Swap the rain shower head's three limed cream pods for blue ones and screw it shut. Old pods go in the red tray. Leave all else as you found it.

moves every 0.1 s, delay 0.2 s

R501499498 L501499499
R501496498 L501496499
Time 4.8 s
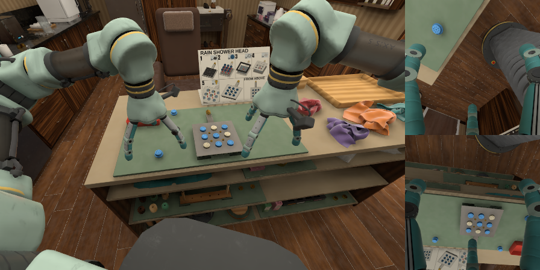C545 R541578328500600500403500524142t500418647i571541647m429541647e601532295 L467585331500600500597500476142t500582647i571459647m429459647e400542322 E514544

R501490498e499492501 L501490499e501491501
R500480499e499482501 L500480498e501482501
R500471499e499473501 L500470498e501472501
R500465499e499467500 L500464498e501467501
R501463498e499466500 L501463498e502466501
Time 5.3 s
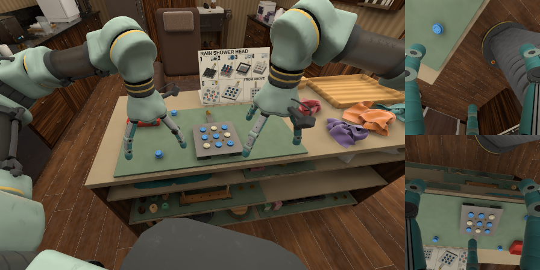C545 R541578328500600500403500524142t500418647i571541647m429541647e601532295 L467585331500600500597500476142t500582647i571459647m429459647e400542321 E514544

R501464498e499467500 L501464499e502467501
R501467498e499470500 L501467499e502469501
R501473499e500475501 L501473499e501474501
R500482499e500482502 L501482498e501481501
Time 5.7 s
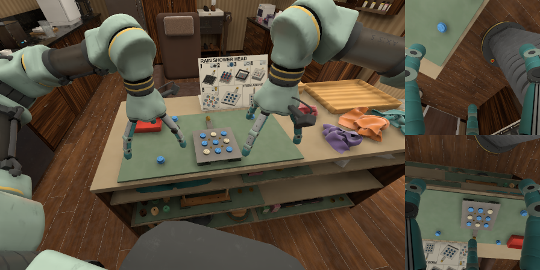C545 R541577328500600500403500524142t500418647i571541647m429541647e601531295 L467584331500600500597500476142t500582647i571459647m429459647e400541321 E514544

hold
R500497498
hold
hold
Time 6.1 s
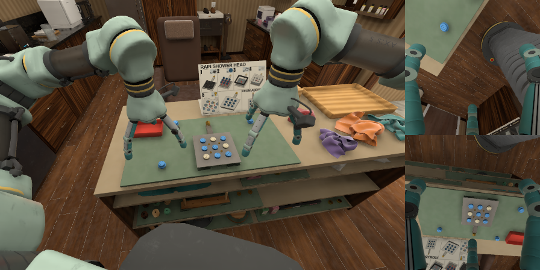C545 R541578328500600500403500524142t500418647i571541647m429541647e601532295 L467585331500600500597500476142t500582647i571459647m429459647e400542322 E514544

hold
hold
B500498502
B500494508
B499487515
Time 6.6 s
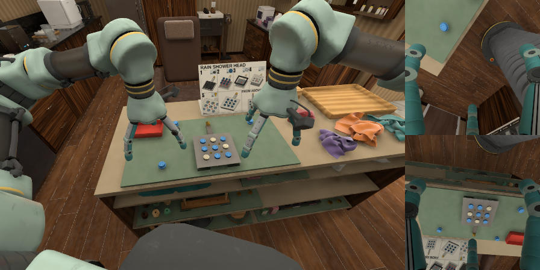C545 R541578328500600500403500524142t500418647i571541647m429541647e601532295 L467585331500600500597500476142t500582647i571459647m429459647e400542321 E514544

B499481522
B499475529
B499469536
B499464542
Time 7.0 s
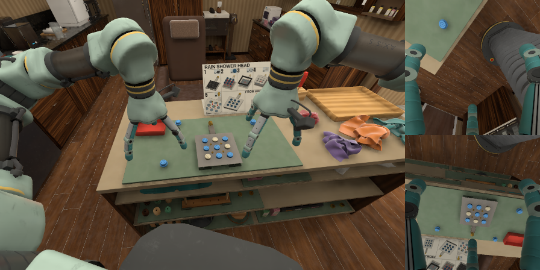C545 R541578328500600500403500524142t500418647i571541647m429541647e603532294 L468586331500600500597499476142t500582647i571459647m429459647e401542321 E514544

B499459549
B500454555
B500449560
B500444564
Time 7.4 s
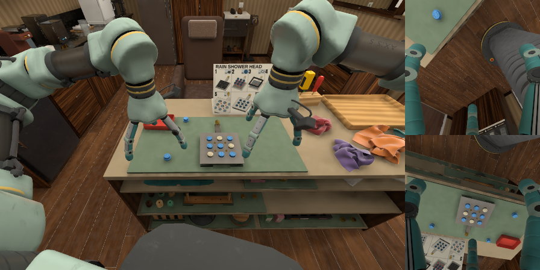C545 R541578328500600500403500524142t500418647i571541647m429541647e602532295 L468585331500600500597500476142t500582647i571459647m429459647e400542322 E514544

B500440569
B500437574
B500434577
B501432580
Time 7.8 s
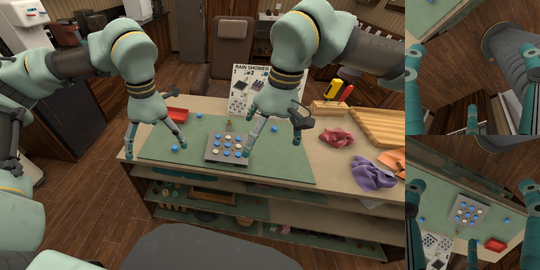C545 R541578328500600500403500524142t500418647i571541647m429541647e602532295 L468585331500600500597500476142t500582647i571459647m429459647e401542322 E514544

B501430583
B501428585
B501427585
B502427586
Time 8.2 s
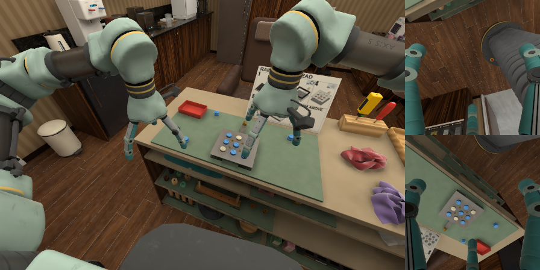C545 R541578329500600500403500524142t500418647i571541647m429541647e602532296 L467585332500600500597500476142t500582647i571459647m429459647e400542322 E514544

B502427586
B501427586
B501428584
B501430582
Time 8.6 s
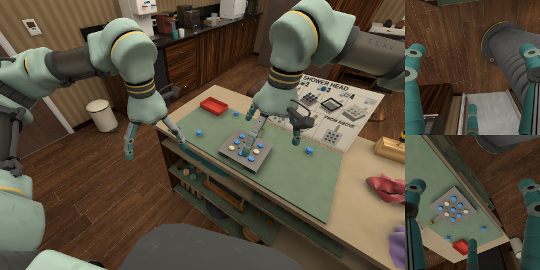C545 R541578329500600500403500524142t500418647i571541647m429541647e601532296 L467585332500600500597500476142t500582647i571459647m429459647e400542322 E514544

B501432580
B500435577
B500438573
B500441569
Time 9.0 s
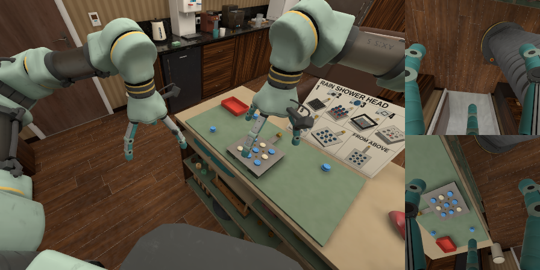C545 R541578329500600500403500524142t500418647i571541647m429541647e602532298 L467585332500600500597500476142t500582647i571459647m429459647e400542318 E514544

B500445564
B500450559
B500454554
B500459548
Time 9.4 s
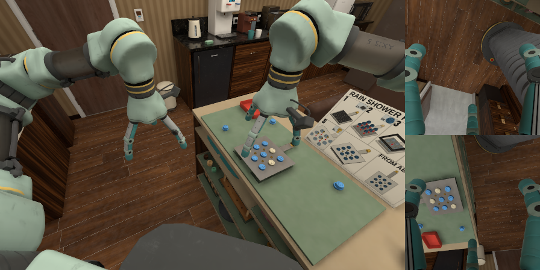C545 R541578329500600500403500524142t500418647i571541647m429541647e601532296 L467585332500600500597500476142t500582647i571459647m429459647e399542322 E514544

B499465541
B499471535
B499476528
B499482521
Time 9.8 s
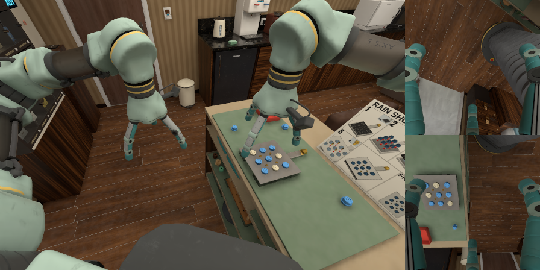C545 R540578329500600500403500524142t500418647i571541647m429541647e600532296 L467585332500600500597500476142t500582647i571459647m429459647e399542322 E514544

B499488514
B500494507
hold
hold
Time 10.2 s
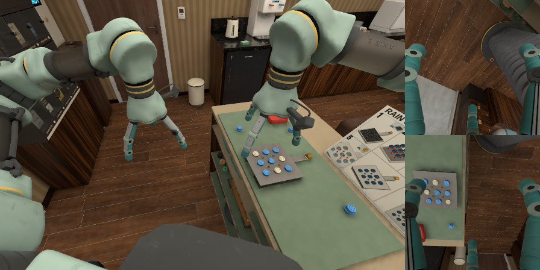C545 R540578328500600500403500524142t500418647i571541647m429541647e600532296 L467585331500600500597500476142t500582647i571459647m429459647e399542322 E514544

hold
hold
hold
hold
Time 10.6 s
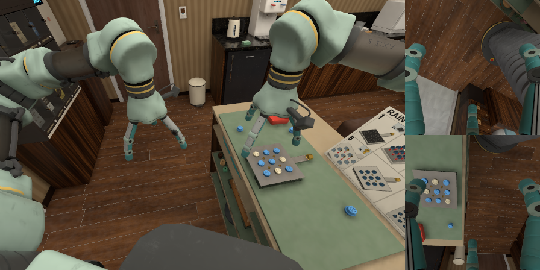C545 R541578328500600500403500524142t500418647i571541647m429541647e601532295 L467585331500600500597500476142t500582647i571459647m429459647e400542321 E514544

hold
hold
hold
E496500
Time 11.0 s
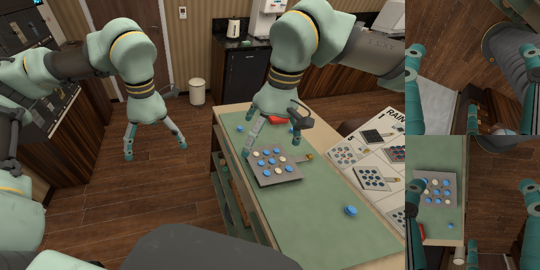C545 R541578328500600500403500524142t500418647i571541647m429541647e601532295 L467585331500600500597500476142t500582647i571459647m429459647e399542322 E514544

E478499
E448497
E413495
E384493
E367493
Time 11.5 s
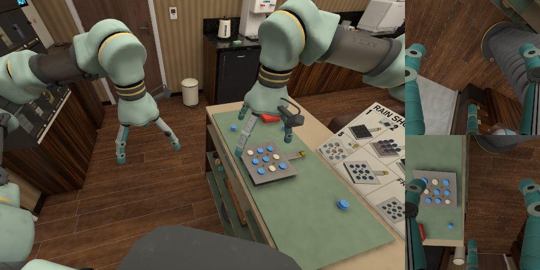C545 R533578331500600500401500517142t500418647i571541647m429541647e596532303 L459585328500600500599500484142t500582647i571459647m429459647e393542313 E510544

E364493
E376493
E403494
E439496
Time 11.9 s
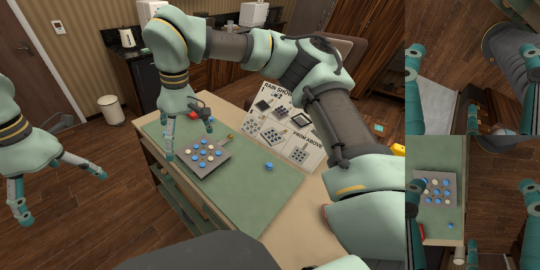C544 R486579335500600500404500472142t500418647i571541647m429541647e555533336 L421586301500600500596500528142t500582647i571459647m429459647e367543258 E484542

hold
hold
hold
hold
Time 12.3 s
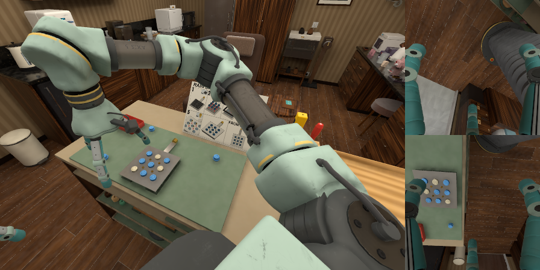C542 R445579320500600500423500436142t500418647i571541647m429541647e508533349 L399586262500600500577500564142t500582647i571459647m429459647e367543202 E461541

hold
hold
R514500506500495500500t500503500i497499500m503499500
R527502513500490500500t500512500i490494500m510494500
R543504522500484500500i490494500m510494500
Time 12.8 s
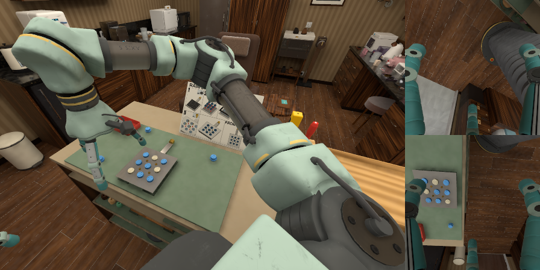C542 R444579319500600500424500435142t500418647i571541647m429541647e506533349 L399586261500600500576500565142t500582647i571459647m429459647e367543200 E460541

R554505528500479500500t500510499i491495499m509495499
R562506532500476500500t500506499i491495499m509495499
R565507534500474500500t500505500i490494500m510494500
R567507534500474500500t500505500i490494500m511494500
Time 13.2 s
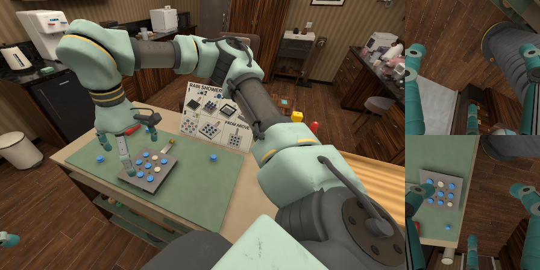C542 R457581326500600500436500423119t500432646i558534647m442534647e518534353 L399586261500600500576500565142t500582647i571459647m429459647e367543200 E460541

R567507534500473500500t500507500i489494500m511494500
R567507534500473500500t500508500i490494500m510494500
R567507534500473500500t500509500i496497500m504497500
R567507535500473500500t500509500i496497500m504497500
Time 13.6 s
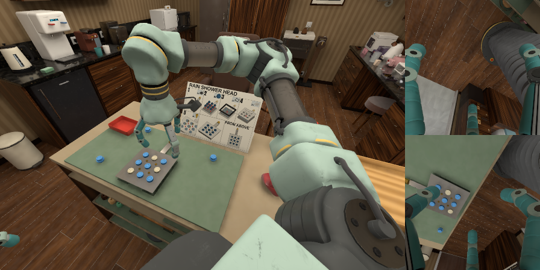C542 R477583337500600500461500408095t500439646i546527646m455527646e541535356 L398586261500600500576500565142t500582647i571459647m429459647e367543200 E460541

R567507535500473499500t500509500
R567507535501473499500t500497500i498499500m502499500
R567507534501473499500t500504500i489494499m510494499
R567507534500473500500i499500500m501500500
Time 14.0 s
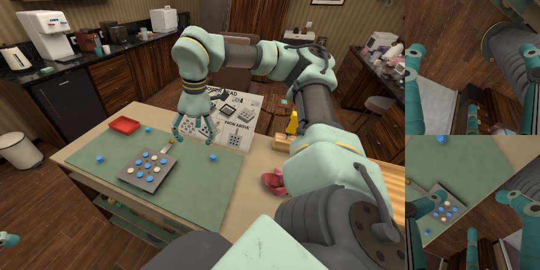C542 R498586349500600500490500401080t500450646i541523647m459523647e565538353 L398586261500600500576500565142t500582647i571459647m429459647e367543200 E460541

R567506534500473500500t500508499i493497499m507496499
R567506534500473500500t500503500i504503500m496503500
R566506534501472499500
R566506534501472499500
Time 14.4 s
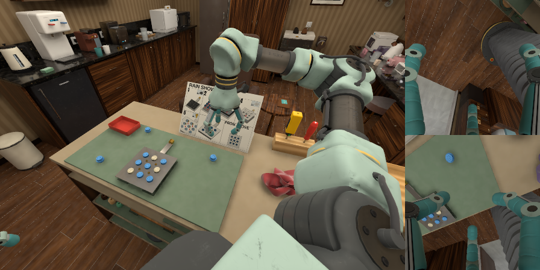C542 R519588360499600499519500402069t500454646i535521646m465520646e584542345 L398586261500600500576500565142t500582647i571459647m429459647e366543200 E460541

R566505534501472499500
R566505534501473499500
R566505533501473499500
R566505533500473500500
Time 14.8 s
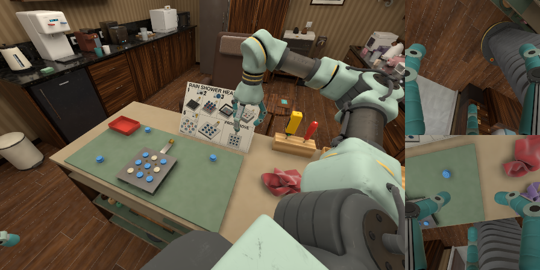C542 R537590371499600500544500410075t500454646i539523646m461523646e597548337 L398586261500600500576500565142t500582647i571459647m429459647e366543200 E460541

R567506534500473499500
R567506534500474499500
R567506534501476499500
R566506534501477500500
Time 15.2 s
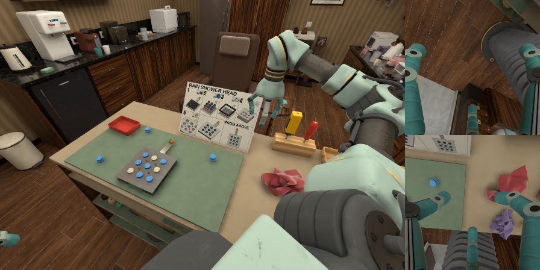C542 R560593384499600499571500429076t500454646i540523646m460523646e604553332 L398586261500600500576500565142t500582647i571459647m429459647e366543200 E460541

R566507533501479500500
R566507533501480499500
R565508533501482499500
R561507532501485499500
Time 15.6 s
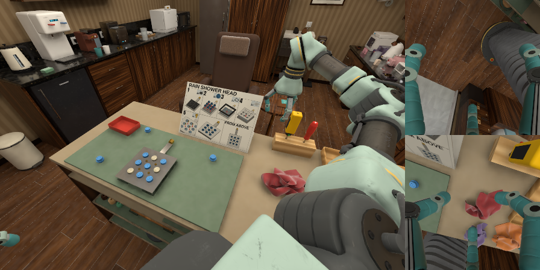C542 R581596395499600499586501448076t500454646i540523646m460523646e605554331 L398586261500600500576500565142t500582647i571459647m429459647e366543200 E460541

R556507529501487499500e472483524
R547505525501489499500e466483526
R538503520502491499500e462483530
R528501515502494499500
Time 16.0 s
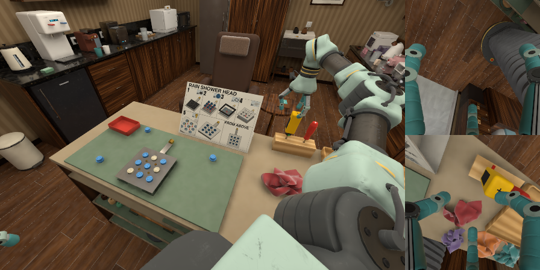C542 R601599405499600498593500463076t500454646i540523646m460523646e600551335 L398586261500600500576500565142t500582647i571459647m429459647e366543200 E460541

R517499509502496499500
hold
hold
hold
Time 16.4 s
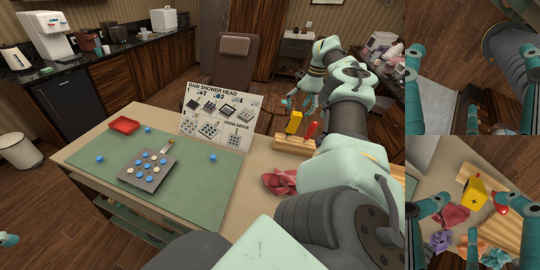C542 R610600410499600499595501469076t500454646i540523646m460523646e588547343 L398586261500600500576500565142t500582647i571459647m429459647e366543200 E460541

hold
R499510498500501499500
R498524498500502499500
R498541498
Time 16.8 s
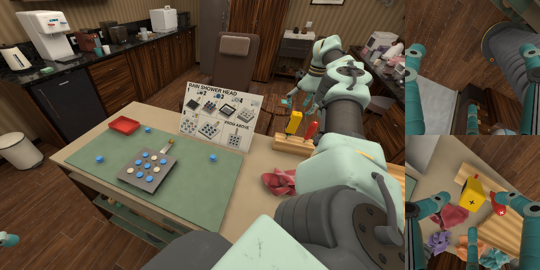C542 R610600411499600500595500470076t500454646i540523646m460523646e586547345 L398586261500600500576500565142t500582647i571459647m429459647e366543200 E460541

R499551498
R500556497501501500500
R500556497
R500547497
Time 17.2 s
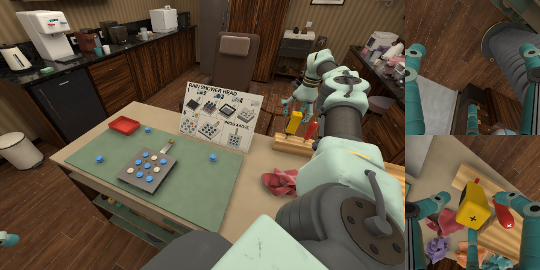C542 R610611411501600499595499469076t500454646i540523646m460523646e588552344 L398586261500600500576500565142t500582647i571459647m429459647e366543200 E460541

R499536497
R499521498
hold
hold
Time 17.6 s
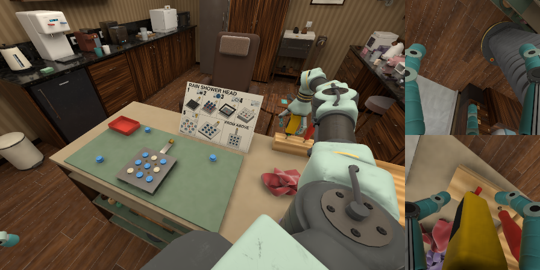C542 R610629411501600500595499468076t500454646i540523646m460523646e587560344 L398586261500600500576500565142t500582647i571459647m429459647e366543200 E460541

hold
hold
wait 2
Rt500505500i496497500m504497500
hold
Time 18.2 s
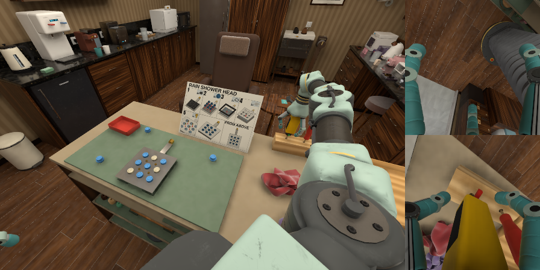C542 R610630411500600500595500468076t500454646i540523646m460523646e587561345 L398586261500600500576500565142t500582647i571459647m429459647e366543200 E460541

Rt500505500
Rt500505500i496498500m504498500
Rt500505500i496498500m504498500
Rt500505500i496498500m504498500
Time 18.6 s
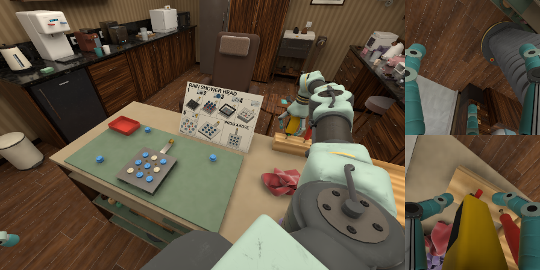C542 R610630411500600500595500468066t500460647i536521646m464521646e587561345 L398586261500600500576500565142t500582647i571459647m429459647e366543200 E460541

Rt500505500i496498500m504498500
Rt500505500i496498500m504498500
Rt500505500i496498500m504498500
Rt500505500i496498500m504498500
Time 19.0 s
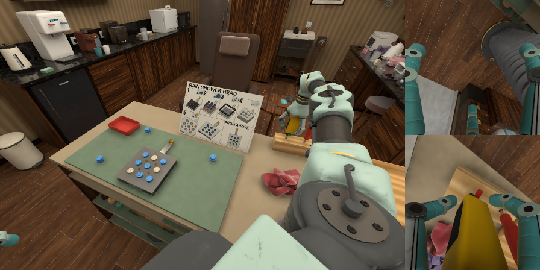C542 R610630411500600500595500468055t500466647i531518646m468518646e586561345 L398586261500600500576500565142t500582647i571459647m429459647e366543200 E460541

Rt500505500i496498500m499500500
Rt500505500i496498500m499500500
Rt500502500i497498500
Rt500499500i499499500
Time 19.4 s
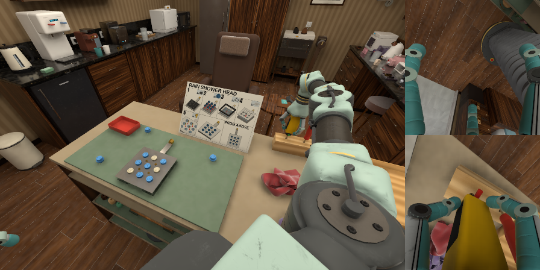C542 R610630411500600500595500468047t500472647i527516646m469517646e587561345 L398586261500600500576500565142t500582647i571459647m429459647e366543200 E460541

Rt500509497i490494497m511494497
Rt500518493i480488491m522488492
Rt500524489i473484485m528484486
hold
R500498497
Rm526486487
hold
R500496497
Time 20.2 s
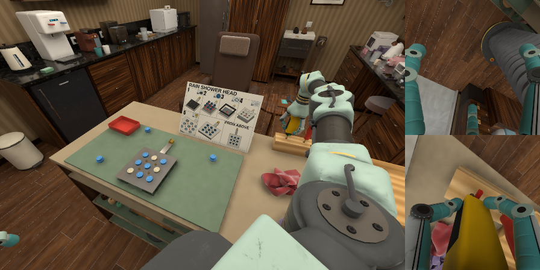C542 R610630411500600500595500468040t500475646i524513646m472515646e587561345 L398586261500600500576500565142t500582647i571459647m429459647e366543200 E460541

R500488497
R500477497
R500461497
R499447496
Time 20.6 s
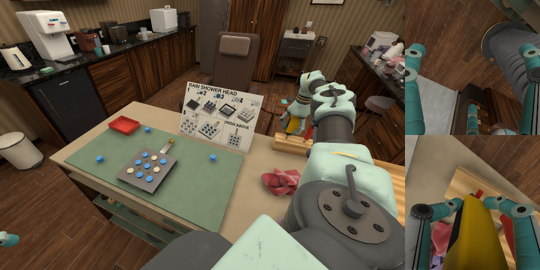C542 R610629411500600500595500468040t500475646i524513646m472515646e587561344 L398586261500600500576500565142t500582647i571459647m429459647e366543200 E460541

R496439495500501500500
R492440491500503500500
R483455486500507500500
R474473480500510500500
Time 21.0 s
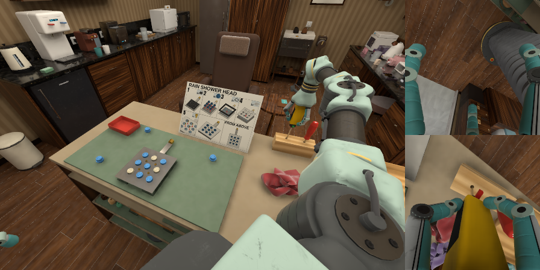C542 R610614411500600500595500467040t500475646i524513646m472515646e591554342 L398586261500600500576500565142t500582647i571459647m429459647e366543200 E460541

R468487476500513499500
R461494470500516500500
R452497464500520500500
R444499458500523500500
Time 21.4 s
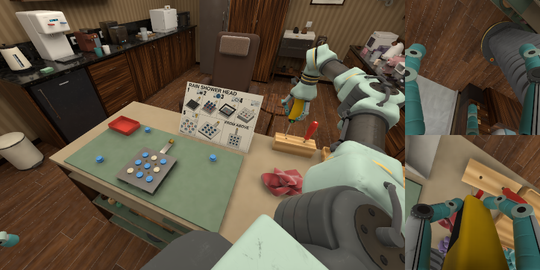C542 R602606405501600500590500457040t500476646i524513646m472515646e599552335 L398586261500600500576500565142t500582647i571459647m429459647e366543200 E460541

R439500455500524500500
R437501454499525501500
R437502454499526501500t500520490i474487485
R435502456499527501500
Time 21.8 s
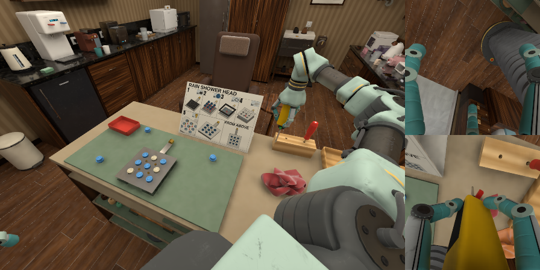C542 R585607393501600501577499437040t500476646i524513646m472515646e608557327 L398586261500600500576500565142t500582647i571459647m429459647e366543200 E460541

R433501460500528501500
R430500466500529501500
R428498472499531501500
R426497478499532501500
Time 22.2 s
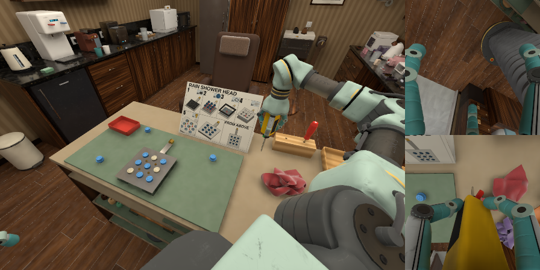C542 R565608380501600501555500417039t500476646i524513645m472515646e609558326 L398586261500600500576500565142t500582647i571459647m429459647e366543200 E460541

R424496484499533501500
R423496489500533501500e454476538
R423495491500534501500
R424494492500534501500 L503502503502498500500
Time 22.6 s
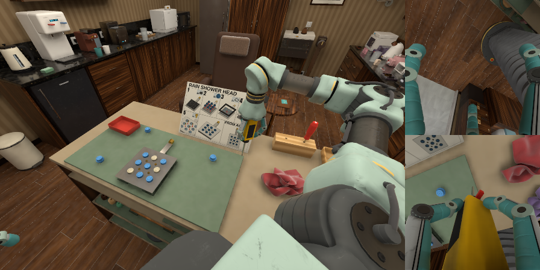C542 R541608374501600500524500403039t500476646i524513645m472515646e602554334 L398586261500600500576500565142t500582647i571459647m429459647e366543200 E460541

R424494492500534501500i474488486m527487487 L509508511504493500500
R424495492500534501500 L516516522507488500500
R423495493500534501500 L523523533510483500500
R423495493500534501500 L528528541513479499500
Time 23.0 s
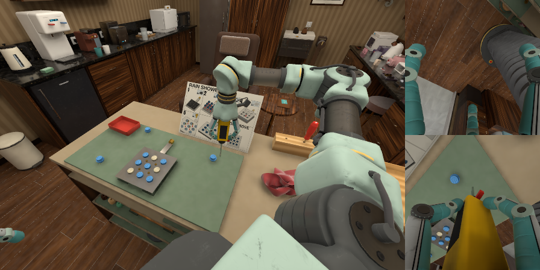C542 R517607372501600500487500401039t500476646i524513645m472515646e585547345 L399588263500600502573499568142t500582647i571459647m429459647e366544201 E460541

R423495493500534501500 L532531546515477498500
R424494492500534501500e426496518 L534533548515475497500
R424494492500534501500t500519491m528488487e426497513 L534533548516475496500
R424494492500533501500 L534534549516475495500
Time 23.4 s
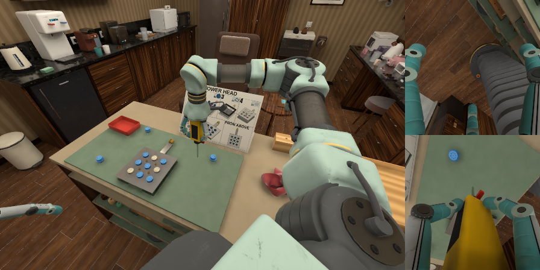C542 R496606370501600500456500410039t500476645i524513645m472514646e565545354 L407596275499599513559490580142t500582647i571459647m429459647e367553212 E460541

R424495492500533500500 L535534549517475494500
R424494492501533500500 L535534549517476493500
R424494492501534500500 L535534550517476492500e523542536
R425494492501534501500 L533534550516477491500e522532533
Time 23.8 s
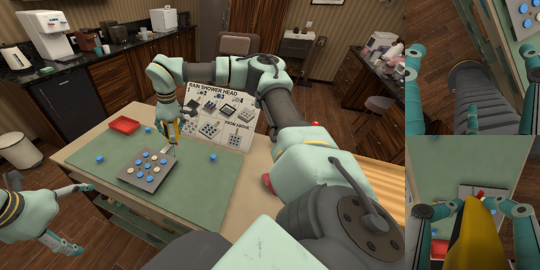C542 R469605368500600499423500436039t500476645i524513645m472515646e542544357 L419608294497595531531471591142t500582647i571459647m429459647e371566226 E460541

R425495492500534501500 L532534551515478491500e522522533
R430500492500531501500 L527532552514481492500e521513532
R438507493501528501500 L520531554511486493500e521506532
R454515494501521500500i473489486m528489487 L512526550508490495500e519506527
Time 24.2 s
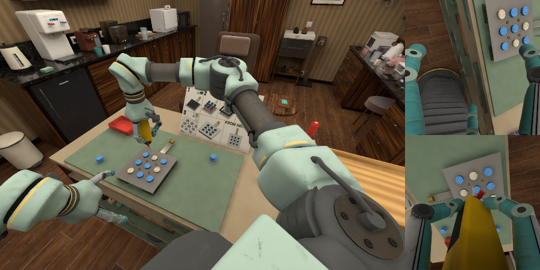C542 R445604366500600499405500468039t500477645i524513645m472515646e518545354 L429619311496589546505455589142t500582647i571459647m429459647e379577237 E460541

R472522496501513500500 L505520543
R487520498 L501513530
L500506517
hold
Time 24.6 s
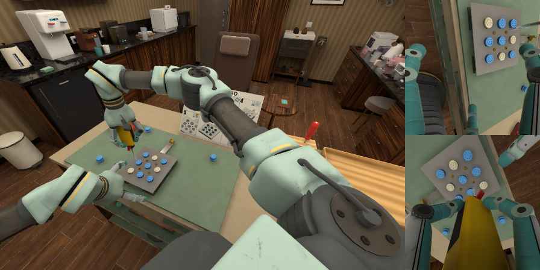C542 R430609365501600499401501490039t500477645i524513645m472515646e500548348 L433627327495585552493447585142t500582647i571459647m429459647e385579247 E460541

L500499501
hold
hold
hold
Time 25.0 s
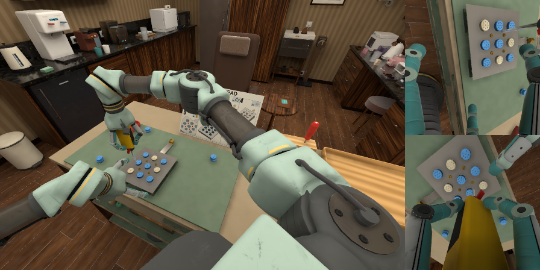C542 R430612365500600500400500491039t500477645i524513645m472515646e498551347 L433629330495585553492447585142t500582647i571459647m429459647e387580249 E460541

hold
R501497497i472489486m529489487 L501498498
R502497497 L501497497
R502496497
hold
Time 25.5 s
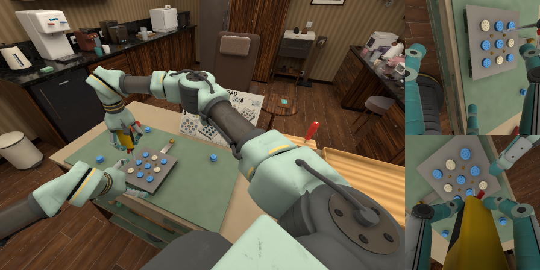C542 R430612365500600500400500491039t500477645i524513645m472515646e499551347 L433629330495585553492447584142t500582647i571459647m429459647e387580248 E460541

hold
hold
L498498506500501500500
L495498514
L495498520500502500500
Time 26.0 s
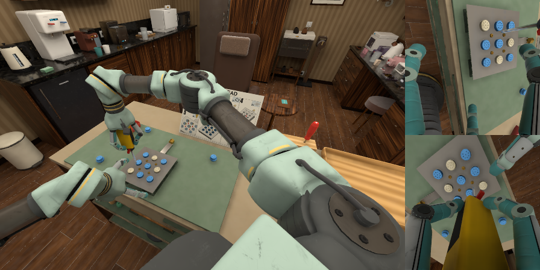C542 R430611365500600500400500491039t500477645i524513645m472515646e499551348 L433628330495585553492447584142t500582647i571459647m429459647e387580248 E460541

R501498498t500517492i471489485m530489486 L496499521
L498499520
L499498516
L500498510
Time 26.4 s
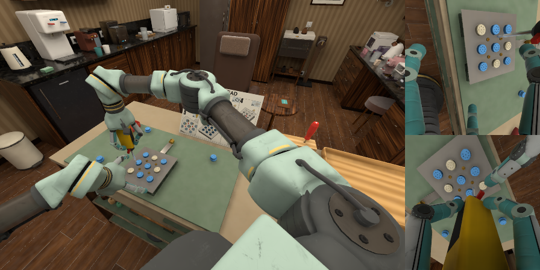C542 R430611365500600500400500491039t500477645i524513645m472515646e499551348 L431628335496585553494447585142t500582647i571459647m429459647e388580251 E460541

L500498503
L501498489
L500498475500499499500
L493498462499497495500
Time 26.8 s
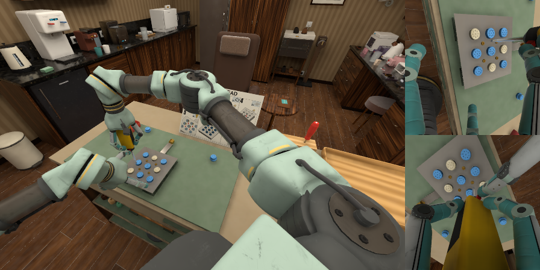C542 R430612364500600500400500491039t500477645i524514645m472515646e499551348 L431628339496585553494447585142t500581647i571459647m429459647e390580253 E460541

R501498498 L481497458496495491500
R501503498500501500500 L461495471492490483500
R500510499500501499500 L443493489488487478500
R501515500500502498500 L431492504485484473500
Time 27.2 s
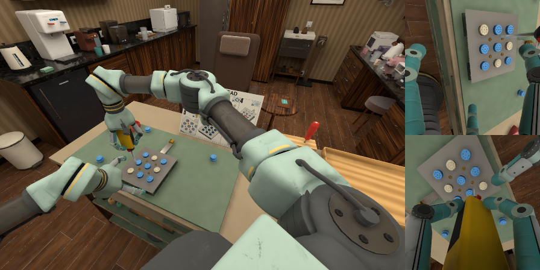C542 R430612364500600500400500491039t500477645i524514645m472515646e499551348 L429628330498586552490448585142t500582647i571459647m429459647e385580246 E460541

R501515501 L427491512483483472500
R501510501 L430490513483483474500
L436490512484484476500
L446491510486486480500
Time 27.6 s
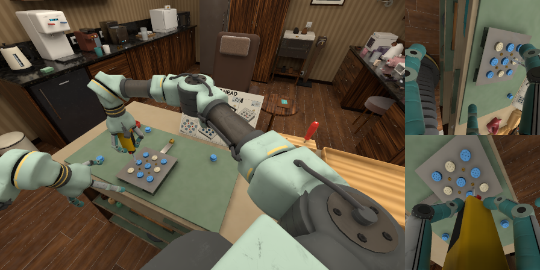C542 R430615365501600499400501492039t500477645i524514645m472515646e498553348 L413627328512590541468464588142t500582647i571459647m429459647e380579239 E460541

R502498498500500500500t500516493i471489484m531490486 L455492508488488484500
L469494505491491489500
hold
hold
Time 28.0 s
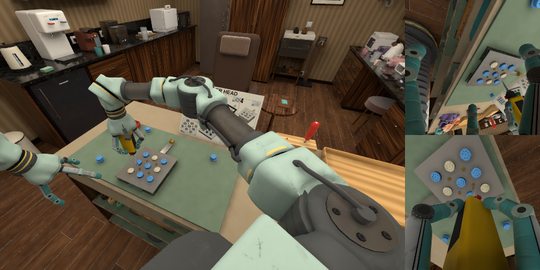C542 R430618365502600500400502493039t500477645i524514645m472515646e498554347 L391625332531591527446494584142t500582647i571459647m429459647e383573245 E460541

R502497498
hold
L501498498
R502498498
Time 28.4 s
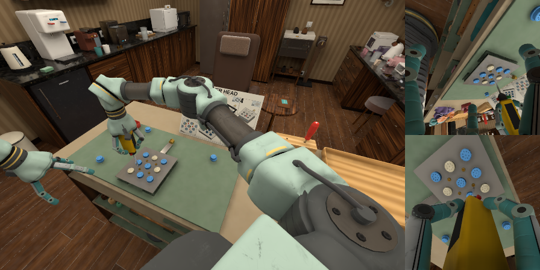C542 R430618365502600499400502493039t500477646i524514645m472515646e498554347 L387624333535590524442500582142t500582647i571459647m429459647e385571249 E460541

R502501498
R503504498
R502505498
R502504498
R501505498
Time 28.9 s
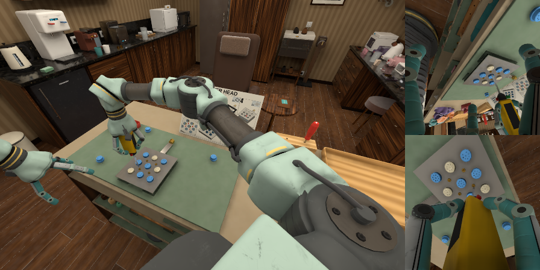C542 R430618365502600499400502493039t500477646i524514645m472515646e498555347 L387624333535591524442500582142t500582647i571459647m429459647e385571249 E460541

R501508498
R501510498
R502510499
R502509498t500515493i471490484m531490485
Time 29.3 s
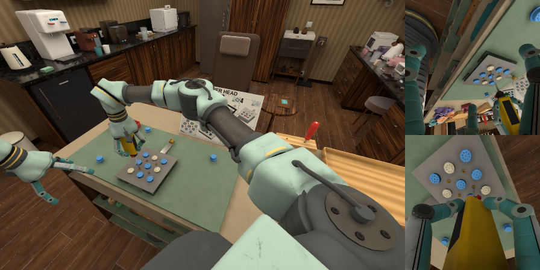C542 R430621365502600499400502493039t500477646i524514645m472515646e498556347 L387624333535591524442500582142t500582647i571459647m429459647e385571249 E460541

hold
Ri471491485m530491486
R501508499499500499500
Rt500519491i475486487m526486488
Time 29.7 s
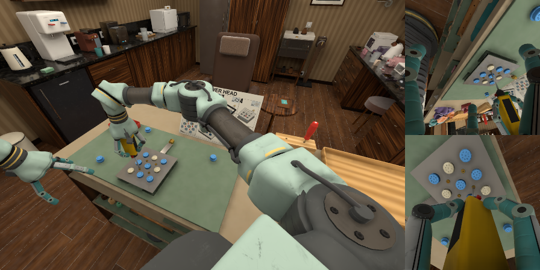C542 R430622365502600500400501493039t500477645i524513645m472515645e497557348 L387624333535591525442500582142t500582647i571459647m429459647e385571250 E460541

hold
hold
hold
hold
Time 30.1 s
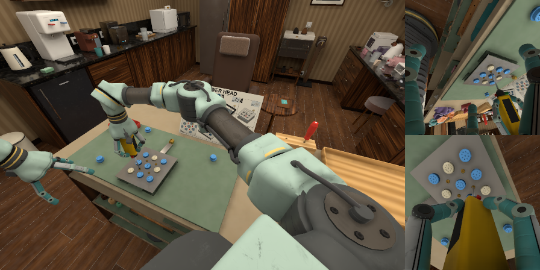C542 R430622365502600500400502493038t500477645i524513645m472514645e497557348 L387624333535591524442500582142t500582647i571459647m429459647e385571251 E460541

hold
hold
hold
R503508499
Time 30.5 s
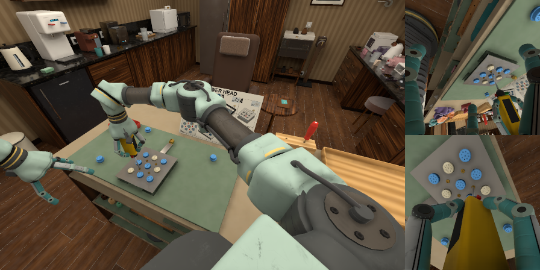C542 R430622365502600500400502493038t500477645i524513645m472514645e497557348 L387624333535591524442500582142t500582647i571459647m429459647e385571251 E460541

hold
R503508499
hold
R502508499
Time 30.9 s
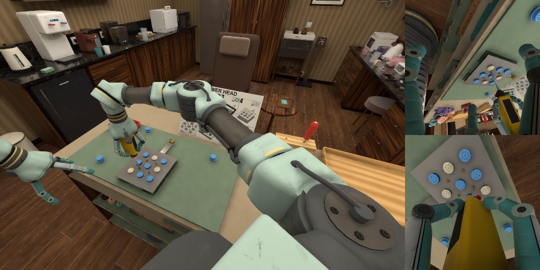C542 R430621365502600500400502493038t500477645i524513645m472514645e497557348 L386624333535591524442500582142t500582647i571459647m429459647e385571251 E460541

hold
R502508499
hold
R503508499
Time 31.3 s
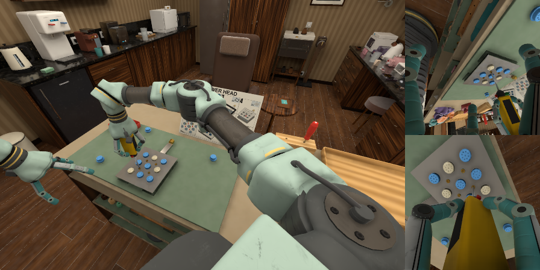C542 R430621365502600500400502493038t500477645i524513645m472514645e497557348 L386624333535591524442500582142t500582647i571459647m429459647e385571251 E460541

hold
R503508499
hold
hold
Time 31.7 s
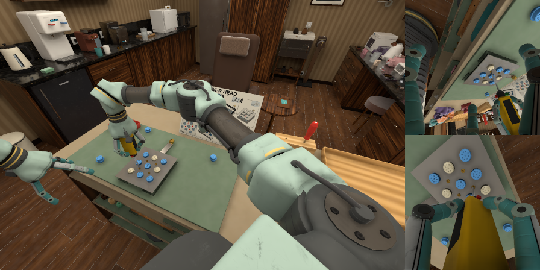C542 R430621366502600500400502493038t500477645i524513645m472514645e497556348 L386624333535591524442500582142t500582647i571459647m429459647e385571251 E460541

R502508499
hold
hold
R503508499
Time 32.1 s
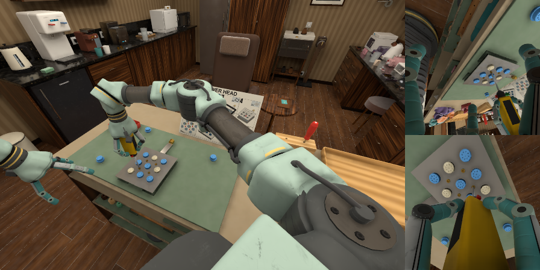C542 R430621366502600500400502493038t500477645i524513645m472514645e497556348 L387624333535591524442500582142t500582647i571459647m429459647e385571251 E460541

hold
hold
R503504499
R503493499
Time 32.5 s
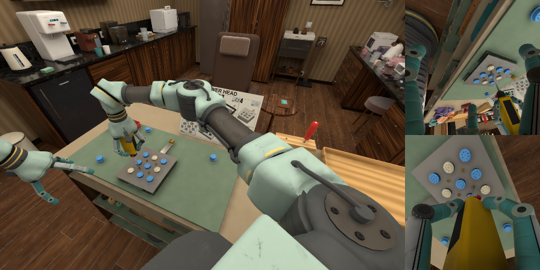C542 R430621365502600500400502493038t500477645i524513645m472514645e497556348 L387624333535591524442500582142t500582647i571459647m429459647e385571251 E460541

R505484503
R511480517
R516480529
R518491533
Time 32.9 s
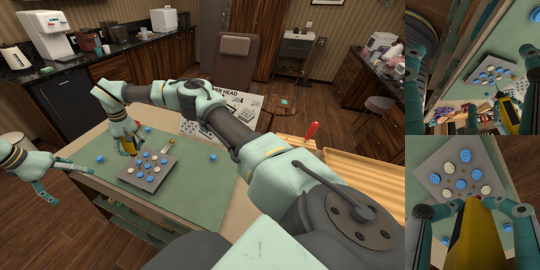C542 R430620365502600499400502493038t500477645i524513645m472514645e498555347 L387624333535591524442500582142t500582647i571459647m429459647e385571250 E460541

R515500527
R510503516
R505502507
hold
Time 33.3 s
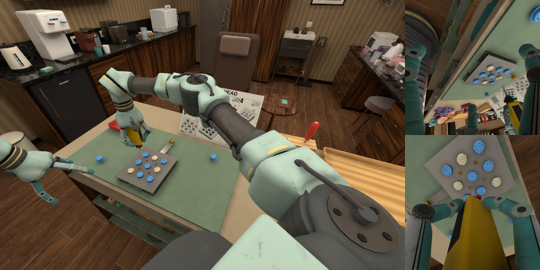C542 R435616374502600499400502493038t500477645i524513645m472514645e499553348 L387624333535591524442500582142t500582647i571459647m429459647e385571249 E460541

hold
hold
hold
hold
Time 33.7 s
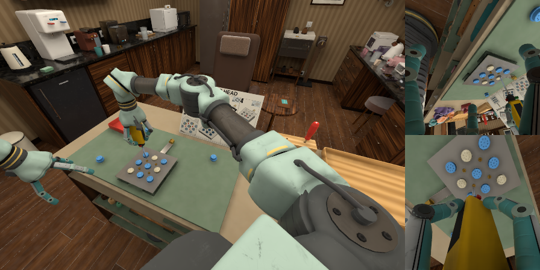C542 R436617377503600499400502493038t500477645i524513645m472514645e500554348 L387624333535591524442500582142t500582647i571459647m429459647e385571249 E460541

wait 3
R501501497
R501504497
R501506497
R501505498
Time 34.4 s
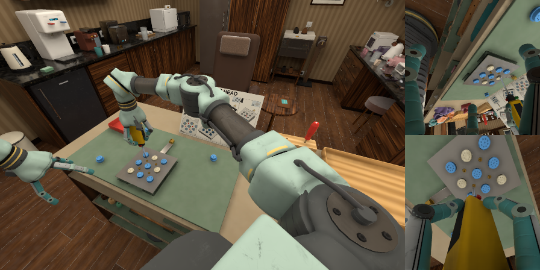C542 R436617377502600499400502493038t500477645i524513645m472514645e499554348 L387624333535591524442500582142t500582647i571459647m429459647e385571249 E460541

R501506498
R501507498
R501509498
R501510498
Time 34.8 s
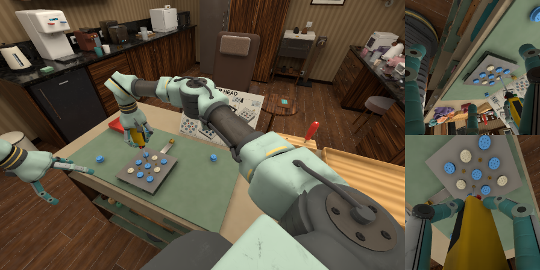C542 R436620377503600499400502493038t500477645i524513645m472514645e499555348 L387624333535591524442500582142t500582647i571459647m429459647e385571249 E460541

R502509497
R502509498500500500500
R502509498
hold
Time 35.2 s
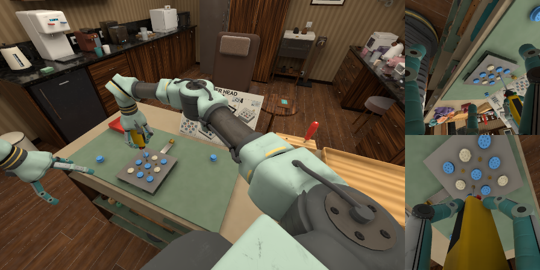C542 R435622377502600500400502493038t500477645i524513645m472514645e499557348 L387624333535591525442500582142t500582647i571459647m429459647e385571250 E460541

hold
hold
hold
hold
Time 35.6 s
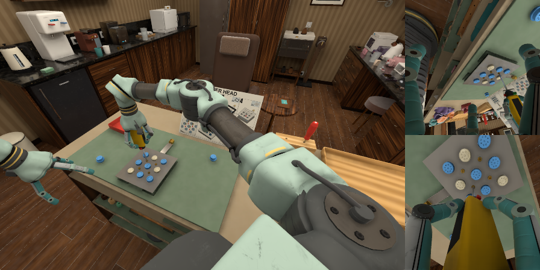C542 R435622377502600500400502493038t500477645i524512645m472514645e498557349 L387624333535591524442500582142t500582647i571459647m429459647e385571251 E460541

hold
hold
hold
hold
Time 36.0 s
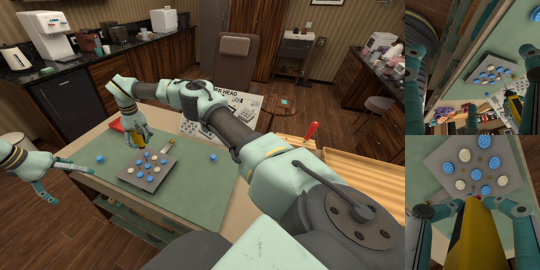C542 R435622377502600500400502493038t500477645i524512645m472514645e498557349 L386624333535591524442500582142t500582647i571459647m429459647e385571251 E460541

R502508499
hold
hold
hold
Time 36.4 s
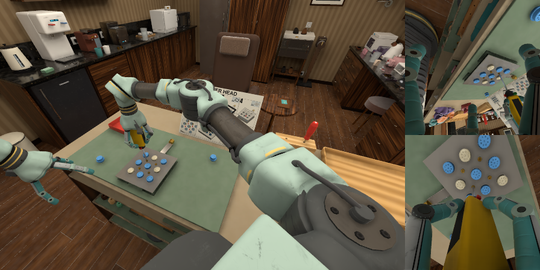C542 R435621377502600500400502493038t500477645i524512645m472514645e498557349 L386624333535591525442500582142t500582647i571459647m429459647e385571251 E460541

R502508498
hold
hold
hold
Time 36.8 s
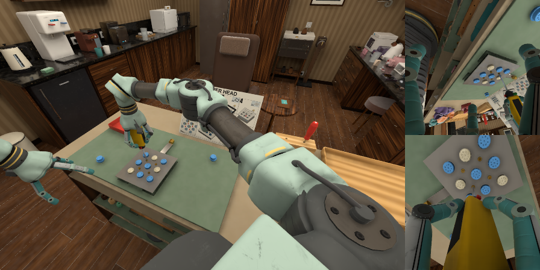C542 R435621377502600500400502493038t500477645i524512645m472514645e498557348 L386624333535591524442500582142t500582647i571459647m429459647e385571251 E460541

hold
hold
R502508498
hold
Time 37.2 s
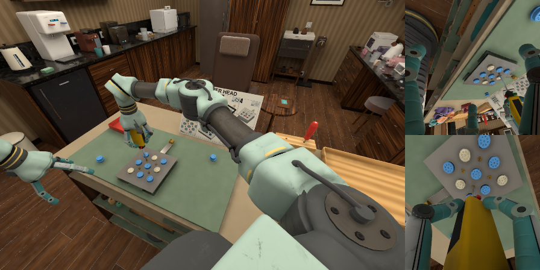C542 R435621377502600500400502493038t500477645i524512645m472514645e498556348 L386624333535591524442500582142t500582647i571459647m429459647e385571251 E460541

hold
hold
hold
R503508499
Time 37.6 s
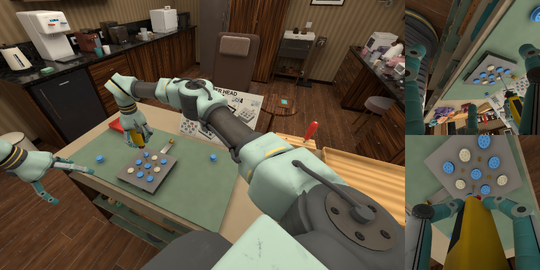C542 R435621377502600500400502493038t500477645i524512645m472514645e498556348 L386624333535591524442500582142t500582647i571459647m429459647e385571251 E460541

hold
hold
R502508498
R502506498
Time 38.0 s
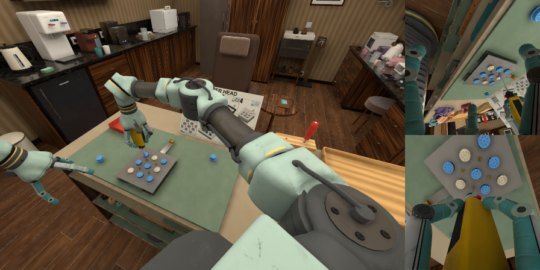C542 R435621377502600500400502493038t500477645i524512645m472514645e498556348 L386624333535591524442500582142t500582647i571459647m429459647e385571251 E460541

R502496498
R505485497 L501499499
R518481491
R531479485
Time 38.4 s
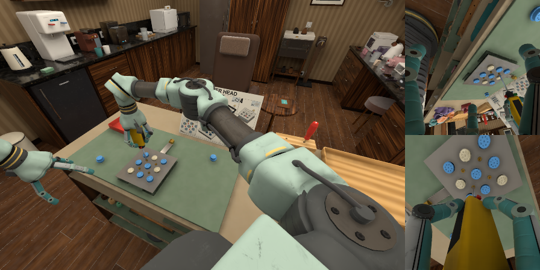C542 R435620377502600500400502493038t500477645i524512645m472514645e498556348 L387624333535591524442500582142t500582647i571459647m429459647e385571250 E460541

R538489482
R534499483500499500500
R523503489
hold
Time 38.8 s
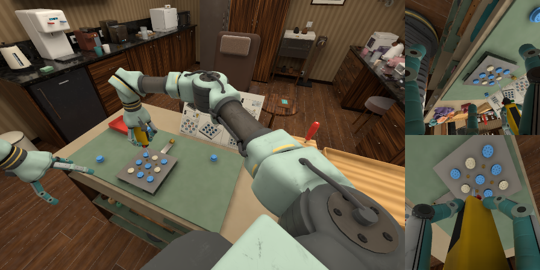C542 R442616373502600500400502493038t500477645i524512645m472514645e510552352 L387624333535591524442500582142t500582647i571459647m429459647e385571249 E460541

hold
hold
hold
hold
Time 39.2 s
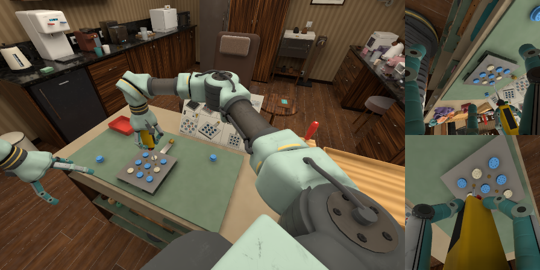C542 R447617371502600500400502492038t500477645i524512645m472514645e515553354 L387624333535591524442500582142t500582647i571459647m429459647e385571249 E460541

R501501498
R501506499499500501500
R500510499
R500512499
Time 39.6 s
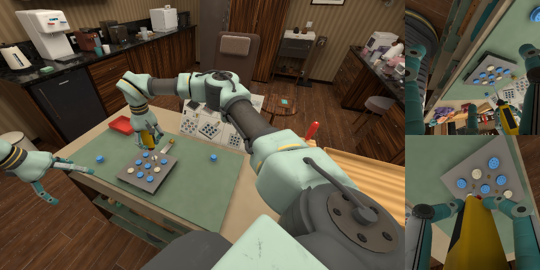C542 R448618371502600499400502492038t500477645i524512645m472514645e515553354 L387624333535591524442500582142t500582647i571459647m429459647e385571249 E460541

R500512499
R501511498
R501509497
hold
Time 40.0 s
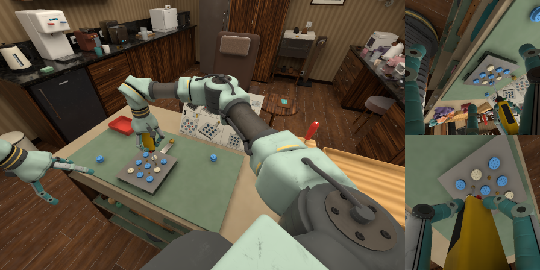C542 R447621371502600499400501492038t500477645i524512645m472514645e515556354 L387624333535591524442500582142t500582647i571459647m429459647e385571249 E460541

hold
hold
hold
hold
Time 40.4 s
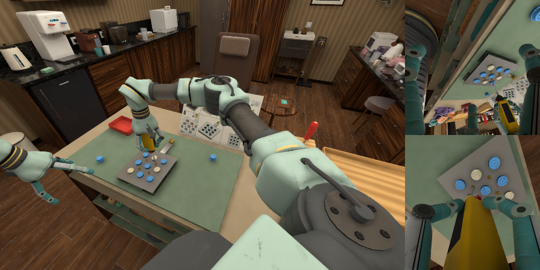C542 R447622372501600499400501492038t500477645i524512645m472513645e514557355 L386624333535591525442500582142t500582647i571459647m429459647e385571250 E460541

hold
hold
hold
hold
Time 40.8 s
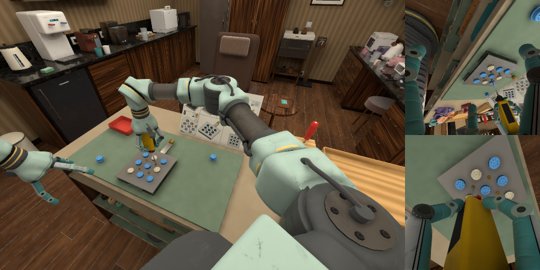C542 R447622372501600499400501492038t500477645i524512645m472513645e514556355 L386624333535591524442500582142t500582647i571459647m429459647e385571250 E460541

hold
hold
hold
R502508498
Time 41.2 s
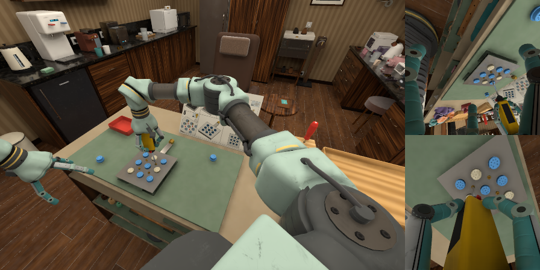C542 R447622372501600499400501492038t500477645i524512645m472513645e514556355 L386624333535591524442500582142t500582647i571459647m429459647e385571251 E460541

hold
hold
hold
R501508498
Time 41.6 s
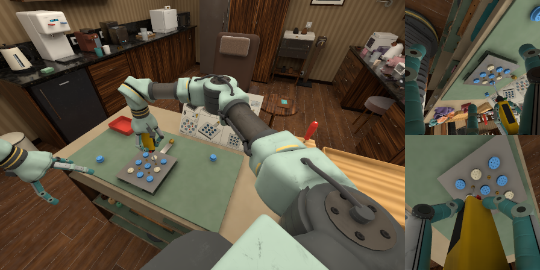C542 R447621372502600499400501492038t500477645i524512645m472513645e514556355 L386624333535591524442500582142t500582647i571459647m429459647e385571251 E460541

hold
hold
R502508498
hold
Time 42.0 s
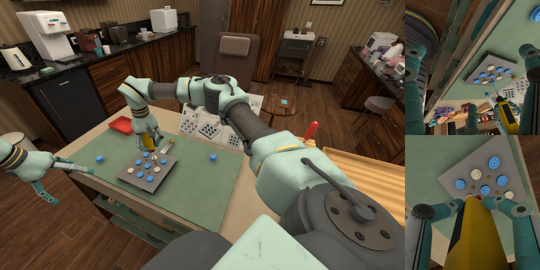C542 R447621372501600499400501492038t500477645i524512645m472513645e514556355 L386624333535591524442500582142t500582647i571459647m429459647e385571251 E460541

hold
hold
R501508498
hold
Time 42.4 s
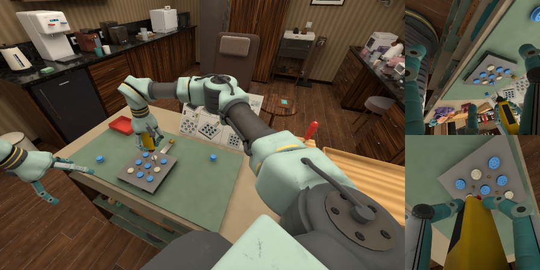C542 R447621372502600499400501492038t500477645i524512645m472513645e514556355 L386624333535591524442500582142t500582647i571459647m429459647e385571251 E460541

hold
R502508498
hold
hold
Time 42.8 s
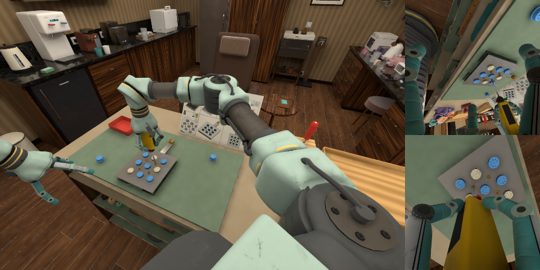C542 R446621372501600499400501492038t500477645i524512645m472513645e514556355 L386624333535591524442500582142t500582647i571459647m429459647e385571251 E460541

hold
R502506498
R502496498
R500485496
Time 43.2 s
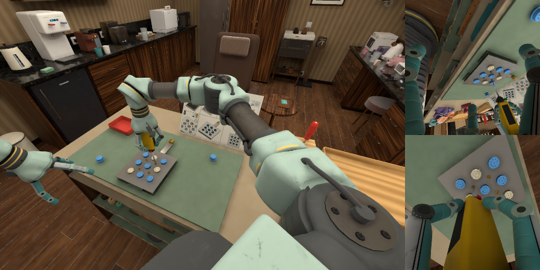C542 R447621372501600499400501492038t500477645i524512645m472513645e514556355 L386624333535591524442500582142t500582647i571459647m429459647e385571250 E460541

R494481483
R487479469500500500500
R486489462
R487499465
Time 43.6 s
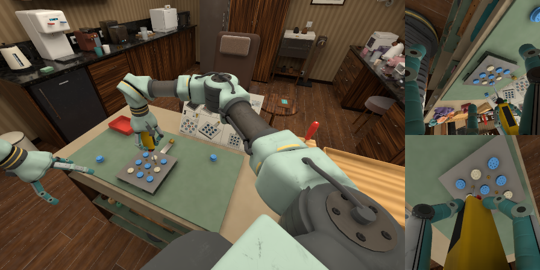C542 R447618370502600498400502492038t500477645i524512645m472513645e515554354 L387624333535591524442500582142t500582647i571459647m429459647e385571249 E460541

R492503477
hold
hold
hold
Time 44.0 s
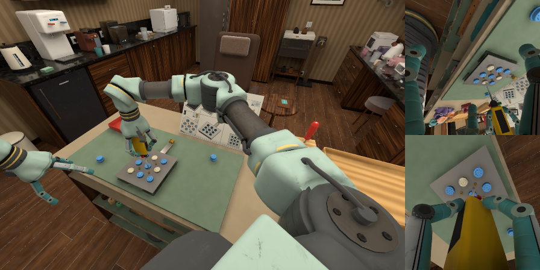C542 R443617361502600499400502492038t500477645i524512645m472514645e512554354 L387624333535591525442500582142t500582647i571459647m429459647e385571250 E460541

hold
hold
R501502499
R501506499
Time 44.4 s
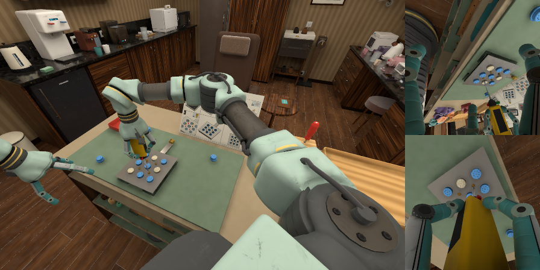C542 R442618359502600499400502492038t500477645i524512645m472514645e512554353 L387624333535591524442500582142t500582647i571459647m429459647e385571249 E460541

R501510499
R501511499
R501512499
R501512499
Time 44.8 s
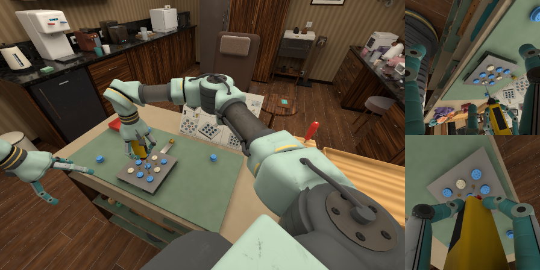C542 R442619360502600499400502492038t500477645i524512645m472514645e512555353 L387624333535591524442500582142t500582647i571459647m429459647e385571249 E460541

hold
R501509498500500500500
R501509499
hold
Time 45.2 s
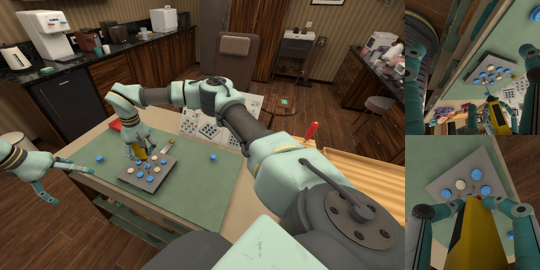C542 R442622360502600499400501492038t500477645i524512645m472513645e511557354 L387624333535591525442500582142t500582647i571459647m429459647e385571250 E460541

hold
hold
hold
R502508499500500500500
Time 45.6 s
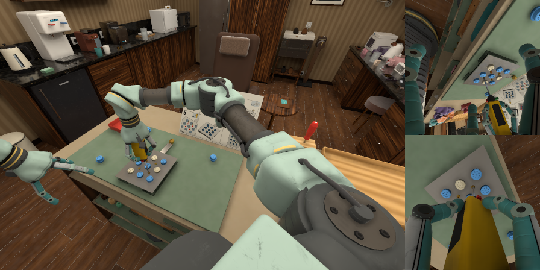C542 R441622360502600499400501493038t500477645i524512645m472513645e511557354 L386624333535591524442500582142t500582647i571459647m429459647e385571251 E460541

hold
hold
hold
hold
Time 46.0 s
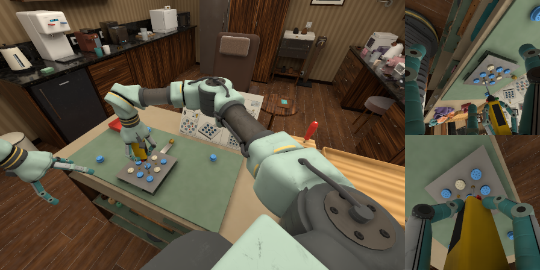C542 R441622360502600499400502493038t500477645i524512645m472513645e510557354 L386624333535591524442500582142t500582647i571459647m429459647e385571251 E460541

R502508499
hold
R502508499
hold
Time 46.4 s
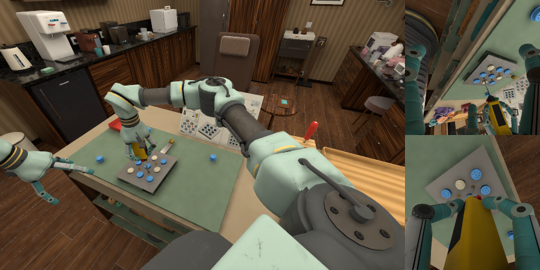C542 R441621360502600500400501493037t500477645i524512645m472513645e510557354 L386624333535591524442500582142t500582647i571459647m429459647e385571251 E460541

R502508499
hold
R502508499
hold
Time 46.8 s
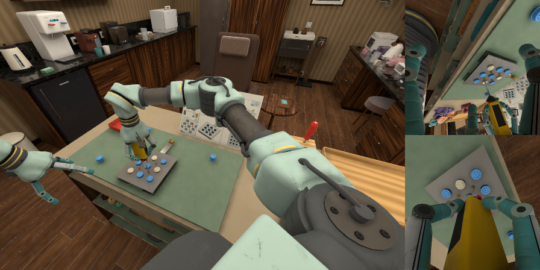C542 R441621360502600500400502493037t500477645i524512645m472513645e511557354 L386624333535591524442500582142t500582647i571459647m429459647e385571251 E460541

R502508500
hold
R502508499
R502508499
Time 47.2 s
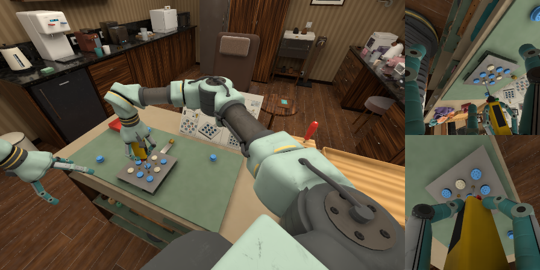C542 R441621360502600500400501493037t500477645i524512645m472513645e511557354 L386624333535591524442500582142t500582647i571459647m429459647e385571251 E460541

hold
R502508499
hold
R502508499
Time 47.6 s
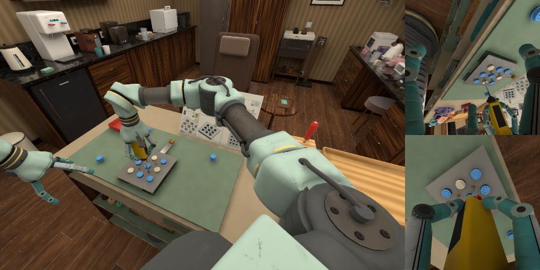C542 R441621360502600499400501493037t500477645i524512645m472513645e511556354 L386624333535591524442500582142t500582647i571459647m429459647e385571251 E460541

hold
R502508499
hold
R502506499
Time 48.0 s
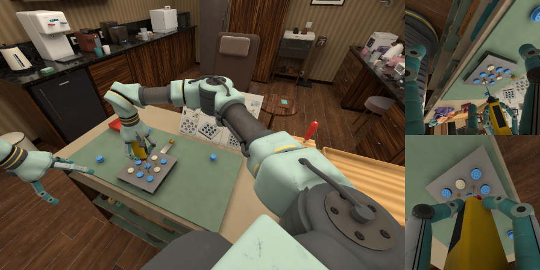C542 R441621360501600500400501493037t500477645i524512645m472513645e511556354 L386624333535591524442500582142t500582647i571459647m429459647e385571251 E460541

R502497499
R502487499
R501478499
R501471499
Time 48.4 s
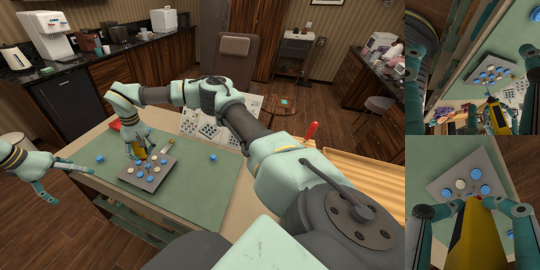C542 R442620360502600499400502493037t500478645i524512645m472513645e511556354 L386624333535591524442500582142t500582647i571459647m429459647e385571250 E460541

R501475498
hold
hold
hold
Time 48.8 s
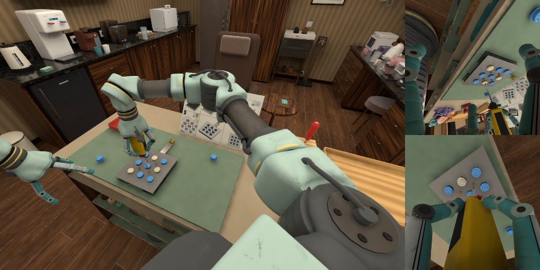C542 R442614360502600499400502493037t500478645i524512645m472513645e512552353 L387624333535591524442500582142t500582647i571459647m429459647e385571249 E460541

R501498499
hold
R503492498500499500500
R507481499500497500500
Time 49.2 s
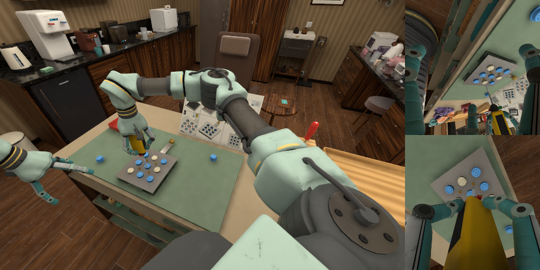C542 R442613360502600499400502493037t500478645i524512645m472513645e512551353 L387624333535591524442500582142t500582647i571459647m429459647e385571249 E460541

R520476500500490500500
R539479503500481501500
R557487506500472501500
R569493507500466501500
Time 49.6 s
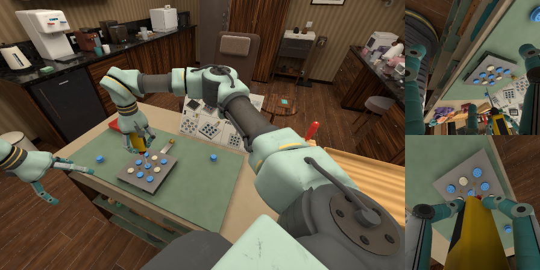C542 R444609360502600499401502489037t500478645i524512645m472513645e514549353 L387624333535591524442500582142t500582647i571459647m429459647e385571249 E460541

R574495508500463501500
R575497507499462500500
R575497507500462500500
R574497506500462500500
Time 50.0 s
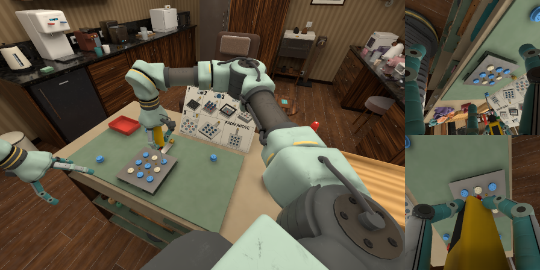C542 R463607362501600500410501457037t500478645i524512645m472513645e533546357 L387624333535591524442500582142t500582647i571459647m429459647e385571249 E460541

R574497507500462500500
R574497506500462500500
R574497507500462500500
R575497506500462500500
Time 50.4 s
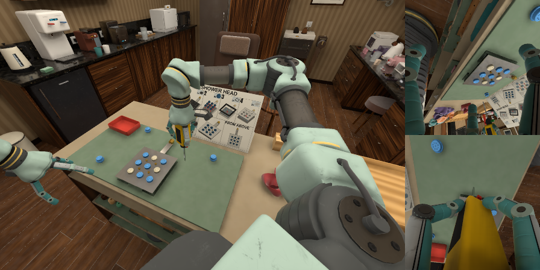C542 R487606365500600500435500424037t500478645i524512645m472513645e557545355 L387624333535591524442500582142t500582647i571459647m429459647e385571249 E460541

R575497507500462499500
R574497507500462500500
R574497507501462500500
R574497506501462500500
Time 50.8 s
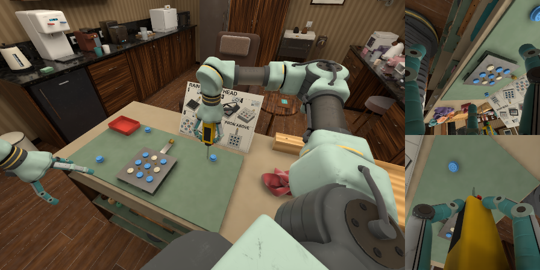C542 R510606368500600500471500404037t500478645i524512645m472513645e578546348 L386624333535591524442500582142t500582647i571459647m429459647e384571249 E460541

R574497507501462499500
R573497507501462499500
R572497510500463499500
R570497513500465500500
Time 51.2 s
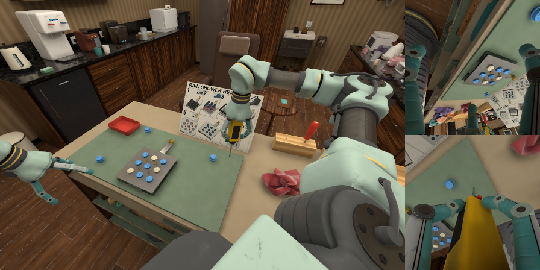C542 R534606371499600501512501401037t500478645i524512645m472513645e597551337 L386624333535591524442500582142t500582647i571459647m429459647e384571249 E460541

R567497518500468500500
R563496522501471499500
R559496526501474499500
R556496529501477499500
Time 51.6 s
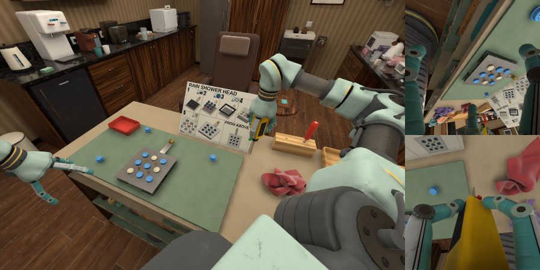C542 R556606376498600500549501413037t500478645i524512645m472513645e608557327 L386624333535591524442500582142t500582647i571459647m429459647e384571250 E460541

R553496531501480499500t500517491i474489486m527487487
R551496533501481499500
R550496534501482499500
R549496534501482500500
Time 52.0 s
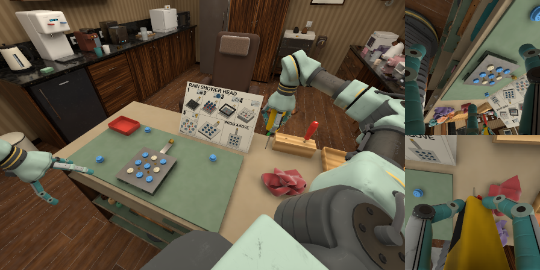C542 R572606384498600501568502427037t500478645i524512645m472513645e610558324 L386624333535591524442500582142t500582647i571459647m429459647e384571250 E460541

R549496534501482500500
R549496534501482500500
R545496531501484499500
R538496526501486499500e470486527 Le503501504
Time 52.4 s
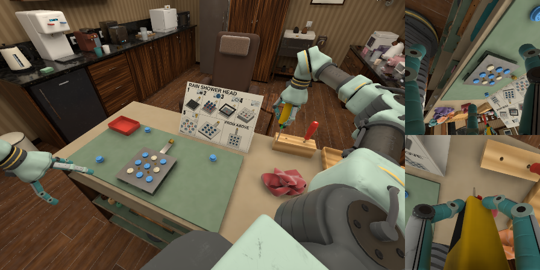C542 R590605397498600501583502444037t500478645i524512645m472513645e607556328 L386624333535591524442500582142t500582647i571459647m429459647e384571250 E460541

R531497521501488499500e467486527
R527497519502490499500e462486530
R522503514502492499500
R516511510
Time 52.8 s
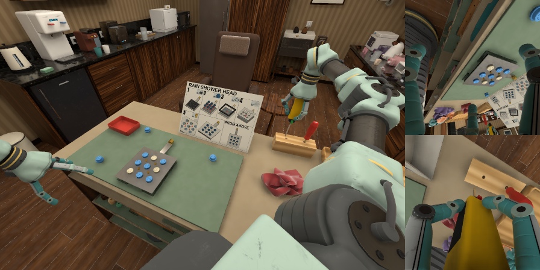C542 R603606406497600500591502458037t500478645i524512645m472512645e599552335 L386624333535591524442500582142t500582647i571459647m429459647e384571249 E460541

R510512504501497499500m527489487
hold
hold
hold
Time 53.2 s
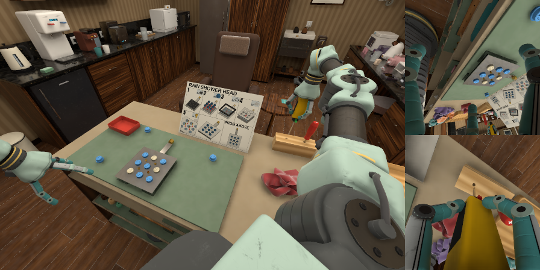C542 R609608411498600501593503464036t500479645i524512645m472512645e589551343 L386624333535591524442500582142t500582647i571459647m429459647e384571249 E460541

hold
hold
R498497496
hold
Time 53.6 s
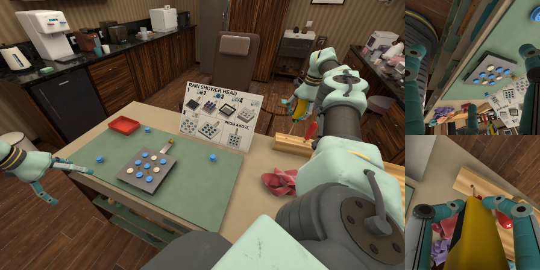C542 R610610412498600501594502465036t500479645i524512645m472513645e587552344 L386624333535591524442500582142t500582647i571459647m429459647e384571249 E460541

R496502495
R494507494500500501500
R495512493
R497514494
R498514495i473490486m528490487
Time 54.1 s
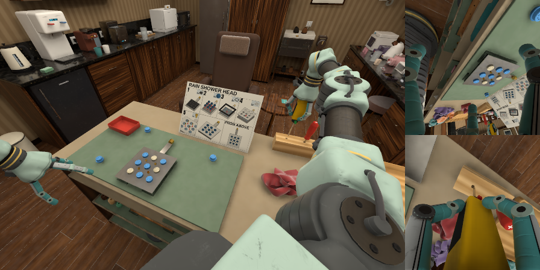C542 R610611412498600501594502465036t500479645i524512645m472513645e589552343 L386624333535591524442500582142t500582647i571459647m429459647e384571249 E460541

R498513496
R498510497
R499508497
R499506496
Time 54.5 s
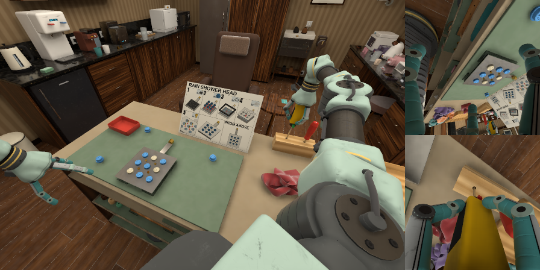C542 R609616411497600501594503465036t500479645i524512645m472513645e590554342 L386624333535591524442500582142t500582647i571459647m429459647e384571249 E460541

R499506496
hold
hold
hold
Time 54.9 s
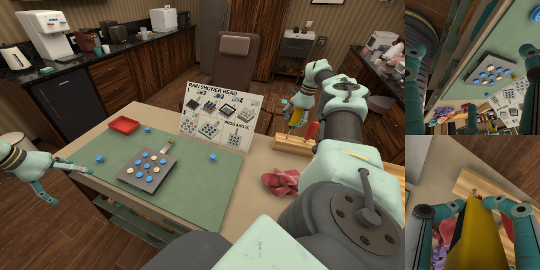C542 R609620411497600501594503465036t500479645i524512645m472513645e590556342 L386624333535591524442500582142t500582647i571459647m429459647e384571249 E460541

hold
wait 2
R499507496
R499517496
R499523496
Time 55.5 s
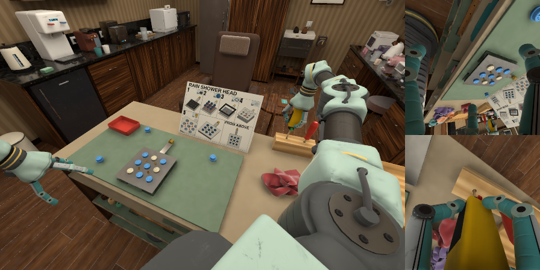C542 R609621411497600501594503465036t500479645i524512645m472513645e590556342 L386624333535591524442500582142t500582647i571459647m429459647e384571249 E460541

R499522497
R499514497
hold
hold
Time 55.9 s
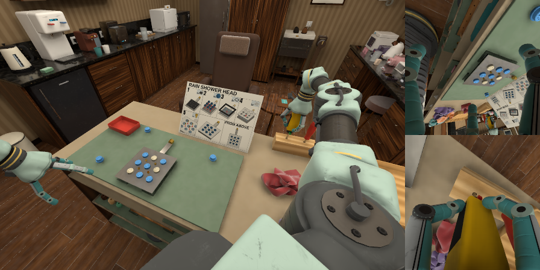C542 R609628411497600501594503465036t500479645i524512645m472513645e588560343 L386624333535591524442500582142t500582647i571459647m429459647e384571249 E460541

hold
R499497496
hold
hold
R499498496t500508497i485495495m515495495 Lt500492500i493504500m507504500
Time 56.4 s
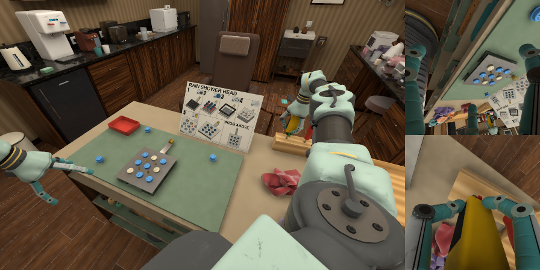C542 R609630411497600501594503465036t500479645i524512645m472513645e587561344 L386624333535591524442500582142t500582647i571459647m429459647e384571249 E460541

Rt500499500i499500500m501500500 Lt500488500i489506500m511506500
Rt500499500i501501500m499501500 Lt500489500i490506500m510506500
Rt500498500i502501500m498501500 Lt500492500i491505500m509505500
Rt500497500i502502500m498502500 Lt500494500i490506500m510506500
Rt500489500i506504500m494505500 Lt500495500i491505500m509505500
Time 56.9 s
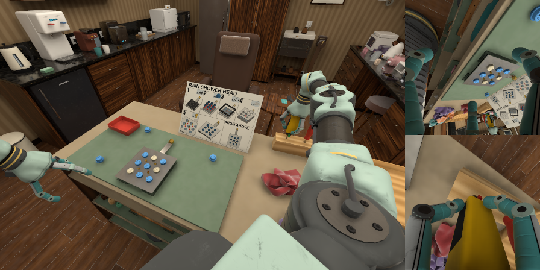C542 R609630411497600501594503465039t500477645i525512646m471513646e587561344 L386624333535591524442500582128t500572647i562464647m438464647e384571249 E460541

Rt500482501i512508500m489509500 Lt500495500i497502500m503502500
Rt500484501i510507501m492507501 Lt500493500i498501500m502501500
Rm497503501 Lt500498500i492505500m508505500
Rm501500500 Lt500501500i499501500m501501500
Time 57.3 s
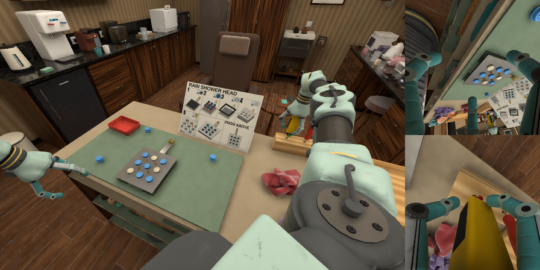C542 R609630411497600501594503465057t500466646i532517646m464519646e587561344 L386624333535591524442500582106t500563647i551470647m449470647e384571250 E460541

Rt500498500i501501500 Lt500499500i497502500m503502500
Rm501500500 Li503498500m497498500
R499491497 Lt500497500
R499480497
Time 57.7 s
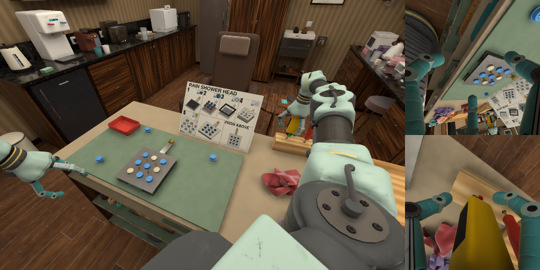C542 R609630411497600501594503465071t500457646i538521647m461522646e587561344 L386624333535591524442500582099t500561647i548472647m452472647e384571250 E460541

R499464497
R498448496
R498435496
R498427496
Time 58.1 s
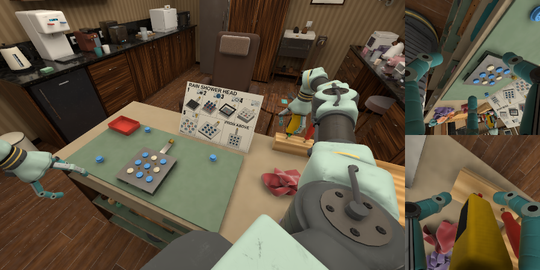C542 R609626411497600501594503465072t500456646i538522647m462522647e588559343 L386624333535591524442500582100t500558647i550471647m450471647e384571249 E460541

R494434493499499500500
R485450488499498501500
R477466483498496501500
R471477479498495502500
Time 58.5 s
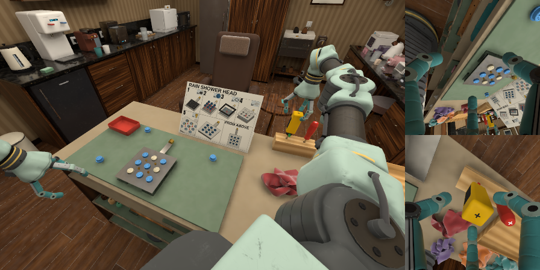C542 R609608412497600502594503465072t500456646i538522647m462522647e589549343 L386624333535591524442500582100t500558647i550471647m450471647e384571250 E460541

R460484473497493503500
R448489467496491505500
R439492462495490505500
R435494460495489506500
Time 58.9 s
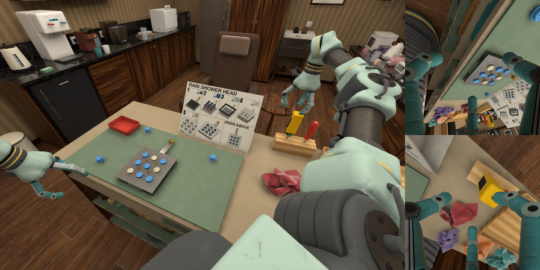C542 R602597407496600500595504469072t500456646i538522647m462522647e597549337 L386624333535591524442500582100t500558647i550471647m450471647e384571250 E460541

R434495459495489506500
R434495458495489507500
R434496458495489507500
R434495459495489507500
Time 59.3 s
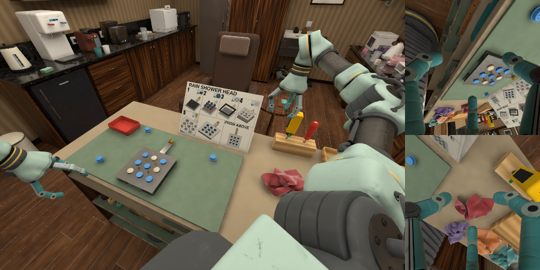C542 R581595395490599494598508481072t500456646i538522647m462522647e603553332 L386624333535591524442500582100t500558647i550471647m450471647e384571250 E460541

R434496459495489507500
R434496459495489508500
R433497459496489508500
R433500459496489509500
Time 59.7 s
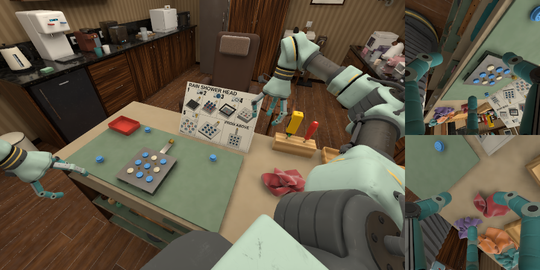C542 R562594384486598489599513491072t500456646i538522647m462522647e604554331 L386624333535591524442500582100t500558647i550471647m450471647e384571250 E460541

R433503460496489509500
R434506460496488510500e484488514 Le503500505
R434509460496488510500
R434512460496488510500 L501499497501501500500
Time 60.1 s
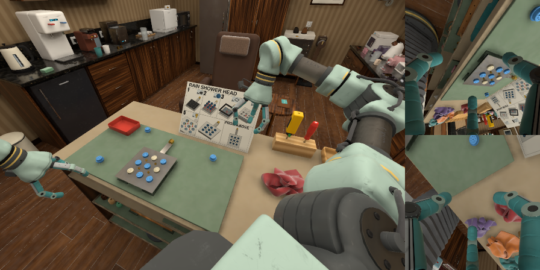C542 R539594370479596482598522503072t500456646i538522647m462522647e602552333 L386624333535591524442500582100t500558647i550471647m450471647e384571250 E460541

R435516460496488511500 L504500490504505501500
R435519461496488511500 L507501480507511501500
R436522461497488512500 L511503470512518502500
R437525461497488512500 L514504461516523503500
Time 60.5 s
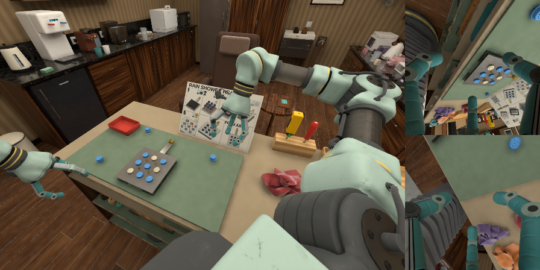C542 R521597359474594476594530514072t500456646i538522647m462522647e596549338 L386624333535591524443500582100t500558647i550471647m450471647e384572249 E460541

R437527461497488512500e461499524 L517505454519527504500
R437528462497488512500 L520505449521530505500
R438528463497488513500 L521505447523531506500
R438529463498489513500 L521506446524532507500
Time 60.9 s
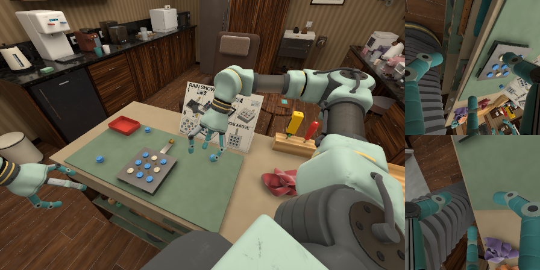C542 R499605346467589469587542527072t500456646i538522647m462522647e586548345 L391626322538588530463484592100t500558647i550471647m450471647e377578234 E460541

R438529463498489513500 L521506446525532508500
R437529462498489513500 L522506446525531509500
R437529462498489514500e441521518 L522506446525530509500
R438529463499490514500 L521506447525529510500
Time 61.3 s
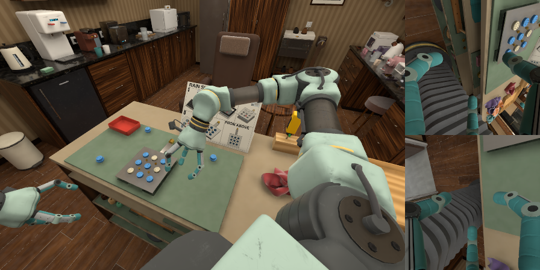C542 R480614334461584462576553537072t500456646i538522647m462522647e572550352 L397628307543582538498459591100t500558647i550471647m450471647e372584213 E460541

R439529464499490514500 L520506450524527510500
R441528465500491513500 L518505455523524509500
R448525469500492512500 L516504462519520508500
R457520474500494510500 L513503469516516507500
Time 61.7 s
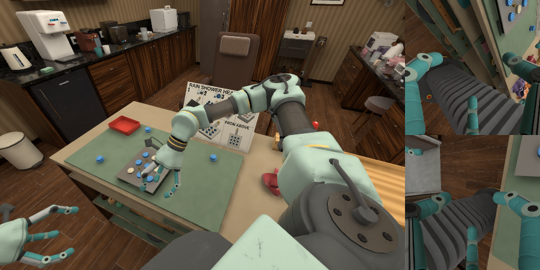C542 R461623323455577455563563545072t500456646i538522647m462522647e554557357 L404630290547576545531438572100t500558647i550471647m450471647e372588193 E460541

R472513483500496507500 L509502480510511504500
R485506490 L506501489506506502500
hold
hold
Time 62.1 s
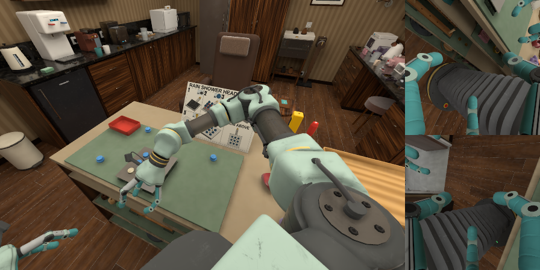C542 R447630315451572452553569549072t500456646i538522647m462522647e540565358 L408631281550571550547430553100t500558647i550471647m450471647e373588181 E460541

hold
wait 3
R501500500
hold
hold
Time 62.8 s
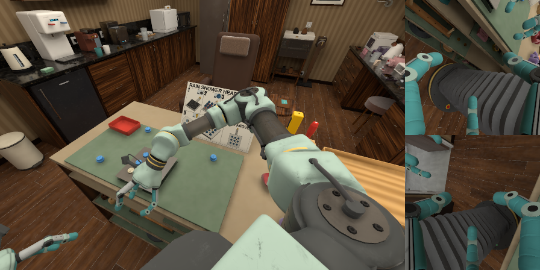C542 R444631313450571451551570550072t500456646i538522647m462522647e539566358 L409631279551570550550428549100t500558647i550471647m450471647e374588179 E460541

R501499500
hold
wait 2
B502503496
B504507488
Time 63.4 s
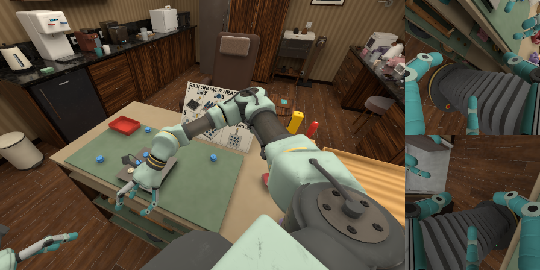C542 R444631314450571451551570550072t500456646i538522647m462522647e539566358 L409631279551570550550428549100t500558647i550471647m450471647e374588179 E460541

B507513479
B511519471
B515524462
R497499498500500500500 B518528454
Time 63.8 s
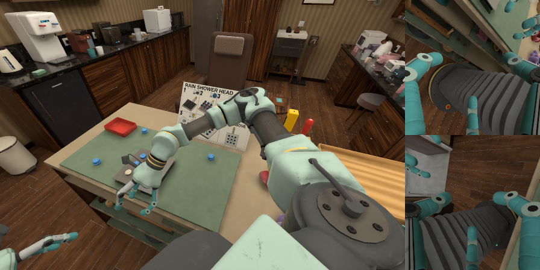C542 R444631314449571451551570550072t500456646i538522647m462522647e537566358 L409631279551570550550428549100t500558647i550471647m450471647e372588179 E460541

B520532447
B523536441
B526540435
B528543429
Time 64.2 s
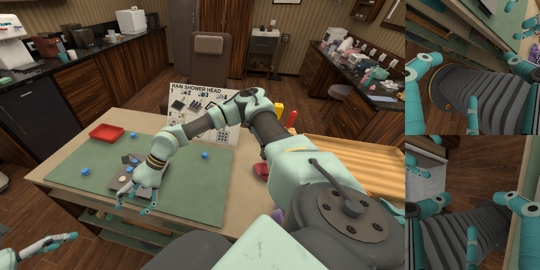C542 R444631314450571451551570550072t500456646i538522647m462522647e538566358 L409632280551570550550428549100t500558647i550471647m450471647e373588180 E460541

R500499499 B530546424
B531548421
B533549419
L501499500 B534550417
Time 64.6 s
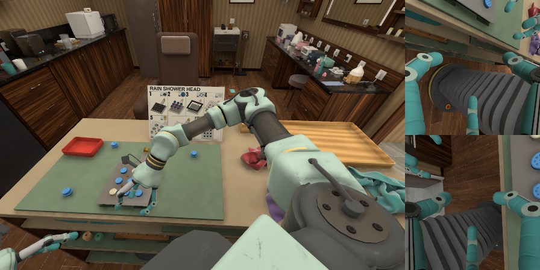C542 R444631314449571451551570550072t500456646i538522647m462522647e538567358 L409631280551570550550428549100t500558647i550471647m450471647e373588180 E460541

B534551416
B534551416
B534550416
B533549418
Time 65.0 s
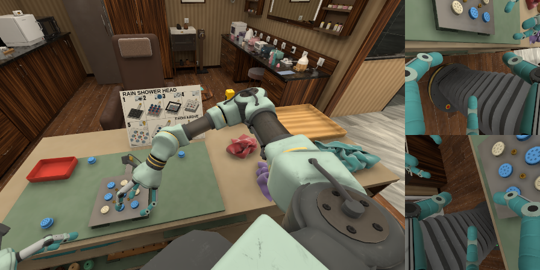C542 R444631314450571451551570550072t500456646i538522647m462522647e538567360 L409632280551570550550428549100t500558647i550471647m450471647e378588177 E460541

B531547422
B529545426
B528543430
B526540435
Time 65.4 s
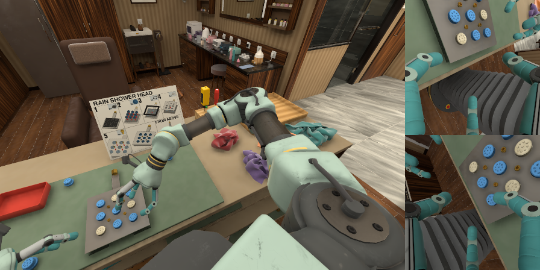C542 R444631314450571451551570550072t500456646i538522647m462522647e538566360 L409632280551570550550428549100t500558647i550471647m450471647e378588177 E460541

B523536441
B520532448
B517527456
B514522463
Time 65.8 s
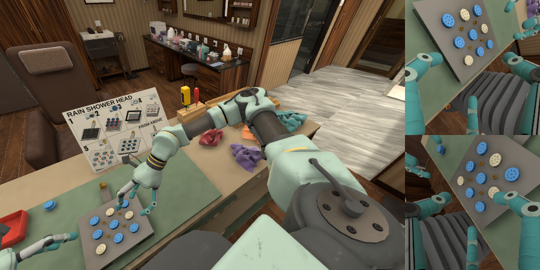C542 R444631314450571451551570550072t500456646i538522647m462522647e539566359 L410632280551570550550428549100t500558647i550471647m450471647e377588178 E460541

B510517471
B507513480
B504507489
hold
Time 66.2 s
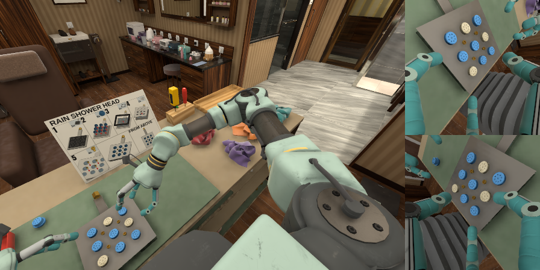C542 R445631314450571451551570550072t500456646i538522647m462522647e540566358 L410632279551570550550428549100t500558647i550471647m450471647e376588179 E460541

hold
hold
hold
hold
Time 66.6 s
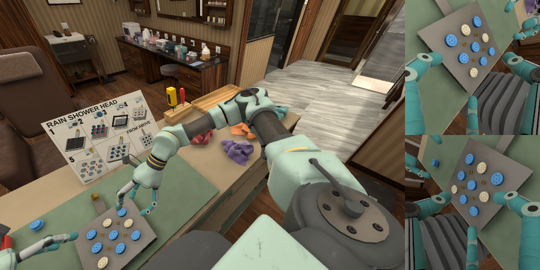C542 R444631314449571451551570550072t500456646i538522647m462522647e539566358 L410631279551570550550428549100t500558647i550471647m450471647e374588179 E460541

hold
hold
hold
hold
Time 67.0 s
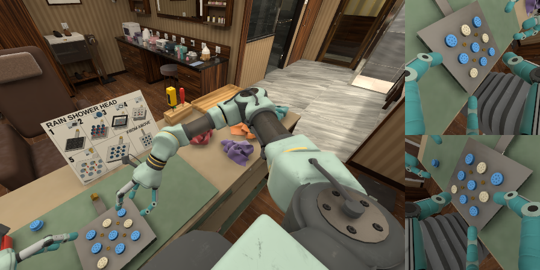C542 R444631314450571451551570550072t500456646i538522647m462522647e539566358 L409632279551570550550428549100t500558647i550471647m450471647e374588179 E460541

E506502
E528509
E561519
E595529
E618536
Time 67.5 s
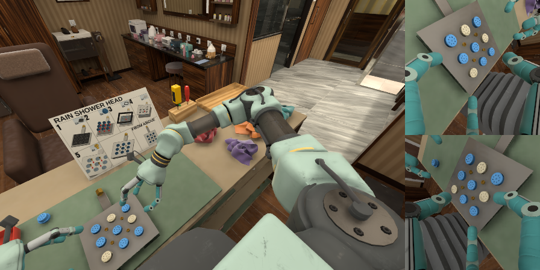C543 R449631317447571454553570547072t500456646i538522647m462522647e546566356 L412631285554570547553428546100t500558647i550471647m450471647e371588187 E463542

E624538
E613534
E585525
hold
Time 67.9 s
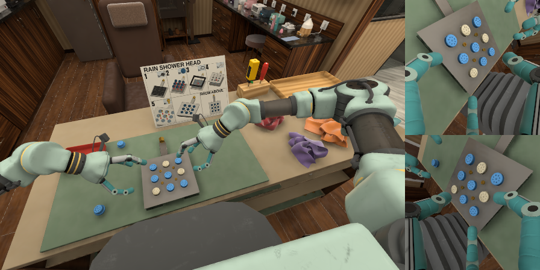C552 R495628333432571484569570517072t500456646i538522647m462522647e599563322 L448628321570570517568428517100t500558647i550471647m450471647e366585253 E491550

hold
hold
hold
hold
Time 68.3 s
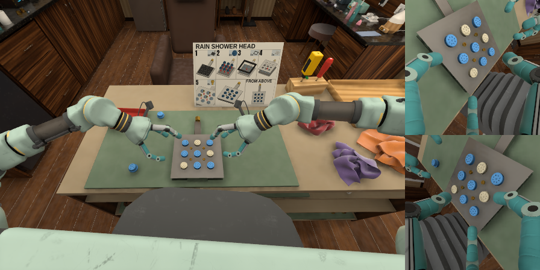C555 R518627332430571499571570501072t500456646i538522647m462522647e617562299 L469627331572570501570428501100t500558647i550471647m450471647e375584284 E504554

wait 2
R502507499t500493500i506504500m494504500 L501507499
R504517499t500486500i512507500m488507500 L501517499
R506529500 L502529500500500501500
R508537500 L502536500
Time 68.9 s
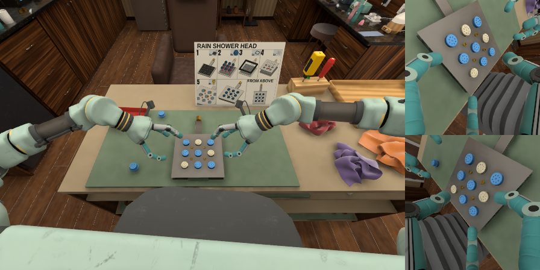C555 R519628332430571500571570501079t500452646i541523647m459524647e618562298 L470628332572570501570428501100t500558647i550471647m450471647e375584284 E504554

R506538500 L502537500
R504535500 L502534500500500501500
R501529499500500500500 L502528499
R500523499 L502522499
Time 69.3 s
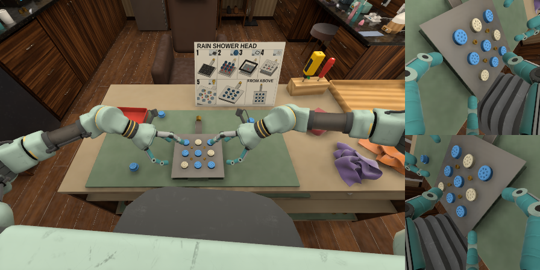C555 R521637332430571499571570501099t500442646i549528647m450529647e617569297 L470638332571570500570429501100t500558647i550471647m450471647e377588284 E504554

R500514498 L502514499
R500507499 L501507499
hold
hold
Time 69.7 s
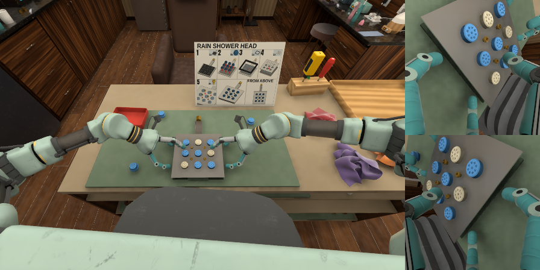C555 R521646333429571499571571501099t500442646i550529647m450529647e615574297 L471646332571571500571429501100t500558647i550471647m450471647e379592283 E504554

hold
R494500499 L504499499
R489500499 L507500499
R488499499 L510500499
R491498498 L509499499
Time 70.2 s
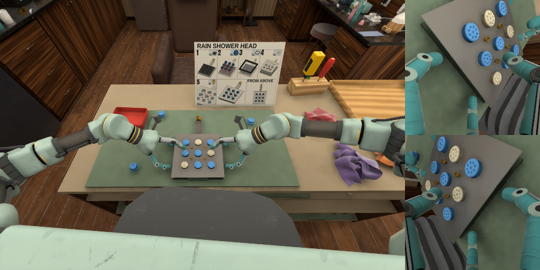C555 R521647333430571499571570501099t500442646i550529647m450529647e615575297 L471647332571571500571429501100t500558647i550471647m450471647e379593284 E504554

R496496498 L507499499
R498494498
R499492499 L502499498
R499492499
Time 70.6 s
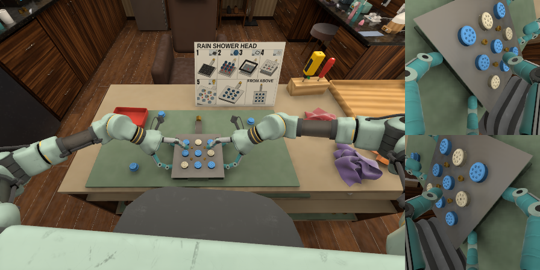C555 R517647333430571499571570501099t500442646i550529647m450529647e613575299 L474647332571571500571429501100t500558647i550471647m450471647e381594285 E504554

R499492499
R498493499
R497493498i501500500
R497493498
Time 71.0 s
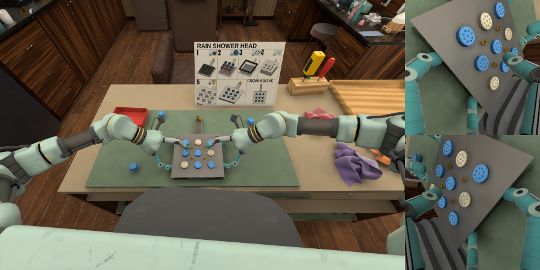C555 R517645333430571499571570501100t500442646i550529647m450529647e613574299 L474647332571571500571429501100t500558647i550471647m450471647e381594285 E504554

R497492498
R498492499
R499492499i500498500m499497500
R500492499i500497500
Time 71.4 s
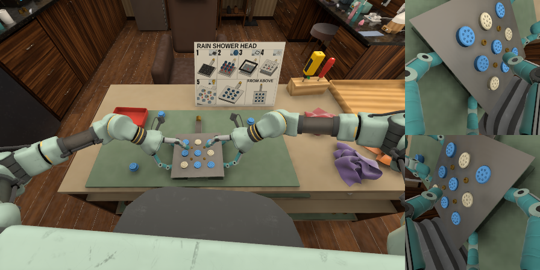C555 R516643332430571499571570500101t500442646i550531647m450531647e613573299 L474647332571571500571429501100t500558647i550471647m450471647e381594285 E504554

Rm500496500
Ri500497500
hold
hold
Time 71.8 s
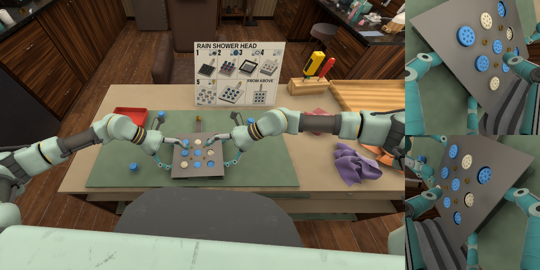C555 R516641333430571499571570501101t500442646i550530647m449530647e613572299 L474647332571571500571429501100t500558647i550471647m450471647e381594285 E504554

R500497499 L500495499
L500492499
R500495498 L500488499
R500494498 L501486499
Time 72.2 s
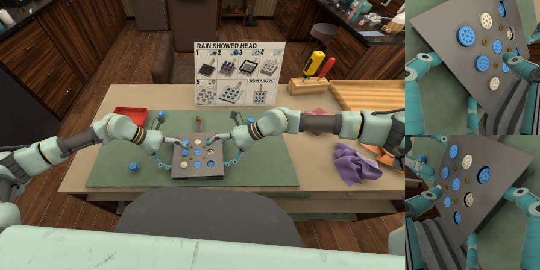C555 R516641333430571499571570501100t500442646i550529647m449529647e613571299 L474647332571571500571429501100t500558647i550471647m450471647e381594285 E504554

R500493498 L501484499
R501493499 L502482499i500501499m500501499
R501493499 L502481499m500502499
R501492499 L502482499i500502499
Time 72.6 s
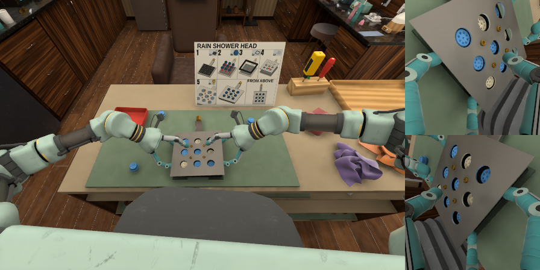C555 R517640332430571499571570501100t500442646i551529647m449528647e614571299 L474643332571571500571429501101t500558647i550470647m450470647e380592285 E504554

Rm501499500 L501486499i500502500
hold
Ri499499500
Lm500502501
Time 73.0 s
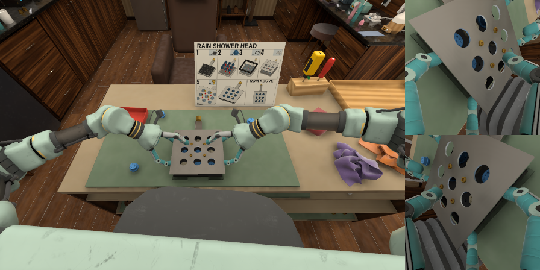C555 R517638333430571499571570501100t500442646i551529647m450529647e614570299 L474638332571571501571429501100t500558647i550470646m450470646e379590286 E504554

hold
Li500502501
R500498505 L501499505
R500498517 L501499517
R499499532m500499500 L501499532i500502500m500502500
R499499546 L501498547
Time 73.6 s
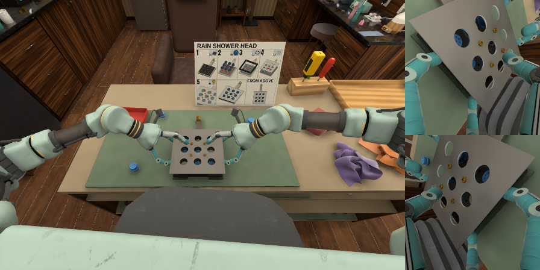C555 R517638333430571499571570501100t500442646i550529647m450529647e614570299 L474638332571571500571429501100t500558647i550471647m450471647e379590286 E504554

R500499556 L501498556
R500498560 L501498561i500502500m500502500
R500498562 L501498562
R499497562 L501498562
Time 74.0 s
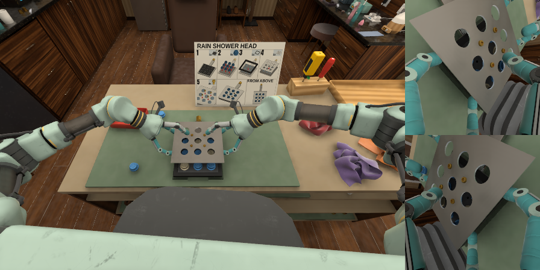C555 R517638343430571499571570501100t500442646i550529647m450529646e609572303 L474638343571571500571429501100t500558647i550471647m450471647e385590293 E504554

R500499560 L501499560
R500502556 L501502556
R500506544 L501506545
R499512527 L501512528
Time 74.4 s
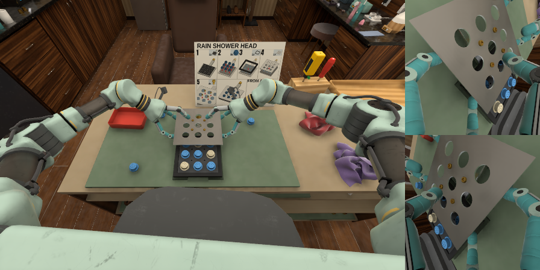C555 R517638363430571499571570501100t500442646i550529647m450529646e596574310 L474638362571571500571429501100t500558647i550471647m450471647e396589304 E504554

R499515512i500499500 L501515513
R500518502m501499501 L501518502i500502499
R501516498 L501516498
R502513497 L499513498m500501499
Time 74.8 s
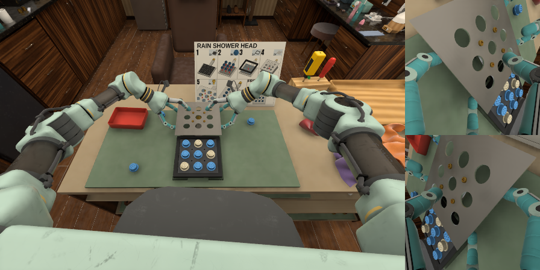C556 R516642377429571499571571500100t500442646i550529647m450529646e583577314 L474642376571570500570429501100t500558647i550471647m450471647e406588311 E504554

R506508498 L495508498
R511503498 L490503499
R514494498m500499499 L488495498i500500501
R511485497500500500500m500500499 L490485498i500498501m500499501
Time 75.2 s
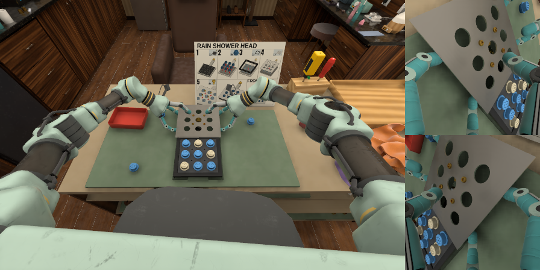C555 R517646378429571499571571501100t500442646i550529647m450529647e580580315 L474646377571571500571429501099t500558647i550472646m450472646e408590311 E504554

R507477497i500501500 L494477498
R503474497m499501500 L497473499
R502478498 L499478498
R501485498 L500485498
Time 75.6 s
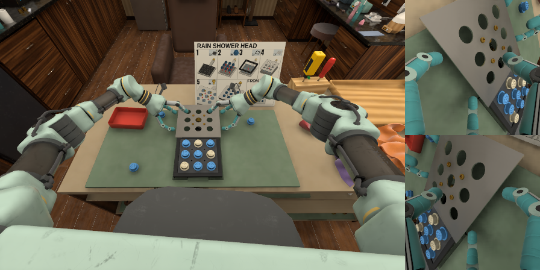C555 R520644378429571499571571501099t500442646i550529647m450528647e583578314 L470644377571571500571429501100t500558647i551471647m449471647e406589310 E504554

R501492498 L500492498
hold
hold
hold
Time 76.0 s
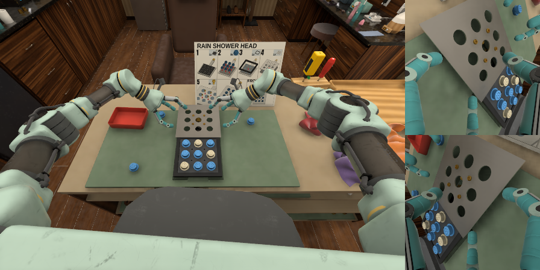C555 R520638378429571499571571501100t500442646i550529647m450529647e586575314 L470638377571571500571429501100t500558647i551471647m450471647e404586311 E504554

hold
hold
R501497497 L501498498
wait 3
R506492497500501497500t500504500i496498500m503498500 L502492490500499503500t500496500i497502500m503502500
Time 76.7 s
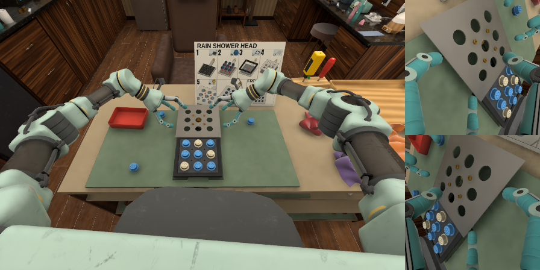C555 R521638378429571499571571501100t500442646i550529647m450529647e586575314 L470638377571571500571429501100t500558647i551471647m450471647e404586310 E504554

R513486498499502492500t500512500i490494500m510494500 L504486481499498507500t500488500i490506500m510505500
R527483498497504483500i490494500m510494500e506466506 L509484464498496513500m510505500
R540484498495506475500t500508500i490494500m510494500 L512485449496495519500i490506500m510506500
R553488499494509467500t500509500i490494500m510494500 L515489436495494523500t500495500i490506500m510506500
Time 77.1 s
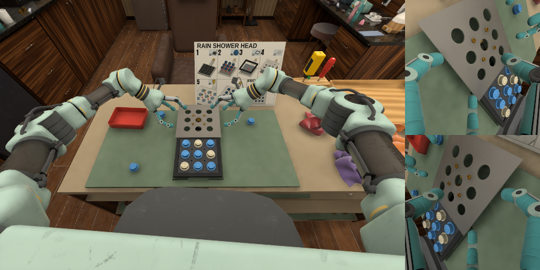C555 R522637377431573499573569500091t500447646i546527647m453527647e588573314 L470637375569572501572431502092t500553647i547473647m453473647e401585309 E504554

R560492499495511463500t500511500i490494500m511494500 L517491431495493526500t500489500i489506500m510506500
R563497500496513461500t500511500i490494500m511494500 L518494428496492527500t500488500i489506500m511506500
R562502500497513461500t500512500i490494500m511494500 L518496427496491528500t500487500i489506500m511506500
R553510500498511467500t500503500i499499500m502499500 L518499427497491528500t500496499i498501499m502501499
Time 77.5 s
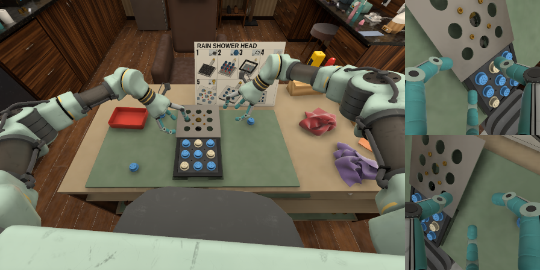C555 R537634378457590500590543490063t500460647i534520647m466520647e590559316 L474634358551586501586450509066t500543647i535480647m465480647e394579307 E504554

R540518500499508474500t500507498i491495497m509495497 L517502428497491527500t500491498i491505497m509506497e535491525
R524523499t500503500i497498500m503498500 L516506432499491526500t500495500i497502500m504502500
R512524499500502492500t500504500i496498500m503498500 L514510438499492524500i497502501
R504517498t500500501i501501501m499501501 L510516456500494517500t500496499i496503499m504502499
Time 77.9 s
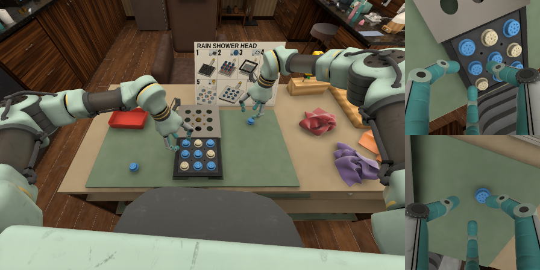C555 R556637379493600500597507477045t500469646i527515646m474515646e586551318 L479634335522597500596478519045t500531646i526485646m474485646e399574313 E504554

Rt500508498i489494496m511494496 L506520474500496510500t500487495i484509493m516509493
Rt500501500i499500500m501500500 L502517488t500499500i500500501m499500500
Rt500505499i493496498m507496498 Li504497502
R499499498t500497501i504502502m495503502 Lt500507503m492495504
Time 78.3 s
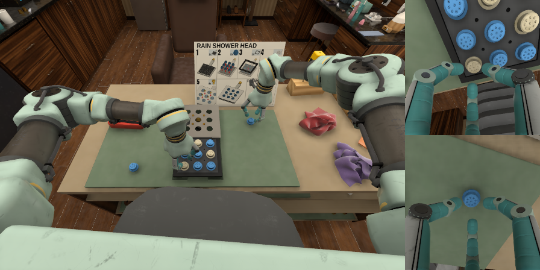C555 R559643379500600500597500476034t500474646i522513646m479512646e583554318 L482638319501600501596498526026t500522645i518490644m482490644e411575319 E504554

Rt500498501 Lt500503501i504498501
hold
hold
Rm499500500
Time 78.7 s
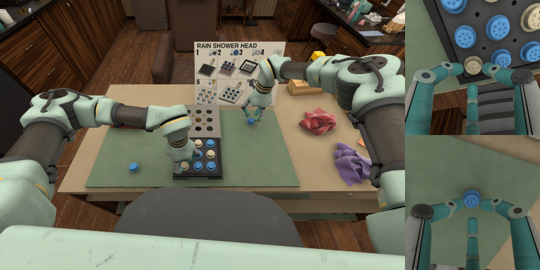C555 R559643379500600500597500476032t500475646i520512646m480512646e583554318 L482641318500600501596500527035t500526647i522487646m478487647e413576319 E504554

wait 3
R499505499t500496500i504502500m497502500 L499505500
R499512499500500499500 L499511501499500500500
R498518499 L499515501
R499518499 L500514501
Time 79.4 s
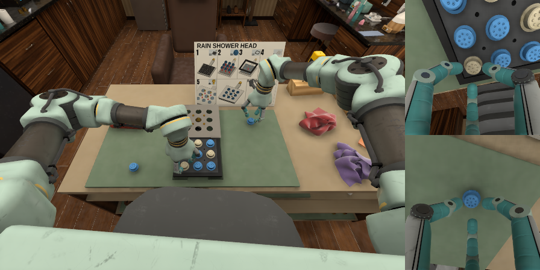C555 R559644379500600500597500476037t500473647i523513646m477513646e583555319 L482641318500600501596500527036t500526647i522487646m478487647e413576319 E504554

R499512499 L500510500
R500506498
hold
R500499498
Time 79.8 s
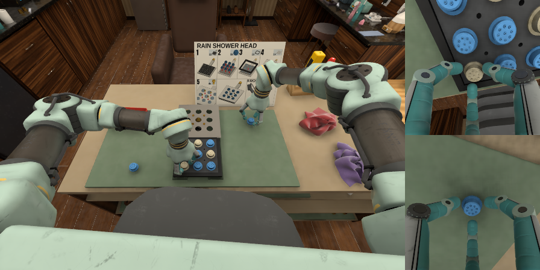C555 R558649379501600500597499476043t500470647i526515646m475515646e581559319 L482646319500600499596500527036t500526647i522487646m478487647e413579318 E504554

hold
hold
Rt500505500i496498500m504498500 Lt500495500i496502500m505503500
hold
Rt500505500i496498500m504498500 Lt500495500i496502500m505503500
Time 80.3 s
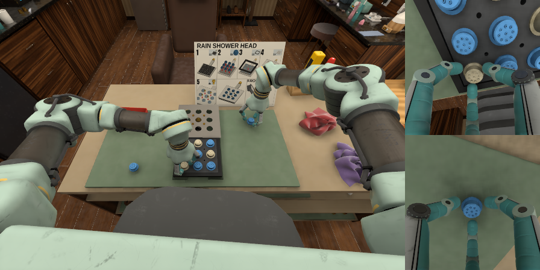C555 R558650379501600500597500476043t500470647i526515646m475515646e581560319 L482647319500600500596500527036t500526647i522487646m478487647e413580318 E504554

Rt500505500i496498500m504498500 Lt500500499i496502500m505503500
Rt500505500i496498500m504498500 Lt500500499i496502500m501501499
Rt500505500i496498500m504497500 Li496502500
Rt500505500i496498500m504497500 Li496503500
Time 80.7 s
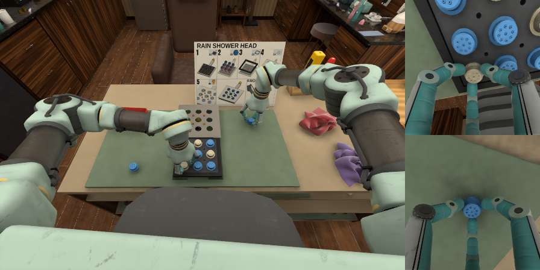C555 R558650379500600500597500476031t500477647i521512646m479512647e580560319 L482647319500600500596500527026t500523647i518490647m482489648e412580318 E504554

Rt500501500i496498500m504497500 Lt500498500i498501499m504503499
Rt500502499i498499499m502499499 Lt500495498i494503497m509505497
Rt500505497i494496497m507496496 Lt500493498i493504496m510506496
Rt500509496i491494495m511494494 Lm509505496
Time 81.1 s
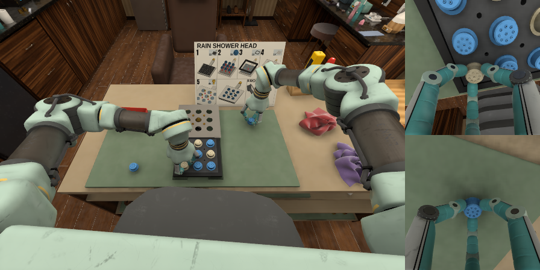C555 R558650379501600500597500476025t500480647i518511647m482510647e581560319 L482647319500600500596500527025t500523647i515491647m482490647e413580318 E504554

Rt500509496i490494495
R500492498 L500492499t500494497
R500481498t500507497i491496496m509495496 L500481499m509506496
R497469496t500506498i493496497m507495497 L493472504500501500500i493504496
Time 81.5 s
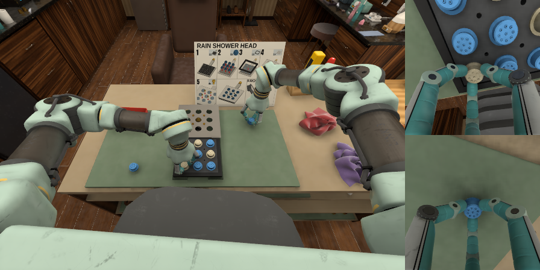C555 R558650379501600500597500476023t500481646i517510646m483510646e580560319 L482647319500600500596500527023t500522647i515491646m483490647e413580318 E504554

R493460492 L481468514500502500500
R482461483 L467472525500503500500t500493497i492504496
R466471472 L455481535500504500500
R453482461 L448489541500505500500m510506495
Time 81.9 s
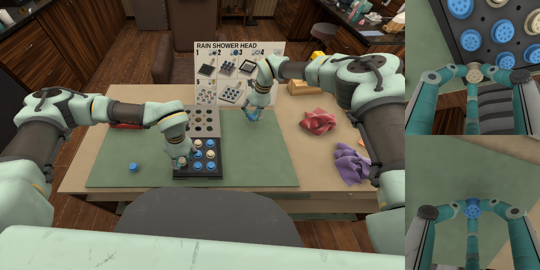C555 R557641378500600500597500476023t500481646i517510646m482510646e582554319 L479639321500600500597500526023t500522646i515492646m483490647e410575318 E504554

R445490455 L444493544500505500500
R443493453 L442494545501505500500m510507495
R443494453 L442495545501505500500t500492497i492505496
R443495452 L443496545501505501500
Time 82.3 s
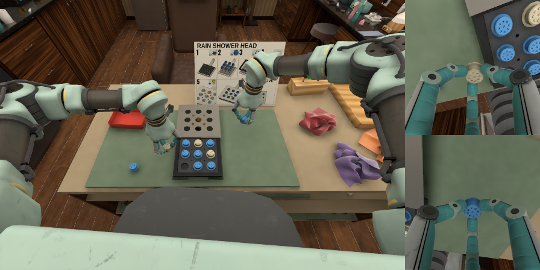C555 R543636367501600500597499476023t500481646i517510646m482510646e584545318 L463635335500600499598500521023t500522646i515492646m484490647e398567314 E504554

R443496452 L443497545501506501500i491505496m511507495
R443498452 L443498545500506500500
R443500452 L443499545500506500500m511507494
R443501452e461499507 L443500545500505500500
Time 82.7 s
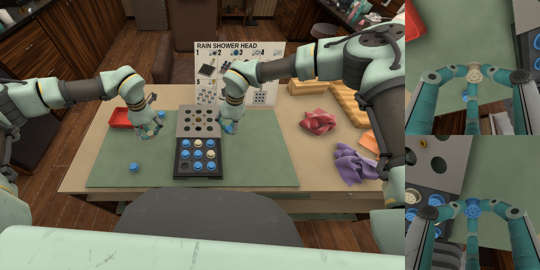C555 R525634352501600501597499476023t500481646i517510646m482510646e579541320 L445635349500600500599500515023t500522646i515492646m484490647e390563308 E504554

R443501452499501501500e458500506 L444501545501505501500
R443502452e455502505 L444501545501505501500
R444503452e452507504 L444501545501506501500
R445504453 L445501544501506500500
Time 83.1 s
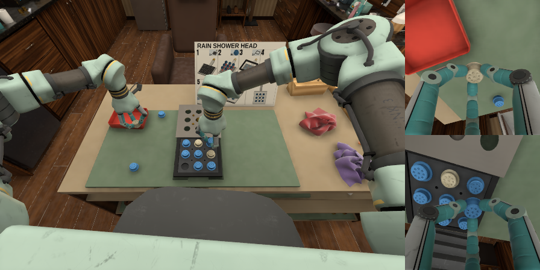C555 R509635339501600500597499475023t500481646i517510646m482510646e567540322 L429635362500600499599500510023t500522646i515492646m484490647e388561307 E504554

R446506454 L446501543501505500500
R456510463 L453505536501504500500
R471517475 L464509527501503501500
R487518487 L478509516
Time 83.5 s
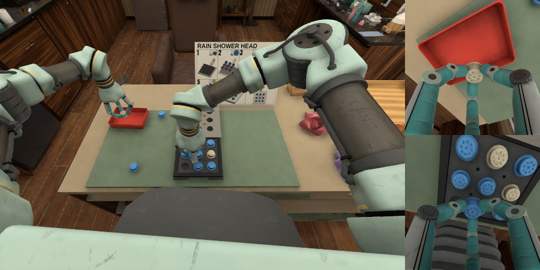C555 R489637323500600500597500475023t500481646i517510646m482510646e552542322 L409637378500600499600500504023t500522646i515492646m484490647e392561310 E504554

R496513494 L490506507501502501500
R500506497
hold
hold
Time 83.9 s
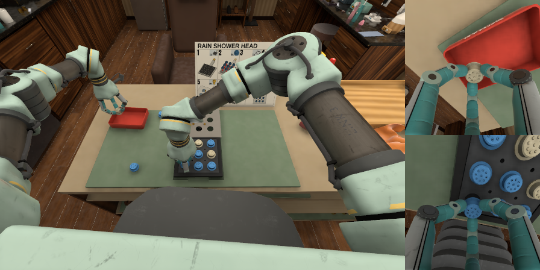C555 R484642318500600500597500475023t500481646i517510646m482510646e544547322 L401640384500600500600500501023t500522646i515492646m484490647e400564315 E504554

L500498498
hold
Li491505495m510508495
hold
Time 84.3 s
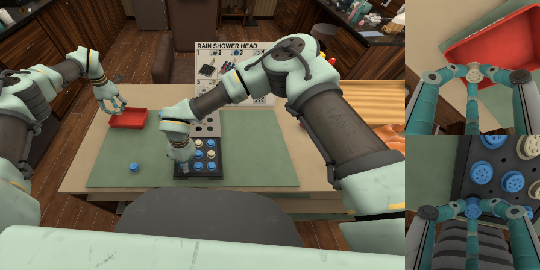C555 R483643318500600500597500475023t500481646i517510646m482510646e544547322 L401640384500600500600500501023t500522646i515492646m484490647e400564315 E504554

hold
R502499499 L502497497
R502499500 L503497497
hold
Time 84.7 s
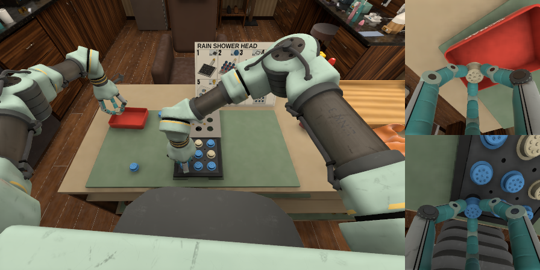C555 R483643318500600500597500475023t500481646i517510646m482510646e544547322 L401640384500600500600500500023t500522646i515492646m483491647e400564315 E504554

hold
hold
R501502499501500500500 L500508498
R500505499 L499517499
R500507499 L500525499
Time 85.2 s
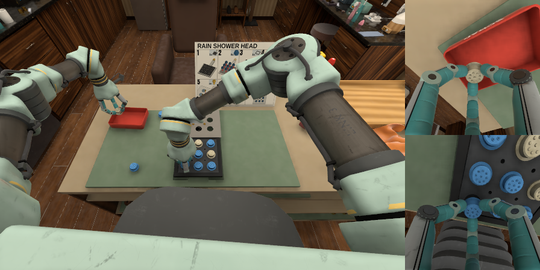C555 R484643319500600500597500475023t500481646i517510646m482510646e544548322 L401640384500600500600500501023t500522646i515492646m483491647e400564315 E504554

R500507499 L501525499
R501508499 L501518498500500500500
R501508498
Li492506496
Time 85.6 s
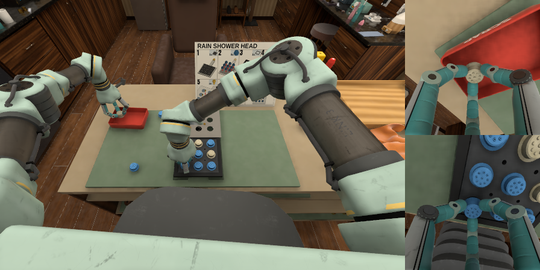C555 R484644319500600500597500475023t500481646i517510646m482510646e543549322 L401646385500600500600500501023t500522646i515492646m483491647e403568316 E504554

hold
R501500499
hold
hold
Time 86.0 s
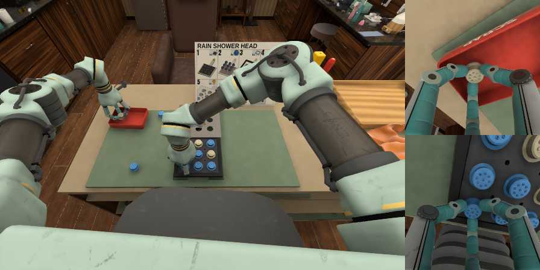C555 R484647319500600500597500475023t500481646i517510646m482510646e543551322 L401649385500600500600500501023t500522646i515492646m483491647e404570316 E504554

hold
Rt500504498i495497498m506496498 Lt500493497i494504497m508505496
Rt500502499i498499499m502499499 Lt500498499i498501499m503502499
Rt500499500i501500500m499500500 Lt500501500i501500500m499500500
Rt500498500i502501500m498501500 Lt500502500i502499500m498499500
Rt500497500i503502500m497502500 Lt500503500i503498500m497499500
Rt500496500i504502500m496502500 Lt500503500m497499500
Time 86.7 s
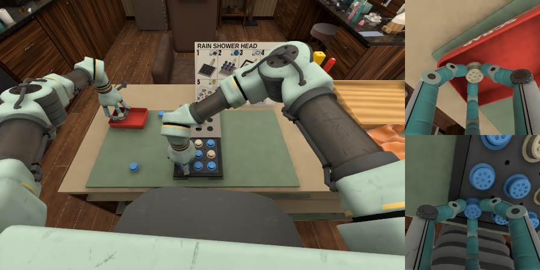C555 R484647319500600500597500475026t500480647i518511646m481511647e543551322 L401649385500600500600500501026t500524646i516491646m482490647e404570316 E504554

Rt500495500m497502500 Lt500502500i504498500m497498500
Rt500497500 Lt500499500i504497500m497498500
R501497498t500498500 L501496497
R501488499 L501486497t500499500
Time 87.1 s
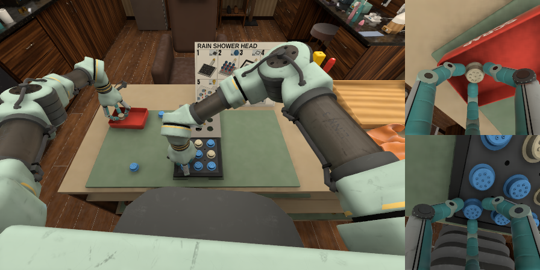C555 R484647319500600500597500475034t500476646i522513646m478513647e543551322 L401649385500600500600500501033t500527646i519489646m479489647e404570316 E504554

R502477500t500498500 L503475497
R507466504500499502500t500499500 L512465493500499500500
R515462510500498505500 L525463487500498500500
R529467522500496511500 L542470479500496500500
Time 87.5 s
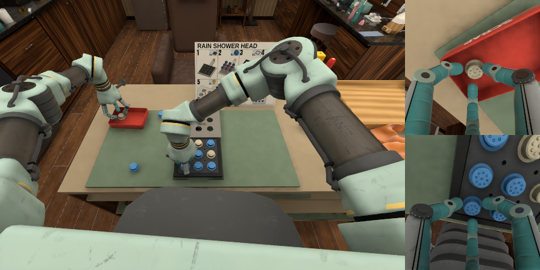C555 R484645319500600500597500475036t500474646i522513646m477513647e543549322 L401647385500600500600500500035t500526646i522487646m478488647e403568316 E504554

R542475532501495516500 L556480473500495500500
R551483540501494519500 L565489470500495500500e493499496
R555487543501493521500 L569492469500495500500
R556490544501493521500 L570494469499494500500
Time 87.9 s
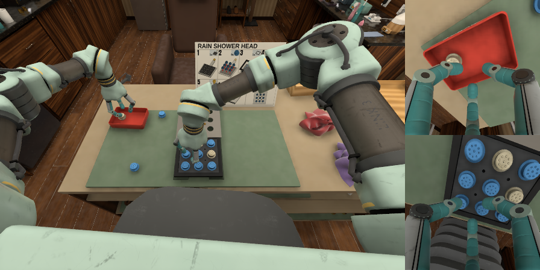C555 R491634325491600500597509478036t500474646i522513646m477513647e558542323 L412637381500600500600500504035t500526646i522487646m478488647e396561313 E504554

R556491544502493521500 L569495469499494500500
R556492544503494521500 L568496468499494500500
R556494544504494521500 L568497468500495499500
R556496545504494522500 L569498468500495499500
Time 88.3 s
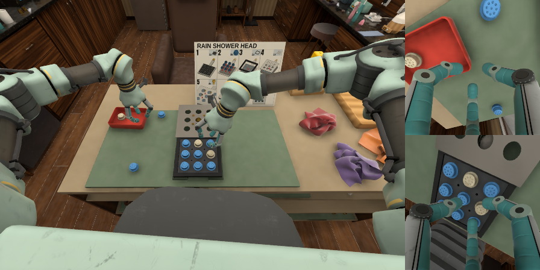C555 R508630341466594499593533486036t500474646i522513646m477513647e585547318 L435635370499600500599501511035t500526646i522487646m478488647e395562313 E504554

R556498545504494522500 L570499468500495499500
R555499543505494521500 L569500469500494500500
R552499540505494520500 L569501469500494500500
R543499533505495517500 L568502469500494500500
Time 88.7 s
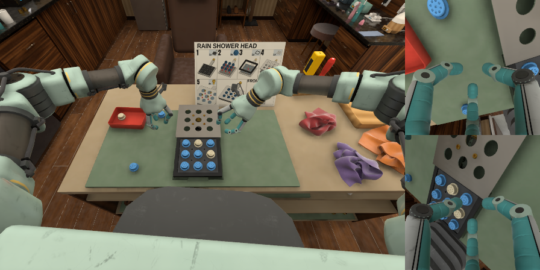C555 R525629356445584499583555493036t500474646i522513646m477513647e603557309 L457635361500600500599500516035t500526646i522487646m478488647e401563317 E504554

R533499526504496513500 L568502469500494500500
R519499515503498508500 L566502470500495500500e549515515
L562503471500495500500
L549509477
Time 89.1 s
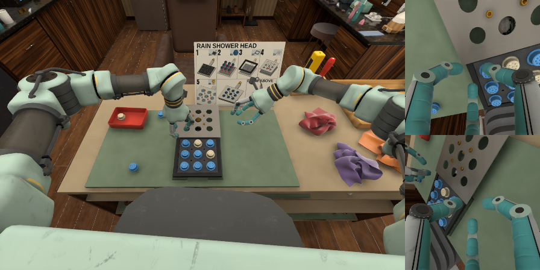C555 R537629367431572499572569500036t500474646i522513646m477513647e607566305 L479636351499600500597501523035t500526646i522487646m478488647e413566322 E504554

L533514484500497499500
L517513491
hold
hold
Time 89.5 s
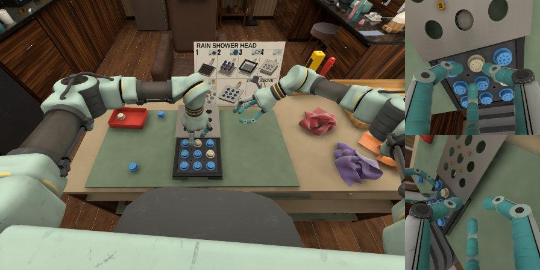C555 R539629368429571500571571501036t500474646i522513646m477513647e607568305 L493638345499600500596501527035t500526646i522487646m478488647e426570325 E504554

hold
hold
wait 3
R498498499 L497499499
R497498499 L497500500
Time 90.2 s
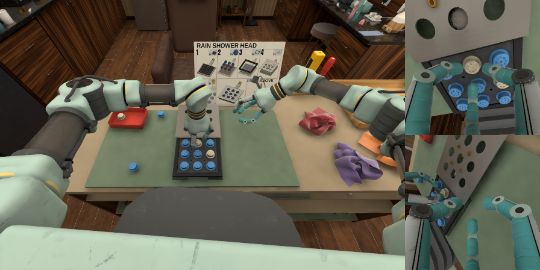C555 R539629368429571500571571501036t500474646i522513646m477513647e607568305 L495641344500600500596500527035t500526646i522487646m478488647e428572325 E504554

hold
L498499499
hold
R499499498
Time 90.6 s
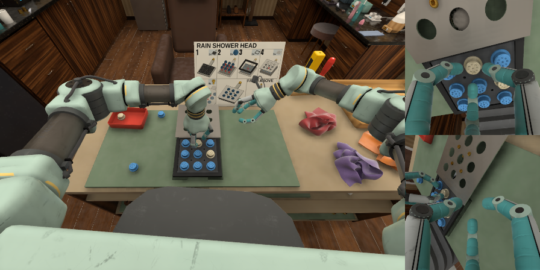C555 R538629368429571500571571501036t500474646i522513646m477513647e607568305 L495641345500600500596500527035t500526646i522487646m478488647e428572325 E504554

hold
L499500499
L499505500
L499510500
L499514500
L499514499
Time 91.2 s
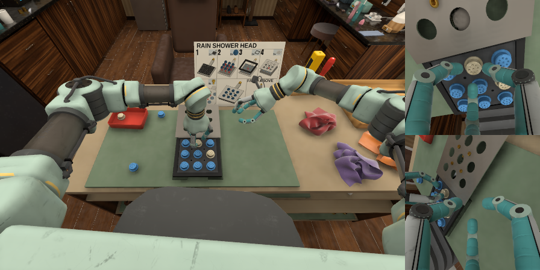C555 R538629368429571500571571501036t500474646i522513646m477513647e607568305 L495642345500600500596500527035t500526646i522487646m478488647e427573325 E504554

L499510499
hold
hold
hold
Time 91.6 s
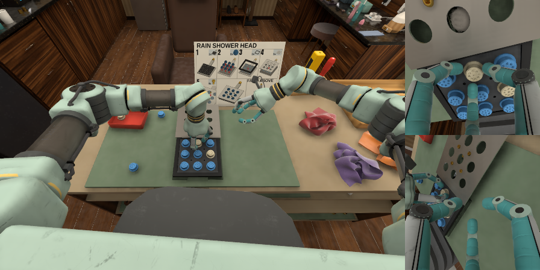C555 R538629368429571500571571501036t500474646i522513646m477513647e607568305 L495646345500600500596500527035t500526646i522487646m478488647e428575324 E504554

hold
Lt500497500i497501500m505502499
L500499499t500496500i497502500
Li497502501m505503500
Lt500501500i497502500m504502500
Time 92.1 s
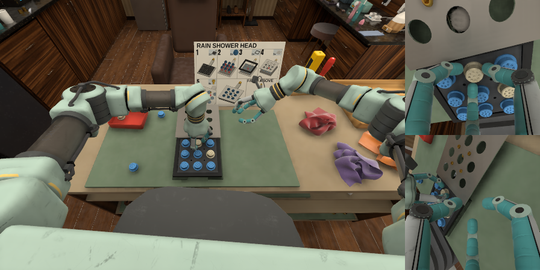C555 R538629368429571500571571501036t500474646i522513646m477513647e607568305 L495646345500600500596500527032t500524646i521488646m480488647e428576324 E504554

Li496502500m504502500
Li496503500m499500500
L499497499i496502500
L499487499t500498500i498501499m504502499
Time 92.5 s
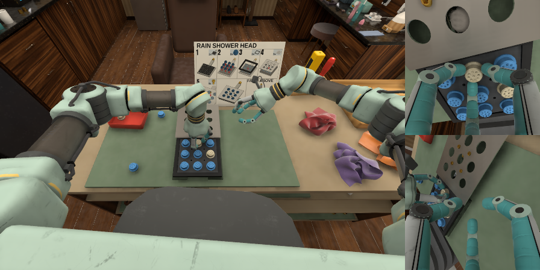C555 R538629368429571500571571501036t500474646i522513646m477513647e607568305 L495647345500600500596500527027t500524646i517490647m483490647e428576324 E504554

L496476500500499500500t500495498i495503496m509505496
L484469507500496500500i497502497m507504497
L470469515500491500500i495503497m506504497
L453476523500486500500t500495498i494503498m507504497
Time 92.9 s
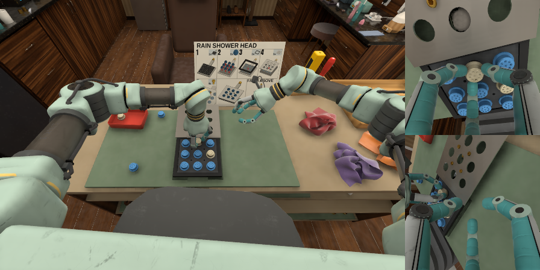C555 R538629368429571500571571501036t500474646i522513646m477513647e607568305 L494643345500600500596500528024t500524646i515491646m484491646e428574325 E504554

L443483529500483500500
L436490533500481500500
L434493534500480500500
L433495534500479500500t500494498i494503497m507505496
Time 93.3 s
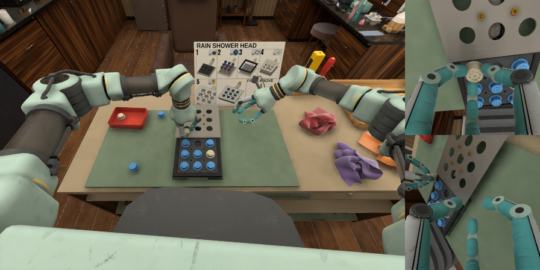C555 R538629368429571500571571501036t500474646i522513646m477513647e607568305 L480636353500600500591500542024t500523646i515491646m484491646e418568323 E504554

L434497534500479500500m508505496
L434499534500480501500i493504497
L434500534500480501500
L433501534501480500500
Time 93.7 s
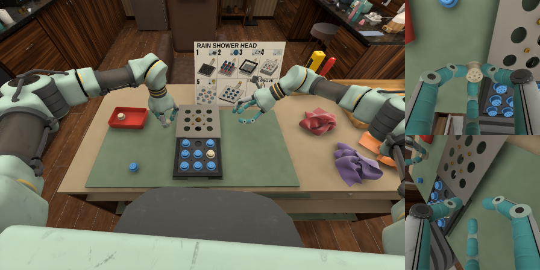C555 R538629368429571500571571501036t500474646i522513646m477513647e607568305 L462634362500600500581500559023t500523646i515491646m484491646e407566319 E504554

L434502534501480500500
L435504532501480500500t500493498m509505496
L440505530500481501500m509506496
L452508524500485501500i492504496
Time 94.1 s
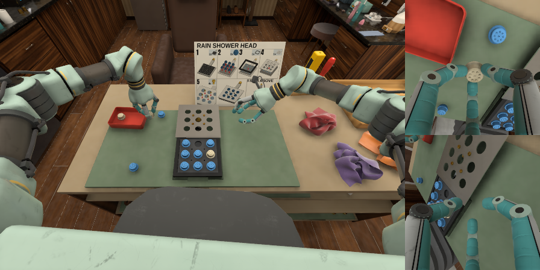C555 R538629368429571500571571501036t500474646i522513646m477513647e607568305 L438635375500600499564500577023t500523646i515491646m484491646e401565316 E504554

L466510516501489501500t500493497
L481508508t500492497i491505496m510507495
L491504503501497500500
R500498498
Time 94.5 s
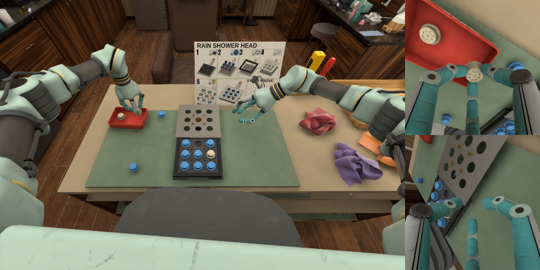C555 R538629368430571500571570501036t500474646i522513646m477513647e607568305 L423638383500600499550501586023t500523646i515491646m484491646e402566316 E504554

hold
L501499498
hold
L502502496
L503506493
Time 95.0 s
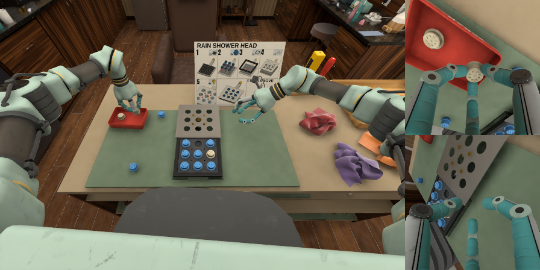C555 R538629368429571500571571501036t500474646i522513646m477513647e607568305 L422639383500600500549500587023t500523646i515491646m484491646e402567316 E504554

L503513491
L503519493
L502521495e510519502
L501520498
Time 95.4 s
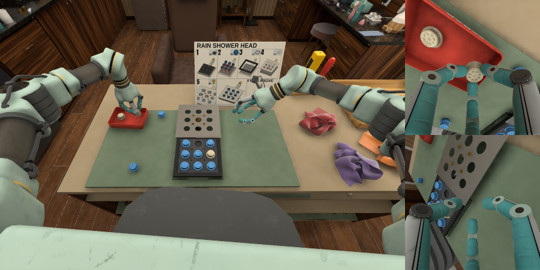C555 R538629368429571500571571501036t500474646i522513646m477513647e607568305 L422641383500600500549500587023t500523646i515491646m484491646e401568315 E504554

L501515498
L500509498
hold
hold
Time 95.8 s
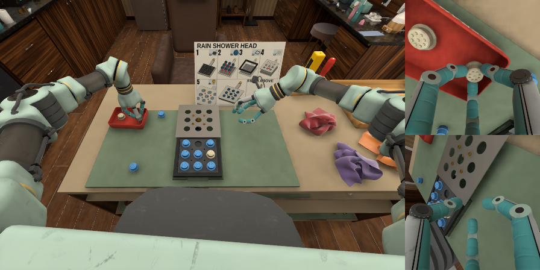C555 R538629368429571500571571501036t500474646i522513646m477513647e607568305 L423648382500600500549500587023t500523646i515491646m484491646e403573315 E504554

L500499498
hold
hold
hold
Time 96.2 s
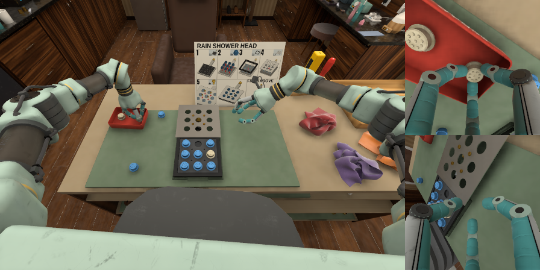C555 R538629368429571500571571501036t500474646i522513646m477513647e607568305 L423649382500600500549500587023t500523646i515491646m484491646e403574315 E504554

Lt500496498i496503498m505503497
Lt500501500i499500500m501500500
Lt500502500i501499500m499499500
Lt500503500i502499500m498499500
Lt500503500i503498500m497499500
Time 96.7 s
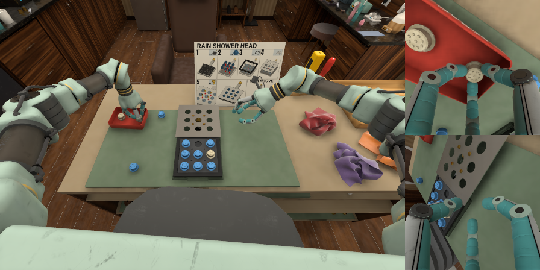C555 R538629368429571500571571501036t500474646i522513646m477513647e607568305 L423649382500600500549500587025t500524646i516491646m484490647e403574315 E504554

hold
Lt500499500i504498500m495498500
Li504498500m496498500
L500492498
L500481498
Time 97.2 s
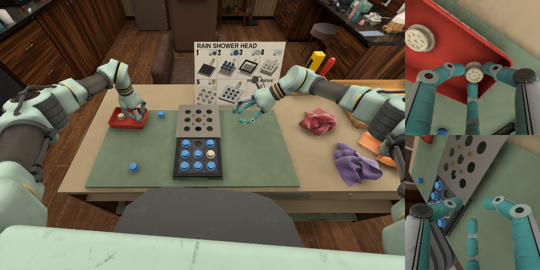C555 R538629368429571500571571501036t500474646i522513646m477513647e607568305 L423650382500600500549500587032t500527646i519489646m480489647e403574315 E504554

L504470499500506500500m499499500
L509464501500515500500
L517469503500527500500t500501500
L522479505500537500500
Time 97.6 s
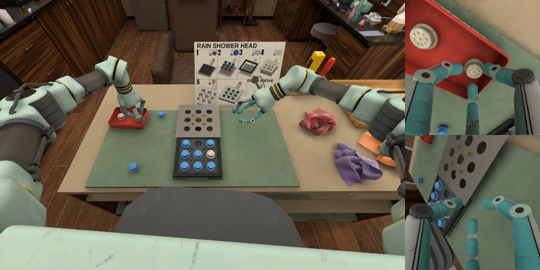C555 R538629368429571500571571501036t500474646i522513646m477513647e607568305 L423646381500600500550500587035t500525646i522487646m478487647e402572315 E504554

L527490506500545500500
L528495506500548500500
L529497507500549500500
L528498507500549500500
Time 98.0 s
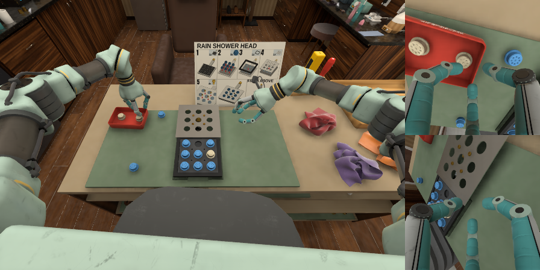C555 R538629368429571500571571501036t500474646i522513646m477513647e607568305 L429638383500600500577500564036t500526646i522487646m477487647e404566318 E504554

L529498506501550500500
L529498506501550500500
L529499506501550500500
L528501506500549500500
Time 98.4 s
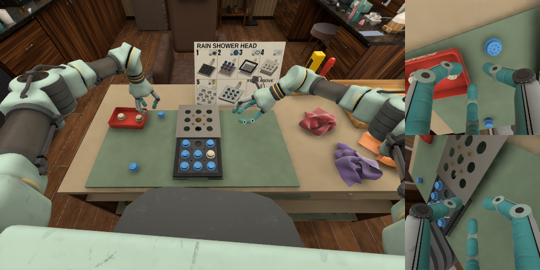C555 R538629368429571500571571501036t500474646i522513646m477513647e607568305 L438638386500600500599500515036t500526646i522487646m477487647e412565321 E504554

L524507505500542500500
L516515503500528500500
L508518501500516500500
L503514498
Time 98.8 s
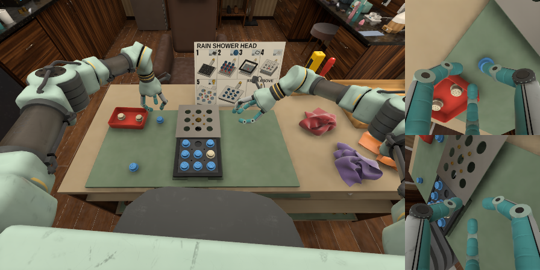C555 R538629368429571500571571501036t500474646i522513646m477513647e607568305 L446638388500600500595500468036t500526646i522487646m477487647e419564324 E504554

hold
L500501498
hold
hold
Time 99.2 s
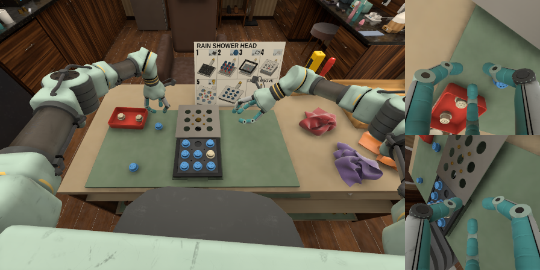C555 R538629368429571500571571501036t500474646i522513646m477513647e607568305 L449644389500600500587500450036t500526646i522487646m477487647e423567325 E504554

L500494492500492500500
L499491484500483500500
L498490474500470500500
L497493466500461499500e466503488
L497496461500455499500e465508485
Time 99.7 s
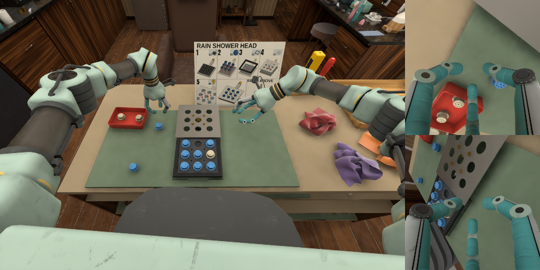C555 R538629368429571500571571501036t500474646i522513646m477513647e607568305 L449643388500600500590500456036t500526646i522487646m477487647e421566324 E504554

L497499460500453500500
L498502466500460500500
L499505474500469500500
L500505484500481500500
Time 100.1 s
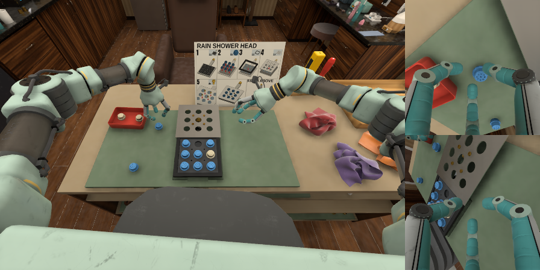C555 R538629368429571500571571501036t500474646i522513646m477513647e607568305 L448642377500600500600500499036t500526646i522487646m477487647e409567320 E504554

hold
hold
hold
L500499498
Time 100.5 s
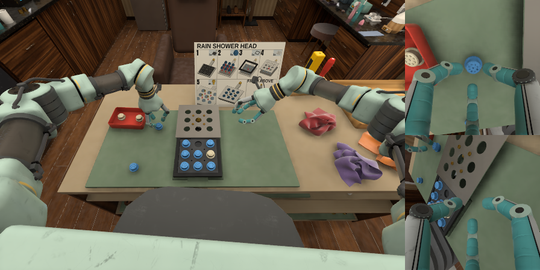C555 R538629368429571500571571501036t500474646i522513646m477513647e607568305 L448643371500600501596500527036t500526646i522487646m477487647e404570317 E504554

hold
L499503498t500503500i504498500m497498500
L499509498
L499515498
L500518499
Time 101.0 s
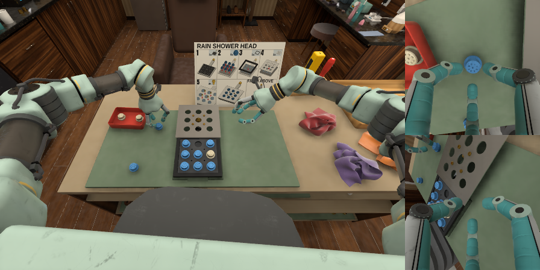C555 R538629368429571500571571501036t500474646i522513646m477513647e607568305 L448644371500600500596500527037t500527646i523487646m477487647e404570317 E504554

L500515499
L500509499
hold
hold
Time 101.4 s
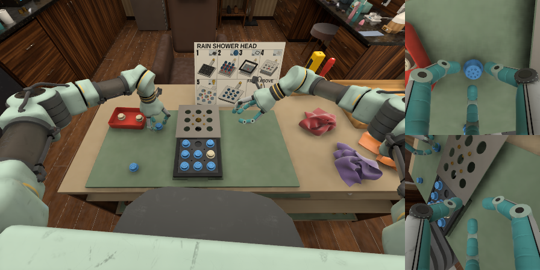C555 R538629368429571500571571501036t500474646i522513646m477513647e607568305 L448649371500600500596500527043t500529646i526485646m474485647e405573316 E504554

hold
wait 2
Lt500496500i496502500m504503500
hold
Lt500496500i496502500m504503500
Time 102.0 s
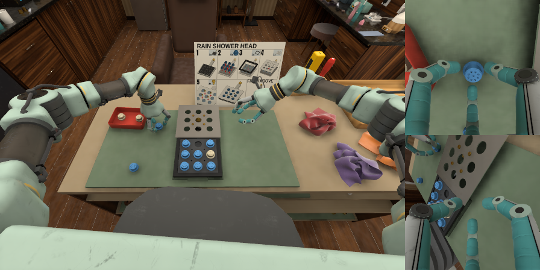C555 R538629368429571500571571501036t500474646i522513646m477513647e607568305 L448650371500600500596500527043t500529646i526485646m474485647e405574316 E504554

Lt500496500i496502500m505502500
Lt500496500i496502500m505502500
Lt500496500i496502500m505502500
Lt500496500i496502500m504503500
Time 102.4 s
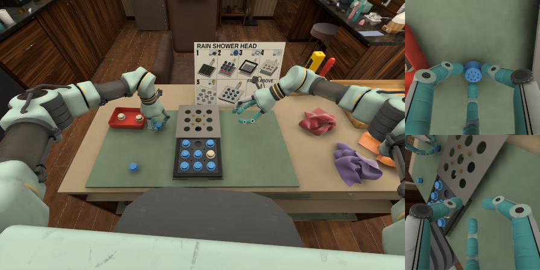C555 R538629368429571500571571501036t500474646i522513646m477513647e607568305 L448650371500600500596500527031t500523646i521488646m480488647e405574316 E504554

Lt500496500i496503500m504503500
L499493499t500501500i498501500m500501499
L499484499t500497498i496502498m505503497
L501472498t500493497i492505496m509505495
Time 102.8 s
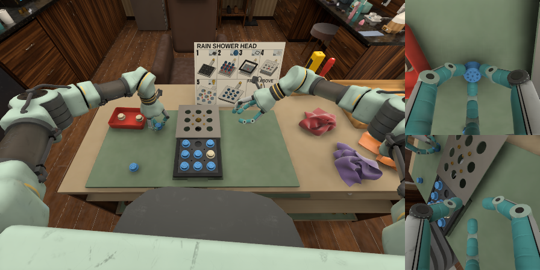C555 R538629368429571500571571501036t500474646i522513646m477513647e607568305 L448650371500600500596500527025t500521647i518490647m483490648e405574316 E504554

L504462496t500490496i490506494m512507494
L515461490t500494498i494504497m508505497
L530468481i494504497
L545478473
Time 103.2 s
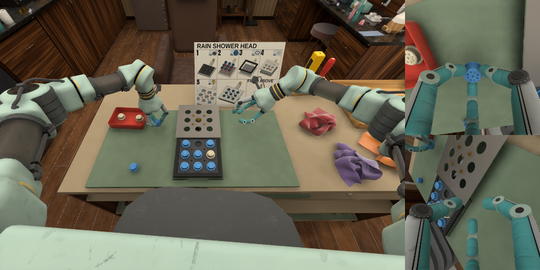C555 R538629368429571500571571501036t500474646i522513646m477513647e607568305 L449642370500600501596500527023t500520646i517490646m484490646e404570316 E504554

L554486469
L558491467
L559495465
L559499465
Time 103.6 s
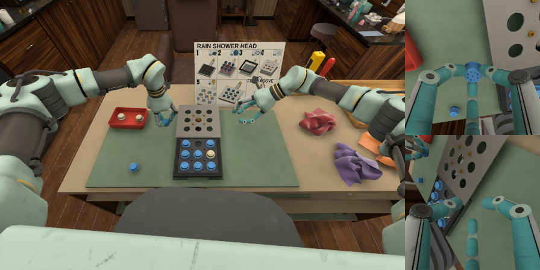C555 R538629368429571500571571501036t500474646i522513646m477513647e607568305 L462635363500600501596500527023t500521646i517490646m484490647e406566319 E504554

L559502465
L557505466e541515511
L554508468
L543513473
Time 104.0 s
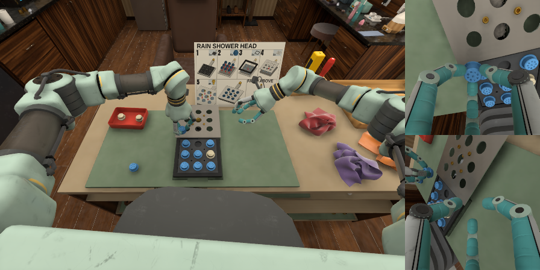C555 R538629368429571500571571501036t500474646i522513646m477513647e607568305 L481635352500600500596500527023t500521646i517490646m484490647e416567323 E504554

L528518482
L513518491
L504512496500500499500
hold
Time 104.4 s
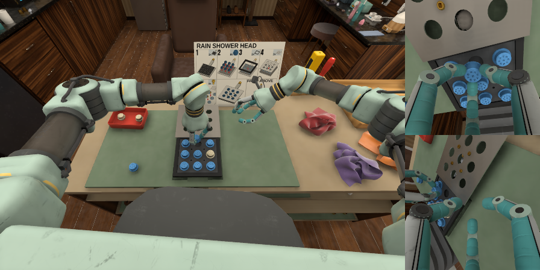C555 R538629368429571500571571501036t500474646i522513646m477513647e607568305 L494640345500600500596500527023t500521646i517490646m484490647e426572325 E504554

hold
hold
hold
L499503499
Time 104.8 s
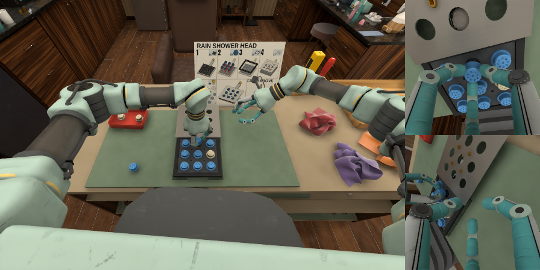C555 R538629368429571500571571501036t500474646i522513646m477513647e607568305 L495642344500600500596500527023t500521646i517490646m484490647e428574324 E504554

L499507500
L499509500
L500508499
L500508499
L500508499
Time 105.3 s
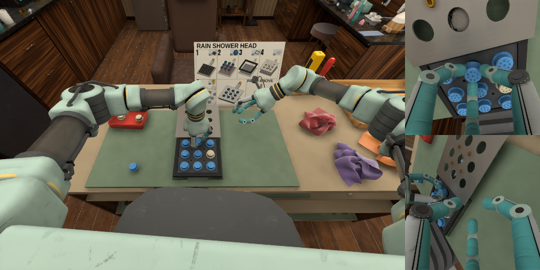C555 R538629368429571500571571501036t500474646i522513646m477513647e607568305 L495644345500600500596500527023t500521646i517490646m484490647e428576324 E504554

hold
hold
L499500499
hold
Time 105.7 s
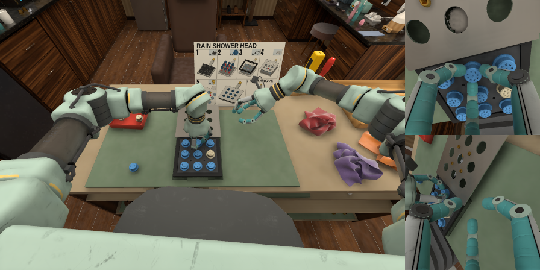C555 R538629368429571500571571501036t500474646i522513646m477513647e607568305 L495647345500600500596500527023t500521646i517490646m484490647e428577324 E504554

hold
Lt500497499i497502499m503503499
Lt500500501i499500500m501500500
Lt500502500i501499500m499499500
Lt500503500i503499500m498499500
Lt500504500i504498500m497498500
Lt500503500m497498500
Lm496498500
hold
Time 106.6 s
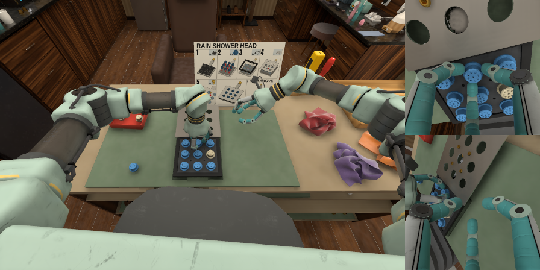C555 R538629368429571500571571501036t500474646i522513646m477513647e607568305 L495647345500600500596500527029t500524647i520489646m482489647e428578324 E504554

Li501499500
hold
L499493498
L499483498
L505475493500503500500
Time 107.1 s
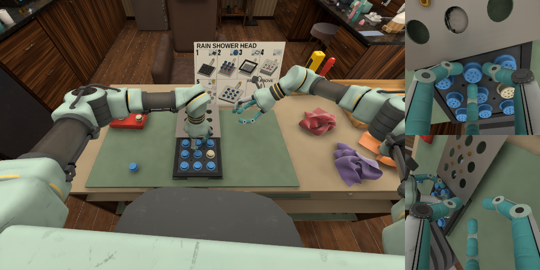C555 R538629368429571500571571501036t500474646i522513646m477513647e607568305 L495647345500600500596499527035t500526647i522487646m478487647e428578324 E504554

L514471484500509500500
L525476473500515500500
L532485466500520501500
L531497467500519501500
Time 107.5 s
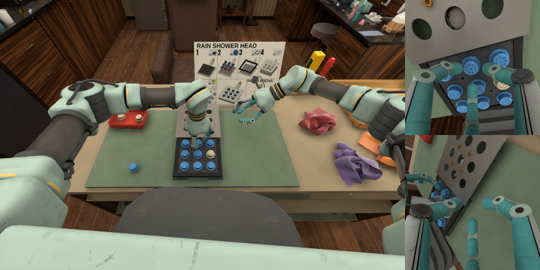C555 R538629368429571500571571501036t500474646i522513646m477513647e607568305 L496642344501600500597499526036t500526647i522487647m478487647e429574325 E504554

L524508475500515500500
L514512484500509500500
hold
hold
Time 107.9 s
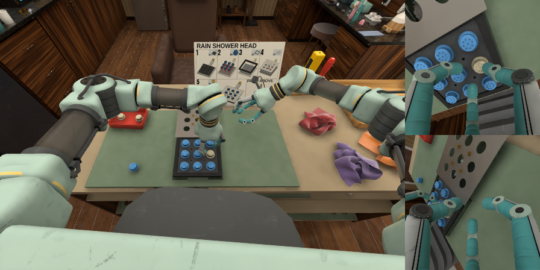C555 R538629368429571500571571501036t500474646i522513646m477513647e607568305 L506639334500600500600500505036t500526647i522487647m478487647e436572327 E504554

hold
hold
hold
L499505499
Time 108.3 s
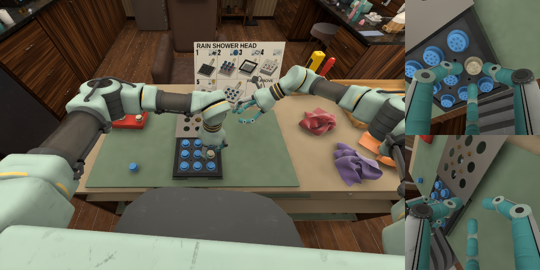C555 R538629368429571500571571501036t500474646i522513646m477513647e607568305 L508641332500600500600500501036t500526647i522487647m478487647e438573326 E504554

L499510500e501512497
L499515500
L499514500
L499510499
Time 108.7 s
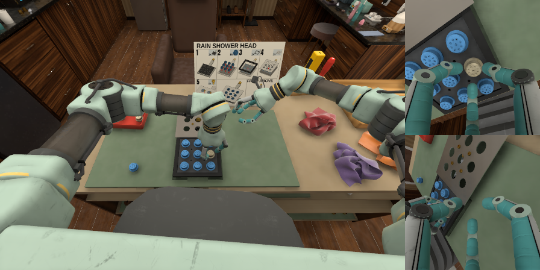C555 R538629368429571500571571501036t500474646i522513646m477513647e607568305 L508643332500600500600500501036t500526647i522487647m478487647e438574326 E504554

hold
hold
hold
hold
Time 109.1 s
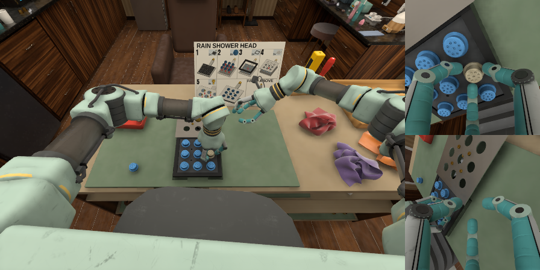C555 R538629368429571500571571501036t500474646i522513646m477513647e607568305 L508647332500600500600500501036t500526647i522487647m478487647e438578325 E504554

Lt500495500i496502500m505503500
hold
Lt500495500i496503500m505503500
Lt500500499i496503500m505503500
Lt500500499i496503500m501501499
Li496502500
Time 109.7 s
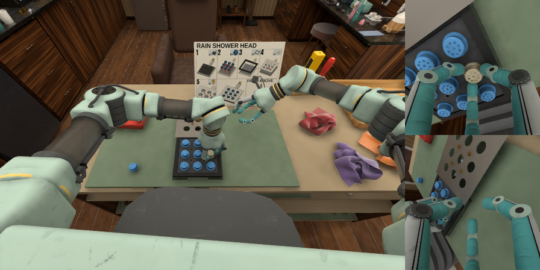C555 R538629368429571500571571501036t500474646i522513646m477513647e607568305 L508647332500600500600500501027t500522647i519489647m482489647e438578325 E504554

L499492499t500497499i497501499m505503498
L499481499t500493498i494503497m510505496
L491471503t500492498i493503496m511506496
L476468510499502500500t500493498i493504496m509506496
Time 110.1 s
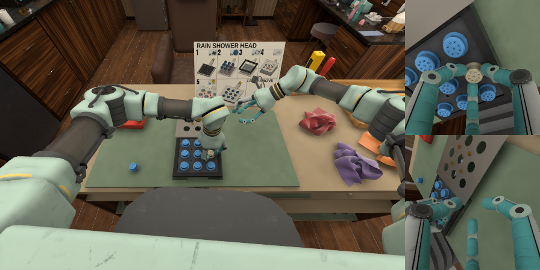C555 R538629368429571500571571501036t500474646i522513646m477513647e607568305 L508647332500600500600500501025t500523646i517491647m482490647e438578325 E504554

L459473518499503500500
L445481525499504500500
L437488530500505500500
L432493531500505500500
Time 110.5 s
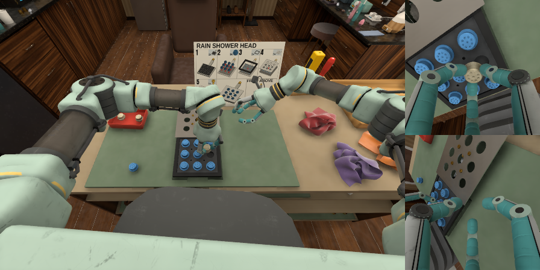C555 R538629368429571500571571501036t500474646i522513646m477513647e606568305 L502638335500600500600500500023t500521647i516491646m484490647e432571326 E504554

L431495532500505500500
L431496531500505500500
L432496532500505500500e456492482
L432497532500505500500
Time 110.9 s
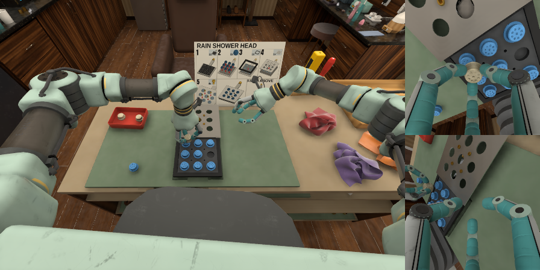C555 R538629368429571500571571501036t500474646i522513646m477513647e607568305 L482635345500600500600500494023t500521647i516491646m484490647e416566323 E504554

L432498532500505500500
L432499532500505500500
L431500531501505500500
L431501531501506500500
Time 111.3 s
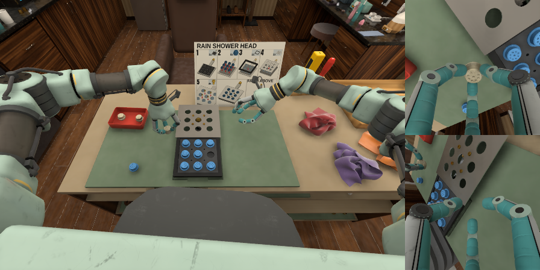C555 R538629368429571500571571501036t500474646i522513646m477513647e607568305 L461635355500600499599500489023t500521647i516491646m484490647e402563317 E504554

L431501531501506500500
L432502532501505500500
L433502531500505501500
L435503531500505501500
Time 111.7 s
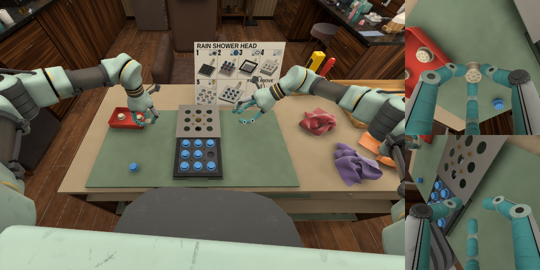C555 R538629368429571500571571501036t500474646i522513646m477513647e607568305 L439636365500600500598499483023t500521647i516491646m484490647e394561312 E504554

L443505526500505501500
L457509519
L473510511501502500500t500493497i492503496m508507496
L486506505
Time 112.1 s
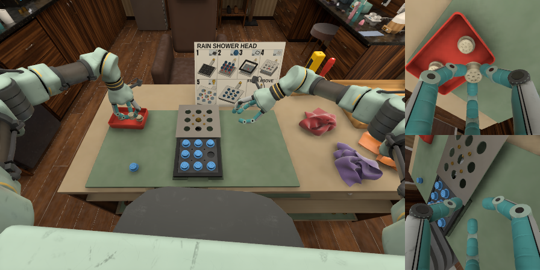C555 R538629368430571500571570501036t500474646i522513646m477513647e607568305 L418637376500600499597500477023t500521647i516491646m484490647e393561311 E504554

hold
hold
Li494504497m509506496
hold
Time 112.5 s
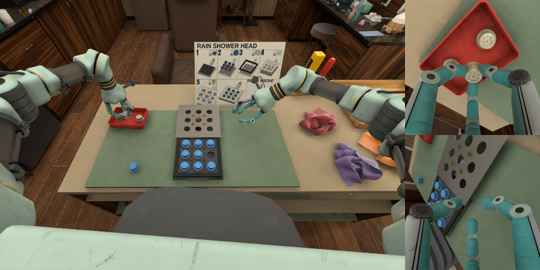C555 R538629368430571500571570501036t500474646i522513646m477513647e607568305 L411640379500600500597500476023t500521646i516491646m483491647e394562312 E504554

hold
hold
hold
L502498498
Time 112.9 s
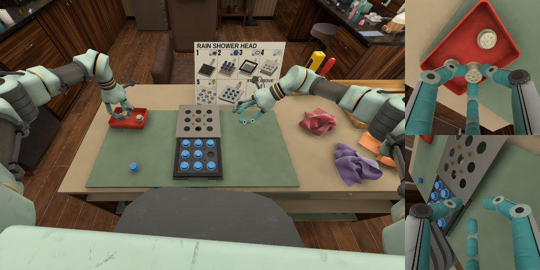C555 R538629368430571500571570501036t500474646i522513646m477513647e607568305 L411640379500600500597500476023t500521646i516491646m483491647e394562312 E504554

hold
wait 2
L502509499
L502519499
L502526498
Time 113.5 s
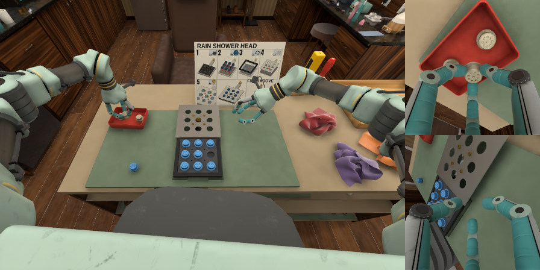C555 R538629368429571500571571501036t500474646i522513646m477513647e607568305 L411640379500600500597500476023t500521646i516491646m483491647e394562312 E504554

L501526498
L500518498
hold
hold
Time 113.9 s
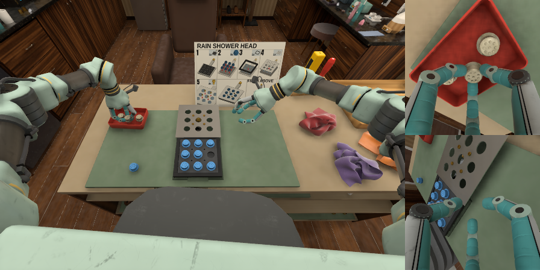C555 R538629368430571500571570501036t500474646i522513646m477513647e607568305 L412648379500600500597500476023t500521646i516491646m483491647e396567312 E504554

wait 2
Lt500495498i495503498m506504497
Lt500498499i498501499m502501499
Lt500501500i501500500m499500500
Lt500502500i502499500m498499500
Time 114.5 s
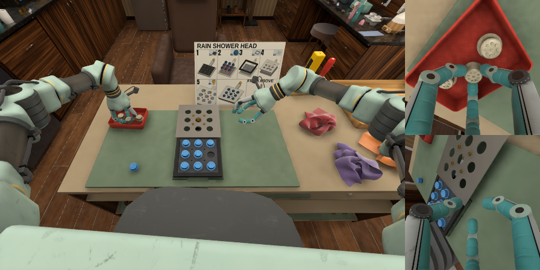C555 R538629368429571500571570501036t500474646i522513646m477513647e607568305 L411649379500600500597500476024t500521646i516491646m483491647e397568312 E504554

Lt500503500i503498500m497499500
Lt500504500i503498500m497498500
Lt500502500i503498500m495497500
Li503498500m497498499
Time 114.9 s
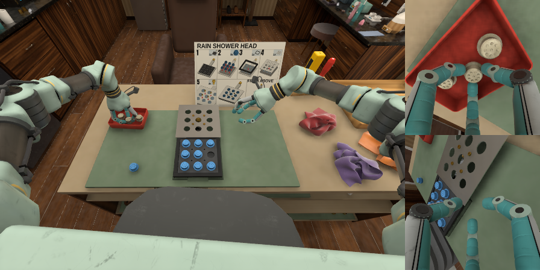C555 R538629368429571500571571501036t500474646i522513646m477513647e607568305 L411649379500600500597500476030t500524647i519489646m481489647e397568312 E504554

L501496498
L501487498
L501476497
L504466488500498500500
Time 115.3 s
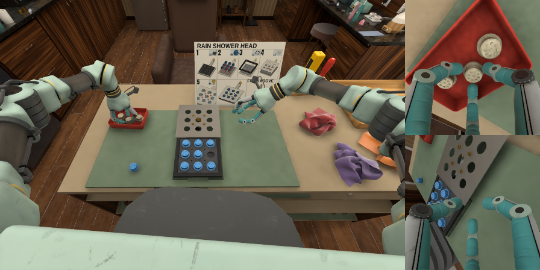C555 R538629368429571500571571501036t500474646i522513646m477513647e607568305 L412649379500600500597500476036t500526647i522487646m477487646e397568312 E504554

L508463475500495500500
L513470458500490500500
L517479443500486500500
L521488434499484500500
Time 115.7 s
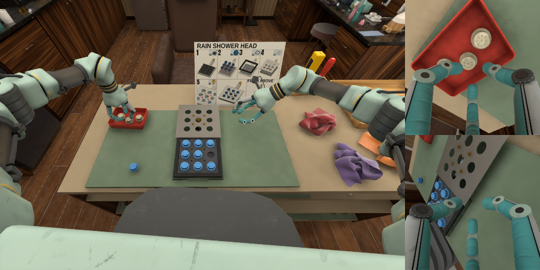C555 R538629368429571500571571501036t500474646i522513646m477513647e607568305 L413640375500600500598500479036t500526647i522487646m477487646e392563310 E504554

L523492430499483500500
L523495429499483500500
L523498429499483500500
L523501428499483500500
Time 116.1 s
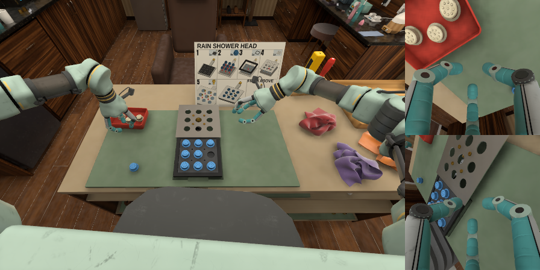C555 R539629368429571500571571501036t500474646i522513646m477513647e607568305 L419636358500600500600500493036t500526647i522487646m477487646e381560300 E504554

L523503429500483499500
L523506431500483499500
L521509437500484499500
L515515454499488500500
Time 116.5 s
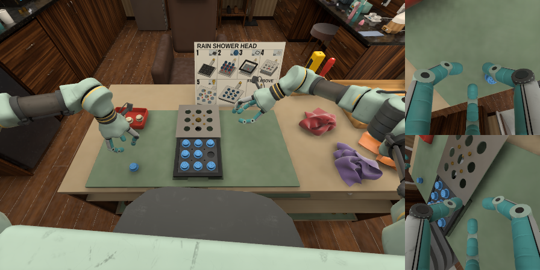C555 R538629368429571500571571501036t500474646i522513646m477513647e607568305 L427637333500600500599500514036t500526647i522487646m477487646e373561291 E504554

L509520472
L504517488
hold
L501503498
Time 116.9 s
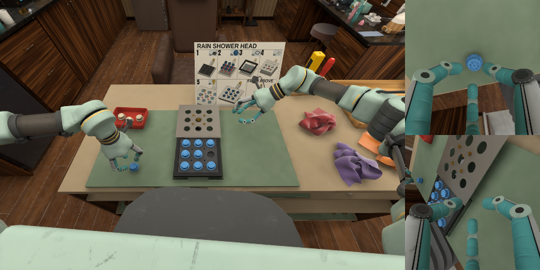C555 R538629368429571500571571501036t500474646i522513646m477513647e607568306 L431642319500600500596500526036t500526647i522487646m477487646e371565288 E504554

hold
hold
hold
L500506500t500504500i503498500m497498500
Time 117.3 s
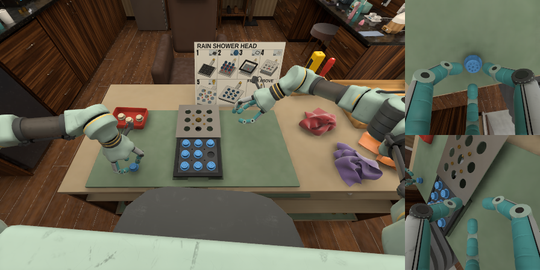C555 R538629368430571500571570501036t500474646i522513646m477513647e607568305 L432644319500600499596500527036t500526647i522487646m477487646e371566287 E504554

L500513501501500500500
L500518500t500503500
L500518500
L500513499
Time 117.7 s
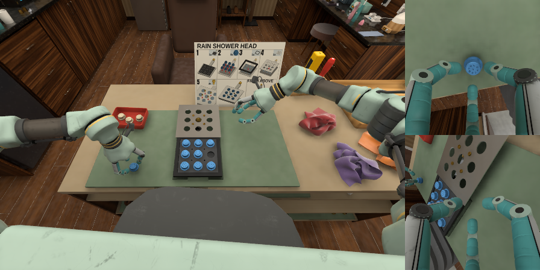C555 R538629368430571500571570501036t500474646i522513646m477513647e607568305 L432645319500600500596500527041t500529647i524486646m475486646e372567288 E504554

hold
hold
hold
hold
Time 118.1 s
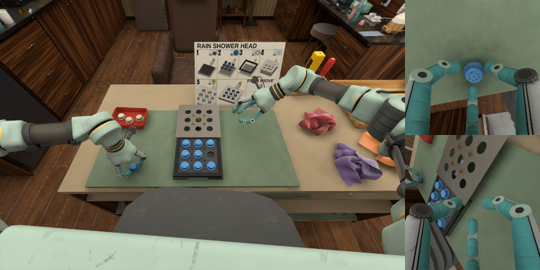C555 R538629368430571500571570501036t500474646i522513646m477513647e607568305 L431650319500600500596500527043t500530647i525485646m474485646e372569287 E504554

Lt500496500i497502500m503502500
Lt500495500m504502500
Lt500495500i497502500m504502500
Lt500495500i496502500m504502500
Lt500495500m504502500
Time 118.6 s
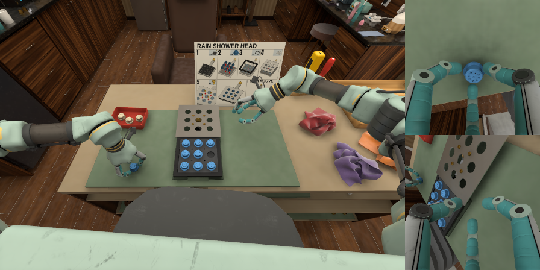C555 R538629368430571500571570501036t500474646i522513646m477513647e607568305 L431650319500600500596500527038t500527647i523486646m476486646e372569287 E504554

Lt500495500i496502500m504502500
Lt500495500i496502500m504502500
Lt500499500m504503500
L501497499i496502500m499500500
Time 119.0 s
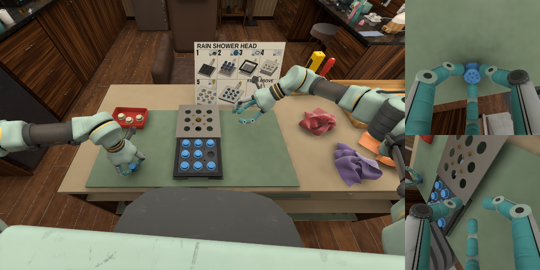C555 R538629368430571500571570501036t500474646i522513646m477513647e607568305 L431650319500600500596500527027t500520647i519489646m481489647e372569288 E504554

L501488499t500496498i497502499m503502498
L501477499t500492497i494504497m508504496
L504465500t500490496i492505495m511506495
L510460501500501500500t500493498i494504497m508505497
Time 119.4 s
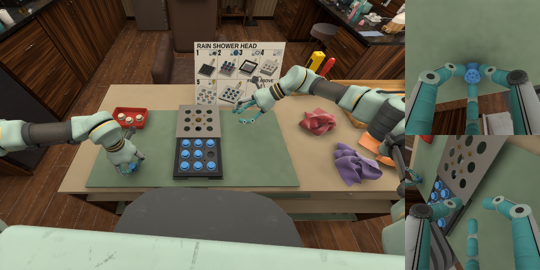C555 R538629368430571500571570501036t500474646i522513646m477513647e607568305 L432649319500600500596500527025t500519647i517490647m481489647e372569288 E504554

L528465503500503500500
L545475506500504500500
L560484508500506500500t500494497
L566490510500506500500
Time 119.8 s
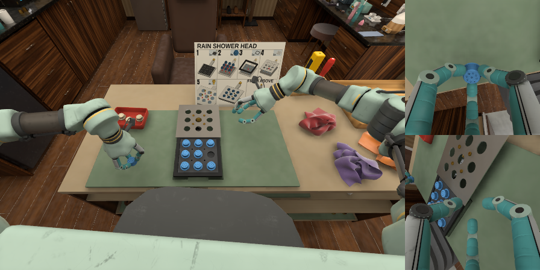C555 R539629368430571500571570501036t500474646i522513646m477513647e607568306 L436638320500600501597500525024t500518647i517490646m482489646e373565289 E504554

L569493511500507500500
L569495510500507500500
L569496510500507500500
L569497509500506500500
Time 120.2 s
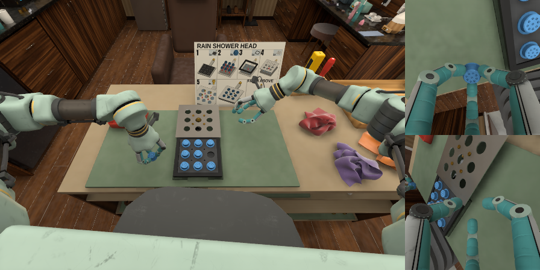C555 R538629368429571500571571501036t500474646i522513646m477513647e607568305 L456635323500600500598500518024t500518646i517490646m482489646e386566305 E504554

L569499509500506500500
L569501509500506499500
L569502509501507499500
L568503510501507499500
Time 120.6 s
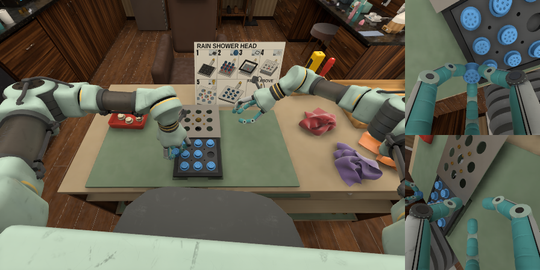C555 R538629368429571500571571501036t500474646i522513646m477513647e607568305 L478635327500600500599500511024t500518646i517490646m482489646e406568318 E504554

L565505509501507500500
L559509508500506500500
L542514505e544513504
L524519503i493504497m507506497e525517499
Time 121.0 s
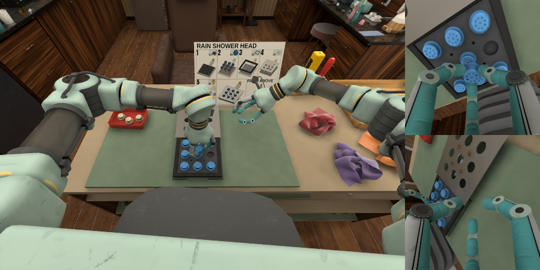C555 R538629368429571500571571501036t500474646i522513646m477513647e607568305 L500636331500600500600500504024t500518646i517490646m482489646e427569326 E504554

L509516501501501499500
L501509500
hold
hold
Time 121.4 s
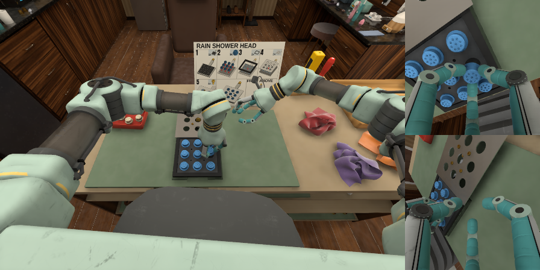C555 R538629368429571500571571501036t500474646i522513646m477513647e606568305 L508642332500600500600500501024t500518646i517490646m482489647e438573326 E504554

hold
hold
hold
hold
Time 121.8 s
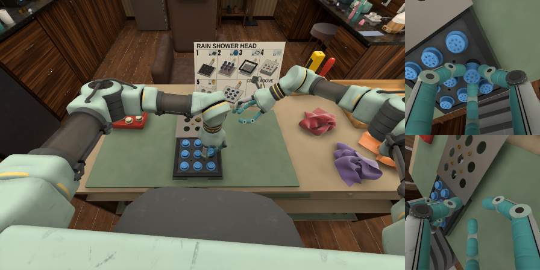C555 R538629368429571500571571501036t500474646i522513646m477513647e607568305 L508642332500600500600500501024t500518646i517490646m482489647e438574326 E504554

L497499499
hold
hold
hold
hold
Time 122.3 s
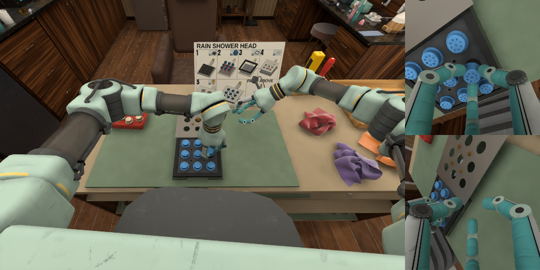C555 R538629368429571500571571501036t500474646i522513646m477513647e607568305 L508642332500600500600500501024t500518646i517490646m482489647e438574326 E504554

L501499499500500501500
L502500499499500502500
L503503499
L501506499
L500507498
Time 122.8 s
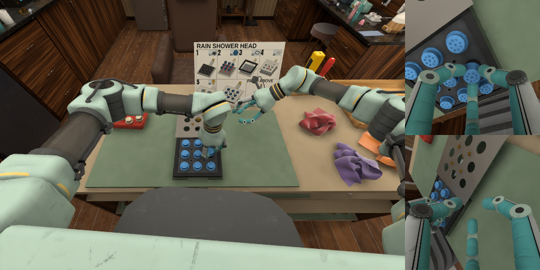C555 R538629368429571500571571501036t500474646i522513646m477513647e607568305 L508643332499600500600501501024t500518646i517490646m482489647e439574326 E504554

L499507498
L499507499
L499508499
hold
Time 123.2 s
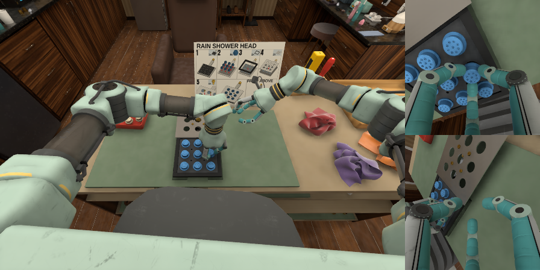C555 R538629368429571500571571501036t500474646i522513646m477513647e607568305 L509645332498600499600502501024t500518646i517490646m482489647e440575326 E504554

L499503499
hold
hold
Lt500496498i495503497m506504497
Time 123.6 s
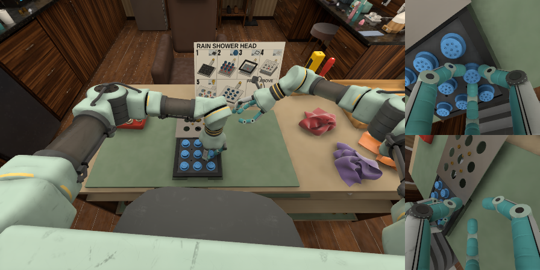C555 R538629368429571500571571501036t500474646i522513646m477513647e607568305 L509647332498600499600502501023t500518646i517490646m482490647e440577326 E504554

Lt500499499i498501499m502501499
Lt500501500i501500500m499500500
Lt500502500i502499500m498499500
Lt500503500i503498500m497498500
Lt500504500i504498500m496498500
Lt500505500m497498500
Lm499499500
R497499499 L499496499
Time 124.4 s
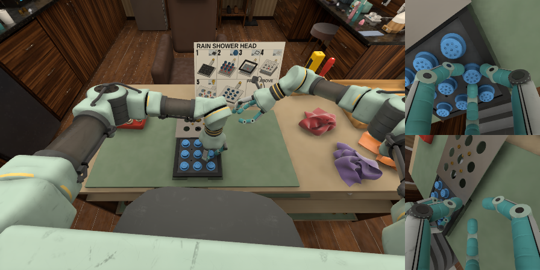C555 R538629368429571500571571501036t500474646i522513646m477513647e607568305 L509647332498600499600502501031t500522646i520488646m479488647e440577326 E504554

R488502504 L499486499t500503501
R477506510 L498475501
R463511518 L490466509500500495500t500501500
R454514522499500500500 L480463520500500490500t500499500
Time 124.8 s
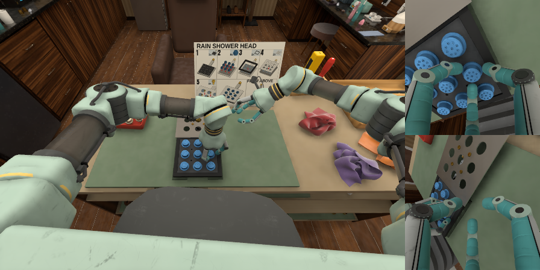C555 R537630369429571500571571501036t500474646i522513646m477513647e606568305 L508645332498600499600502501036t500526647i522487646m478487647e440576326 E504554

R454515521 L466470534500500482500
R461512517 L456479546500500476500
R475508510 L449489553500500472500
L447494556500500470500
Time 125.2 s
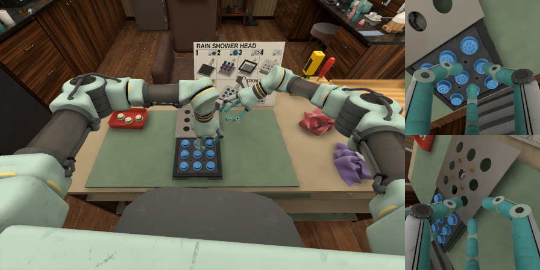C555 R524634375429571499571571500036t500474646i522513646m477513647e592572312 L503635339510599499599490501036t500526647i522487646m478487647e430571326 E504554

L447498557501499470500e445526468
L447501558501499470500e460527471
L448504557501499471500
L450506554502499472500
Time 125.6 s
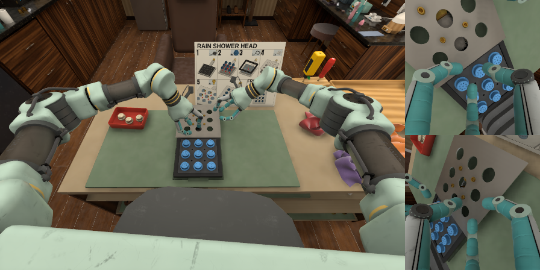C555 R520636378429571499571571500036t500474646i522513646m477513647e586574314 L488633357541591499591459501036t500526647i522487646m478487647e408577317 E504554

L459507545502499477500
L469506533502499482500
L482504519
hold
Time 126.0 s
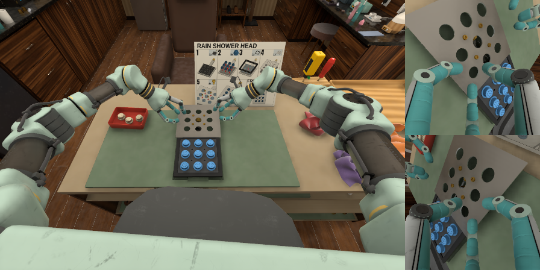C555 R520636378429571499571571500036t500474646i522513646m477513647e586574314 L473635374566575500575434502036t500526647i522487646m478487647e402583311 E504554

L498499501501500498500
hold
hold
L501499499
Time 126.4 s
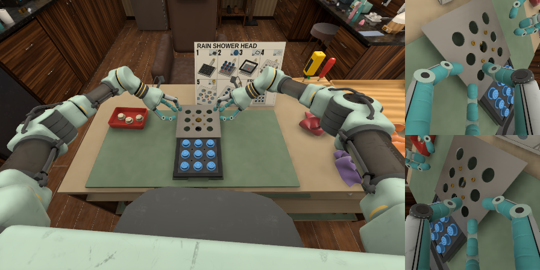C555 R520636378429571499571571500036t500474646i522513646m477513647e586574314 L470636377571571501571429501036t500526647i522487646m478487647e403585311 E504554

hold
hold
L501498498
hold
hold
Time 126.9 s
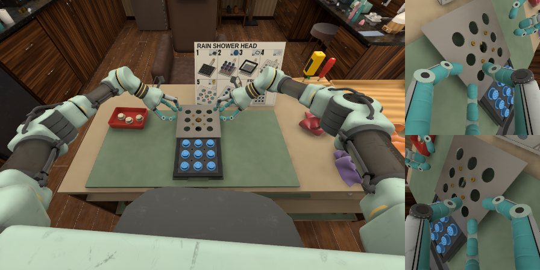C555 R520636378429571499571571500036t500474646i522513646m477513647e586574314 L470636377571570501570429501036t500526647i522487646m478487647e403585311 E504554

R502498497
hold
hold
R501498498
hold
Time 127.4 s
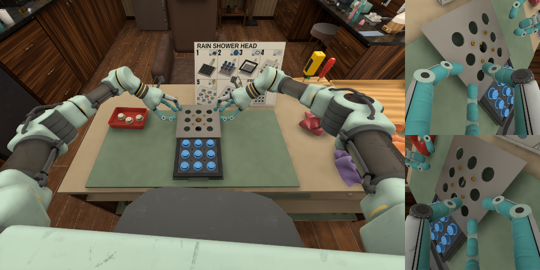C555 R520636377429571499571571500036t500474646i522513646m477513647e587574314 L470636377571571501571429501036t500526647i522487646m478487647e403585311 E504554

hold
R502505498501499500500t500491500i508505500m492504500 L499506498t500508500i507496501m493496500
R504513499t500483500i515509500m485509500 L498514498t500517500i515492501m486492500
R503519499t500477500i521512500m479512500 L499519498t500524500i521488500m480489500
R500520499t500477500i522512500m479512500 L501520498t500524500i522487500m478488500
R497519498 L503519498
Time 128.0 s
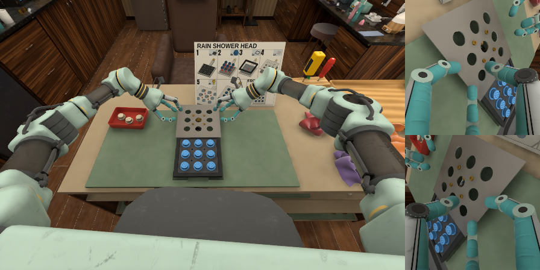C555 R520637378429571499571571501045t500469646i526515646m474515647e586575314 L470637377571571501571429501043t500530647i525485647m474485647e404586310 E504554

R495518497i508505500 L505518498500500501500
R492513497 L509513498
R489508497 L513507498
R489502498 L512502498
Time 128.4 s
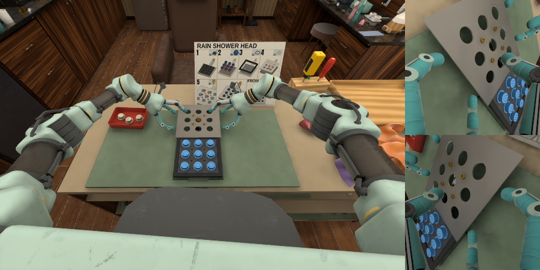C555 R520644378429571499571571501098t500443647i549528647m451528647e582579314 L470645377571571501571429501097t500557647i549472647m451472647e406589310 E504554

R492498498 L509498498
R496494497 L505494498
R499489497 L502490499
R500484497 L501484499
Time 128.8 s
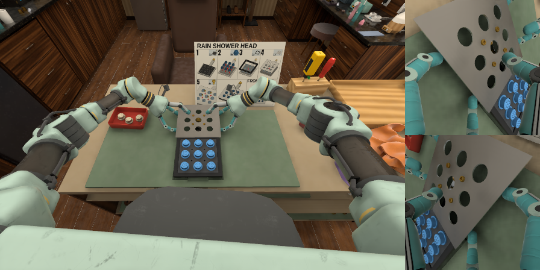C555 R517647378429571499571571501099t500442647i550529647m450529647e579581315 L473647377570571501571430501099t500557647i550471647m450471647e408590311 E504554

R501479498 L501479499
R500476497 L501476498
R500477497 L500477498
R500482498 L500482498i501501499
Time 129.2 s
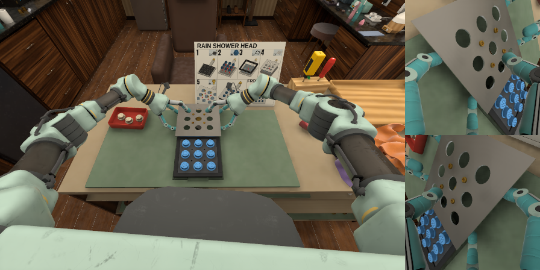C555 R517643378429571499571571501100t500442647i550530647m450529647e581578315 L474643377570571501571430501100t500557647i550470647m450471647e407589311 E504554

Ri501498499
Rm499500499
hold
Lm499501499
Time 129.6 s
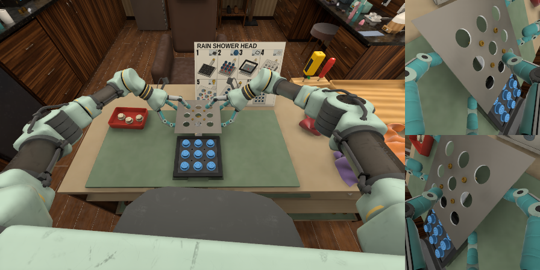C555 R516638378429571499571571501100t500442647i550530647m450529647e584575315 L474638377570571501571430501100t500557647i550471646m450470647e405586311 E504554

Ri500499500
hold
Ri500499501
R500497497 L502498497m500502500
Rm500499501 Li500501501
hold
Ri499498500
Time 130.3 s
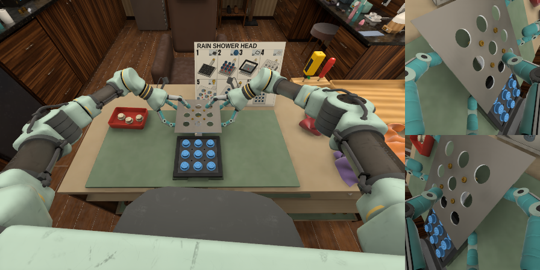C555 R516637378429571499571571501101t500442647i551529647m449530646e584575315 L474637377570571501571430501100t500557647i551471646m449470646e405586311 E504554

hold
Lm500502501
Rm501498500 Li499501500
R500498492 L501497492m501503501
R500498479 L501497479i499502500
R501498463e533497487 L501498463
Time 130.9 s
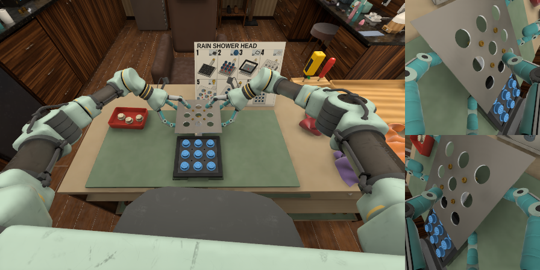C555 R516637378429571499571571501101t500442647i551529647m449530647e584575315 L474637377570571501571430501101t500557647i550470647m449470647e405586311 E504554

R501498447i499498500m501498500e544496481 L501498447
R501497436e546494479 L501498437
R500498431 L501497432
R500498430m501498500 L501498431m501502500
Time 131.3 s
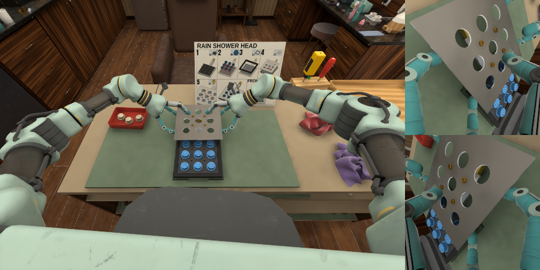C556 R517637366430571499571570502100t500442647i550529647m450529647e594574311 L474638366570571501571430501100t500557647i550471647m449471647e398588305 E504554

R500498430 L501498431
R500498434 L501498435
R500498442m501498500 L501498443i499501499
R500498456 L501498456
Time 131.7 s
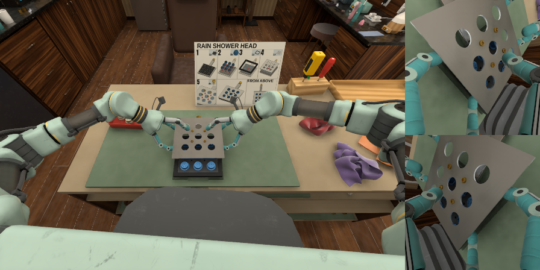C555 R517637346430571500571570502100t500442647i550529647m450529647e608571304 L474637345570571501571430501100t500557647i550471647m449471647e386589294 E504554

R500498473 L501498473m501502499
L501499487
L501499495
Lm501501500
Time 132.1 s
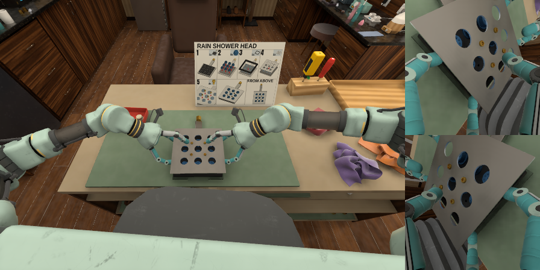C555 R517637333429571500571571502100t500442647i550529647m450529647e615569299 L475637333570571501571430501099t500558647i550471646m450472647e379589287 E504554

hold
Li500501501
Rm500498500
R499501498 L500501499i500501501m501501501
R499505499 L500505500500501500500
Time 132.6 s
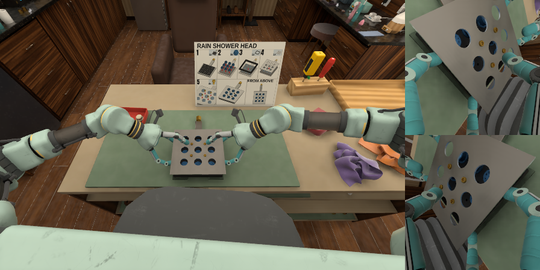C555 R517637332429571499571571501100t500442647i550529647m450529647e615569299 L475637331570571501571430501099t500558647i550471646m450471646e379589286 E504554

R499511499500501500500i499499500 L500511501
R499516499 L500515500m500501500
R500515499 L500515499
R500513498m501499500 L501512499
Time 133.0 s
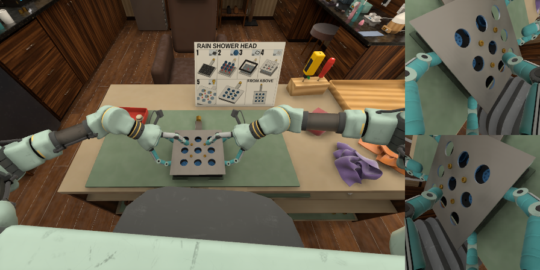C555 R517639332429571499571571501100t500442647i550529647m450528647e614570299 L474639332570571500571430501100t500558647i551471647m450471647e379590286 E504554

R500509499 L501509499i499502500
R500507498 L501508499
R500508498 L500508498
R501510498m501501501 L498508499i499502500
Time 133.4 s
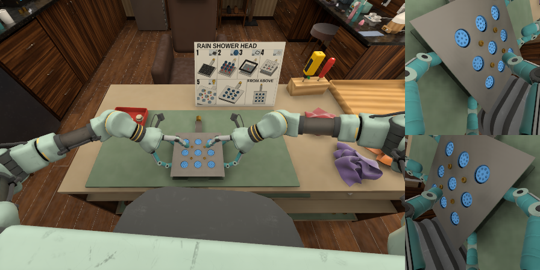C555 R517644332429571500571571501099t500442647i550529647m449528646e614573299 L474644332570571500571430500100t500557647i551471647m450471647e380592286 E504554

R506509498m501503501 L493505499
R510504499i500501500 L488500500m499501500
R509492499i501501500m500504501 L488489500i499500500
R507476499m500501500e508484498 L492476499i500499500m500499500
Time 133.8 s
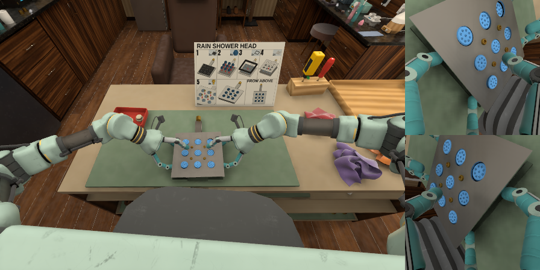C555 R518646332430571499571570501098t500442647i550528647m450526646e613575299 L474646332570571500571430500099t500557647i550472647m450471647e380593285 E504554

R504462498 L497462498m500499500
R503453498 L499453498
R501453499 L500453498
R500459499 L500459499
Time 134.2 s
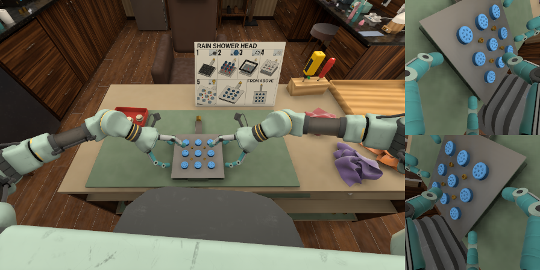C555 R520643332429571500571571501100t500442647i550528647m450529647e616571297 L471643332570571500571430500099t500558647i550472647m450471647e378589284 E504554

R500472499 L500472499
hold
hold
hold
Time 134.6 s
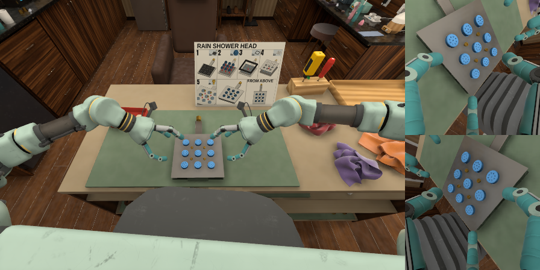C555 R520628332429571500571571501100t500442647i550529647m450529647e619563297 L471628332570571500571430500099t500558647i550472647m450471647e376584286 E504554

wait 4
R500499500 L500499500
R500500500
hold
hold
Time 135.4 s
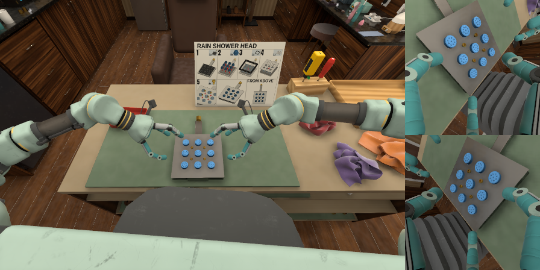C555 R520627332429571500571571501100t500442647i550529647m450529647e619563297 L471627332570571500571430500099t500558647i550472647m450471647e376583286 E504554

hold
hold
B499498504
B496493511
L501499498 B493487520
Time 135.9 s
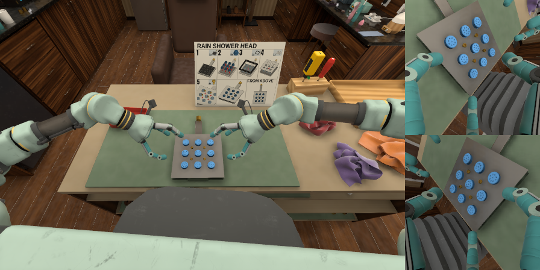C555 R520627333429571500571571501100t500442647i550529647m450529647e619563297 L471627332570571500571430500099t500558647i550472647m450471647e376583286 E504554

B490481528
B487476537
B484471545
B482466552
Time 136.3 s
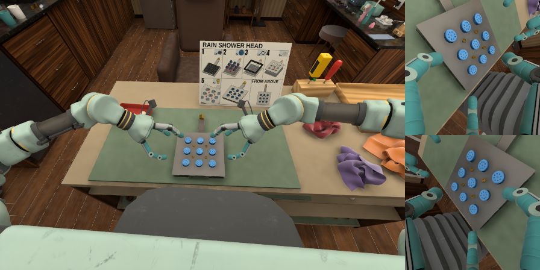C556 R521627332430571499571570501100t500442647i550529647m450529647e620563297 L471627332571571500571429500099t500558647i550472647m450471647e377583283 E504554

B481462558
R501499499 B479458565
B477454570
B476451575
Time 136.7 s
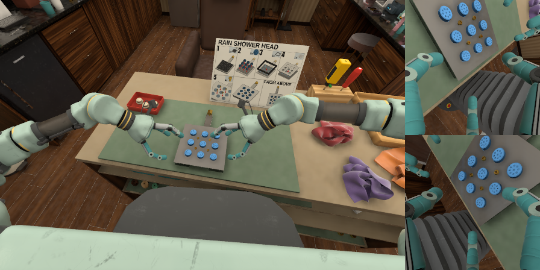C555 R521627333429571500571571501100t500442647i550529647m450529647e619563297 L471627332571571500571429500099t500558647i550472647m450471647e376583286 E504554

B475449578
B474447581
B473445583
B473444584
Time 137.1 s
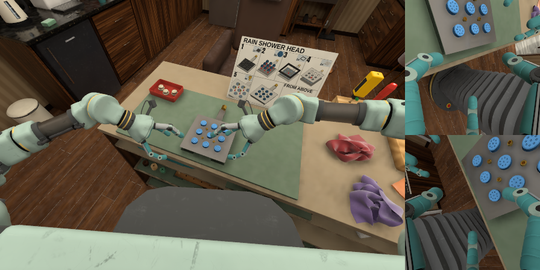C555 R521627333429571500571571501100t500442647i550529647m450529647e620563299 L471627332571571500571429500099t500558647i550472647m450471647e377583280 E504554

B474444584
B474445583
B474447581
B475449579
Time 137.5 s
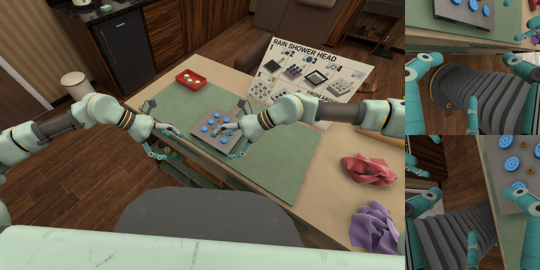C555 R521627333429571500571571501100t500442647i550529647m450529647e620563299 L471627332571571500571429500099t500558647i550472647m450471647e377584281 E504554

B476451575
B477454570
B479458564
B481462559
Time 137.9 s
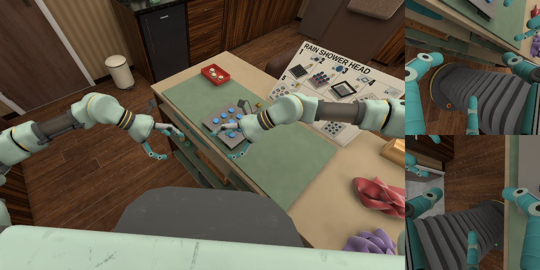C555 R520627333429571500571571501100t500442647i550529647m450529647e619563298 L471627332570571500571430500099t500558647i550472647m450471647e376584286 E504554

B483466552
B485471544
B487477536
B490482529
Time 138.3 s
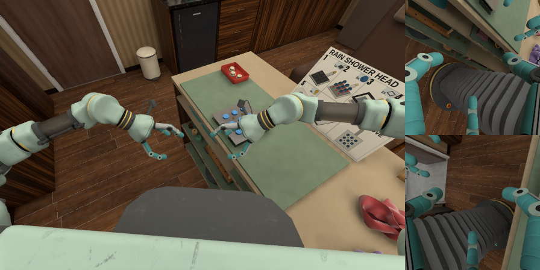C555 R520627333429571500571571501100t500442647i550529647m450529647e618563299 L470627332570571500571430500099t500558647i550472647m450471647e376584283 E504554

B493487520
B496493511
hold
hold
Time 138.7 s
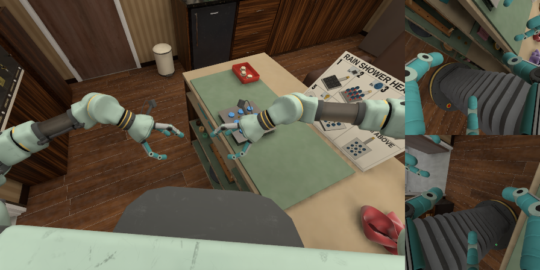C555 R520627333429571500571571501100t500442647i550529647m450529647e618563298 L470627332570571500571430500099t500558647i550472647m450471647e375584286 E504554

hold
hold
hold
hold
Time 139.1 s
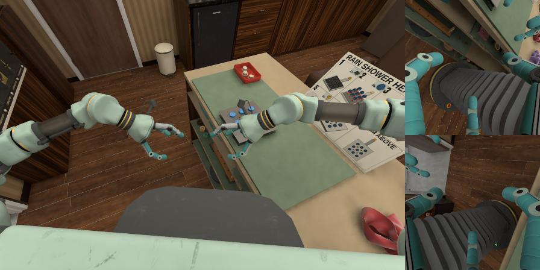C555 R520627333429571500571571501100t500442647i550529647m450529647e619563297 L471627332570571500571430500099t500558647i550472647m450471647e376583286 E504554

hold
hold
hold
hold
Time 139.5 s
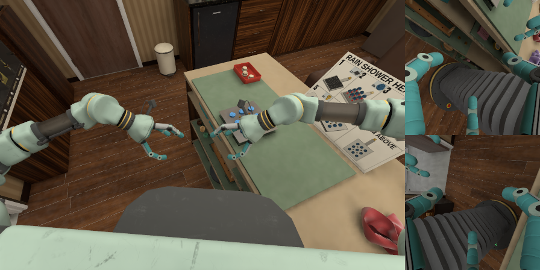C555 R520627333429571500571571501100t500442647i550529647m450529647e619563297 L471627332570571500571430500099t500558647i550472647m450471647e376583286 E504554

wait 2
E493498
E471491
E439481
E405471
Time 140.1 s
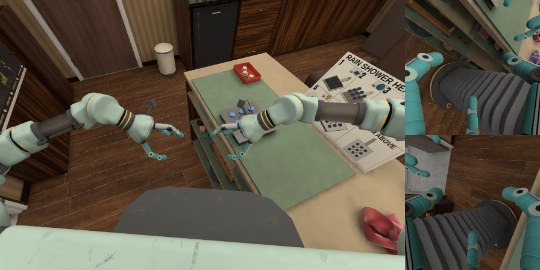C555 R520627333429571500571571501100t500442647i550529647m450529647e619563297 L471627332570571500571430500099t500558647i550472647m450471647e376583286 E504554

E382463
E375461
E387464
E415473
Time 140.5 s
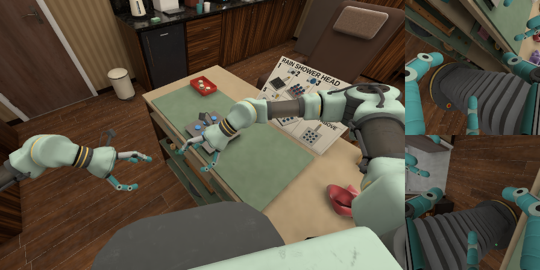C549 R486629332433571476567571524100t500442647i550529647m450529647e591565331 L439629315566571523567430524099t500558647i550472647m450471647e365585240 E485548

hold
hold
hold
hold
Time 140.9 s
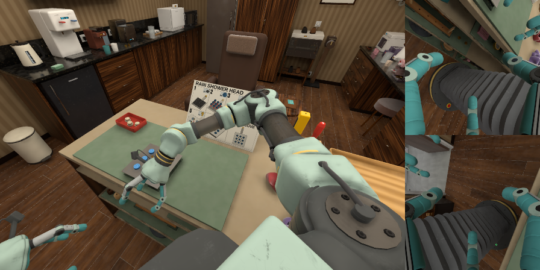C542 R447632317448571452552571548100t500442647i550529647m450529647e543568357 L411631282552571548552430548099t500558647i550472647m450471647e372588184 E461541

hold
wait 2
B500499503
B498496514
B496492527
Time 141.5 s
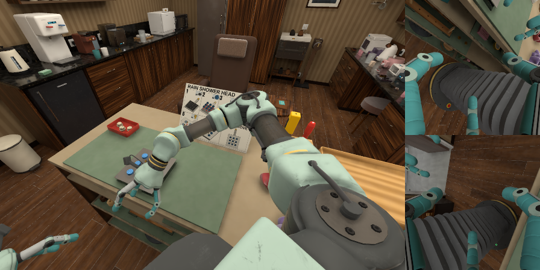C541 R445632315450571451550571550100t500442647i550529647m450529647e540568358 L409632280551571549551430550099t500558647i550472647m450471647e373588181 E460540

B495491530
B497494519
hold
hold
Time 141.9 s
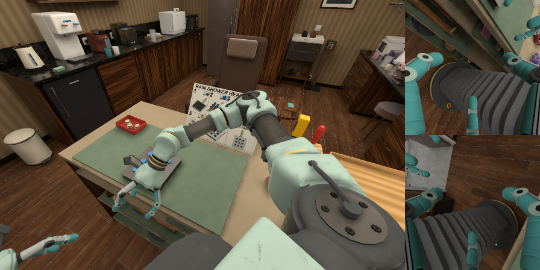C541 R445632315450571451550571550100t500442647i550529647m450529647e541568358 L410632280551571549551430550099t500558647i550472647m450471647e374588180 E460540

hold
hold
hold
hold
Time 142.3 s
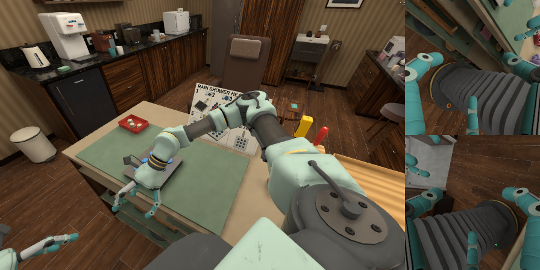C541 R445632315450571451550571550100t500442647i550529647m450529647e540568358 L409632280551571549551430550099t500558647i550472647m450471647e373588181 E460540

hold
hold
hold
hold
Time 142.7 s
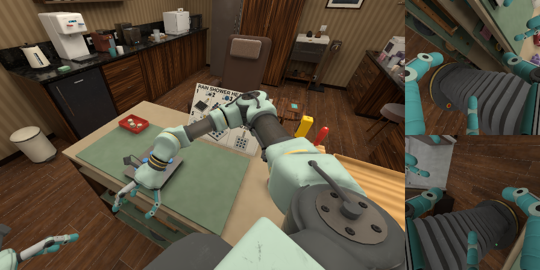C541 R445632315450571451550571550100t500442647i550529647m450529647e540568358 L409632280551571549551430550099t500558647i550472647m450471647e373588181 E460540

hold
hold
R513493504498504496500t500502500i498499500m501499500
R525486511496509492500t500510500i491495500m508495500
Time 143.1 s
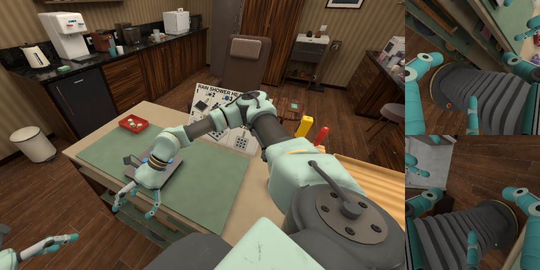C541 R445632315450571451550571550100t500442647i550529647m450529647e540568358 L409632280551571549551430550099t500558647i550472647m450471647e373588181 E460540

R539478519494515487500t500511500i490495500m510494500
R549473524493519483500t500502500i496498500m503498500
R556469527492522481500t500511499i486492498m514492498
R560467528492523480500t500501500i498499500m502498500
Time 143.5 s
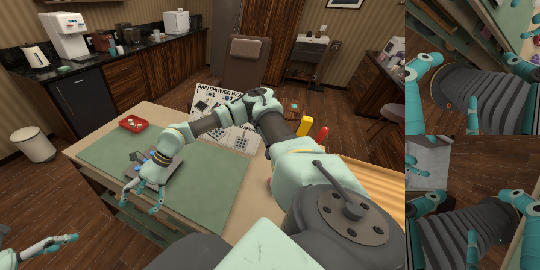C541 R451629318451573452559568543085t500450647i544525647m456526647e546564358 L409632280551571549551430550099t500558647i550472647m450471647e373588181 E460540

R561467529492525480500t500511499i487492498m514492498
R562466529492525479500t500498501i504502501m497502501e553473484
R562466529492526480500t500498500
R562466529493527480500
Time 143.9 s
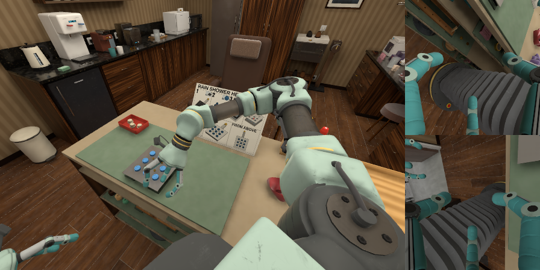C541 R466621326455578457578558524070t500455646i537521646m463521646e563555355 L409632280551571549551430550099t500558647i550472647m450471647e373588181 E460540

R562466529493527481500
R562466529494528481500
R562466529494528482500
R562466530495528482500
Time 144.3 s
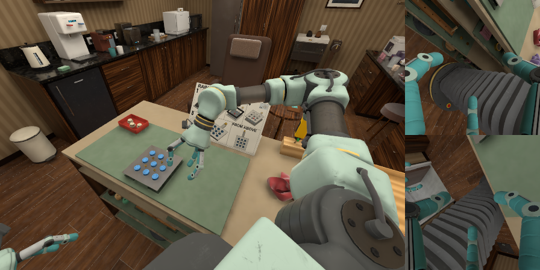C541 R488609337461585464592538491075t500454646i539522647m461523647e580549349 L409631280551571549551430550099t500558647i550472647m450471647e373588181 E460540

R563468530496529482500
R564471531496530482500
R565476531497530483500
R566480532497531484500
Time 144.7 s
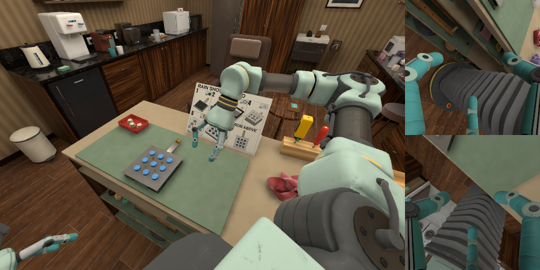C541 R508599347467590470590519460075t500454646i540523647m461523647e593549341 L409631280551571549551430550099t500558647i550472647m450471647e373588181 E460540

R567485532498531484500
R568489532498531485500
R568495532499531485500
R568498533500532486500
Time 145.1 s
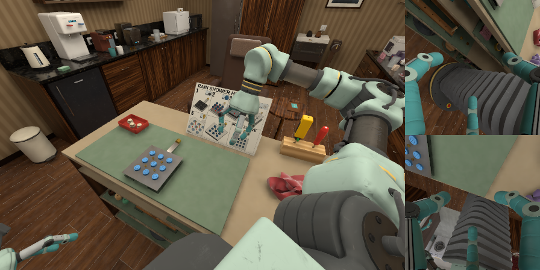C541 R526593357473593476576505435075t500454646i540523647m461523647e601552334 L409631280551571549551430550099t500558647i550472647m450471647e373588181 E460540

R568501533501532486500
R568502533501532487500
R568502533502531488500
R569503533502531489500
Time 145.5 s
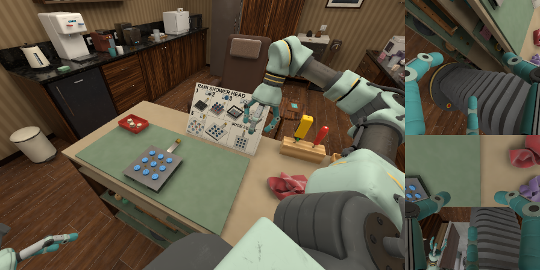C541 R550592369481597483545494411075t500454646i540523647m461523647e606556329 L409631280551571549551430550099t500558647i550472647m450471647e373588181 E460540

R569503533503529489500
R569504533503528490500
R569505533503526491500
R569506533503524492500
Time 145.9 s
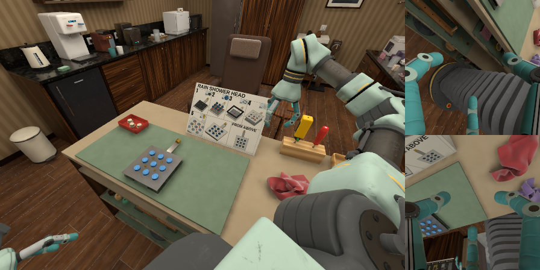C541 R571593380488599490511492401075t500454646i540523647m461523647e609557326 L409631280550571549551430550099t500558647i550472647m450471647e372588181 E460540

R569506533504522493500
R568507532504519494500
R565507531504517494500
R561507529503515495500e474483525
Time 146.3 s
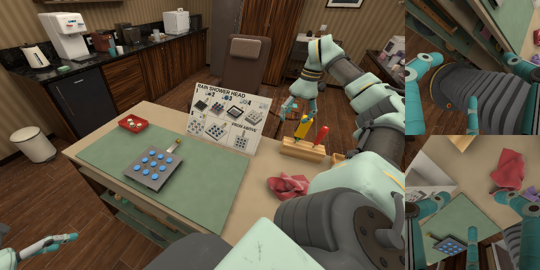C541 R593595391494600495483494402075t500454646i540523647m461523647e608556327 L409631280550571549551430550099t500558647i550472647m450471647e372588181 E460540

R553506525503512496500e468480529
R544505521502510496500e460479533
R530502513e465483526
R516500507502503497500e476490516
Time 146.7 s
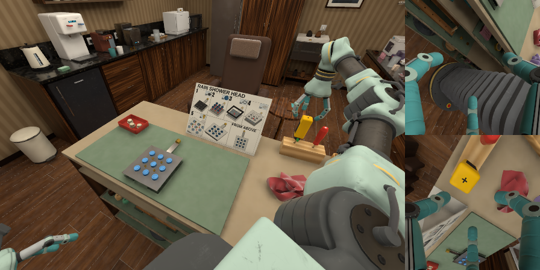C541 R611598400497600498467497406075t500454646i540523647m461523647e601552334 L409631280550571549551430550099t500558647i550472647m450471647e372588181 E460540

hold
hold
hold
hold
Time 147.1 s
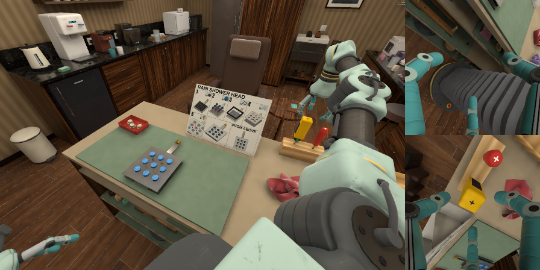C542 R620601405500600500461500408075t500454646i540523647m461523647e594549340 L409633280551571549551430550099t500558647i550472647m450471647e373589180 E460540

hold
hold
hold
R498506497500502500500
R496516497500503501500
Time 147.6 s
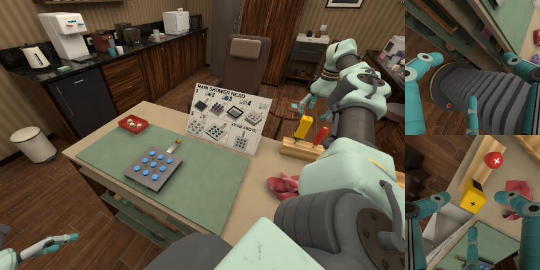C541 R620600405500600501461501408075t500454646i540523647m461523647e593548340 L409632280550571549551430550099t500558647i550472647m450471647e373588181 E460540

R497530497
R498539498
R499545498
R499547498500500500500
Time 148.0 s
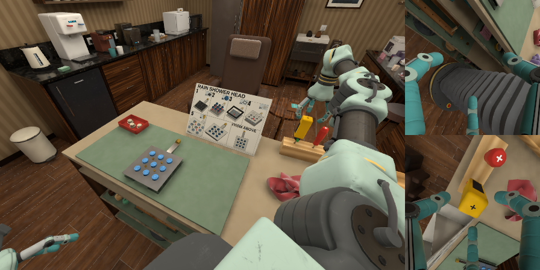C541 R619606405500600500459500409075t500454646i540523647m461523647e595551340 L409632280550571549551430550099t500558647i550472647m450471647e373588181 E460540

R500546498
R500543498
R500534498
R500525498
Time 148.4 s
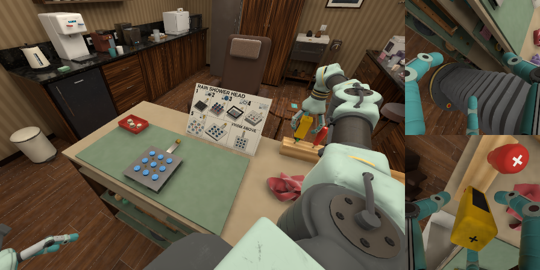C541 R619620405500600500459500409075t500454646i540523647m461523647e595556339 L409632280550571549551430550099t500558647i550472647m450471647e372588181 E460540

R500514497
hold
R500501498
hold
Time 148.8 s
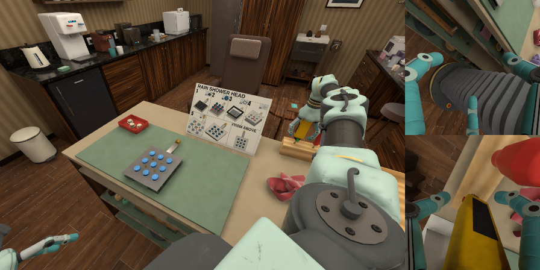C542 R619630405500600500459500409075t500454646i540523647m461523647e592561341 L409632280550571549551430550099t500558647i550472647m450471647e373588181 E460540

hold
hold
hold
Rt500505501i495498500m504497500
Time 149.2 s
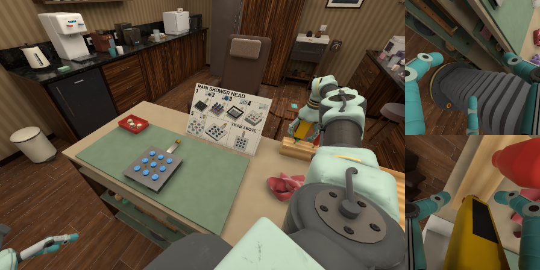C541 R620631406500600500459500409075t500454646i540523647m461523647e592561341 L409632280550571549551430550099t500558647i550472647m450471647e373588181 E460540

Rt500505501
Rt500505500i495498500m505497500
Rt500506500i496497500m505497500
Rt500506500i495497500m505497500
Rt500506500i495497500m505497500
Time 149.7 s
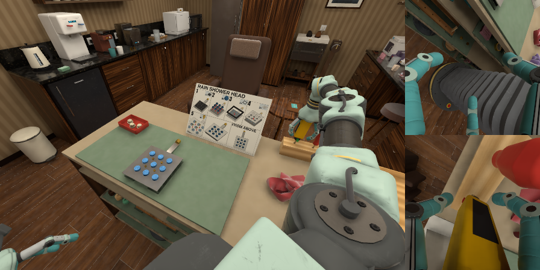C541 R620631406500600500459500409066t500459647i536521647m464520647e592562341 L409632280550571549551430550099t500558647i550472647m450471647e373588181 E460540

Rt500506500i495497500m505497500
Rt500506500i495497500m505497500
Rt500506500i495497500m501499500
Rt500506500i495497500m501500499
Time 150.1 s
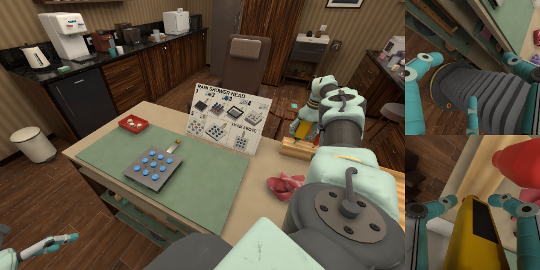C541 R620631406500600500459500409054t500466647i531518647m469518647e592562341 L409632280550571549551430550099t500558647i550472647m450471647e373588181 E460540

Rt500506500i495497500
Rt500506499i499500499
Rt500502499i497498499m503499499
Rt500509496i487492494m514492495
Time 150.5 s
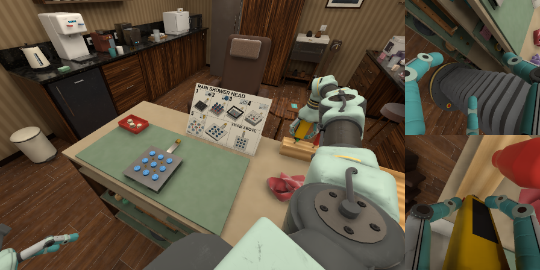C541 R620631406499600500458500409044t500474647i526515647m470517647e592562341 L409632280550571549551430550099t500558647i550472647m450471647e373588181 E460540

Rt500517492i476486489m524486490
Rt500521490i473485485m528484487
R499498497t500518492i475487488m525487489
Rt500515494i479490491m521490492
hold
Ri479490490
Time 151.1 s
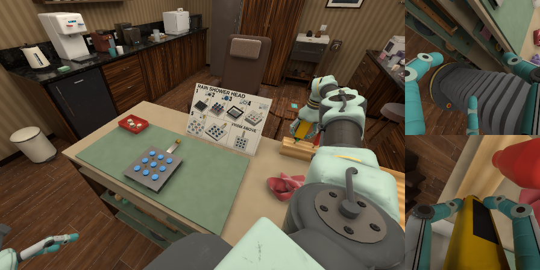C541 R620631406500600500459500409039t500476646i524513646m472515646e592561341 L409632280550571549551430550099t500558647i550472647m450471647e373588181 E460540

Rm521490491
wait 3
R499488498 Lt500509500i508495500m493496500
R499477498 Lt500518500i515491500m485492500
R499461498t500516493i477489489m523489490 Lt500520500i519489500m481489500
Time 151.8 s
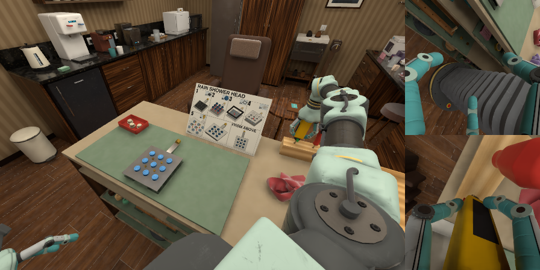C541 R620631405500600500459500409040t500476646i524513646m472515646e593561341 L409632280550571549551430550099t500558647i550472647m450471647e373588181 E460540

R498448496t500518491i475488487m526488488 Li514492499
R496440494t500520490i472486485m528486486 Lt500506500m493496499
R491440492t500521490i471486484m529485486 Lt500505499
R481455486
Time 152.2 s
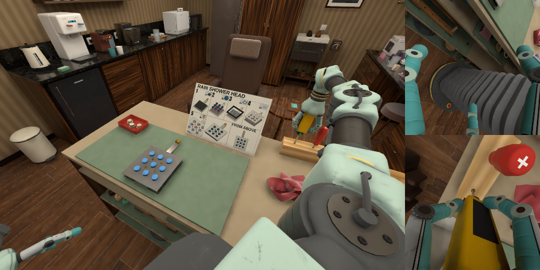C542 R619619405500600500459500409039t500477646i524513646m472515646e595557339 L409632280550571549551430550142t500579647i570460647m430460647e372588180 E460540

R472473481500501500500m529486485 Lt500501499
R465487477 Lt500499500
R456494472
R447498467
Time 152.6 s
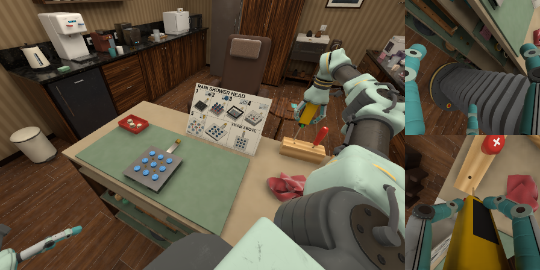C542 R613607402500600500458500409039t500477646i524513646m472515646e602554333 L409632280551571549551430550142t500582646i571459646m429459646e373588180 E460540

R439500462
R435501459500501500500
R433501459
R433501460499501501500
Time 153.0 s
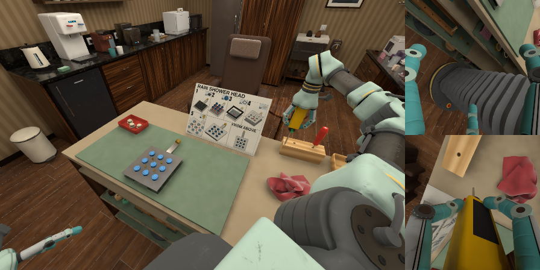C542 R597607392500600501458501409039t500477646i524513646m472515646e610559324 L409632280550571549551430550142t500582646i571459646m429459646e372588181 E460540

R432501463e498504501
R430501467499501501500
R427500472
R425499478499501501500
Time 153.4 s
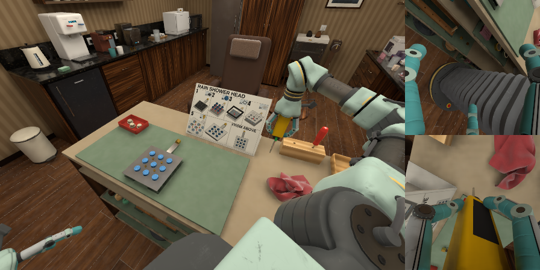C541 R579608382501600501457501410039t500477646i524513646m472515646e613560321 L409632280550571549551430550142t500582646i571459646m429459646e372588181 E460540

R424497484
R423496489500501501500
R423495493500501501500
R423495495i470487483m530487485
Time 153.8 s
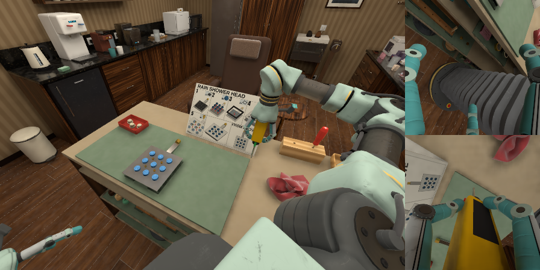C541 R553608374501600500456501410038t500478646i524513646m472515646e608558328 L409632280550571549551430550142t500582646i571459646m429459646e373588181 E460540

R423495496499501501500e445475541
R422495497e441476539
R422495498500502501500 L500498505499499500500
R422494498 L501496514498498501500
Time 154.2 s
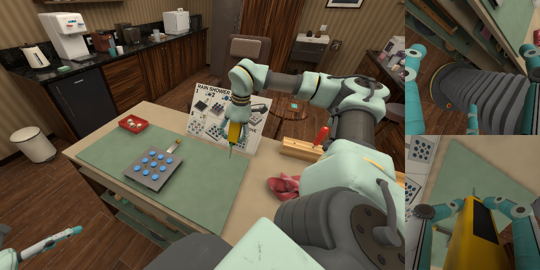C541 R529607373501600500455500411038t500478646i524513646m472516646e594551340 L409632280550571549551430550142t500582646i571459646m429459646e373588181 E460540

R423495498 L502494527497496502500
R423495497500501501500 L503492538496494503500
R424495497500501501500 L503491547495493504500
R424495497 L503490553495492505500
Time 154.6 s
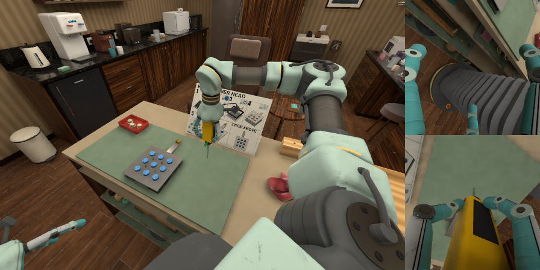C541 R504606373501600500453500412038t500478646i524513646m472516646e574545351 L409631285549573549550431553142t500582646i571459646m429459646e373589185 E460540

R424494497500501501500 L503489556495492505500
R424494497 L504489557495491505500
R424494497500501501500 L504489557495491505500
R424494497 L505490557495491505500
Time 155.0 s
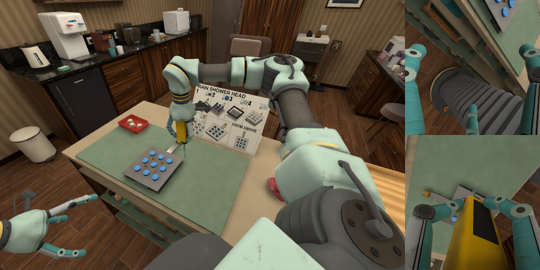C542 R480605372500600500452500412038t500478646i524513646m472516646e552543356 L410629302541578548549437561142t500582646i571459646m429459646e372589202 E460540

R424495497501502500500 L507492557495491505500
R424495497 L510495557496492504500
R430500497t500519491i469488484m531487485 L513500554497493504500
R440508497501501501500 L516505549498494503500
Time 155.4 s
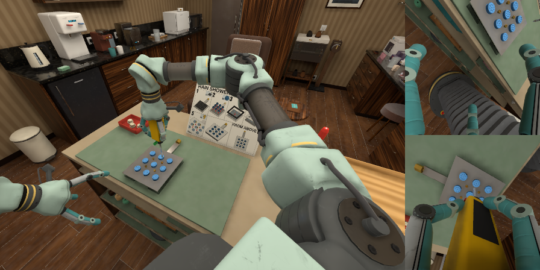C542 R459605372500600499451500413038t500478646i524513646m472516646e528542356 L411626318534582547546442568142t500582646i571459646m429459646e375586222 E460540

R457517497 L516506539499496503500
R475522498 L515507529499497502500
R490519498 L511504518
L507502509
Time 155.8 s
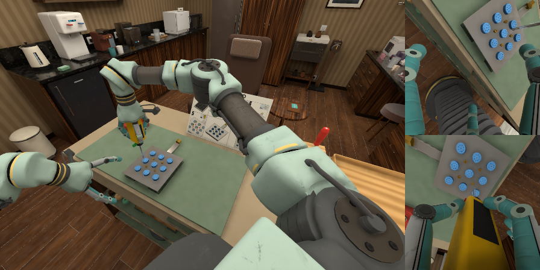C542 R438608371500600500450500413038t500478646i524514646m472516646e507544350 L416628336528585546543447573142t500582646i571459646m429459646e383584239 E460540

L504500503
hold
hold
hold
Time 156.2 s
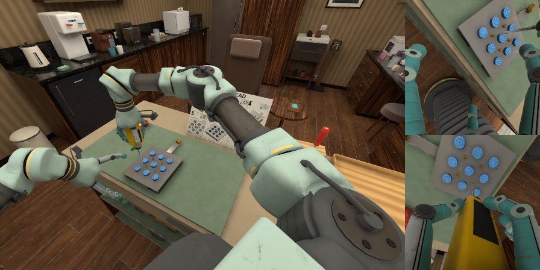C542 R436612371500600500450500413038t500478646i524514646m472516646e503547350 L417629340526585546542447574142t500582646i571459646m429459646e385584244 E460540

hold
Rt500518491i469488483m532488484
L500498498
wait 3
L505498504500499500500
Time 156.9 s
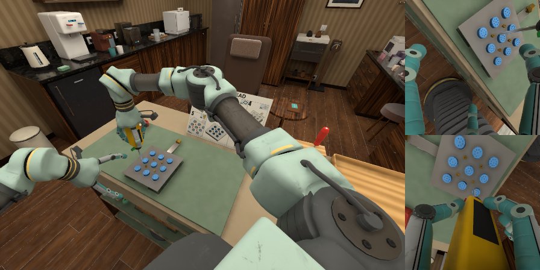C542 R436612371500600500450500413038t500478646i524514646m472516646e504548350 L417629340526585546542447574142t500582646i571459646m429459646e385584244 E460540

L508498510
L512498515
Rt500517492i468488483 L512498517501499500500
L511498516
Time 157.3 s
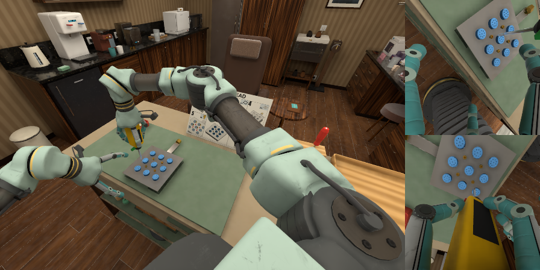C542 R436612371500600500450500413038t500478646i524514646m472516646e504548350 L418629341526585546542447574142t500582646i571459646m429459646e386584245 E460540

L509499514
hold
L503498502
L496498490
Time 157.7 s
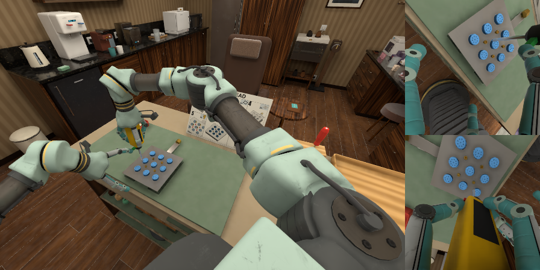C542 R436612371500600501450501413038t500478646i524513646m472515646e504548350 L421629346526585547541447574142t500581647i571459646m429459646e390584250 E460540

L487498477499499500500
L476498466496494496500
R501498498 L468496461492487492500
R501503498500499499500 L464494470487477486500
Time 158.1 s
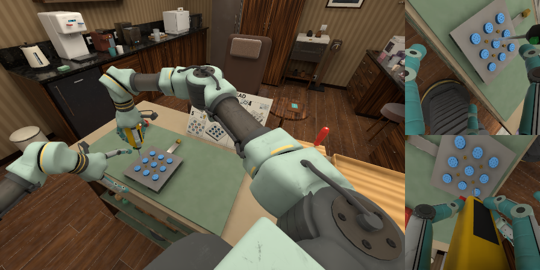C542 R436612371500600500450500413038t500478646i524514646m472516646e504547349 L420629344526585546541447574142t500582647i571459646m429459646e389584249 E460540

R501509499501498498500 L464492484482469482500
R502513500501497497500 L466491496478463479500
R502514501502497497500 L468491502476460478500
R503509501501498498500 L468490504475459479500
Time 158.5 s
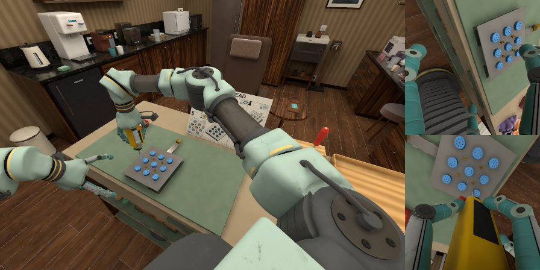C542 R436614371501600501451501413038t500478646i524514646m472516646e503548350 L409628336528587541512455588142t500582647i571459646m429459646e383583242 E460540

L469490504475459481500
R502499498 L472491503477463484500
Rt500516492i468489482 L477492502480469488500
L485494501487479492500
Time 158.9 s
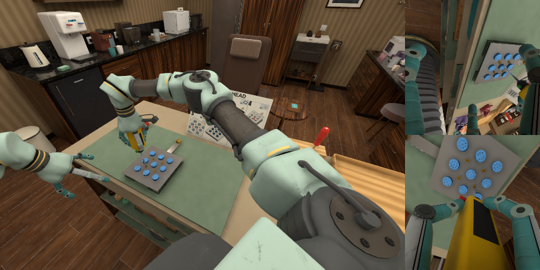C542 R436618372503600502453503412038t500478646i524514646m472516646e502550349 L400626337532589531469479593142t500582647i571459646m429459646e385578247 E460540

hold
hold
L500498498499499500500
hold
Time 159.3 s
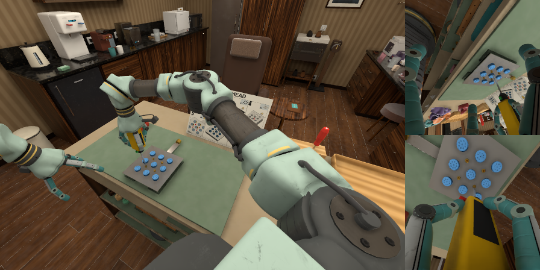C542 R436618371503600502453503412038t500478646i524514646m472516646e502550349 L393624338535590525443500582142t500582647i571459646m429459646e389573253 E460540

hold
hold
Rt500515493i468490483m532489484
hold
R501497497
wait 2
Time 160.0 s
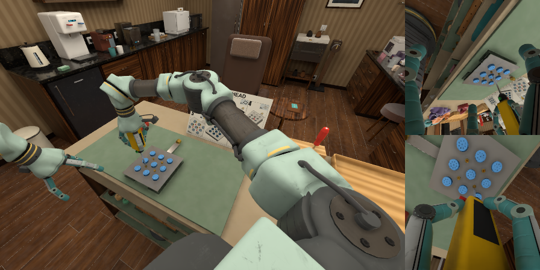C542 R436618371503600502453503412038t500478646i524514646m472516646e502550349 L393624338535591524442500582142t500582647i571459646m429459646e389572254 E460540

hold
R502500498501500500500
R502502498
R502506498
R502509498
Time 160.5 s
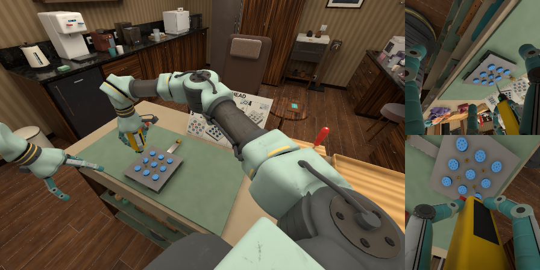C542 R436618371503600502453503412038t500478646i524514646m472516646e502550349 L393624338535591524442500582142t500582647i571459646m429459646e389572254 E460540

R501511498
R501511499
R501510499
hold
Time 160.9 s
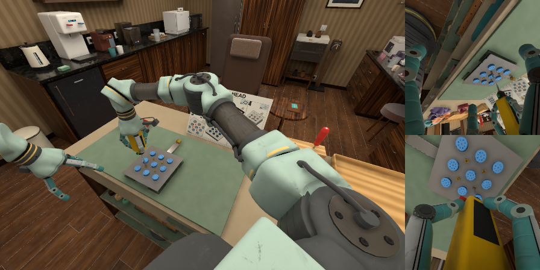C542 R436620371503600503453504412038t500478646i524514646m472516646e502552349 L393624338535591524442500582142t500582647i571459646m429459646e389572254 E460540

R501510499
Rt500514494m532490485
R502510499
Rt500520490i472484484m528484486
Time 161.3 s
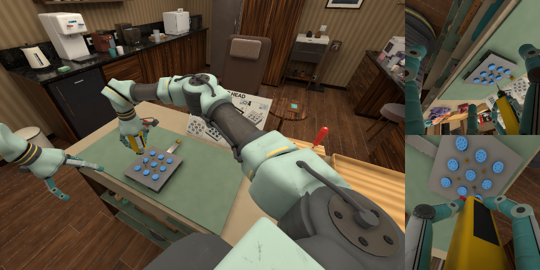C541 R436621372503600503453504412038t500478646i524514646m473516646e501552350 L393624338535591524442500582142t500582647i571459646m429459646e389572255 E460540

R502510498
hold
R502511499
L501499499
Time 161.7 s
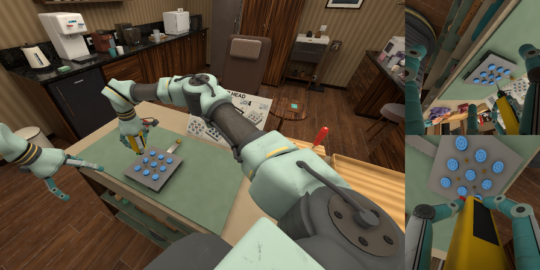C541 R436621372503600503453504412038t500478646i524513646m472515646e501552350 L393624338535591524442500582142t500582647i571459646m429459646e389572255 E460540

hold
hold
R502511499
hold
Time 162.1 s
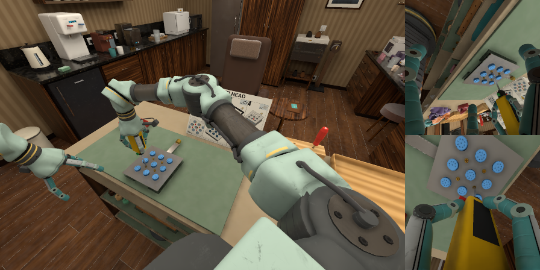C541 R436621372503600502453504412038t500478646i524513646m473515646e501553350 L393624338535591524442500582142t500582647i571459646m429459646e389572255 E460540

hold
hold
hold
hold
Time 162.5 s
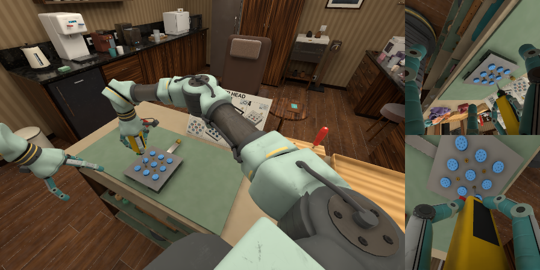C541 R436621372503600502453504412038t500478646i524512646m473515646e501553350 L393624338535591524442500582142t500582647i571459646m429459646e389572255 E460540

hold
hold
hold
hold
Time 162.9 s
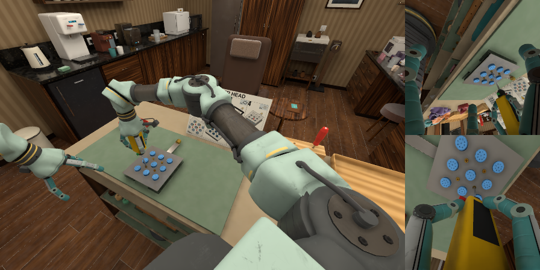C541 R436622372503600502453504412038t500478646i524512646m473515646e501553350 L393624338535591524442500582142t500582647i571459646m429459646e389572255 E460540

hold
hold
hold
hold
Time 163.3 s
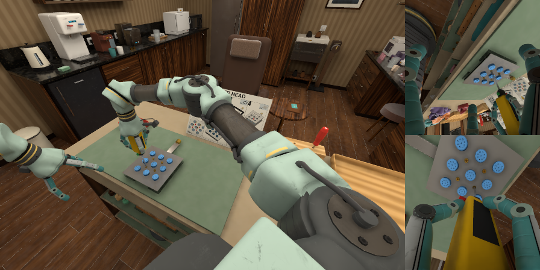C541 R436622372503600502453504412038t500478646i524512646m473515646e501553350 L393624338535591524442500582142t500582647i571459646m429459646e389572255 E460540

hold
Ri470488484m526482486
Ri468491485m523480487
Ri466494485m520477487
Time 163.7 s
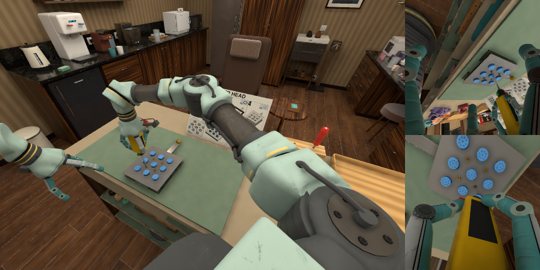C542 R435622372502600503454504411038t500478646i527508646m477519646e501553350 L393624338535591524442500582142t500582647i571459646m429459646e389572255 E460540

hold
Ri465495484m519476487
hold
Ri465496484m519475487
hold
Ri464497484m519477487
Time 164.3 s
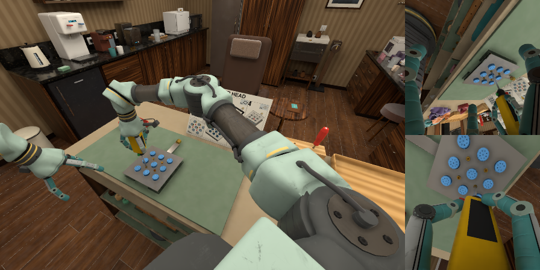C542 R436622372502600503455504411037t500478646i528508646m476517646e502553350 L393624338535591524442500582142t500582646i571459646m429459646e389572254 E460540

R504505497499501498500
R504502497499497498500
R503499498499493499500
R503496498500490499500t501520490i464497484m519477487
R503495498500488499500
R502494498500487499500
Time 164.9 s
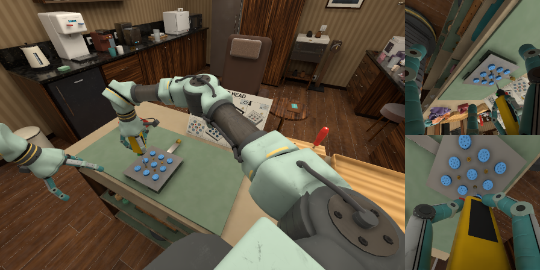C542 R436622372502600503459504409037t500478646i527509646m475515646e502553350 L393624338535591524442500582142t500582647i571459646m429459646e389572254 E460540

R502493498500487500500t501519490m522480486
R501493499500487500500
R501492499501489501500t501519490i468491483m525483486
R500491499501491500500
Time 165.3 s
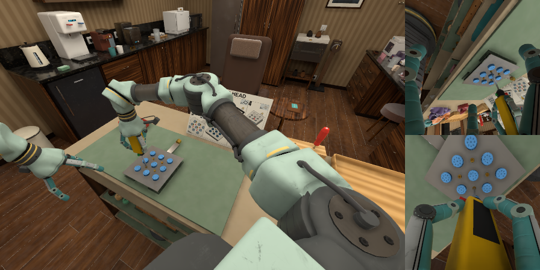C542 R437622371503600503474504404037t500479646i524513646m472512646e503552349 L393624338535591524442500582142t500582647i571459646m429459646e389572253 E460540

R500490499501494501500t501519490i470488484m528485486
Rt501518491i471487484m529487486
Rt501518491i472485484m530488486
hold
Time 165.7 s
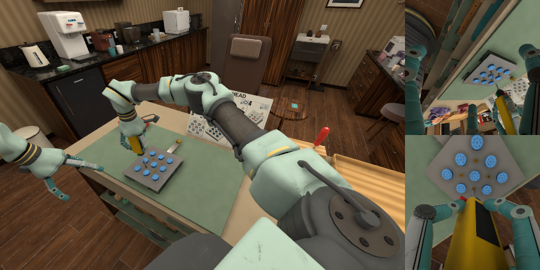C542 R437621371503600503485503401037t500480645i521516646m470510646e503551349 L393624337535591524442500582142t500582647i571459646m429459646e389572253 E460540

Rt501518490i474484484m531490485
Rt501518490m532491485
hold
Ri474483484m532492485
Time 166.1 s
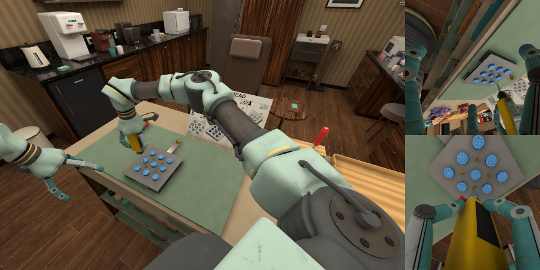C542 R436620372502600504486504401036t500479645i521516646m470509646e503550350 L393624338535591524442500582142t500582647i571459646m429459646e389572254 E460540

R502493499500501500500
R504484502500504500500i474483484m532492485
R509481511500512500500
R516485524500523500500t500518491i474483484m533493486
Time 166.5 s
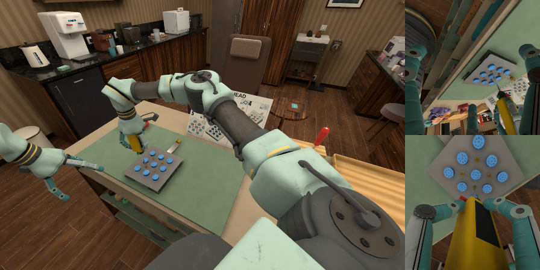C542 R436620372502600504486504401036t500479645i522515646m470511646e503550349 L393624338535591524442500582142t500582647i571459646m429459646e389572254 E460540

R519494529500528500500
R517502527500525500500
R512506518500518500500
hold
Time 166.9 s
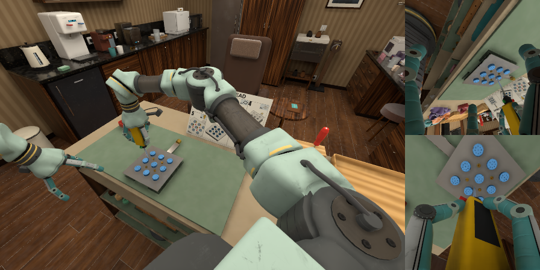C542 R440616378503600503467504406036t500480645i524513646m472513646e504549350 L393624338535591524442500582142t500582647i571459646m429459646e389572254 E460540

hold
hold
hold
hold
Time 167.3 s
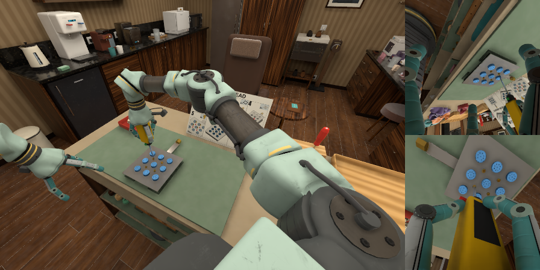C542 R442618383503600502453503412036t500480645i525512646m473514646e504550350 L393624338535591524442500582142t500582647i571459646m429459646e389572253 E460540

R501499499500500501500
R501500499499500502500i470485483m530491485
R501501499
R501502498
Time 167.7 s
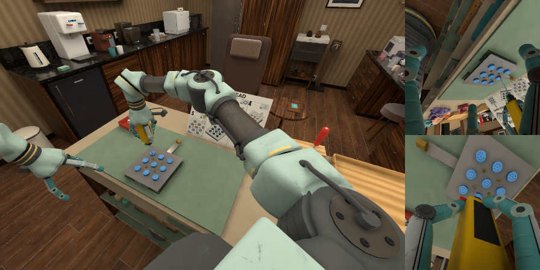C542 R442618383503600503453504412036t500480645i525512646m473514646e505550350 L393624338535591524442500582142t500582647i571459646m429459646e389572254 E460540

R501504498500500501500
R501507498
R501509498
R501510497
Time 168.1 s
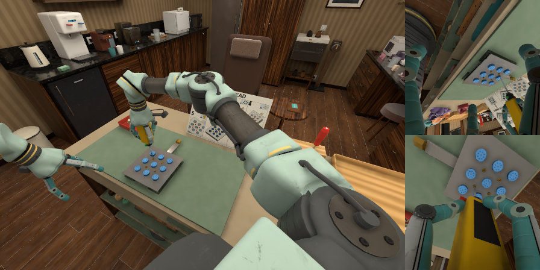C542 R442619383501600502453502412036t500480645i525512646m473514646e505552350 L393624338535591524442500582142t500582647i571459646m429459646e389572254 E460540

R502509497
hold
R501509498
R501509499
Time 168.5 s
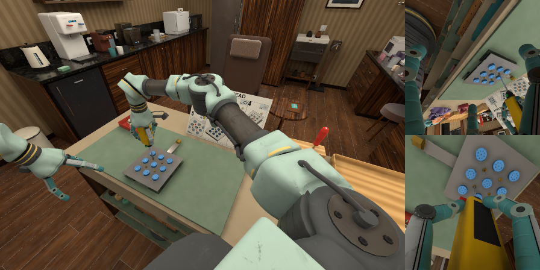C541 R442621384501600502453502412036t500480645i525512646m473514646e505553351 L393624338535591524442500582142t500582647i571459646m429459646e389572254 E460540

Rt500517492i470486484m530492486
R502510499
hold
hold
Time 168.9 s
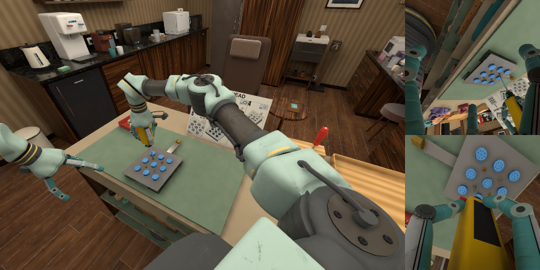C541 R442621384501600502453502412036t500480645i525512646m474514646e504553351 L393624338535591524442500582142t500582647i571459646m429459646e389572255 E460540

R502510498t500518490i471486484m527485486
hold
hold
R502510498
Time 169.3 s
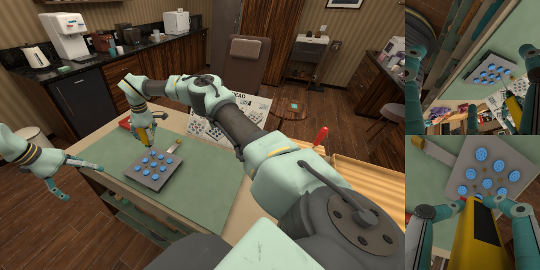C541 R442621384501600502453502412036t500480645i525512646m473514646e504553351 L393624338535591524442500582142t500582647i571459646m429459646e389572255 E460540

hold
hold
R502510499
hold
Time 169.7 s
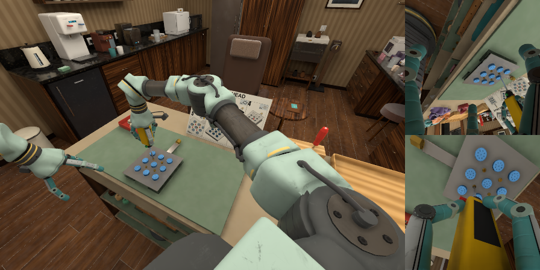C541 R442622384501600502453502412036t500480645i525512646m473513646e504554351 L393624338535591524442500582142t500582647i571459646m429459646e389572255 E460540

hold
hold
hold
hold
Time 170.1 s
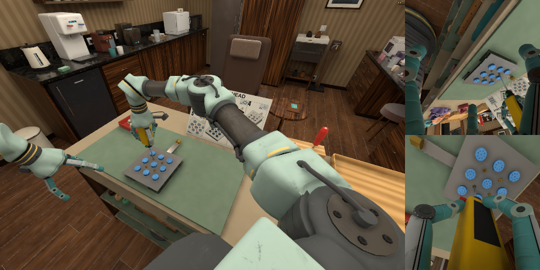C541 R442622384501600502453502412036t500480645i525512646m473513646e504554351 L393624338535591524442500582142t500582647i571459646m429459646e389572255 E460540

hold
hold
hold
hold
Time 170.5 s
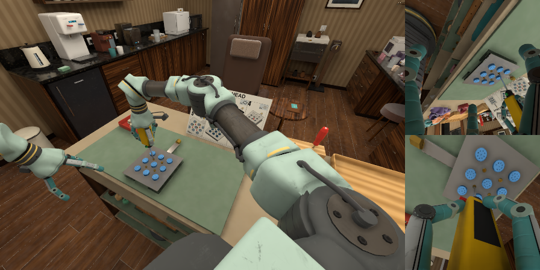C541 R442622384501600502453502412036t500480645i525512646m473513646e504554351 L393624338535591524442500582142t500582647i571459646m429459646e389572255 E460540

hold
hold
hold
Rt500518491i466493485m521479487
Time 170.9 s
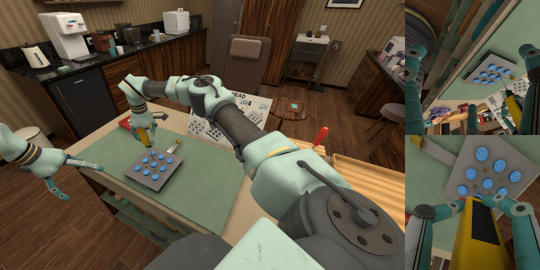C541 R441622384500600502454502411036t500480645i527508646m476517646e504554351 L393624338535591524442500582142t500582647i571459646m429459646e389572255 E460540

Ri465495485m520479487
Rm519478487
hold
Ri464496484m519477487
hold
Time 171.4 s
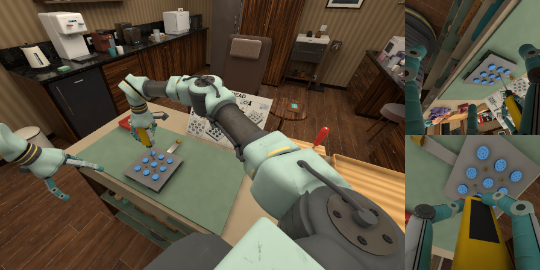C541 R441622384500600502455502411036t500480645i528507646m477517646e505554351 L393624338535591524442500582142t500582647i571459646m429459646e389572254 E460540

Ri464497484m519476486
hold
Rt501518491i463498484m518475486
R503505498500501499500
R503502498500497499500t501518491i463499484
R503499498499493499500
R503496498499490499500
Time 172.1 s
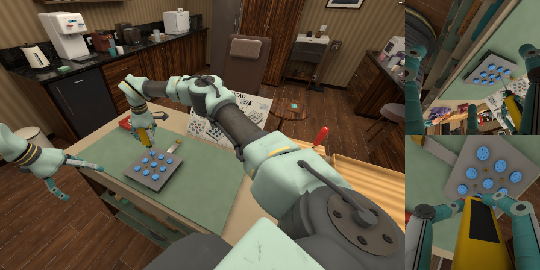C541 R441622384500600503455502411035t500480645i528508646m476513645e505554351 L393624338535591524442500582142t500582647i571459646m429459646e389572255 E460540

R502495498500488499500
R502494498500486500500
R501493498500486500500
R501493498500488500500t501518491m523483487
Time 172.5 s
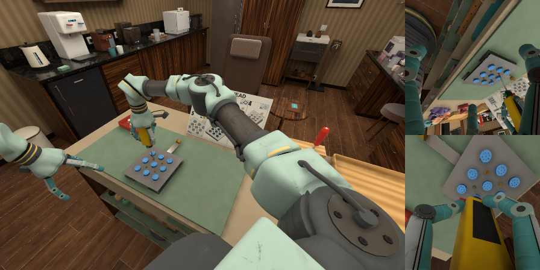C542 R442622383501600502468502405035t500480645i525511646m473511645e505553351 L393624338535591524442500582142t500582647i571459646m429459646e389572254 E460540

R500492498501490501500
R500491498501492501500t501517491i468491483m526486486
R500490498501494501500t501517491i469489483m527487486
hold
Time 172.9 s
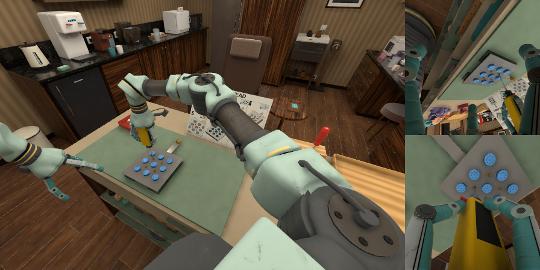C542 R442622383501600502482502402035t500481645i522515646m471508646e505552350 L393624337535591524442500582142t500582647i571459646m429459646e389572253 E460540

Rt501516491i471487484m528489486
Rt501516491i472485484m529491486
Rt501516491i473485484m530492486
hold
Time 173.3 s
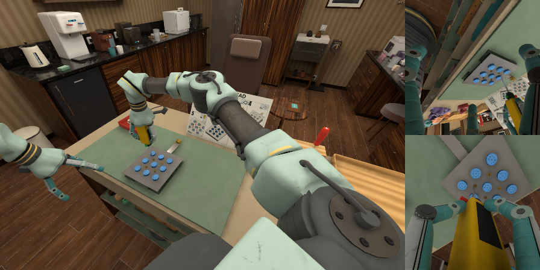C542 R442620383500600502486502401035t500481644i521516646m470507646e506551351 L393624337535591524442500582142t500582646i571459646m429459646e389572253 E460540

Ri473484484m531493486
hold
Ri473483484m531494486
R502498497
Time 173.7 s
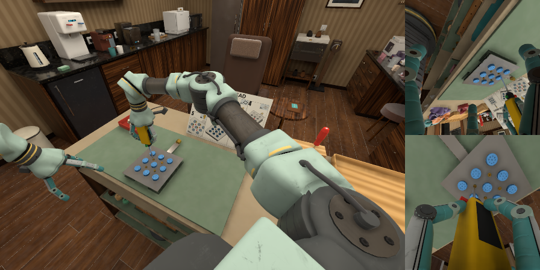C542 R442620383500600502486502401035t500481644i522515646m471508646e506551351 L393624338535591524442500582142t500582647i571459646m429459646e389572254 E460540

R501498497i474483484m532495486
hold
Ri474482484m532496486
hold
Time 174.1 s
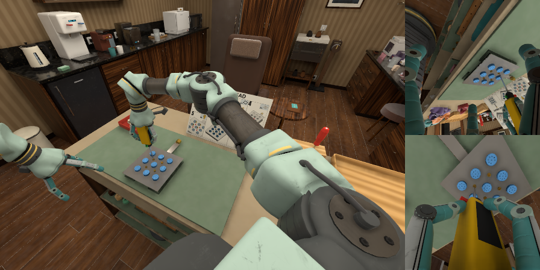C542 R442620383500600502486502401035t500481644i523515646m471509646e506552351 L393624338535591524442500582142t500582647i571459646m429459646e389572254 E460540

hold
R505488496500502500500
R510481493500507500500
R522481487500517500500t500516492i470485483m530493486
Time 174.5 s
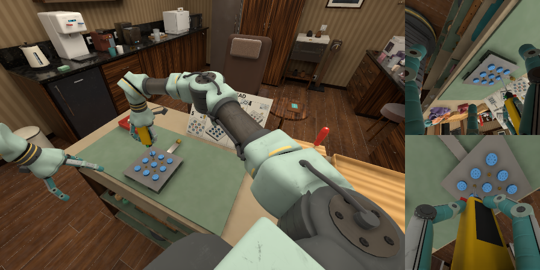C542 R442620383500600502485502401035t500481644i525512646m473512646e506552351 L393624338535591524442500582142t500582646i571459646m429459646e389572254 E460540

R532488481500526500500
R534498481499527500500
R527504484499522500500
R516505490499513500500
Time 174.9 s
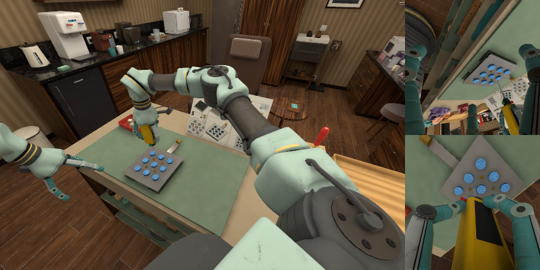C542 R449616380501600503467503405035t500481644i525512646m474513646e513548353 L393624338535591524442500582142t500582647i571459646m429459646e389572254 E460540

R508503494
hold
hold
hold
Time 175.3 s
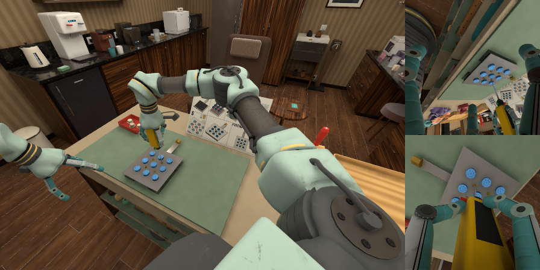C542 R454618377501600502454502411035t500481644i525512646m474513646e521549355 L393624338535591524442500582142t500582647i571459646m429459646e389572254 E460540

hold
R501498500499500501500
R501499501
R501500501
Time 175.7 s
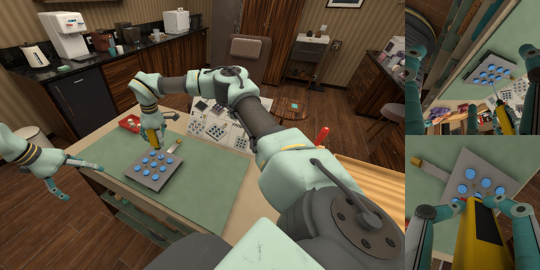C542 R454618377501600501453502412035t500481644i525512646m474513646e521549355 L393624338535591524442500582142t500582647i571459646m429459646e389572254 E460540

R500502500499500501500t500515492i469485482
R500504499
R500507498
R501509498
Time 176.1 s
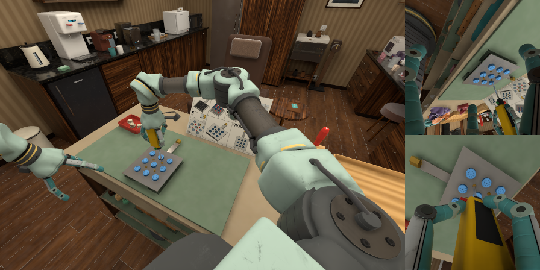C542 R454619378500600500453500412035t500481644i525512646m474513646e521550355 L393624338535591524442500582142t500582647i571459646m429459646e389572254 E460540

R501510498
R501509498t500515493i469486483m531494486
R501510498
hold
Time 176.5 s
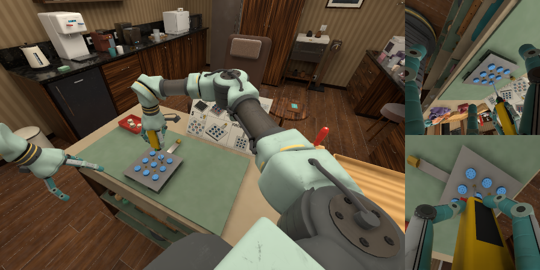C542 R454621378499600500453500412035t500481644i525512646m474513646e521552356 L393624338535591524442500582142t500582647i571459646m429459646e389572254 E460540

hold
R501510499t500516491i470486484m526487486
hold
R501510498
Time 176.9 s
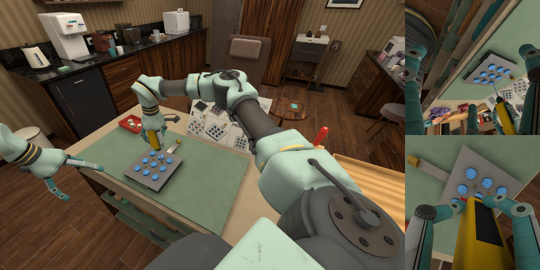C541 R453621379499600500453500412035t500481644i526512646m474513646e520552356 L393624338535591524442500582142t500582647i571459646m429459646e389572255 E460540

hold
R501510498
hold
R502511498
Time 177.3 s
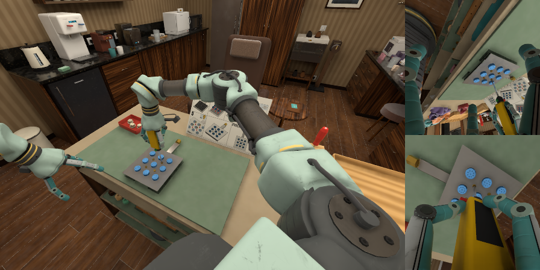C541 R453621379499600500453500412034t500481644i525512646m474512645e520552356 L393624338535591524442500582142t500582647i571459646m429459646e389572255 E460540

hold
hold
hold
R501511499
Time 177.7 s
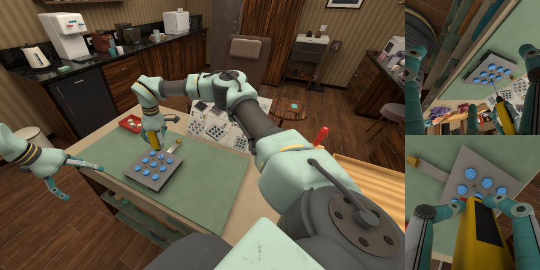C541 R453621378499600500453500412034t500481644i525512646m474512645e520552356 L393624338535591524442500582142t500582647i571459646m429459646e389572255 E460540

hold
hold
hold
R502510498
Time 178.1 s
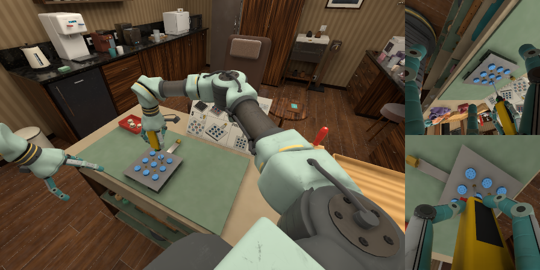C541 R453622379499600500453500412034t500481644i526512646m474512645e520552356 L393624338535591524442500582142t500582647i571459646m429459646e389572255 E460540

hold
hold
hold
hold
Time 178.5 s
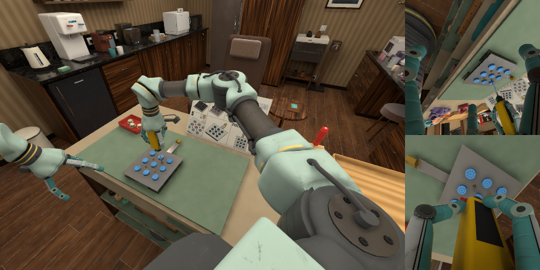C541 R453622379499600500453499412034t500481644i525512646m474512645e520553356 L393624338535591524442500582142t500582647i571459646m429459646e389572255 E460540

hold
hold
hold
hold
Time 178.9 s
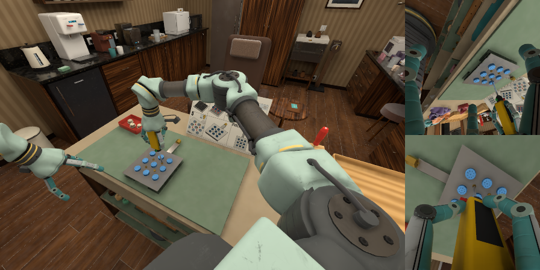C541 R453622378499600500453500412034t500481644i525511646m474512645e520553356 L393624338535591524442500582142t500582647i571459646m429459646e389572255 E460540

hold
hold
Rt500516492i467491484m523484487
Ri466493484m522481487
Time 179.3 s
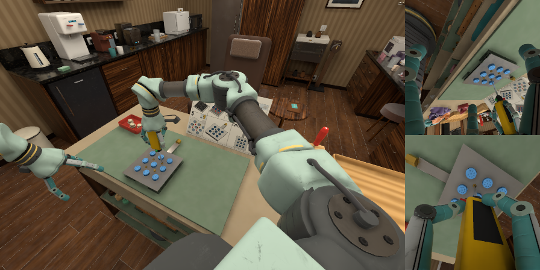C541 R453622378499600500454500411035t500481644i527508646m476515645e520553356 L393624338535591524442500582142t500582647i571459646m429459646e389572255 E460540

hold
R503507498500503499500i465495484m521480487
hold
Ri465496484m520479487
hold
R503505498500501499500
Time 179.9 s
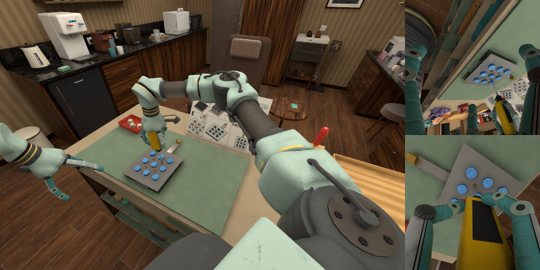C541 R453622378499600500455500411035t500481644i528508646m476515645e521553356 L393624338535591524442500582142t500582647i571459646m429459646e389572255 E460540

R502502498500497499500i464497484m520478487
R502498498500493499500
R502496499500490499500i464497484m520477487
R501495499500488499500
R501494499500486500500
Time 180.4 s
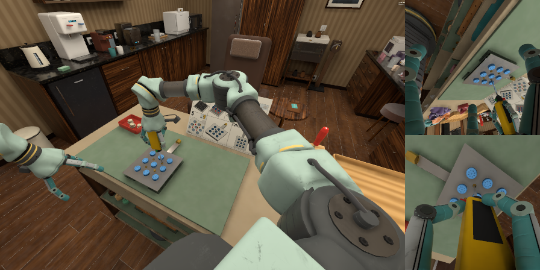C542 R453622378499600500459500409035t500481644i527509646m475514645e521552356 L393624338535591524442500582142t500582646i571459646m429459646e389572254 E460540

R500493499500486500500
R500493499500487500500
R499492499500489500500m525482486
R499491499500491500500i469491484m526484485
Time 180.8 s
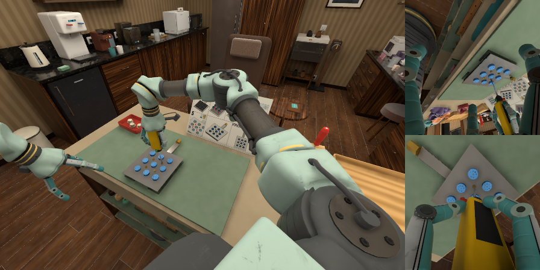C542 R454622378500600500474500403035t500481644i524512646m472510646e521552355 L393624338535591524442500582142t500582647i571459646m429459646e389572254 E460540

R499490498
R499490498501497501500i471488484m528486485
hold
R500491497501500501500i472487485m528488486
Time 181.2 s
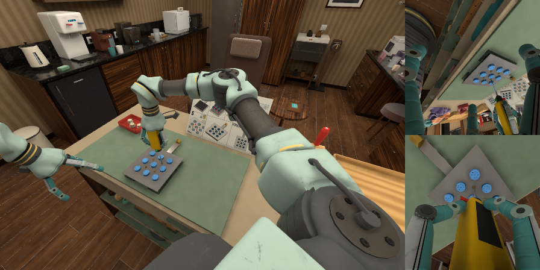C542 R454622378500600499485499401035t500482644i522515646m471508646e520551355 L393624337535591524442500582142t500582647i571459646m429459646e389572253 E460540

Ri473486485m529490486
R501500498
Ri474485485m530491486
hold
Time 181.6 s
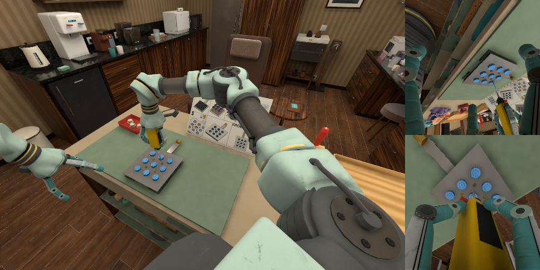C542 R453619378499600500486500401034t500482644i522515646m470507646e521550356 L393624338535591524442500582142t500582647i571459646m429459646e389572254 E460540

R500493496500502500500
R499484492500504500500i474484485m531491485
R494481483500512500500
R488485471500523500500i474484485m531492485
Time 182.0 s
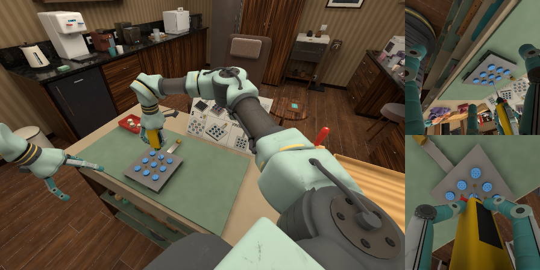C542 R453620378499600500486500401034t500482644i522514646m471508646e521550355 L393624338535591524442500582142t500582647i571459646m429459646e389572254 E460540

R485494466500528500500
R486502469500525500500i474483485m531493486
R491506478500518500500
R495504487
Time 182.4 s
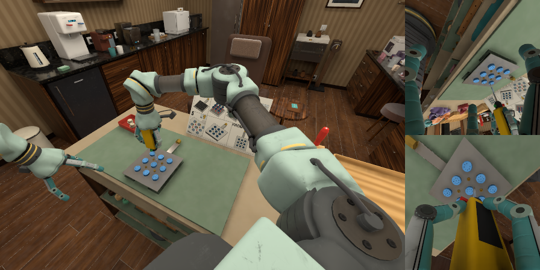C542 R450616371499600500467500406034t500482644i523513646m471509646e519548355 L393624338535591524442500582142t500582647i571459646m429459646e389572254 E460540

hold
hold
hold
hold
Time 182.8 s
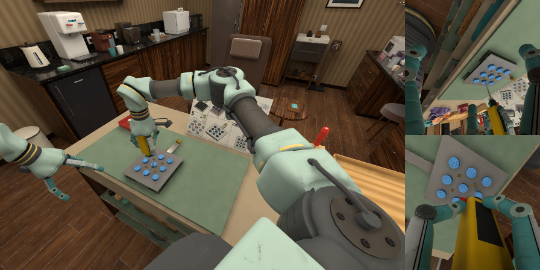C542 R448618366499600500453500412034t500482644i524512646m472511646e518550355 L393624338535591524442500582142t500582647i571459646m429459646e389572254 E460540

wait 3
R500497499
Rm530491485
hold
hold
R501498498499500500500
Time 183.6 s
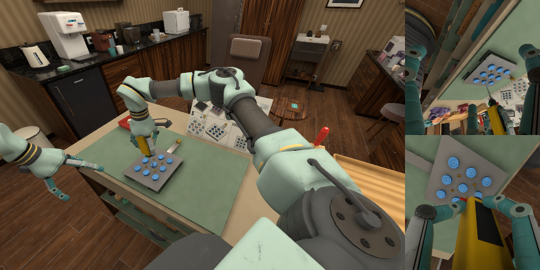C542 R448618366499600500453500412034t500482644i525512646m473511646e518550355 L393624338535591524442500582142t500582647i571459646m429459646e389572254 E460540

R502500498
R502501498499500501500
R502502498
R501504498
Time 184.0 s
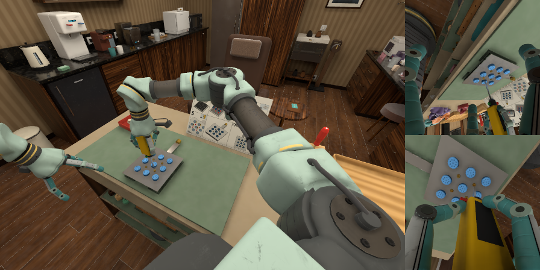C542 R448618366499600499453499412034t500482644i525511646m473511646e518550355 L393624338535591524442500582142t500582647i571459646m429459646e389572254 E460540

R501507498
R501509499
R501510499
R501509498
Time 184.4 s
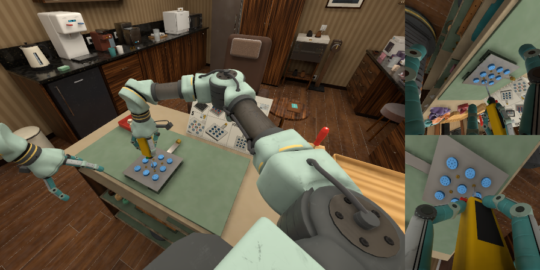C542 R448620366499600499453498412034t500482644i525511646m473511646e519551355 L393624338535591524442500582142t500582647i571459646m429459646e389572254 E460540

R501510498
hold
hold
R501510499i471487484m527489487
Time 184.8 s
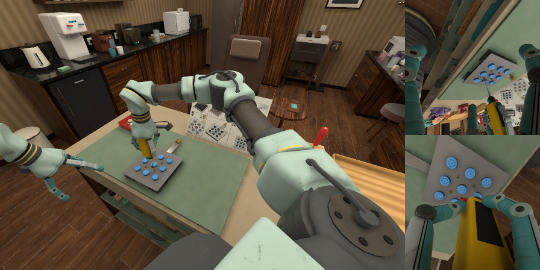C541 R448621367498600499453499412034t500482644i525511646m473511646e518552356 L393624338535591524442500582142t500582647i571459646m429459646e388572255 E460540

R501510499
hold
hold
R501510498
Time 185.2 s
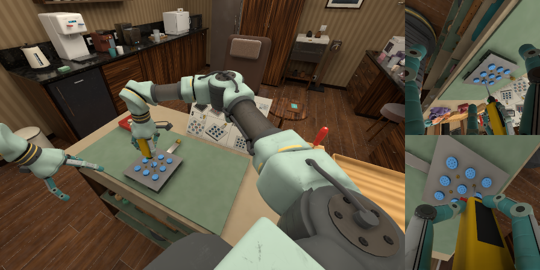C541 R447621367498600499453498412034t500482644i525511646m473511646e517552356 L393624338535591524442500582142t500582647i571459646m429459646e389572255 E460540

R501510498
hold
R501510498
hold
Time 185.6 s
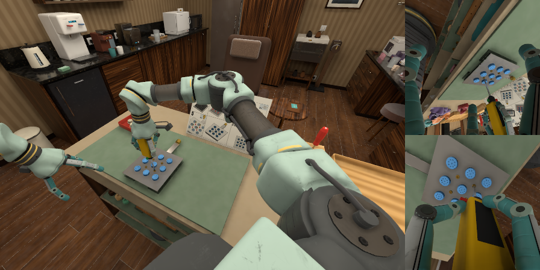C541 R447621367498600499453498412034t500482644i525511646m473511646e517553356 L393624338535591524442500582142t500582647i571459646m429459646e389572255 E460540

R501511498
hold
hold
hold
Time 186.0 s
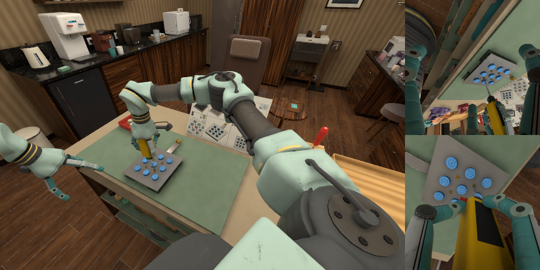C541 R447621367498600499453499412034t500482644i525511646m473511646e517553356 L393624338535591524442500582142t500582647i571459646m429459646e389572255 E460540

hold
hold
hold
hold
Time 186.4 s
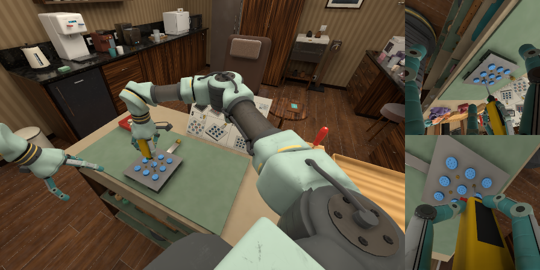C541 R447622367499600499453499412034t500482644i525511646m473511646e517553356 L393624338535591524442500582142t500582647i571459646m429459646e389572255 E460540

hold
hold
hold
hold
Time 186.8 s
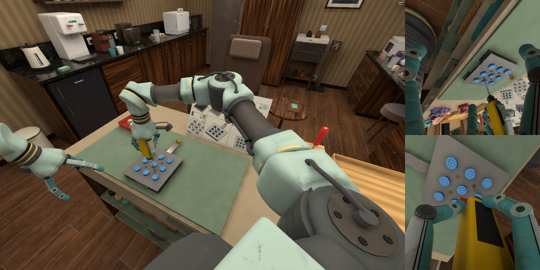C541 R447622367499600499453499412034t500482644i525511646m473511646e517553356 L393624338535591524442500582142t500582647i571459646m429459646e389572255 E460540

hold
hold
Ri468491485m523484487
Ri466494485m521481487
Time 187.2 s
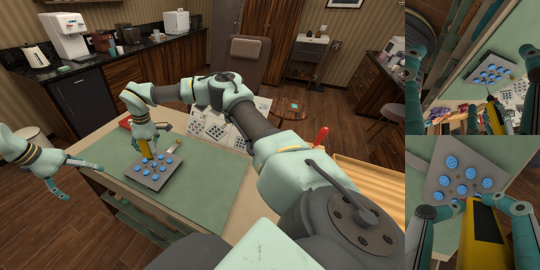C541 R447622367498600499454499411034t500482644i528507646m477515646e517553355 L393624338535591524442500582142t500582647i571459646m429459646e389572255 E460540

Ri465496484m520479486
hold
Ri464497484m520479486
hold
Ri464498484m519478486
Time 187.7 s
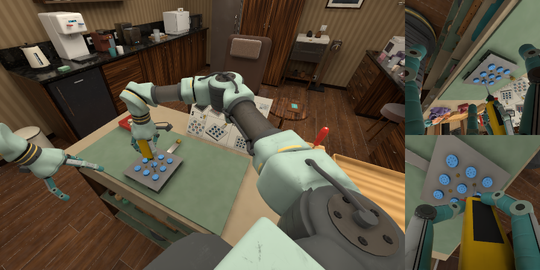C542 R447622367498600499455498411034t500482644i528506646m477516645e518553355 L393624338535591524442500582142t500582646i571459646m429459646e389572254 E460540

hold
Ri463499484m519477486
R503505499499501499500
R503501499499497499500i462500484m518476486
R503498499499493499500
R502496499499490499500t501516492i462500483m518475486
R502494499499488499500
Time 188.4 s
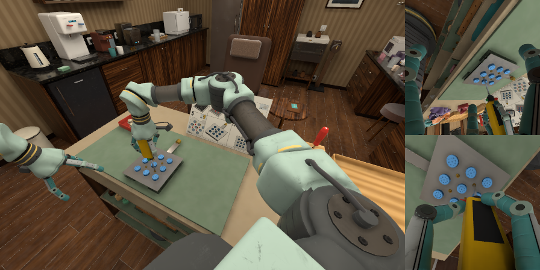C541 R447622367498600499456498410034t500482644i528507646m476515646e518553355 L393624338535591524442500582142t500582647i571459646m429459646e389572255 E460540

R501494499500487500500
R500493499500487500500
R500493499500488500500t501515492i465496483m522479485
R500492499500490500500
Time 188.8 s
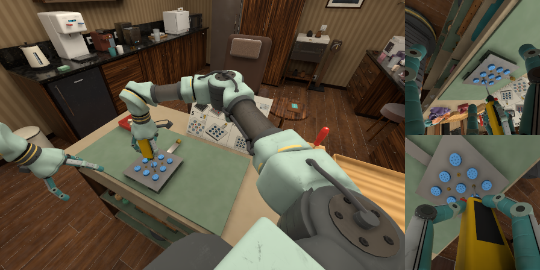C542 R448622366499600499470498405034t500482644i525511646m473511646e518552355 L393624338535591524442500582142t500582647i571459646m429459646e389572254 E460540

R499491499500492500500t501515492i467494484m524482486
R499490499500495500500t501515492i469492484m525484486
hold
Rt501515492i470490484m527486485
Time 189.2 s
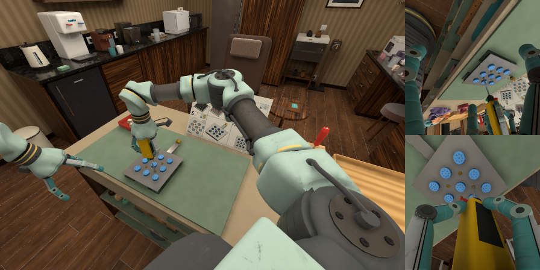C542 R448622366500600498483498401034t500482644i523514646m471508646e518551354 L393624338535591524442500582142t500582647i571459646m429459646e389572253 E460540

hold
Ri474484484m530492486
hold
R500492498501500501500
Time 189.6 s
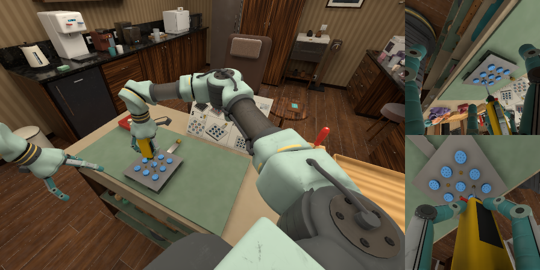C542 R448621366500600498486498401034t500482644i522514646m471508646e517551354 L393624337535591524442500582142t500582647i571459646m429459646e389572253 E460540

R502501497500496500500
R501503499500492500500
R500502499500489500500
R500500499500488500500
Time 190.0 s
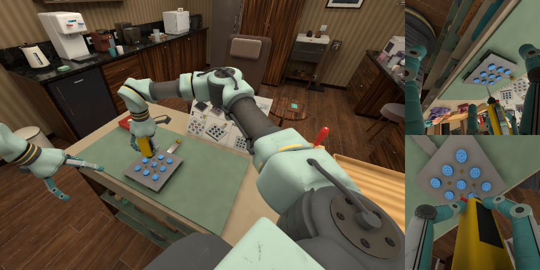C542 R447620367499600499487499401034t500482644i523512646m471509646e517550355 L393624338535591524442500582142t500582647i571459646m429459646e389572254 E460540

R500499498500489500500i472486484m529490486
R500497498500490500500
hold
R500495498500496500500
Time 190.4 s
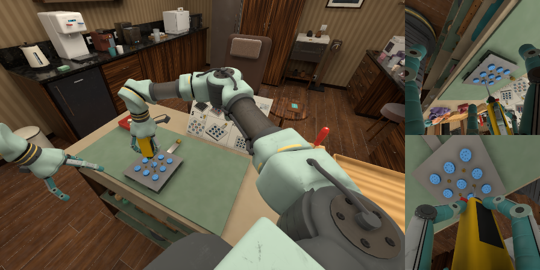C542 R447621367499600498500498400034t500482644i523513646m471509646e517550354 L393624338535591524442500582142t500582647i571459646m429459646e389572254 E460540

hold
hold
hold
R501490498
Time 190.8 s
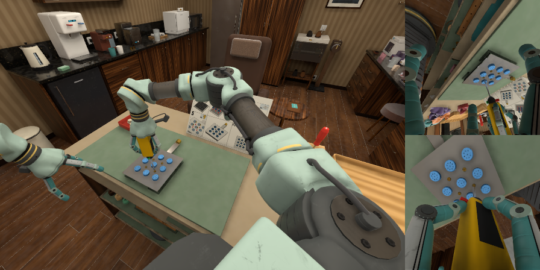C542 R447620367499600498505498400034t500482644i523513646m471509646e517550354 L393624338535591524442500582142t500582647i571459646m429459646e389572254 E460540

R501484498i472487484m528489486
R501479498
R501479498
R501484498
hold
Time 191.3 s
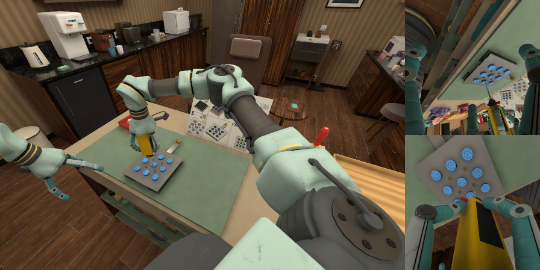C542 R447618367499600498505498400034t500482644i523513646m471508646e517548354 L393624338535591524442500582142t500582647i571459646m429459646e389572254 E460540

hold
R500496499
hold
hold
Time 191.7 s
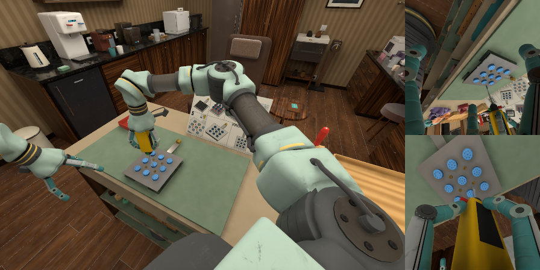C542 R447614367499600498505498400034t500482644i523513646m471508646e517546354 L393624338535591524442500582142t500582647i571459646m429459646e389572254 E460540

R505486498
R513477498500501500500
R532476499500503500500
R551482500500505500500
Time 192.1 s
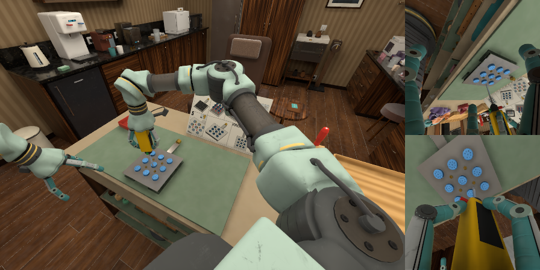C542 R447613367500600498505498400034t500482644i523513646m471508646e517545354 L393624338535591524442500582142t500582647i571459646m429459646e389572254 E460540

R566490501500506500500
R574494501500507500500
R576496501500507500500i472488484
R576497501500507499500
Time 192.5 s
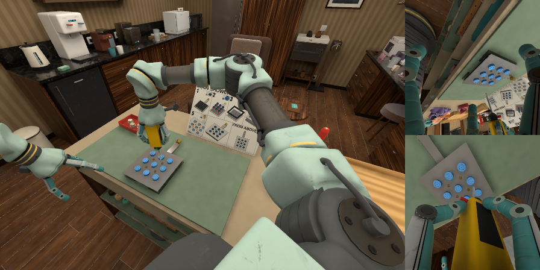C542 R460607367499600499501499400034t500482644i523513646m471508646e531542356 L393624338535591524442500582142t500582647i571459646m429459646e389572254 E460540

R576497501500507499500
R575496501500507499500e567501487
R576496500500507499500
R576496500500507499500
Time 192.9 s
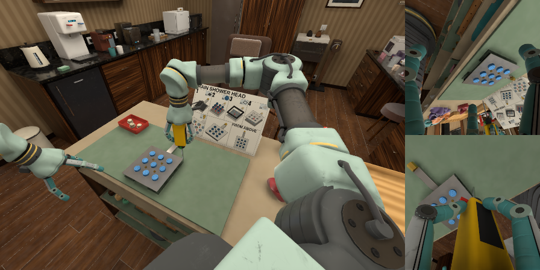C542 R481607368499600499494499400034t500482644i523513646m471508646e554542355 L393624338535591524442500582142t500582647i571459646m429459646e388572254 E460540

R576497500500507500500
R575497501500507500500
R575497500500507500500
R575497500500507499500
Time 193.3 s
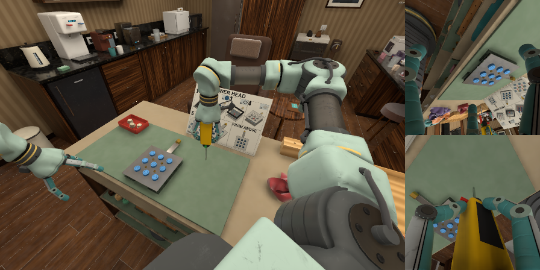C542 R505606369499600500486499401033t500482644i522513646m471508646e576544349 L393624338535591524442500582142t500582647i571459646m429459646e389572254 E460540

R575496500500507499500
R575496501500507499500
R575497502500507499500
R574497504500507499500
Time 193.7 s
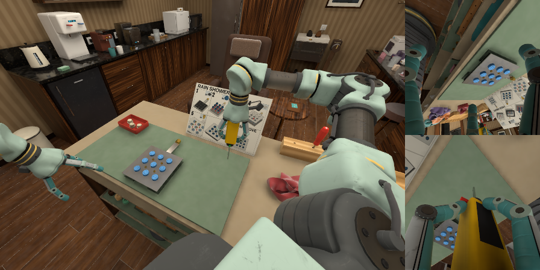C542 R532606370499600500477499403033t500482644i522513646m471508646e596550338 L392624338535591524442500582142t500582647i571459646m429459646e388572254 E460540

R572496508500506499500
R570496512500506499500
R566496516500505499500e515512480
R564496520501505499500e510509486
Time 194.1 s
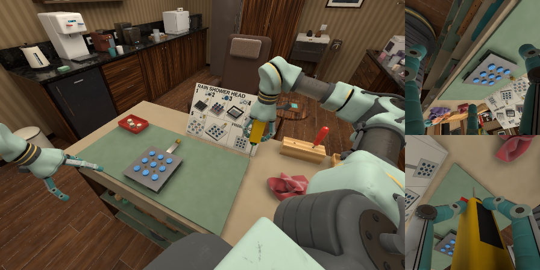C542 R555606372499600500470499405033t500482644i522513646m471508646e608558326 L392624338535591524442500582142t500582647i571459646m429459646e388572254 E460540

R560496524501505499500
R557495527
R555495529500504499500
R554495530
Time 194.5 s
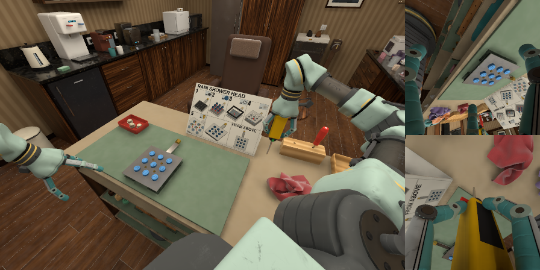C542 R576605379499600500465500407033t500482644i522513646m471508646e613562320 L392624338535591524442500582142t500582647i571459646m429459646e388572254 E460540

R553495530501503499500
R553495530501503500500
R553495530501503500500
R552495530501503499500
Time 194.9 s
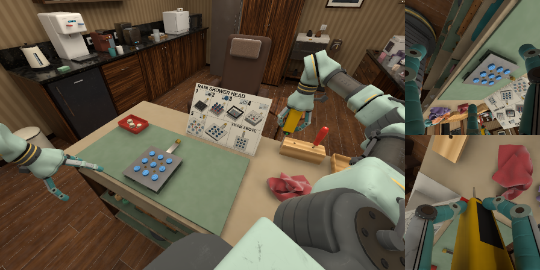C542 R593605388499600500461499408033t500482644i522513646m471508646e612560321 L392624338535591524442500582142t500582647i571459646m429459646e388572254 E460540

R545496526501503499500
R538497522
R532497519501502499500
R526502515501502499500
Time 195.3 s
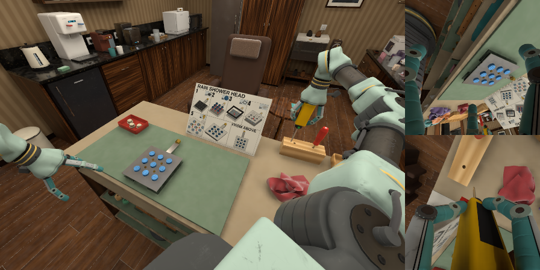C542 R610605398499600500458499409033t500483644i522513646m471508646e606556328 L392624338535591524442500582142t500582647i571459646m429459646e388572254 E460540

R519510511
R512512506
R506509502
hold
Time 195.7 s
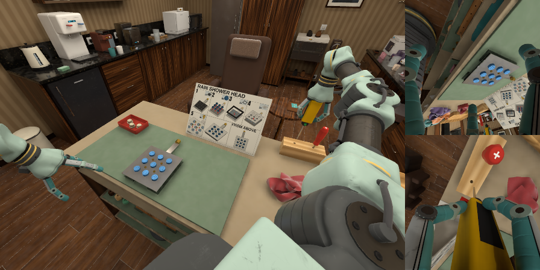C542 R619606404499600500456499410033t500483644i522513646m471507646e596552337 L392624338535591524442500582142t500582646i571459646m429459646e388572254 E460540

hold
hold
hold
R494502495t500515492i472489485m529491486
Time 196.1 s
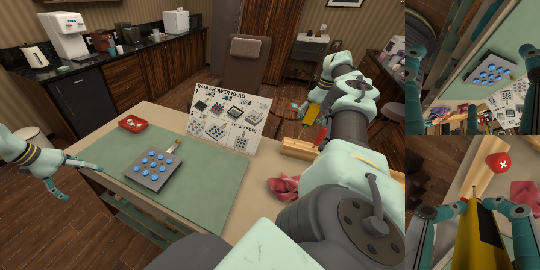C542 R621609406499600500456500410033t500483644i522513646m471507646e591552341 L392624337535591524442500582142t500582647i571459646m429459646e388572253 E460540

R490508494501500500500
R491513493
R494515493
R497515495
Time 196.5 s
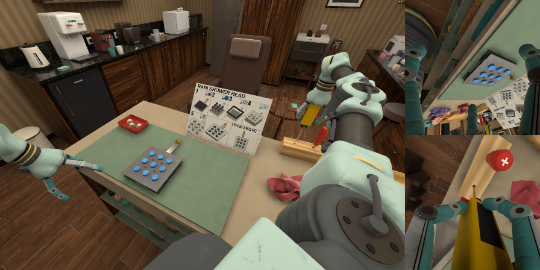C542 R620611405500600501456501410033t500483644i522514646m471508646e594553339 L392624338535591524442500582142t500582646i571459646m429459646e388572254 E460540

R498514496
R498512497
R498509497
R499508496
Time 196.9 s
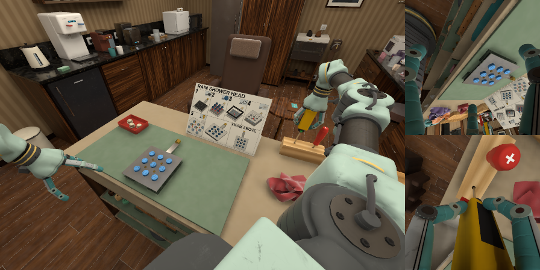C542 R619617405500600501456501410033t500483644i522514646m471507646e598556336 L392624338535591524442500582142t500582647i571459646m429459646e388572254 E460540

R499506496i472488485m530492486
R499504496
hold
hold
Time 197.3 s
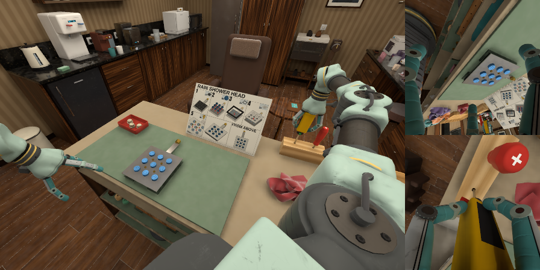C542 R619621405500600501456501410033t500483644i522514646m471507646e598557336 L392624338535591524442500582142t500582647i571459646m429459646e388572254 E460540

hold
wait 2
R498507496
R498517497
R498523497
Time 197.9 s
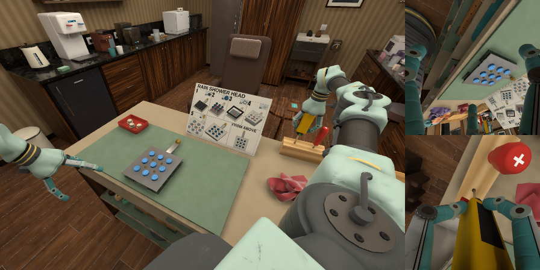C542 R619621405500600502456501410033t500483644i522514646m471507646e598557336 L392624338535591524442500582142t500582647i571459646m429459646e388572254 E460540

R498522497m531493486
R498514496
hold
hold
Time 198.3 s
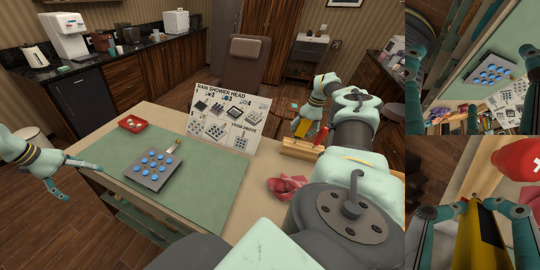C542 R619629405500600501456501410033t500483644i522514646m471507646e596559337 L392624338535591524442500582142t500582647i571459646m429459646e388572254 E460540

hold
hold
hold
hold
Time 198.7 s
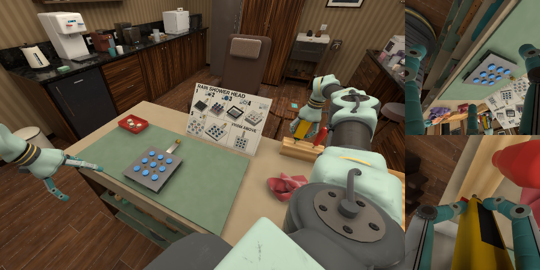C542 R619630405500600501456501410033t500483644i522514646m471507646e596560338 L392624338535591524442500582142t500582647i571459646m429459646e388572254 E460540

R499499496t500508496i485493494m516495494
Rt500499500i499500500m501500500
Rt500499500i501501500m499501500
Rt500498500i502502500m498502500
Rt500497500i502502500m498502500
Rt500488501i506504500m495507500
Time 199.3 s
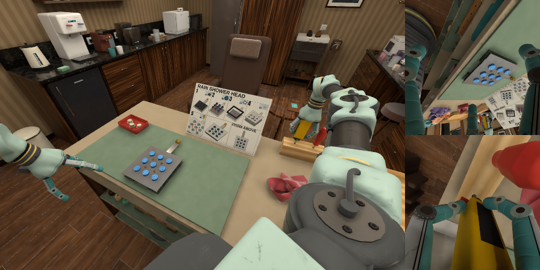C542 R619630405500600501456501410037t500481644i524514647m469508646e596560338 L392624338535591524442500582142t500582646i571459646m429459646e388572254 E460540

Rt500476501i514508500m487513500
R499498497t500479501i512506500m491513500
Rt500488501m497507501
Rm503502501
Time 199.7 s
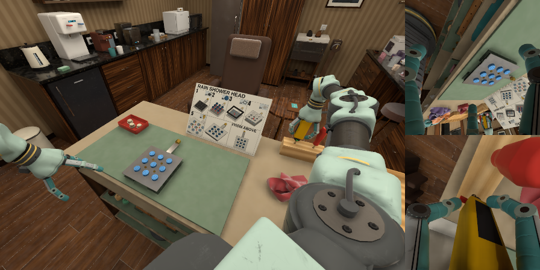C542 R619630405499600501456501410055t500468646i530518647m463514646e596560338 L392624338535591524442500582142t500582647i571459646m429459646e388572254 E460540

R499492497
R499482497m502500500
R499468497
R499455497
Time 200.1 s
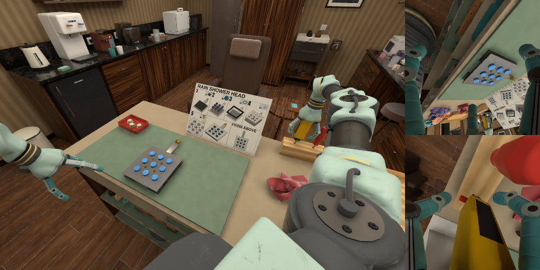C542 R619630405499600501456501410072t500456646i538522647m461521647e596560338 L392624338535591524442500582142t500582647i571459646m429459646e388572254 E460540

R499444497
R498436497
R496434493
R492436485
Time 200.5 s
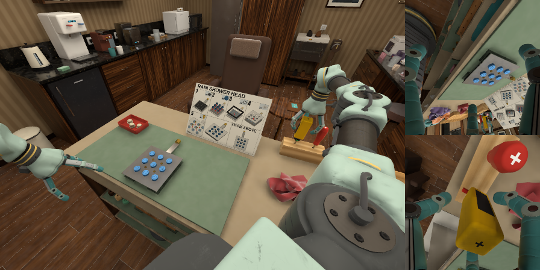C542 R619621405499600501456501410072t500456647i538522647m462522647e598556336 L392624338535591524442500582142t500582647i571459646m429459646e388572254 E460540

R487446475
R482462465
R478476458
R474486453
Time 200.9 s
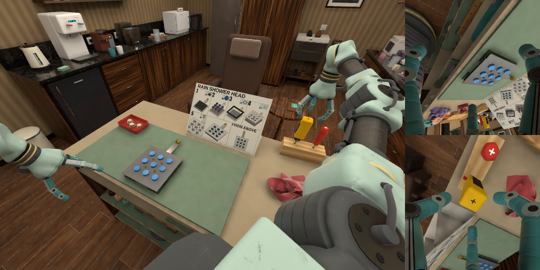C542 R617599402499600502456501410072t500456647i538522647m462522647e602552333 L392624338535591524442500582142t500582647i571459646m429459646e388572254 E460540

R471492449e530513463
R473495452e525507466
R478497459e519502472
R485497472e511499483
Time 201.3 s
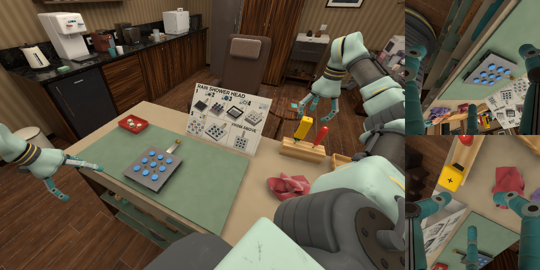C542 R611593391500600502456502410072t500456647i538522647m462522647e612558321 L392624338535591524442500582142t500582647i571459646m429459646e388572254 E460540

R492498484
hold
hold
hold
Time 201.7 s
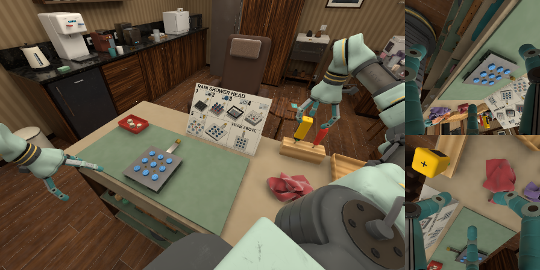C542 R605592380500600502455502410072t500456647i538522647m462522647e618559313 L392624338535591524442500582142t500582647i571459646m429459646e388572255 E460540

hold
hold
hold
R499498498
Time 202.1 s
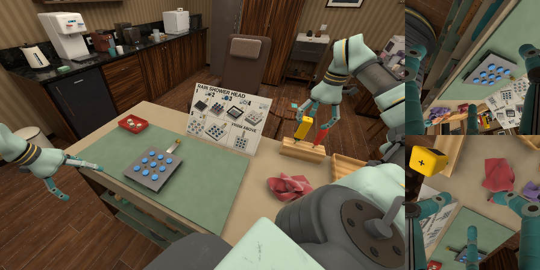C542 R604593379499600501456501410072t500456647i538522647m462522647e618559313 L392624338535591524442500582142t500582647i571459646m429459646e388572254 E460540

R499498498
hold
hold
hold
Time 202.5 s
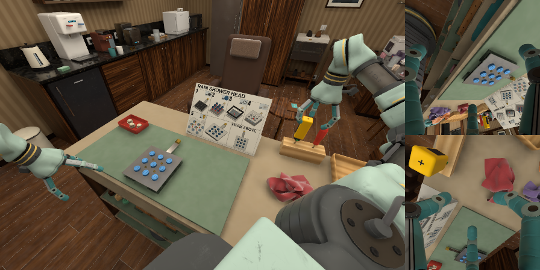C542 R604593379499600501456501410072t500456647i538522647m462522647e618559313 L392624338535591524442500582142t500582647i571459646m429459646e388572254 E460540

hold
hold
hold
hold
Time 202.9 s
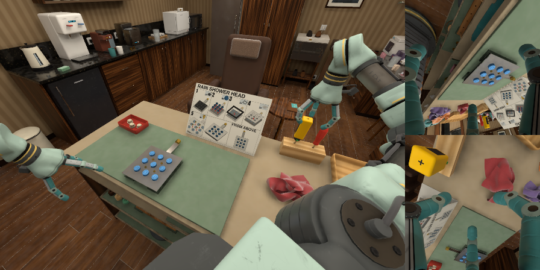C542 R604593379499600501456501410072t500456647i538522647m462522647e618559313 L392624338535591524442500582142t500582647i571459646m429459646e388572254 E460540

done
